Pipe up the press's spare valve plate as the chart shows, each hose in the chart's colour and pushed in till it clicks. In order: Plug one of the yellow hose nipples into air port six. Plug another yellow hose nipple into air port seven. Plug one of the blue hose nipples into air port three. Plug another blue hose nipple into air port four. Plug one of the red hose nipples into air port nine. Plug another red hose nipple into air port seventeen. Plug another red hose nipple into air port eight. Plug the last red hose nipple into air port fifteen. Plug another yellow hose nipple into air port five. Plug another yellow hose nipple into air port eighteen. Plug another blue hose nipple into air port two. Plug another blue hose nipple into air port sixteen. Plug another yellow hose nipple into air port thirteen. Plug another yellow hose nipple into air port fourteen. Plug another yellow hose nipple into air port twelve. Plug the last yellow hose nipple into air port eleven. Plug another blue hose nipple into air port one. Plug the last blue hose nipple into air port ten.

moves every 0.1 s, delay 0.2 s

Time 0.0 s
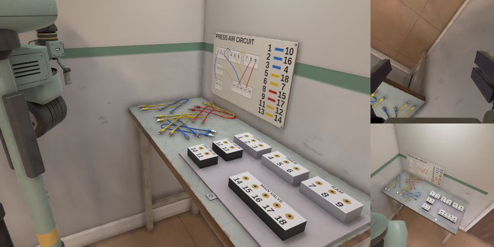C524 R380561482500600500413500549120e320530422

hold
R500497500
R500492500e500492500
R500487500e500486500
R500487500e500486500
R500494500e500493500
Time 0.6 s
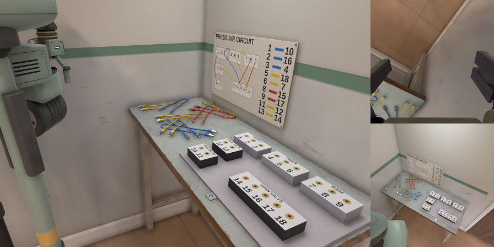C524 R380559482500600500413500549120e320529422

hold
hold
hold
B500501498
B501503490
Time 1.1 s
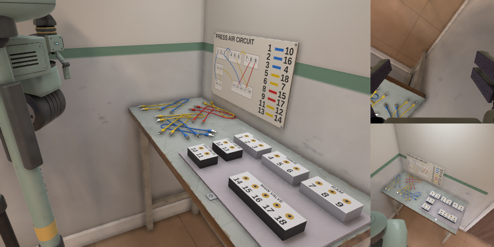C524 R380557482500600500413500549120e320525422

B502506479
B503509467
B503512457
B504516447
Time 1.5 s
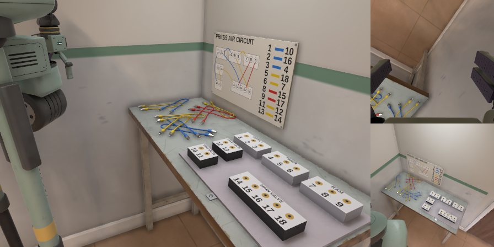C524 R386557483500600500416500554120e322525426

B505518439
B506520432
B507521427
B507522422
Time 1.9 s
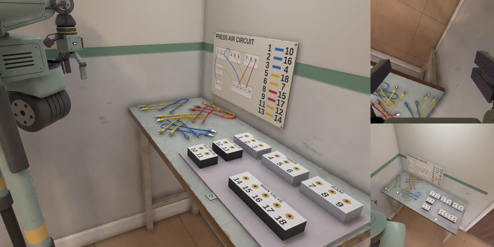C524 R399557485500600500424500565120e327525436

B507523419
B507524418
B507523421
B507522424
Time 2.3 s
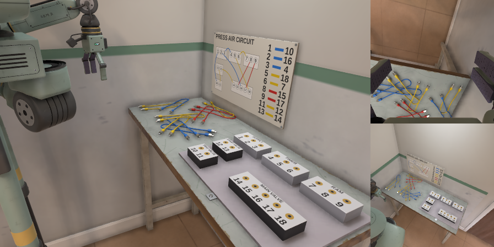C524 R424557483500600500443500582120e343525456

B507520428
B506519434
B505517441
B504515451
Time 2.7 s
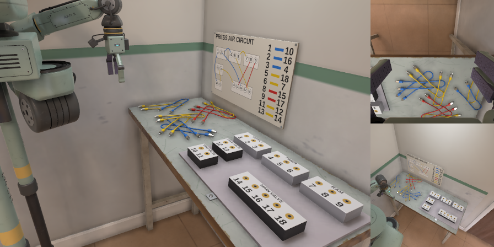C524 R443557477500600500462500592120e358525467

B503512459
B502508471
B501505482
hold
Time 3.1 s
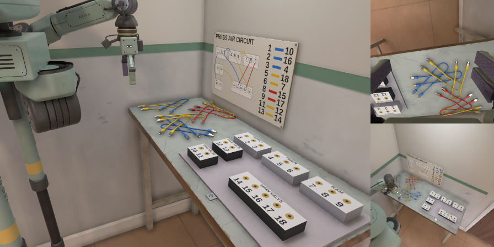C524 R453557472500600500472500596120e366525471

hold
hold
hold
R504500500500500500460
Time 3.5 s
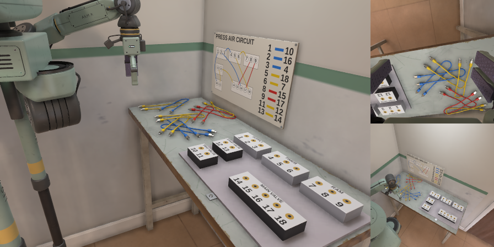C524 R454557471500600500474500597120e369525473

R522501498501499499460
R542501496501498498460
R554501495502498498460
R555501496502498498460e552495520
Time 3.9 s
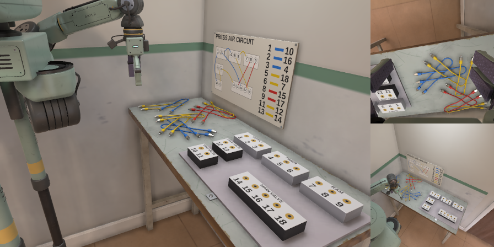C524 R460557471501600501473500596113e371524474

R555501495502498498460e553497518
R552502496502497498460e550502516
R534501497501498498460e532502509
R512500499500499498460e511504504
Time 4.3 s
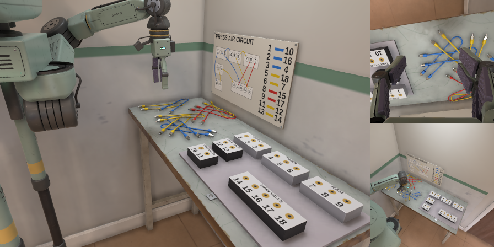C524 R485557468503600503470498595074e398520483

R500499500500500499461
R499500500
hold
hold
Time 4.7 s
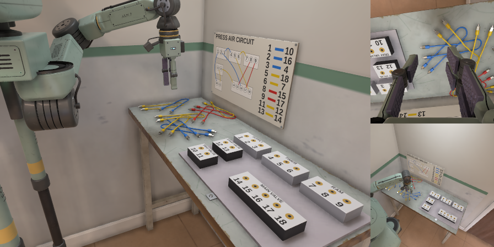C524 R488557468504600503469498595037e401521484

hold
hold
R499502506500507500500
R497504512500515500500
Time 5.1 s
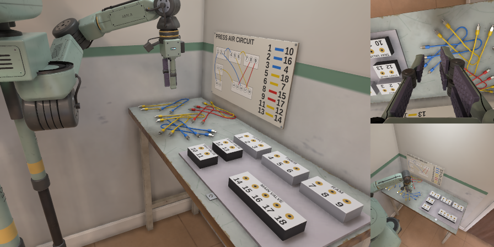C524 R488557468504600503469498595026e401521484

R496506518500522500500
R495508522500526500500e492512503
R495508523500528501500e489503499
R494508524500529501500e491505500
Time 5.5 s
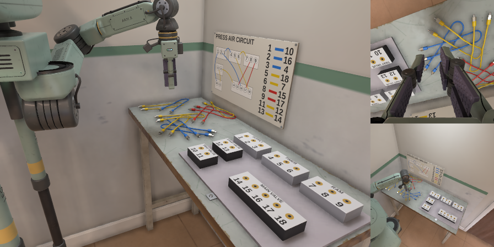C524 R487559473505600502492498600026e400526486

R495509523500529500500e491504499
R495510523500529500500e491506500
R494510523500529500500e492506500
R495511522500529499500e493504500
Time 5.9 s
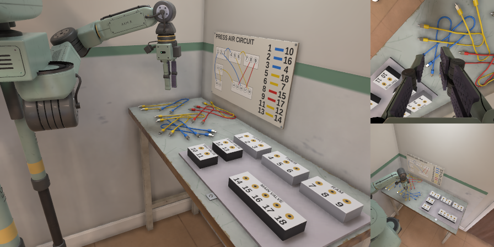C524 R485563484504600499538499593026e396529486

R496513521500529499500e494507501
R495514521500530499500e496513503
R496516520499529499500e496507501
R496516520499529499500e497504500
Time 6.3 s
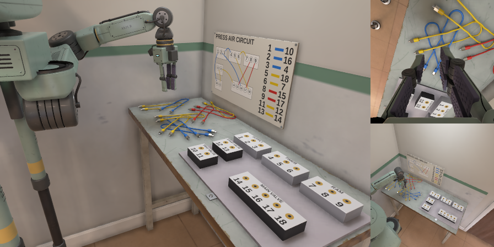C524 R483569493505600497572499569026e393533486

R496516519499529499500e499509502
R496518519499529499500e501510503
R497518518499529500500e503504502
R497517516499529500500e504505502
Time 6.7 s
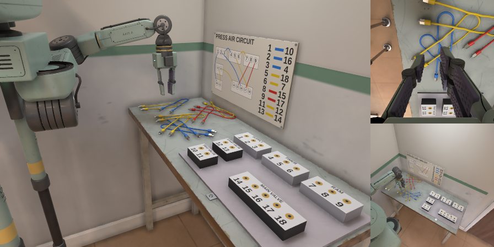C524 R481576501504600493594499535026e393536487

R497515512499530500500e504509503
R497515510499529500500e504504502
R498514506499529500500e503496500
R499513504499529500500e504500501
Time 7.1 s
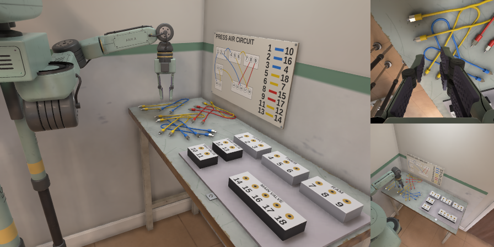C524 R480581506501599490600499499026e394538488

R499512502499529500500e506507503
R499512501499529500500e505509503
R499512500500529501500
R499512499500529501500
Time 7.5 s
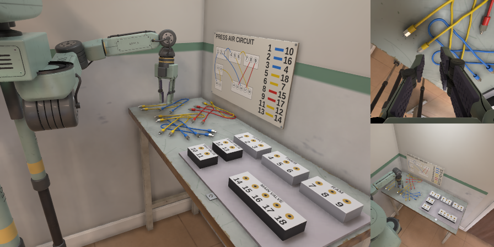C524 R479587508496599489591499459026e396539489

R499512500500529501500
R499512500500529500500e503507502
R499512500500529500500e502504501
R499511500500527501500e502504501
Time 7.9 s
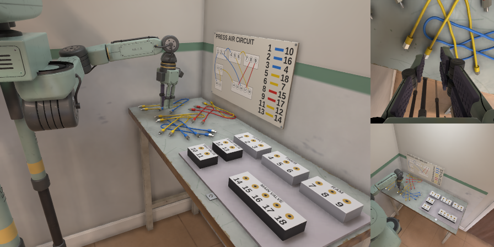C524 R479593508490599492562500422026e398544490

R499509500500521501500e502505501
R500506500500515500500e501504501
R499504500500508500500e499502500
R500501500
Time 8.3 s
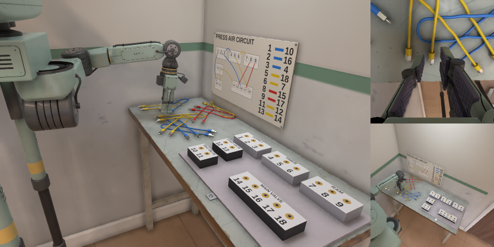C524 R479596508487599496535500406026e399545490

hold
hold
R497510499500499499500
R494519498500498499500
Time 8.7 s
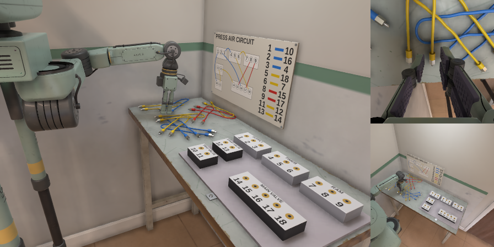C524 R479597508487599496532500405026e399545490

R494519499
R497513499
R499510500
R499510500
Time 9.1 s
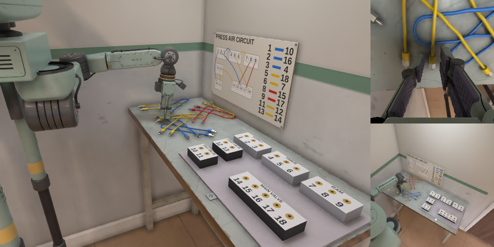C524 R477603508488599496534500406026e396549490

hold
R500502499
hold
R500500500500500500475
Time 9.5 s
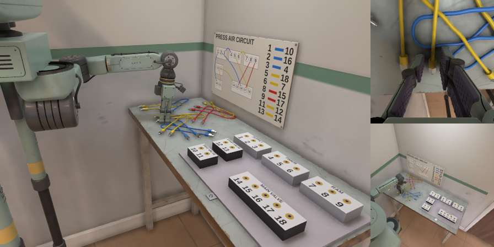C524 R477606507488599496534500406026e396551490

hold
hold
hold
hold
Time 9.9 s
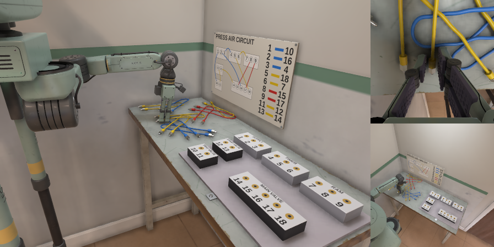C524 R477606507488599496534500406012e396551490

hold
hold
hold
hold
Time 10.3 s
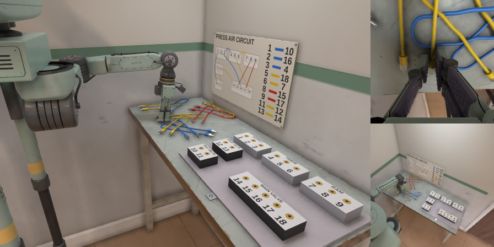C524 R477606507488599496534500406011e396551490

hold
hold
hold
R500490500500498500500e499491499
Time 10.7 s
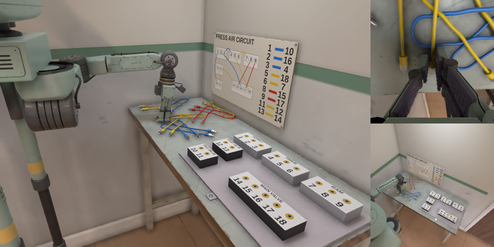C524 R477606507488599496534500406011e396551490

R500479500500497500500
R502465501501494498500
R504457502503492495500e494481496
R507447504509488489500e487476493
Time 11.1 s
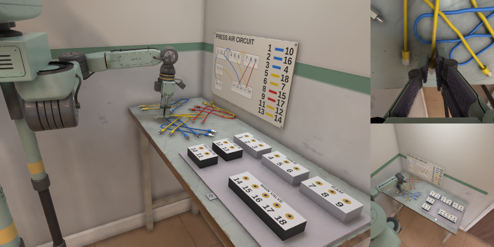C524 R477598507489599496538500408011e396547490

R511441506514486484500e480475490
R513438507515485482500e481475489
R513437507514487482500e486478490
R513438506511489483500e488482491
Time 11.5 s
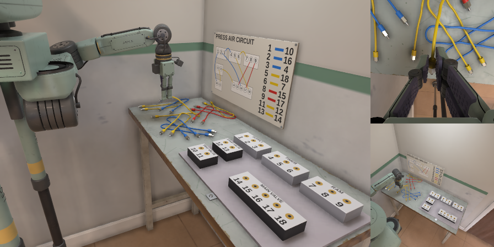C524 R480578509506599509553505415011e391539487

R513437506509491482500e491484492
R512437506505493481500e493487493
R512437506502495480500e495491495
R511437506499496480500e498494497
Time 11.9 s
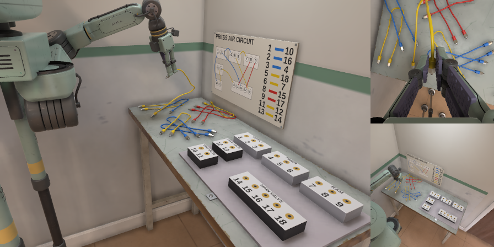C524 R486549512530592526567499426011e386529483

R511438504498497479500e500496499
R513439498497497479500e501496499
R516442489496497479500e503496500
R521458472495499482500e505498501
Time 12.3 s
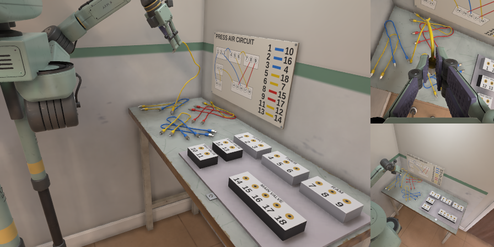C524 R490526513551582526568481429011e386527482

R524474456495501486500e503501501
R525489445496503489500e503501501
R524496442496503492500e504501502
R524500441496504493500e507499502
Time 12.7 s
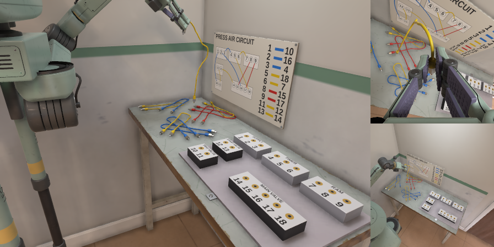C524 R500510497570568521561459432011e387526482

R525501439496504493500e510496502
R525501439496504493500e512493501
R524500441495503494500e514491501
R523500442495503494500e517489500
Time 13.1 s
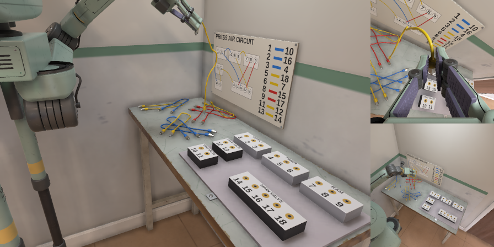C524 R510510472577562515553450432011e391524483

R524500440495504494500e520487499
R524500440496504494500e531494504
R524500440495503494500e540497506
R524500442495503494500e548501506
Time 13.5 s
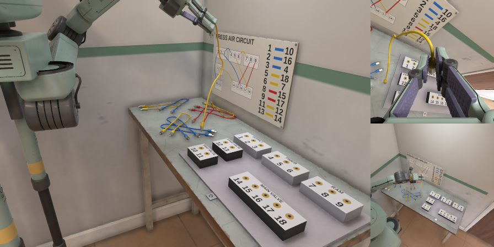C524 R519510447583556507546441433011e400519483

R524499440495503494500e554501504
R524499440495503494500e560503501
R524500440495503494500e561501495
R524500442495503494500e563503490
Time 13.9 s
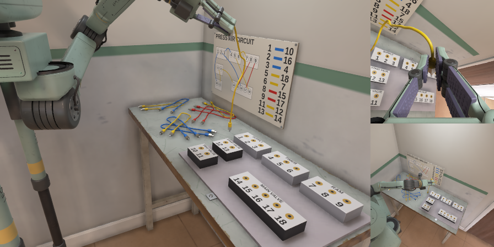C524 R529509423587549500538433436011e422519484

R523501443495502494500e565506486
R521511446495500493500e561508483
R518523454497498493500e545505484
R512537470500496492500e536514489
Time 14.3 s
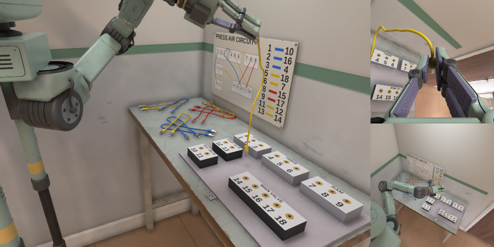C524 R539511399591542495531426440011e448521478

R507546488502494493500e525519495
R508552499504492494500
R514550505507492496500
R524550507511493498500
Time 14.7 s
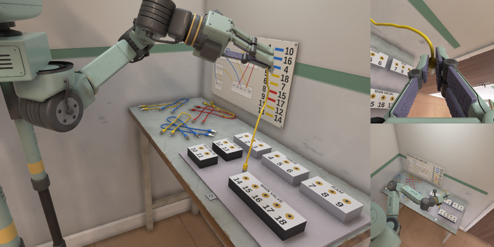C524 R543529392595532503528424442011e460526475

R534549511513493499500
R541546512515494500500
R544544513516494501500e525501481
R544543513516495501500e526503479
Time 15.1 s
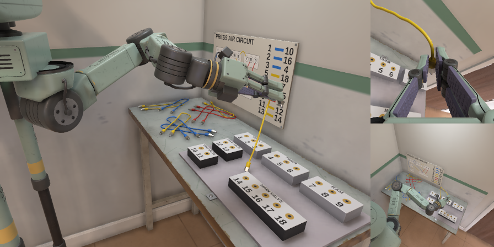C524 R556549395594528517532434432011e468528470

R542543513517495501500
R535543511519497503500
R526542508520498505500
R515538505519499507500
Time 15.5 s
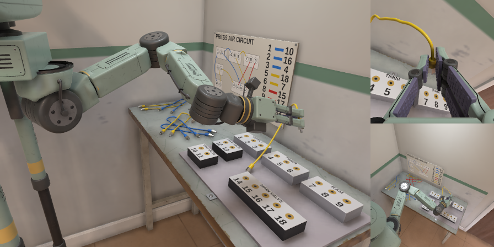C524 R571564399593524529537450422011e476529463

R507534503519499508500
R503533502519500509500
R501531501519500509500e513500482
R500524501514500507500e510499484
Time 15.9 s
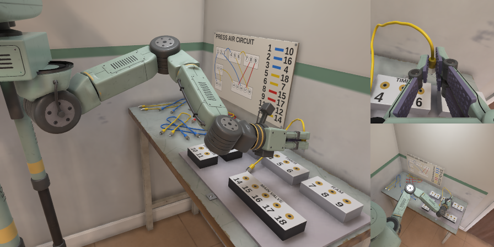C524 R577580401590523537542477412011e484532455

R500516500510500505500
R500508500
hold
hold
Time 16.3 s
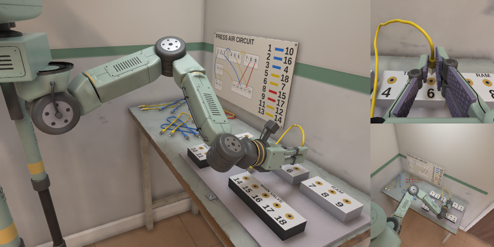C524 R577589401588523541543498410011e489532449

hold
R498502499
R496503498500499500500
R497504498
R499503499
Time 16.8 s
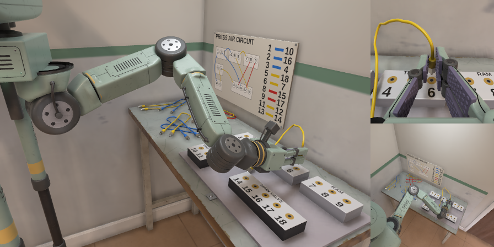C524 R576590401588524541543497410011e489533449

R500504500
R500504500
R500506500
R500507500
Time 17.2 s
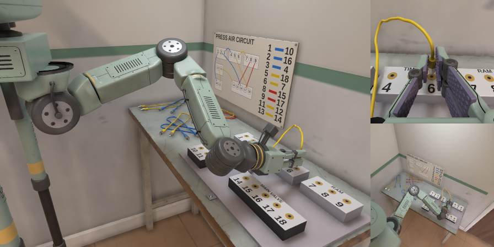C524 R576591401588524542543498410011e490534448

R500507500
R500507500499500501500
R500510501499500503500
R500512501
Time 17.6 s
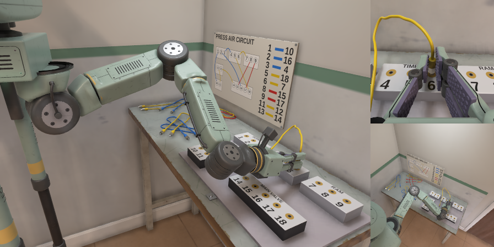C524 R576593401588523542543497410011e491536448

hold
hold
hold
R500508501
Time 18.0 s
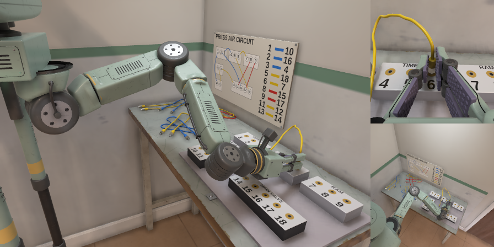C524 R576594401588523542543497410011e491536448

R500505501
R500503500500500502500
R500501500500500500510
R500500500500500499500
hold
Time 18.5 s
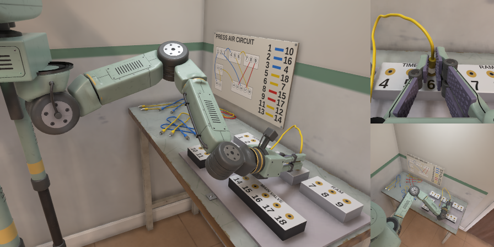C524 R576594401588524542543498410011e491536448

hold
R500500500500500501500
R502500501500500503500
R503500502500500505500
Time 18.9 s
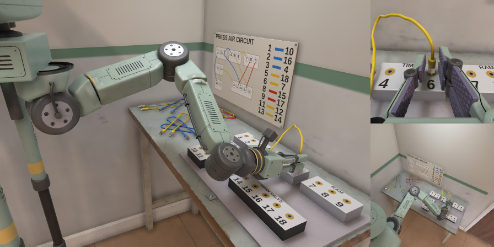C524 R576594401588523542543497410021e491536448

R503500502500500504500
hold
hold
hold
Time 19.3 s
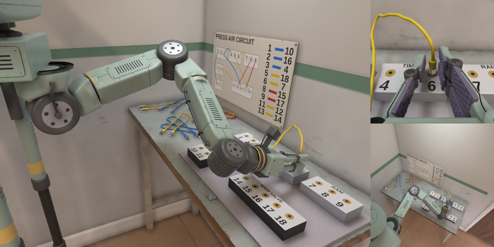C524 R577594401587527542543500410021e490535448

R499500499500500500479
hold
R500500500
hold
hold
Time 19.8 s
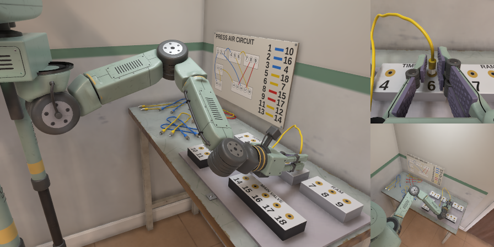C524 R577594401587528542543500410014e490535448

hold
hold
hold
hold
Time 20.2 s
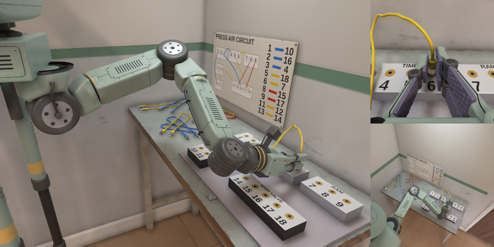C524 R577594401587528542543500410011e490535448

hold
hold
hold
R500505501500500501500
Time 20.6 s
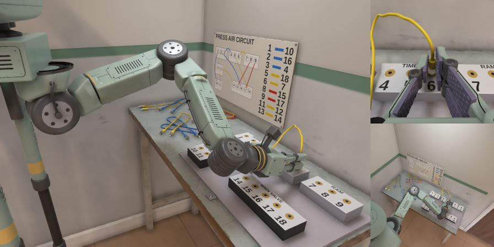C524 R577594401587528542543499410011e490535448

R500510501500500503500
R500515501500500504500
R500520502499500505500
R501523503497500508500
R502524503496500511500
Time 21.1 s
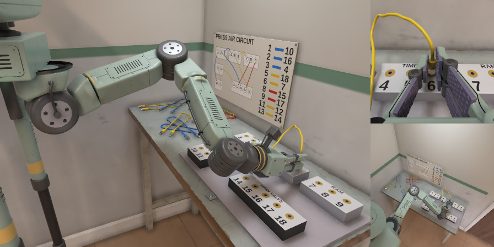C524 R577594401587528542543500410011e490536448

R500523503498500508500
R499525502500500504500e503506498
R498525501501500503500
R499524501500500505500
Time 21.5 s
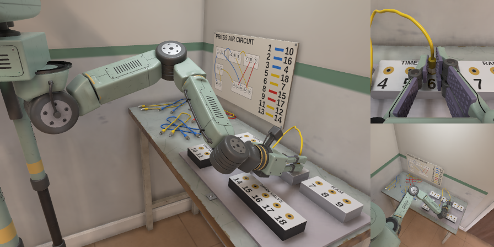C524 R577596401586531541543499410011e490536449

R499524502
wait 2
R500512501500500503500
R500503500500500501514
R500500500
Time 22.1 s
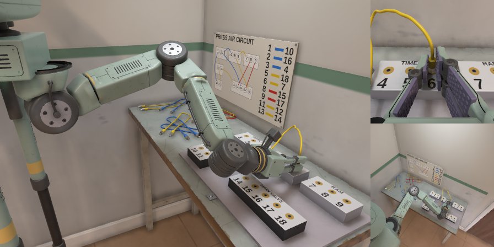C524 R577596401586529541543499410011e490536448

R500500500500500501500
hold
R499500499
R494499497
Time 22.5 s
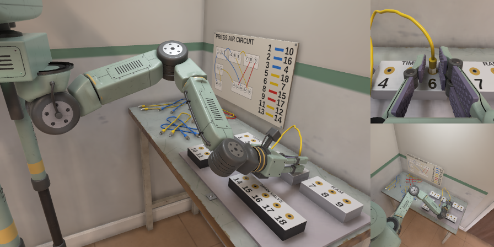C524 R577596401586529541543500410025e490535449

R488498494
R482494491
R479488489499500501500
R479473490498500504500
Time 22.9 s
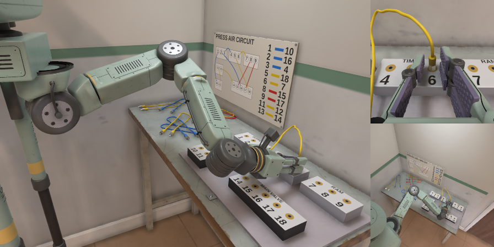C524 R574595400586530541543500410025e490534449

R479459492497500506500e486484512
R473455495496500509500e481484518
R465461497494500512500e480493522
R453469501493500515500e478500526
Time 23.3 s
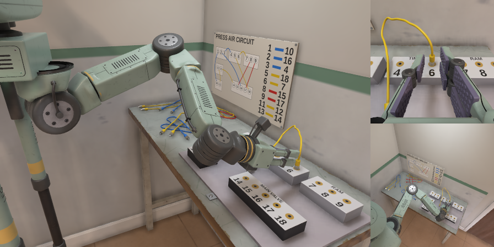C524 R565582396584536539543499409025e485528453

R445478505492499517500e477502527
R441484508492499518500e474497525
R442486507492500517500e472490521
R454490505494500514500e477491516
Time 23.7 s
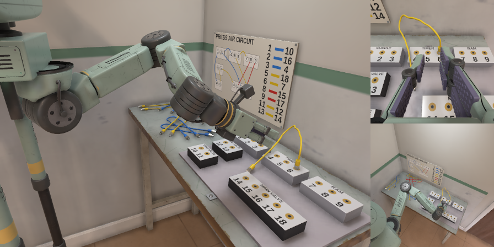C524 R548571396576554535543499410025e477528461

R468493504496499510500e486495510
R484498502498499506500e494499504
R495500501
hold
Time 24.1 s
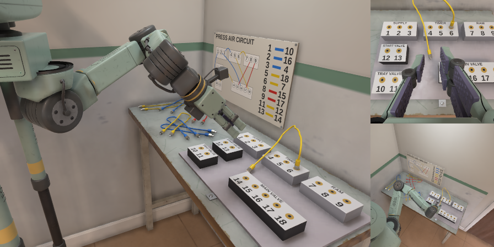C524 R529567399564570530542500409025e468525468

hold
R516510508495495509503
R532519515490490518500
R541526520487487522500
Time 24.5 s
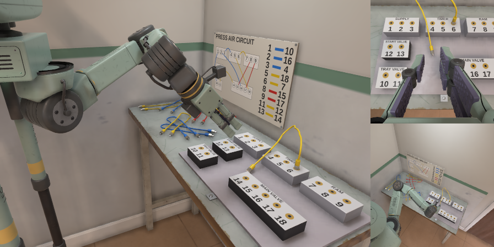C524 R528567399562573530543500410025e468526469

R539528519486487521500
R532531515488489517500
R524535512490492513500e512522496
R515539508493495508500
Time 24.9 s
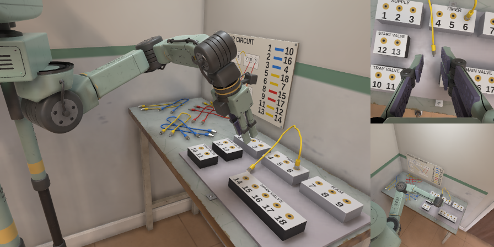C524 R543577407532592523559500419028e475537467

R508538505496497504500
R502524502
hold
R500500500500500500500
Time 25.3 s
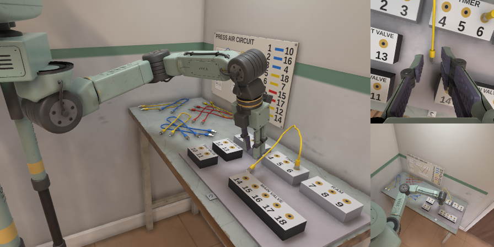C524 R549592409520596517564500423028e478545467

R500500500
hold
R500502500499500501500
R503511502495501505500
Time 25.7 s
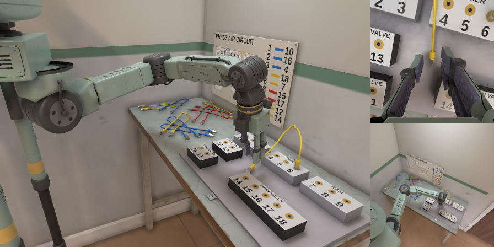C524 R549593410520596517564500423028e478545467

R506520504492502509500
R506522505493501508500
R504517503496501505500
R502512501
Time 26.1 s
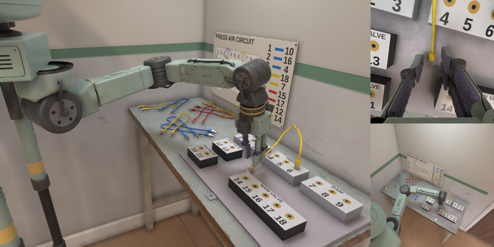C524 R550597410514598511563500422028e478549467

R501511501
Re499501501
hold
hold
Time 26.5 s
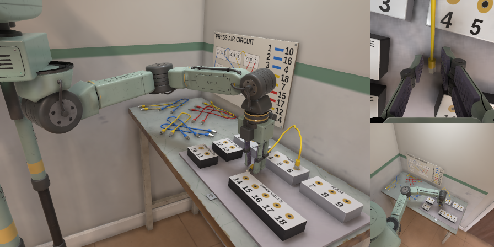C524 R551603411509599507562500422028e479553467

hold
R500501500500500500472
hold
hold
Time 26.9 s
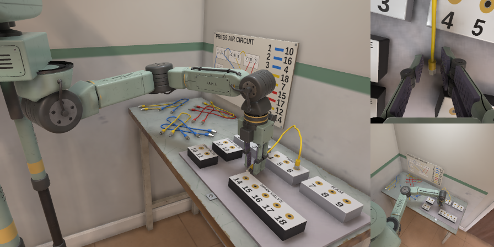C524 R551604411510599507562500422028e479553467

hold
hold
hold
hold
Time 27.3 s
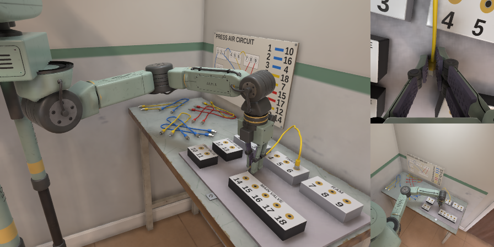C524 R551604411510599508562500422012e479553467

hold
hold
hold
hold
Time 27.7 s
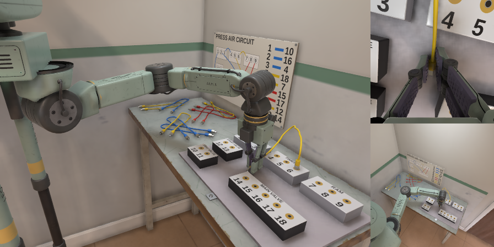C524 R551604411510599508562500422011e479553467

hold
R500489500
R501477499500501500500
R504461497502503497500e502476495
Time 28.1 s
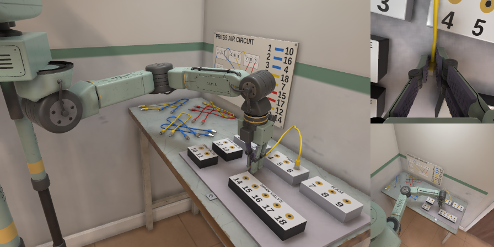C524 R551604411509599508562500422011e479552467

R508452494505505494500
R514448489508506488500
R521450484511506482500
R526464480514506478500e507470483
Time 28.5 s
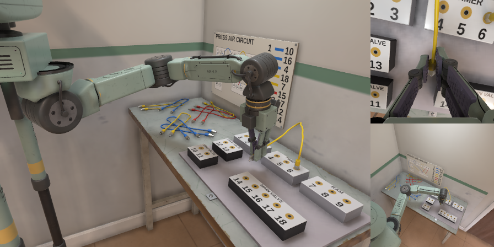C524 R553590410514599510559500420011e479545465

R529478478516505475500
R530490478516504474500
R530495477515504473500
R530498477515504473500
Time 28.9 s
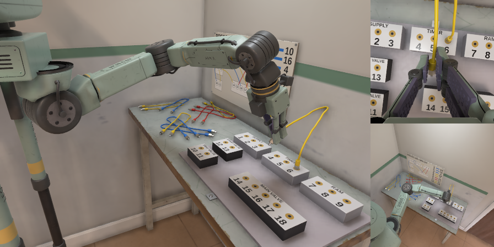C524 R563574403542587525553499415011e482533458

R530501477515504473500
R530504477514504473500
R528508478513504474500
R522516481510503478500
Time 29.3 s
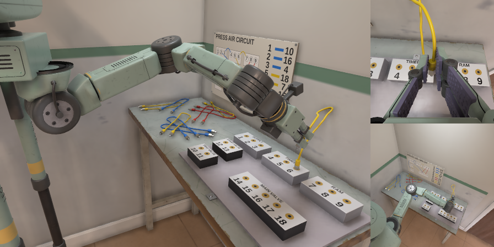C524 R577573392575554539547499412011e490532446

R516525486507502484500
R508532493504501491500e511519487
R503533499e507516493
R500527500
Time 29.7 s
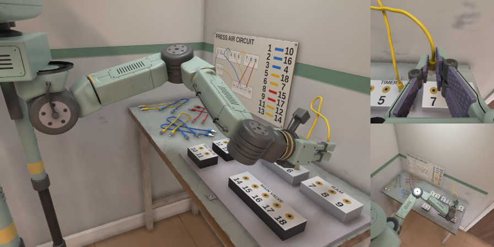C524 R585578385587527541544498410011e496537439

R500518500
R500509500
R500503500
hold
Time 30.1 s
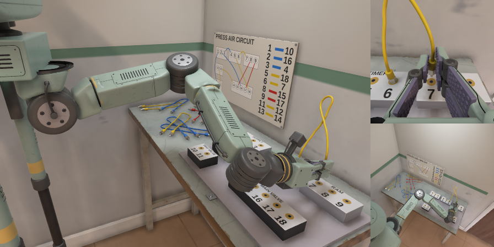C524 R585590385588524541543498410011e498543437

hold
hold
hold
R500502501498501500500
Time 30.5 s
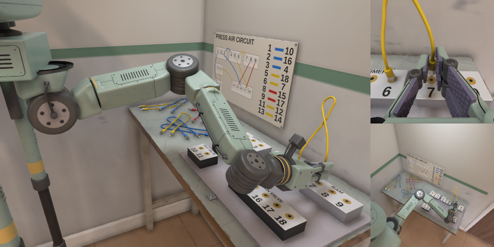C524 R585590385588524541543498410011e498543437

R500503502495501501500
R500505502
R500505501
R500506500
R500507500500500501500
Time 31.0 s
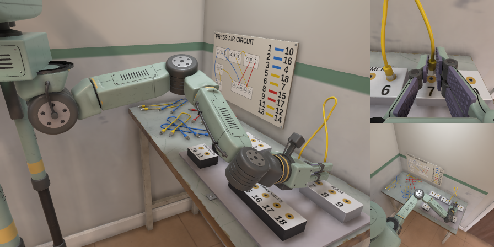C524 R585592385588527539542494410011e497544439

R500510500
R500513500499500502500
R500517500499500504500
R500521501499500506500
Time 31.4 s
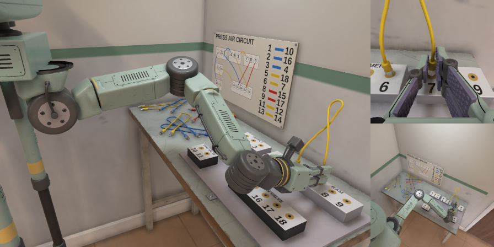C524 R585594385588527540542494410011e498546438

R501523501498500509500
R502524502497500510500
R500523502
R499525501500501503500
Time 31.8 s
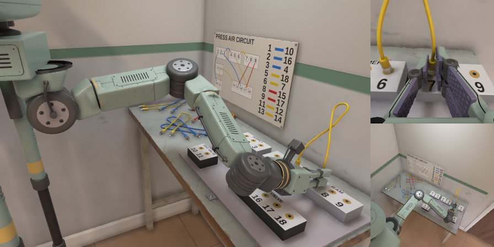C524 R586596385587530540543495410011e498547438

hold
R499525501
R499525501
hold
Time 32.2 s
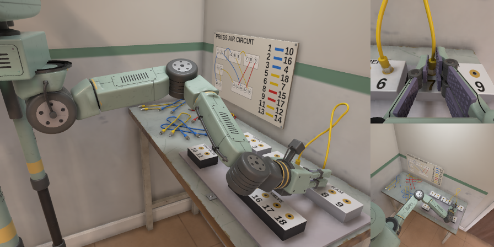C524 R586596385587529539542495410011e498547438

R499523501499500505500
R499513501499500503500
R500502500500500501514e499493500
R500500500
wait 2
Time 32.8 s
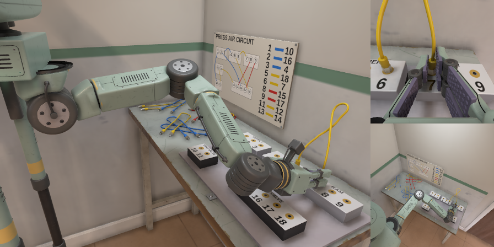C524 R586596385587529539542495410014e498546438

R499499500
R494498498
R487497494
R481493491
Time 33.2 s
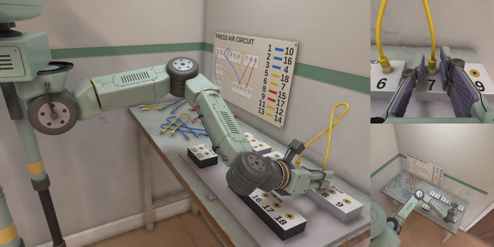C524 R585596385587530539542495410025e498545438

R478486489499500501500
R478471491498500504500
R479458495497500507500
R476458511495499510500
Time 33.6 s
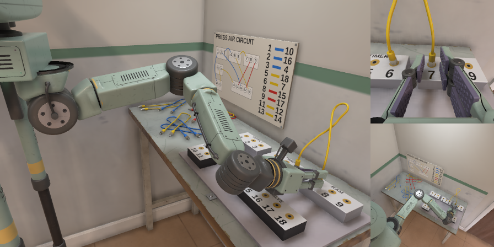C524 R579592382587530539542494410025e497544439

R471468529494498513500e473476536
R470486545493497515500e466484545
R470498552493497514500
R470505557493496514500
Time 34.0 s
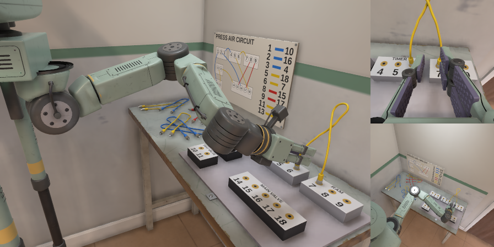C524 R567576388580547537544495410025e487532452

R470506557493496514500
R470505557492496514500
R469505558492496514500e449505539
R469505558492496514500
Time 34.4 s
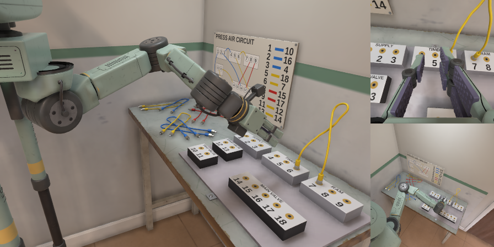C524 R554577411568565535549495413025e468534472

R469506558492496514500
R470505557492496514500
R470505557492496513500
R470504556492495512500e455507515
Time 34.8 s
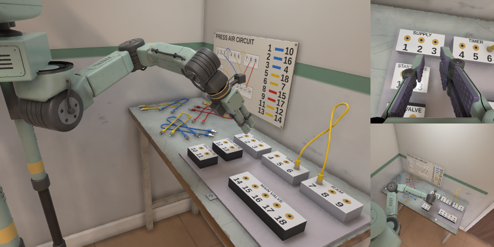C524 R541579434552580529555495416025e447538485

R469504557492494512500
R470503556492494511500
R470503557493494510500
R470503556494493509500e468504504
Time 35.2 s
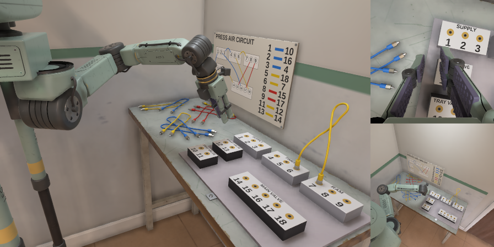C524 R529581458535591522561496421025e429542490

R470502557494492509500e471500502
R471501556494491508500e475501501
R471501555495491507500e479502500
R471501556495490506500e481502500
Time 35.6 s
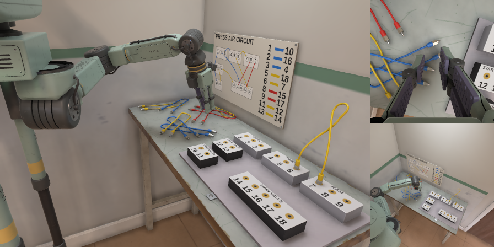C524 R517582481521596516569496428025e417544492

R470500556495490506500e485502500
R471500555495490505500e487499499
R470501557496490505500e491498499
R470500557496490505500e498498500
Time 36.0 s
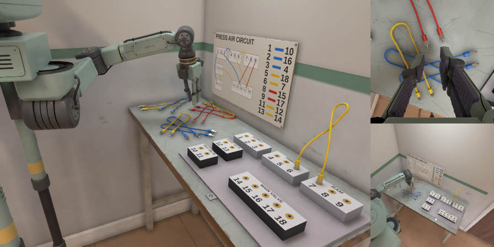C524 R505582504511599510579497438025e410545492

R470501557495489505500e502498500
R472507553494489505500e509500501
R475514548493489505500e514502501
R484525530492491505500
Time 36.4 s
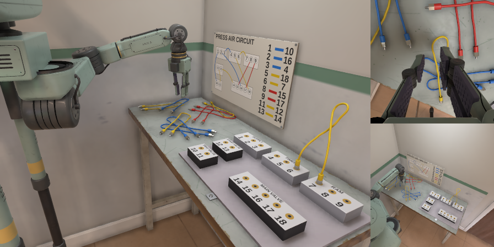C524 R492582528503600503587498451025e411544492

R491533514492492505500
R498531502494495504500
R500521499496497503500
R500511499
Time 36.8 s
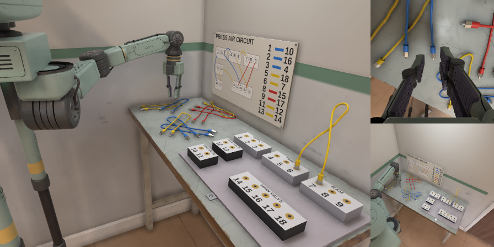C524 R486591539498600492592499461025e416548492

hold
R500500500500499500500
hold
R501500500500500500500
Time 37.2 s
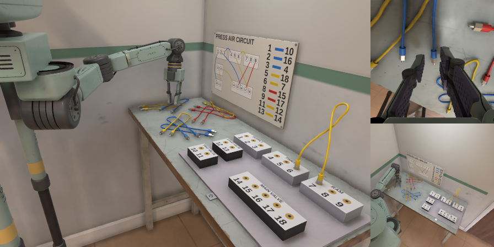C524 R486597539495599488593500464025e418551492

R501502500
R501512498501498500500
R501521496502496499500e490508501
R501522496502497499500e491509501
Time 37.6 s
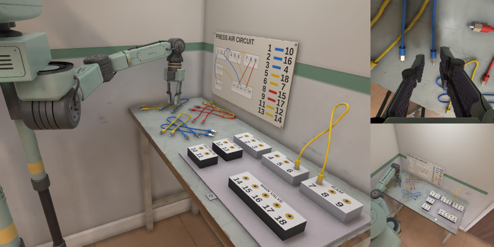C524 R486597539495599488593500464025e418551492

R500517497
R499513498
R500510499
R500506500
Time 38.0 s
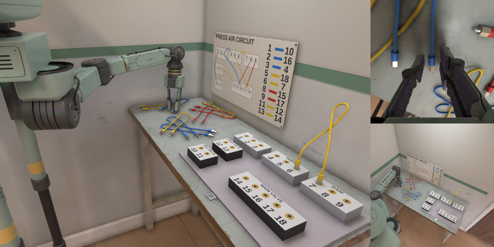C524 R486606537496599490595500468025e414555493

R500504500
hold
hold
R500504500500500501475
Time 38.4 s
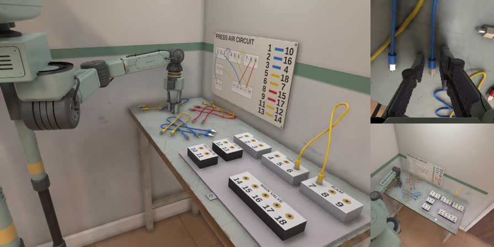C524 R486607537497599490595500468025e414556493

hold
hold
hold
R498503501
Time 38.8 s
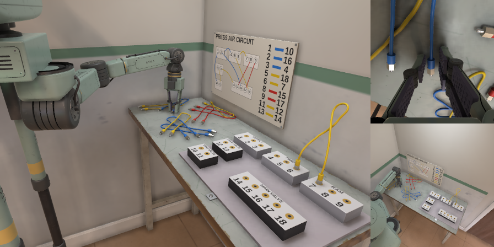C524 R487607537497599490595499467016e414556493

hold
hold
hold
hold
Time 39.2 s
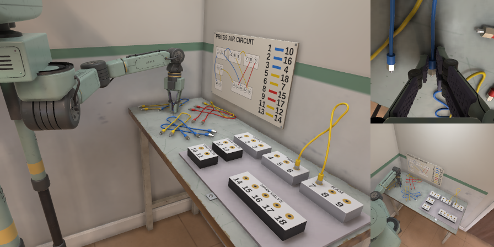C524 R487607537497599490595500467011e414556493

hold
hold
hold
R499493500500501501500
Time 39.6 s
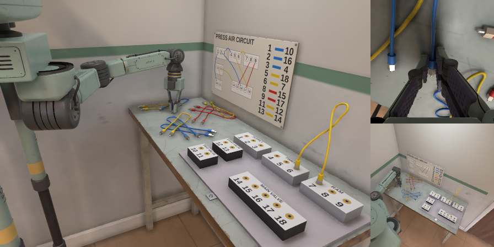C524 R487607537497599490595500468011e414556493

R500481500500503501500
R501465500502505499500
R501454501505507498500e496474498
R502446502511508496500e488469497
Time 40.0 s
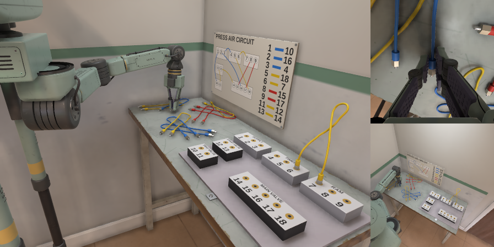C524 R487600537496600491593500464011e414553493

R504439502516510494500e482468495
R504435502518511491500e476470493
R504434502517510488500e476475493
R505434502514509483500e471483492
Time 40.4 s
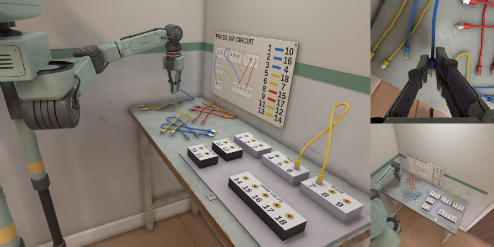C524 R488576538505599511588501452011e408540491

R505436501512507479500e470491493
R505438501509504475500e471500494
R505437501506502471500e473506495
R504441501503500470500e477513497
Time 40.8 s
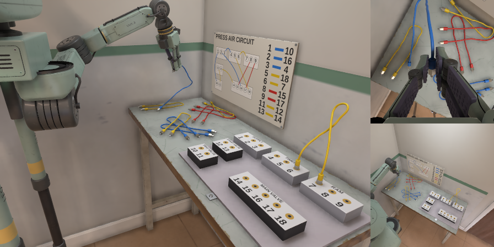C524 R490549538534590527581487443011e396535488

R505445501501498470500e481515498
R506446499499496469500e485515499
R509447495498495470500e488516499
R517455481498495473500e492514500
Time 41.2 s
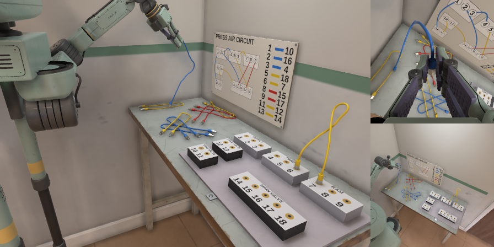C524 R492525538567568530570456444011e388540487

R526464466498495477500
R532479454498497484500
R535492448499500491500e506501502
R536499447500501495500e508495502
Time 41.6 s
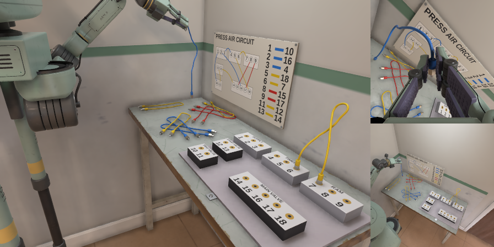C524 R501510526583545534556434450011e387544487

R537500445500501495500e512490502
R537500445499501495500e516489503
R535501447499501496500e521487503
R535500446499501496500e524485503
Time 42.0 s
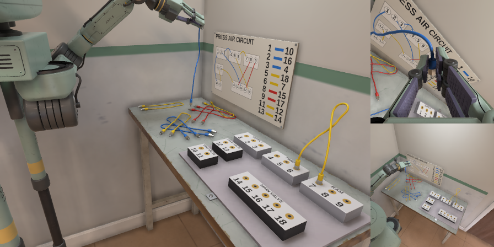C524 R516510503586538533550430450011e391541488

R535500446500501496500e527486503
R536500445500501495500e532484502
R535500447499500495500e535482500
R535504447499499495500e538482499
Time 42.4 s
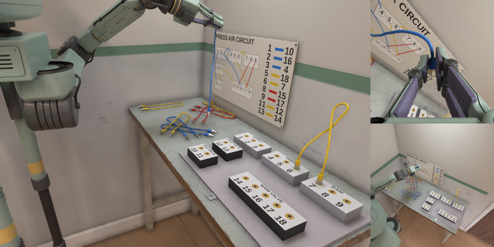C524 R530509481589533532546427449011e402534489

R532511451501498495500e538485498
R524527465503495494500
R515541479505492493500
R507549490506490493500
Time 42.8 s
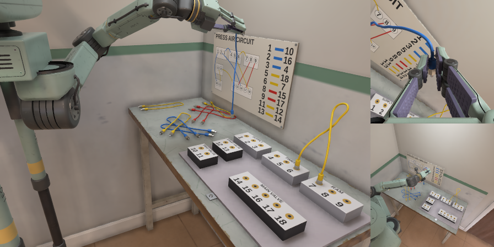C524 R542513462590527534542424450011e415529488

R505551492507490494500
R509552487510491497500
R514554479513491500500e550500491
R519552472515492503500e562495483
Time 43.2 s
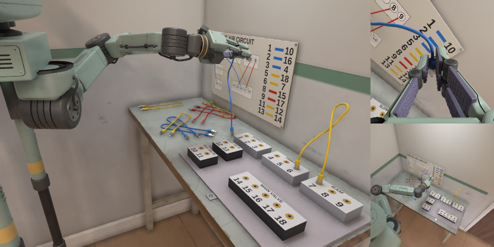C524 R546536457586514549542426448011e429534489

R521548468516493505500
R522547467516495506500
R522549466517496506500
R518548473517497509500
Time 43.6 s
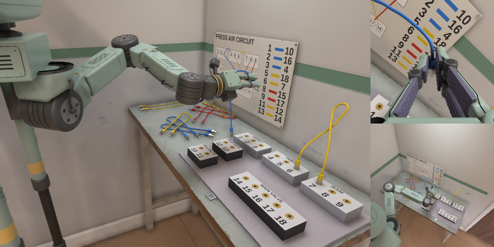C524 R555557444580506560551441437011e455534480

R514546478517498512500
R508540488515500514500
R504536494513501515500e515499488
R501534498513501517500
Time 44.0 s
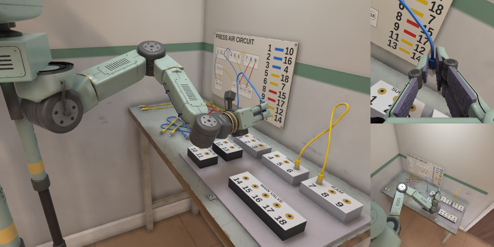C524 R561575435578502563560466428011e473538469

R500532499513501517500
R500525500510501514500
R500517500506500510500
R500508500503500505500
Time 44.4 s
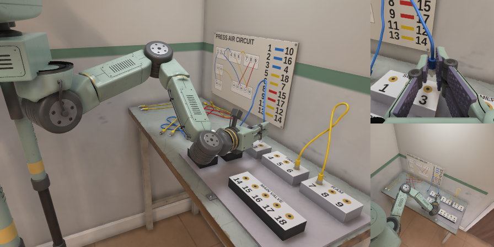C524 R561587434578507563563491423011e477538466

R500503500
hold
hold
R499502500
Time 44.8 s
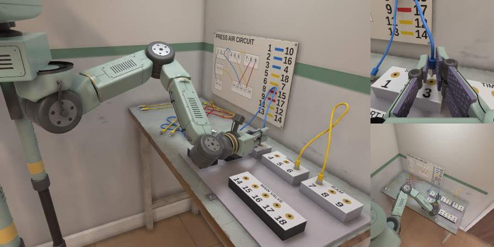C524 R561590434577510563563498423011e478538465

R499504500499500499500
R499506500
R500506500
R500506500
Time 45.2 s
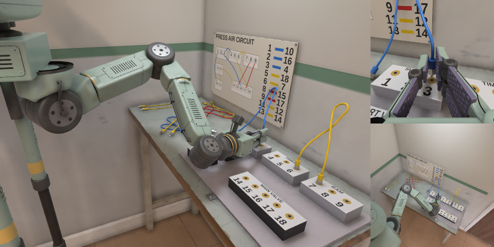C524 R561592434577509563563497423011e478539465

R500506500500500501500
R500509500499500502500
R500512500499500503500
R500516500498500504500
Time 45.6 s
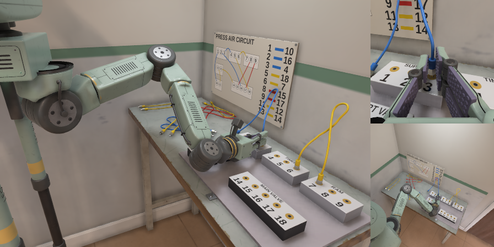C524 R561594434577510563563497423011e479541465

R499518500497500505500
R500520501495500508500
R500520502494500509500
R499521501496500507500
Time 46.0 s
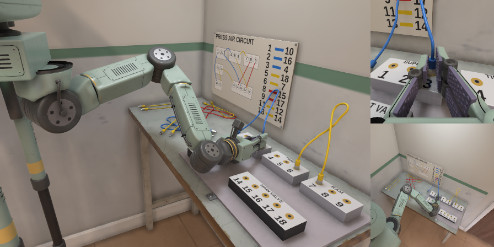C524 R561596434577512563563497423011e479542465

R498523500499500504500
hold
hold
hold
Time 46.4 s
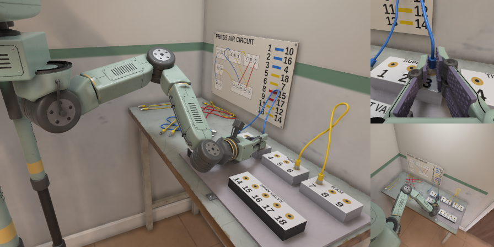C524 R561596435577512563564497423011e479543465

R499511500499500504500
R500502500500500501514
R500500500500500500500
R500498500
hold
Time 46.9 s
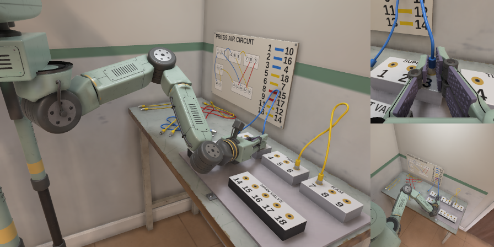C524 R561596434577511563564497423015e479542465

R499499500
R495500496
R491497492499500501500e501495498
R488487489497500503500
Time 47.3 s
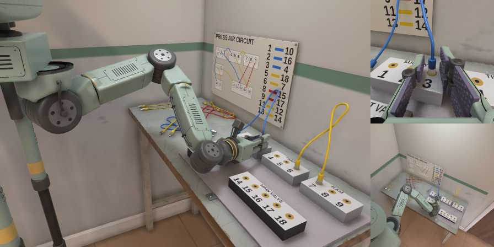C524 R561596434577511563564497423025e479542465

R486476489495500506500
R487464494492500510500
R488457500489502513500
R481458512488505516500e446476532
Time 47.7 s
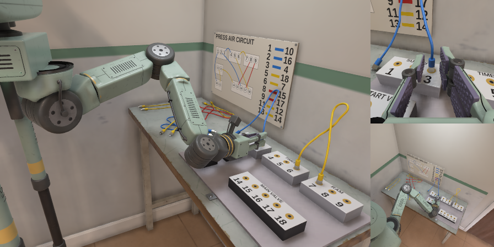C524 R556589430576519562564497423025e475535467

R471466524488507518500e430490542
R463476534489509518500e418497541
R460483539490510517500
R458487541491511516500
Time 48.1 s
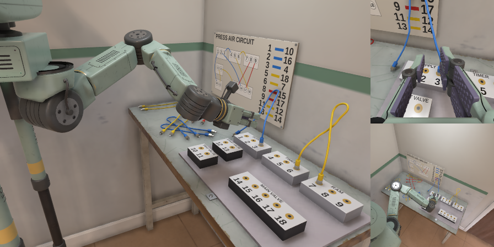C524 R546573436572546551558498419025e449528481

R460488540491511516500
R469491530493508512500
R480494521496505508500
R490498511498503505500
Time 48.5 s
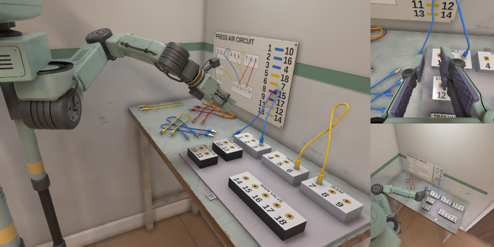C524 R531568450567566535547500412025e422529488

hold
hold
hold
hold
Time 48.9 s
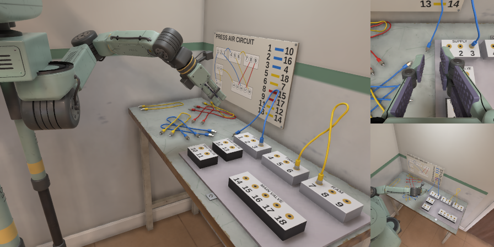C524 R526566456563572529542500409025e413531489

hold
R500501501
hold
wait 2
R514511509502508508503
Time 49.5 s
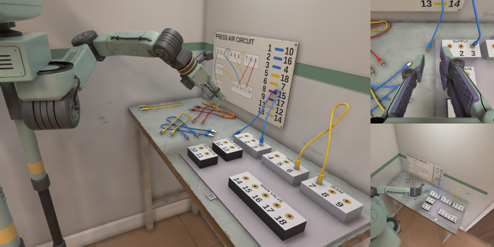C524 R526567456563572529542500409025e413531489

R529522517503516515500
R537529521504520519500
R537531521505520519500e541504498
R530533517505517515500e537506497
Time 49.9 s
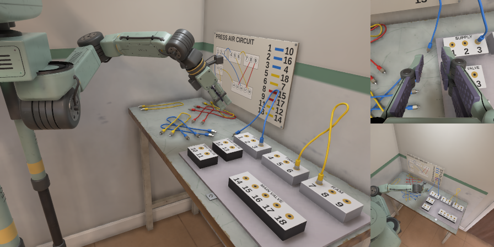C524 R535574462554581522525509404028e422533489

R524536514505513511500e530510498
R516539509504508507500e521515500
R511538505503505504500e514516501
R505524502e506510501
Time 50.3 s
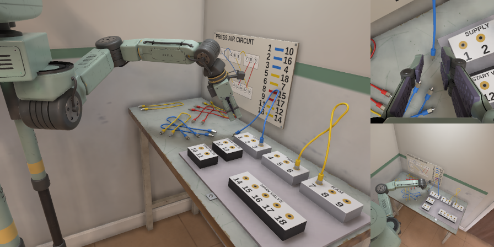C524 R546589468542589518504518402028e435536488

hold
R500500500500500500500
hold
hold
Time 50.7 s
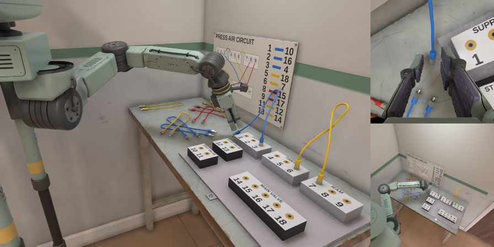C524 R547595468542589518501519402028e437539488

R504509502
R508518503
R509520503
R506514502
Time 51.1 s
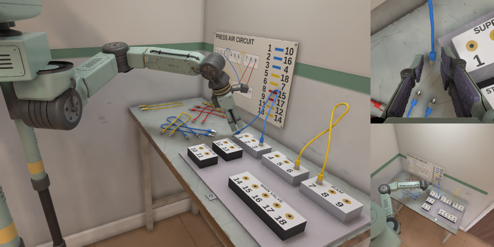C524 R549598469541589518501519402028e438541488

R504509502
R504508502
R503506501
hold
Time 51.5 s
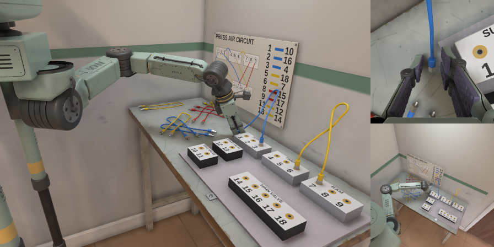C524 R551603470541589518501519402028e440544488

hold
R499499500500500500472
hold
hold
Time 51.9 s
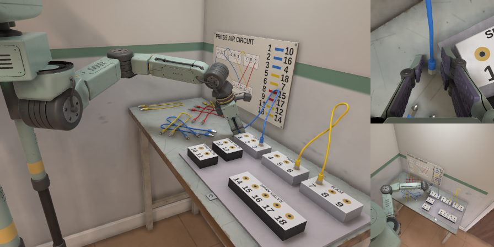C524 R551604470541589518501519402027e440544488

hold
hold
hold
hold
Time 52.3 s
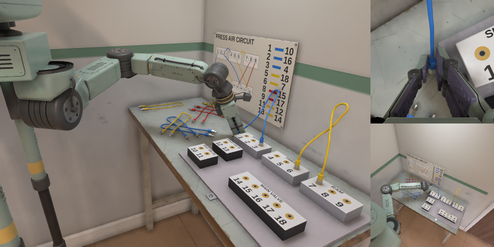C524 R551604470541589518501519402012e440544488

hold
hold
hold
hold
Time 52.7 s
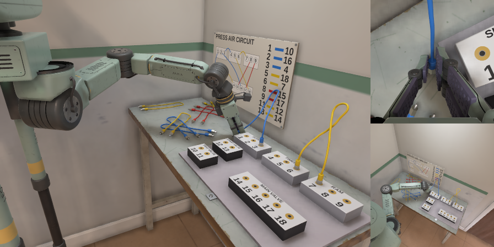C524 R551604470541589518501519402011e440544488

hold
hold
R501499500
hold
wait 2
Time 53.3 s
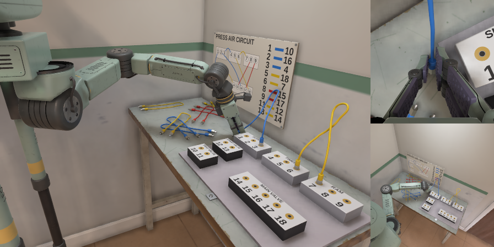C524 R551604470541589518501519402011e440544488

R499490500500498500500
R500479498499496500500e502486497
R502465492497493500500e505481495
R505455484495489499500e510477492
R508449476492486498500e515475489
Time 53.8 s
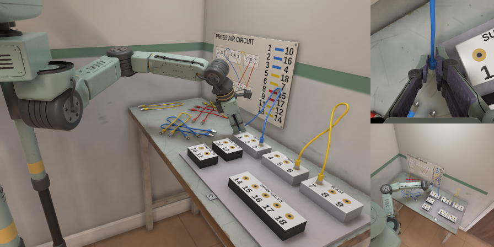C524 R551600469541589519504519402011e441542488

R511450468491485496500
R514456460493485489500
R517467455498485483500
R518480452503487477500e513484489
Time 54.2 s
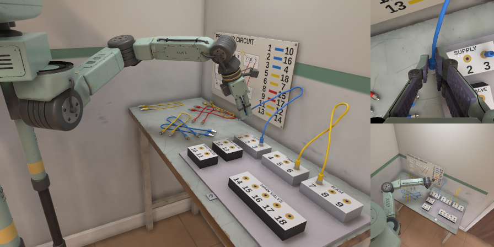C524 R555578458542589517525507403011e447531483

R517491453507489475500e520497490
R516499454509491473500e529511490
R516504457511492474500e538512484
R516509457513492474500
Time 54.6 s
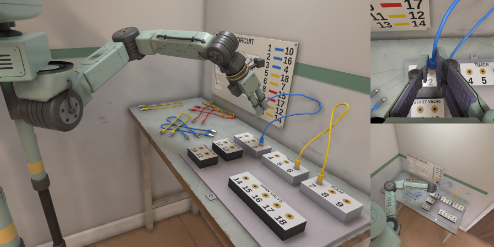C524 R562570439564571531543501410011e456529478

R515512459513493476500
R511519469509495481500
R506525482505497489500
R503530493503498495500
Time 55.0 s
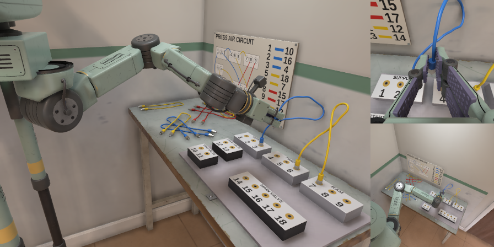C524 R568574421579538547552499414011e475534467

R501531498
R500525500500500500500
R500517500
R500508500
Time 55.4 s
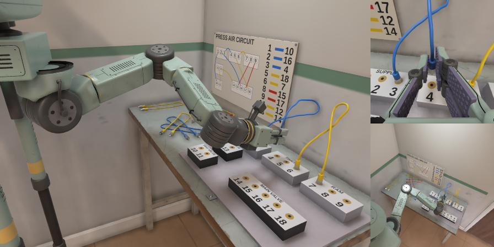C524 R569586418580531551554498416011e480541464

hold
hold
hold
hold
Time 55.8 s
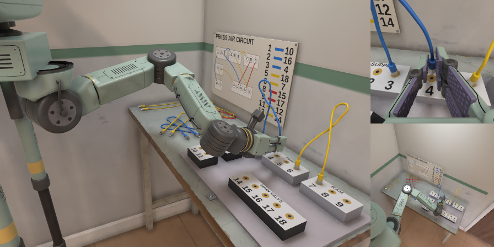C524 R569590418581531550554498416011e480542464

hold
hold
hold
R500502500499500501500
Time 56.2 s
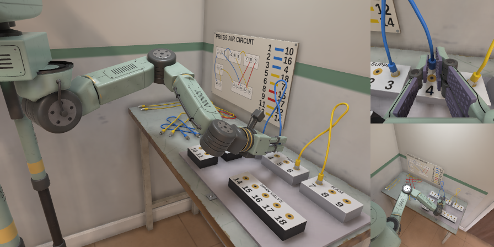C524 R569590418581531550554498416011e480542464

R501504500
R501505501499500501500
R500505500
R500506500
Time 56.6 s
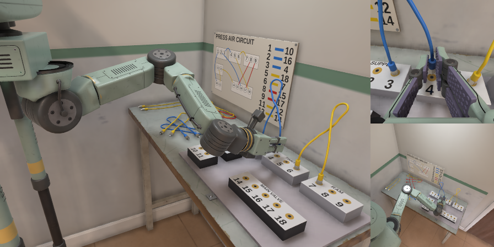C524 R569591418580533550554498416011e480543464

R500507500500500501500
R500509500
R500511500499500502500
R500515501499500503500
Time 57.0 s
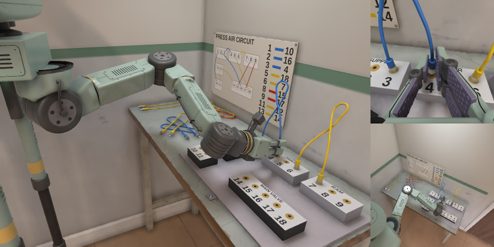C524 R569593418580534550554498416011e480545464

R500518501498500505500
R501520502497500508500e500503500
R501519502496500509500e499501501
R500520502497500506500
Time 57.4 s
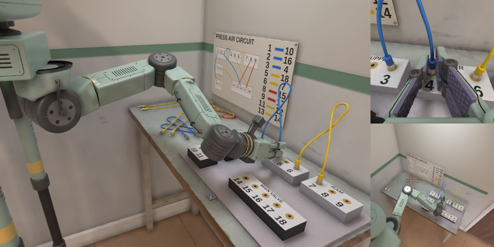C524 R569595418579535550554498416011e481546464

R499522501499500503500
R498522501500500503500
hold
R499522501499500505500
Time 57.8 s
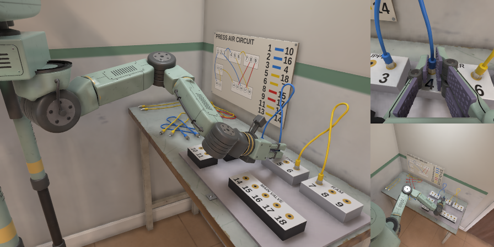C524 R570596419579536549553497415011e481545464

hold
hold
R499511501499500503500
R500502500500500501514
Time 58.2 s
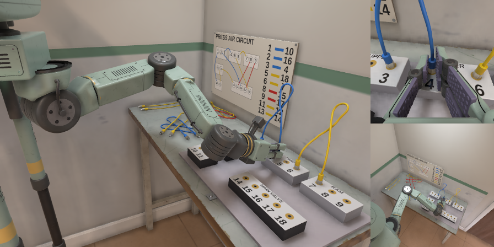C524 R569596418580535549553497415011e481546464

R500500500500500500500
hold
hold
hold
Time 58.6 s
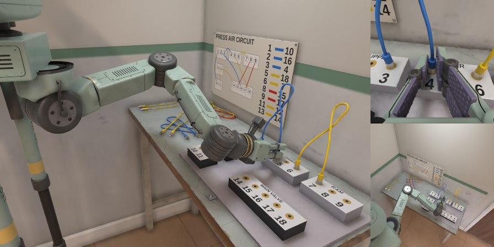C524 R569596418580535549553497415015e480545464

hold
R499499500
R494499497
R489497493
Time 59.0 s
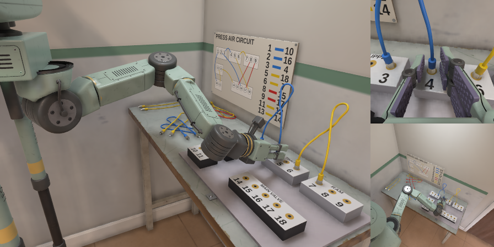C524 R569596418580535549553497415025e480545464

R482492488500500501500
R479485486499500502500
R479470487497500504500
R481457494495499507500
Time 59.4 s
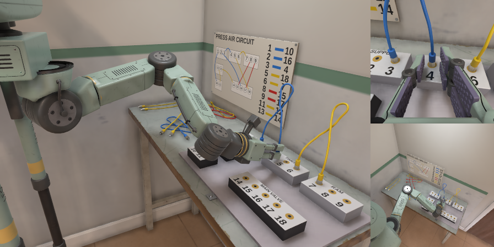C524 R563592414579536549553498415025e480543464

R479459513492498513500
R476473534488496519500
R475490551485495521500e451495535
R476501559485494522500
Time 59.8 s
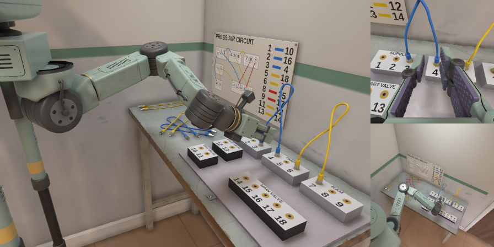C524 R554578419570554546556498417025e470536471

R478508561485494521500
R478508561484493520500
R478507560484492518500
R479506560485492517500
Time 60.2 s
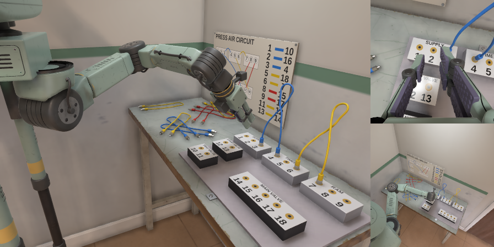C524 R544579443546581536563498423025e451539483

R479506561486490516500e474507510
R479505560487489514500e479504507
R478503560488488512500e484504505
R478502560489487511500e487504504
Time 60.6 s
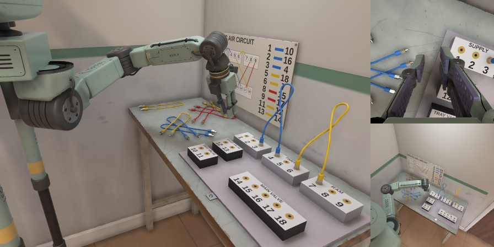C524 R536581468522595521574498432025e440543488

R479502560490486509500e490503503
R480502559490485507500e494500502
R480507558489484507500e496493500
R482513552489484507500e502495499
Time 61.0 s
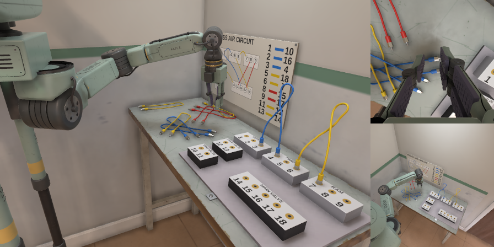C524 R527582493506599508585499448025e436545489

R488524533490487506500e505505499
R494533515491491505500
R498532503493495503500
R499522499496497502500
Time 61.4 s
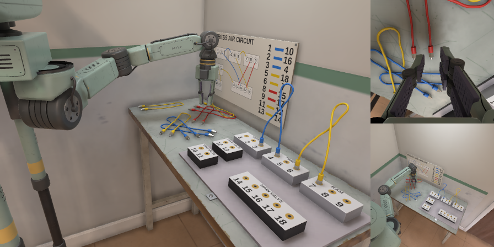C524 R522591508497600492594500465025e437546489

R500511499
R500503500500499500500
hold
R500500500
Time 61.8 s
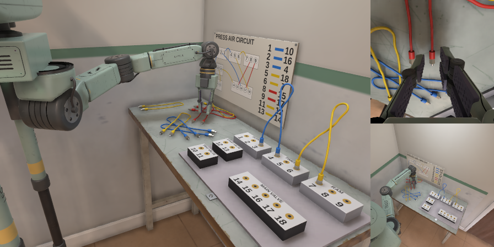C524 R521597508496599488595500468025e438550489

R500502499
R499511497
R498521496501499500500
R499522496
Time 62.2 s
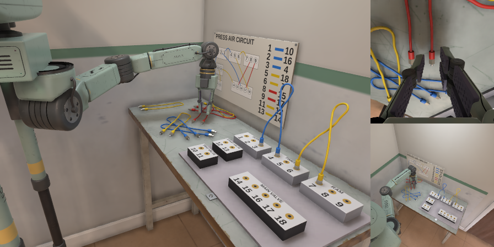C524 R521598508496599488595500468025e438550489

R500517497
R500513498e500503501
R499511499
hold
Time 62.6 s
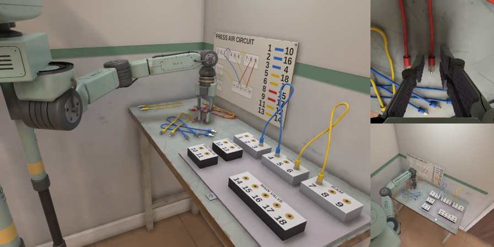C524 R521606506496599489595500469025e436555490

hold
R500504500499500501475
hold
hold
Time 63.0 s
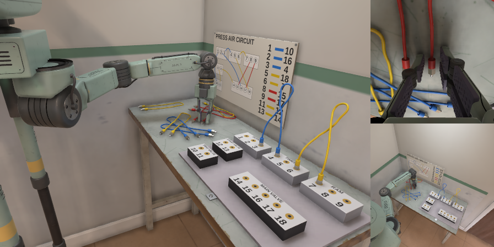C524 R521607506497599489595499469024e436555490

R498503500
hold
hold
hold
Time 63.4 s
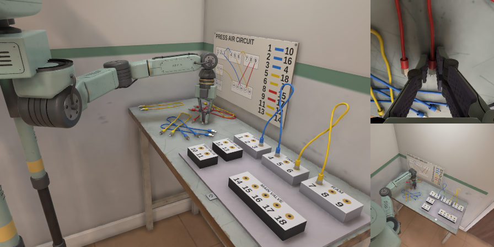C524 R521607506497599489595499469012e436555490

hold
hold
hold
hold
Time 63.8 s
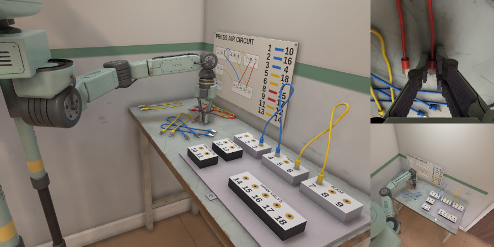C524 R521607506497599489595500469011e436555490

hold
R499493500500502501500
R499481500500504501500
R500466500503508499500
R499456499506511497500e496476500
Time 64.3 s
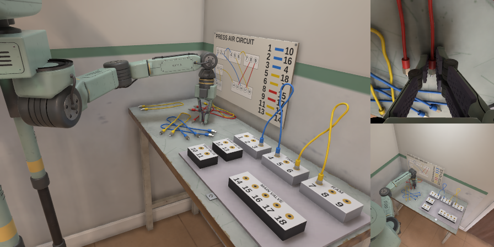C524 R521606506496599489594500467011e436554490

R498448498512514494500e484468500
R497443498516517492500e477467500
R496440497518518489500e471470500
R496437497517518487500e468473499
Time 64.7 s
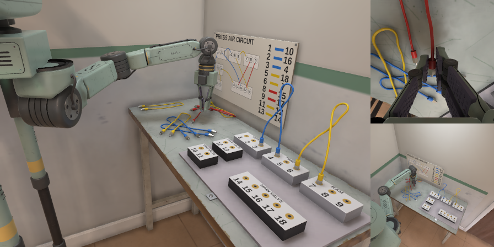C524 R520590506499600498589500454011e434545490

R497439497514515485500e468479498
R498437497511513484500e469483497
R497436496507510483500e473487497
R497435496504507482500e478493498
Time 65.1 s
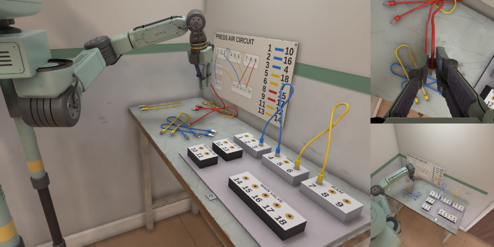C524 R519564505520596520575499434011e421534490

R498436496501503481500e482494498
R498437496499501482500e486493497
R500439492497500482500e491493497
R502441484496500482500e494493497
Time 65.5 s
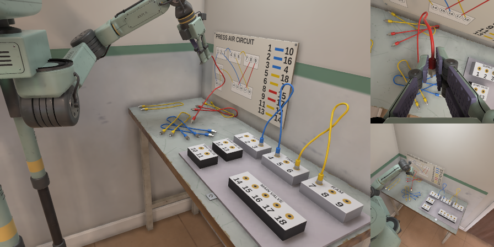C524 R518534503548585523565484426011e410529488

R508455468496499484500e499494498
R514469453496499487500e503493498
R519485444497499491500e508492498
R520495440497499493500e512492498
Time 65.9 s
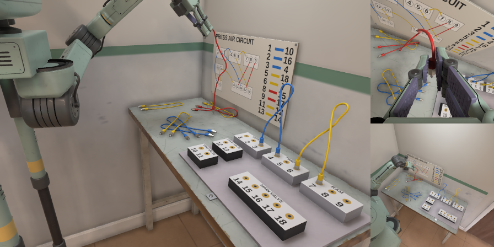C524 R519513493566572520560465428011e410526487

R520500438496499494500e515491497
R520500440496500494500e517489496
R520500439496500495500e520486494
R520500439496500495500e530491495
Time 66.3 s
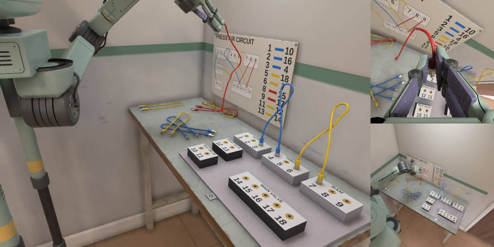C524 R527510468573566518557456431011e415521486

R520500439496499495500e540496495
R520500441497499494500e549503495
R520500440497499494500e552503491
R520500439497499494500e553501486
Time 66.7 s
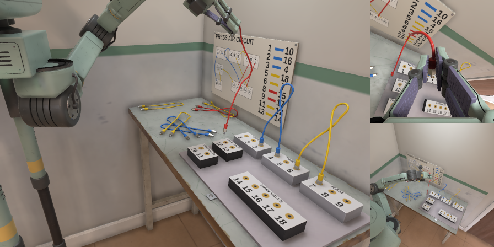C524 R534510446577562515554449433011e426518484

R520500438497499495500e553497480
R520499438496499495500e553497476
R520499440496499494500e551497472
R519499441497499494500e551499468
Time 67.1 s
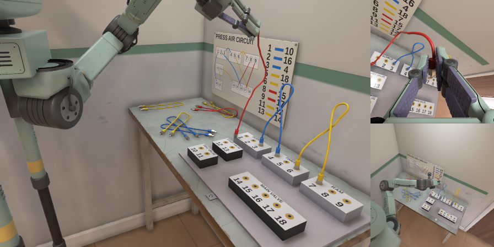C524 R544510418582556514551441437011e453518475

R520500439497499494500
R520500439497499495500e544496459
R519500439496499495500e543500456
R519500439496499494500
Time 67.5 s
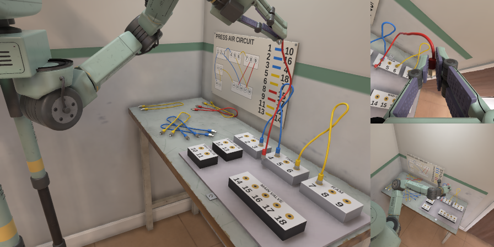C524 R551510396585551513548435441011e468516464

R520499439496499494500e534498452
R519500440497499494500e533504449
R519508443498497493500e529505448
R517519448500494492500
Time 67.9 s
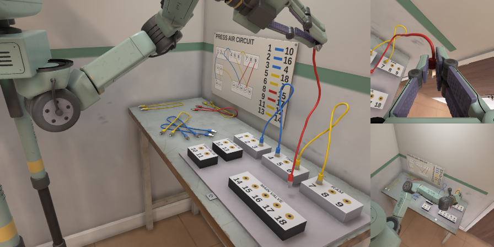C524 R559510371588545512544429445011e484515445

R511531466503491491500
R507543483506488490500
R507550498508487491500
R509552505509488493500
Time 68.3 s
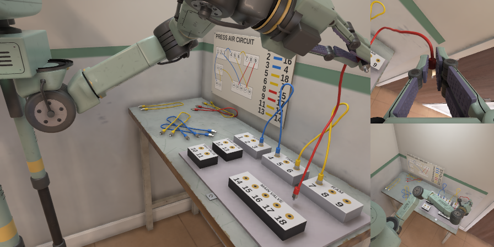C524 R565517350591536520541424449011e494517424

R516553512512489497500e510516483
R525552518514490500500e509516485
R532550522515491502500e508517487
R535549523516493504500e507516488
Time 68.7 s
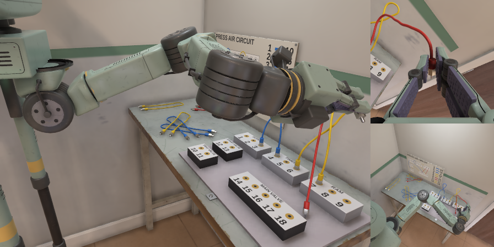C524 R571540352589521542543428445011e500525414

R535547523516494505500e506515487
R534547523517495506500
R529547519518496508500
R521543513518498509500
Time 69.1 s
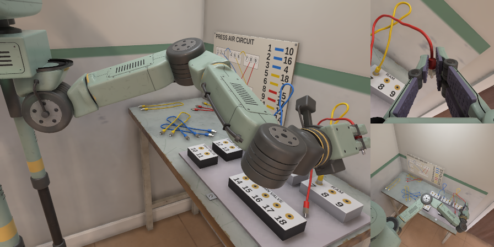C524 R583558360583514554551442437011e502530410

R511538508517499511500
R505535504516500512500
R502533502516500513500
R501532501515500513500
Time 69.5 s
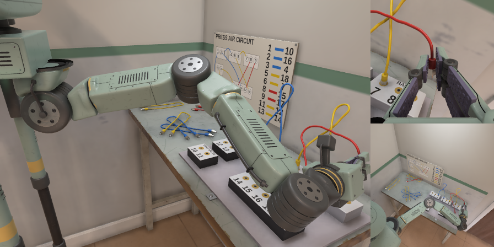C524 R592577366579509561560470426011e505541403

R500525500512500511500
R500517500508500508500
R500508500504500504500
hold
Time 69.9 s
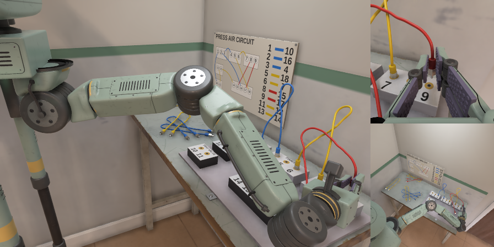C524 R593588366578510562563492423011e505545400

hold
hold
R500501500503500497500
R500502500506499494500
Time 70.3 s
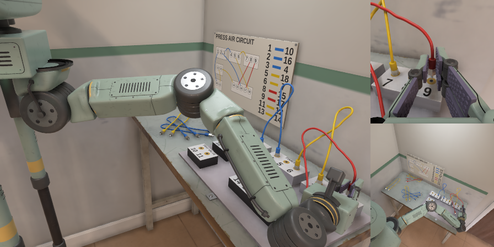C524 R593590366577510563563497423011e505546399

R499504500505499495500
R500503500
R500503501
R500504500
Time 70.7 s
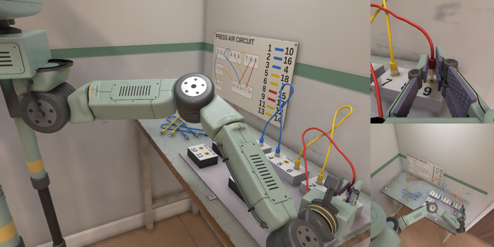C524 R593591366577502564564498423011e506548397

R500506500
R500507500
R500508500500501501500
R500508500500501502500
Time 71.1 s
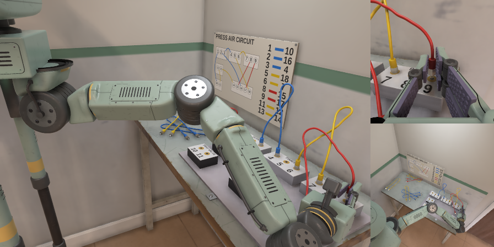C524 R593593367577502564564498423011e506550397

R500510500499500503500
R500513500
hold
R499513499
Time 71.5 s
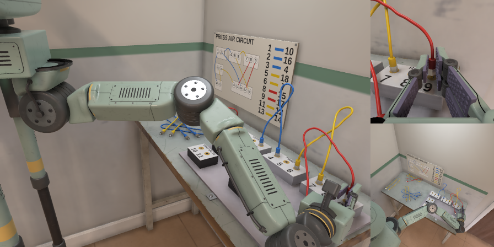C524 R593594367577502564564498423011e506551397

hold
hold
R499508499
R499506500
R499503500499500502500
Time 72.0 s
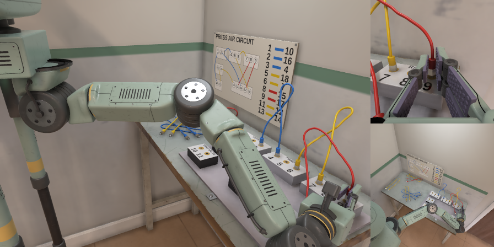C524 R593595367577501564564498423011e506551396

R499501500500500500510
R499500500500500499509
hold
hold
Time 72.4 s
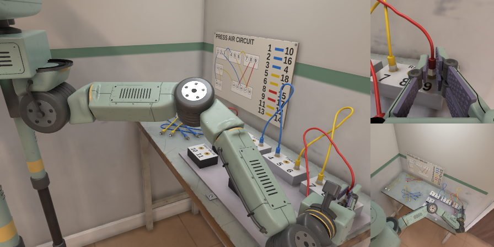C524 R593595367577501563563498423014e506551397

R501499500499500502500
R501499501494500510500
R501498501489500516500
R501497501491500513500
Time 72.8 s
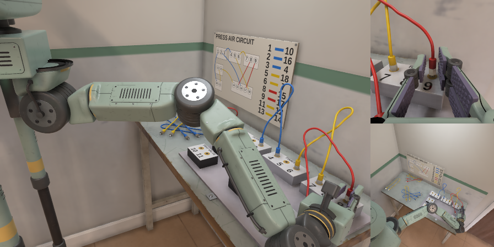C524 R593595367577503563563498423020e506550398

R501499500496500505480
hold
R500500500500500500500
hold
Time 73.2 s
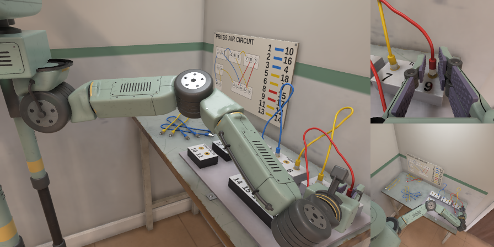C524 R594594367575521562564500423017e506547402

hold
hold
hold
hold
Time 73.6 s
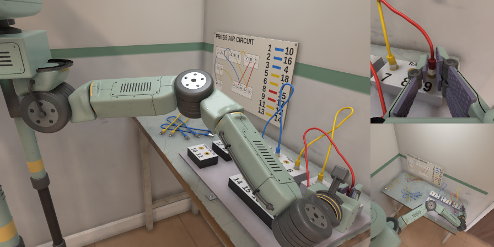C524 R594594367575521562564500423012e506547402

hold
hold
R499505500500500501500
R499510500500500503500
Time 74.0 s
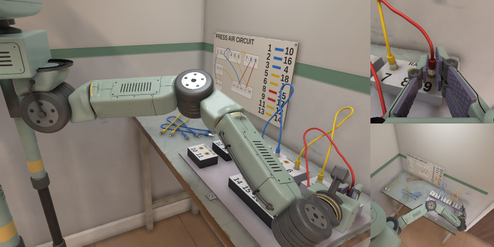C524 R594594367576521562564499423011e506547402

R499515500499500504500
R500521500498500505500e500504499
R500524501496500508500e500505503
R501526501495501510500e500504506
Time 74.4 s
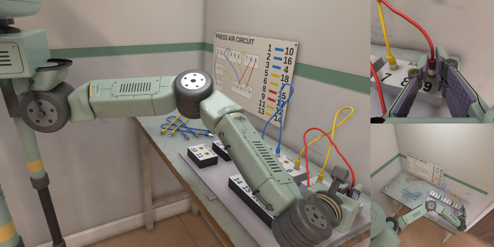C524 R594594367576521562564499423011e506548401

R500527500497501508500
R498529498500500505500
R498528498500500504500
R498526499
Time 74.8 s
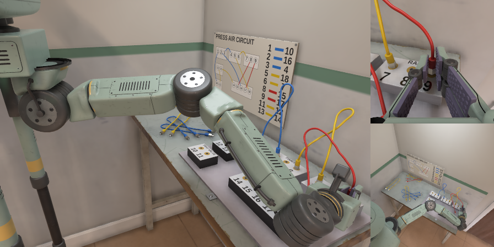C524 R594595367575524561563500422011e506548401

hold
hold
R499513500499500504500
R500502500500500501514
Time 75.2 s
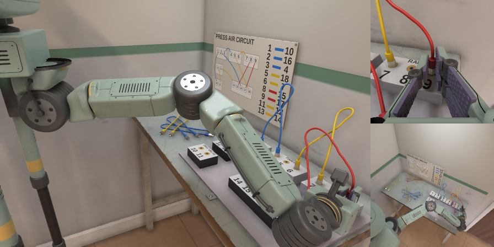C524 R594596367575522562564500423011e506548401

R500500500
R500500500499500501500
hold
hold
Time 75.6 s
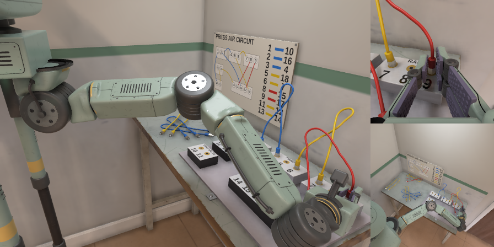C524 R594596367575521562563500423018e506548401

hold
R499500500
R495499496
R490497492
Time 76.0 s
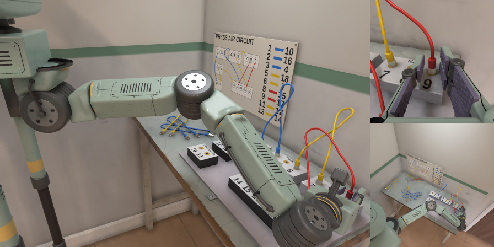C524 R594596367575522562564500423025e506548401

R484494486
R481488484499500501500
R482473485498500503500
R482459488496500505500e496471503
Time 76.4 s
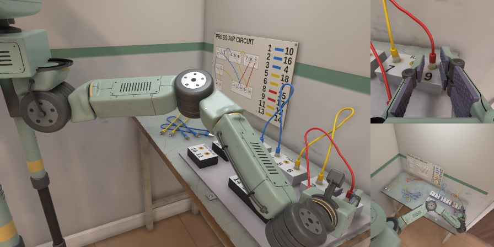C524 R589594363575522562563500423025e506547401

R476454490493502509500
R467459492491504512500
R456469497489507515500
R447478500487510518500e488476545
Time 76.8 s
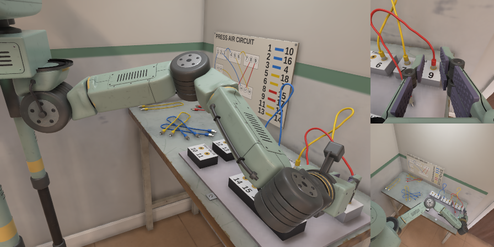C524 R580578358574534558562500421025e504536403

R441483502487511520500e486482548
R443486502489511519500e487490543
R454491502492509516500e490496532
R470495502494505511500
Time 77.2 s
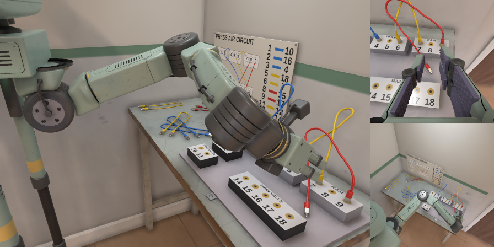C524 R558569358569560539549500413025e499526420

R485498501497502507500
hold
R500501500500500501500
hold
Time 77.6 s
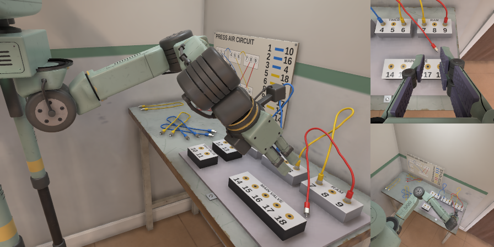C524 R547566359563572530543500410025e496525430

R501501501500499501497
R510504504498495504500
R521509508496490508500
R533515513493485511500
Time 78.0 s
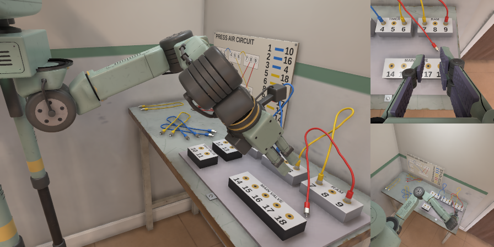C524 R548567359561573531545500411022e497526430

R539518516491481513500e506509489
R540520517489479513500e505504486
R537519515488479512500e507509484
R531523513486479512500e508518487
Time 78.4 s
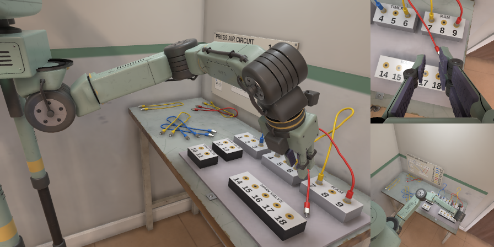C524 R563574365538586534566500425022e499530425

R524527510486480511500
R514532506485479509500
R506533502486480508500
R501527501488484505500
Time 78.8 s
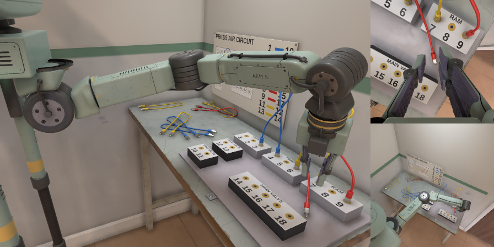C524 R573585369514596523585500448022e503539420

R500519501492490503500
R500509501496495501500
R500503500
hold
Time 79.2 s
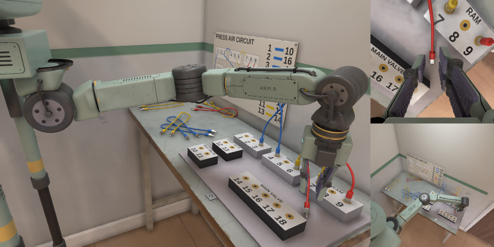C524 R573593370505599513593500463022e503546421

hold
R500511501499501500500
R501521502498501501500
R501523502498501501500e499509506
R501516502e500505503
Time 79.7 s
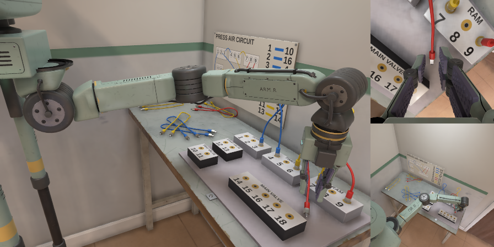C524 R573596370505599512593500462022e503548422

R500511501
R500510501
R500506500
R500502500
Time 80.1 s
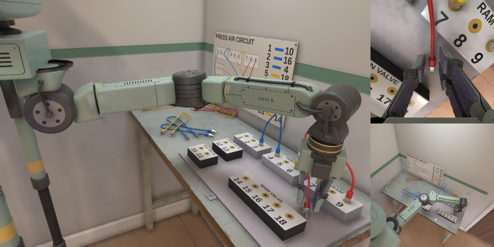C524 R574602370504599510592500462022e503551423

R500500500
R500500500500500500478
hold
R500500500
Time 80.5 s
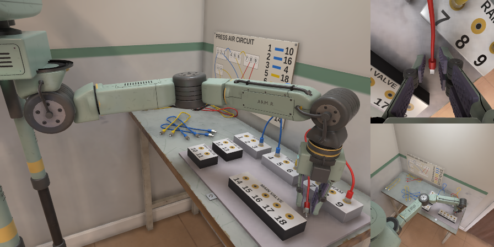C524 R574603370504599510592500462022e503551423

hold
hold
hold
hold
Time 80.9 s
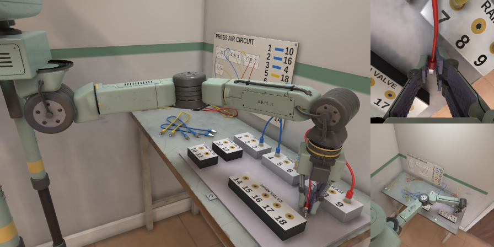C524 R574603370504599510592500462012e503551423

hold
hold
hold
R500490500500503500500
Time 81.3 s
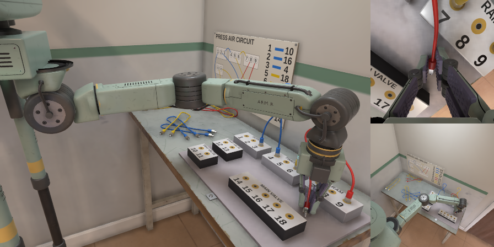C524 R574604370504599510592500462011e503551423

R500478500500506500500
R498464500502512498500
R495455499505518497500e497473501
R492452498509521494500e495468503
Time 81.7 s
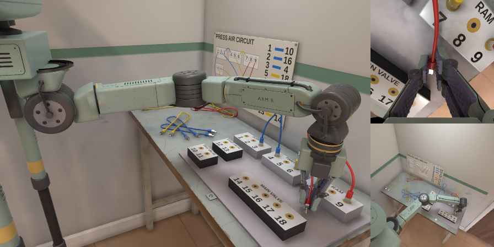C524 R574599370505599510591500458011e503549423

R490453498512523491500e493468506
R488465498513522488500e491474512
R486475497514520485500
R484486496515517482500
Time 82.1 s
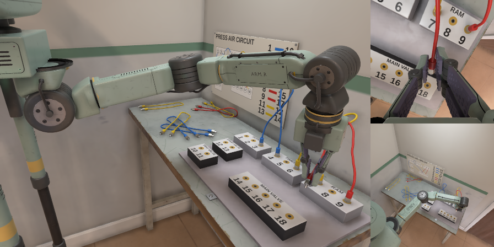C524 R571581370517597518575499434011e501537425

R483492495514516481500
R483496496513515480500
R483498496512514479500e489484513
R482499495512513477500
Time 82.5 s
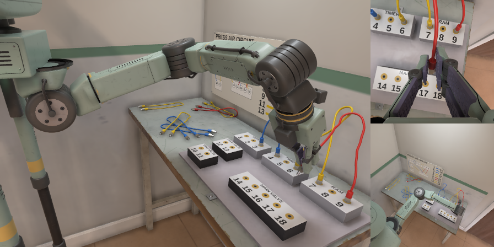C524 R564573368550581529552498415011e496528434

R482500494510513477500
R482503494509513477500
R483507495507513477500
R485517495505511481500
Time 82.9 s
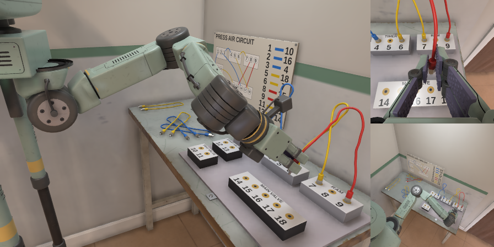C524 R556573366579555528534498406011e492523437

R490525497503508487500
R495530498502504493500
R499531499
R500525500
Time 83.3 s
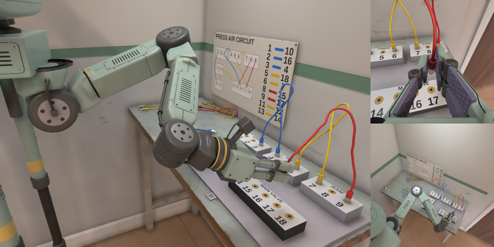C524 R551580365593532518520498402011e494527437

R500517501
R500508500
hold
hold
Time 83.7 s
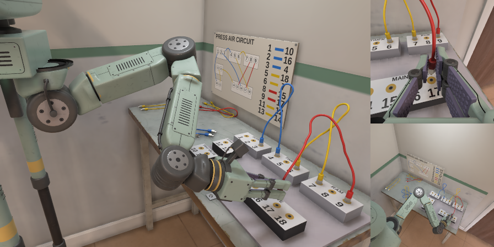C524 R550590364593531518520498402011e496532435

hold
hold
hold
R499501501497500500500
R499503501495500501500
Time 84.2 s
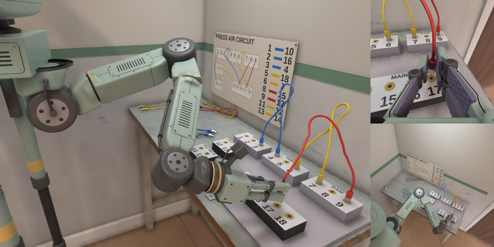C524 R551590364593531518520498402011e496532435

R500505501496500501500
R500506500
R500507500
R500507500e501499499
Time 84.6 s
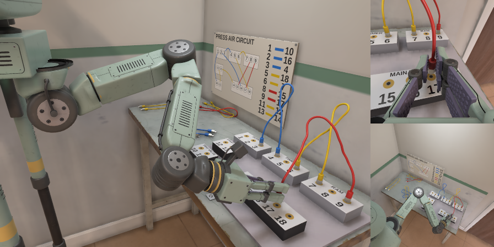C524 R551591365593533517520493402011e496534437

R500509500500500501500
R500511500500500503500
R500515501500500504500
R500518502500500505500
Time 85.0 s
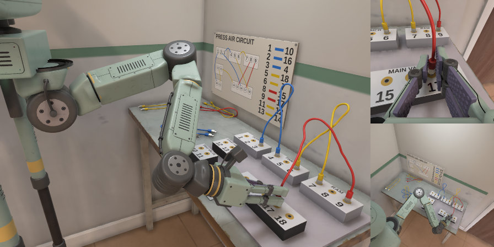C524 R551593365593533517520493402011e497534436

R501520502500500508500
R502522503500500511500
R501523502500500509500
R498524502501500504500
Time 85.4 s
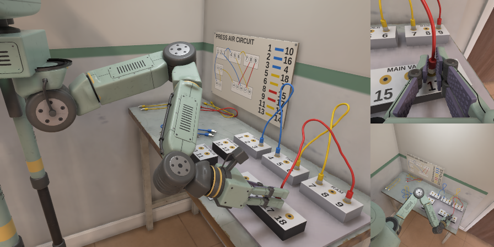C524 R551594365592536517520493402011e497535436

R498521502
hold
hold
R499510501500500503500
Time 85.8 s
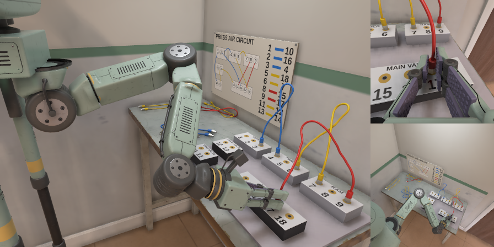C524 R551596365592534517520493402011e497536436

R500501500500500501514
R500499500500500501500
hold
hold
R499499500500500500500
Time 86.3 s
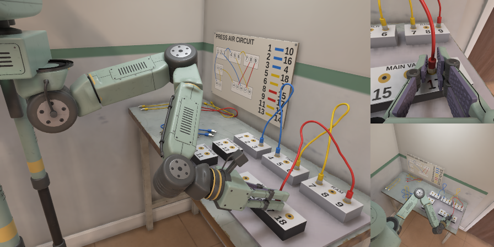C524 R551596365592534517520494402022e497535436

R493499499
R486497497
R479492495500500501500
R476485495500500502500
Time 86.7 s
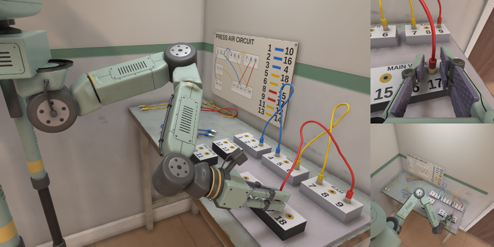C524 R549595365592534517520493402025e497535436

R476470496499500505500e493480504
R479457501498500508500
R481456518498500511500
R482466537498500513500
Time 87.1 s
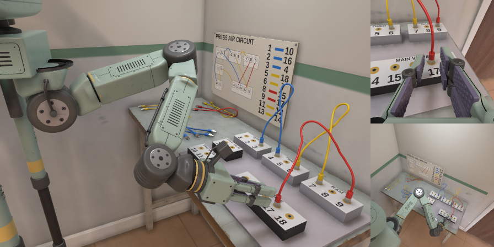C524 R539586363591539516520494402025e494528438

R485480554498499514500
R487491562498499514500
R488497566498498514500
R488498564497498514500
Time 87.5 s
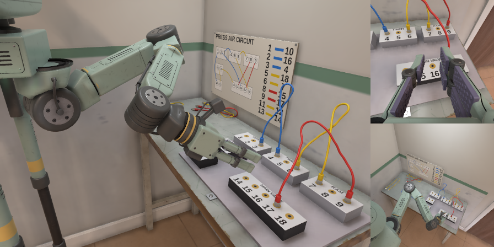C524 R532574379582555515521495402025e475524462

R488497565497498514500
R489497564498499513500
R489497564498499513500
R488497563497498514500
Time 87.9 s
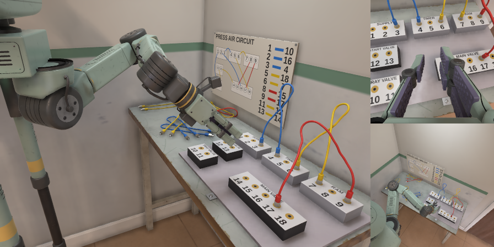C524 R527572406569571514524495403025e448531483

R488497564497498514500e449513515
R488497564498498514500e456509510
R488497564498499514500e464507506
R488497564498498514500e473504503
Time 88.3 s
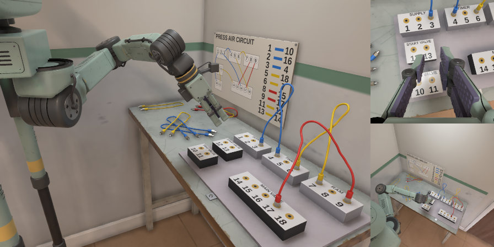C524 R523571429556582512527496404025e431536489

R488497563497498514500e479503502
R487497564497498514500e485502501
R488497563498498513500e491499500
R489497561498498513500e497495499
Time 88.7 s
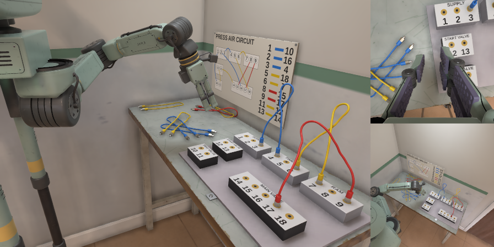C524 R518570459536593509529498404025e417539491

R491498549498499511500e501494499
R494499532499499507500e502495499
R497499515
hold
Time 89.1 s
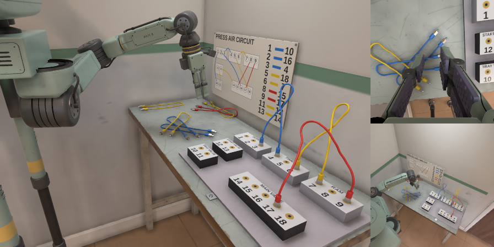C524 R513569481520598505531498405025e416537491

hold
hold
hold
hold
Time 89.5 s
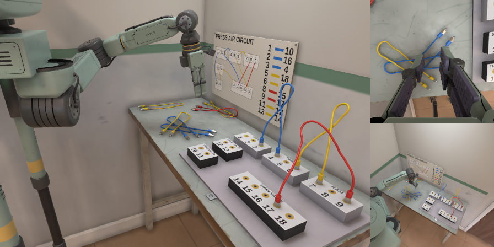C524 R513568484518598506532500405025e416537491

R505504514499492504500
R509509530497482507500
R514513544495472509500
R515514550494466510500e536496495
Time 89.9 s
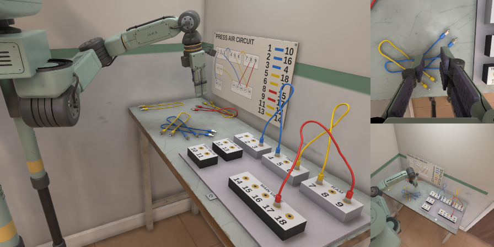C524 R515570489513599506543500410025e421536490

R512512545494461508500e533495494
R509510537495457505500e527499495
R505507528496455503500e518500496
R503506523497455502500e513501497
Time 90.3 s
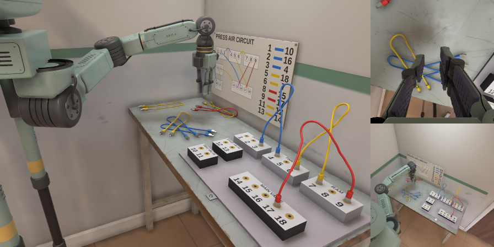C524 R519575506500600500578500438025e432535489

R502504517498455500500e506501499
R501504514499455500500e502501500
R500503512500456500500e498499500
R500502511500456500500e498499500
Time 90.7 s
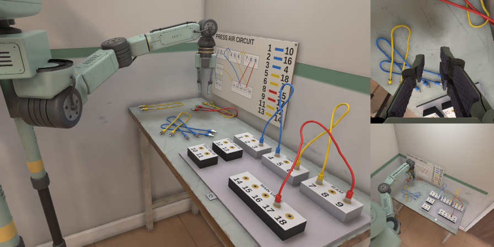C524 R521577515500600495600500506025e438536487

R499502511500456500500e496500500
R499502510500455500500e497501501
R499502510500455499500e494499501
R499502510500455499500e495498501
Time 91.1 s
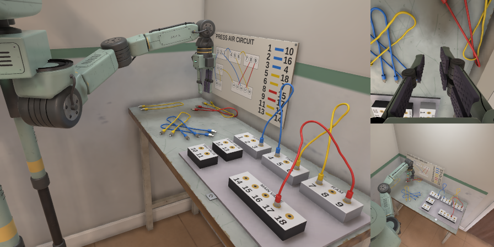C524 R521578520503600496577500564025e437535488

R499502511500455499500e495497500
R500502510499455499500e498498500
R499502510499455499500e498498500
R499502510500456500500e499496499
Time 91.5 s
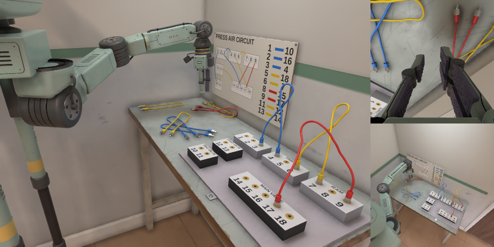C524 R520579524506600499523500597025e436535488

R499502510500456500500
R499502510501455499500
R499503510501455499500
R499502510500458500500e502496497
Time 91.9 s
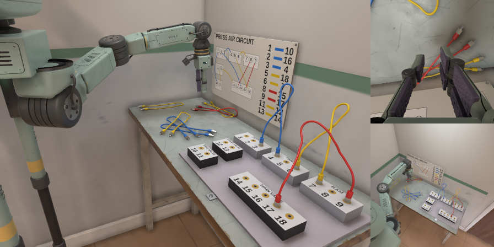C524 R520579528507600502468500595025e436534488

R500501506500473500500
R500500503500489500500
R500500500
hold
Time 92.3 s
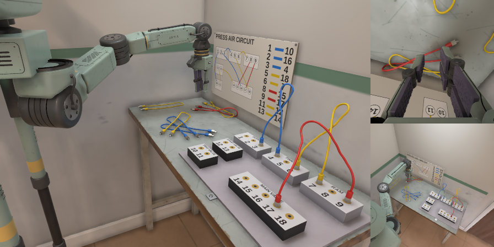C524 R520580531505600506427500569025e437533487

R500500500500498500500
R500500504501483500500
R499501508501466500500
R499502510501457500500e509497497
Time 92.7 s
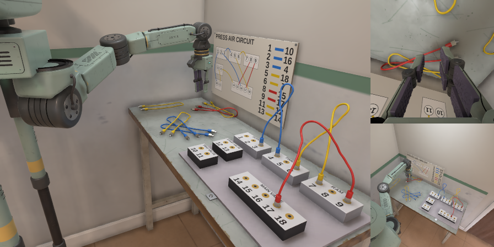C524 R520580531505600506425500566025e437533487

R498503511500455499500e510497497
R499502510501455499500e512498497
R498502510501455500500e514499496
R499502510501455500500
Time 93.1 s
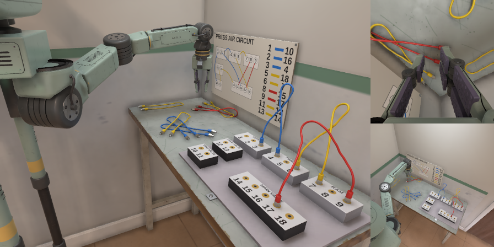C524 R519581535501600508401500513025e440532486

R499505510501456500500
R498510508501455501500
R498517506501455501500
R498526504501455502500e514513496
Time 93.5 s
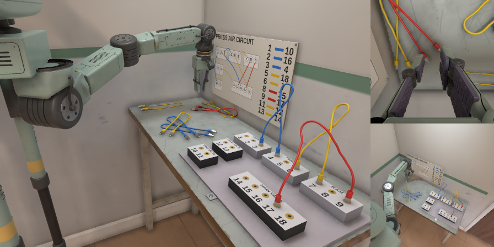C524 R519583539495600508413500450025e446533484

R498532503501458502500e513515497
R498528501502467502500e509512499
R499520500501477501500
R499509500501488500500
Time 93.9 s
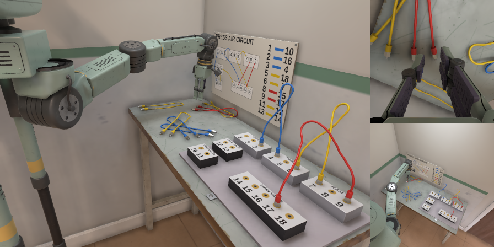C524 R518595541488599505463500407025e453540483

R499503500500496500500
hold
hold
R499512500500501499500
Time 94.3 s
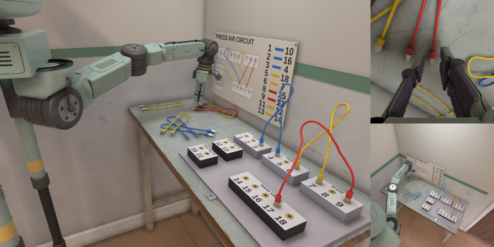C524 R517597541487599504473500404025e454541483

R497522500499501497500
R496524501499501497500
R497517501
R499513500
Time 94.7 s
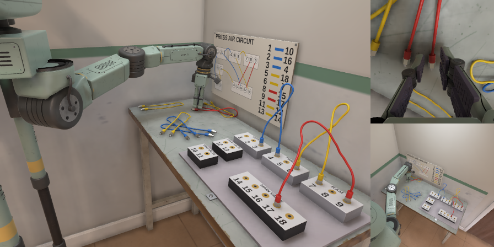C524 R516603541490599503472500404025e451543484

R499511500
hold
hold
R500504501500500500475
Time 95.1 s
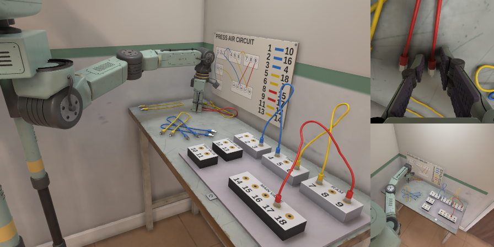C524 R516607541491600503471500404025e449546486

hold
hold
hold
hold
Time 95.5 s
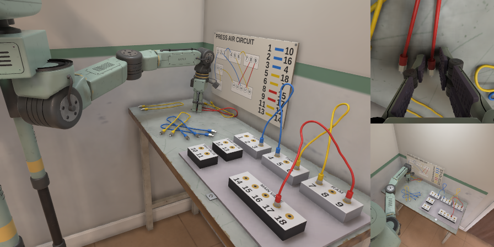C524 R516607540491600502471500404015e448546486

hold
hold
R499503501
hold
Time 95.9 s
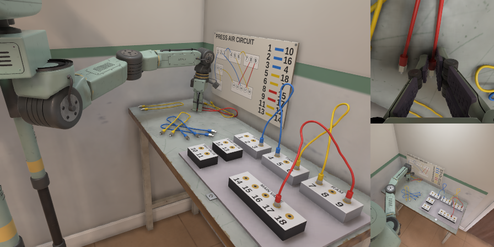C524 R516607541491600502471500404012e449546486

hold
hold
hold
R499493501500509501500
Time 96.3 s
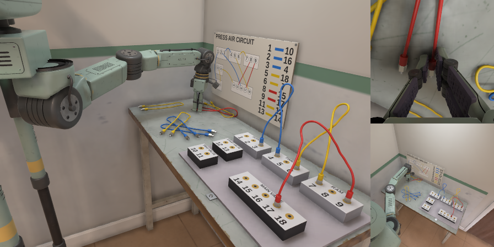C524 R516607541491600503471500404011e448546486

R500483501500518501500
R500473500500528500500e494481499
R499471497500534501500
R499475495500538502500
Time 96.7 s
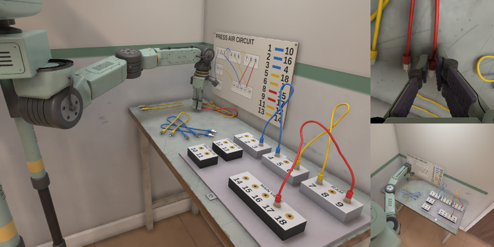C524 R516602541492600505451500413011e447542486

R499484493500537502500
R498488493500537502500
R498488493500538502500e486491502
R498489493500538503500e487490501
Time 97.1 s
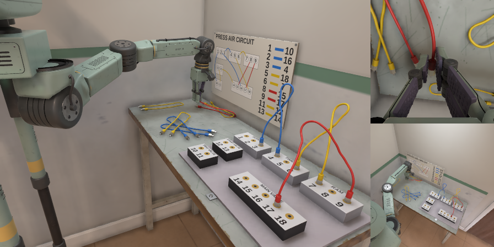C524 R515594539492599509416499445011e444538486

R499489492501538503500e485491501
R499489492501537502500e484493502
R498490493501537502500e484495502
R498490493501538501500e483494502
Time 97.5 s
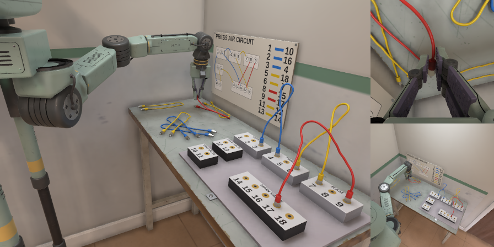C524 R515589535496599514400495503011e436533487

R499489493501538501500e482494501
R499489492502538501500e483496502
R499489492502537501500e481497501
R498490492502537501500e483498501
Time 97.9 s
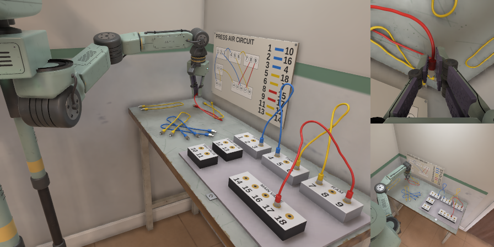C524 R514585533502599517413493548011e430532488

R499489492501538501500e486499501
R498489491500537503500e491500501
R498488491500537504500e495498500
R498489491500537506500
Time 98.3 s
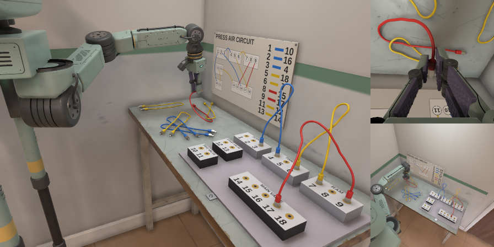C524 R514580529510598517450490586011e424531489

R498488491501538507500
R498488491501537508500
R498487490502537509500e505493497
R498487490504536508500e502488496
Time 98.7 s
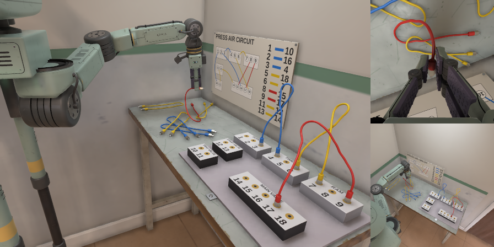C524 R513576526509599512501488599011e423530489

R497487491505536508500
R497487491506536507500
R498487491507537506500
R498487491508537505500e489492498
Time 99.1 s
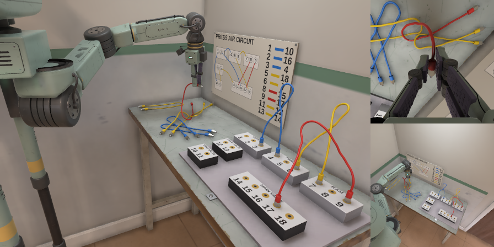C524 R511570521504599516557485581011e424526487

R498487491508536504500e487492498
R499484491509537503500e483491497
R499482491509537502500
R500475489510536500500
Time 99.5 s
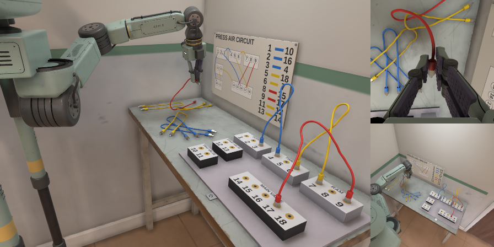C524 R511564517509596525591482538011e418523487

R501468488511535498500
R503458487512531496500e483503500
R505450486512526495500e488502500
R506445486510520494500e493493497
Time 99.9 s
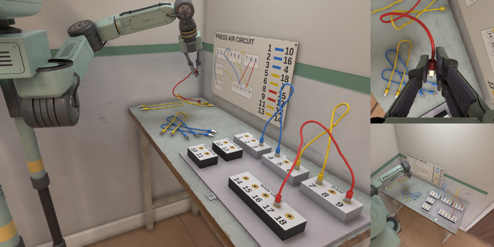C524 R511551512525591532597478488011e410523486

R507441487509516493500e496485494
R508437486509513492500e503493497
R508439487508511491500e508497499
R509439487507511491500e508491496
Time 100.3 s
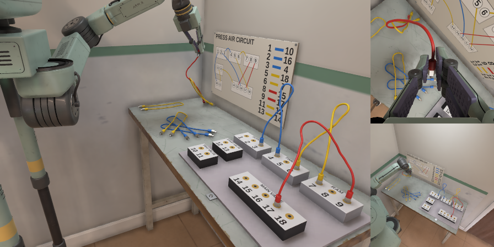C524 R513530507540585535589473463011e408520485

R508440488507510491500
R506452489506508492500e509493497
R504468493504505494500e510501501
R503485498e509504502
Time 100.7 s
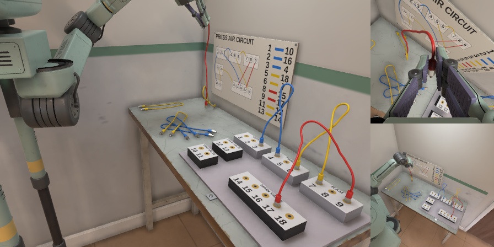C524 R517505502555575536579467447011e412516483

hold
R500500500500500500500
hold
hold
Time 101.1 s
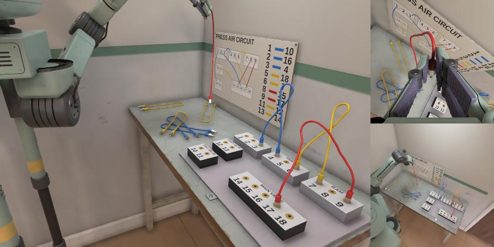C524 R517499501559572536576466444011e415516484

hold
hold
hold
hold
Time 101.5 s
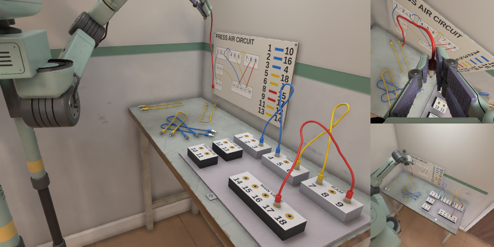C524 R517499501559572536576466444011e415516484

hold
hold
hold
hold
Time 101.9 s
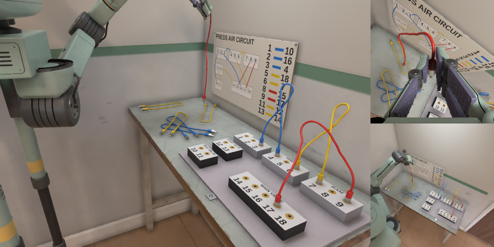C524 R517499501559572536576466444011e415516484

hold
hold
hold
hold
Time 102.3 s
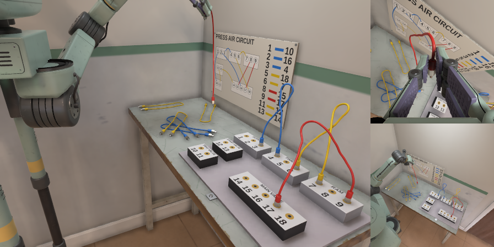C524 R517499501559572536576466444011e415516484

hold
hold
hold
hold
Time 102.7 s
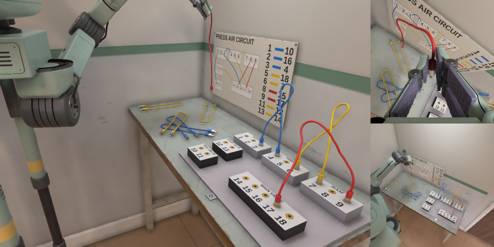C524 R517499501559572536576466444011e415516484

hold
hold
hold
hold
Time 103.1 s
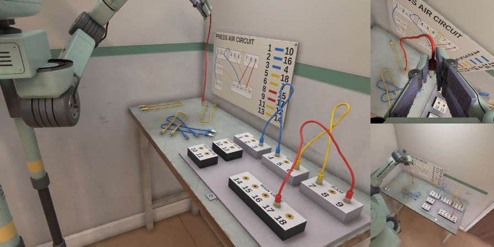C524 R517499501559572536576466444011e415516484

hold
hold
hold
hold
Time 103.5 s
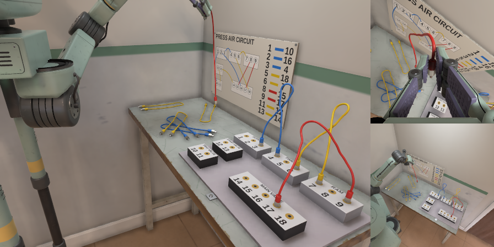C524 R517499501559572536576466444011e415516484

hold
hold
hold
hold
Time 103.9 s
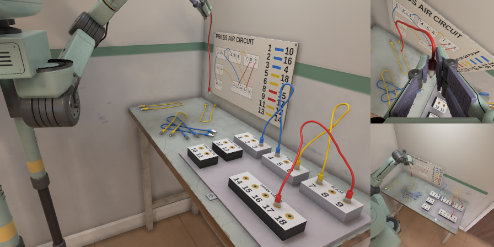C524 R517499501559572536576466444011e415516484

hold
hold
hold
hold
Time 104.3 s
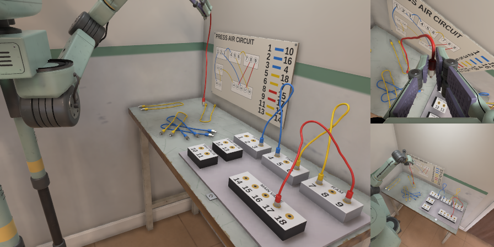C524 R517499501559572536576466444011e415516484

hold
hold
hold
hold
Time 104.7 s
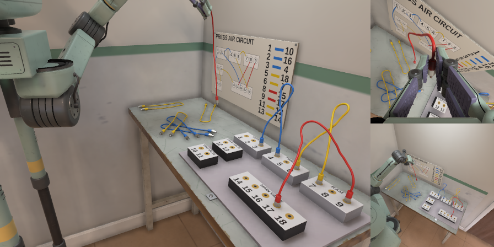C524 R517499501559572536576466444011e415516484

hold
hold
hold
hold
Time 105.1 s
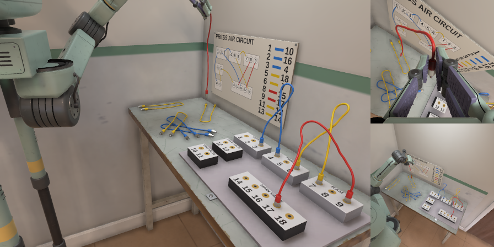C524 R517499501559572536576466444011e415516484

hold
hold
hold
hold
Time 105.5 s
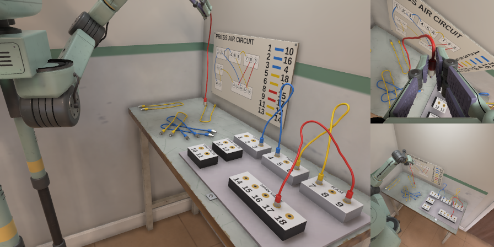C524 R517499501559572536576466444011e415516484

hold
hold
hold
hold
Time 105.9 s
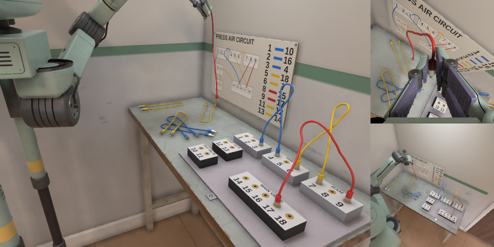C524 R517499501559572536576466444011e415516484

hold
hold
hold
hold
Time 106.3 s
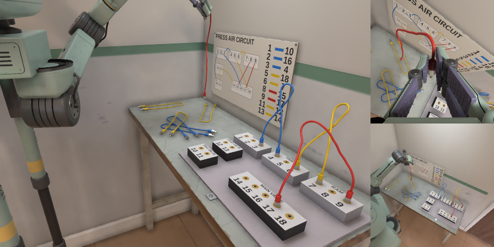C524 R517499501559572536576466444011e415516484

hold
hold
hold
hold
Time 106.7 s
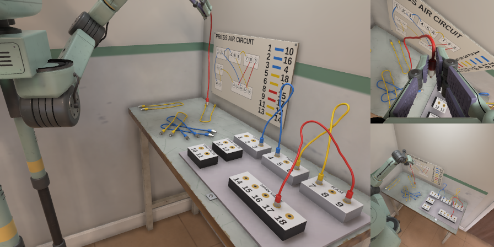C524 R517499501559572536576466444011e415516484

hold
hold
hold
hold
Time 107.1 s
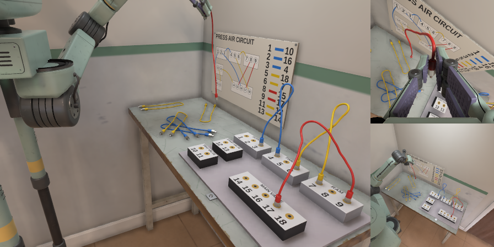C524 R517499501559572536576466444011e415516484

hold
hold
hold
hold
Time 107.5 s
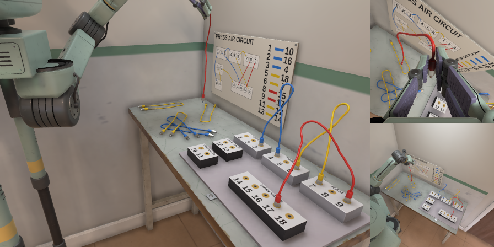C524 R517499501559572536576466444011e415516484

hold
hold
hold
hold
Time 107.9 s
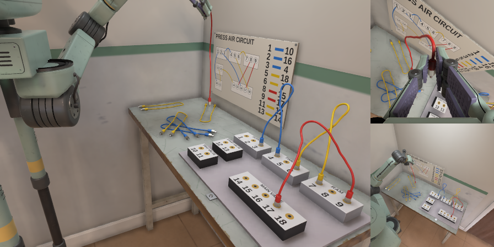C524 R517499501559572536576466444011e415516484

hold
hold
R505501485500501498500
R510503469499501496500
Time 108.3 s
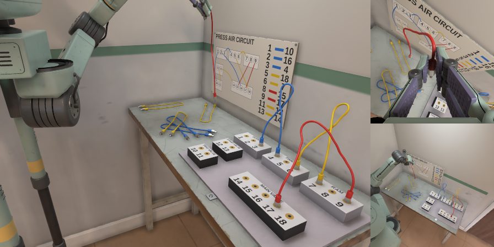C524 R517499501559572536576466444011e415516484

R516504452499501495500e506500500
R519504444498501494500e509496498
R520504439498501493500e512494497
R519505438497501493500e515495497
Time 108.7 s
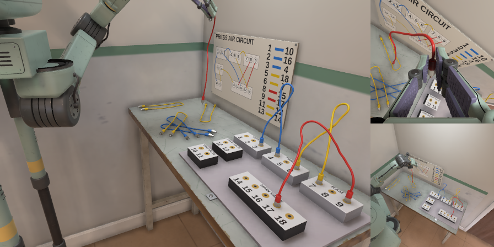C524 R522500487564569535573461444011e416517484

R519505439497502493500e528502499
R519505439497502494500e535504498
R520505439497501494500e533497494
R520504439498501493500e536496491
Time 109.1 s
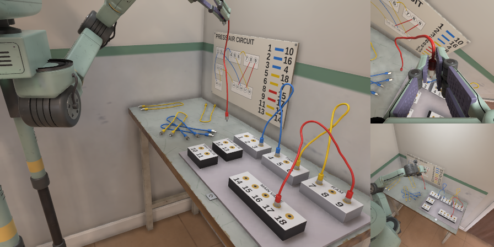C524 R531503458571563531567451445011e427516483

R520504439498501493500e542499489
R520506439497501493500e541497486
R520505440497501493500e539493482
R519504438497501493500e545497478
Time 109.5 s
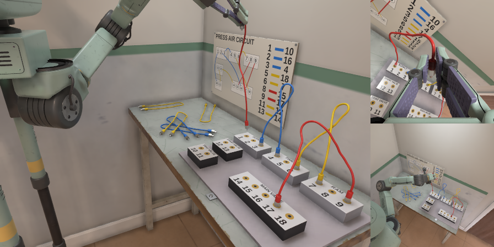C524 R539505433577557528562443446011e443514478

R519504439497501494500e544495474
R520505440497501494500e545498471
R519504440497500493500e546500467
R519505440496500493500
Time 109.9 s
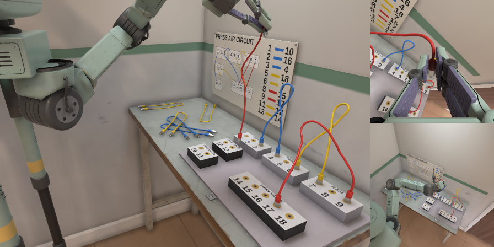C524 R546506411582552525557436448011e457512470

R519504439497501493500e542502460
R519505440497501493500e540504458
R518512442498499493500
R517520446500496492500
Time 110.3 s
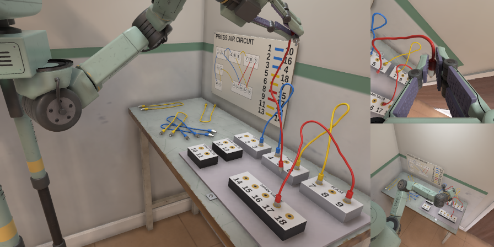C524 R555508382587544523549428451011e479513450

R511532463503492491500
R507543480506489490500
R506550495508487492500
R509552502510486494500
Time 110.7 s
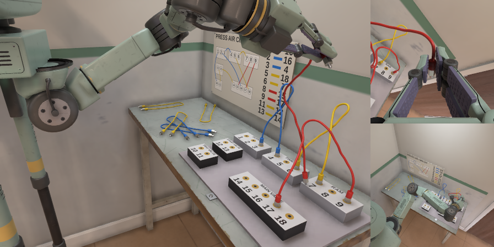C524 R560521366589532533545424454011e489513434

R517553506512485498500e517515470
R526552508514486501500e517518468
R534551511515487504500e517521467
R538549512515488506500e515520466
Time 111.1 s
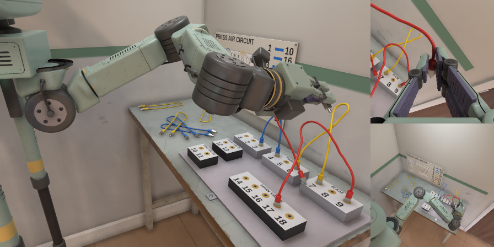C524 R565540367582521553549428452011e494517425

R540548512515488508500e514525465
R538547512516489509500e514532465
R531546510516492511500e511533470
R523544507515495514500e507529475
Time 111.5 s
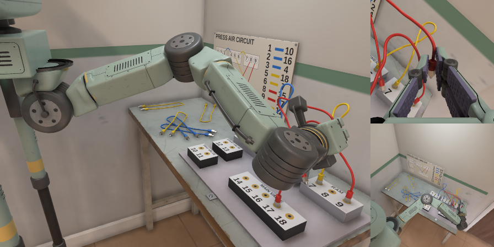C524 R581560372569513571564444448011e501526410

R514540504514497516500
R508536502513499517500
R503534501512500517500
R501532501511500517500
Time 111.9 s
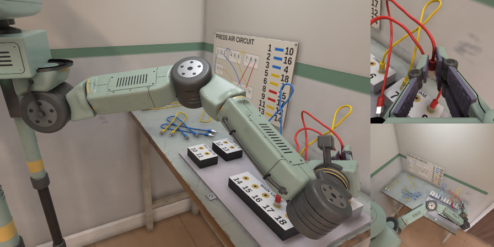C524 R589577374561509578577469443011e504539398

R500526500509500514500
R500518501507500510500
R499508500
hold
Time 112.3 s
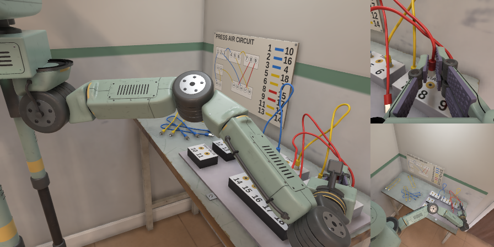C524 R590589375559510580581496441011e505547393

R500500500
hold
hold
hold
R500501500499501499500
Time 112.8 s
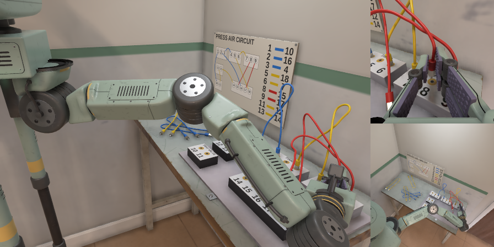C524 R589590375559510580581498441011e505548393

R501502500498501497500
R501504500
R501505499
R500506499
R500507500
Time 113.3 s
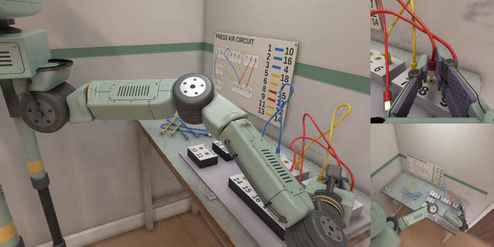C524 R590591375560510579580495440011e505548394

R500510500499500501500
R500512500498500502500e500503499
R500517499498501504500e500503499
R500522499497501505500
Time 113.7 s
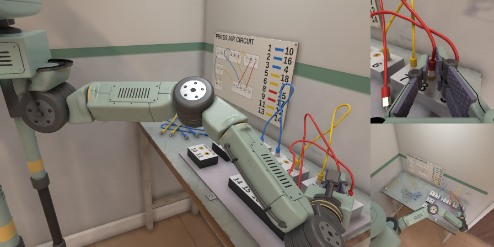C524 R590593375560510579580494440011e505550393

R501522500494500507500
R502524501492500508500
R501523500495501506500
R499523497500501503500
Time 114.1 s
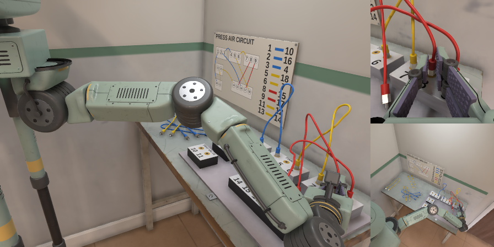C524 R590595375559514579580495441011e505550393

hold
hold
hold
hold
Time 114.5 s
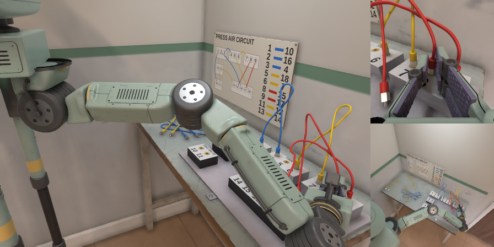C524 R590596375559512580580495441011e505552392

R500511499498501503500
R500502500500500501514
R500500500500500500500
hold
R500498500
R500498499
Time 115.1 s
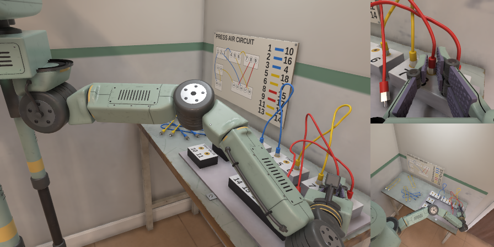C524 R590596375560511580580495441021e505551393

R497498494
R493495489499500500500
R490484485496500503500
R489471486492500506500e498474505
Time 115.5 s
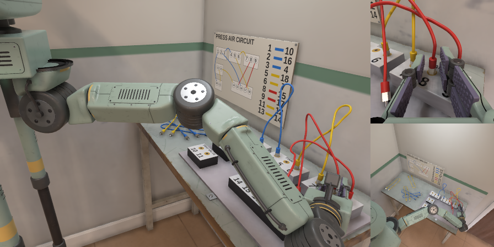C524 R589596374560512579580495440025e505550392

R487460491487503510500e496459521
R484456495483506513500
R477464502482511516500
R469477505483515518500
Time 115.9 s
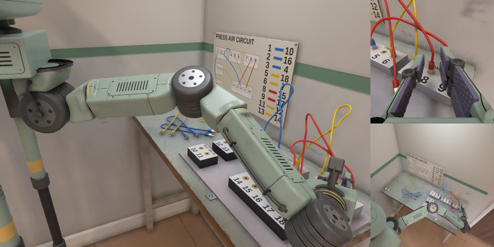C524 R584583369560528575579495439025e504536400

R462489508484518519500
R460495509486518519500
R458497510487519520500e477489562
R461497509489518519500
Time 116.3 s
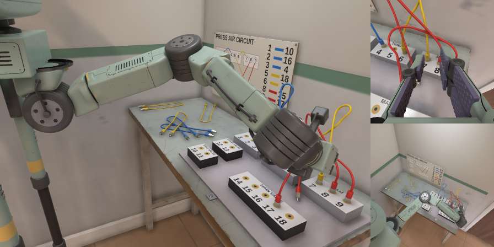C524 R570574370563559551564497423025e497525426

R468498507492515516500
R478500505495510512500
R489501502497505507500
R496501501
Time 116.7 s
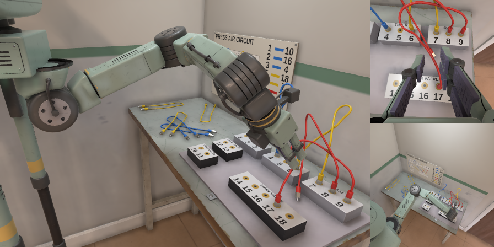C524 R556573374556578528545499411025e490524443

hold
hold
hold
hold
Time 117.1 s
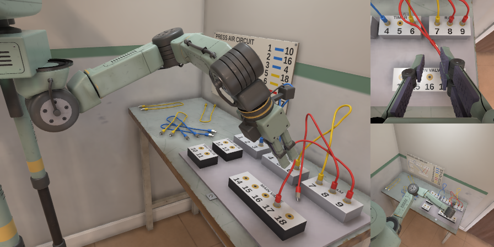C524 R554573374553581525543500410025e490525444

R491503496
R482506492
R478507489
R480506490e501497496
R487504494
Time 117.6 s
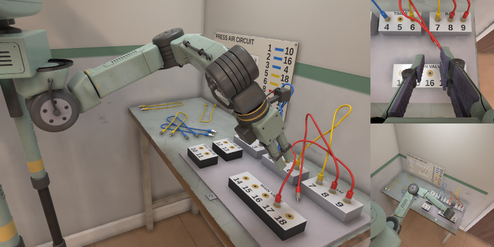C524 R549574372553581525543500410025e490525443

hold
R500501500
hold
hold
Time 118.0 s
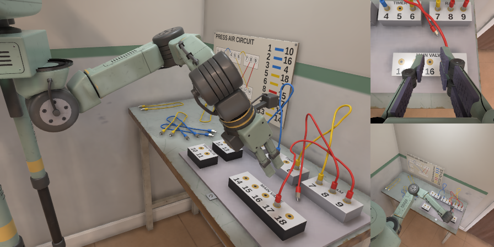C524 R545576370553581525543500410025e490524443

hold
B496499500
B484497500
B469493500
B454490500
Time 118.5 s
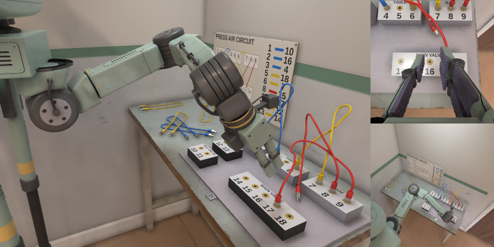C524 R544576370553581525543500410025e488525442

B448488499
B448489499
B457491499
B471494500
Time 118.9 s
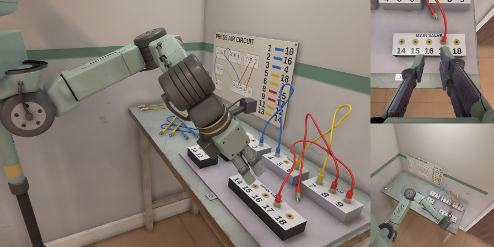C524 R527576361553581525543500410025e470524432

hold
hold
hold
hold
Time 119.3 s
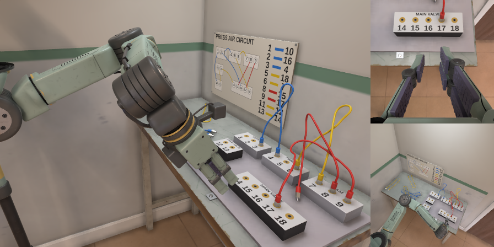C524 R518576356553581525543500410025e463524428

hold
hold
hold
hold
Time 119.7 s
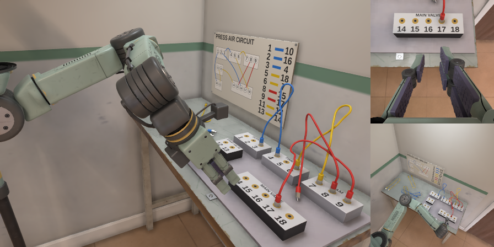C524 R518576356553581525543500410025e464524429

R502500501500500500503
R513504508498499498500
R526508517495498496500
R540513526493496495500
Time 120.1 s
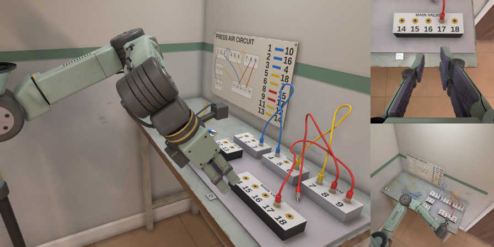C524 R519576356553581525543499410028e464525429

R549514531491496494500e493520522
R552513534489495492500e492521522
R553511537488494491500e490523524
R551510537486494490500e490527523
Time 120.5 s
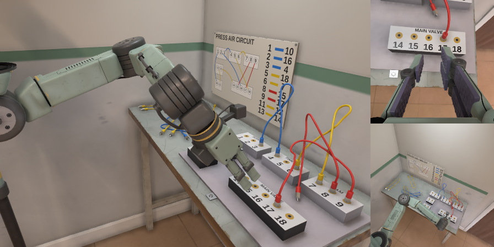C524 R533580365557580520547489412028e462531436

R549512536484493488500e490532522
R539520525483492486500e491536519
R529528514483491486500
R517527504486493488500
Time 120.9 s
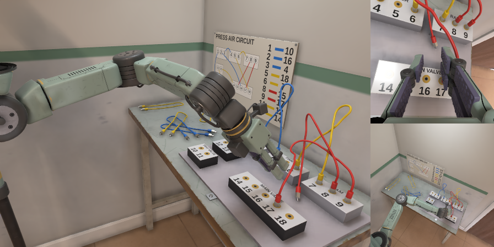C524 R554585380566575511551466421028e459542445

R509519500490495491500
R503509499
R501503499
R500500499500500499500
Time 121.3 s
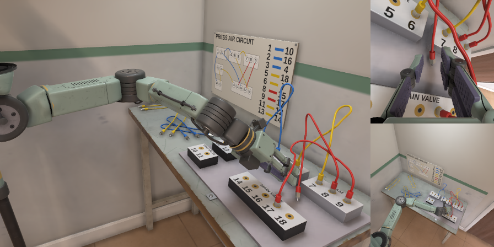C524 R563595384577564504552443436028e456557449

hold
R500500500
hold
hold
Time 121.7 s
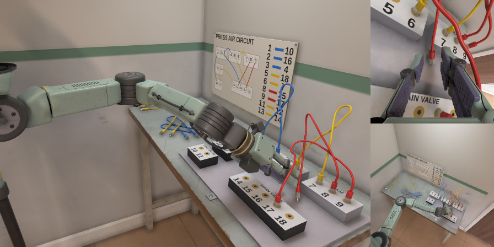C524 R563596383577563504551442436028e456557449

hold
R501500501
hold
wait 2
R507508500498505499494
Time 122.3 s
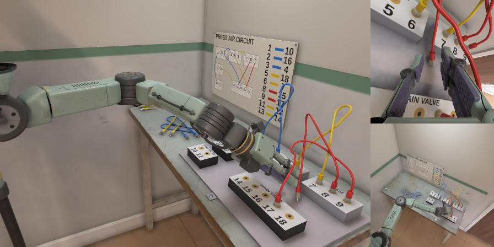C524 R564596384577563504551442436028e456557449

R515515500497509497500
R516516502497507498500
R512512500
R509507499
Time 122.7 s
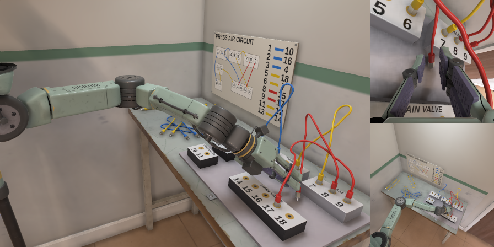C524 R568600384579562497545439434022e455560450

R507507499500501500500
R505504500
hold
hold
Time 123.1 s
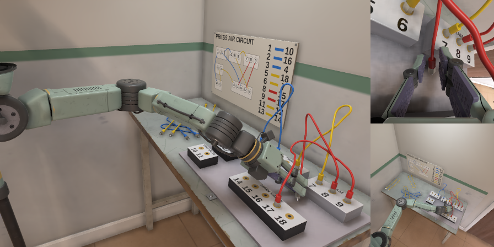C524 R571603384578562495544439434022e457563448

R500500501500500500478
hold
R500500500
hold
hold
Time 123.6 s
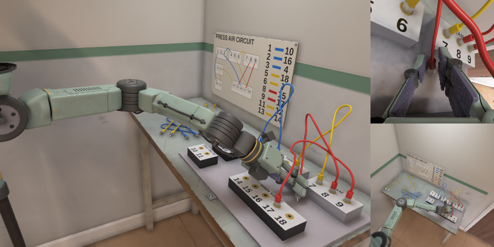C524 R571603384579562494543439434018e457563448

hold
hold
hold
hold
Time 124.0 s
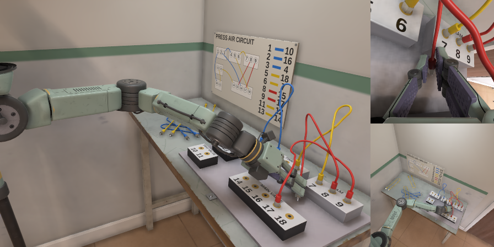C524 R571603384579561494543439434012e457563448

hold
R500491500
R500480500501501500500
R497464500505502501500e502471500
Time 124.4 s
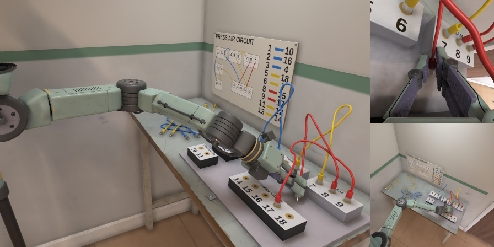C524 R571603384579562494544439434011e457563448

R493455500511503502500e503459497
R488448498518503502500e504451492
R482450498523502501500e503448488
R475462498526500497500
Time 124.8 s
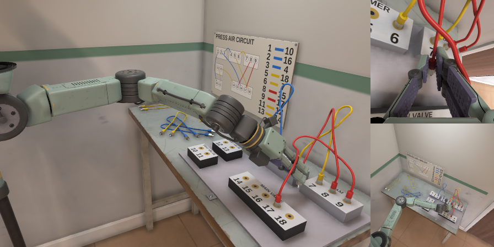C524 R570587384578563499542446427011e457548447

R470474497527499492500
R467488497526499487500
R465497497525500484500
R465504497523501483500
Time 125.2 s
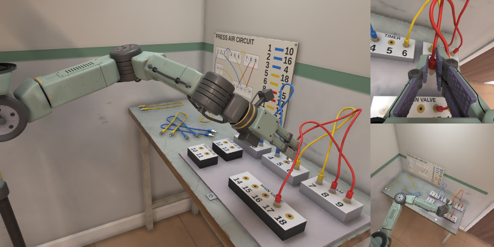C524 R559573383582554520539473412011e456532444

R466510496522502483500
R475518496516503487500
R484525497510502492500
R492531499505501496500e510514494
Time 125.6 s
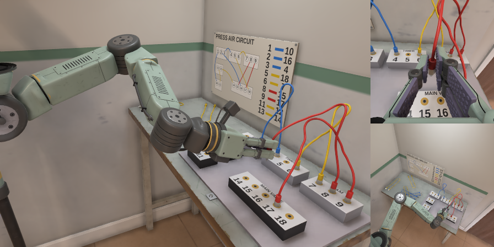C524 R545575382592525531533494406011e457530442

R497531499
R500525499
R500517500
R500509500
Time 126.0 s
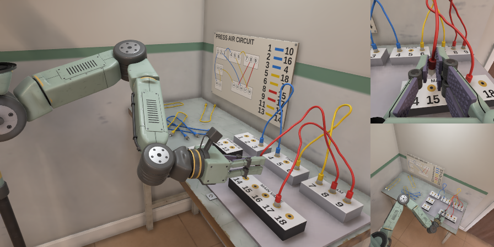C524 R542587381594518531531498405011e461537440

hold
hold
hold
R500501501497500500500
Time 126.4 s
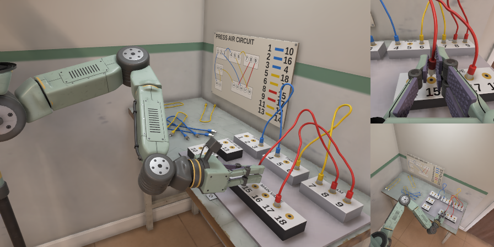C524 R542590381593518531531498405011e462538440

R500503502494500500500
R501505501495500500500
R500505501
R500506500
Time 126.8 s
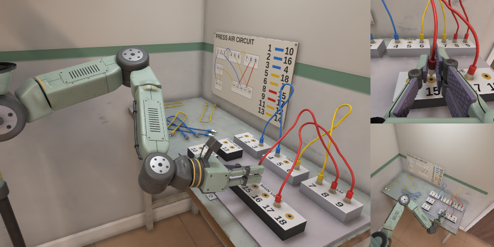C524 R542591381593520530532493405011e461540441

R500507500500500501500
R500509500500500502500
R500512501500500503500
R500516501499500504500
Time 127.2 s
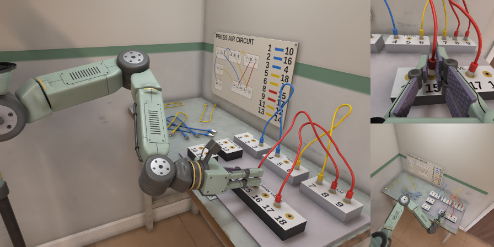C524 R542593381593520530532493405011e461541441

R500520501499500506500
R501522502498500509500
R501523502498500511500
R500521502499500508500
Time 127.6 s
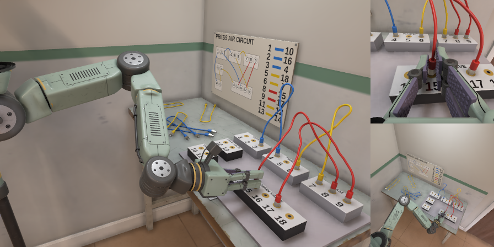C524 R542595381593522529532493405011e461543441

R498523502500500504500
R498524502
hold
hold
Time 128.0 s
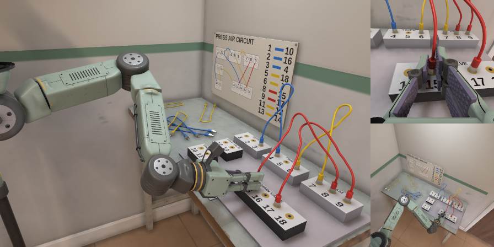C524 R542596381593523529532493405011e461543441

R499511501500500503500e500498500
R500502500500500501514e500494498
R500499500
R500499500500500501500
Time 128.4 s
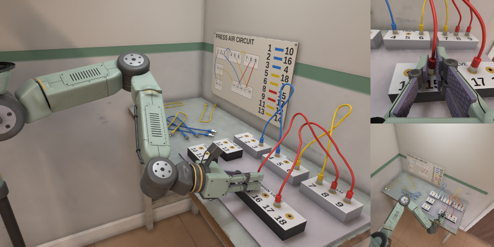C524 R542596381593522529532493405012e462542441

hold
R499500500
R494499498
R487497496
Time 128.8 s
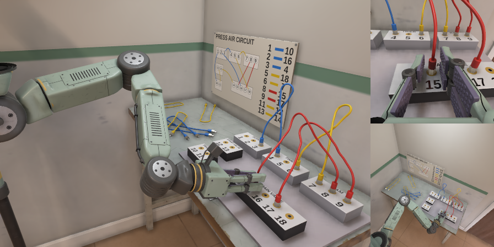C524 R542596381593522529532493405025e461542441

R481494493
R478488493499500501500
R478473493498500504500
R479459496498500507500
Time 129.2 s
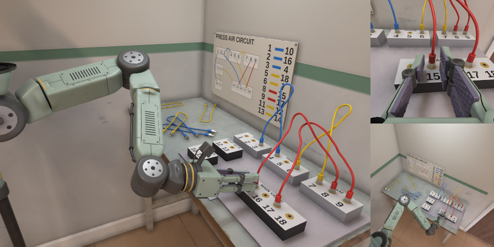C524 R535593379593523529532493405025e461540441

R476457508497500509500
R472464522497500511500
R469479537497500512500e450490545
R467490548497500513500e441504549
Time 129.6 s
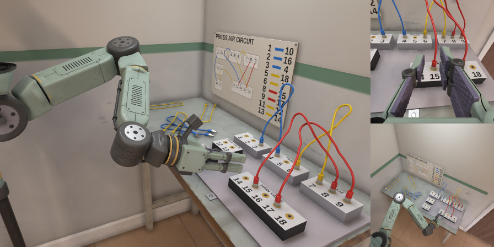C524 R525577382589535528532493406025e450529449

R467498553496500513500
R468499554496500512500
R468500554497499512500
R467500553497499512500
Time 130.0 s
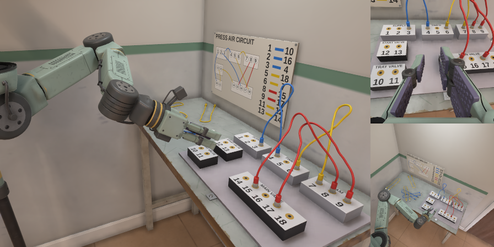C524 R513574399583550526533494406025e432530464

R467500553497499512500
R467500553497500512500
R468500553496500513500
R467500553496499513500
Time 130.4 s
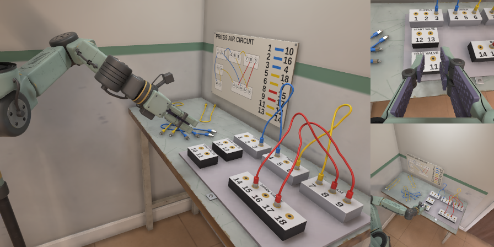C524 R498574424571566523534496406025e393531476

R467499553497499513500
R467499553497499512500
R467499553497499512500e459505491
R468500552497499513500e468501491
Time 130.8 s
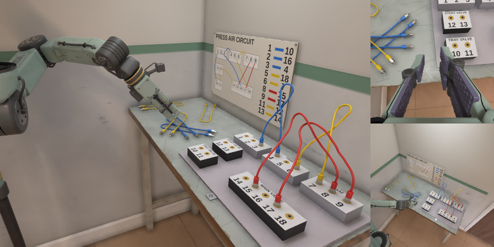C524 R485574446558579520536497407025e368535474

R467500553497499513500e474500491
R469499550497499512500e481500493
R475499539497499510500e488501496
R483500526498500507500e495500498
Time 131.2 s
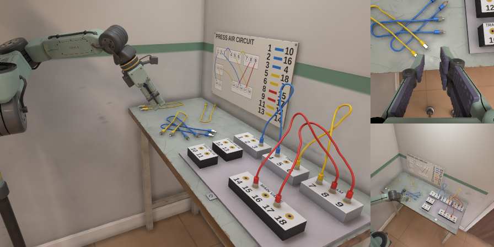C524 R473573465545588517537499407025e359536471

R492501513
hold
hold
hold
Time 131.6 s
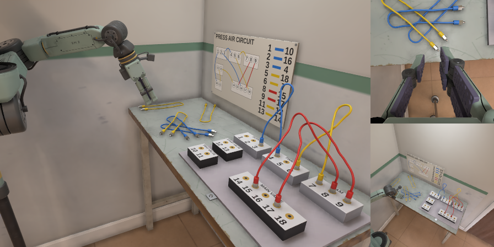C524 R467573475538591515537499407025e355536470

hold
R505503504499494503500
R511507508497489507500
R518511511494484511500
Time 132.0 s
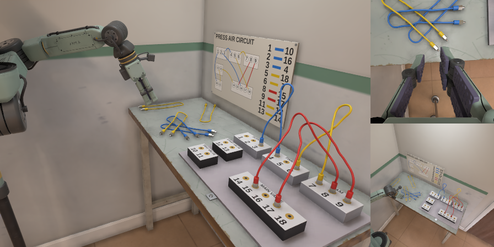C524 R467574475536592515540500408025e356535470

R521513513493480512500e548481508
R521515513492479513500e550486507
R518517512491479512500e546493505
R515520509490479511500
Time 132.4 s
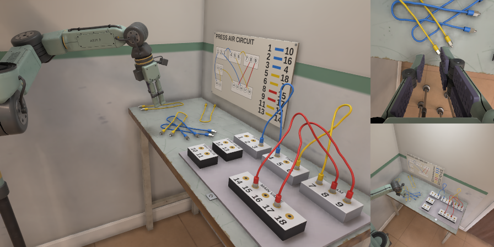C524 R474578480519597514559500419025e370530473

R511524507489478510500
R506528502488479509500
R502532500488479508500e520518505
R500526498491484505500e511512503
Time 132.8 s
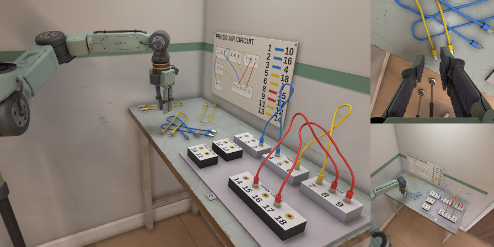C524 R480589483499600499583500444025e390532476

R499519498493489503500
R499509499
R500503500499498501500
hold
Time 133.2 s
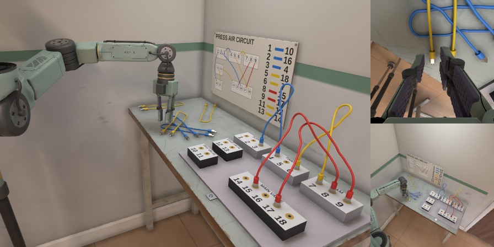C524 R480597482495599488591500459025e393536477

R500500500500500500500
R500500500
hold
R500506499
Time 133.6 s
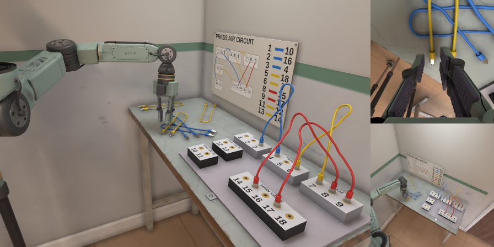C524 R480597482494599488591500460025e394537477

R499517497
R498522497
R499519497
R499514498e499505501
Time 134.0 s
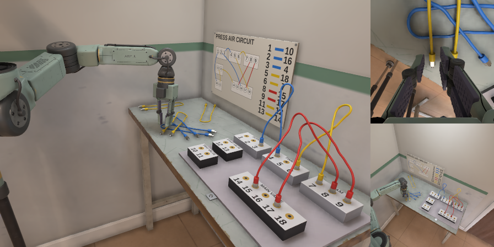C524 R480603481494599488591500459025e393540477

R499511498e497501500
R499508499
hold
hold
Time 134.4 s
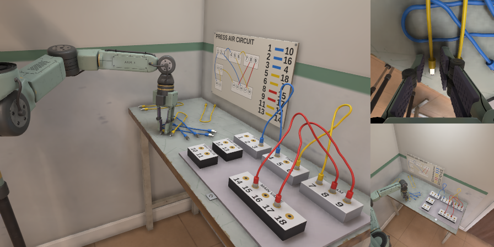C524 R479607481495599488591500459025e393541478

hold
R500503500500500500475
hold
hold
hold
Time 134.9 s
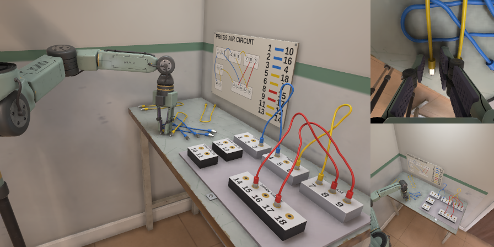C524 R480607481496599488591499459019e392541478

hold
hold
hold
hold
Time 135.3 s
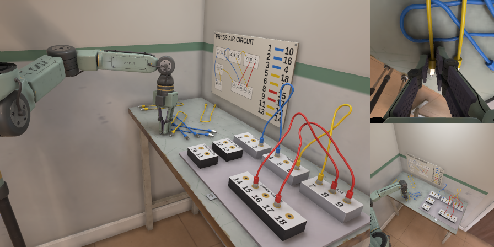C524 R479607481496599488591499459012e393541478

hold
R499502501
hold
hold
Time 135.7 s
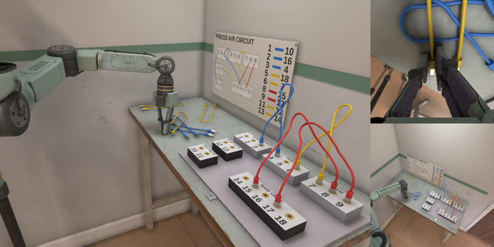C524 R479607481495599488591499459011e393541478

R499492501500501501500
R499480501500503500500
R499465502504506498500e495479496
R498456504509508496500
R498451507516510493500
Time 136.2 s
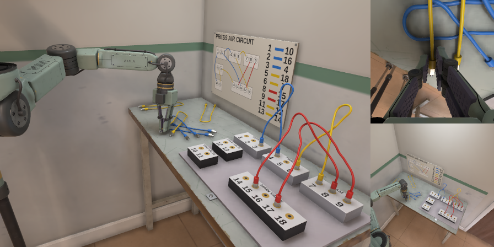C524 R479602481495599489590499457011e392537477

R497451509521511489500
R497451511524511486500e466484493
R496448511524511485500
R496445511524511486500e466492492
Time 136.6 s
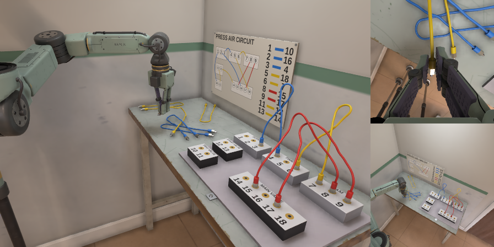C524 R478585483505599509584501446011e385528475

R496439512524511486500e469500494
R496437511522510488500e475498493
R496436511519508491500e480489491
R497435510518507494500e489487492
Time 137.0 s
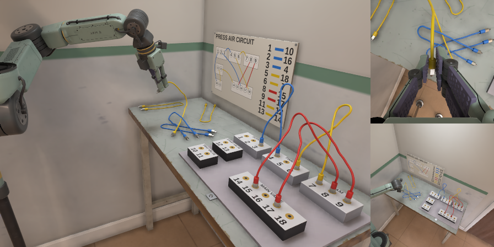C524 R477561488529587539575505434011e371525472

R497435509516506496500e498494497
R497436509515506498500
R497435509515506499500e504492498
R496434509516505499500e506492498
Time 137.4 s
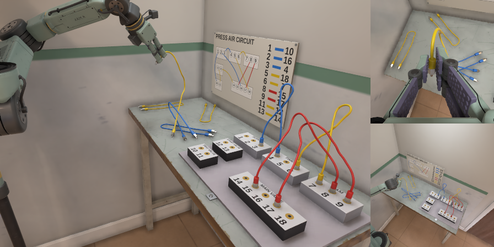C524 R475531492543570557567517428011e365521469

R497438508514505498500e504491497
R498452506511505498500e502491496
R498465504508504499500e503497499
R499485503e503502502
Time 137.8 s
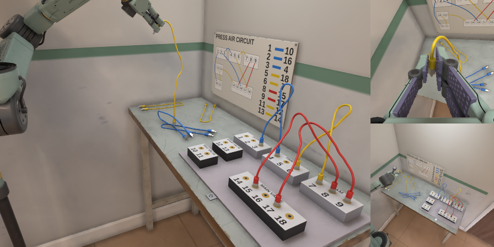C524 R474508496548558566563529428011e367518468

R500495502e502502502
hold
hold
hold
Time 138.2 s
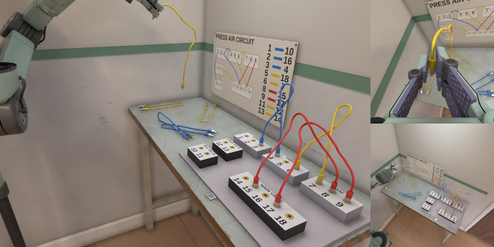C524 R473498497551553568560534428011e368517468

hold
hold
R500501499
hold
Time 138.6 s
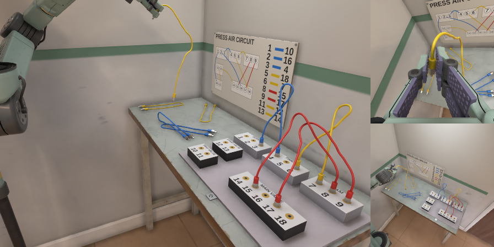C524 R473499497551553568560534428011e368517468

hold
hold
hold
R500500500501500499500
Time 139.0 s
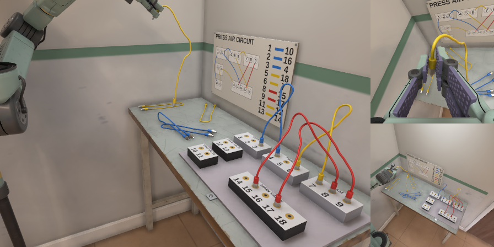C524 R473499496551553568560534428011e368517468

hold
R500500500500500500500
hold
hold
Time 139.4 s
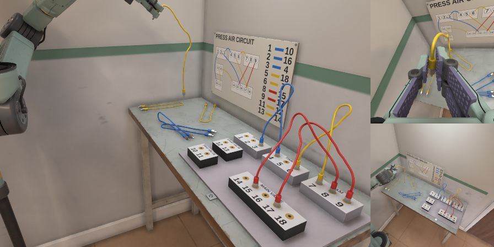C524 R473499497551552568561534428011e368518468

hold
hold
hold
hold
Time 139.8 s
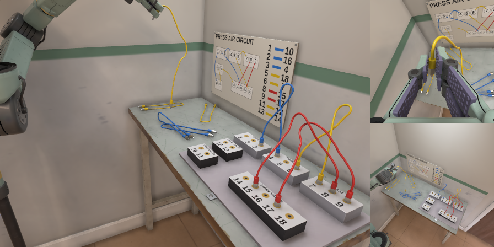C524 R473499497551553568561534428011e368517468

hold
hold
hold
hold
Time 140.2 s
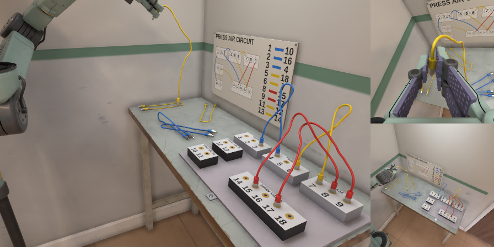C524 R473499497551553568561534428011e368517468

hold
hold
hold
hold
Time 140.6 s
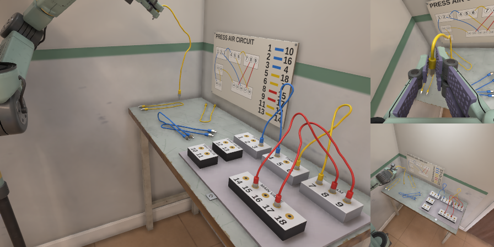C524 R473499497551553568561534428011e368517468

hold
hold
hold
hold
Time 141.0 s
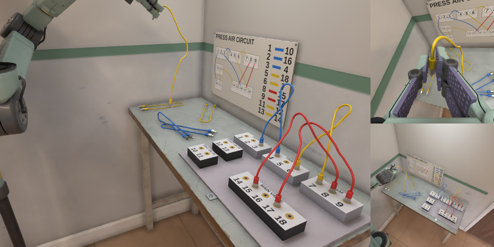C524 R473499497551553568561534428011e368517468

hold
hold
hold
hold
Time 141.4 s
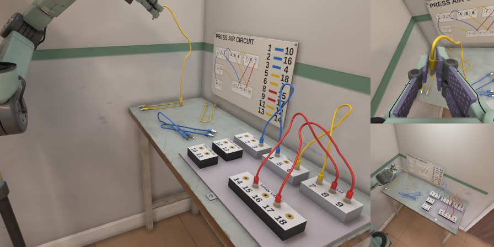C524 R473499497551553568561534428011e368517468

hold
hold
hold
hold
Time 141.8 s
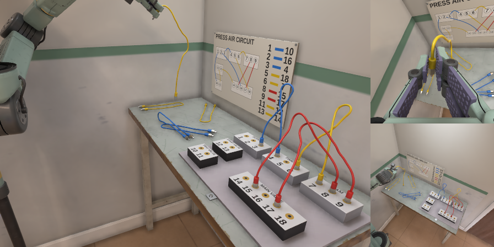C524 R473499497551553568561534428011e368517468

hold
hold
hold
hold
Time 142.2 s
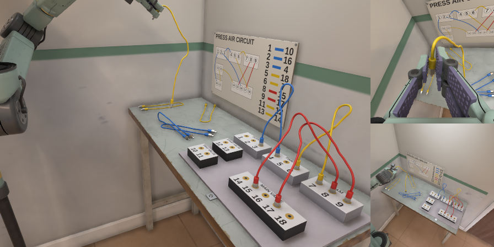C524 R473499497551553568561534428011e368517468

hold
hold
hold
hold
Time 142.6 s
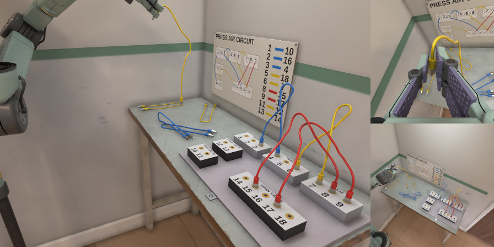C524 R473499497551553568561534428011e368517468

hold
hold
hold
hold
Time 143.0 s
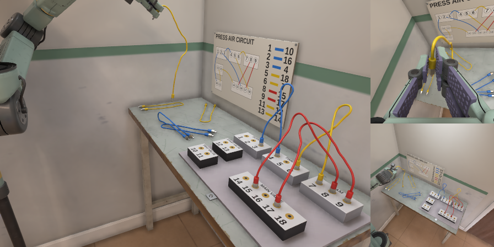C524 R473499497551553568561534428011e368517468

hold
hold
hold
hold
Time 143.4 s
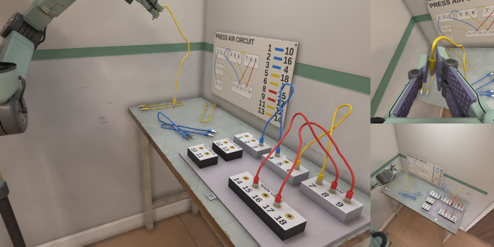C524 R473499497551553568561534428011e368517468

hold
hold
hold
hold
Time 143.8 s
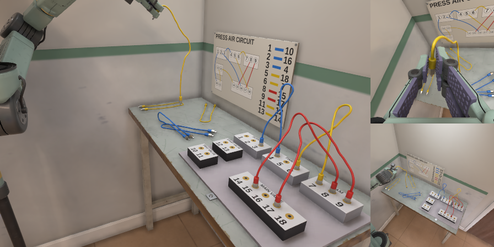C524 R473499497551553568561534428011e368517468

hold
hold
hold
hold
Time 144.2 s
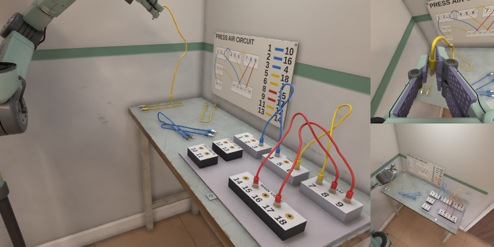C524 R473499497551553568561534428011e368517468

hold
hold
hold
hold
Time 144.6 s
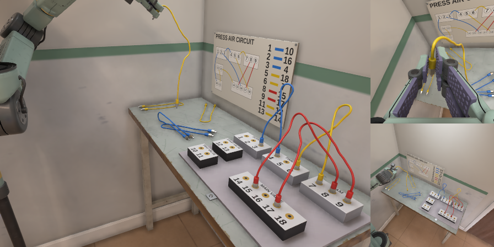C524 R473499497551553568561534428011e368517468

hold
hold
hold
hold
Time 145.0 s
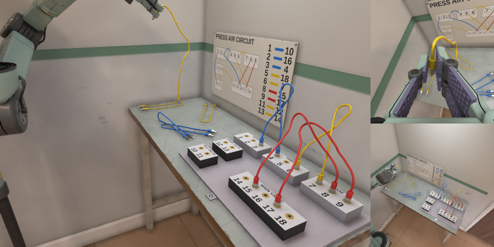C524 R473499497551553568561534428011e368517468

hold
hold
hold
hold
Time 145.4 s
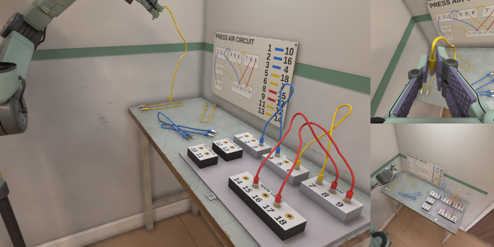C524 R473499497551553568561534428011e368517468

hold
hold
hold
hold
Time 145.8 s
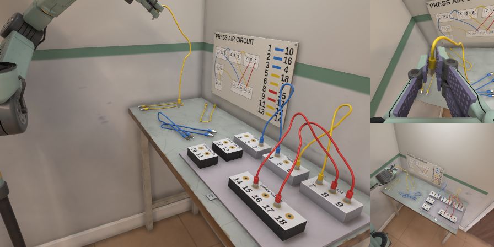C524 R473499497551553568561534428011e368517468

hold
hold
hold
R502500498
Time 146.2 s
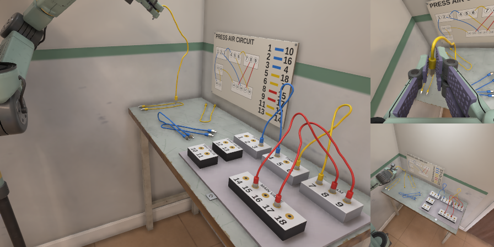C524 R473499497551553568561534428011e368517468

R509501488503503501500
R519504476505506502500e515503505
R529506462508509503500e526505508
R535507454509510504500
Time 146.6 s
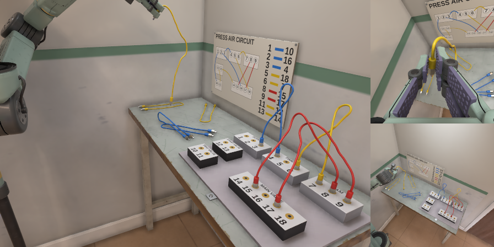C524 R475499494552551568558536427011e371518468

R537507450510511504500
R537507450510512504500e536499503
R539508450511513503500e540502503
R539508451511512502500
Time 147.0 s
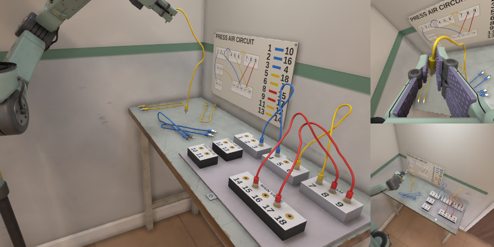C524 R490502475559546566545549426011e384517470

R538507449511512502500
R537507449510512502500e539495494
R538508449510513502500e544502495
R539509450511513501500e542501492
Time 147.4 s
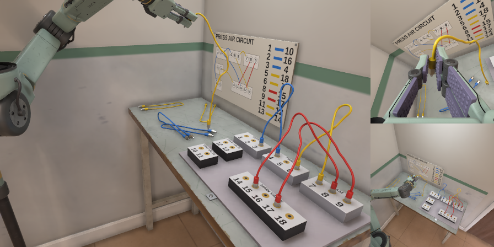C524 R503505457567539563533561427011e395515469

R536513452511513500500e534499491
R533520455510514499500e536514496
R525532468508513497500e525529506
R516543482505511495500e509534512
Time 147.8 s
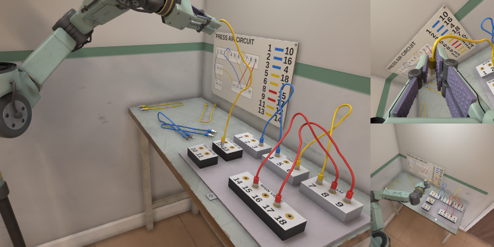C524 R521510433579530554517573434011e416516465

R509548491502510493500e494530514
R508551496499509493500e491531514
R515553497495508492500
R525552495491507492500
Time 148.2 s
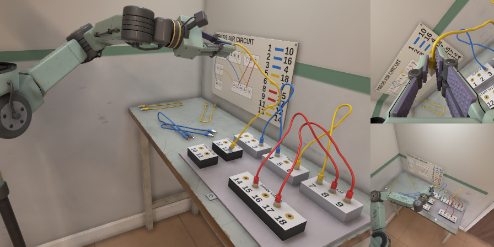C524 R527527425588520543513576437011e417529470

R534551493488506491500
R538548492486506491500
R540546492485505491500
R540546492484505490500
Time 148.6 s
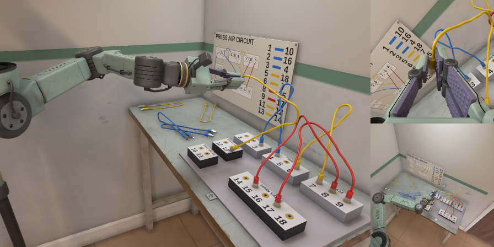C524 R536546424593515533515567427011e421544472

R536547493481503491500
R529548494478502492500e510564484
R519546496474500495500e503567481
R510541498473499498500e498558481
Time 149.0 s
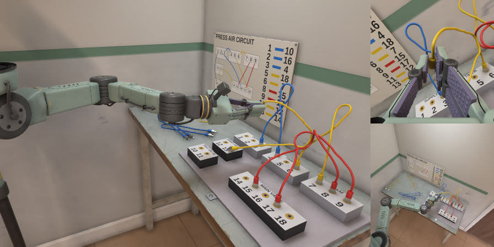C524 R554568420597509524518542411011e430574467

R508537495473499500500
R511532490477499500500
R517522484486499500500
R522513480
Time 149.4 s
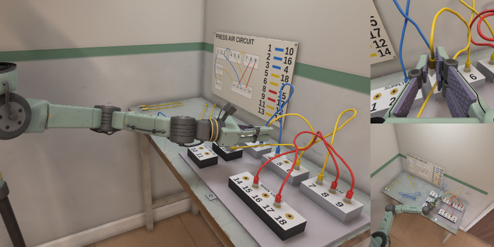C524 R559585417597514520519506402011e430594459

R524506484
R524504492
R519502498
R512501499
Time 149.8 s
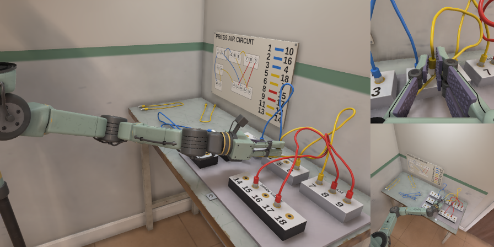C524 R568590411597516520520498402011e439596453

R506500500
hold
hold
hold
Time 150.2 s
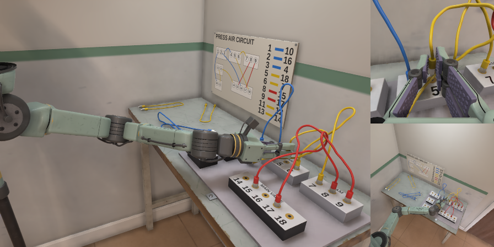C524 R572590410597516519520498402011e441595451

hold
R504501503499500500500
R506503506498500499500
R505506505
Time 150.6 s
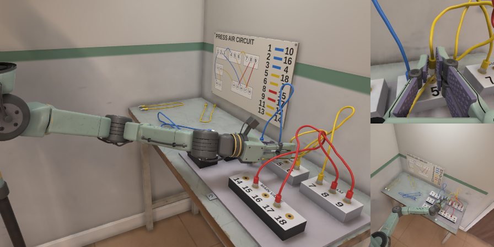C524 R572590410597516519520498402011e441595451

R501508501
R496505496
R491502493
R488500491
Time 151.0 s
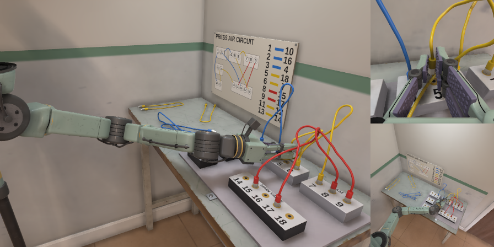C524 R574593412597516519520496402011e440597451

R487500491
R488500491
R487501491
R488500491
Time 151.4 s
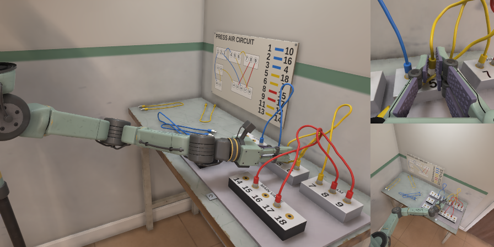C524 R569593408597516519520496402011e438598451

R488500491
R488500491
R489499491
R493494494
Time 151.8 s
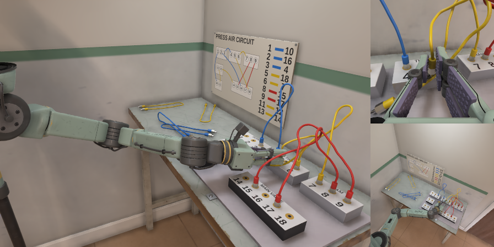C524 R564593404597516519520496402011e437600451

R498488498
R502482502
R506480504
R513486509
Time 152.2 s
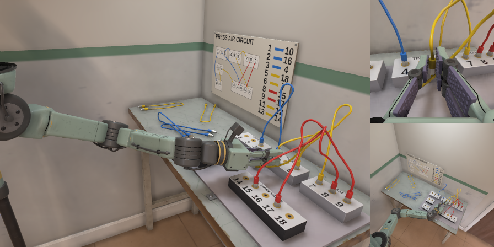C524 R561590403597516519520496402011e438598452

R519494514
R521500516
R520502515
R514508510
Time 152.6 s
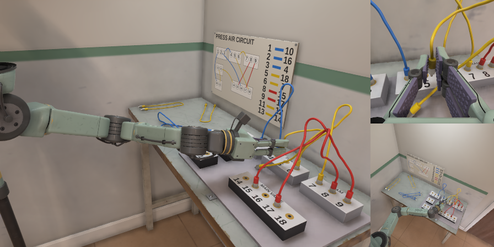C524 R566585406597516519520496402011e440595452

R507513506
R502514502
R501510501
hold
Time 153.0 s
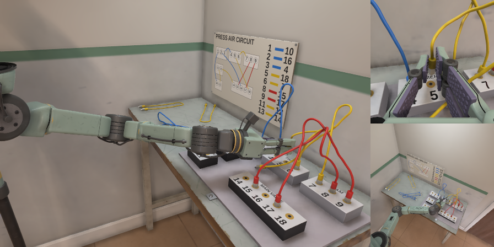C524 R572589411597516519520496402011e441595451

hold
hold
hold
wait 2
R499499500
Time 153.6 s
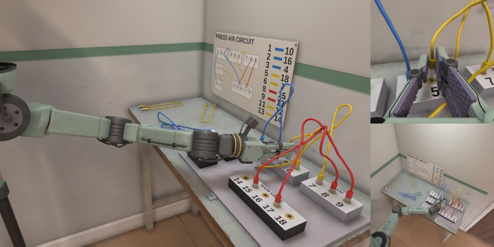C524 R572590411597516519520496402011e441596451

hold
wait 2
R501503500
R501506499501500499500
R500506499
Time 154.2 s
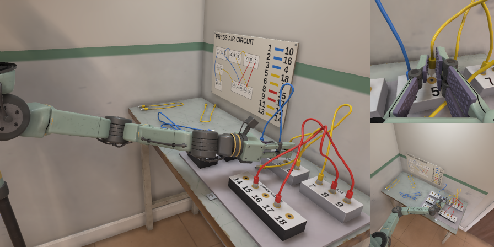C524 R572590411597516519520496402011e440596451

R500506500
R500506501
R500508500500500501500
R501511499500500502500
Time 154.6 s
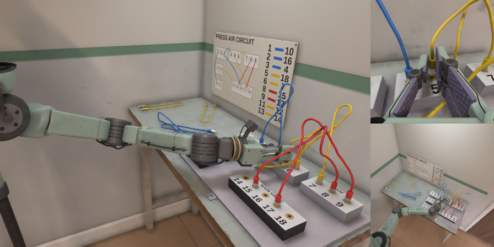C524 R572593411597515519520497402011e440598450

R501516499500500503500
R502521500499500504500
R502525500498500506500
R504528501498500510500
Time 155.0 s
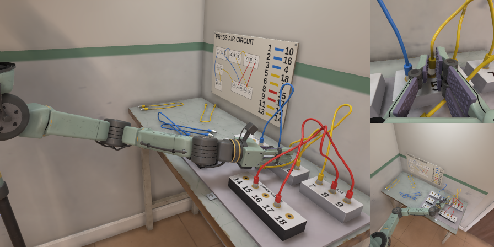C524 R572594410597514519520498402011e440598450

R505529500498500512500
R504528500498499509500
R503531500499499504500
hold
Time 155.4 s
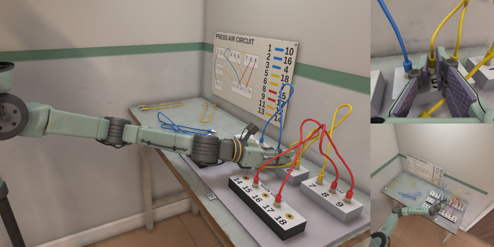C524 R572596410596519519519498402011e441597450

hold
R504530500
hold
R504527500
R502515500499500504500
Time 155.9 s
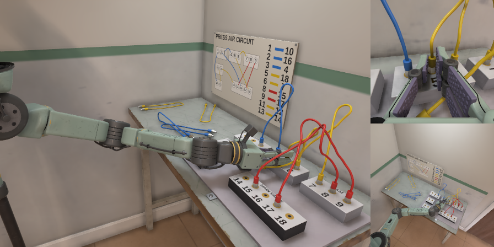C524 R572596410597516519519497402012e440599450

R501503500500500501513
R500500500
R500500500500500501500
R501500499
R500500499
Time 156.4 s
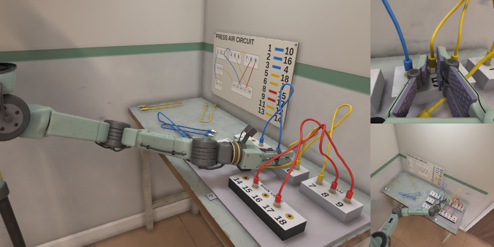C524 R572596411597516519520497402021e439599450

R494499498
R487498497
R481495497
R477489496500500501500
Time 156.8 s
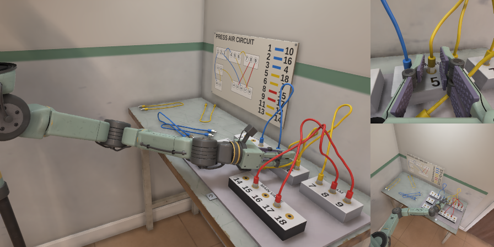C524 R571596410597516519519497402025e438599451

R477474495500500504500
R479460496499500507500
R475453494498498512500
R470458491496495517500
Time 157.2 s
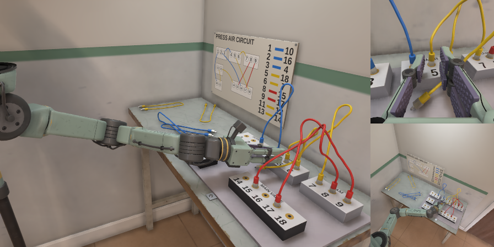C524 R563591408597518519519497402025e435598454

R464468488495492521500
R459476486494490524500
R457482485493489525500
R459485485493489525500e528465485
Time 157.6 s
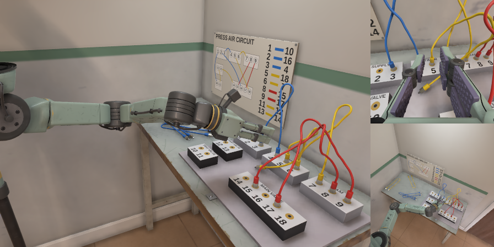C524 R548573405587543524528497404025e445578456

R467488488494491520500e521463488
R478492493496493513500e511468495
R489496497498496507500e505480498
hold
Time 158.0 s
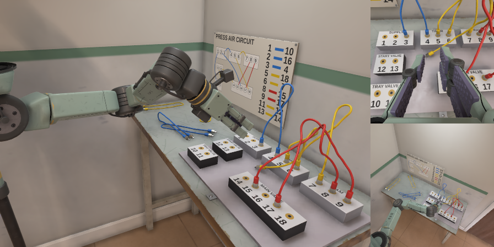C524 R533567399567568529540499409025e453565452

R500500499499500501500
hold
hold
hold
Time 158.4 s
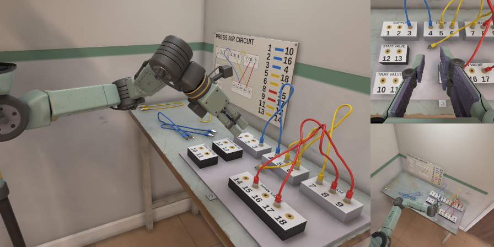C524 R531566399563572530543500410025e453563452

hold
R502502502499493502500e504488497
R505503503498485505500
R508504504496478507500
R508506504494475507500e511455486
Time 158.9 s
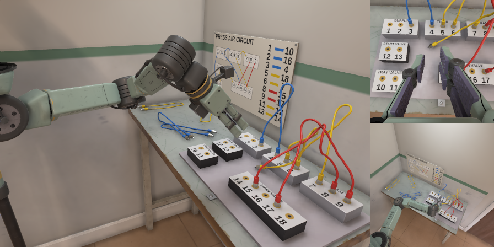C524 R532567399560573533548500412025e454561451

R509506505493473507500e507442487
R508503507493471506500e507450483
R509506504492472506500e509464478
R509506505491472505500e508467478
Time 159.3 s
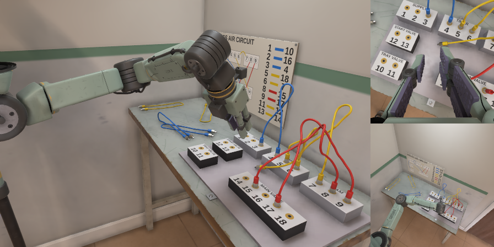C524 R535569401537582544576500435025e459546445

R508505504491471504500e506471478
R508504504491471502500e506475478
R509504503491472501500e507487480
R509504504491472501500e508492481
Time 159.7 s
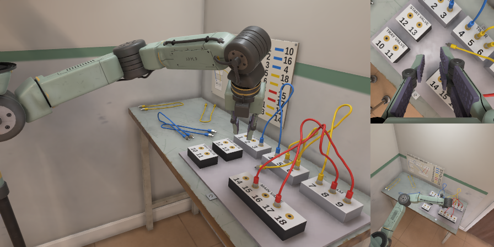C524 R539572403510590543597500477025e463530433

R508504503492471500500e509498482
R507504503494471499500e508503485
R507505503494471498500
R507504502494471498500
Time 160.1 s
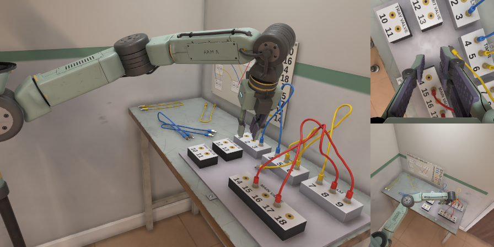C524 R542573404495594534599500514025e466528427

R507503502495471498500
R506503502496471498500
R506503502497471497500
R506502502498470497500
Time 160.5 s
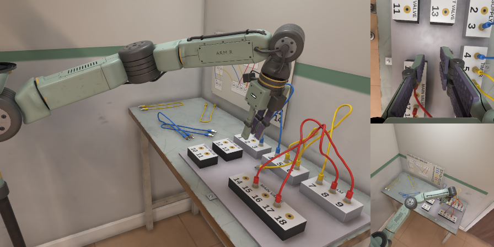C524 R546575405485596521582501557025e471532420

R505502501499471497500e504501491
R505502502499470498500e502500491
R505501502499470498500
R505502501499470498500
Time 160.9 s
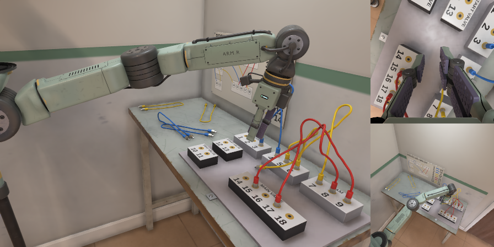C524 R548576406481598511551500586025e472534416

R505502502500470498500
R505502502500470497500
R505501501500471497500
R505501502500470498500
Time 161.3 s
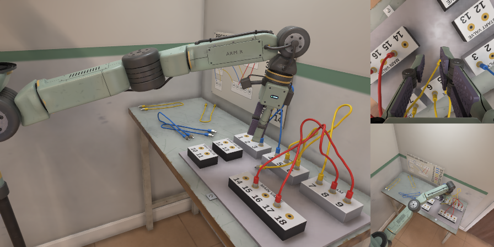C524 R550576407481598502510500599025e473535414

R505501501500470498500
R505502501501470498500
R505502502501470498500e496498509
R505501502501470498500
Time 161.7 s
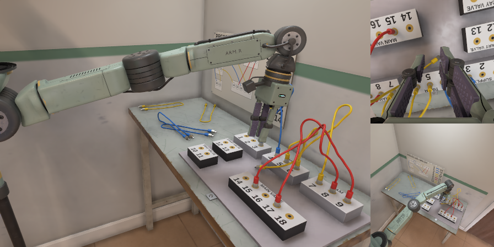C524 R552577407485599496473500596025e473536415

R505501502501471498500
R505501502501471498500
R505502503501470499500
R505501502501470499500
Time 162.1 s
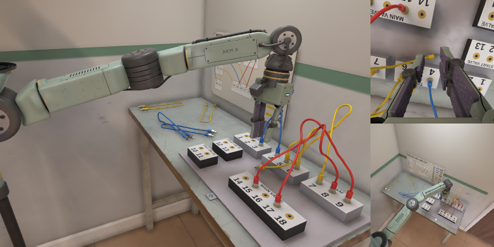C524 R554577408491599492431500573025e472536420

R504502502502470499500
R505502502502470499500e494498509
R505505501502470499500
R504507502503469499500
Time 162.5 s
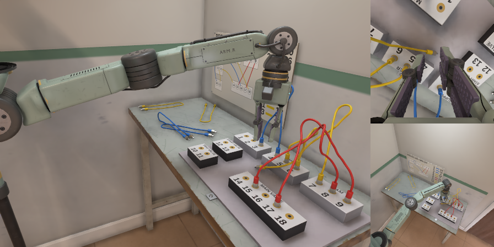C524 R556578409496600491407500537025e470536423

R503513502503470500500
R503518502503470500500
R502525500504470500500e498506507
R500528500504472500500
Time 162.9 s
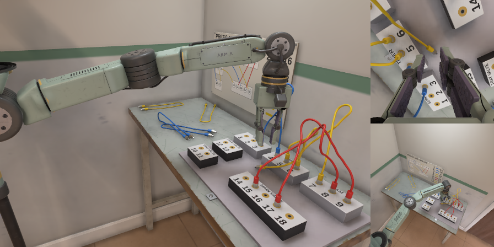C524 R557583410500600494400499494025e469538426

R499524501504477501500
R500517501502484501500
R500508499501492500500
R500503500
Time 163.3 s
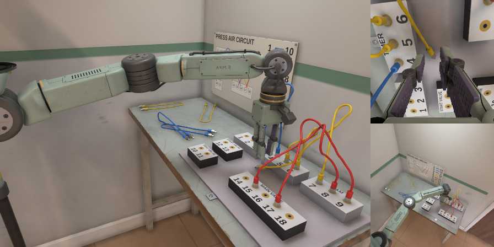C524 R557593410500600499407500462025e469541427

hold
hold
R499511502500499500500
R498522504500498500500
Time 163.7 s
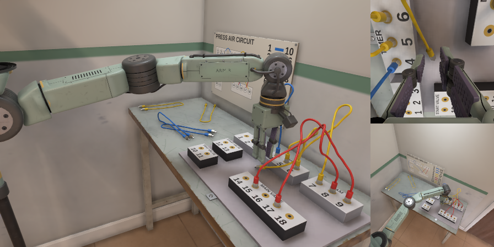C524 R557594410500600500408500460025e469541428

R499525505500497500500
R500519503
R500513501
R499511500500500500485
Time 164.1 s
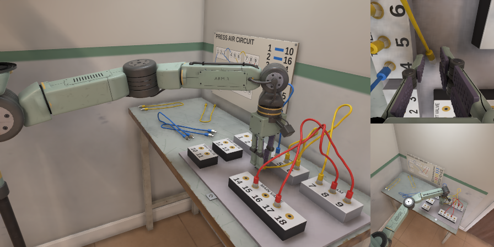C524 R557602411500600500410500457025e469545430

R500507500
hold
hold
hold
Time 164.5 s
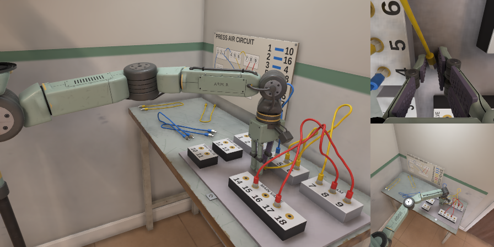C524 R557605411500600500410500457014e468547431

hold
R499500500
R495500502
R490500504e492494513
R487500505e490494516
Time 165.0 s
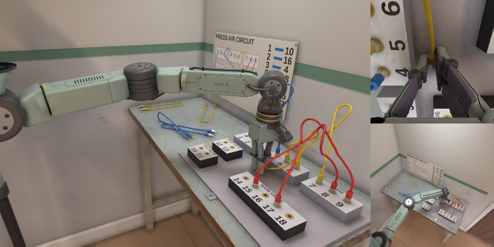C524 R556605411500600500410500457012e468547432

R486500505
R487500504
R487500504
R487500504
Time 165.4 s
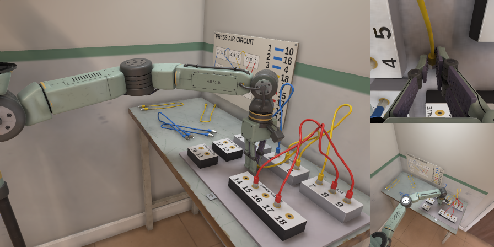C524 R551605414501600500410501457012e464545439

R487500505500500501517
R492500503
hold
R500500500
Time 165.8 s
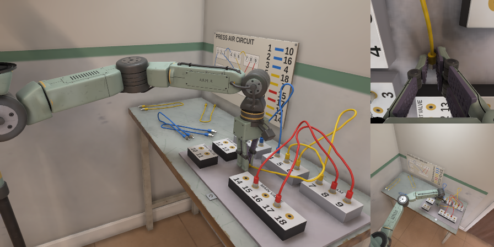C524 R546605415500600500410500457019e460545443

hold
hold
R500499500
R500492500
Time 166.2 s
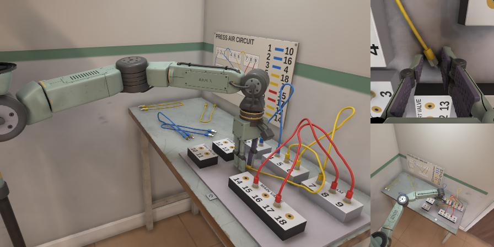C524 R546605415500600500410500457029e460545443

R500485500
R500481500498497499500
R500481500496493498500
R501485501493487496500
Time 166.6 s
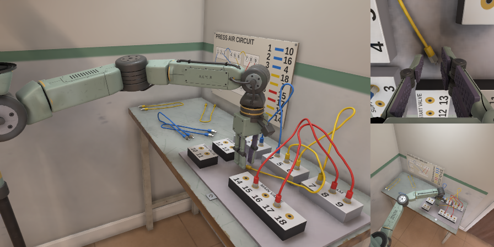C524 R546600415500600499410500456029e460543443

R501487501491482494500e486497516
R501490501490480493500e481499520
R501490501491481493500e481499519
R500494500494488495500
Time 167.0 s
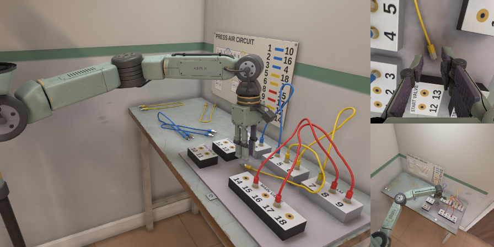C524 R546595415507599490420500440029e457542447

hold
hold
hold
hold
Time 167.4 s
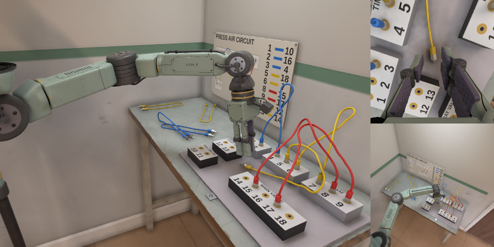C524 R546593415515598485429500429029e451542452

R506476495506496506496
R511454490512493513500
R513453485514492516500
R510477489513491516500
R506506494510494511500
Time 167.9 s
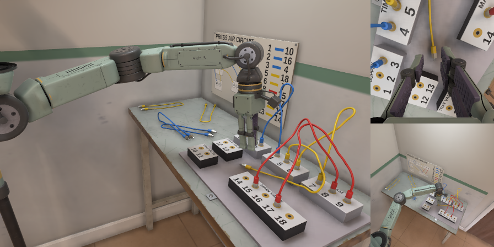C524 R549584414507599493433500426026e458536443

R501530498505497505500e510511488
R499542502502499502500e500516506
R499541503501499501500
R500526501
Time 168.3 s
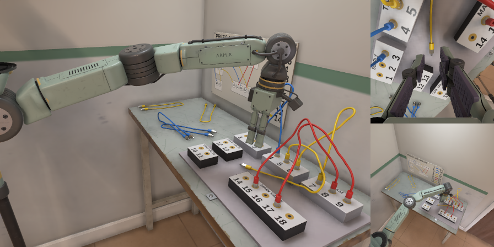C524 R551586411491599506440499420025e469536427

hold
hold
hold
R498511500
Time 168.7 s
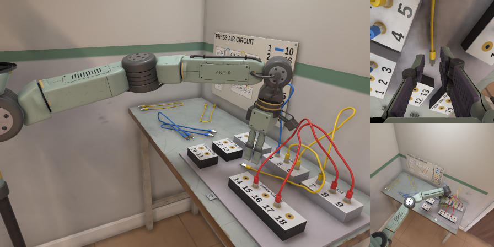C524 R551595411491599507440500420025e469540428

R497522501
R497523502500501499500
R498516502
R498512501
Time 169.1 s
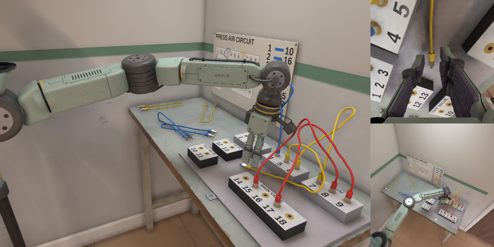C524 R550601412491599507440500420025e468543430

R499511500
R500507500
hold
hold
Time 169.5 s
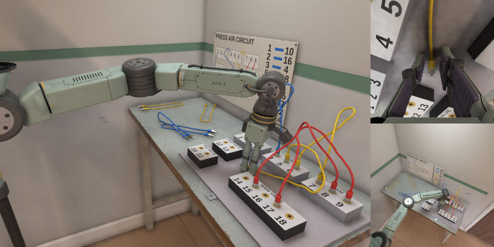C524 R550605412492599507439500421025e468544432

R500502500500500501475
hold
hold
hold
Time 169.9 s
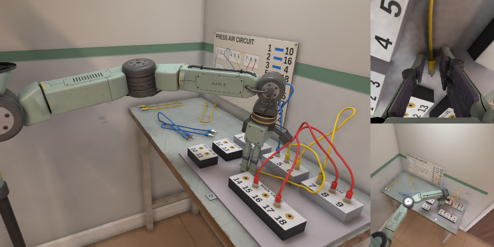C524 R550605412491599506439500421021e468545432

hold
hold
hold
hold
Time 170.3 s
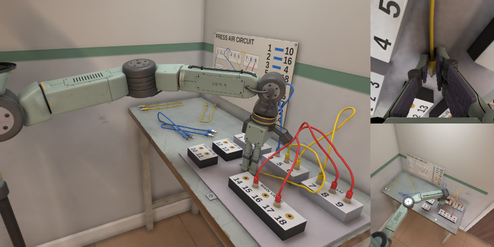C524 R550605412491599506439500421012e468545432

hold
hold
hold
hold
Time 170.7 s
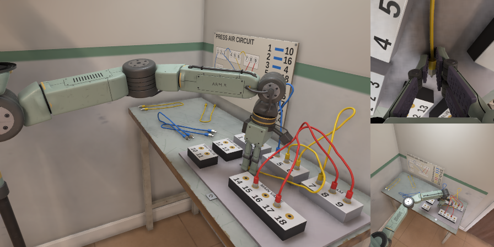C524 R550605412491599507439500421011e468545432

R500493501500507500500
R500484501500514500500e498488500
R500475499500522500500e499483498
R500473497500527501500
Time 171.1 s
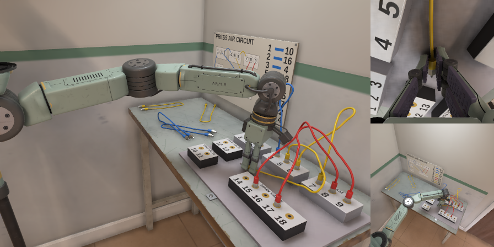C524 R550603412492599507432500427011e467543432

R501477496501529502500
R500481495501529503500
R500483494501530504500
R500484493502530504500
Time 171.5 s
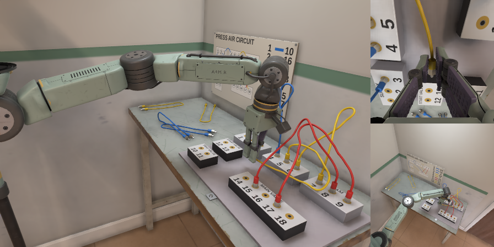C524 R550593411493599511409498458011e467538430

R501485494502529503500e502489492
R501485495502529503500
R500484495503529503500
R500485494503529502500
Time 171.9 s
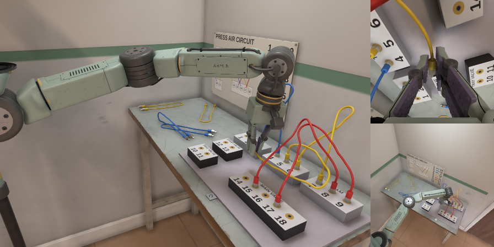C524 R550586408494598517400494500011e468534427

R501484493503529502500
R501484495503529502500e497488499
R501484494503529502500e496487499
R500485494503529501500
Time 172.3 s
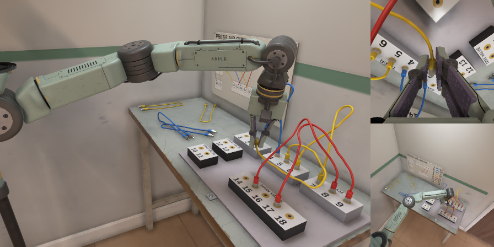C524 R550581406498598522407491535011e468532426

R501485494503529501500
R501484494504530500500
R501484494504529500500e491489507
R501484494504529500500e490489508
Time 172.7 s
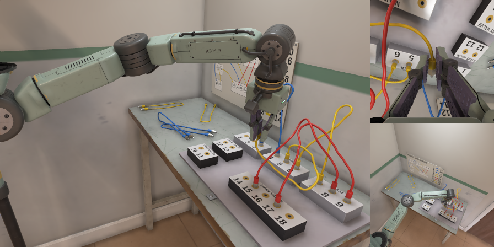C524 R550573403509596526434486573011e465527428

R501484494503529500500e491490508
R501485494503529499500
R501484494503529498500
R501485494503529498500
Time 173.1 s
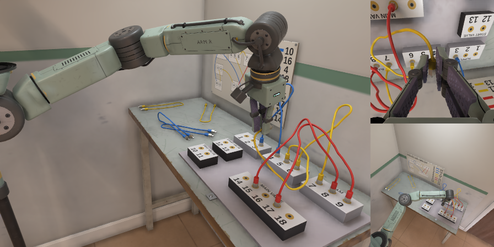C524 R551567401520595525469482593011e462522431

R501485493503529498500e493505514
R501485493502530498500e494507514
R501486493502529499500
R500486492502529501500
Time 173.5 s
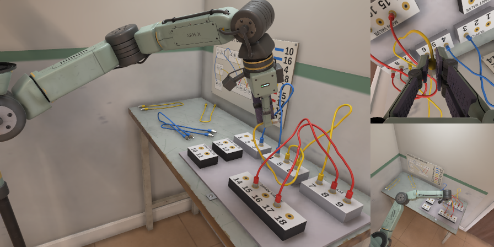C524 R551561398532593518508479597011e458523437

R500489490503529503500
R500491489503529505500
R500493487505527508500
R500495486507526510500e512494478
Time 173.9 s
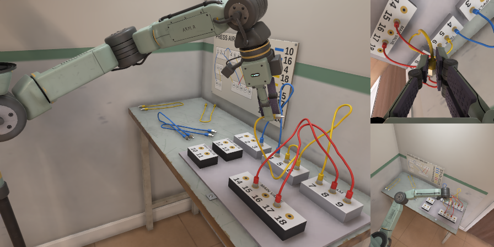C524 R551556394534594507548476584011e458525438

R500498485510525512500
R500500485512523513500
R500502484515521514500
R500503484517520513500
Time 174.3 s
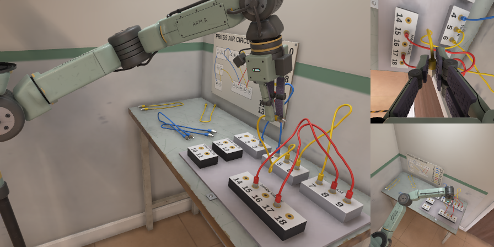C524 R551554388520597509578478558011e464523426

R500503485519521511500
R500502485519521509500
R500502485519521508500
R501502485520520506500e504496471
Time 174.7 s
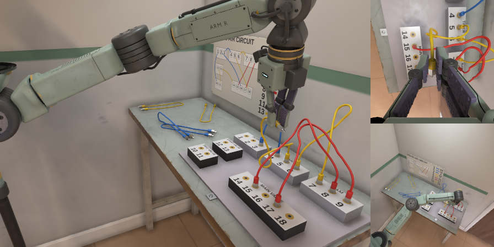C524 R551556382510595529594482527011e470522409

R501502486521521504500e503495477
R501502485521521503500e500495483
R501503485520521501500
R502502485520521499500
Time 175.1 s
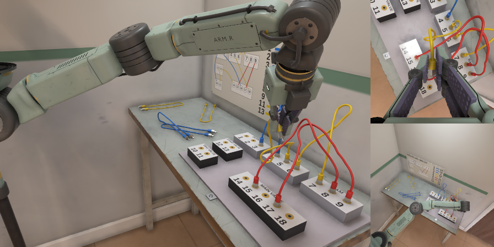C524 R551556376516584552599486493011e472520399

R502501486520521498500
R502501485520521496500
R502502485519521494500
R502502485518521493500e494489504
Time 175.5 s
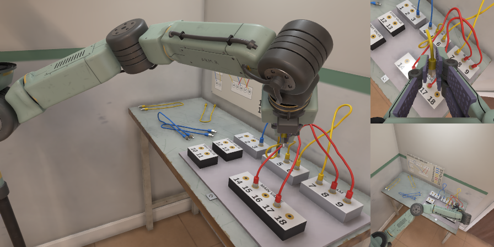C524 R552557370536565566591490460011e471518397

R503502485518522492500e496494508
R503502485517522490500e499502512
R502505484516522488500e503511517
R502508484515522487500e504516519
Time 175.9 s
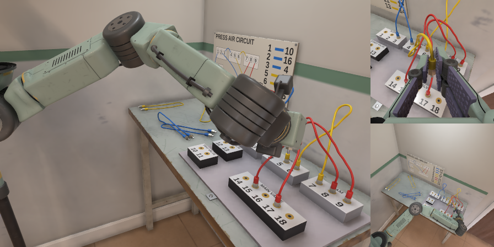C524 R553558363563542565573494432011e469516400

R502518485513521486500e506521517
R502528486511519487500e506520511
R501538490508513491500e507520503
R501544494504508495500e509524497
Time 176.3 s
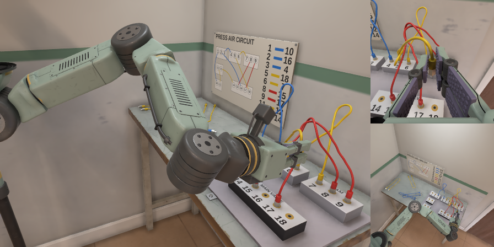C524 R554565357586517548549497413011e472523407

R501546498e509526495
R500545499
R500536500500500500500
R500524500
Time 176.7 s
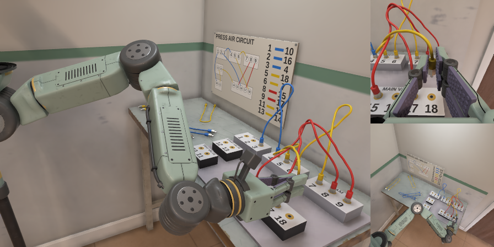C524 R554583355590511542543498410011e475534405

R500512500
hold
hold
hold
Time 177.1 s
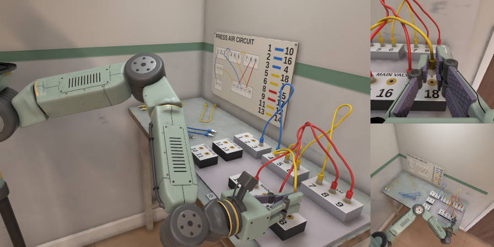C524 R554590355590511542543498410011e476538404

R500502500500500499500
R500505500500500498500
R500506500
R500505500
R500505500
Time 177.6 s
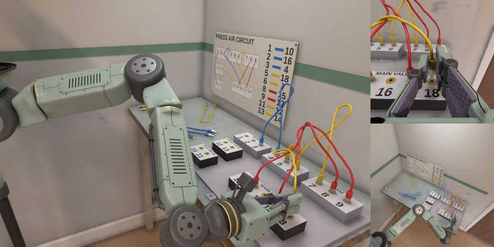C524 R554591355590510542543497410011e477540404

R500507500
R500510500499500502500
R500513500499500503500
R500517501499500504500
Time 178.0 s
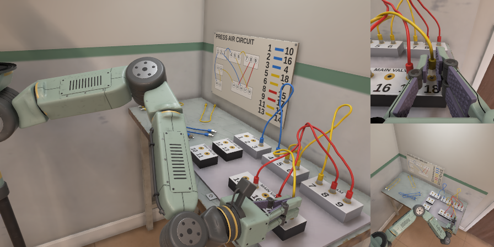C524 R554594355590509542543497410011e477541403

R500520501499500505500
R501522501498500509500
R501521502497500511500e499499505
R500523501498501508500e500503502
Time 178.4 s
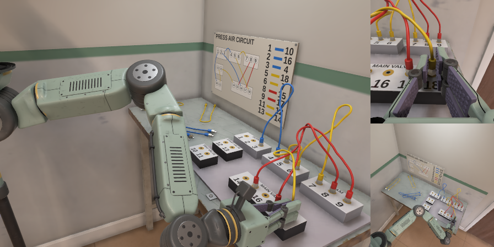C524 R554596355590511542543497410011e477543404

R499524501500501504500
R499525500
R499524501500500506500
R499524501
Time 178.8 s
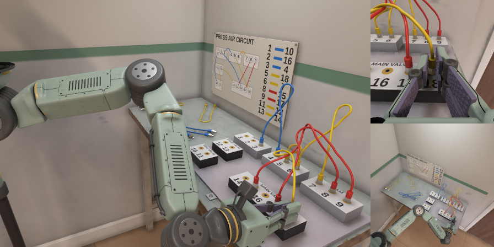C524 R554596355590512542543497410011e477543403

hold
R499522501499500506500
R499512501499500503500
R500502501500500501514
R500499500
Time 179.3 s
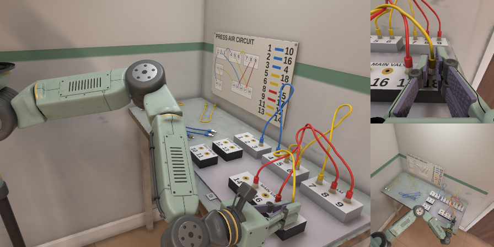C524 R554596355590511542543497410011e477543403

R500499500500500501500
hold
hold
hold
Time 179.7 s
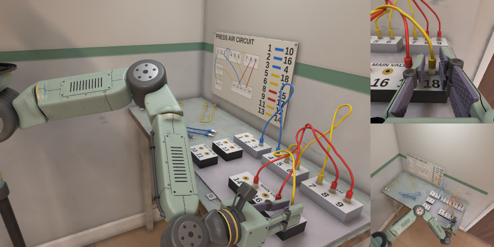C524 R554596355590512542543497410026e477542403

R499500500
R494499498
R488497494
R481493491499500500500
R477486489499500501500
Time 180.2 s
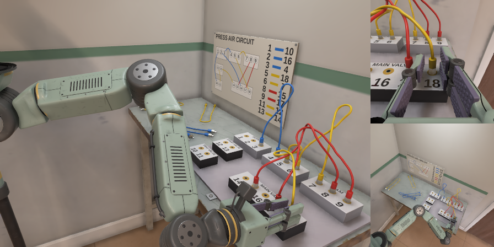C524 R553596355590512542543497410025e477541403

R478471491498500504500e495477503
R480457495497499507500e491467510
R480454511494496512500e485464526
R478464529491493517500
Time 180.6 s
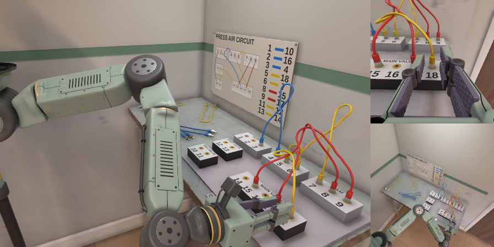C524 R544587351590516542543497410025e475533405

R479477548489490520500
R479489556488488521500
R480494562486487521500
R480496563485486520500e470501553
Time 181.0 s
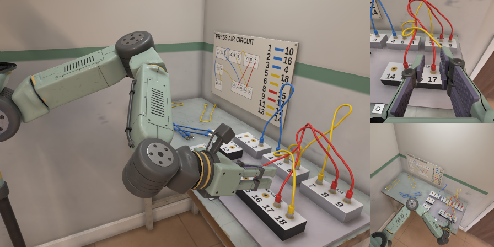C524 R535574364578542546552497415025e466525424

R480496562484486519500e467502550
R480497561484486518500e467506545
R480496562484485517500e467509542
R480497561484484515500e469512536
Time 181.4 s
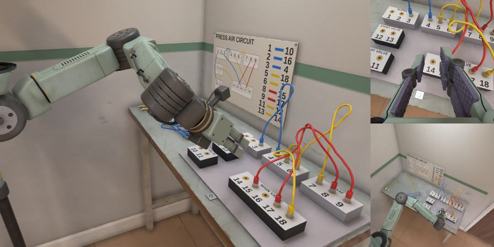C524 R528572386557567547566497425025e457525440

R480497561484481513500e467505531
R479498561484479512500e464495526
R479497560485478509500e465496523
R480498560486476507500e468504522
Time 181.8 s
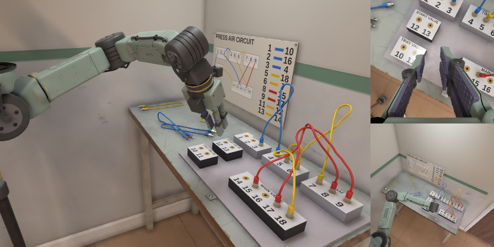C524 R520570411530587538582497442025e443529456

R481500557487475505500e470500517
R481500558488473504500e469494514
R481499554489473503500e472498512
R482500554490472501500e475505512
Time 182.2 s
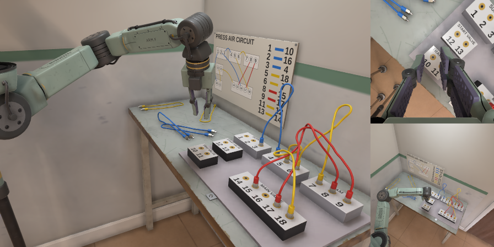C524 R511570439507597523598498478025e426527466

R483502554490472500500e477507511
R483504552490472499500e477509511
R486513544490474498500e479515511
R489524535491477497500e482520511
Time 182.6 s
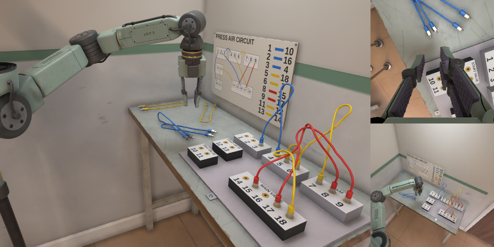C524 R504570459500599511599499513025e418529470

R494534521492482497500e485525510
R499538507493488497500e488526508
R501541500494491497500e490527507
R502540498495492497500e491527506
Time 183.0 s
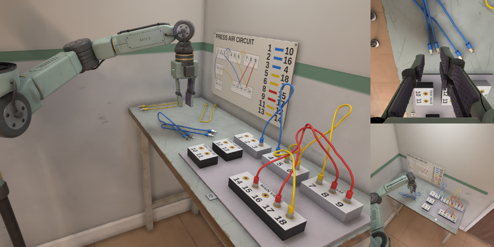C524 R499581474502600496588500547025e409540475

R501533498496494497500e492520504
R501522498497497498500e494513502
R500510499499498499500e497506501
Re499504501
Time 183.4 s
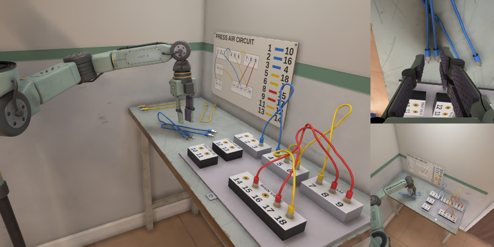C524 R500596473507599489583500555025e406548477

R500500500
hold
R501501500501500499500
R504501499505499495500
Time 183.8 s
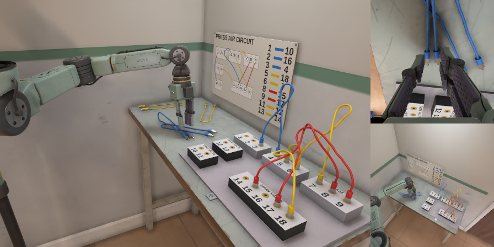C524 R500597473508599489583500556025e406550477

R507502498510498491500
R510503498515496487500e483496502
R512505497518495485500e481496502
R511506497515495486500e487498501
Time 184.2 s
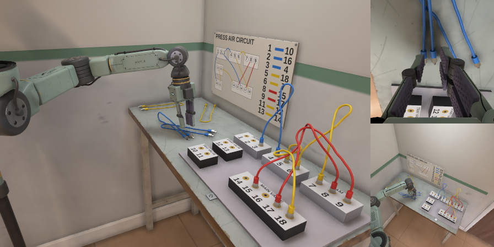C524 R502598472516599498581488557025e402549478

R508508497510497490500
R504511499505498495500
R501512500
R500512500
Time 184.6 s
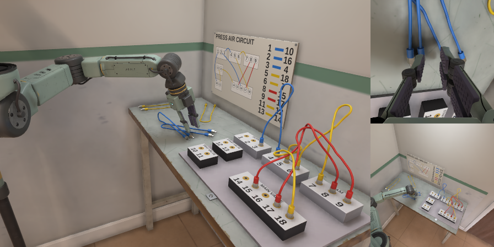C524 R506600471532593517574465557025e398549478

R500511500
R499508500
R498508499
R498507499
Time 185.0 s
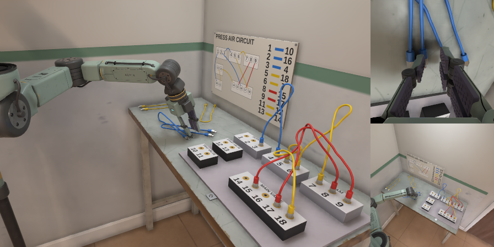C524 R506604471533593519573462557025e398551478

R497506499
R495505497
R492503495
R490501493
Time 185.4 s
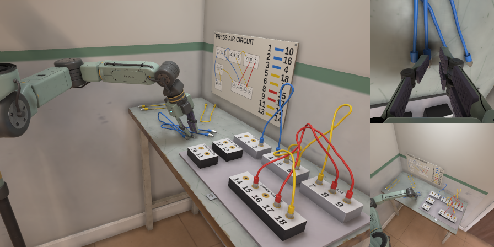C524 R505605470533593519573463557023e396552479

R489499492
R492493494
R496486497500500501500
R501482500496501504500e507487499
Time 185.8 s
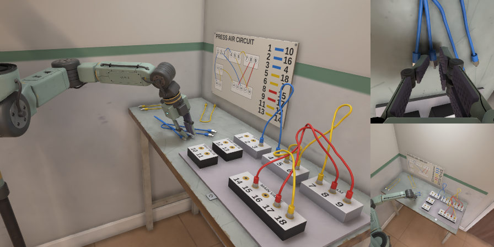C524 R501605468533593519573463558023e394552479

R505482501490501508500
R507486502484501513500
R507491501481501516500
R506494500484501513500
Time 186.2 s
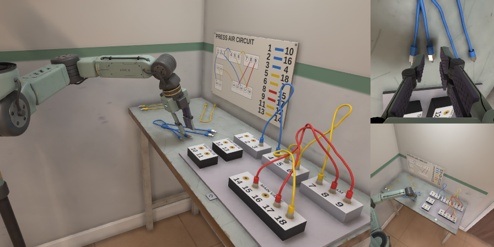C524 R501598467526596510576474560025e399548478

R505496500489500509500
R502498500494500504500
hold
R499500500500500500500
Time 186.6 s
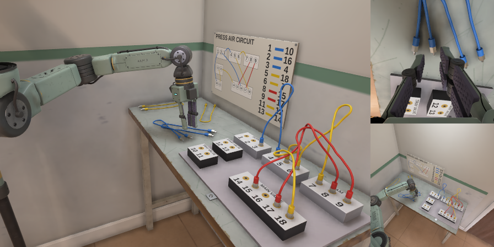C524 R504596467510599491579498562025e408548477

hold
R499501502501499500493
R493502509501491500500
R486503515501485501500e482498503
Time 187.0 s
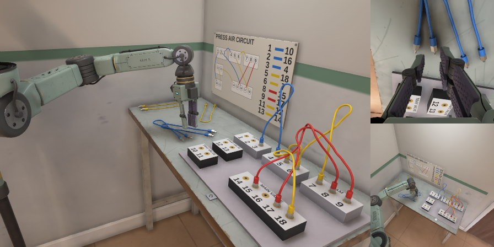C524 R504596467509599489579500562025e409548476

R488503512500488501500e487496502
R496501505500495500500
hold
hold
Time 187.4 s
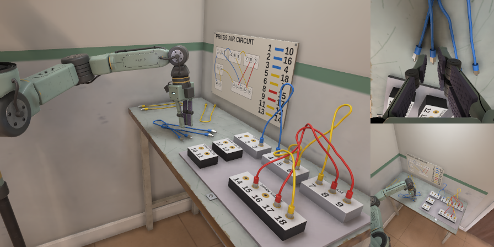C524 R500597472509599491568500573018e404548477

R500511499
R501522498500500501500
R502524498500499501500
R502517498
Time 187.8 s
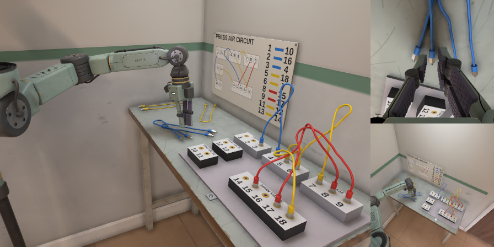C524 R500599471510599491568500573018e404550477

R501512499
R501511499
R501507499
hold
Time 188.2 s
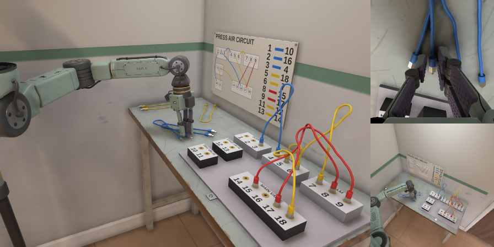C524 R500606471509599491568500574018e405553477

R500502500500500500482
hold
hold
R500502499
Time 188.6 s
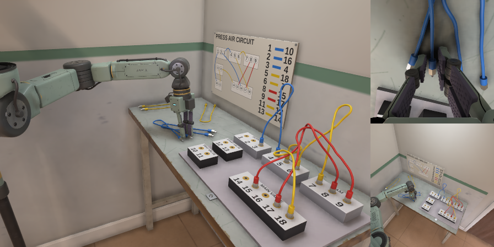C524 R501607471509599492567500574017e405553477

hold
hold
hold
hold
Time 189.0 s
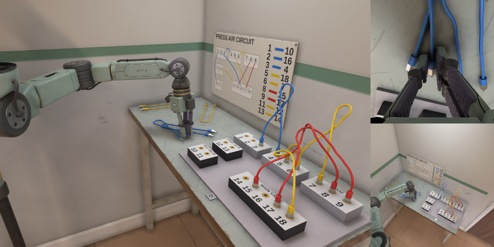C524 R501607471509599492567500574012e405553477

hold
hold
R500491499500508500500e503492499
R500480499500516500500e503489499
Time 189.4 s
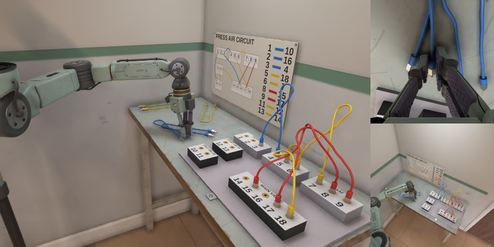C524 R501607471509599492567500574011e405553477

R501468500502523500500e507484498
R502462502504526501500e510478496
R504462502507528500500e513476495
R507463503510528499500e509477495
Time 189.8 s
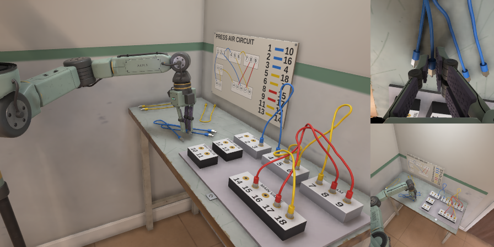C524 R501600471508599491580499560011e406549477

R508462503512528498500e508477495
R508462504511528498500e507477494
R509459503510528497500e505478494
R509457504510529497500e503479494
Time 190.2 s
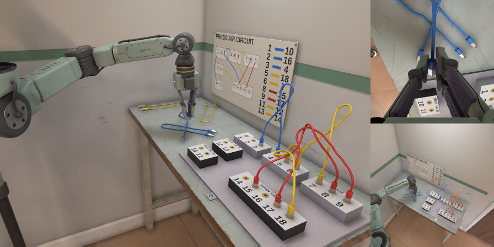C524 R503584472507600501597493523011e410540475

R510454504510528495500e500480495
R511454504511526492500e495482496
R511453504512524488500e486487499
R510453503512522484500e479492502
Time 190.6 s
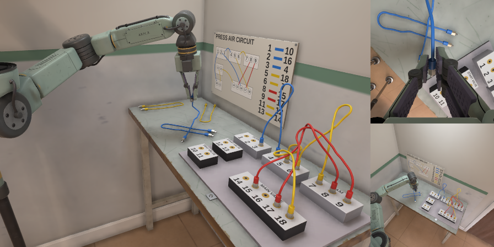C524 R508564474516598512596487477011e411529472

R510453503511519480500e473499505
R510454503510517477500e471507507
R509455503508515475500e472514508
R510453503506514473500e474519508
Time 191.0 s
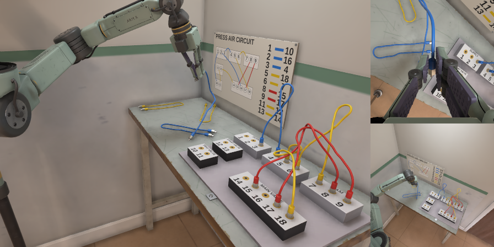C524 R511547475540590519582475449011e404527473

R510452502503512472500e480524508
R512451501501511471500e487530508
R517454496497508471500e496529506
R524459488494505471500
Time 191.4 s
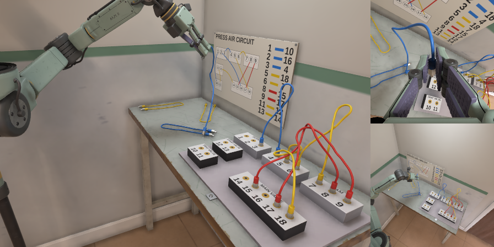C524 R516525476576563514553451431011e394537477

R535471476493501474500
R542489467492497478500
R539514468494493482500
R530535474496491485500
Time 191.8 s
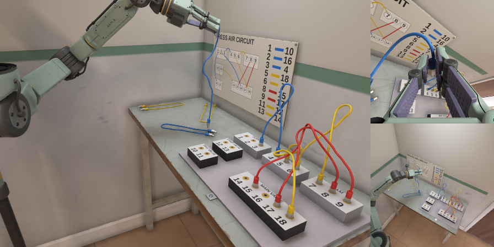C524 R525511471594535506529433432011e397545478

R517549485499492488500
R509552492502495492500
R509556493506500495500
R514555490509506496500
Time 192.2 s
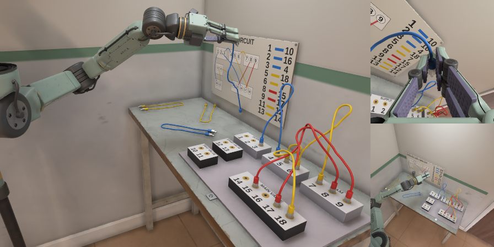C524 R537524460598513516520424438011e404566477

R522557484513514497500
R528556480516520498500
R529553479518522497500e497484504
R527553480518522495500
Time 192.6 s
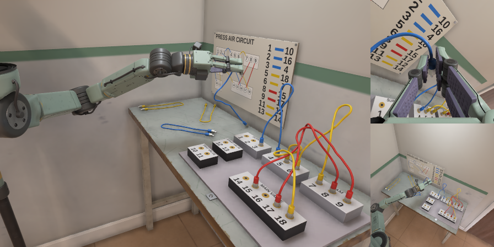C524 R544547455600505504507433426011e403578475

R522551484519520495500
R515546490520515496500
R509540494521510497500
R505536497521505498500
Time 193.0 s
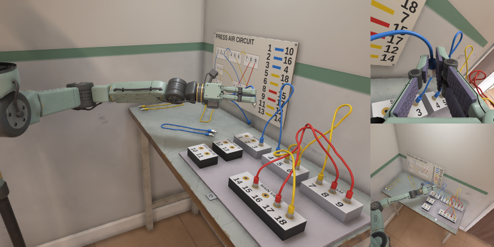C524 R554569447597501476479455413011e406567476

R502534499522503499500
R501532500522501499500
R500524500517500499500
R500517500511500500500
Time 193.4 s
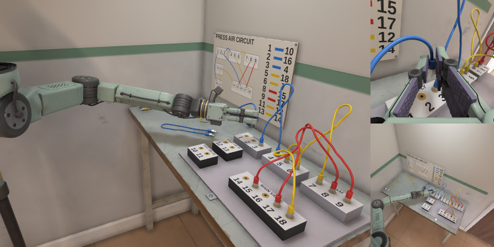C524 R556584446595507470471484405011e409568476

R500508501
R500503501502500500500
hold
R500500500
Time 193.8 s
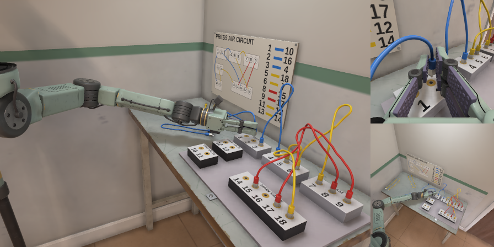C524 R556590446595510471471497404011e409569476

hold
hold
R500502500
R500505500500500501500
R500506500
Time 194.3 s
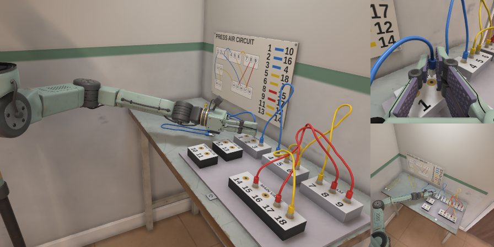C524 R556590446595510471471498404011e409570475

R500506500
R500506500
R500507500
R500510500500500501500
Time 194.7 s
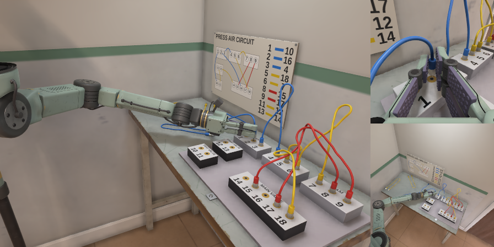C524 R556593446595511471471498404011e409571475

R500514500500500502500
R501518501501499504500
R502522501501499506500
R503523501502499509500
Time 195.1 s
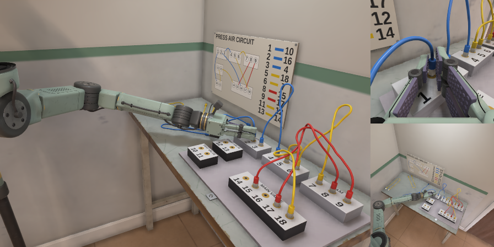C524 R556595446595511471471498404011e410572475

R504523502502499510500
R503524502501499507500
R502527503500499503500
R501527503
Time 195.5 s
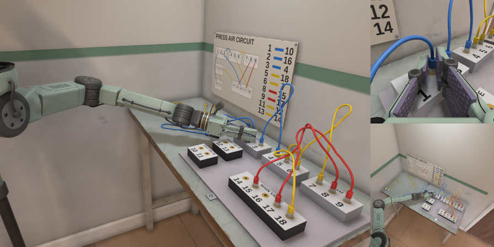C524 R556596446595516471471497404011e411568475

hold
hold
R501513501501499503500
R500502500500500501514
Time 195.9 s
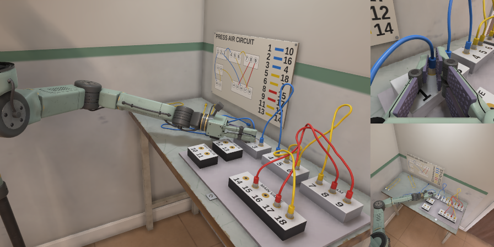C524 R556596446595513471471498404011e411572475

R500499500
R500498500500500501500
hold
hold
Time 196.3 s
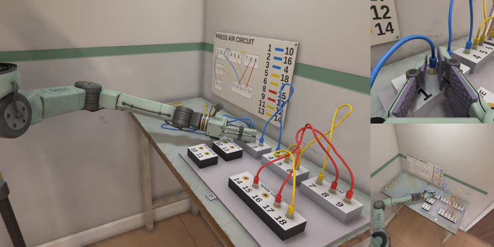C524 R556596446595513471471497404020e410572475

hold
hold
hold
Re503495500
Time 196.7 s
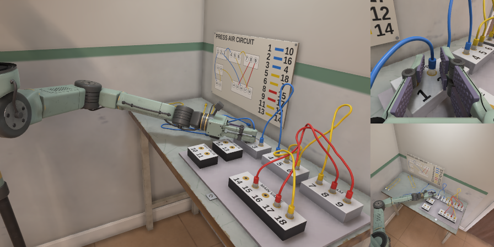C524 R556596446595513471472497404025e410571475

hold
hold
R496500501e497494502
R491499503e492494503
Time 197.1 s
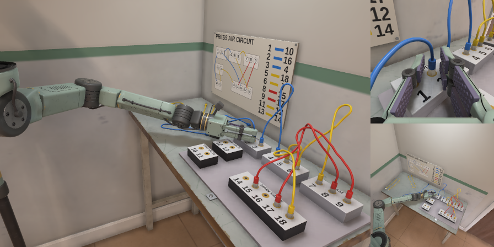C524 R556596446595513471471497404025e410570475

R484497505
R480494506
R478483507501501502500
R480467506502501505500
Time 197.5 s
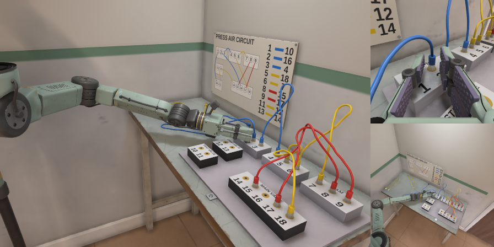C524 R551594447595513472472497404025e405567477

R478457506502498508500
R474458506503495510500
R466466508503489513500
R458475509503484515500e461458493
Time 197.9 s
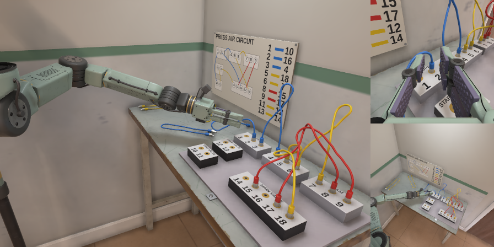C524 R541580450594523475475498403025e396544478

R453485509502481517500e461468491
R452490509501479517500e466469489
R454492509500479517500e473476490
R453492509499479517500e477489493
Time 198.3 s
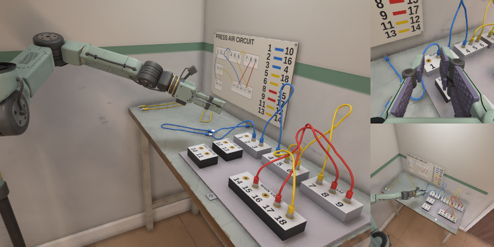C524 R523572454590544499500498400025e381528474

R454493509498479517500e481501498
R454492509497479517500e487503499
R459492507496482515500e492501499
R471495505497487510500e497504501
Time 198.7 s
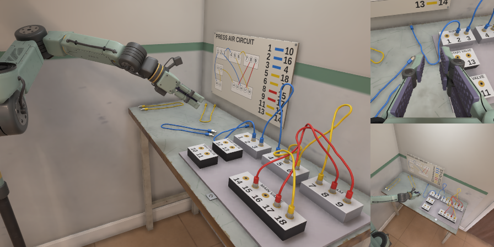C524 R503568458573564523531499405025e373526472

R484498503498492506500e500506502
hold
hold
hold
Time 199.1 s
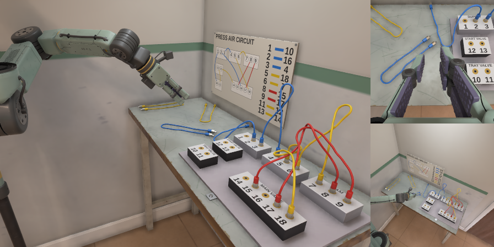C524 R495567459563572530543500410025e371527472

hold
hold
B502500500
B511503500
B525507500
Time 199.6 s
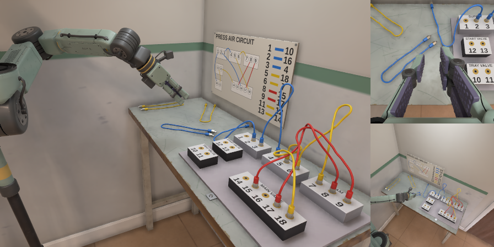C524 R495567459563572530543500410025e372527473

B540511500
B550513500
B552513500
B547512500
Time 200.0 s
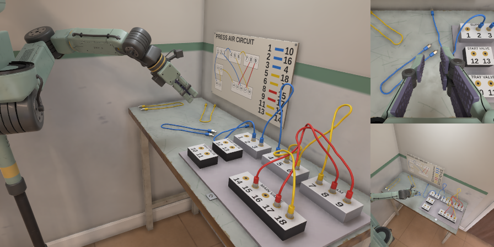C524 R508567467563572530543500410025e385527480

B534509500
B518505500
hold
hold
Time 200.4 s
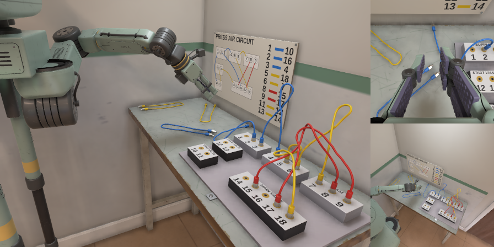C524 R522567475563572530543500410025e399527488

hold
hold
hold
hold
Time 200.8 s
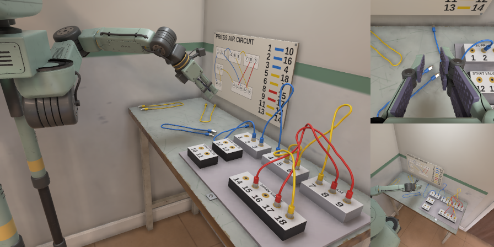C524 R521567474563572530543500410025e398527487

R503502502498494503493
R507504503497487506500e529494503
R512506504495481508500e545497504
R514507505493476509500e554502504
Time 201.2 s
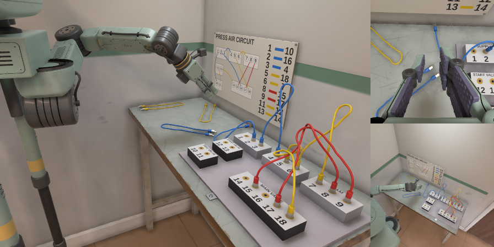C524 R523567475557575533550500413019e403525488

R514507505492474509500e557503501
R513507504491474509500e551499497
R514507505491474508500
R514506505491474507500
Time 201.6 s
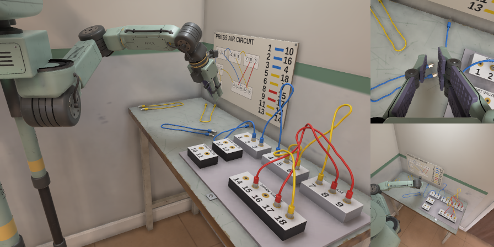C524 R528570477534585540577499436018e425526488

R513506504491474505500
R512506504491473504500
R511506504491472502500
R511506503492473501500e526500491
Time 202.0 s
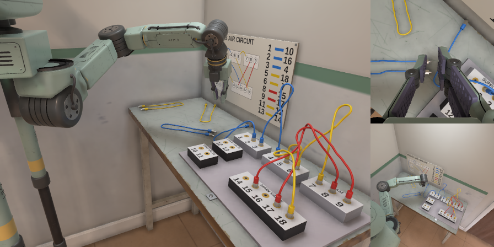C524 R534573479512592537595500469018e441526485

R511505503493472501500e523496489
R510504503494473500500e521497490
R509504503495473499500e519502492
R508505503495472499500e517505493
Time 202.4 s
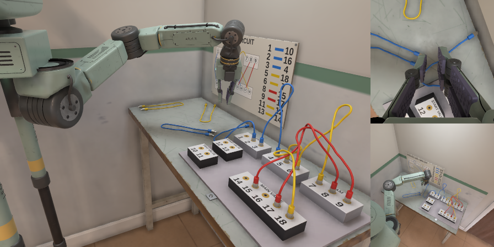C524 R538575480497596528600500509018e452526481

R508505502496472498500e516506494
R508504502497473498500e515505494
R508504502497472498500e513505494
R508504502497471498500
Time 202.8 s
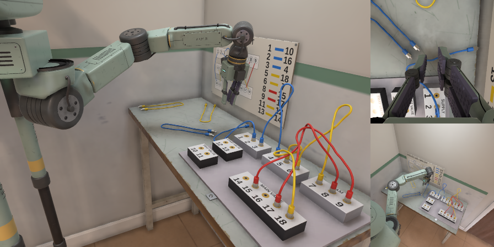C524 R541577481490597520591500542018e457527478

R507504502498471498500
R507503502499471498500
R507503502499472498500
R507504501499472497500e506502497
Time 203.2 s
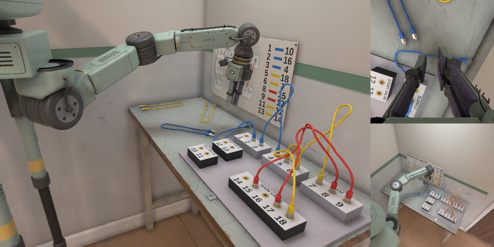C524 R545578482486598511562500579018e464531476

R507504502499472497500e505501497
R507503502499472497500e505502498
R507504502499472497500e503504499
R507504502500471497500e503503499
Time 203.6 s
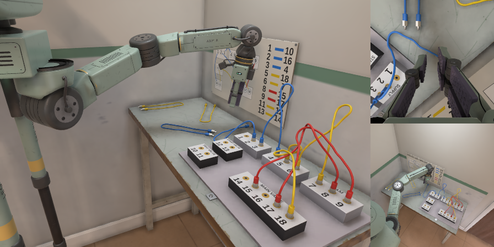C524 R548580482487599503526500597018e466532474

R507505502500472497500e502504500
R507506501500472497500e501503501
R506511502501472497500e497504503
R505517502502471496500e495506506
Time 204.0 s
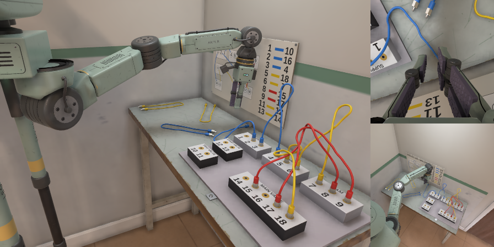C524 R551582483491600498485500599018e467533474

R503526501502473495500e490511511
R502532501502474495500e487512512
R501528501502479496500
R500520500501486498500
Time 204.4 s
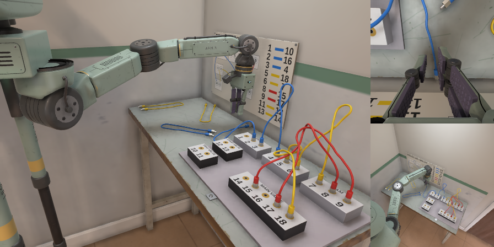C524 R552590483497600498452500588018e465536476

R500510500501493499500
hold
hold
hold
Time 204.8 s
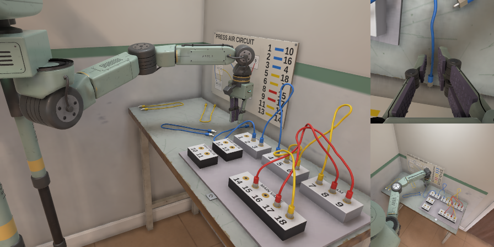C524 R552597484500600500437500577018e462539479

hold
hold
R499500499
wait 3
R502509503500502500500
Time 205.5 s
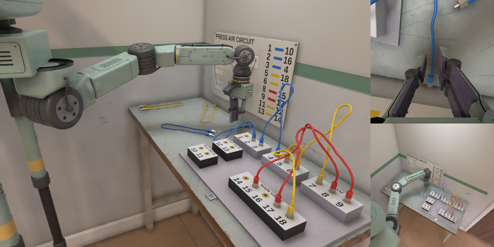C524 R552597483500600500437500578018e462539479

R504518505500504500500
R504522504
R503517503
R501514501
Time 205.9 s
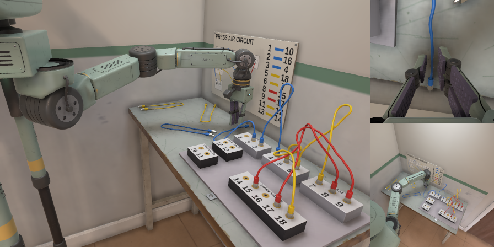C524 R553603485499600500440500580018e463543479

R500511501500501499482e500501501
R500507500e499500501
R500502500500500500500
hold
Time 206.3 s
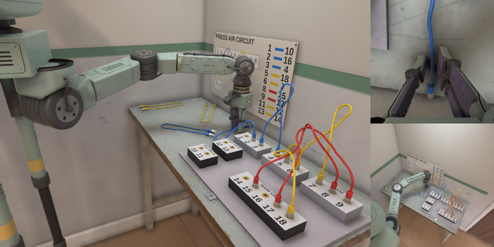C524 R553608485500600500440500580015e463544479

hold
hold
hold
hold
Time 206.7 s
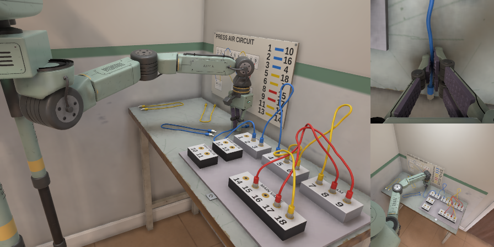C524 R553608485500600500440500580004e463544479

hold
hold
R500499500
R500494501
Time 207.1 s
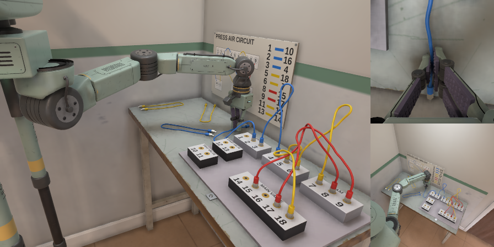C524 R553608485500600500440500580003e463544479

R500490501500497500500
R498490503500488500500
R497494504500478500500
R496498506500473500500
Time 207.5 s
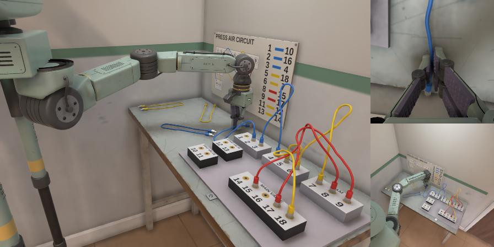C524 R553605485500600500438500578003e463544479

R496499505500472500500e496497502
R496500505500471500500e497494501
R497500506500471500500
R497500506500472500500
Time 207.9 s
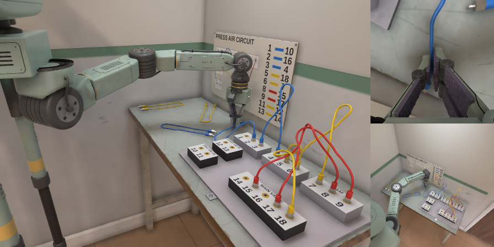C524 R552604488500600500413500549003e462543480

R496499506500472500500
R496499506500472500500
R496499506500472500500e497494501
R496500506500471500500
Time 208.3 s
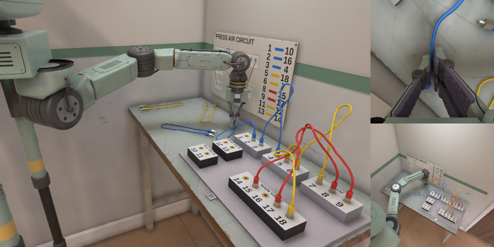C524 R550604490500600500400500506003e460541481

R496500506500471500500
R496500506500471500500
R497500505500472500500
R497503505500476500500
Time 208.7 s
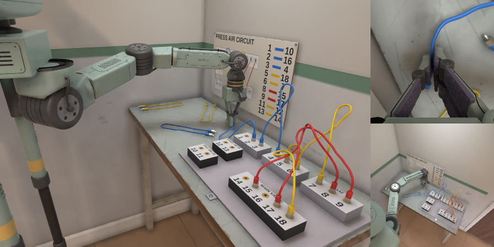C524 R548604493500600500406500465003e459540481

R497507504500480500500e498499501
R498509503500488500500
R499507501500496500522
R500505500
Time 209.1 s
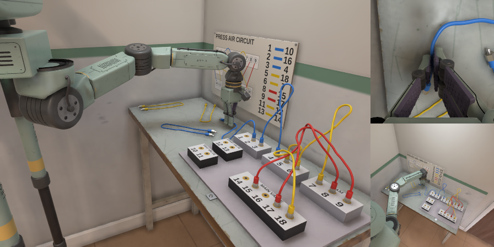C524 R547606494500600500419500441003e458540482

hold
hold
hold
hold
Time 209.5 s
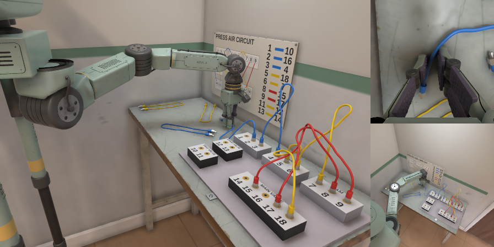C524 R547607494500600500420500440021e458541482

R500498500
R500490500
R499481502501500500500
R493479509502500501500
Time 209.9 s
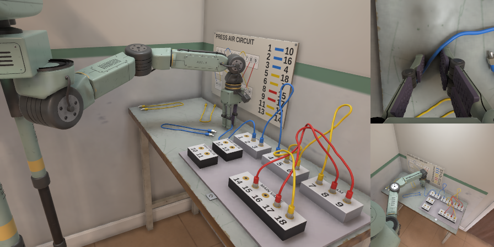C524 R547607494500600500420500441025e458541482

R488482517503501503500
R484487524504503504500
R482491527506503504500e492490501
R479493529506503504500e491489502
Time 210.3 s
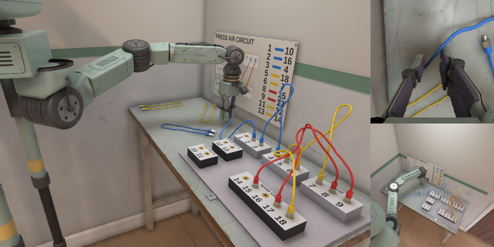C524 R544599499498600503419500441025e457537482

R480494527505503504500
R488496518503502503500
R496499507
R500500501501500500500
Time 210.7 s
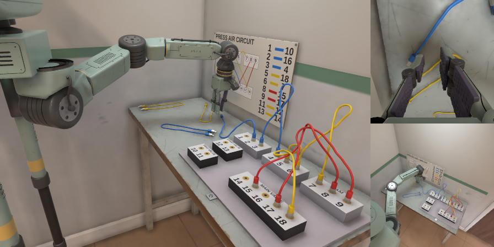C524 R536596510493599510416500445025e453533482

hold
hold
B498500500
B490498500
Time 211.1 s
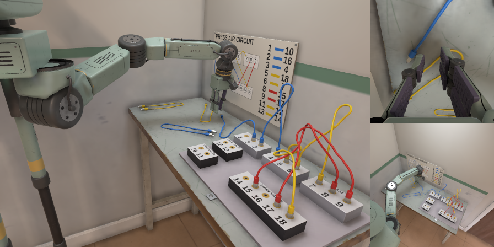C524 R536596511493599512416500445025e453533483

B476495500
B465493501
B463493501
B473495501
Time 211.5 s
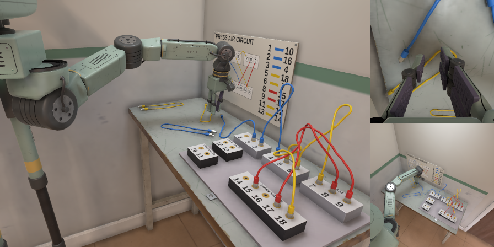C524 R528596508492599511416500445025e445533479

hold
hold
hold
hold
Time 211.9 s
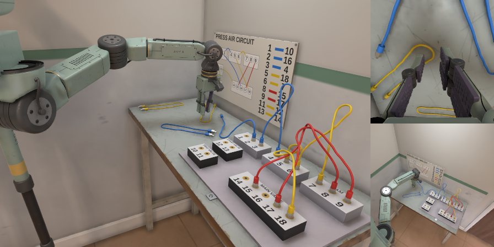C524 R522596505493599512416500445025e438533476

hold
hold
hold
B503501500
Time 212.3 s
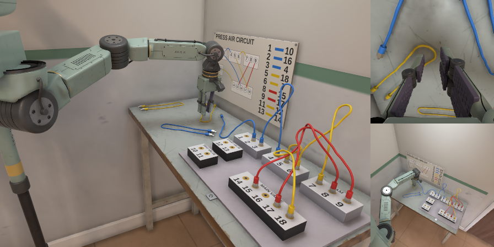C524 R522596505493599512416500445025e439533476

B514502500
B528505500
B538506501
B536506501
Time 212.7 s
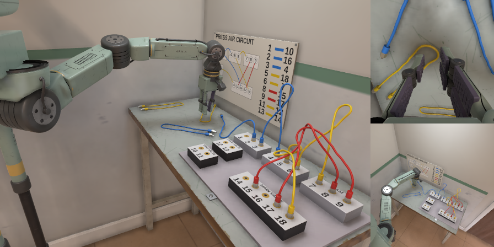C524 R526595507493599512416501445025e443533478

B523504500
hold
hold
hold
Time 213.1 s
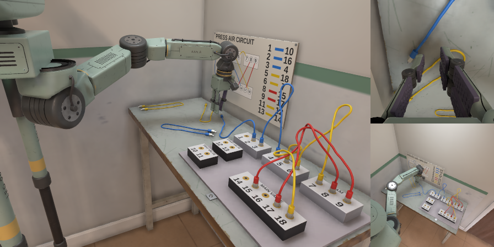C524 R537596512492599511417500445025e453533483

hold
hold
hold
hold
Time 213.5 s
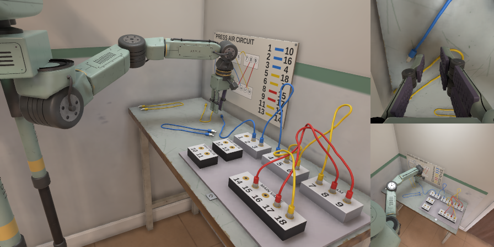C524 R536596512492599512416500445025e453533483

hold
R505490504499511500500
R509481508499523499500
R511476509499529499500
R511480509499528500500
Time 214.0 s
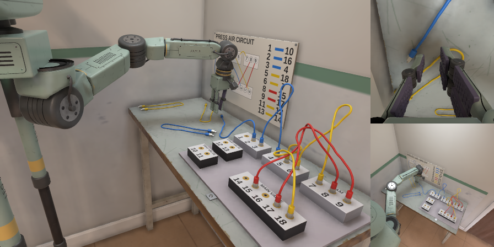C524 R537593513494599511411500454025e454533482

R511492509499527500500e510502496
R509507508499524500500e507506498
R505523506499517500500e502511502
R502531504500509500500
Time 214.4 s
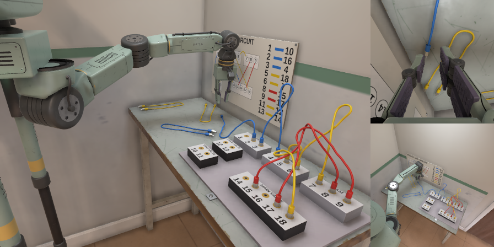C524 R542588516499599511400500492025e457534481

R500524502500504500500
hold
hold
hold
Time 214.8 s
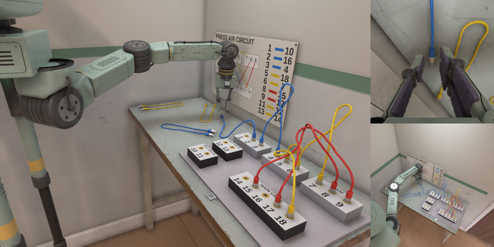C524 R542598518500599510400499504025e457538482

R501511501498498499500
R501522502496497499500
R500523502
R500517501
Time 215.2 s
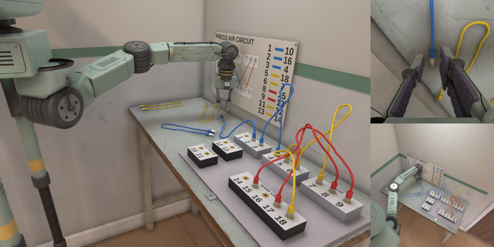C524 R542600518501600509400500503025e457541482

R500512501
R500511501
hold
R500504500500500500475
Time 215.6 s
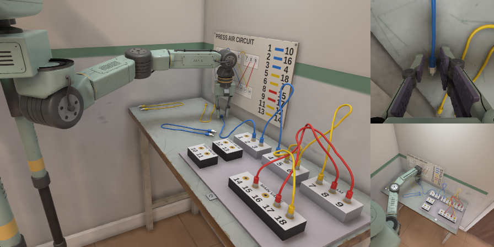C524 R543607519501600507400500502025e458544483

hold
hold
hold
hold
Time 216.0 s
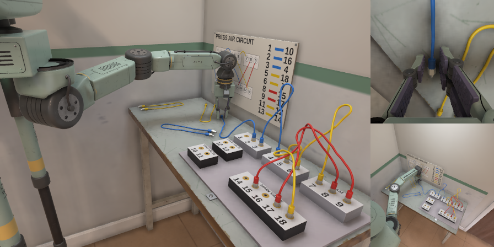C524 R542607519500600507400500502018e458545483

hold
hold
hold
hold
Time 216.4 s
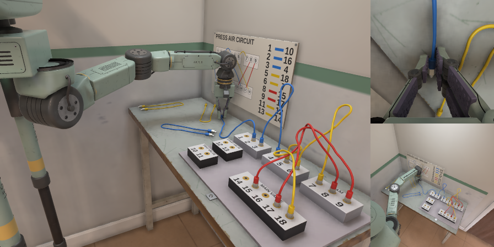C524 R542608519500600507400500502012e458545483

hold
R501494500500507500500
R501485499500515500500e498490499
R501477498499522500500e497487498
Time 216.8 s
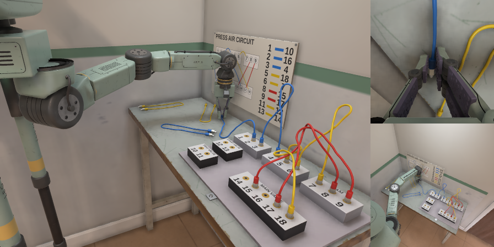C524 R542608519500600507400500502011e458545483

R500476495499527500500e498489500
R500481491498529500500e496492501
R500487488498529501500
R500490487498529502500
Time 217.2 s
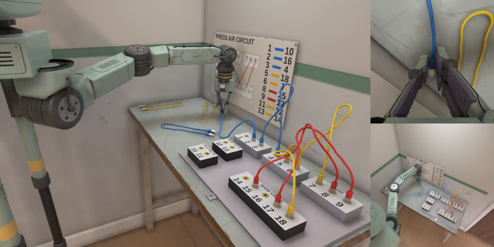C524 R543599517502600505406500535011e456540483

R500491487498529502500
R500491487498530502500
R499491487498529502500e503494498
R500491487498529503500
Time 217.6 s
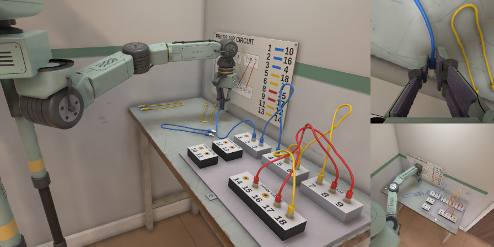C524 R543595512502600502426500567011e456539483

R500491487499530503500
R500491487499530503500
R500491487499530503500
R500490487499529503500e504493496
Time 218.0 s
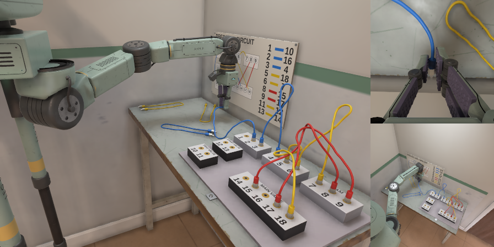C524 R543591507499600499459500591011e457538481

R500491487500529503500
R500491487500530503500
R500491487500530503500
R500490487501530503500
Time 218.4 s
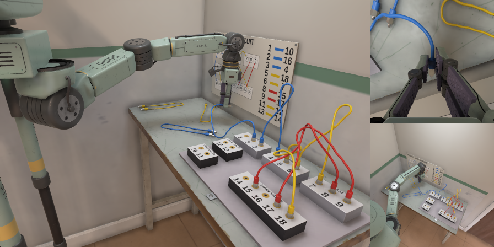C524 R543587501494600501506500600011e459535480

R500490487501530502500e499491498
R500491488501529502500
R500491488501530502500
R500491488502529502500
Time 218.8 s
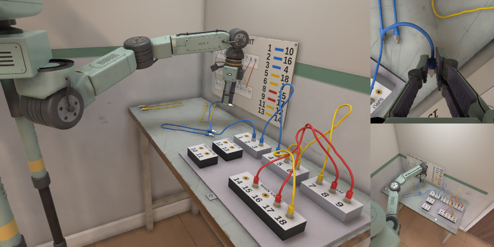C524 R542583496491599505547499588011e459532479

R500490487502529502500e496492499
R500491487502529502500e495490499
R500491487502530502500
R500491488502529501500
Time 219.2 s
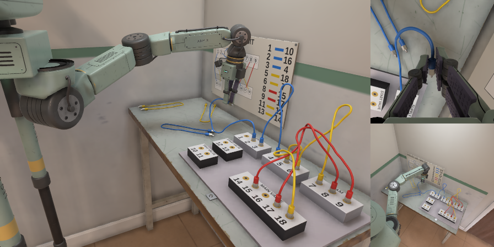C524 R542580491492599511576499565011e458531479

R500490488502530501500
R501490487503530500500
R501491487503530500500e491493502
R500491487503529500500e490492502
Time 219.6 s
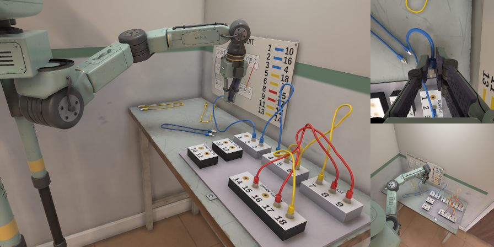C524 R543575485497598517597499523011e455528480

R500491486503529500500e490494502
R501491483504529499500e490496503
R501492479505529498500e489496503
R501493472507528497500e489495503
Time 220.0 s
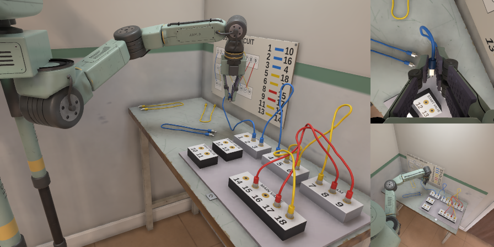C524 R543572480506597522598499480011e450525481

R501496465510527495500e489494502
R502499455513524492500e493502504
R502501447515522489500e499509504
R503502441515519486500
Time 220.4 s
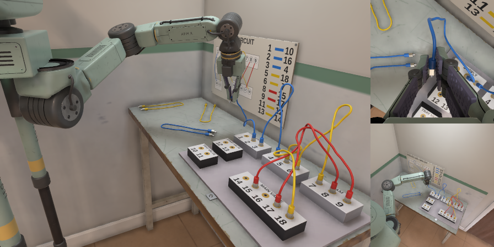C524 R543569467521593529583498444011e446524482

R503503439515517484500e511507498
R502503438514516483500e519510495
R502504437513516482500e523507492
R503504437513516481500
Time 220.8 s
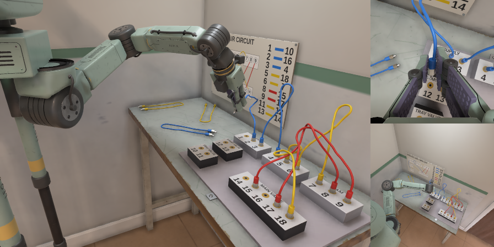C524 R544570446545581538567498425011e449526482

R503503435512516480500
R502503435510516480500
R502503437509516480500
R502503436508517478500
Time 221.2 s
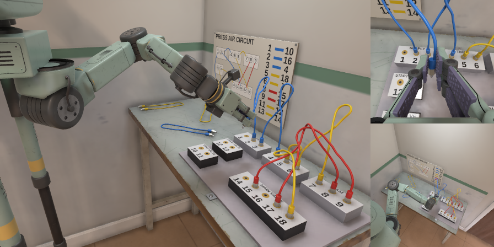C524 R545571416576553537545498411011e464527474

R502503435507517478500
R502506435505516478500
R501511440504515479500
R501519457502511484500
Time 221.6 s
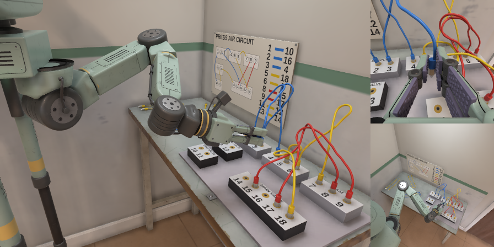C524 R545573389595524521522498402011e482529459

R500525476501507491500
R500529491
R500531497
R501525499500500500500
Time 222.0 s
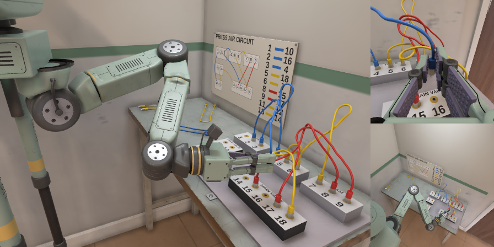C524 R545581374600504508508498400011e492538448

R500516500e504508496
R500508501e502501497
Re501498498
hold
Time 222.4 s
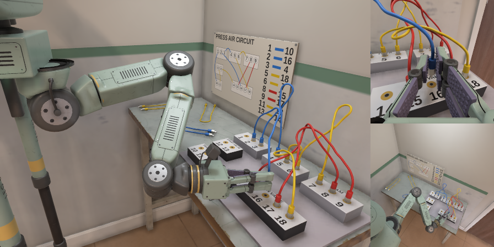C524 R545591373600504508508498400011e494543446

hold
R499501499499500502500
R499503499499501504500
R499504499
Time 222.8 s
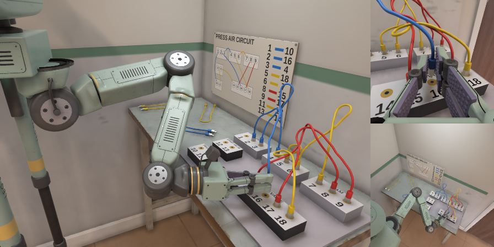C524 R546591374600504508508497400011e494542446

R500504500
R500506500500500501500
R500507500
R500507500
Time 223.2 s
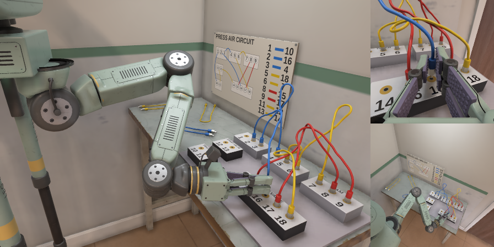C524 R545592373599508507507497400011e494542447

R500506500500500501500
R500509500500500503500
R500511500
hold
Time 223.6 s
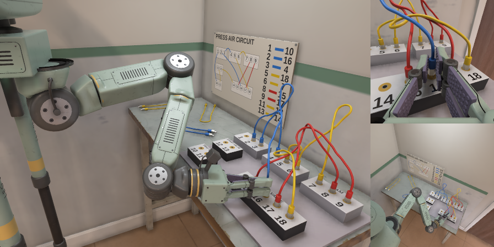C524 R545594373599507507507497400011e494544447

hold
R499508501
hold
R499509501500500504500
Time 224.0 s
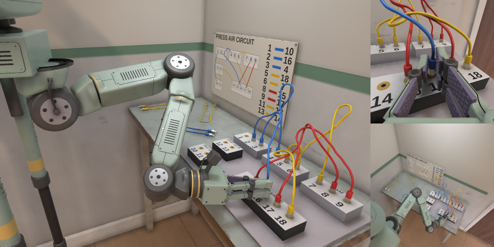C524 R546594373599507507507496400011e494544446

R499513501501500505500
R499517501501500506500
R500519501501500509500
R501521502500500512500
R500519502500500509500
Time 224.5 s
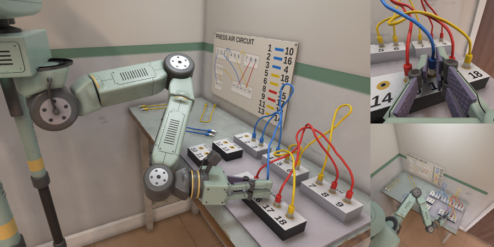C524 R546595373599509507507497400012e494545447

R498521502501500505500
hold
hold
R498521501501500507500
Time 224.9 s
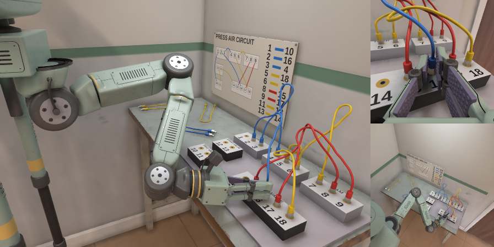C524 R546596373599510507507496400011e494545447

hold
hold
R499510501501500504500
R499502500500500501514
R499500500
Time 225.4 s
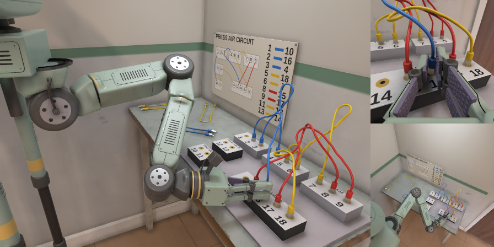C524 R546596373599510507507496400011e494545447

R500499500500500501500
hold
hold
hold
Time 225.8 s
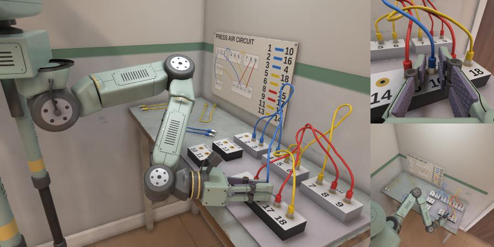C524 R546596373599510507507496400026e494545447

R499500500
R493499499
R487496499
R483487498500500503500
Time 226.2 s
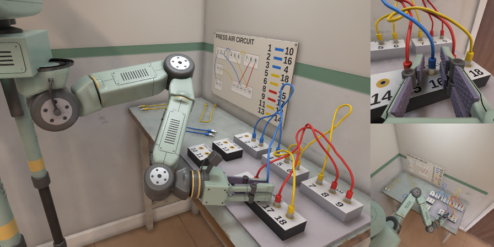C524 R545596373599510507507496400026e494545447

R483475498499500508500
R486463499499500515500
R489458499499499520500
R488461497498497524500e482471515
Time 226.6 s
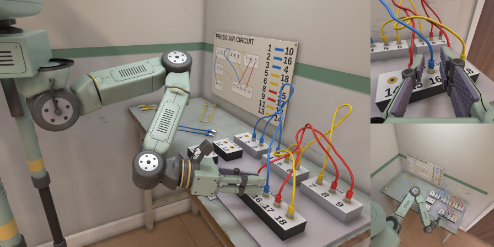C524 R538586373597522507508496400026e490539451

R486469495498496527500
R485478494497494528500
R484484494497493528500
R483488494496493528500
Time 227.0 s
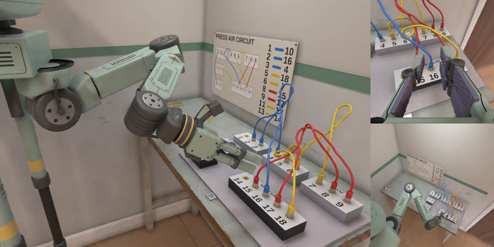C524 R533573371583555511514498401026e485530454

R483490494496493527500e505492489
R487492495496495521500e499483491
R491494496498496514500e498484494
R496497498499498507500
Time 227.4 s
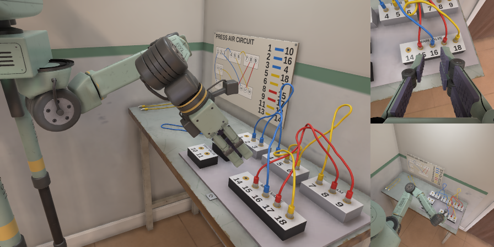C524 R526568369557581513524499403026e487526451

hold
hold
hold
hold
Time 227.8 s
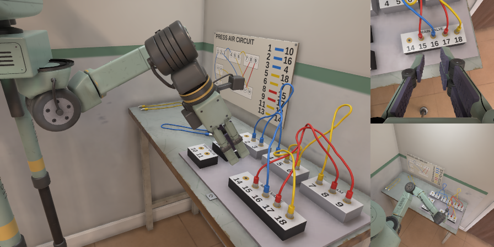C524 R525567368551585513525500403026e487525450

hold
R500501501
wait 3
R500502515499494502493
R500503532499487504500
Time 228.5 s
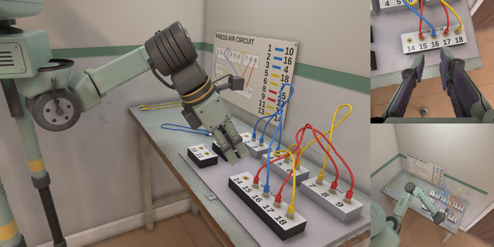C524 R525567368551585513525500403026e487525450

R499504549498480505500
R498505558497477506500e471496532
R498506563496475506500e463488533
R498505564496474506500e464493531
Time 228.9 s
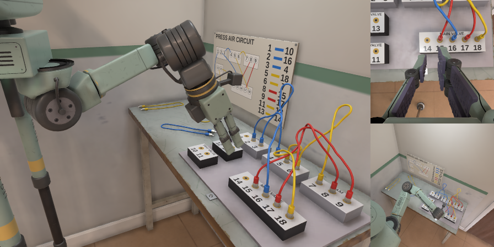C524 R525569386541589522548500412019e479526460

R498505563496474506500e468505530
R499506564495474505500e469510528
R498505562495475504500e466503525
R498505563495475504500e462493521
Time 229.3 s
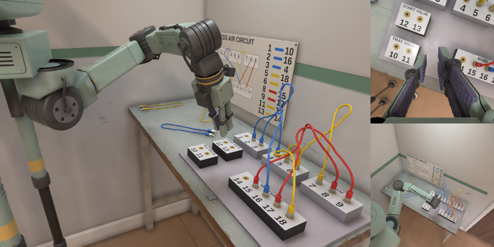C524 R525571412524593528577499436019e465526473

R498505562495474504500e465495517
R498505560494473503500e470502515
R498505558494472502500e475508514
R499505554495472501500e480507511
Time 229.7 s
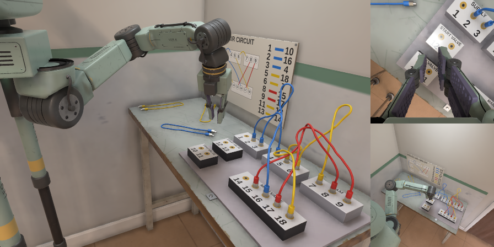C524 R524573438509596526595500469019e451526481

R499505550496471500500e484506508
R499504545497471500500e487504506
R499503542497471499500e490502504
R499504539498471499500
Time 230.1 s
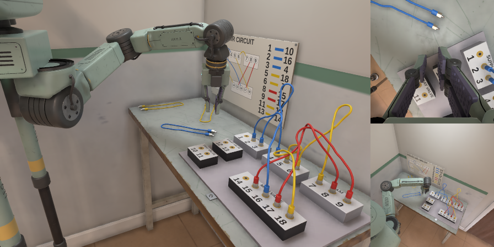C524 R523575459498598520600500510019e444529485

R499504536498471499500
R499503534498471499500
R499503533499471499500
R499503531499471499500e498501501
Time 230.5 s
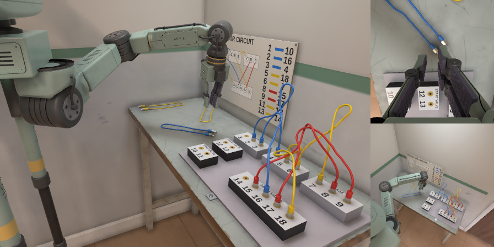C524 R523576473492599515589500545019e441530486

R500503530499471499500e498499500
R500503529500471498500e500499500
R500503528500472498500e500502501
R499503529500471499500e500504501
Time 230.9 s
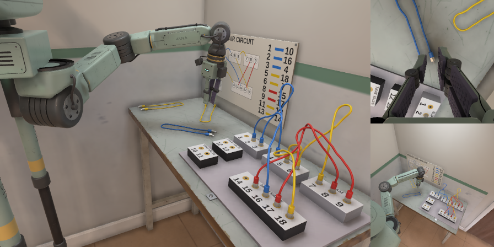C524 R523578488489599508559500581019e441531487

R499503530500471499500e501503500
R500503529500471498500e502502500
R500502528500471498500e502502500
R499502529500471498500e502502500
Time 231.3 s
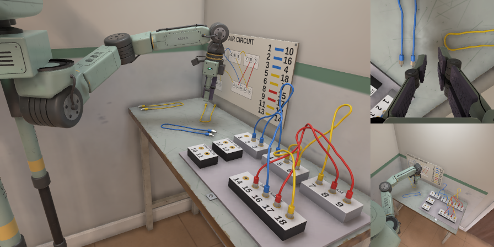C524 R523579500488599502521500598019e441532487

R499503529501471499500
R500504529501471499500
R500503529501471498500
R499503529501471498500
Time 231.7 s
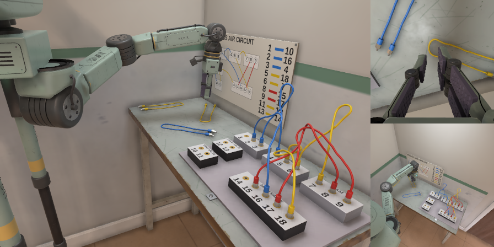C524 R523580512490599498479500598019e443534487

R499503529501471498500e507500498
R500504529501471499500
R500505528502471499500
R500508524502471499500
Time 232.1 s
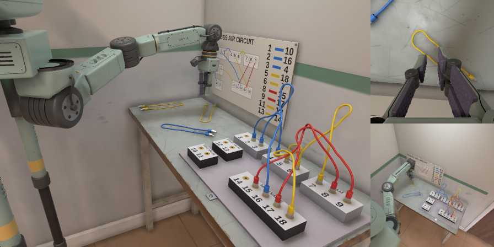C524 R522581522493600495445500584019e446535486

R500513520503471498500
R501519517503471498500
R501525511503471498500
R502529506503472499500e492510505
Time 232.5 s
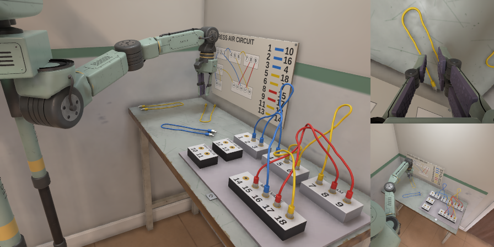C524 R522587533498600496413500549019e449539486

R501525502503479499500
R501517501502486500500
R500509500501492500500
hold
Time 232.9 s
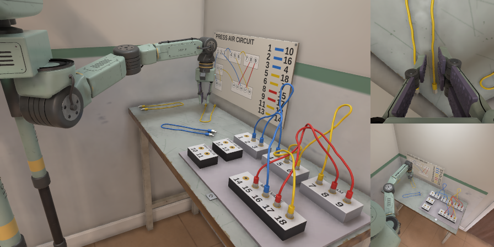C524 R523597534500600499402500520019e446542487

hold
hold
hold
hold
hold
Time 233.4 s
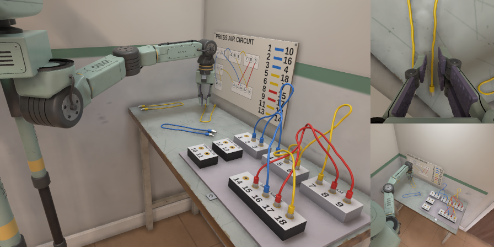C524 R523597534500600500401500517019e446543488

R499499500
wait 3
R501511503
R501520505
R501523504
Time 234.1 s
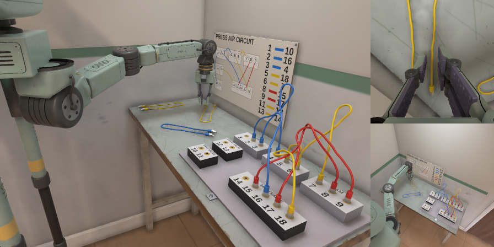C524 R523597534500600500401500517019e446542488

R501516502
R500513501
R500511501
R500508500
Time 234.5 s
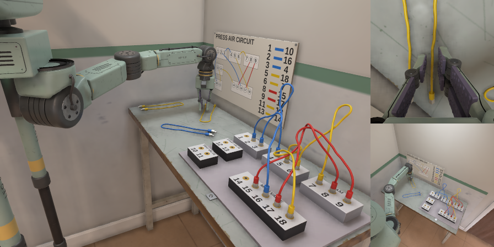C524 R523605536500600500401500517019e447547488

hold
hold
R500501500500500500491
R500501500500500500491
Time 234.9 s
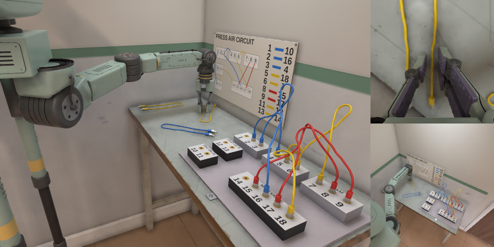C524 R523608536500600500401500517019e447548488

R499501500500500500483
hold
R500500500
hold
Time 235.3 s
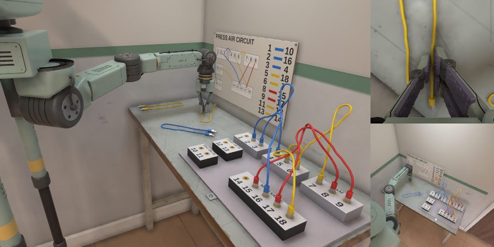C524 R523608536500600500402500517005e446549488

hold
hold
R500499500
R500494500
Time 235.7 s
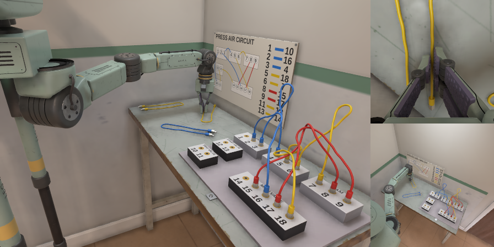C524 R523608536500600500402500517005e446549488

R499490498e498491500
R495489489
R490491478500499500500
R487494470
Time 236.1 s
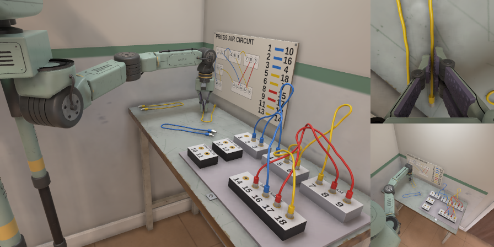C524 R523605535500600500402500517005e444546489

R486497468499499500500
R487498467499499500500e472492504
R486498466
R486498466499499501500
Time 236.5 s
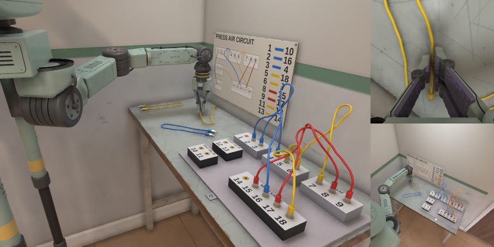C524 R517603523500600501401500516005e431543492

R486499466
R486499466499498500500
R486499467
R486498466e481492499
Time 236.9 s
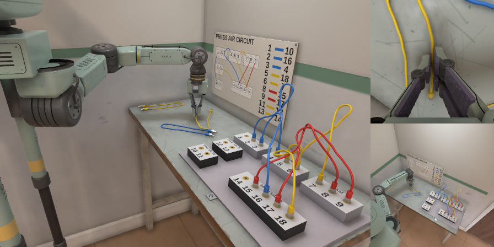C524 R512603511500600501401500515005e424541492

R487499468499499501500
R489504475
R492509483
R496511491
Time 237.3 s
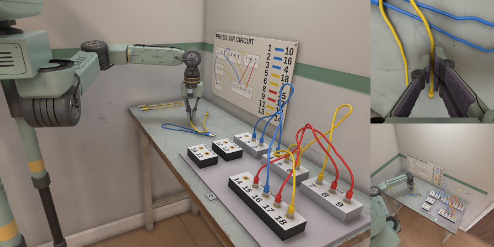C524 R506602496500600500401500513005e415539492

R499509497500500500520
hold
hold
hold
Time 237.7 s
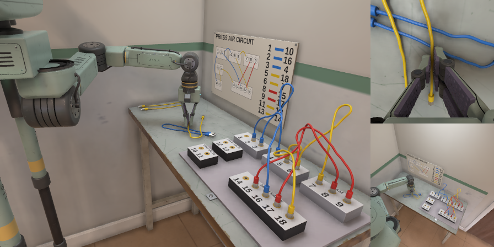C524 R504606493500600500401500512007e414540492

hold
hold
R500499500
R500494500
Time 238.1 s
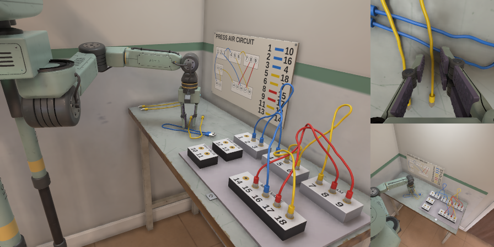C524 R504606493500600500401500512025e414540492

R500488500
R501483505501500500500
R502481511502500500500
R503486522503500499500e501490498
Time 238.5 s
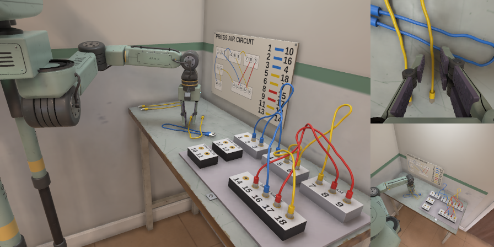C524 R504603493500600500401500512025e414539492

R504492530504500499500
R504496536505499500500
R505497535505499500500
R505497536506500499500
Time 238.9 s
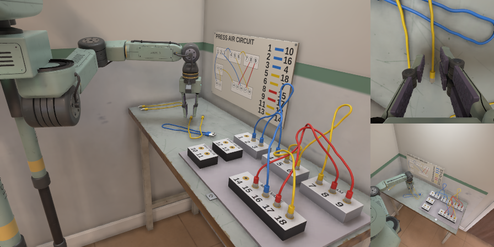C524 R506598504500600506401500512025e416536492

R504497534506500499500
R503497527504500499500e506498500
R502498518503500500500e504496499
R501499509
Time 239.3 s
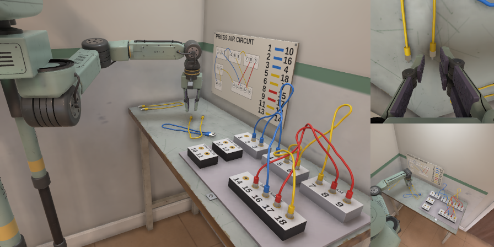C524 R508596518501599512401500512025e419536492

hold
hold
hold
R501500501
R502500501 B498500500
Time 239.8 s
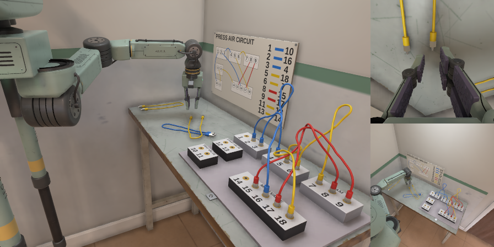C524 R508596520501599514401499512025e419536491

R504500502 B496499500
R505500502 B494499500
R507500503 B492498500
R509500504 B491498500
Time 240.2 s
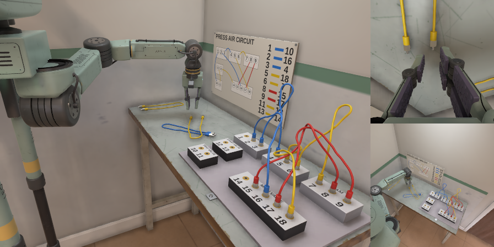C524 R508596521501599514401500512025e420536491

R510500505 B489498500
R511500505 B488498500
R512501507 B486497499
R514499507 B485497499
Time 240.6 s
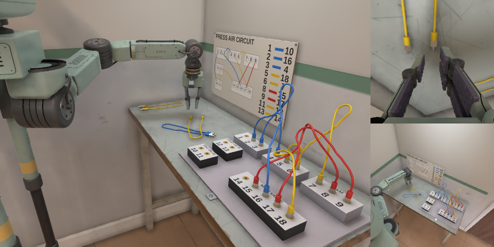C524 R509596520501599514401499512025e420537489

R515499506 B484497500
R515500507 B484497500
R515500508e517499496 B484497500
R516500508 B484497499
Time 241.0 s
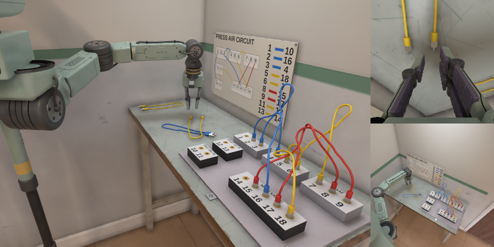C524 R508596520501599514401499512025e421538486

R516499507 B483497500
R515500507 B483497500
R514500507 B484497500
R513500507 B486497499
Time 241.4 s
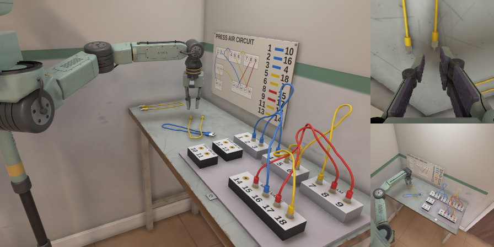C524 R509596520501599514401499512025e423539481

R514501507 B486497500
R512500506 B487497500
R510500505 B489497500
R509500504 B490498499
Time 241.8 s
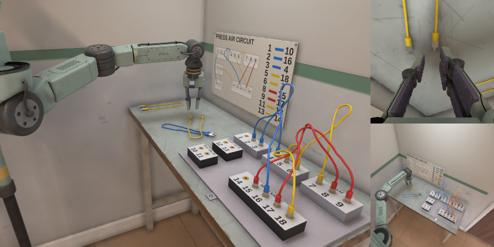C524 R509596520501599514401499512025e426541475

R508500504 B492499500
R505500503 B494499500
R504500502 B496499500
B497499500
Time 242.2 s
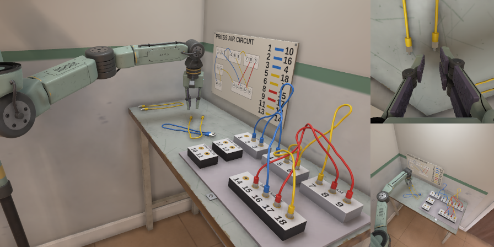C524 R509596520501599514401499512025e427541472

hold
hold
hold
hold
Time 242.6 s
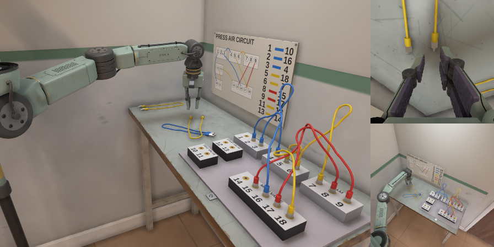C524 R509596520501599514401499512025e428542471

R500500500
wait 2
R496502484499502500500
R492504471499504500500
R492503476499504500500
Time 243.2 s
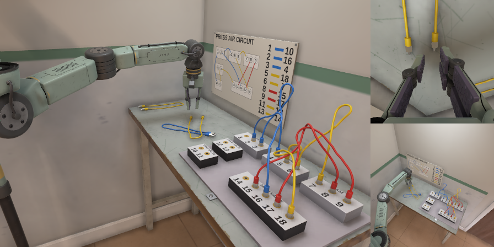C524 R509596519501599514401500512025e426542472

hold
hold
hold
hold
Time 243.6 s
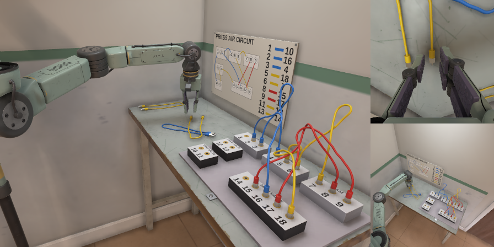C524 R506597512502599513401500517025e420541474

hold
R501511501502500499500
R501521502503500499500
R500523502503500499500e496507503
R500517502
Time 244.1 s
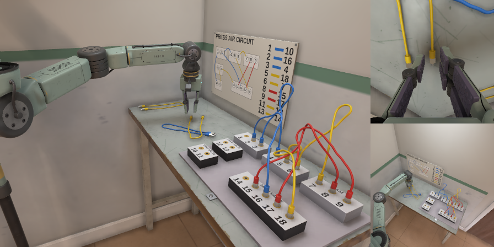C524 R507600512502599514401500517025e419543474

R500511502
R500509502
R501506501
hold
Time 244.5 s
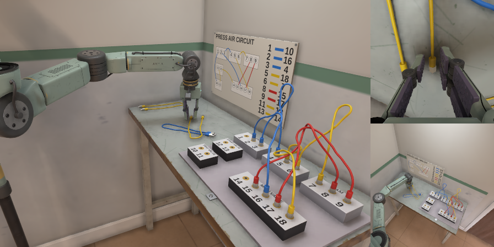C524 R507607513503599516401500516025e419545475

hold
hold
hold
R500503500500500500475
hold
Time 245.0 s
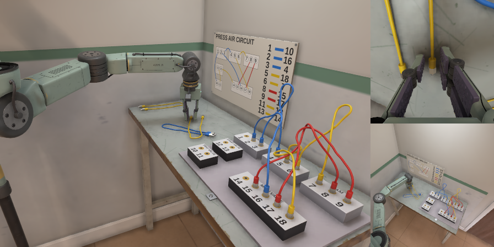C524 R507607513503599516401500516025e419545475

hold
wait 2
R501503500
hold
hold
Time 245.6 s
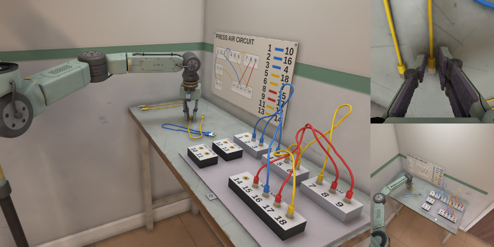C524 R506607513502599516401500516017e419545475

hold
hold
hold
hold
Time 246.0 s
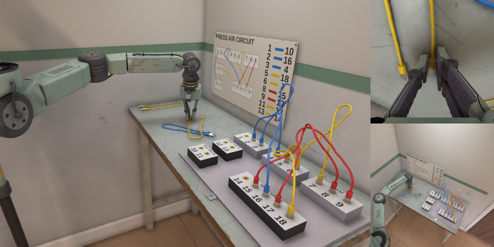C524 R507607513502599516401500516012e419546475

hold
hold
R501494500500507499500
R501486500500515499500
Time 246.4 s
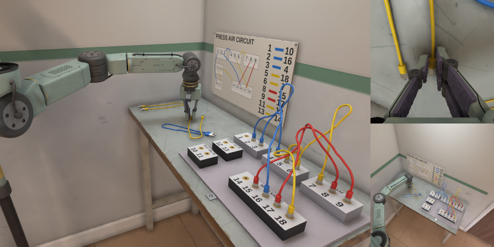C524 R507607513503599516401500517012e419546475

R500476500500523500500
R499472499500528501500e494487500
R498474497500530502500e494487500
R496480496501530503500e493489500
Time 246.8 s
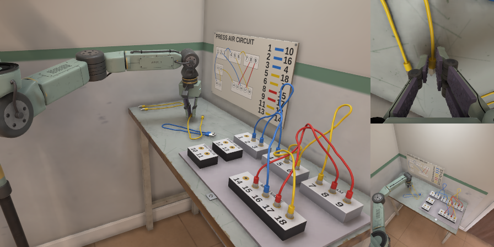C524 R507601513507599515408500539011e417543475

R495485495501530504500
R495487495502530504500
R494488494502530504500
R494489494502529504500
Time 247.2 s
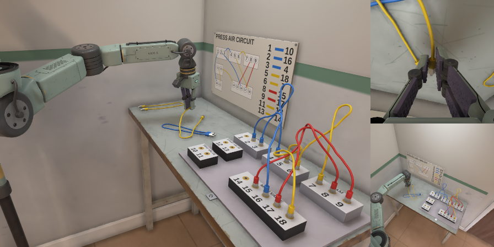C524 R505592511508599513433496574011e414539475

R495488494503529504500e494492500
R495488494503530504500e493492500
R494488495503529503500e492493501
R494488495503529503500e490495501
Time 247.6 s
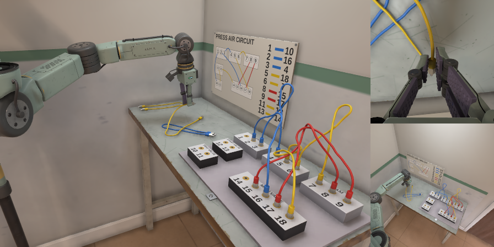C524 R503588508509599514470490595012e411537476

R495487494504530502500e489494501
R495487494504530503500e489494500
R494487494504530503500e490493500
R494487494503530504500
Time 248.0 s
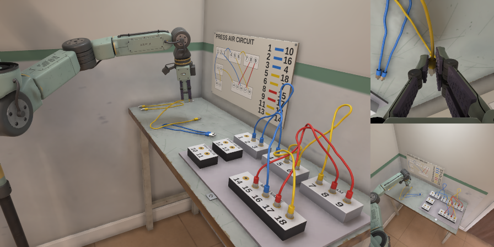C524 R501582506511598515512484598012e407534476

R493486493503530504500
R494486493504529505500
R494486493505528506500e495491498
R493486494505528506500e495490498
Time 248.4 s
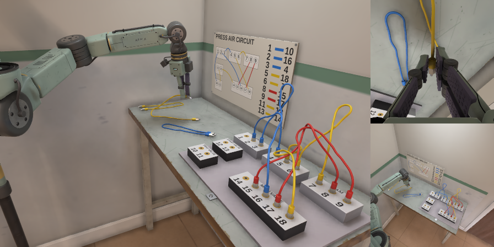C524 R498577504512598515553481583012e403532476

R493485494506529506500e493490498
R494485494506529505500e492492498
R494485493507528504500e491493499
R493485493508529504500e487493499
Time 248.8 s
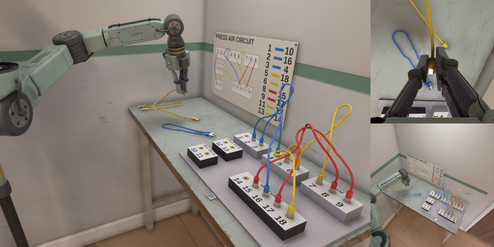C524 R496571501511598518580481557012e402529476

R493483494509528503500e485492499
R494480493509529501500e483493499
R494474493510528500500e479493498
R494469493510527498500e477492497
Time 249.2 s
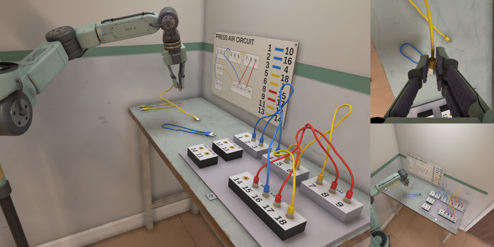C524 R493565498514596524597481518012e397526475

R494458493512527495500e474492497
R494450493512524493500
R495442494511519491500e482503500
R496438494510514489500
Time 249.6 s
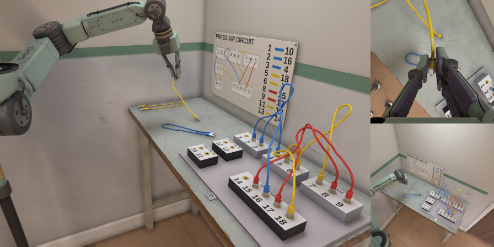C524 R490549495531590531593478471012e384522474

R498438493509510487500
R501438487508508485500e489492496
R510449473504505483500e493494497
R520462459501503481500e499497499
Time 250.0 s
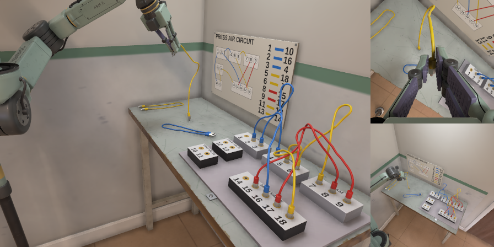C524 R489524492551578535581470451012e379522473

R528480448498500481500e506501501
R530493444496498482500e510501501
R531499442495497483500e515499501
R531500443494497483500e520496500
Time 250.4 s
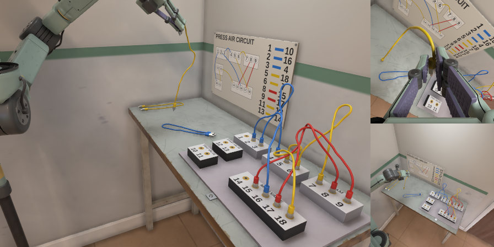C524 R497510475570563535570450449012e381520473

R530502444494496484500e532504503
R529506446496494484500e539505502
R525521456500491484500e537505500
R517535470504488486500e536511501
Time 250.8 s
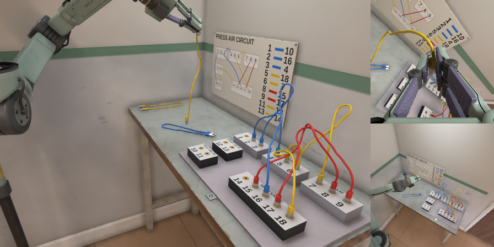C524 R508510454580549535560434456012e389520473

R509546485507486489500e533513501
R506551494509486493500
R509553496512487497500
R515553493514489501500
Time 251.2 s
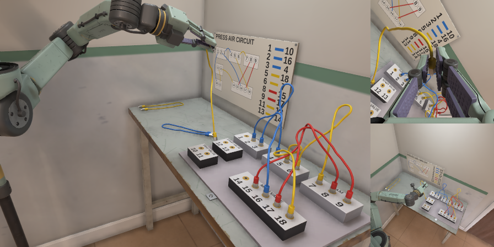C524 R516526440581529552552424461012e407524473

R524554489515490505500
R529552487516492507500
R532553485517493509500
R531552485517495510500
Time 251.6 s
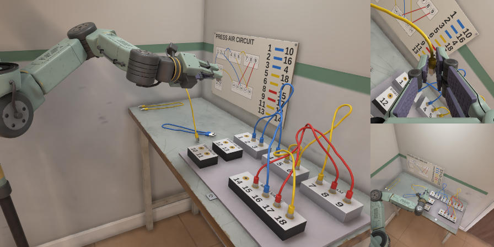C524 R523548437571518568560433456012e429524465

R526550488516496513500e548514469
R519546492515497515500
R512541495514499516500
R505536497513500516500
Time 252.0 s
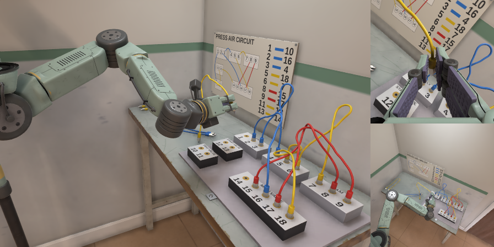C524 R535569431564510577572456446012e450529452

R501534499512500517500
R500532500511500517500
R500525500509500514500
R500517500507500509500
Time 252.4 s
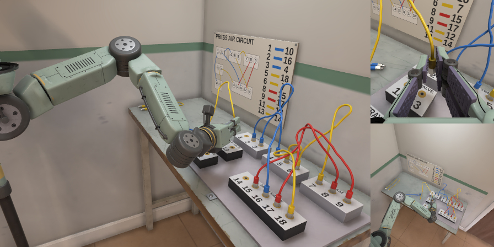C524 R537584430561509579579484441012e457534446

R500508500503500504500
hold
R500500500
hold
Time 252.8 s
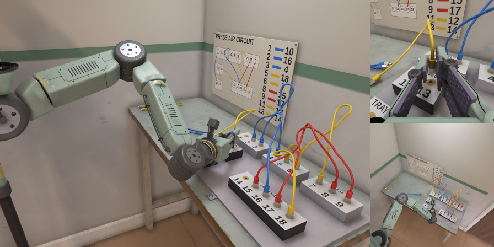C524 R537590430560510580580498440012e458535445

hold
hold
hold
hold
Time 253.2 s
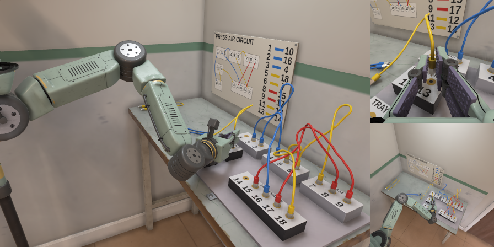C524 R537590430560510580580498440012e458535445

R499501499499500500500
R498501499498500500500
R498502499
R499503500499499500500e502499497
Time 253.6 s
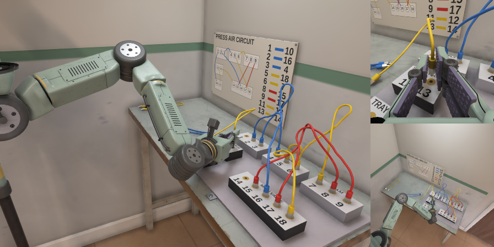C524 R537590430560511579580497440012e458535445

R500504500e502500498
R500504500
R500506500500500501500
R500507500
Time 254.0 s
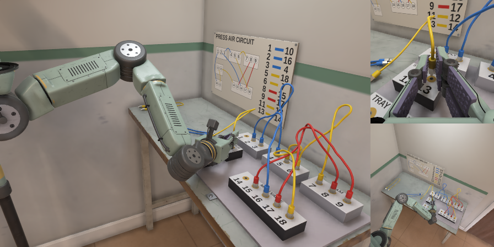C524 R537591430559512580581496441012e459535444

R500507500499501501500
R500507500
R500509500499500502500
R500511500
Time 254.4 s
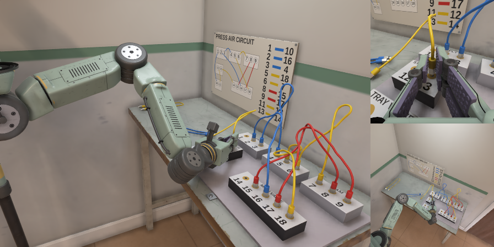C524 R537593430559512580580497441012e459537444

R500511500498500503500
hold
hold
R499507500
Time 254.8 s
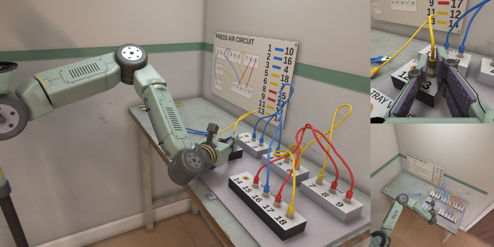C524 R537594430559511580580497441011e459538444

R500505500498500502500
R500502500499500501500
R500500500500500500510
R500500500501500500509
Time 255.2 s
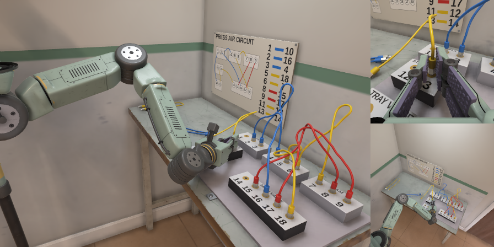C524 R537594430559513580580497441011e459537445

hold
hold
R500499500499500500500
R501499501497500504500
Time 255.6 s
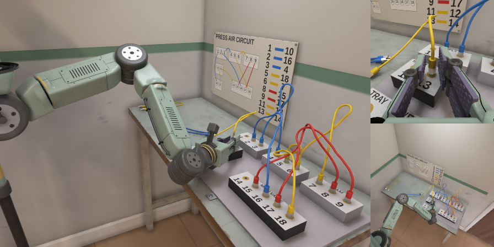C524 R537594430559512580580497441021e459537444

R502498503495500507500
R501498503496500506500
hold
hold
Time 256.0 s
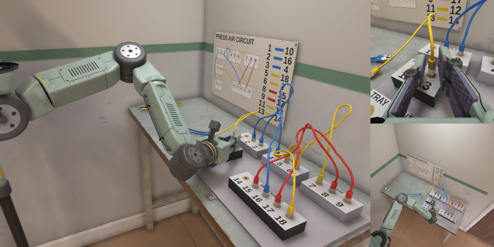C524 R537594430558519579581500441021e457535446

hold
R500501500499500500480
hold
hold
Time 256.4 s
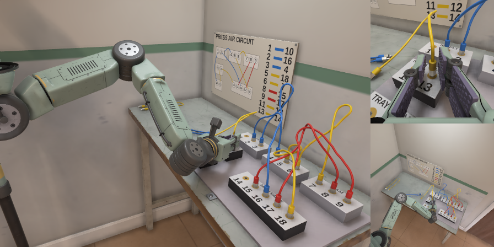C524 R537594430558521579580500441020e457535446

hold
hold
hold
hold
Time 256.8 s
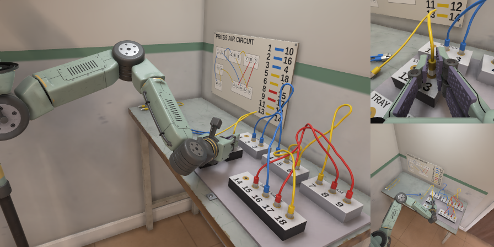C524 R537594430558521579580500440012e457535446

hold
hold
hold
R500504501500500501500
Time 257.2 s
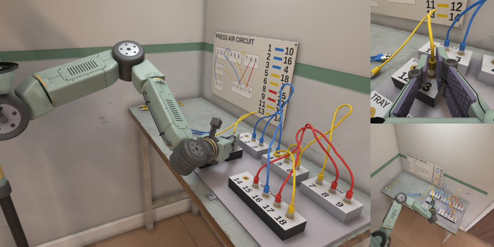C524 R537594430558521578580499440011e457535447

R500509501499500503500
R499514501
R499519501497500505500
R500522503494500507500
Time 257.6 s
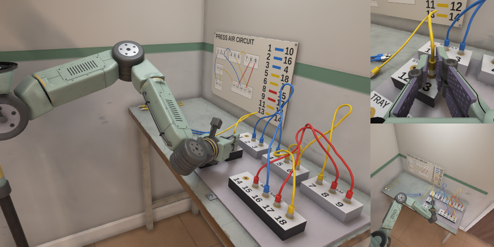C524 R537594430558521578580500440011e457536447

R501523504492500509500e496502505
R500524502495501506500
R498524500499501503500
R498522500
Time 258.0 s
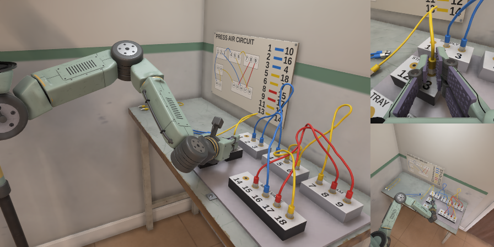C524 R538596431558526577580500440011e456536447

hold
hold
hold
hold
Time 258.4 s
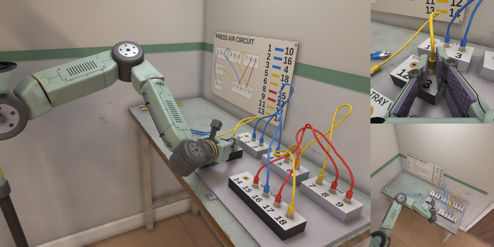C524 R537596431559523578580500440011e457537447

hold
R499511500498500503500
R500502500500500501514
R500500500500500500500
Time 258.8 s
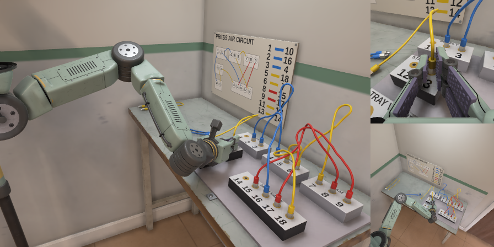C524 R537596431559523578580500440011e457537447

R500499500
hold
hold
hold
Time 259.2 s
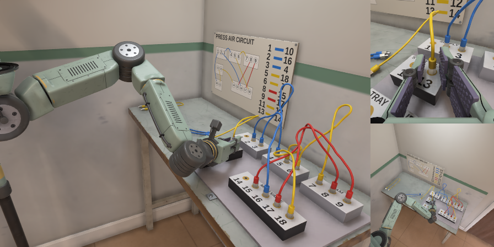C524 R537596431559522578580500440025e457536447

R499500499
R496500495
R493498490
R489495484
R486489481499500501500
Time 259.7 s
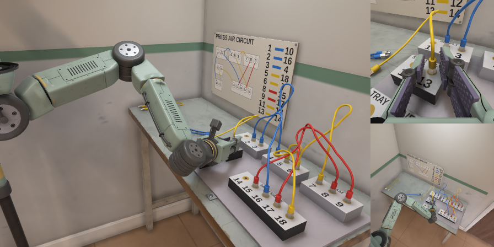C524 R537595430559522578580500440025e457536447

R486474481497500503500
R488460487494500505503e486472504
R489459502489503509503
R488468518485507512500
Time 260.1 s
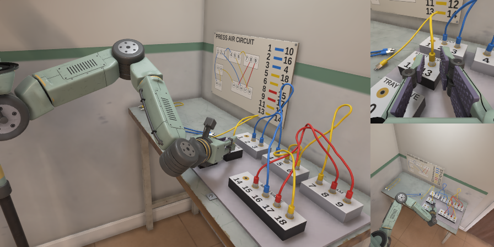C524 R532590423559525577580500439025e457533446

R490484534482510515500e439498550
R492497544481512517500e435514551
R494506549482512518500
R494506551483513518500
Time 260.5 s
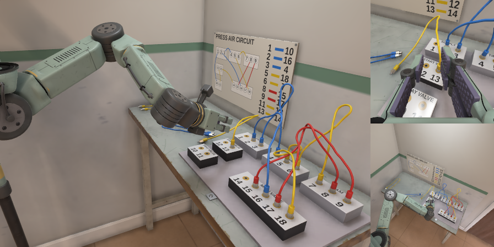C524 R527577430558552562573500432028e433526463

R493507547484513518500
R493509545484512519500
R495512537486512520500
R495516528487513521500
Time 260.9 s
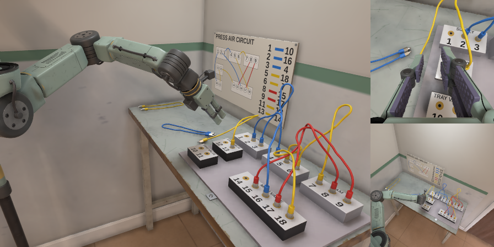C524 R524580450549579536559500420028e414531473

R496520517488513522500
R497523510488513523500
R497525503490513523500e536509489
R497525500491512522500
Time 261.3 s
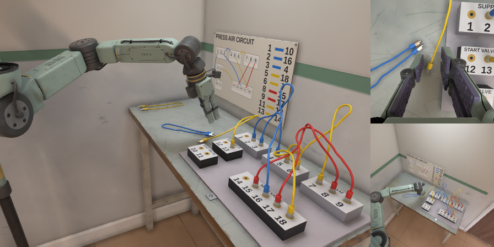C524 R522587461527596513544500410028e420538473

R498519498494510518500
R499514499496507513500e524502488
R499506500499503506500e512495493
hold
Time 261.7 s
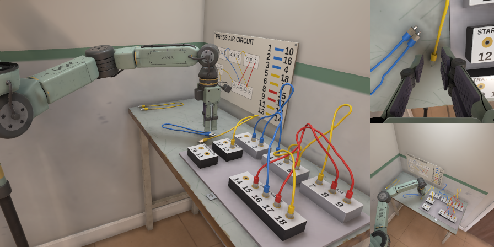C524 R521596461499600499529499404028e433540468

hold
hold
hold
hold
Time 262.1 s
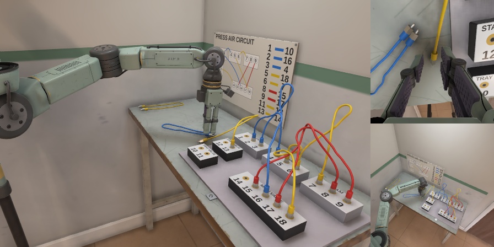C524 R521597461496600499528500404028e433539467

R499511498501505498500
R497520495501509496500
R497522496501507496500
R499514498500503498500
R500512499
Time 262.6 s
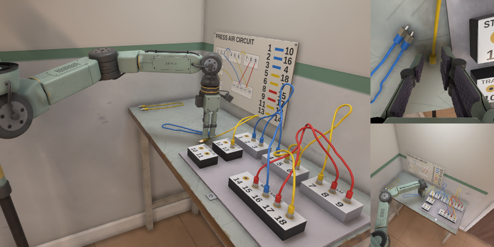C524 R520602460500600500520500402028e430543470

R500510500
R500506500
hold
hold
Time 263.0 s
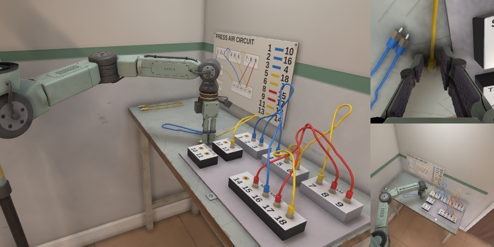C524 R520606460500600500519500402028e430545470

R500500500500500500472
hold
hold
hold
hold
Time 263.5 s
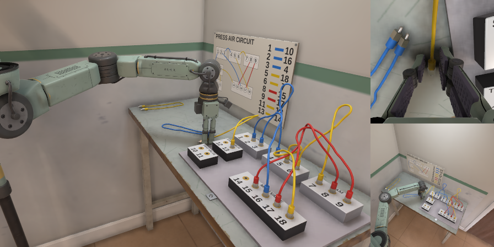C524 R520606460500600500519500402020e430545470

hold
hold
hold
hold
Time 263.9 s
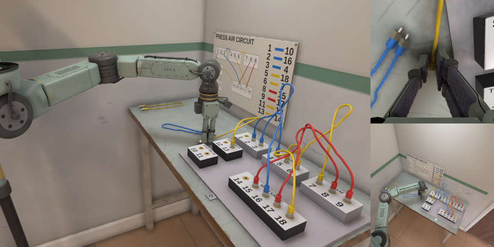C524 R520606460500600500519500402012e430545470

hold
hold
hold
hold
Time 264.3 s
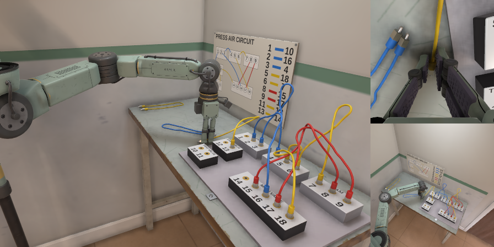C524 R520606460500600500519500402011e430545470

R500490500e499492499
R500479499501500498500e498485499
R503467491502500492500e487483503
R506460481503500485500e479482506
R509457472504500478500e473482508
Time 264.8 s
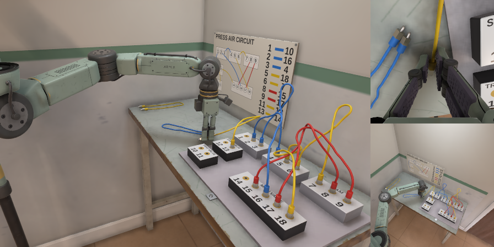C524 R520601459502600501519500402011e428540470

R510458467504500473500e468485509
R510459465505500471500
R510461463505500471500
R512465459505500471500
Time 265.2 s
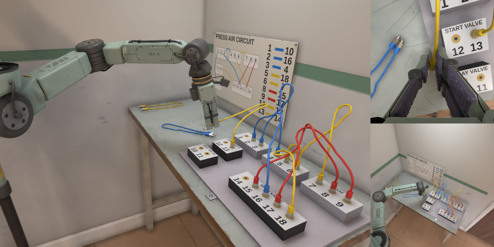C524 R524584447534594507519500402011e416534473

R513472454505500471500
R514482448505500472500
R515491442505500473500
R516500438505500474500
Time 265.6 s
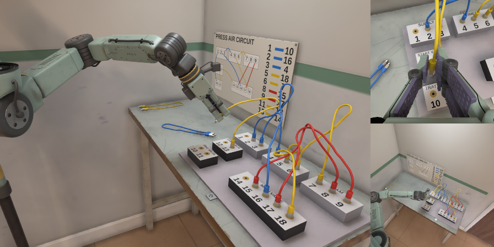C524 R529570430569571514520500402011e414533474

R516505438504500476500
R515512441504500477500
R513517446503500479500
R509523460502500485500
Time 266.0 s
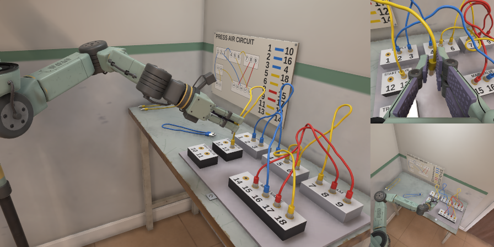C524 R535570405589542517520499402011e433541468

R506526478502500492500
R503529493501500497500
R501530498
R500525500
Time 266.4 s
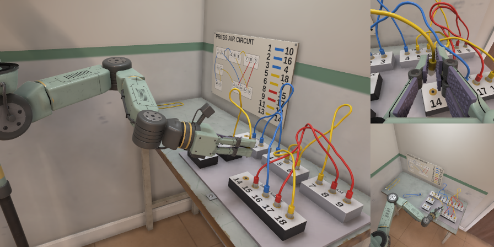C524 R538580390595525518519498402011e445552461

R499517500
hold
R500503500
hold
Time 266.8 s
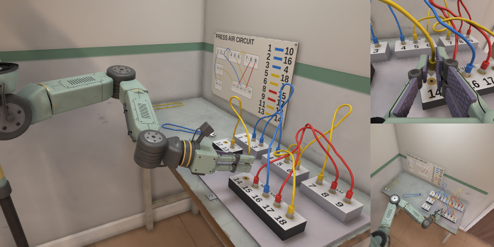C524 R538589390595525518519498402011e446556461

hold
hold
R501501501497500500500
R501502502494500500500
R501504502
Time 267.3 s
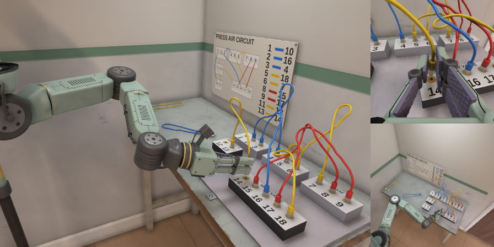C524 R538590390595525518519498402011e445557461

R500505501
R500506500500499501500
R500507500
R500509500500500502500
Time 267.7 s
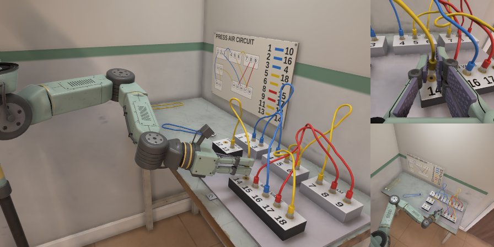C524 R538592391595526517519493402011e445559462

R500512500500500502500
R500516501499500504500
R501519502499500505500e500501500
R502520502499500508500
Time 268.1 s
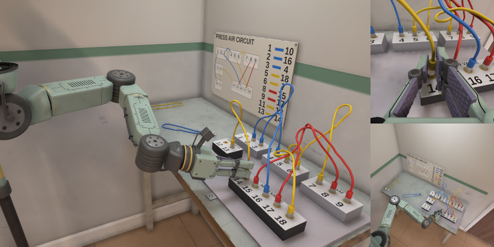C524 R538594390595527517520493402011e445560461

R502520502499500510500
R502522502500500508500
R500523502501499504500
R499522502500499503500
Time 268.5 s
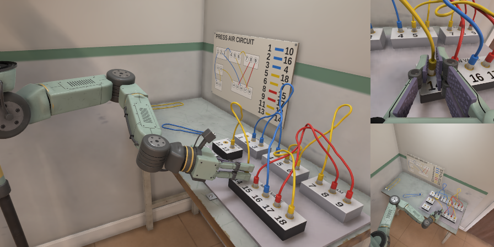C524 R539595390594531516520492402012e445559461

hold
R500522502500500506500
hold
R500520501
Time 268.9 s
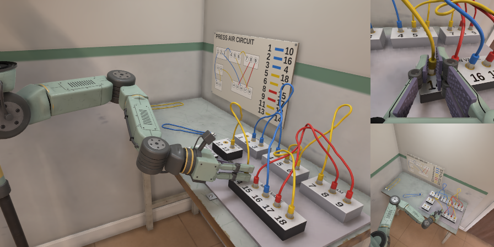C524 R539596390594528517520493402011e445560461

R500511501500500503500
R500501501500500501514
R500499501500500500500
hold
hold
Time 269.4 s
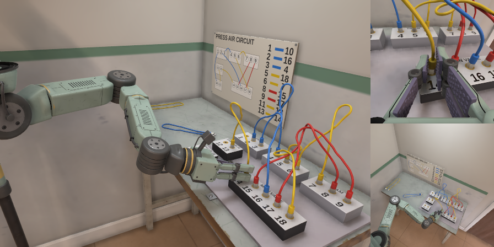C524 R539596391594528517520493402013e445560461

R500499499
hold
R499500499
R494499499
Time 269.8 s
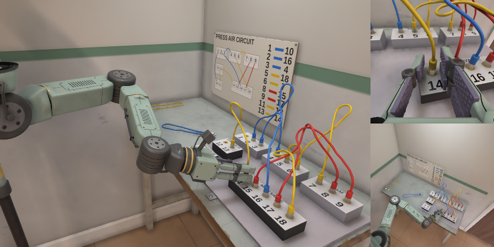C524 R539595391594528517520493402025e445560461

R487498497
R480493496500500501500
R476486496500500502500
R477471496499500504500
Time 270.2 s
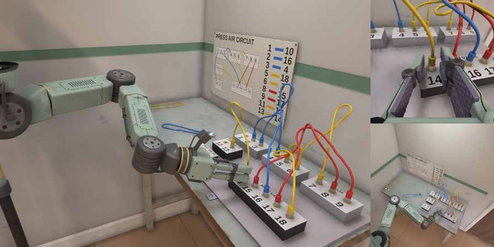C524 R535595390594528517520493402025e445559462

R479459500498499508500
R480461517496495516500
R479471534494490523500
R480487550492486527500
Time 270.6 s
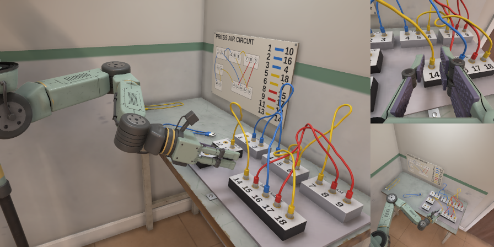C524 R525580391590541518523493403025e439549465

R482500558490484529500
R483507563487482530500
R483508561485481528500
R482507561483478525500e480502509
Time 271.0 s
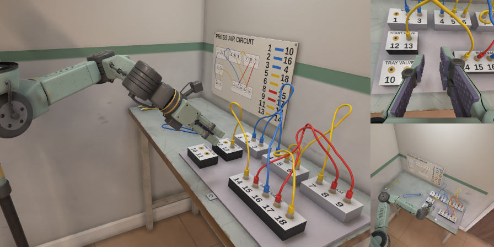C524 R518578410566570526542493410025e431544470

R481507560483475522500e485502506
R480506560483469518500e483497506
R480505557484463514500e481488505
R481503551487460509500e482481503
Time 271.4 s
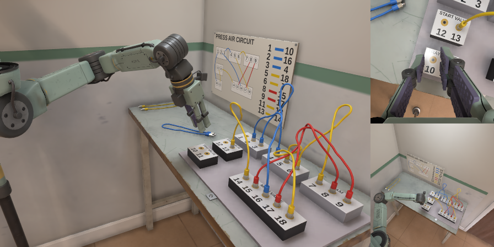C524 R509581438525595520576493435025e420545474

R481502547489457506500e481479502
R482502539492457503500e483486502
R483501534495456501500e486492502
R484501531498455500500e488495502
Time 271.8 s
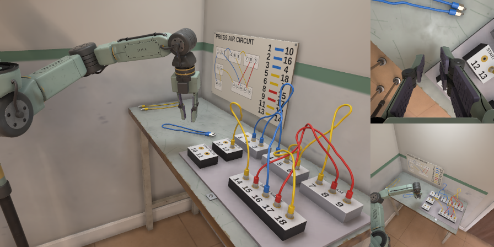C524 R501582458506599512599495490025e412538476

R485500529499456500500e489496502
R484500529499456500500e489498502
R484500529499456500500e491496501
R484501529500456500500e490497501
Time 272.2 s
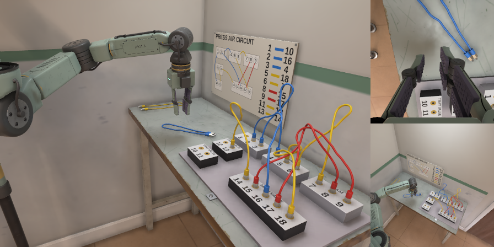C524 R496582469500599510589496545025e409536476

R485500528500456500500e490497501
R484500529499454499500e490499502
R485500529499455499500e490498501
R484501530500455499500e489498501
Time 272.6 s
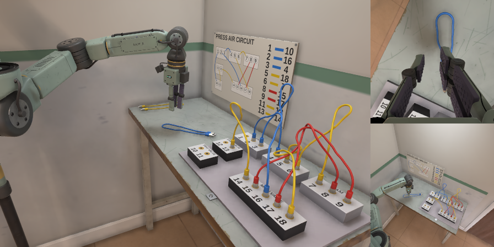C524 R488582482494600506537496593025e403535477

R485500529500455499500e490498501
R485499528500456499500e490498501
R484500529500455499500e490499501
R485501528500456499500e490498500
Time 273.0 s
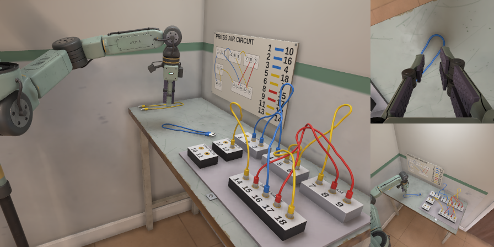C524 R482582495493600501473497596025e399534478

R485500529501456499500
R485499529501456499500
R485500529501455499500
R485501529501455499500e493497500
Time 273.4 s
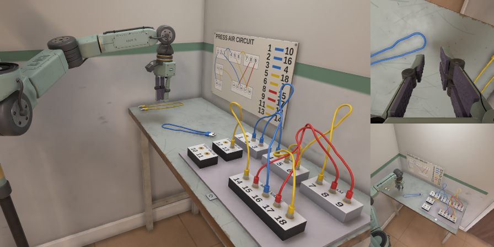C524 R477582505494600498427497568025e396534478

R485500529501456500500e495495499
R485499529501455500500e495496499
R485500529502456500500e496499500
R485501529502456500500e498499500
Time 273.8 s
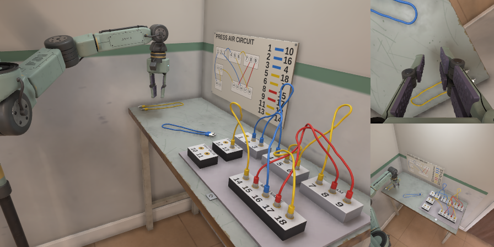C524 R469582519498600496400498502025e393533478

R485500529502456500500e498499499
R485500530502455500500e502499500
R485500528502456500500e504498501
R485502528501455501500
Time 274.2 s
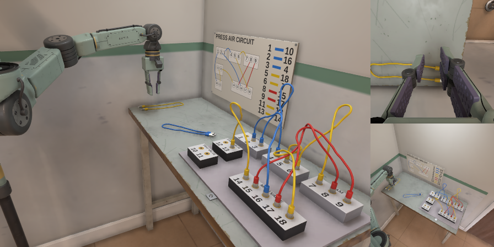C524 R464582529500600497414498449025e392533478

R487504525502456502500
R489511520502457504500
R491518515502455505500e510505500
R494526507502456506500e511507502
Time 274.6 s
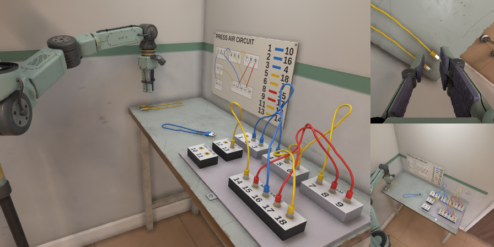C524 R458584541498600499469498405025e396534478

R496529502501458508500e514511501
R498526500500467507500e515512501
R499517500500477505500
R499509500500489502500
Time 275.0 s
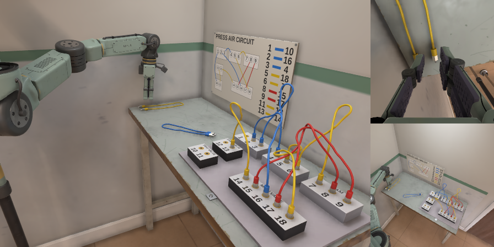C524 R456595543490599497526499404025e402538478

R500503499500496501500
R500500500
hold
R500501500
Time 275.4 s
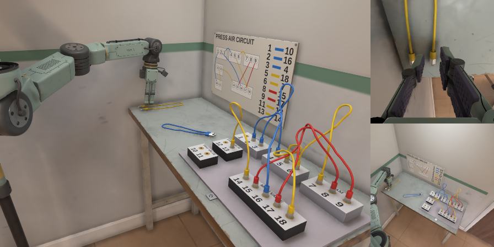C524 R456597543488599495536500407025e403540478

R498511499500502499500
R497521498500503499500
R497521498500503500500
R499516498
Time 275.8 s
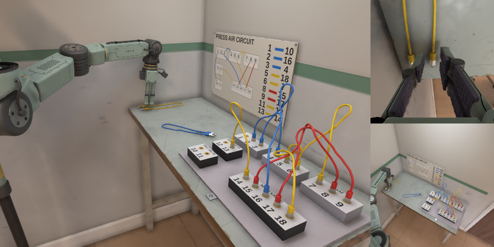C524 R455601543488599496534500406025e401542479

R498512499
R498511499
R499507500
hold
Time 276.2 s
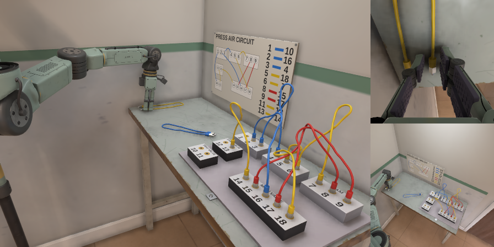C524 R454607542488599496533500406025e399544479

hold
R500503500500500500475
hold
hold
hold
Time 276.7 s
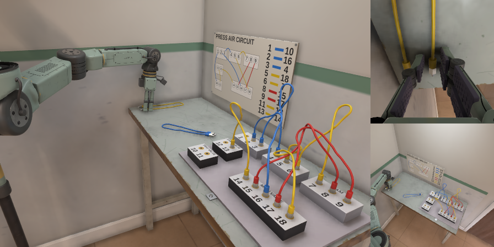C524 R454607542489599496533500406024e398544479

hold
hold
hold
hold
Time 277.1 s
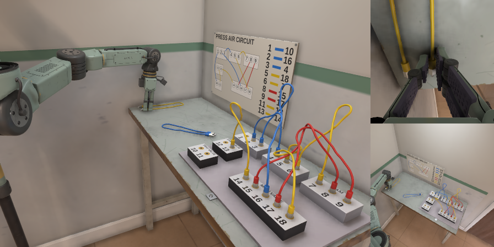C524 R454607542489599495533499406012e399545479

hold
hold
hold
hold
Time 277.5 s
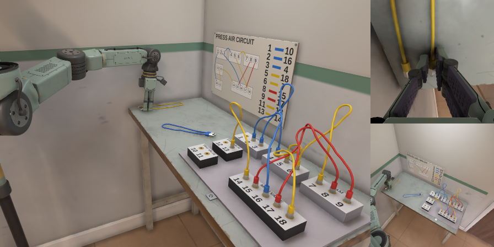C524 R454607542489599496533500406011e399544479

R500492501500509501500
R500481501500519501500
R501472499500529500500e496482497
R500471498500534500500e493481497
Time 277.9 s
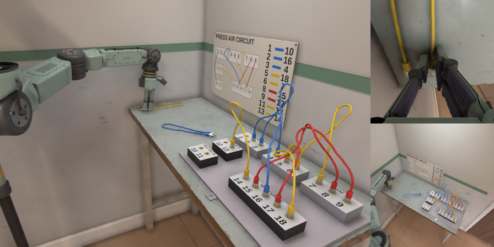C524 R454605542488599497525500403011e399543479

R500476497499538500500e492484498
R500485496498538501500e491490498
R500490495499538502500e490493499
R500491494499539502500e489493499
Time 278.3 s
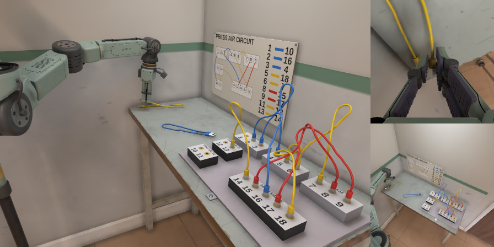C524 R454595541487599502483500401013e396537478

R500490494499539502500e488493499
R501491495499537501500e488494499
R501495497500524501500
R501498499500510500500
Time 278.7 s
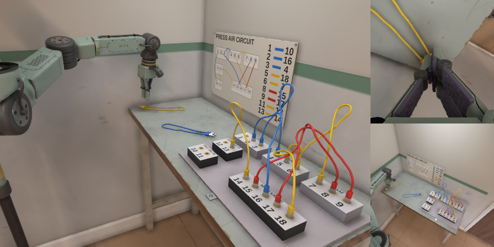C524 R454591539487599509429497430000e390533478

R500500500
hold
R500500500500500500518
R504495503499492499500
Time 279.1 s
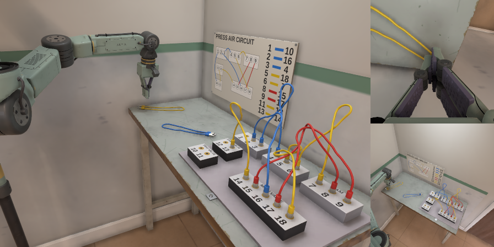C524 R455590538489599510419497441000e389533478

R508489506498481497500
R511487508497473496500
R511490508497471495500
R510499506498471495500
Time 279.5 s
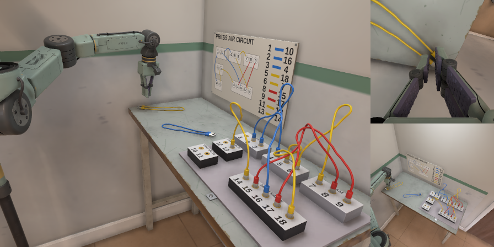C524 R457587540490599506430498428018e396534478

R507510505499471495500e508506501
R504524503500473495500e495510503
R502533502500474495500e487513503
R501529500500482496500e488513504
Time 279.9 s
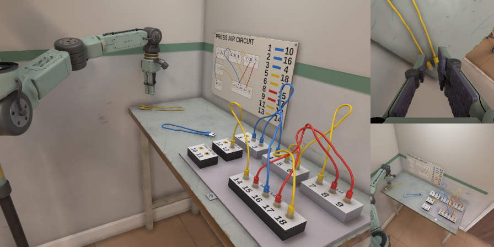C524 R460588543496600500465499406018e399537478

R500513500500492498500
R500502500
hold
hold
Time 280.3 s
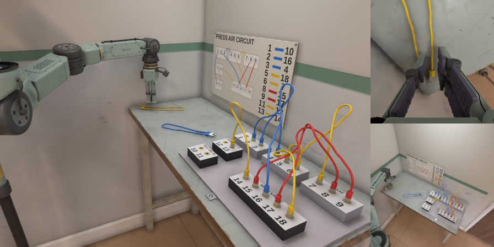C524 R461597543500600500486500401018e396540479

hold
R497509500
R494518501
R495521501
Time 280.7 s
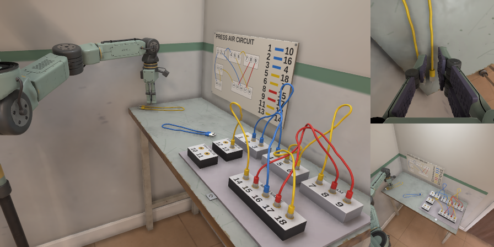C524 R461597543500600500485500401018e396540479

R497517501
R499514500
R499511500
R500506500
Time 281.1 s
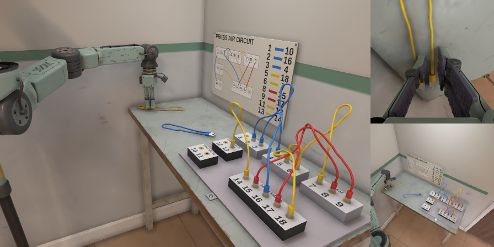C524 R459605543500600500485500401018e394544480

R500503500
hold
R501500500500499500482
hold
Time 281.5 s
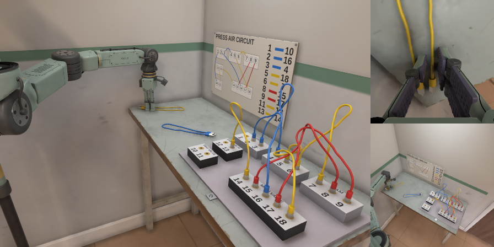C524 R459608543500600500485500401018e394546480

R500500500500500500500
hold
hold
hold
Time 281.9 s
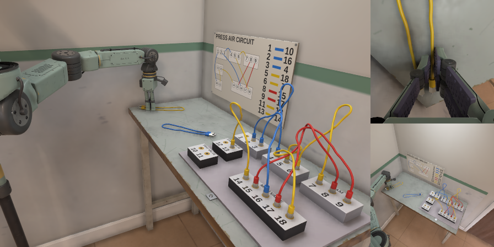C524 R459608543500600500486500401005e394546480

hold
hold
hold
hold
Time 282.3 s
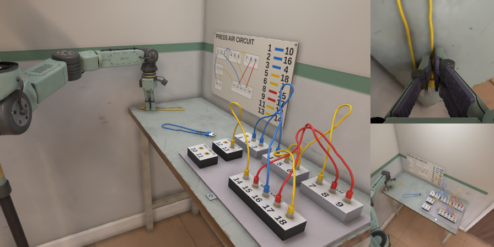C524 R459608543500600500486500401005e394546480

R501496499
R502488497
R507484490e498488498
R512488480e495488498
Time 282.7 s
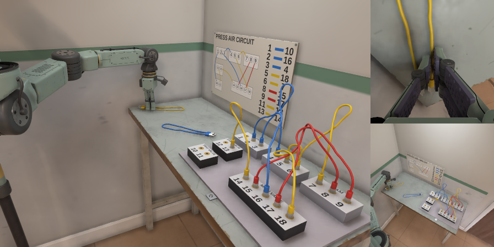C524 R459606543500600500486500401004e394545480

R517494473e496491499
R518499472e497495499
R515503478
R507510488
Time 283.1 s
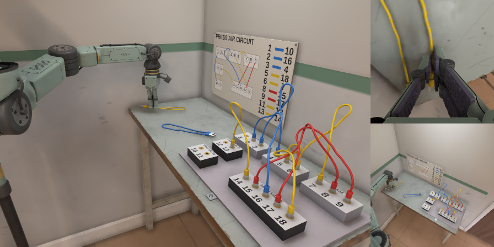C524 R465603533500600500486500401004e392541479

R502511497500500500521
R500507500
hold
hold
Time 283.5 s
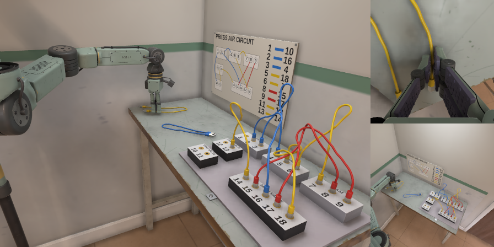C524 R467606530500600500486500401009e392542480

hold
hold
R499494500
R499484500
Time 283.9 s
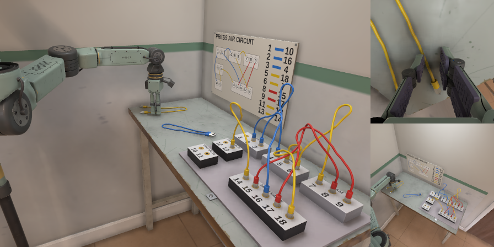C524 R467606530500600500486500401026e392542480

R491477501500500502500
R479480503500500505500
R468487505501500508500e490487498
R463491505501499510500e488486497
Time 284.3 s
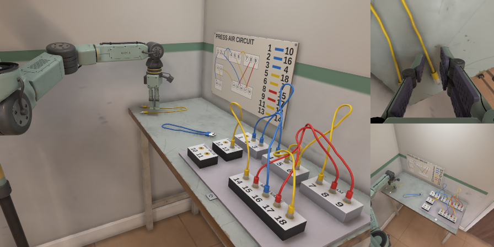C524 R463599530497600501486500401026e390538479

R469494504501499508500e489489497
R483497502
R496500500500500502500
R501500500
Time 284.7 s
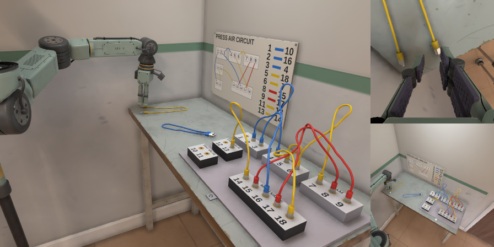C524 R451596532487599502487500401026e386534478

hold
hold
R503488500500496499500
R507474499500491499500
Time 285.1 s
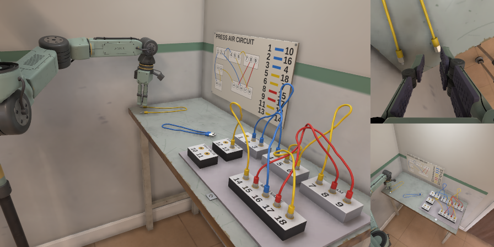C524 R451596532486599502487500401026e387534478

R511460499500486499500
R513457499500484500500
R512471498500483499500e519487497
R509494498500484499500e510495498
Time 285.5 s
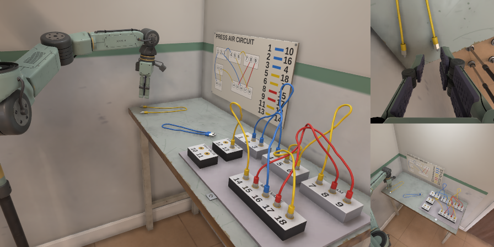C524 R455582532487599500504500400026e392529477

R504516499500489500500
R501528500500495500500
R498535500500498500500
R498534500
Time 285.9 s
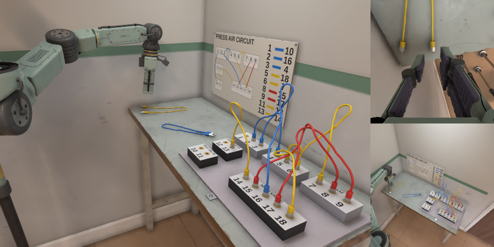C524 R458585531488599498520500402026e394530477

R499527499500499500500
R499518500
R499509500
hold
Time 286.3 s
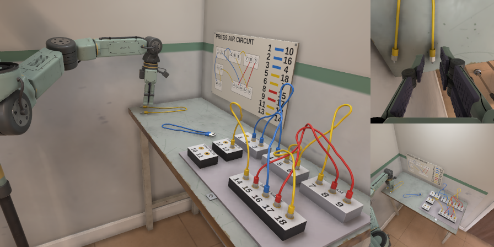C524 R457596531488599497522500402026e392536478

hold
hold
R499511499e498500500
R497521499
R497522499499500501500
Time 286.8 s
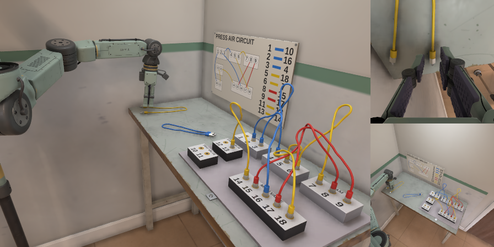C524 R457597531488599498522500402026e392536478

R498516499
R499512499
R498510500
R499507500
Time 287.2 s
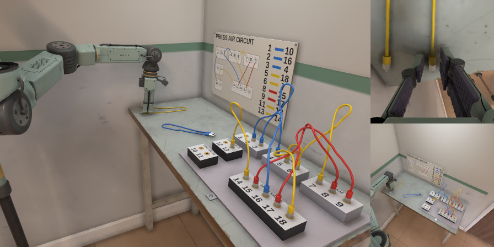C524 R456605530487599497522500402026e391540479

hold
hold
R500503500500500500475
hold
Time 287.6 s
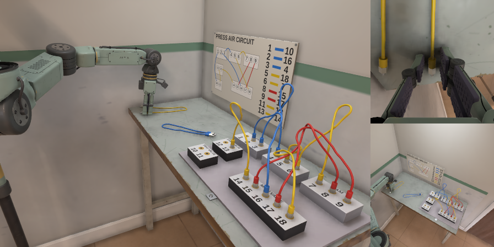C524 R456607531488599497522499402026e390540479

hold
hold
hold
hold
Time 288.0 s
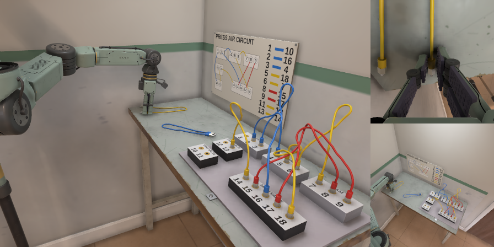C524 R456607530488599496522499402012e390540479

hold
hold
hold
hold
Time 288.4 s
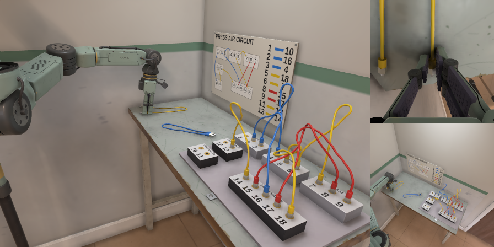C524 R456607530488599496522499402012e390540479

hold
hold
R500492501501509501500
R500482501501518500500
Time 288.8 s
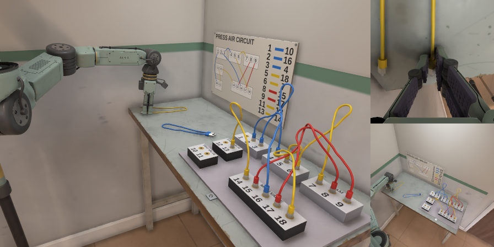C524 R456607530488599497522499402011e390540479

R500472500500528500500
R500470499499534500500e497484497
R500477498499537501500e496486497
R501485498499537501500e495492498
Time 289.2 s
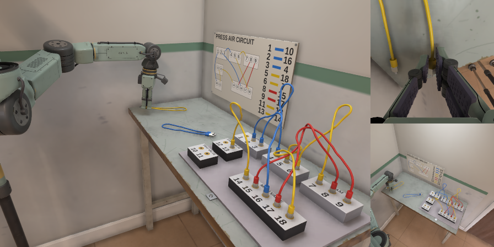C524 R456598530487599502485500401011e389536478

R501490497499538502500e494495498
R501490497499538502500e494494498
R501491497499537502500e492495498
R501491497499538502500e491495498
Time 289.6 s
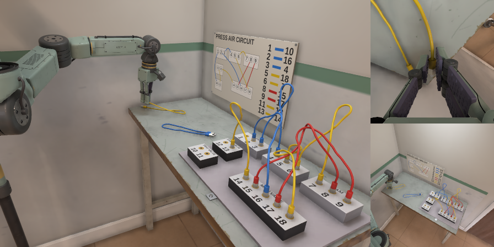C524 R456592529487599508436498423011e386532478

R501491497500538502500e490496498
R501491497500538502500e489497498
R501491497500537501500e488497498
R501491497500537501500e488497498
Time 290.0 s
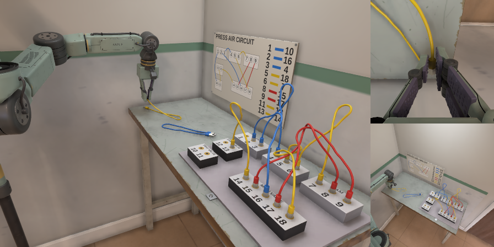C524 R456588528490599514406495467011e383531477

R501490497501538502500e488498498
R501490497501538502500e488499498
R502491497501537501500e487500498
R501491497501538501500e487500498
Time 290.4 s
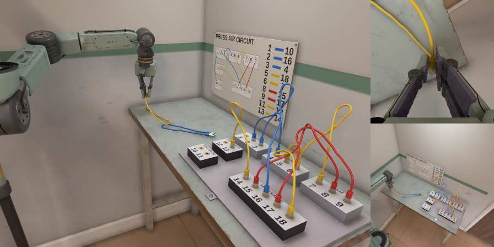C524 R457584527497598518402493520011e378530476

R501490497500538501500
R501491496500538502500
R502491496499539502500
R502490496499538503500e499501500
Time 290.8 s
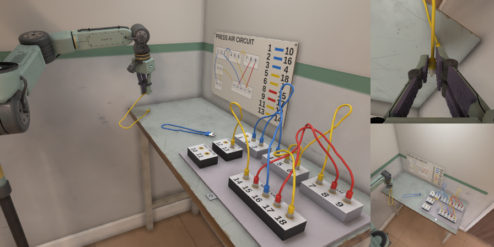C524 R457581525505598518427491568011e373531476

R501489496498537505500e504498500
R501489496498537507500e508496500
R501489496498538508500
R501489496499538509500
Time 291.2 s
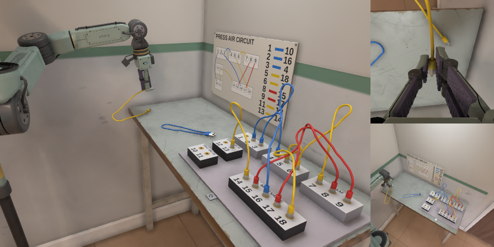C524 R458577524508599513466490593011e373531476

R501489495501538509500
R500488496502537509500e508491498
R500488496503537508500e506490498
R501489496504537508500e503492498
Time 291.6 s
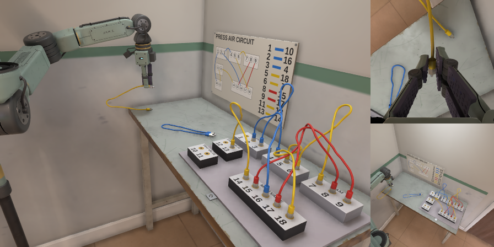C524 R458572522501599511527490596011e378529476

R501489496505538507500e500494498
R501489497506537507500e496494497
R501488497506537506500e493495497
R501488497507537505500e489495497
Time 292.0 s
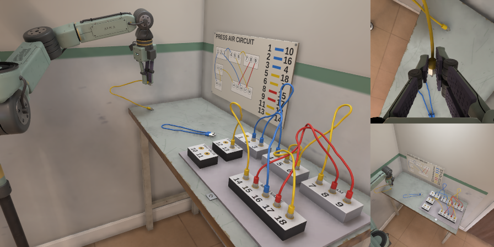C524 R458567520498598518572489568011e378526475

R502487496508536503500e484497496
R502485496509537502500e482498496
R503479495510537500500e479499495
R504473494510536498500e476500494
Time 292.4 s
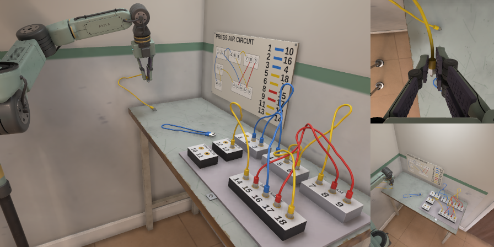C524 R459561519505596529597489521011e373525474

R505466493510532495500
R506460492510528493500
R507452491509525490500e482502495
R508444489508523488500e487500496
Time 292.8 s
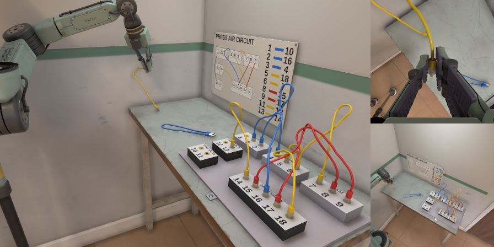C524 R461548516526590536595484473011e364525471

R509440488507521487500e492500497
R511439484505519486500e497501499
R516446476502517484500e501504502
R521454465500516483500e505508505
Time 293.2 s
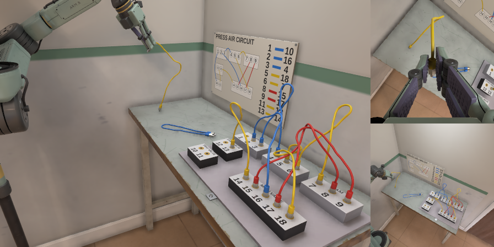C524 R465524511552579532578472444011e360525470

R526472454497514484500e505513506
R529487447495512486500e505516507
R531495443493510487500e507517508
R531498442492510488500e510516508
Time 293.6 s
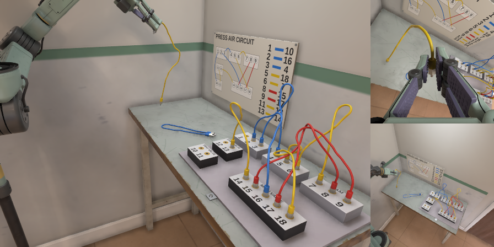C524 R474510493573566518557455431011e362529472

R530500443491509489500e513515508
R530501443491509490500e516514508
R531501442490509490500e519513508
R530501443490508490500e522511507
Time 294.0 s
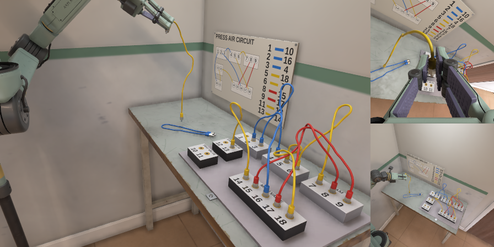C524 R485510472583556503542441431011e365534475

R529506445491506490500e519514507
R528514448492503489500e514516506
R520529464495497488500e498520503
R512543479499492487500e486523500
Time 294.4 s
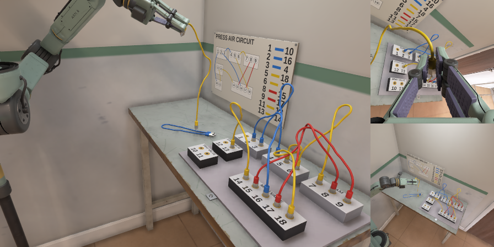C524 R498511449589543488526428436011e373538478

R507551493503490488500
R508551499506491490500
R517554501509494492500
R526554501512498493500
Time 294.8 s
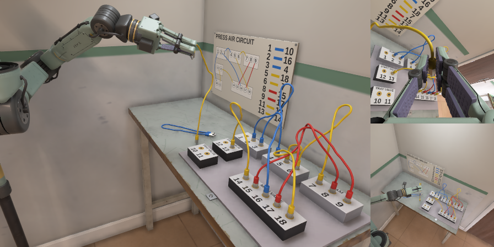C524 R503531441597526499519424437011e370552479

R534551501515503495500
R538549501517507495500
R539549502518509495500
R538549502518509495500
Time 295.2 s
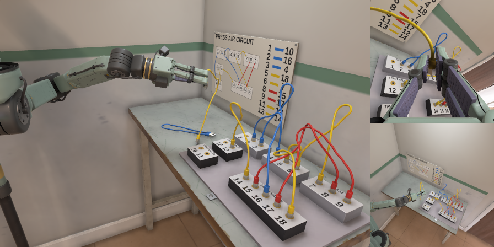C524 R516552441599516500511437423011e378569479

R531547502519507495500
R524545502520505496500
R514539503521503497500
R507534502521502498500
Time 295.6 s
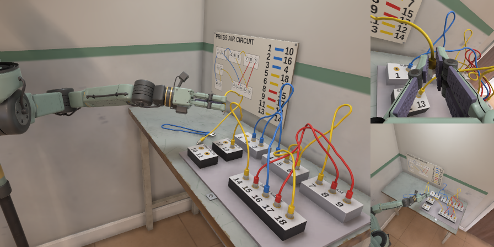C524 R529570441599511493498456410011e384578478

R502533501521501499500
R500532501520500499500
R500525501517499500500
R500517501511500500500
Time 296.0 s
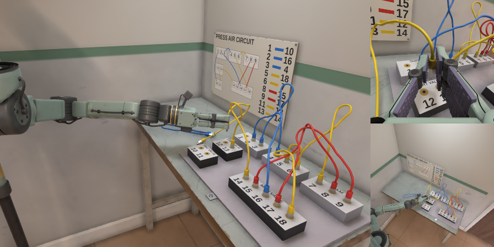C524 R531586441599510494495487401011e385587475

R500508500505500500500
R500503501502500500500
R500500500
hold
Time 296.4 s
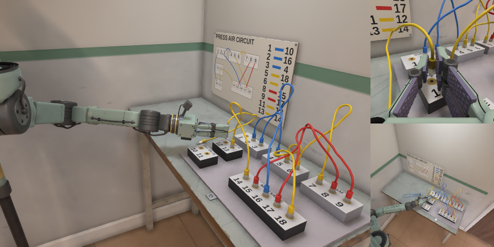C524 R531590441599510495495498400011e385589474

hold
hold
hold
hold
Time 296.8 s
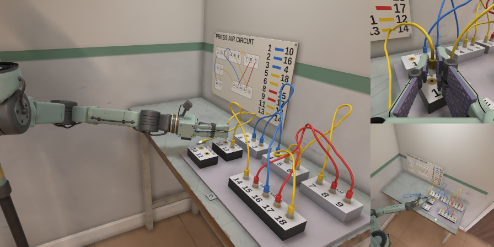C524 R531590441599510495495498400011e385589474

R500502500500500501500
R500504500
R500505500
R500505500
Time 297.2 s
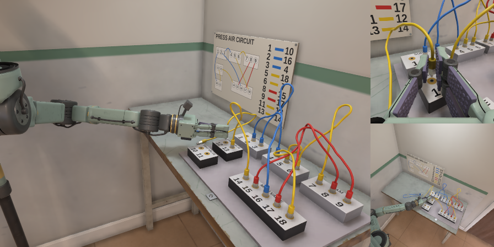C524 R531591441599511495495498400011e385588474

R500506500
R500507500500500501500
R500509501499500502500
R501512501499499503500e501503499
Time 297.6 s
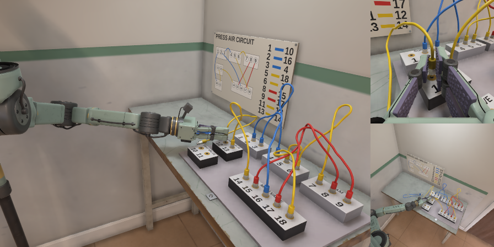C524 R531593441599511495495498400011e385590474

R502516501499499504500
R502519502499499505500
R503521502500500509500
R504520502500499511500
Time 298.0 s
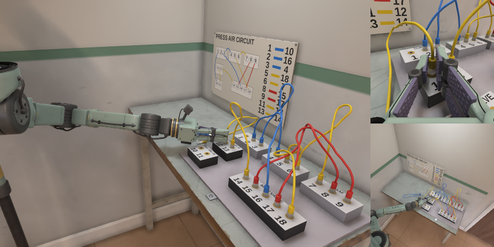C524 R531595441599512495496497400011e385591473

R503521502500499508500
R502523503499499503500
R502524503
hold
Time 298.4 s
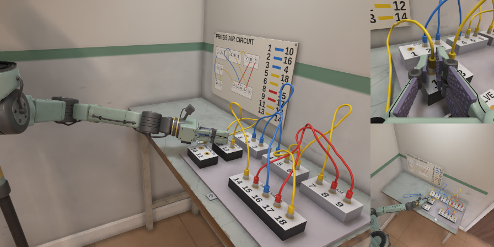C524 R532596441599515495495497400011e386589474

hold
R501511501500500503500
R500502500500500501514
R500499500
R500498500500500501500
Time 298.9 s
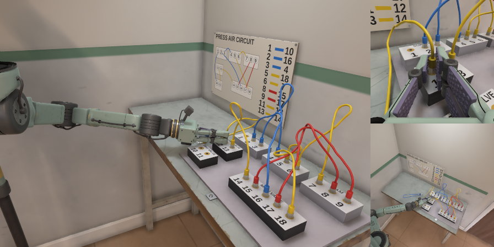C524 R532596441599513495495497400011e386590474

hold
R499500500
R494500500
R488498501
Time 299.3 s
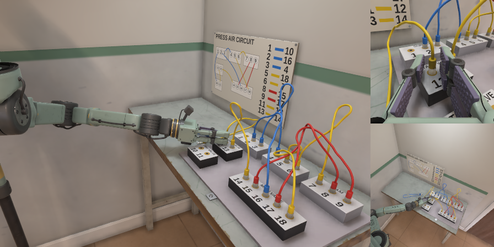C524 R532596441599514495495497400025e385589474

R482496501
R478491501500500501500
R478477502500500503500
R478463502500500506500e485444513
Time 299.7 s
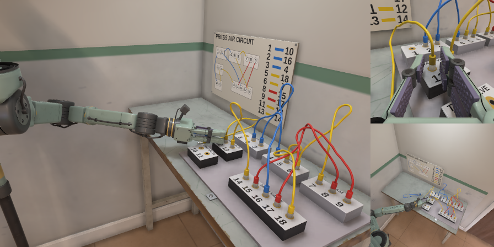C524 R526595442599514495496497400026e379587475

R477456502500497510500e489421513
R473459502500493514500
R470468503500489518500
R467477504500486520500e492407487
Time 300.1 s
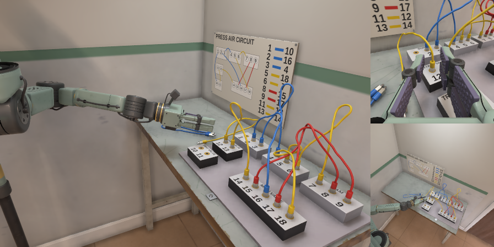C524 R516580443597524498499497400025e373557479

R466484505498484520500e494421480
R466488505497483520500e497445482
R467490506496482520500e500467488
R468491505495483520500e504485495
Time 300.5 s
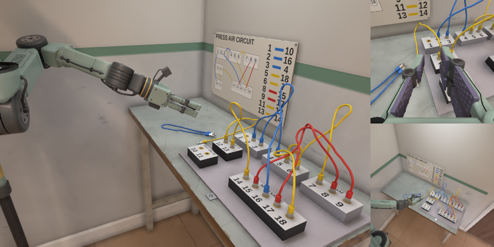C524 R503571444585550516520498402025e370525473

R474492503495486516500e507497500
R483494502496491510500e509505503
R492498501498495505500e505507505
R498499502499498502500
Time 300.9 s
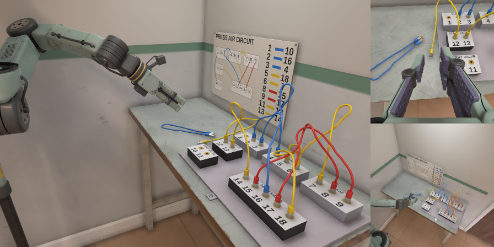C524 R491567446567568528539500408025e371521471

hold
hold
hold
hold
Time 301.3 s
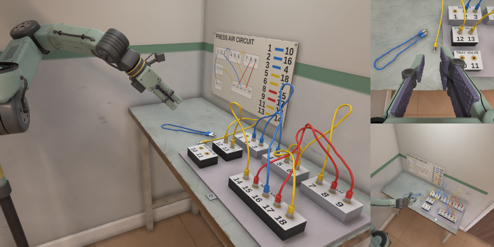C524 R489566446563572530543500410025e372522473

R501501500
hold
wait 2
R513505505498501505497e519513509
R527512510495503511500e539517512
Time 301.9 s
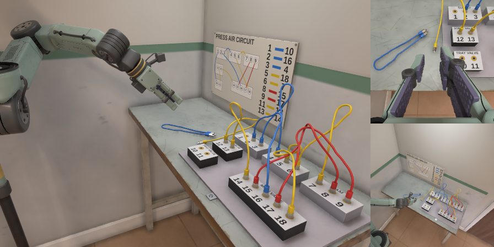C524 R489567446563572530543500410025e372523473

R541519514492504517500
R547521516491505521500
R551522518491505523500
R549524518491505523500
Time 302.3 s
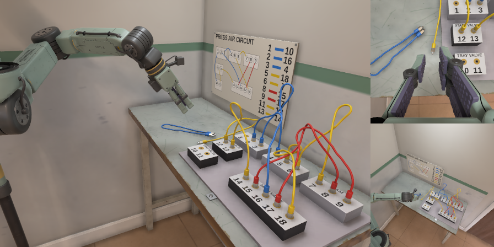C524 R504573452546587519538500407022e393527476

R542528515491505524500
R530531510492506525500e570513480
R515534505493506525500e560514478
R504534502493505525500e553512476
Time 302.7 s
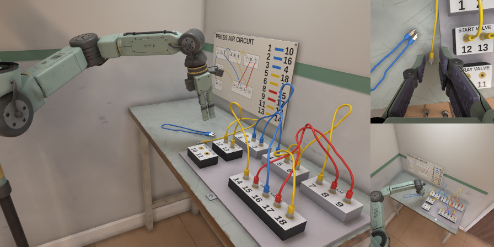C524 R521585458514599504531500405022e424532470

R498529500494504520500e538513481
R498518500497503513500e525509486
R498509500499502507500
hold
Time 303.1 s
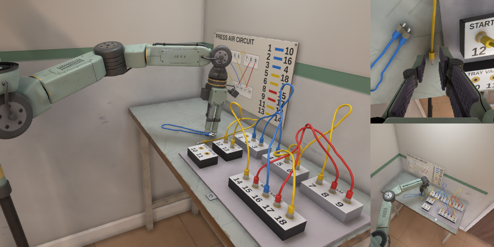C524 R522596458485599496524499403022e440538462

hold
hold
R497511500501498497503
R495522499502497495500
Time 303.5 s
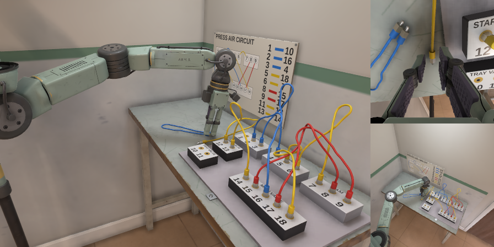C524 R522597458483598496524500403022e442538462

R494523499501497495500
R496518499e491505507
R498513500
R499511500
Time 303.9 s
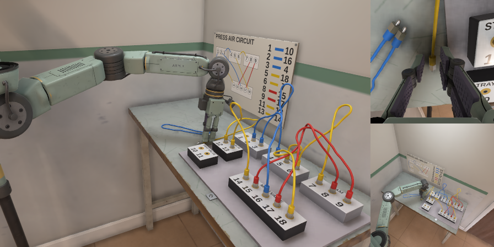C524 R520604457489599497527500404025e437541465

hold
R499503500
hold
R500503500501500500475
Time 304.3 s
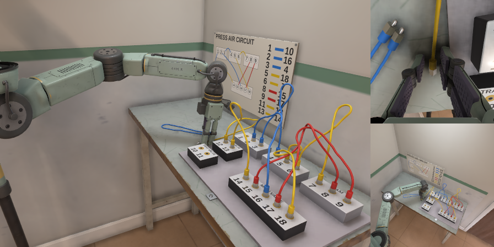C524 R520607458489599497527500404025e436542466

hold
R500503500500500501500
hold
hold
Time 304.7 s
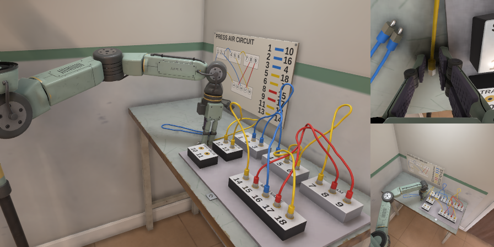C524 R520607457490599497527500404013e436542466

hold
hold
hold
hold
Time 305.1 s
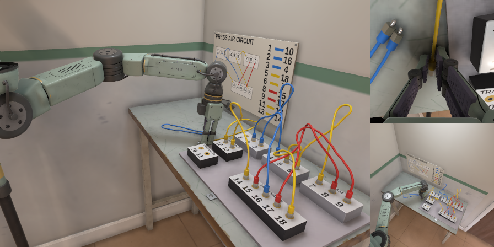C524 R520607457490599497527500404011e436542466

hold
hold
hold
R499493500500498500500
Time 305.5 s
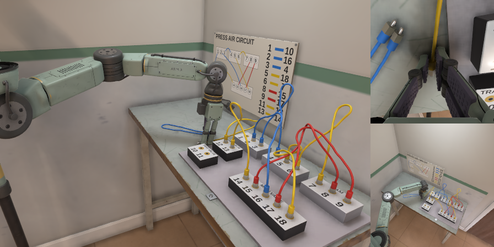C524 R520607457490599497527500404011e436542466

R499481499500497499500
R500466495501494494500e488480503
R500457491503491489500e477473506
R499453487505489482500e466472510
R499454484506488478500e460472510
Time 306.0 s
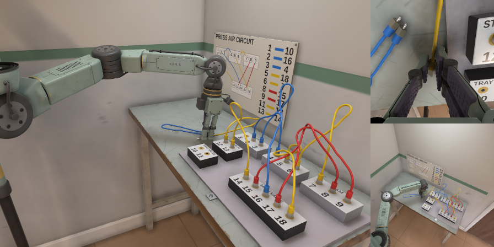C524 R520598456495600498533499406011e431535468

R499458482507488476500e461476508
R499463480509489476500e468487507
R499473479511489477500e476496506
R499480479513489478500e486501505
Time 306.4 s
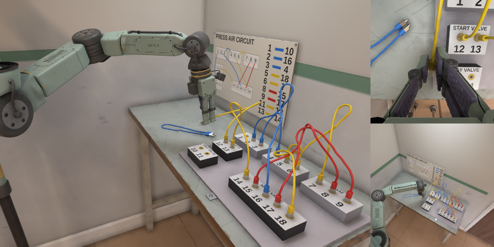C524 R519581450522597507546496411012e419527471

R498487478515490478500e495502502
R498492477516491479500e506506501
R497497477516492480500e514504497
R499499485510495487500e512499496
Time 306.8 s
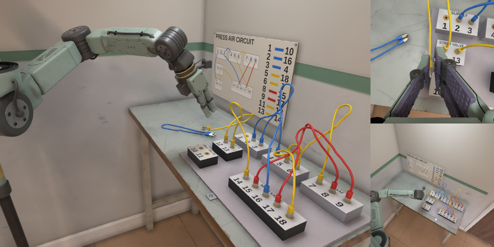C524 R518572440552579532558495419000e413527472

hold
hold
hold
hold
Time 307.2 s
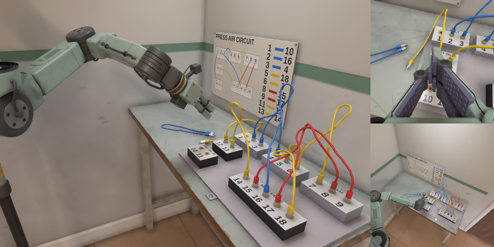C524 R518571435561566544562495422000e416526472

R502503506498503505518
R504508512497507511500
R506512519496510516500
R507515523495511520500
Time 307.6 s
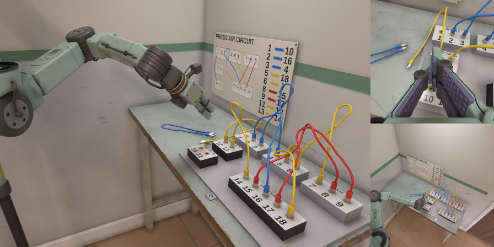C524 R518572436559568543561496421000e415527472

R507517525496511522500
R507519524497512523500
R505521520498511524500
R504525517499510524500
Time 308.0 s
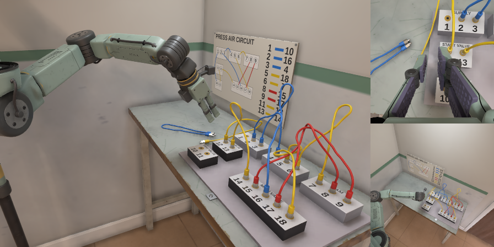C524 R521579446541586529547508412018e418530472

R502530512501510524500e533505487
R500532508502509522500e532506486
R499526504502507518500
R499518502502504512500
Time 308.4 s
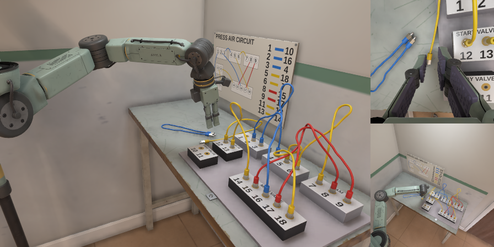C524 R522588453517596524531518407018e427532469

R499509501501502506500
hold
hold
hold
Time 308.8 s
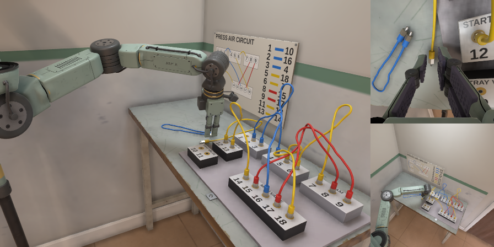C524 R522596454500597526520525405018e436535465

hold
R501506504494501502507
R501513507486502505500
R501517509482502507500
R501516508483502506500
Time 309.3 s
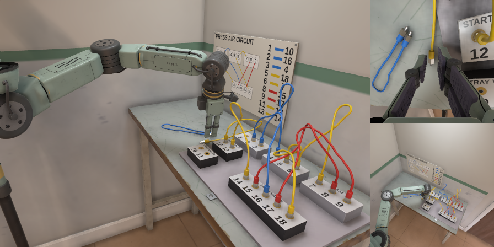C524 R522597454499597523519523405019e436536465

R500514505489502504500
R499513503494502502500e503509500
R499512501e502503500
R499511500499500501500e500503500
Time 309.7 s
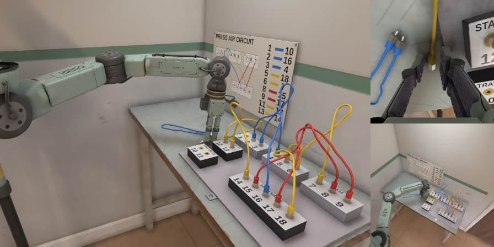C524 R522604458490600500515502401025e438545465

R499510500
R499510500501500501475
R499510501
hold
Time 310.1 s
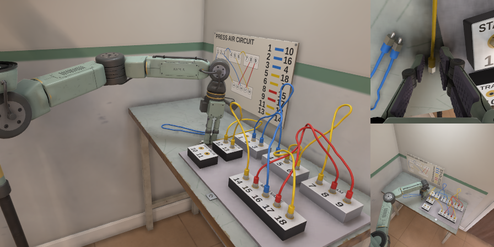C524 R522605457491600498514499401025e438545466

hold
hold
hold
hold
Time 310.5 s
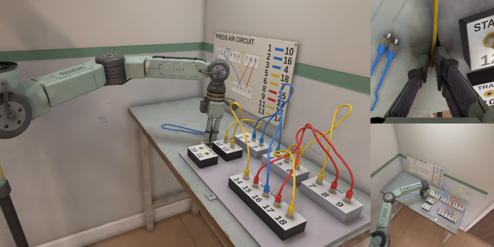C524 R522606456491600498513499401009e438546466

hold
hold
hold
hold
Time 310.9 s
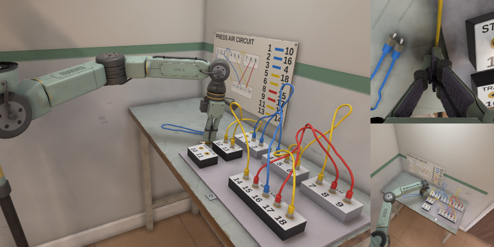C524 R522606458490600499514500401000e438545466

hold
R499509499500500501519
hold
hold
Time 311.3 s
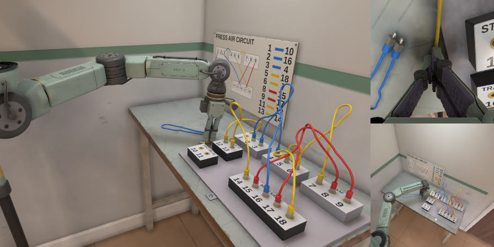C524 R522606458490600499514501401000e438545465

hold
hold
hold
R500500500500500500500
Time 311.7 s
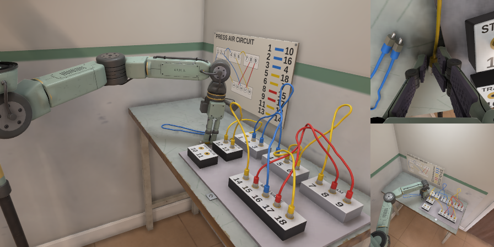C524 R522606458490599499514501401022e438546465

R501490501
R502480501
R503474500
R502479499
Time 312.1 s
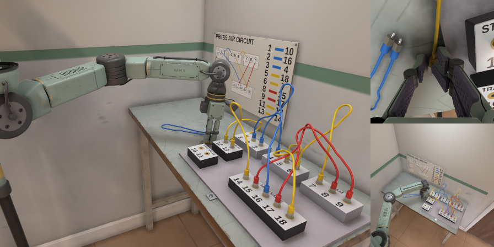C524 R522605458490599499514500401022e438545465

hold
R500498500
hold
hold
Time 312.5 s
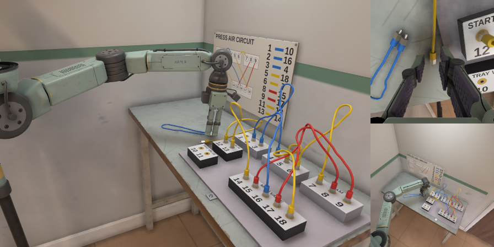C524 R523597458490599499514500401025e439542464

hold
R498497499501500495495
R496493498501500491500e477495513
R496493499500500492500e482493510
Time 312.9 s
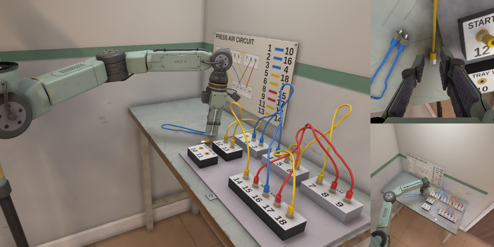C524 R523597458490599499514500401025e439542464

R498497499e492497504
hold
hold
hold
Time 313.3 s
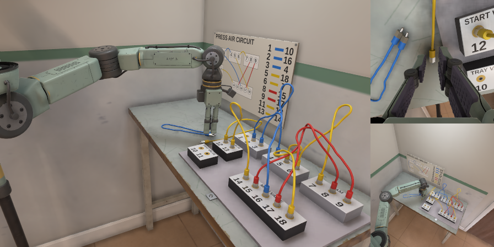C524 R522595457499600499514500401020e433540468

hold
hold
R500509500500499500500
R500517500501499499500
R499521501
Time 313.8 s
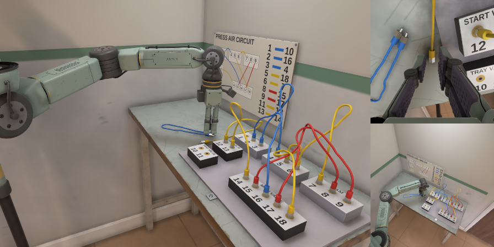C524 R522596457499600499515500401020e433541468

R499518501
R500514500
R500511500
R500507500
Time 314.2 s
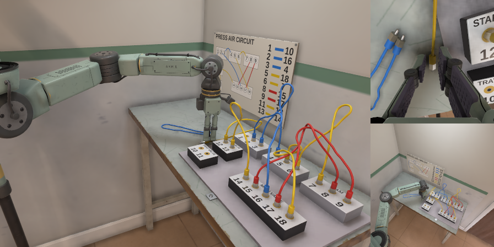C524 R522603457500600500515500401020e432544469

hold
R499500503
R499500505e496497501
R499500507
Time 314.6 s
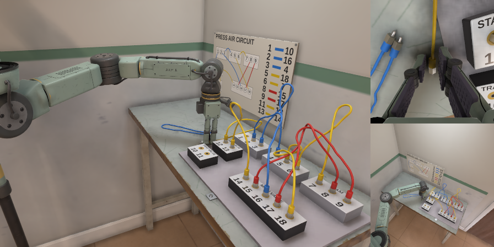C524 R522605457500600500515500401020e432546469

R499500507
R499500506
R499500506
R500502503
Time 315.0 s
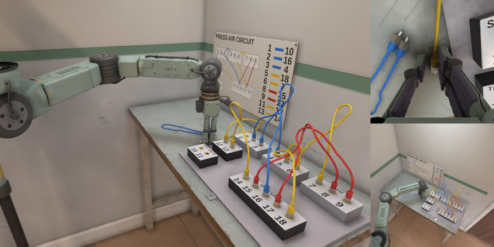C524 R521605460499600500515500401020e431545470

R500504501
R501505500500500501500
R500505500
hold
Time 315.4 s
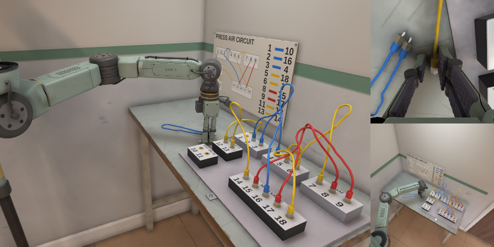C524 R521607461499600500515500401020e432546470

R500501500
hold
R500500500500500500480
hold
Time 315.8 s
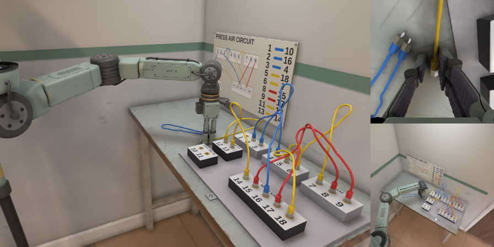C524 R521607461499600500515500401020e432547469

hold
hold
hold
hold
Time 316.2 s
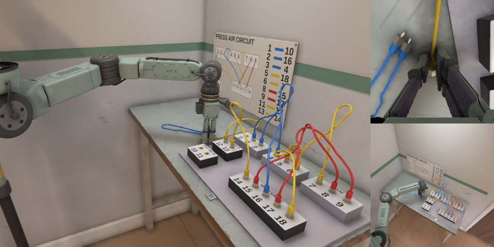C524 R521607461499600500515500401012e432547469

hold
hold
hold
hold
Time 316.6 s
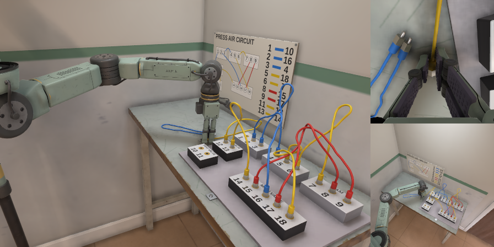C524 R521607461499600500515500401011e432547469

R500490500500501500500
R500478499500502499500
R500466495501504492500e485483505
R499460490502504483500e466483513
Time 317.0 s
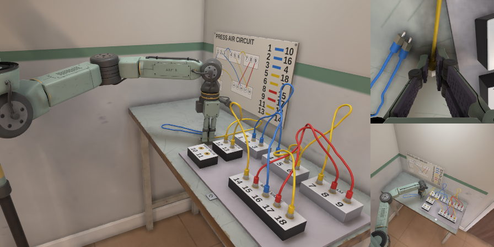C524 R521605461499600500514500401011e432546469

R498459486503504475500e454486517
R498461484502504471500
R499463482501504470500
R499465482500504471500
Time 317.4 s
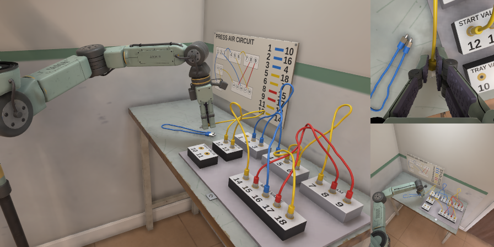C524 R521589457525597503509501400011e420540474

R498469480500505470500e454517510
R497473478500506469500
R496479475500507470500
R496485473499508470500
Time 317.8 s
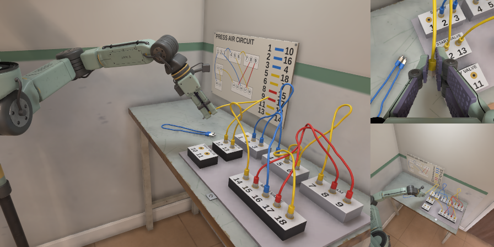C524 R520574448567574501502499400011e396546480

R496493470497510471500
R494501468496512472500
R493511466496513473500
R493517465495513474500e475569479
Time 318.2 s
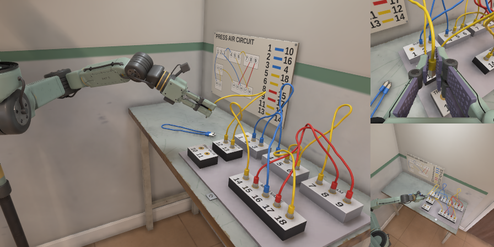C524 R517570435590541488488498401011e383569479

R495524472495511480500e478544483
R497528482497507487500e483519490
R498533491498504494500e488506495
R499533497e493505496
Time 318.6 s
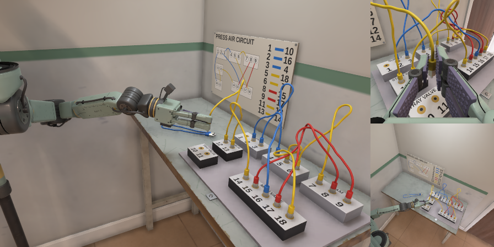C524 R515579424595512473473498404011e374590473

R500526500e496506497
R500518500e498506497
R500509500e499503499
hold
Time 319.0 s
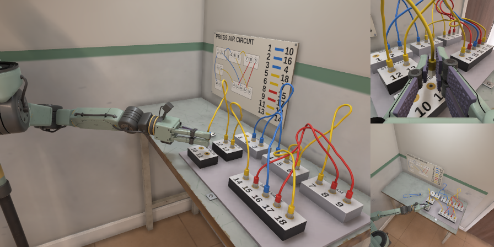C524 R515590423595510471471498404011e372593471

hold
hold
R501502501
R501504501499500501500
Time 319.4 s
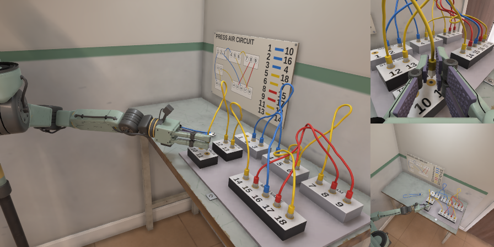C524 R515590423595511471471498404011e372593471

R501505501
R501505500
R500506500500500501500
R500508500
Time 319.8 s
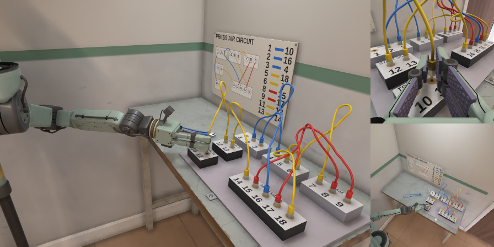C524 R515592423595511471471496404011e372593471

R500509501500499502500
R501511501500499503500
R502515502501499504500
R503519503501500505500
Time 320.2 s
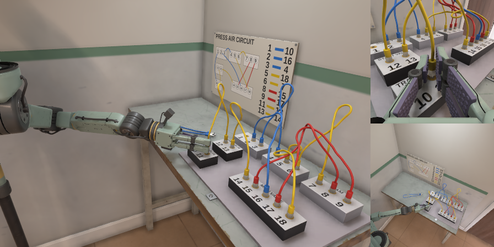C524 R515594423595512472472496404011e372594470

R504521503502499509500
R505520503502499511500
R504521504502499508500
R504522504500499503500
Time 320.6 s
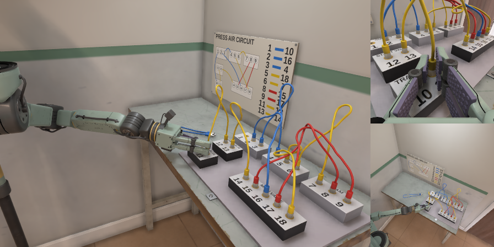C524 R515596423594517471472496404011e373590472

R503523504
hold
hold
R502511502501499503500
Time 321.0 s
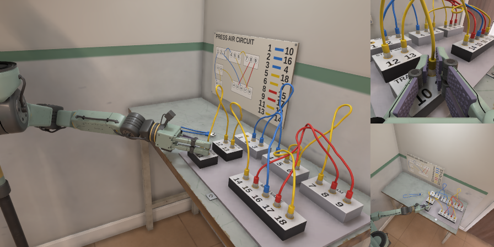C524 R515596423595514471471496404011e373592471

R501502501500500501514
R500500501
R500499501
hold
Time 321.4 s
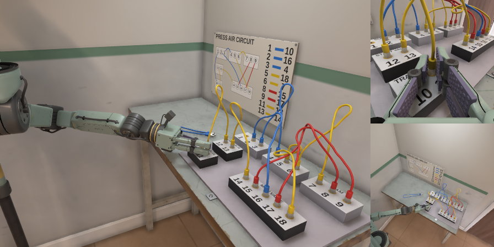C524 R515596424595514471471495404018e372592471

R499499500
R494499502500500500500
R487498504
R480494506
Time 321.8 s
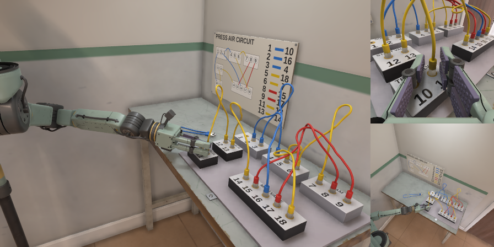C524 R514596424595515471471495404025e371590472

R477486507501500501500
R477471508502500504500e479454508
R482459508502499508500e487435512
R488460512503494514500e497430511
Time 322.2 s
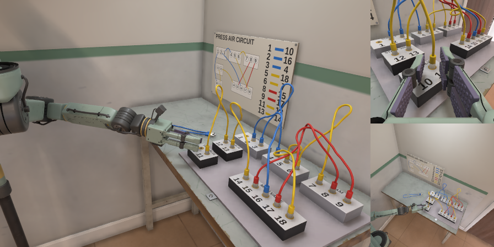C524 R507592426594516471472496404025e364585472

R496472517504488519500
R502487520504484522500
R506496522503481522500
R508503522501480521500
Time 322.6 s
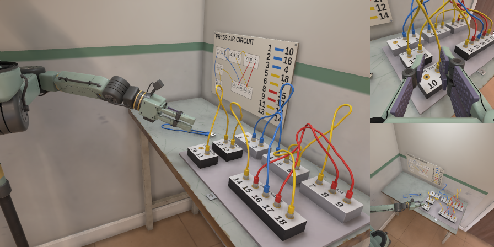C524 R503577433590541486487495401025e365552477

R508505522500480521500
R508505523498480522500
R508505522496480521500
R509504523495478519500e543473494
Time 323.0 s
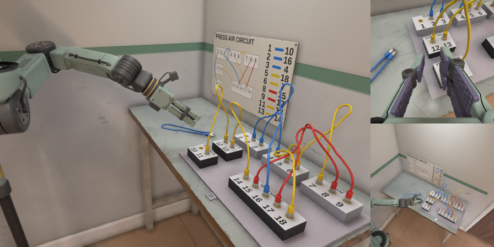C524 R506579442574567509516496401025e380534478

R509504523495477518500e544490497
R509505523494477516500e541497497
R509505524493475514500e538494494
R509503525493473511500e535496493
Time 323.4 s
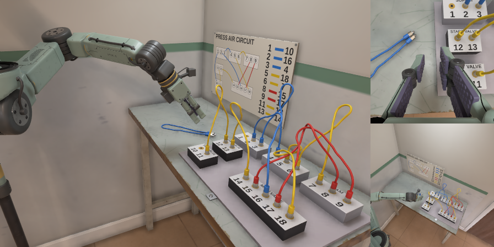C524 R510580452549584522547496412025e398527476

R509502525494472508500e533508496
R510502526496472504500e530509496
R510502526499472502500
R509500525501471501500
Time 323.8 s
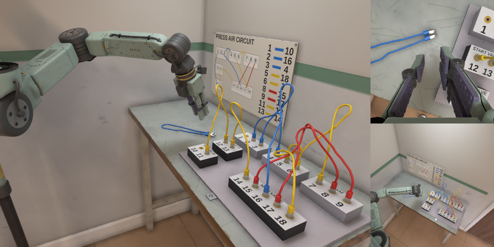C524 R514582462528592529578497437025e411529474

R508500523502471500500
R508502522501471500500
R507504519499471500500e526500490
R505506514496471501500e525503490
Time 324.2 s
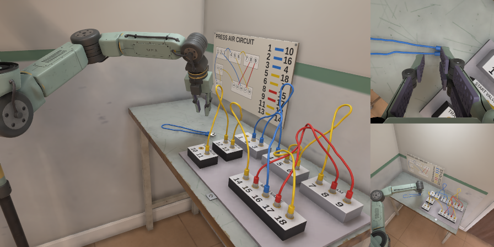C524 R517582472512592538596498474025e422528470

R504507510494471501500e523507491
R503509506492473500500e517508493
R502510503490474498500e512505495
R500511500489474497500e507507498
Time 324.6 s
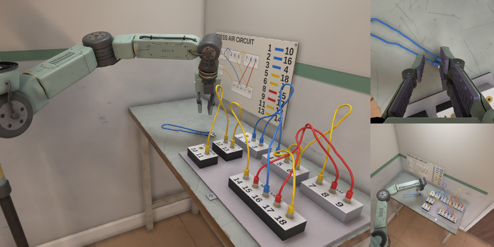C524 R519584476498594534599499510025e430530467

R500511499488474496500
R501512498488474494500
R501512499489474493500
R501512499490474493500
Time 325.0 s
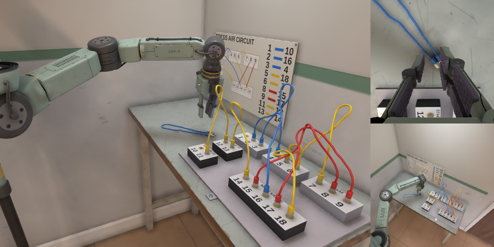C524 R520589476493599513586499551025e433535466

R502511499490475492500e487511509
R502511499491474490500e482514512
R501511499493475490500e479517513
R501509499494480492500e482513510
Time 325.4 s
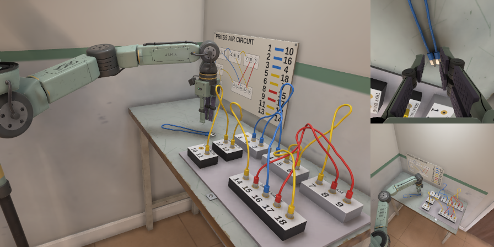C524 R520594476501600500566500576025e430539469

R501506500496487494500e486509507
R500503500498493497500
R500501500
hold
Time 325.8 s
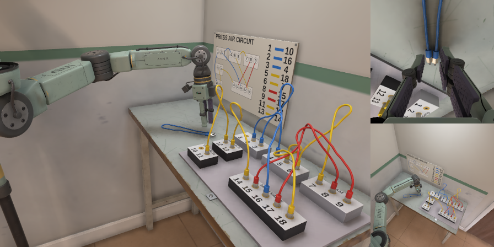C524 R520597476513599494544500590025e423544473

hold
R503501501507500499500
R507502503514500497500
R511503504521500495500
R512504505523499494500e501485497
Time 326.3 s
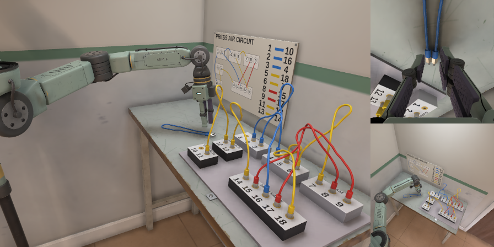C524 R521597476514599500543494590025e423543473

R510507503519499495500
R507509502513500497500
R503511501507500499500
R501511500
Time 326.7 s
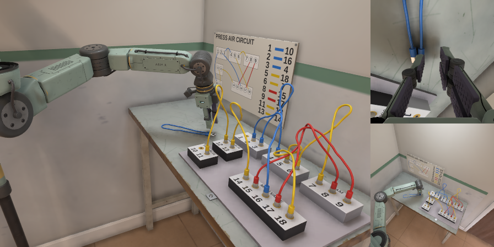C524 R525599477520594526541468585025e423539472

R500512500
R500511500
R499509499
R499508498
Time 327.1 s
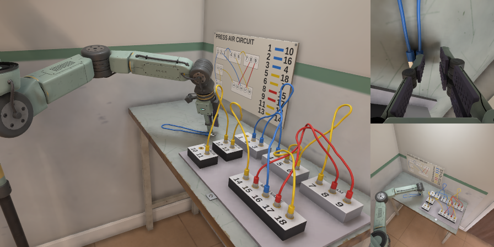C524 R526603478521592532540462583024e424541472

R498506498
R498504496
R496502493
R495501490
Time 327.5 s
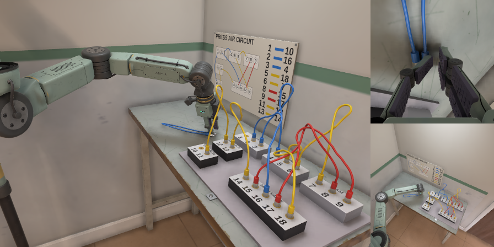C524 R526605477521592532540462583021e424542473

R494500489e496496501
R494499489e498494500
R496493492
R498487496499500500500
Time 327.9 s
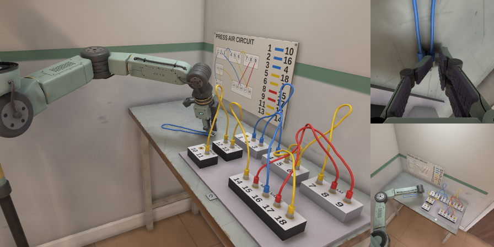C524 R524605473521592532540462583021e423540473

R501482500494500501500
R503482502487501503500
R506487503480501505500
R507492503476501506500
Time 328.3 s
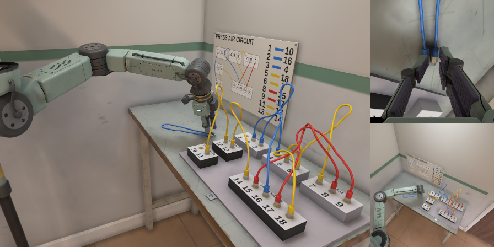C524 R523601471521593529541465584024e422539473

R506495503479501505500
R504497502486501503500e510507496
R502498501493500501500e506502498
hold
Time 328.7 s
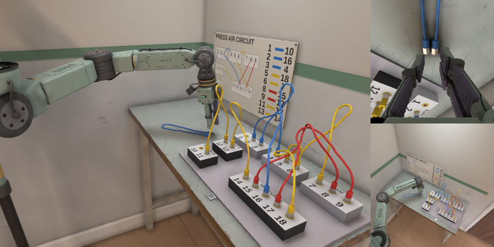C524 R526596473513599498544496590025e428544471

hold
hold
R500501503507500499500
R500503506514500497500
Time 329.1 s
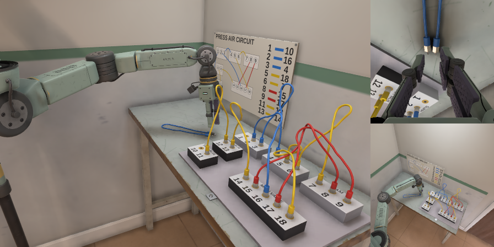C524 R526596473513599494544500590025e428544471

R500505509521500495500
R500507511523500494500e489485502
R500508508520500495500
R499510505513499497500
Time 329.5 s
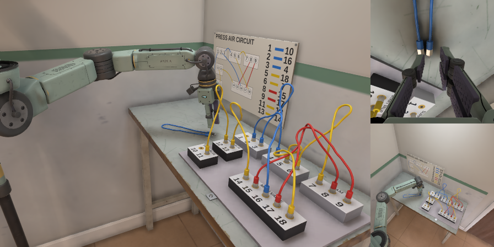C524 R526598476518597515543478588025e425540472

R500511502506499498500
R500512501502500500500
R500512501
R500511500500500500500
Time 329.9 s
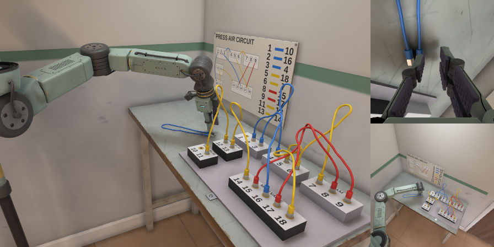C524 R526602478522593531541462583025e424540472

R499510498
R499508498
R498506498
R498504497
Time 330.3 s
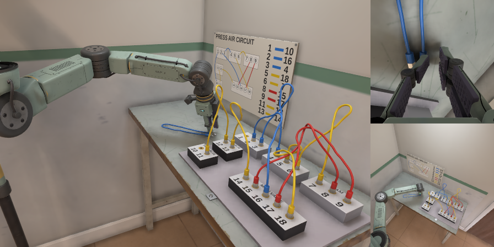C524 R526605477522592531541462583022e424541472

R496503494
R495500491
R496493492
R498486495499500500500e498490499
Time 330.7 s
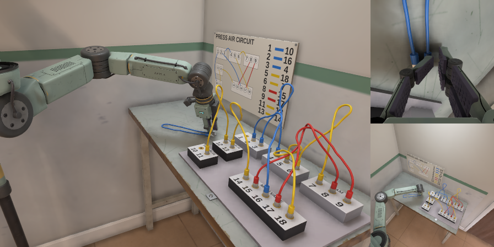C524 R525606475522592531541462583021e423541473

R500481498494501502500
R502481500488501503500
R504486499480501505500
R504491498476501506500
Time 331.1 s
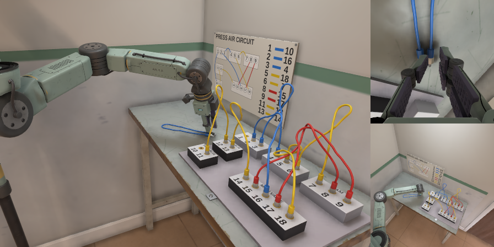C524 R524600473520594526542467585024e423539472

R503495498479501505500
R502496499486500503500
R501498498493500501500
hold
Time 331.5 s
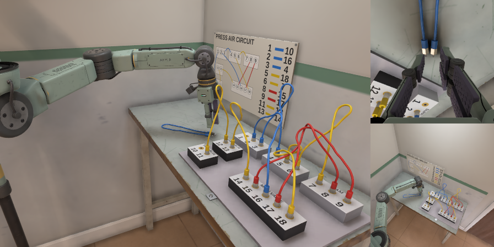C524 R525596473513599497545497589025e428544471

hold
hold
R501501504507500499500e497492500
R501503507514500497500e494487501
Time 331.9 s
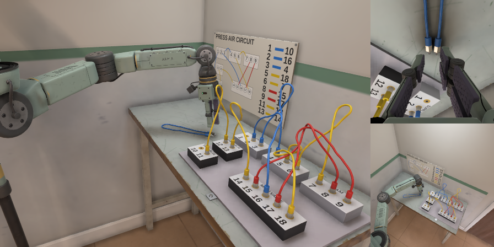C524 R526596472513599493545500590025e428544471

R501505510521499495500
R501507511524498494500
R501509509520499495500
R501511506513499497500
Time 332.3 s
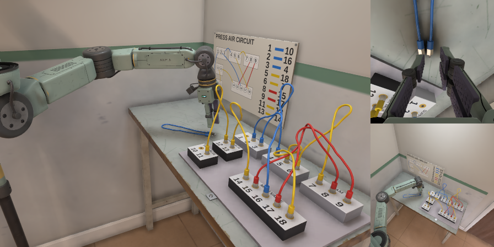C524 R526597475516598511544483588025e425541472

R500512503506499498500
R500512501
R500511501
R500510500
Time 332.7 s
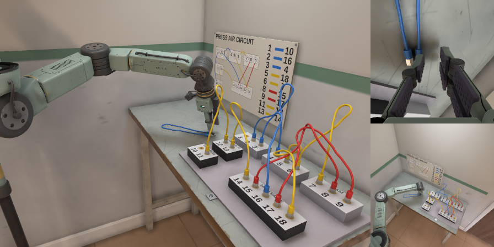C524 R526601477521593531541463583025e424539472

R499510498
R499508497500500501500
R499506497
R498504496
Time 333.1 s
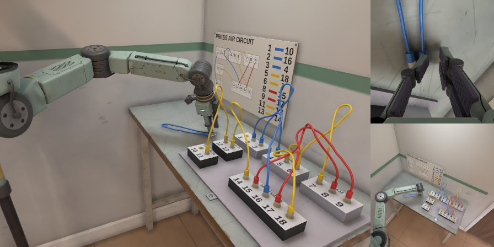C524 R526605477522592531540462583022e424541472

R496503493e499496500
R495502491
R494501488
R494499488
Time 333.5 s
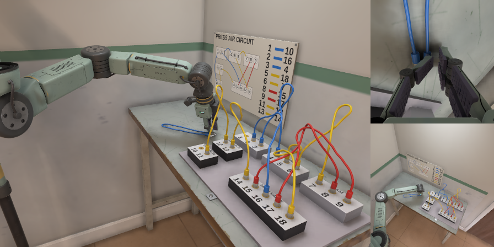C524 R525606475521592532541462583021e423540472

R496493491
R498486496499500500500
R501482500494500502500
R503482502487501503500
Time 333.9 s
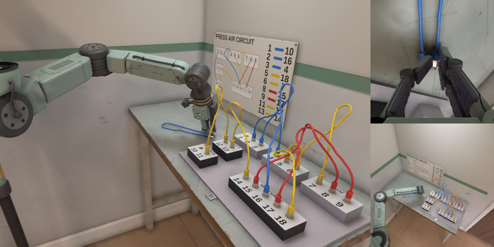C524 R523605471521592532541462583022e422539473

R506486503480501505500
R506491503476501505500e513511497
R505495502480501505500
R504496502487501503500
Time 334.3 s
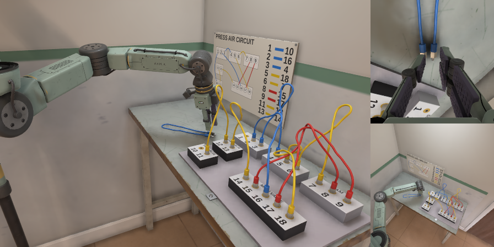C524 R524597472516598511543483589025e425541472

R502498500493501501500
hold
hold
hold
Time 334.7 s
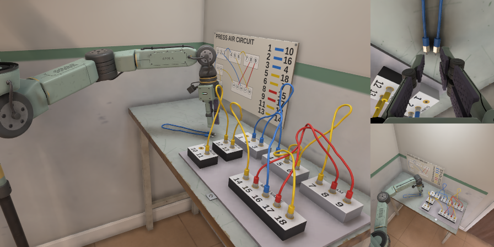C524 R526596472513599494544500590025e428543471

R501502503507500499500
R501504506514500497500
R500505508520500495500
R500506509523499494500
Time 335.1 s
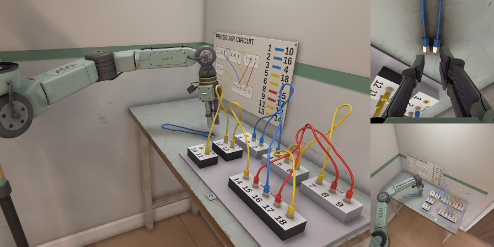C524 R526597473514599500544494589025e427542471

R501508507520499495500e492489501
R500511505514500497500e496492500
R500512502
R500512501502500499500
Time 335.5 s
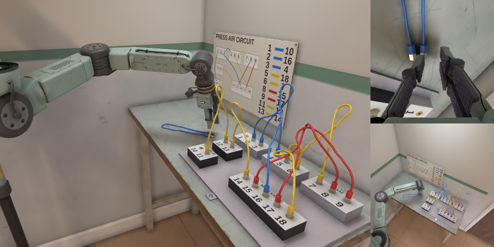C524 R526599476521594528542466584025e424538472

R500511500
R499510500
R499508498
R499508498
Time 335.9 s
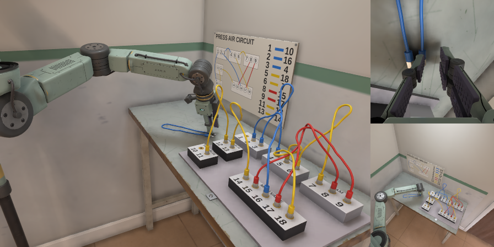C524 R526603476522592531542462583025e423539472

R499507498
R499506497
R497504494
R495502490
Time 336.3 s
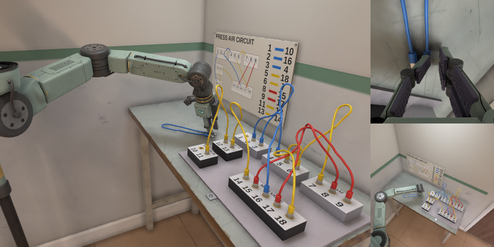C524 R525605475522592531542462583022e423540473

R494501489
R494498489
R496492492
R498486495499500501500e500490498
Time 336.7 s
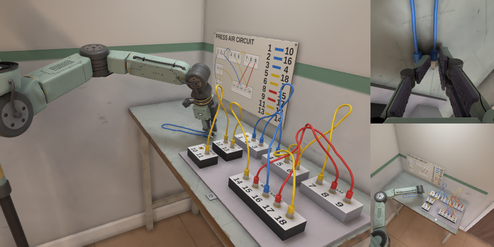C524 R523606472522592531542462583023e422539473

R501483500494500502500e501492498
R504482503488501504500
R505486505480501505500
R506491504477501506500
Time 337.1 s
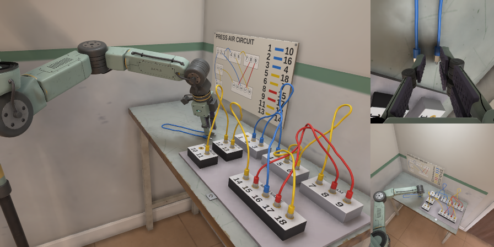C524 R523600470520594526543468584025e422537472

R505495503480501505500
R504497502486501503500
R502499501493500501500
hold
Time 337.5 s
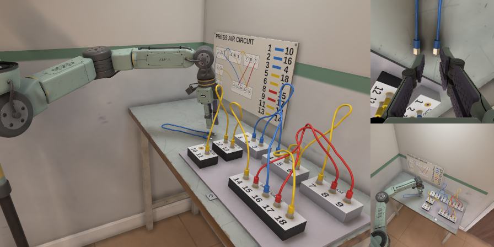C524 R525596472513599498546496589025e427543471

R500500500500500500500
R500500500
R499500502
R494502509501503502500
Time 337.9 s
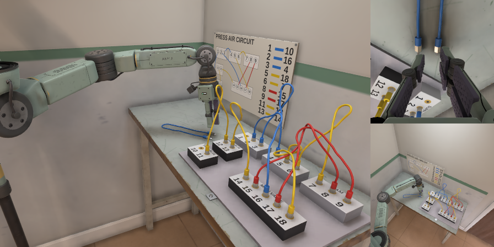C524 R525596472513599494545500589025e428543471

R489504517502506504500
R491504514e500496500
R496502506501502502500e499495499
Re500497499
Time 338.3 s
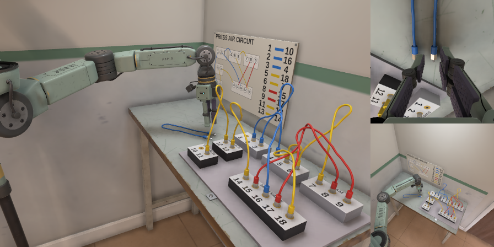C524 R522597477509599495550500587025e427543471

hold
R500502501
R501511500500500499500
R502520500
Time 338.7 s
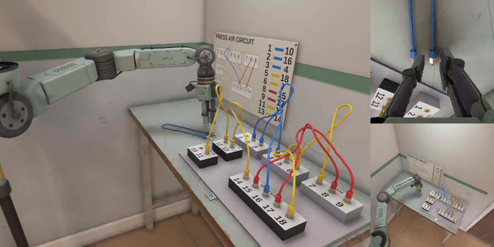C524 R522597477508600495551500586025e428543471

R501522499
R501517499500499500500
R501512499
R501510500
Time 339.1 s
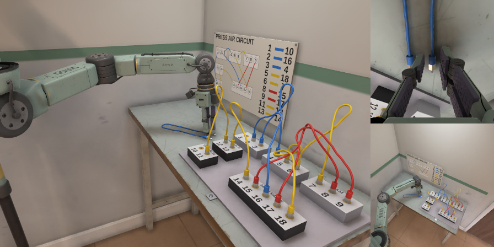C524 R523605477509599495550500586025e427547472

R500507500
hold
R500503500
hold
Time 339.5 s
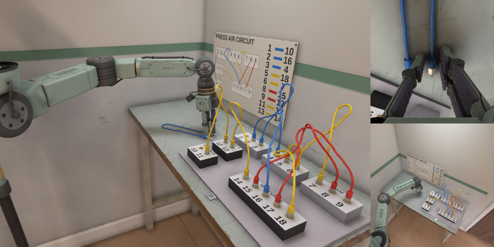C524 R523607476509599496550499587025e427548472

R500503500499500500475
hold
hold
hold
hold
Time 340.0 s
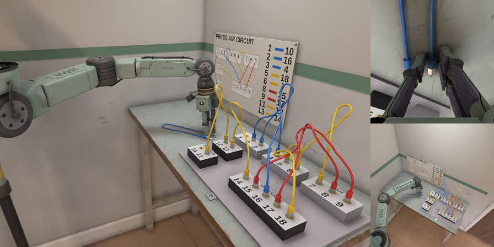C524 R523607477509599495550499587016e427548472

hold
hold
hold
hold
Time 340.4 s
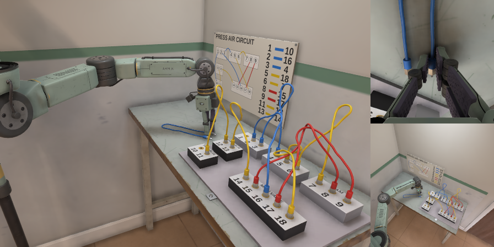C524 R523607477509599495550499587012e427549472

hold
hold
hold
R500493500500507500500
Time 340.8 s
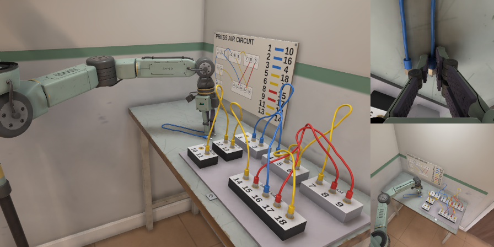C524 R523607477509599495550500587011e427549472

R500484500500515500500
R500473500501522500500e503487497
R499468499502526500500e505483496
R499470499505528501500e504482495
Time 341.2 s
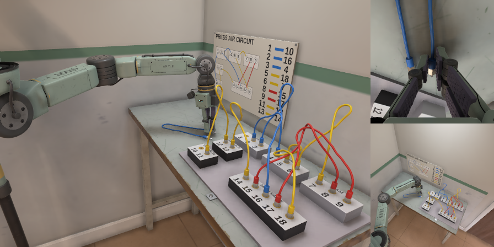C524 R523602477508599494565499576011e428546471

R499474500507528501500e503483495
R500474500509528499500
R499475500509528498500
R499475500509527498500
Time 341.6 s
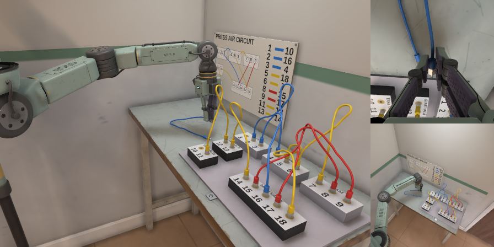C524 R523590476507600500589494544011e429539470

R499475499509528498500
R499473500509527498500e491484500
R499473500508527498500e491484500
R499472500508527499500e492485499
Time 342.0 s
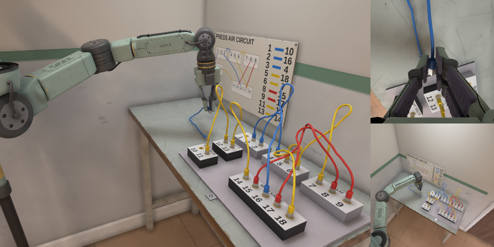C524 R522579476512599510599488505011e426534470

R499471499508528499500e491486499
R499467499509528497500
R499465499509526494500
R500460499508525490500
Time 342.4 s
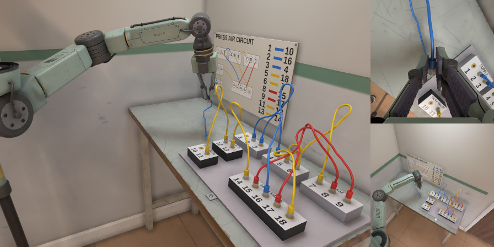C524 R522569476518597515594487470011e423529470

R500457500507523486500e471493507
R500452499505520481500e465498509
R499449498503517477500e464506511
R500448498500514475500e468513511
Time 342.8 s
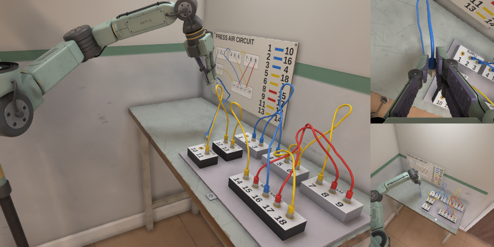C524 R522549476543589515572476435011e410525473

R500446498497512474500e472519511
R500443497494510473500e478523510
R500443496492507472500e483523508
R501451489490503473500e485525507
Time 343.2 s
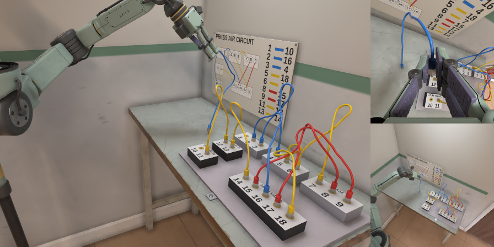C524 R522529475570571505550456426011e401529476

R502462481489498474500e485527507
R503487475491491476500e480526506
R503513473493486479500
R503535480497485483500
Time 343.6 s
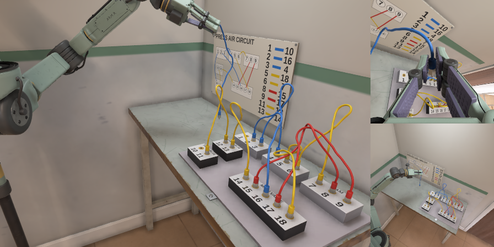C524 R522511469591540497528431433011e394539479

R502546490501487487500
R506551496504491490500
R511550497506497492500
R521550495510504494500
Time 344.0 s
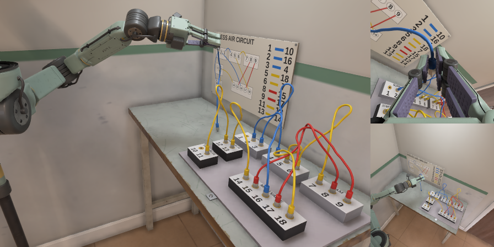C524 R523528462597517516523424439011e387558481

R529551493513510495500
R536550491515516496500
R539549490515519495500
R539547490516520494500
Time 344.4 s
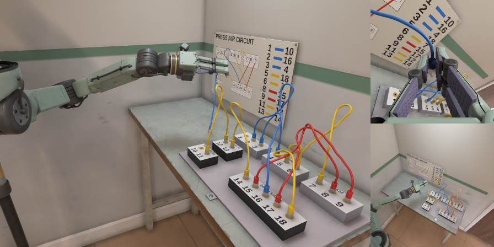C524 R532546460599508508511432428011e390572479

R537547491516520493500
R530544494518517494500
R521541497519513495500
R511536499520508497500
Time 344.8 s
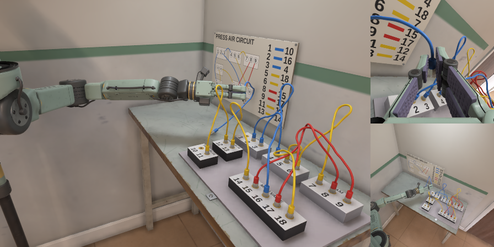C524 R549568455598499478480453414011e400568479

R506534500520504498500
R502532500521502498500
R501531500521501499500
R500525500516500499500
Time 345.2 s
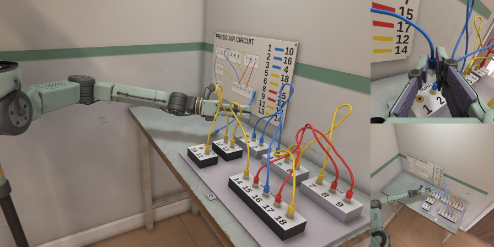C524 R552581454596502471472477407011e404567479

R500516500511500500500
R500508500506500500500
hold
hold
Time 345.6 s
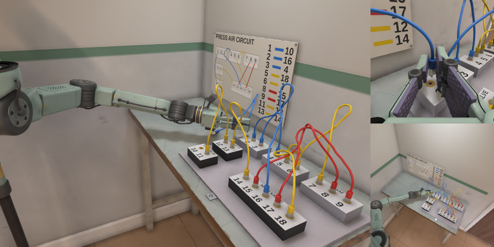C524 R552590454595507471471497404011e405571478

hold
R500503501
R500506502499500500500
R500507502
R500505501
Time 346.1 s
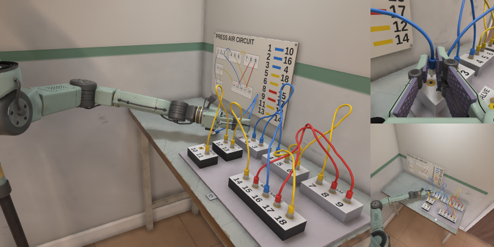C524 R552591454595507471471498404011e405571478

R500505500
R500506500
R500508500
R500508500500500501500
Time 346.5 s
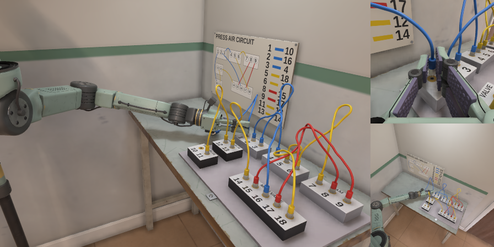C524 R552593454595507471471497404011e405573477

R500511501
R501513501500500503500
R501512501
hold
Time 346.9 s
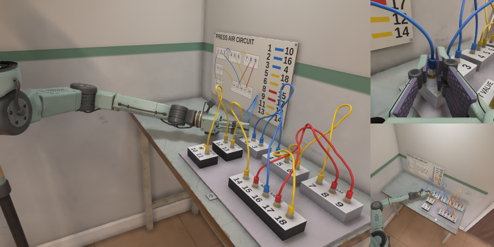C524 R552595454595506471471497404011e405574477

hold
hold
R501514501501499504500
R502519501501499505500
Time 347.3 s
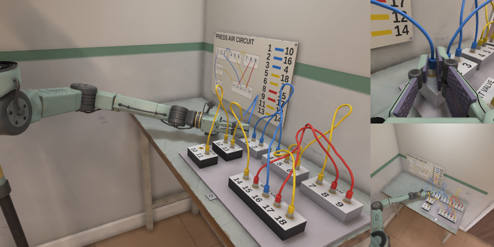C524 R552595454595507470471497404011e405575477

R503521501502499508500
R504523502502499510500
R503525502502499508500
R501528503501499504500
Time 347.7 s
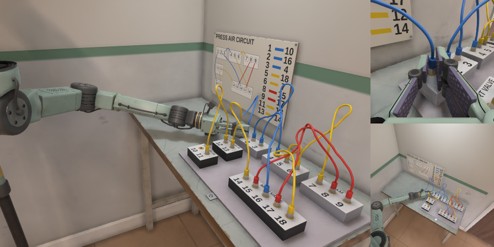C524 R552596454595509471471497404011e406573477

R501528503500499503500
hold
hold
R501514502500499504500
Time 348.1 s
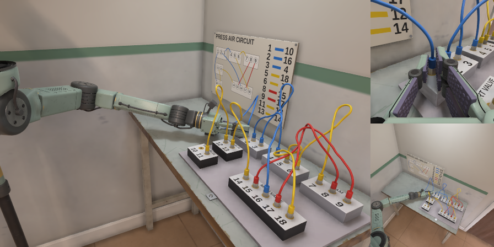C524 R552596454595508471471497404011e406574477

R500503501500500501514
R500500500
R500500500500500501500
hold
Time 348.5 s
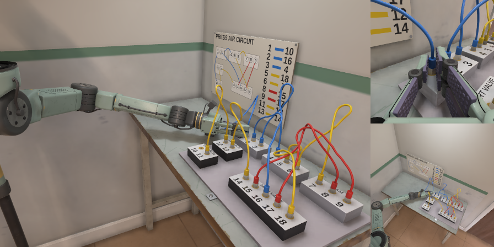C524 R552596454595508471471497404011e405574477

hold
hold
hold
Re502493501
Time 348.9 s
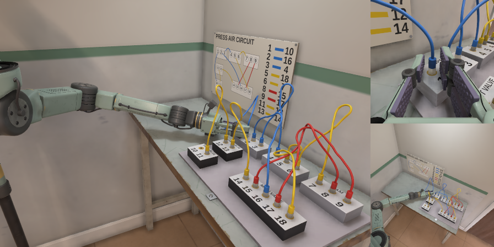C524 R552596454595508471471497404025e405574477

Re503488502
hold
R500500500e504489501
Re505486501
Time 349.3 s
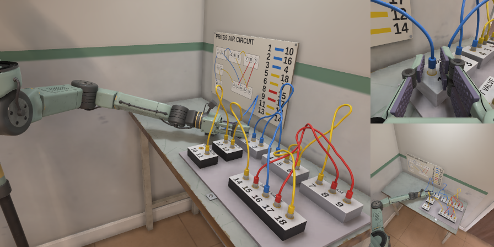C524 R552596454595509471471497404025e406571478

Re506484501
R499501500e505486501
R494499502e497488502
R487498504
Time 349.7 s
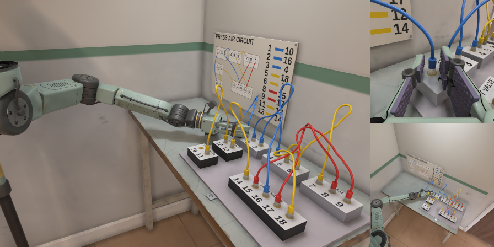C524 R552596454595509471471497404025e408564478

R481495506
R479489507501500501500
R479475506501501503500
R480462506502500506500
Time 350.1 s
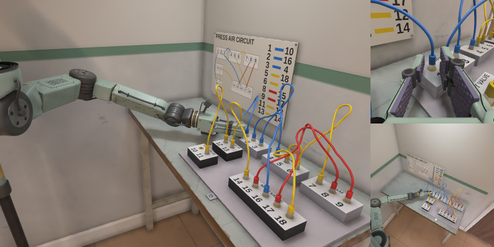C524 R547595456595509471471497404025e401561480

R478456507503495510500
R475461507504490514500
R472471507503485516500
R471480507503482517500e471480495
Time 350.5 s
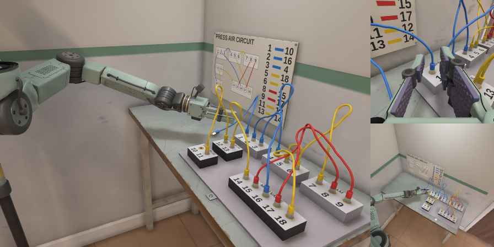C524 R538580459595520476476497403025e391539479

R471487507502481518500e478488496
R472491507501481518500
R472492507499480517500e494473491
R473492508498479517500e499479493
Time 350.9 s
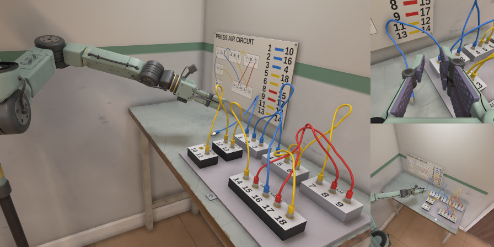C524 R525572462590544501501498400025e382530477

R472492508497479517500e503491497
R474493506496480517500e508497500
R480495504496485513500e510503502
R488496503497490508500e509506503
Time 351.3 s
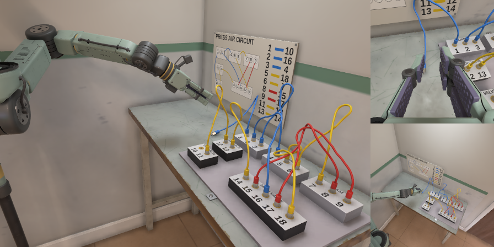C524 R513568465573564523531499405025e382525475

R495498502498495504500e506505502
R499500501e503502501
Re501501500
hold
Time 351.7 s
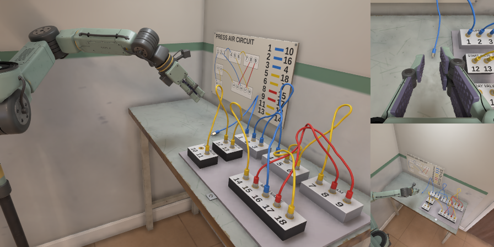C524 R509567466563572529542500409025e384527476

R504503502500501501503
R518514508498504506503
R531527514495508511500
R537535516494510514500
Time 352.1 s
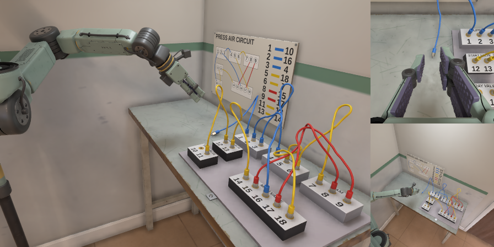C524 R510568467562573528541500409028e387528476

R534537515495511514500
R526535510496510512500e541515498
R517534506497508511500
R510534503498508510500
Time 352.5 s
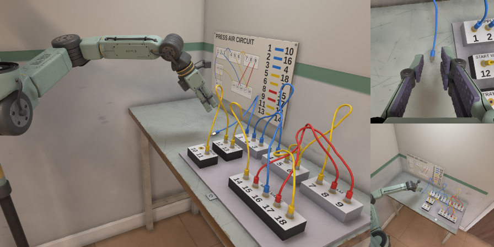C524 R524582473550586514528500404028e406535477

R506532501498507509500
R503520500499504506500
R501507500
hold
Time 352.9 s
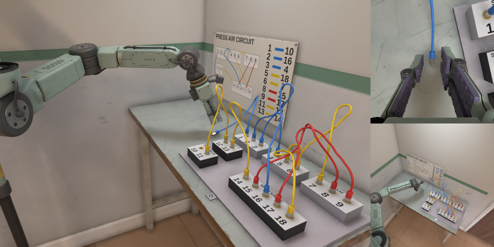C524 R528594474539592507519499402028e414540476

hold
R505510501499499503500
R509520502499499506500
R509522501499499506500e520506494
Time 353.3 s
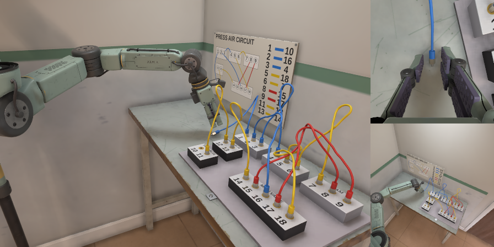C524 R528596474537593506518500402028e416542475

R506516501499499503500e512503496
R504510501
R503510501
hold
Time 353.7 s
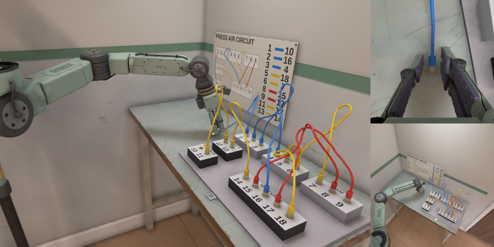C524 R532604475531595505519499402028e423544473

R501502500
hold
R500500500500500500472
hold
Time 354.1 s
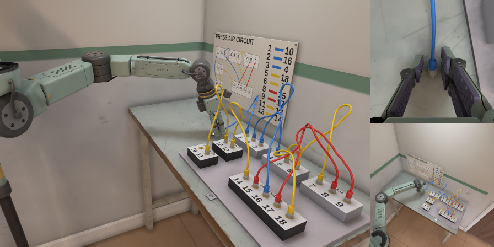C524 R532606475531595505519499402028e423545473

hold
hold
hold
hold
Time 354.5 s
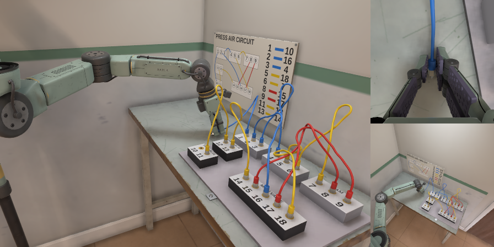C524 R532606475531595505519499402013e423545473

hold
hold
hold
hold
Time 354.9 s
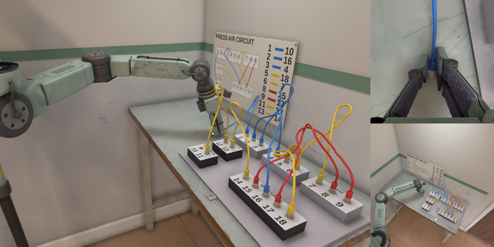C524 R532606475531595505519499402011e423545473

hold
hold
R500490500500501500500
R500479499500502499500
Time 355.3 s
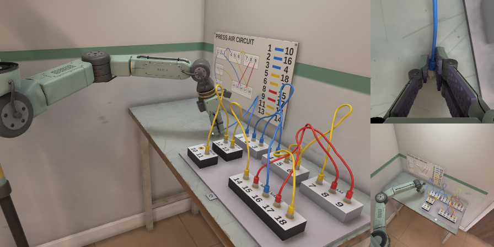C524 R532606475531595505519499402011e423545473

R497466493502503492500
R494458487503503485500e463486510
R491455482503503477500e451487512
R490455478503504473500
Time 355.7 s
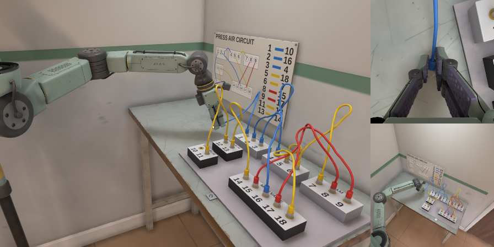C524 R531594473541591506516500401011e416541475

R488460474503504471500
R487463472502504471500
R485469468502506471500
R483477465501508471500
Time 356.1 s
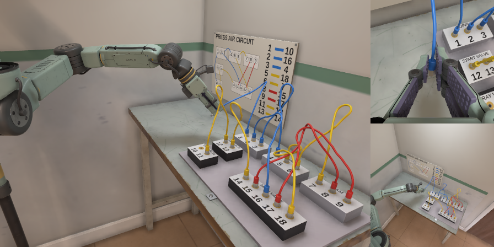C524 R526576462573568507510499401010e394542479

R481489460500510471500
R478499457499511472500
R477511453498512473500
R478519455498512476500
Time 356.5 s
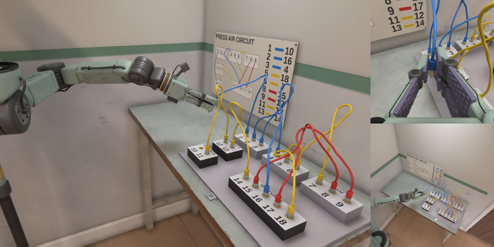C524 R518570446594533497497498400010e376565479

R483525465498509482500
R490528480498506490500
R497532492
R500533498500501500500
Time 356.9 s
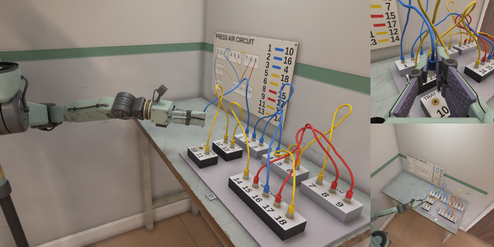C524 R511579432598507484484498401010e366595469

R500527500
R500518500
R500509500
hold
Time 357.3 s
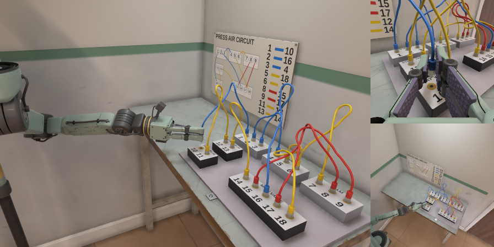C524 R510590431598506483483498401010e364600465

hold
hold
R500501501498500502500e501501499
R501503501497500503500e501498501
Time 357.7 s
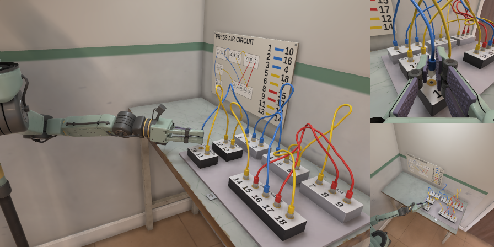C524 R510591432598507483483498401010e364600465

R501504501
R500505500499500501500
R500506500
R500507500500500501500
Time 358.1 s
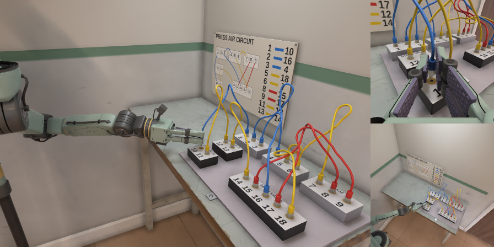C524 R511592432598509483483495402010e364600465

R501509501500500502500
R501511501500500503500
R501516502500499504500
R502520503500499506500
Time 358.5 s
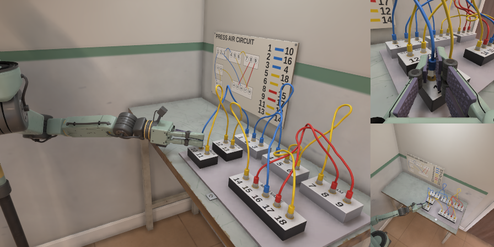C524 R511594432598509482483494402010e364600465

R504521504501499509500
R505522504501499512500
R504523505501498509500
R502523505500498504500
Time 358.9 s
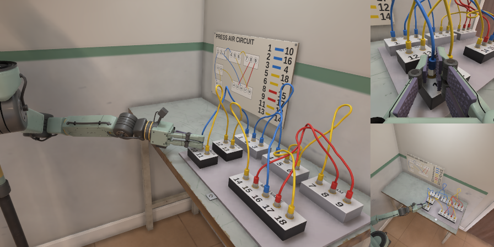C524 R511595431597514482483494402011e365597467

hold
hold
R503521505
hold
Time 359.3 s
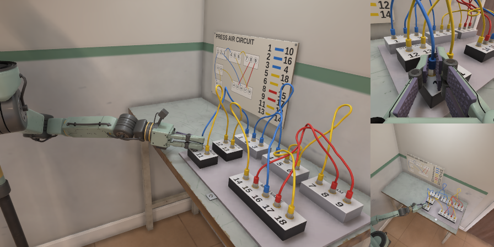C524 R511596431598512483483494402011e365599465

R502519505501499506500
R501511503500499503500
R500502501500500501514
R500500500e500500500
R500499500e500499501
R500499500500500500500e502499500
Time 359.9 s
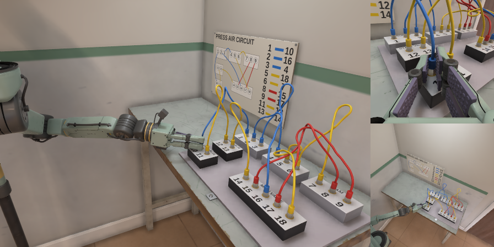C524 R511596432598512483483493402016e364600465

Re500498501
hold
R499500500
R494499500
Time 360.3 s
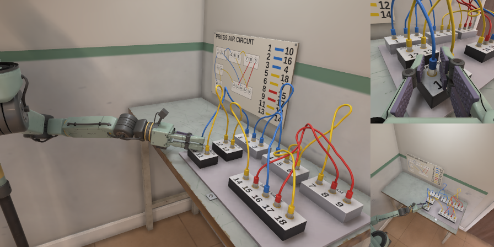C524 R511596432598512483483493402025e364599465

R487498502
R480493504500500501500
R476486504500500502500
R476471504501500504500e479457510
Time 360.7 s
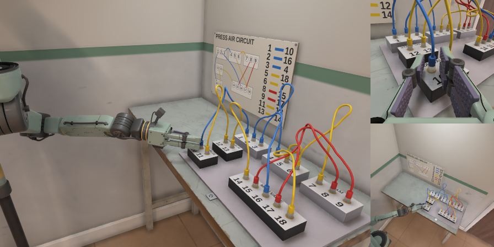C524 R506595432598512483484493402025e359596465

R480457503501500508500e486437518
R485449501503499513500e496413523
R489447499504498518500e506408519
R493451496504496523500e518404511
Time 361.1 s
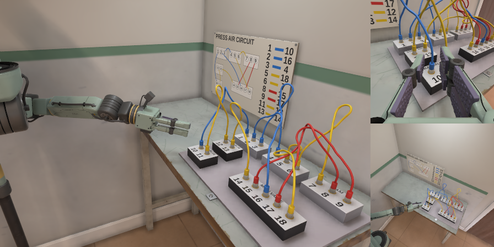C524 R498579434596524484485494401025e353571472

R495456494504495525500e523404502
R498472495502496517500e521447501
R500489497e515505506
Re511538510
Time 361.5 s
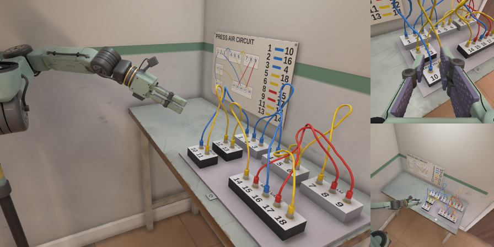C524 R495562432586551491492496400025e359541474

R500501501e511545509
Re514543508
Re515542505
Re518541503
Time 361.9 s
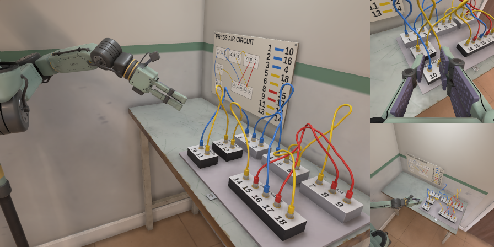C524 R495561432585552491493495400025e366553477

Re519539501
R501499500500500500540e521535499
R500491499501498507540e528502504
R499475497502495518540
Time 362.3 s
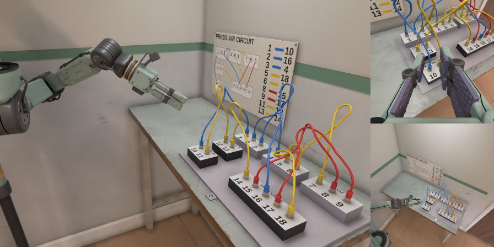C524 R495561432585552491493495400027e373569478

R498462495503493526540
R498458493502492528540
R498458493501492528540
R498458493500492528540e544425477
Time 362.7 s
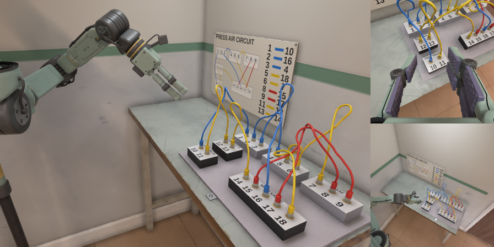C524 R495548431565576500503497400058e390542480

R498464494499493524540e539446477
R499474495499495517540e531468482
R499487498500497510535
R500495500
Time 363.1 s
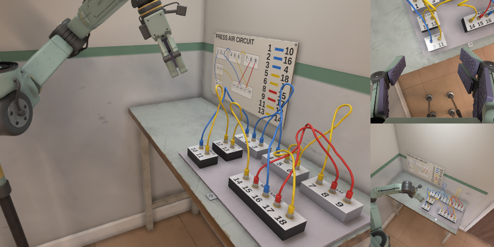C524 R494534428538593504512499401090e403521473

R500499500
hold
hold
hold
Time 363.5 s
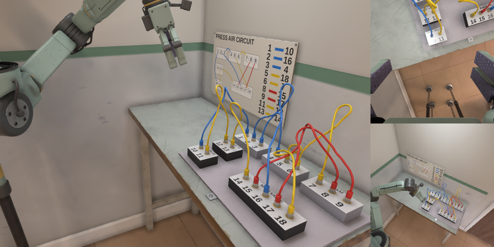C524 R494532428532595505514500401120e408517470

hold
hold
hold
hold
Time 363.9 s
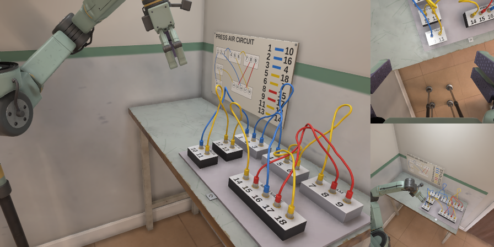C524 R494532428532594505514500401120e408517470

hold
hold
hold
hold
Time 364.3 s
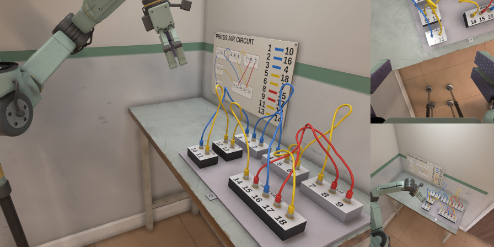C524 R494532428532594505514500401120e408517470

done
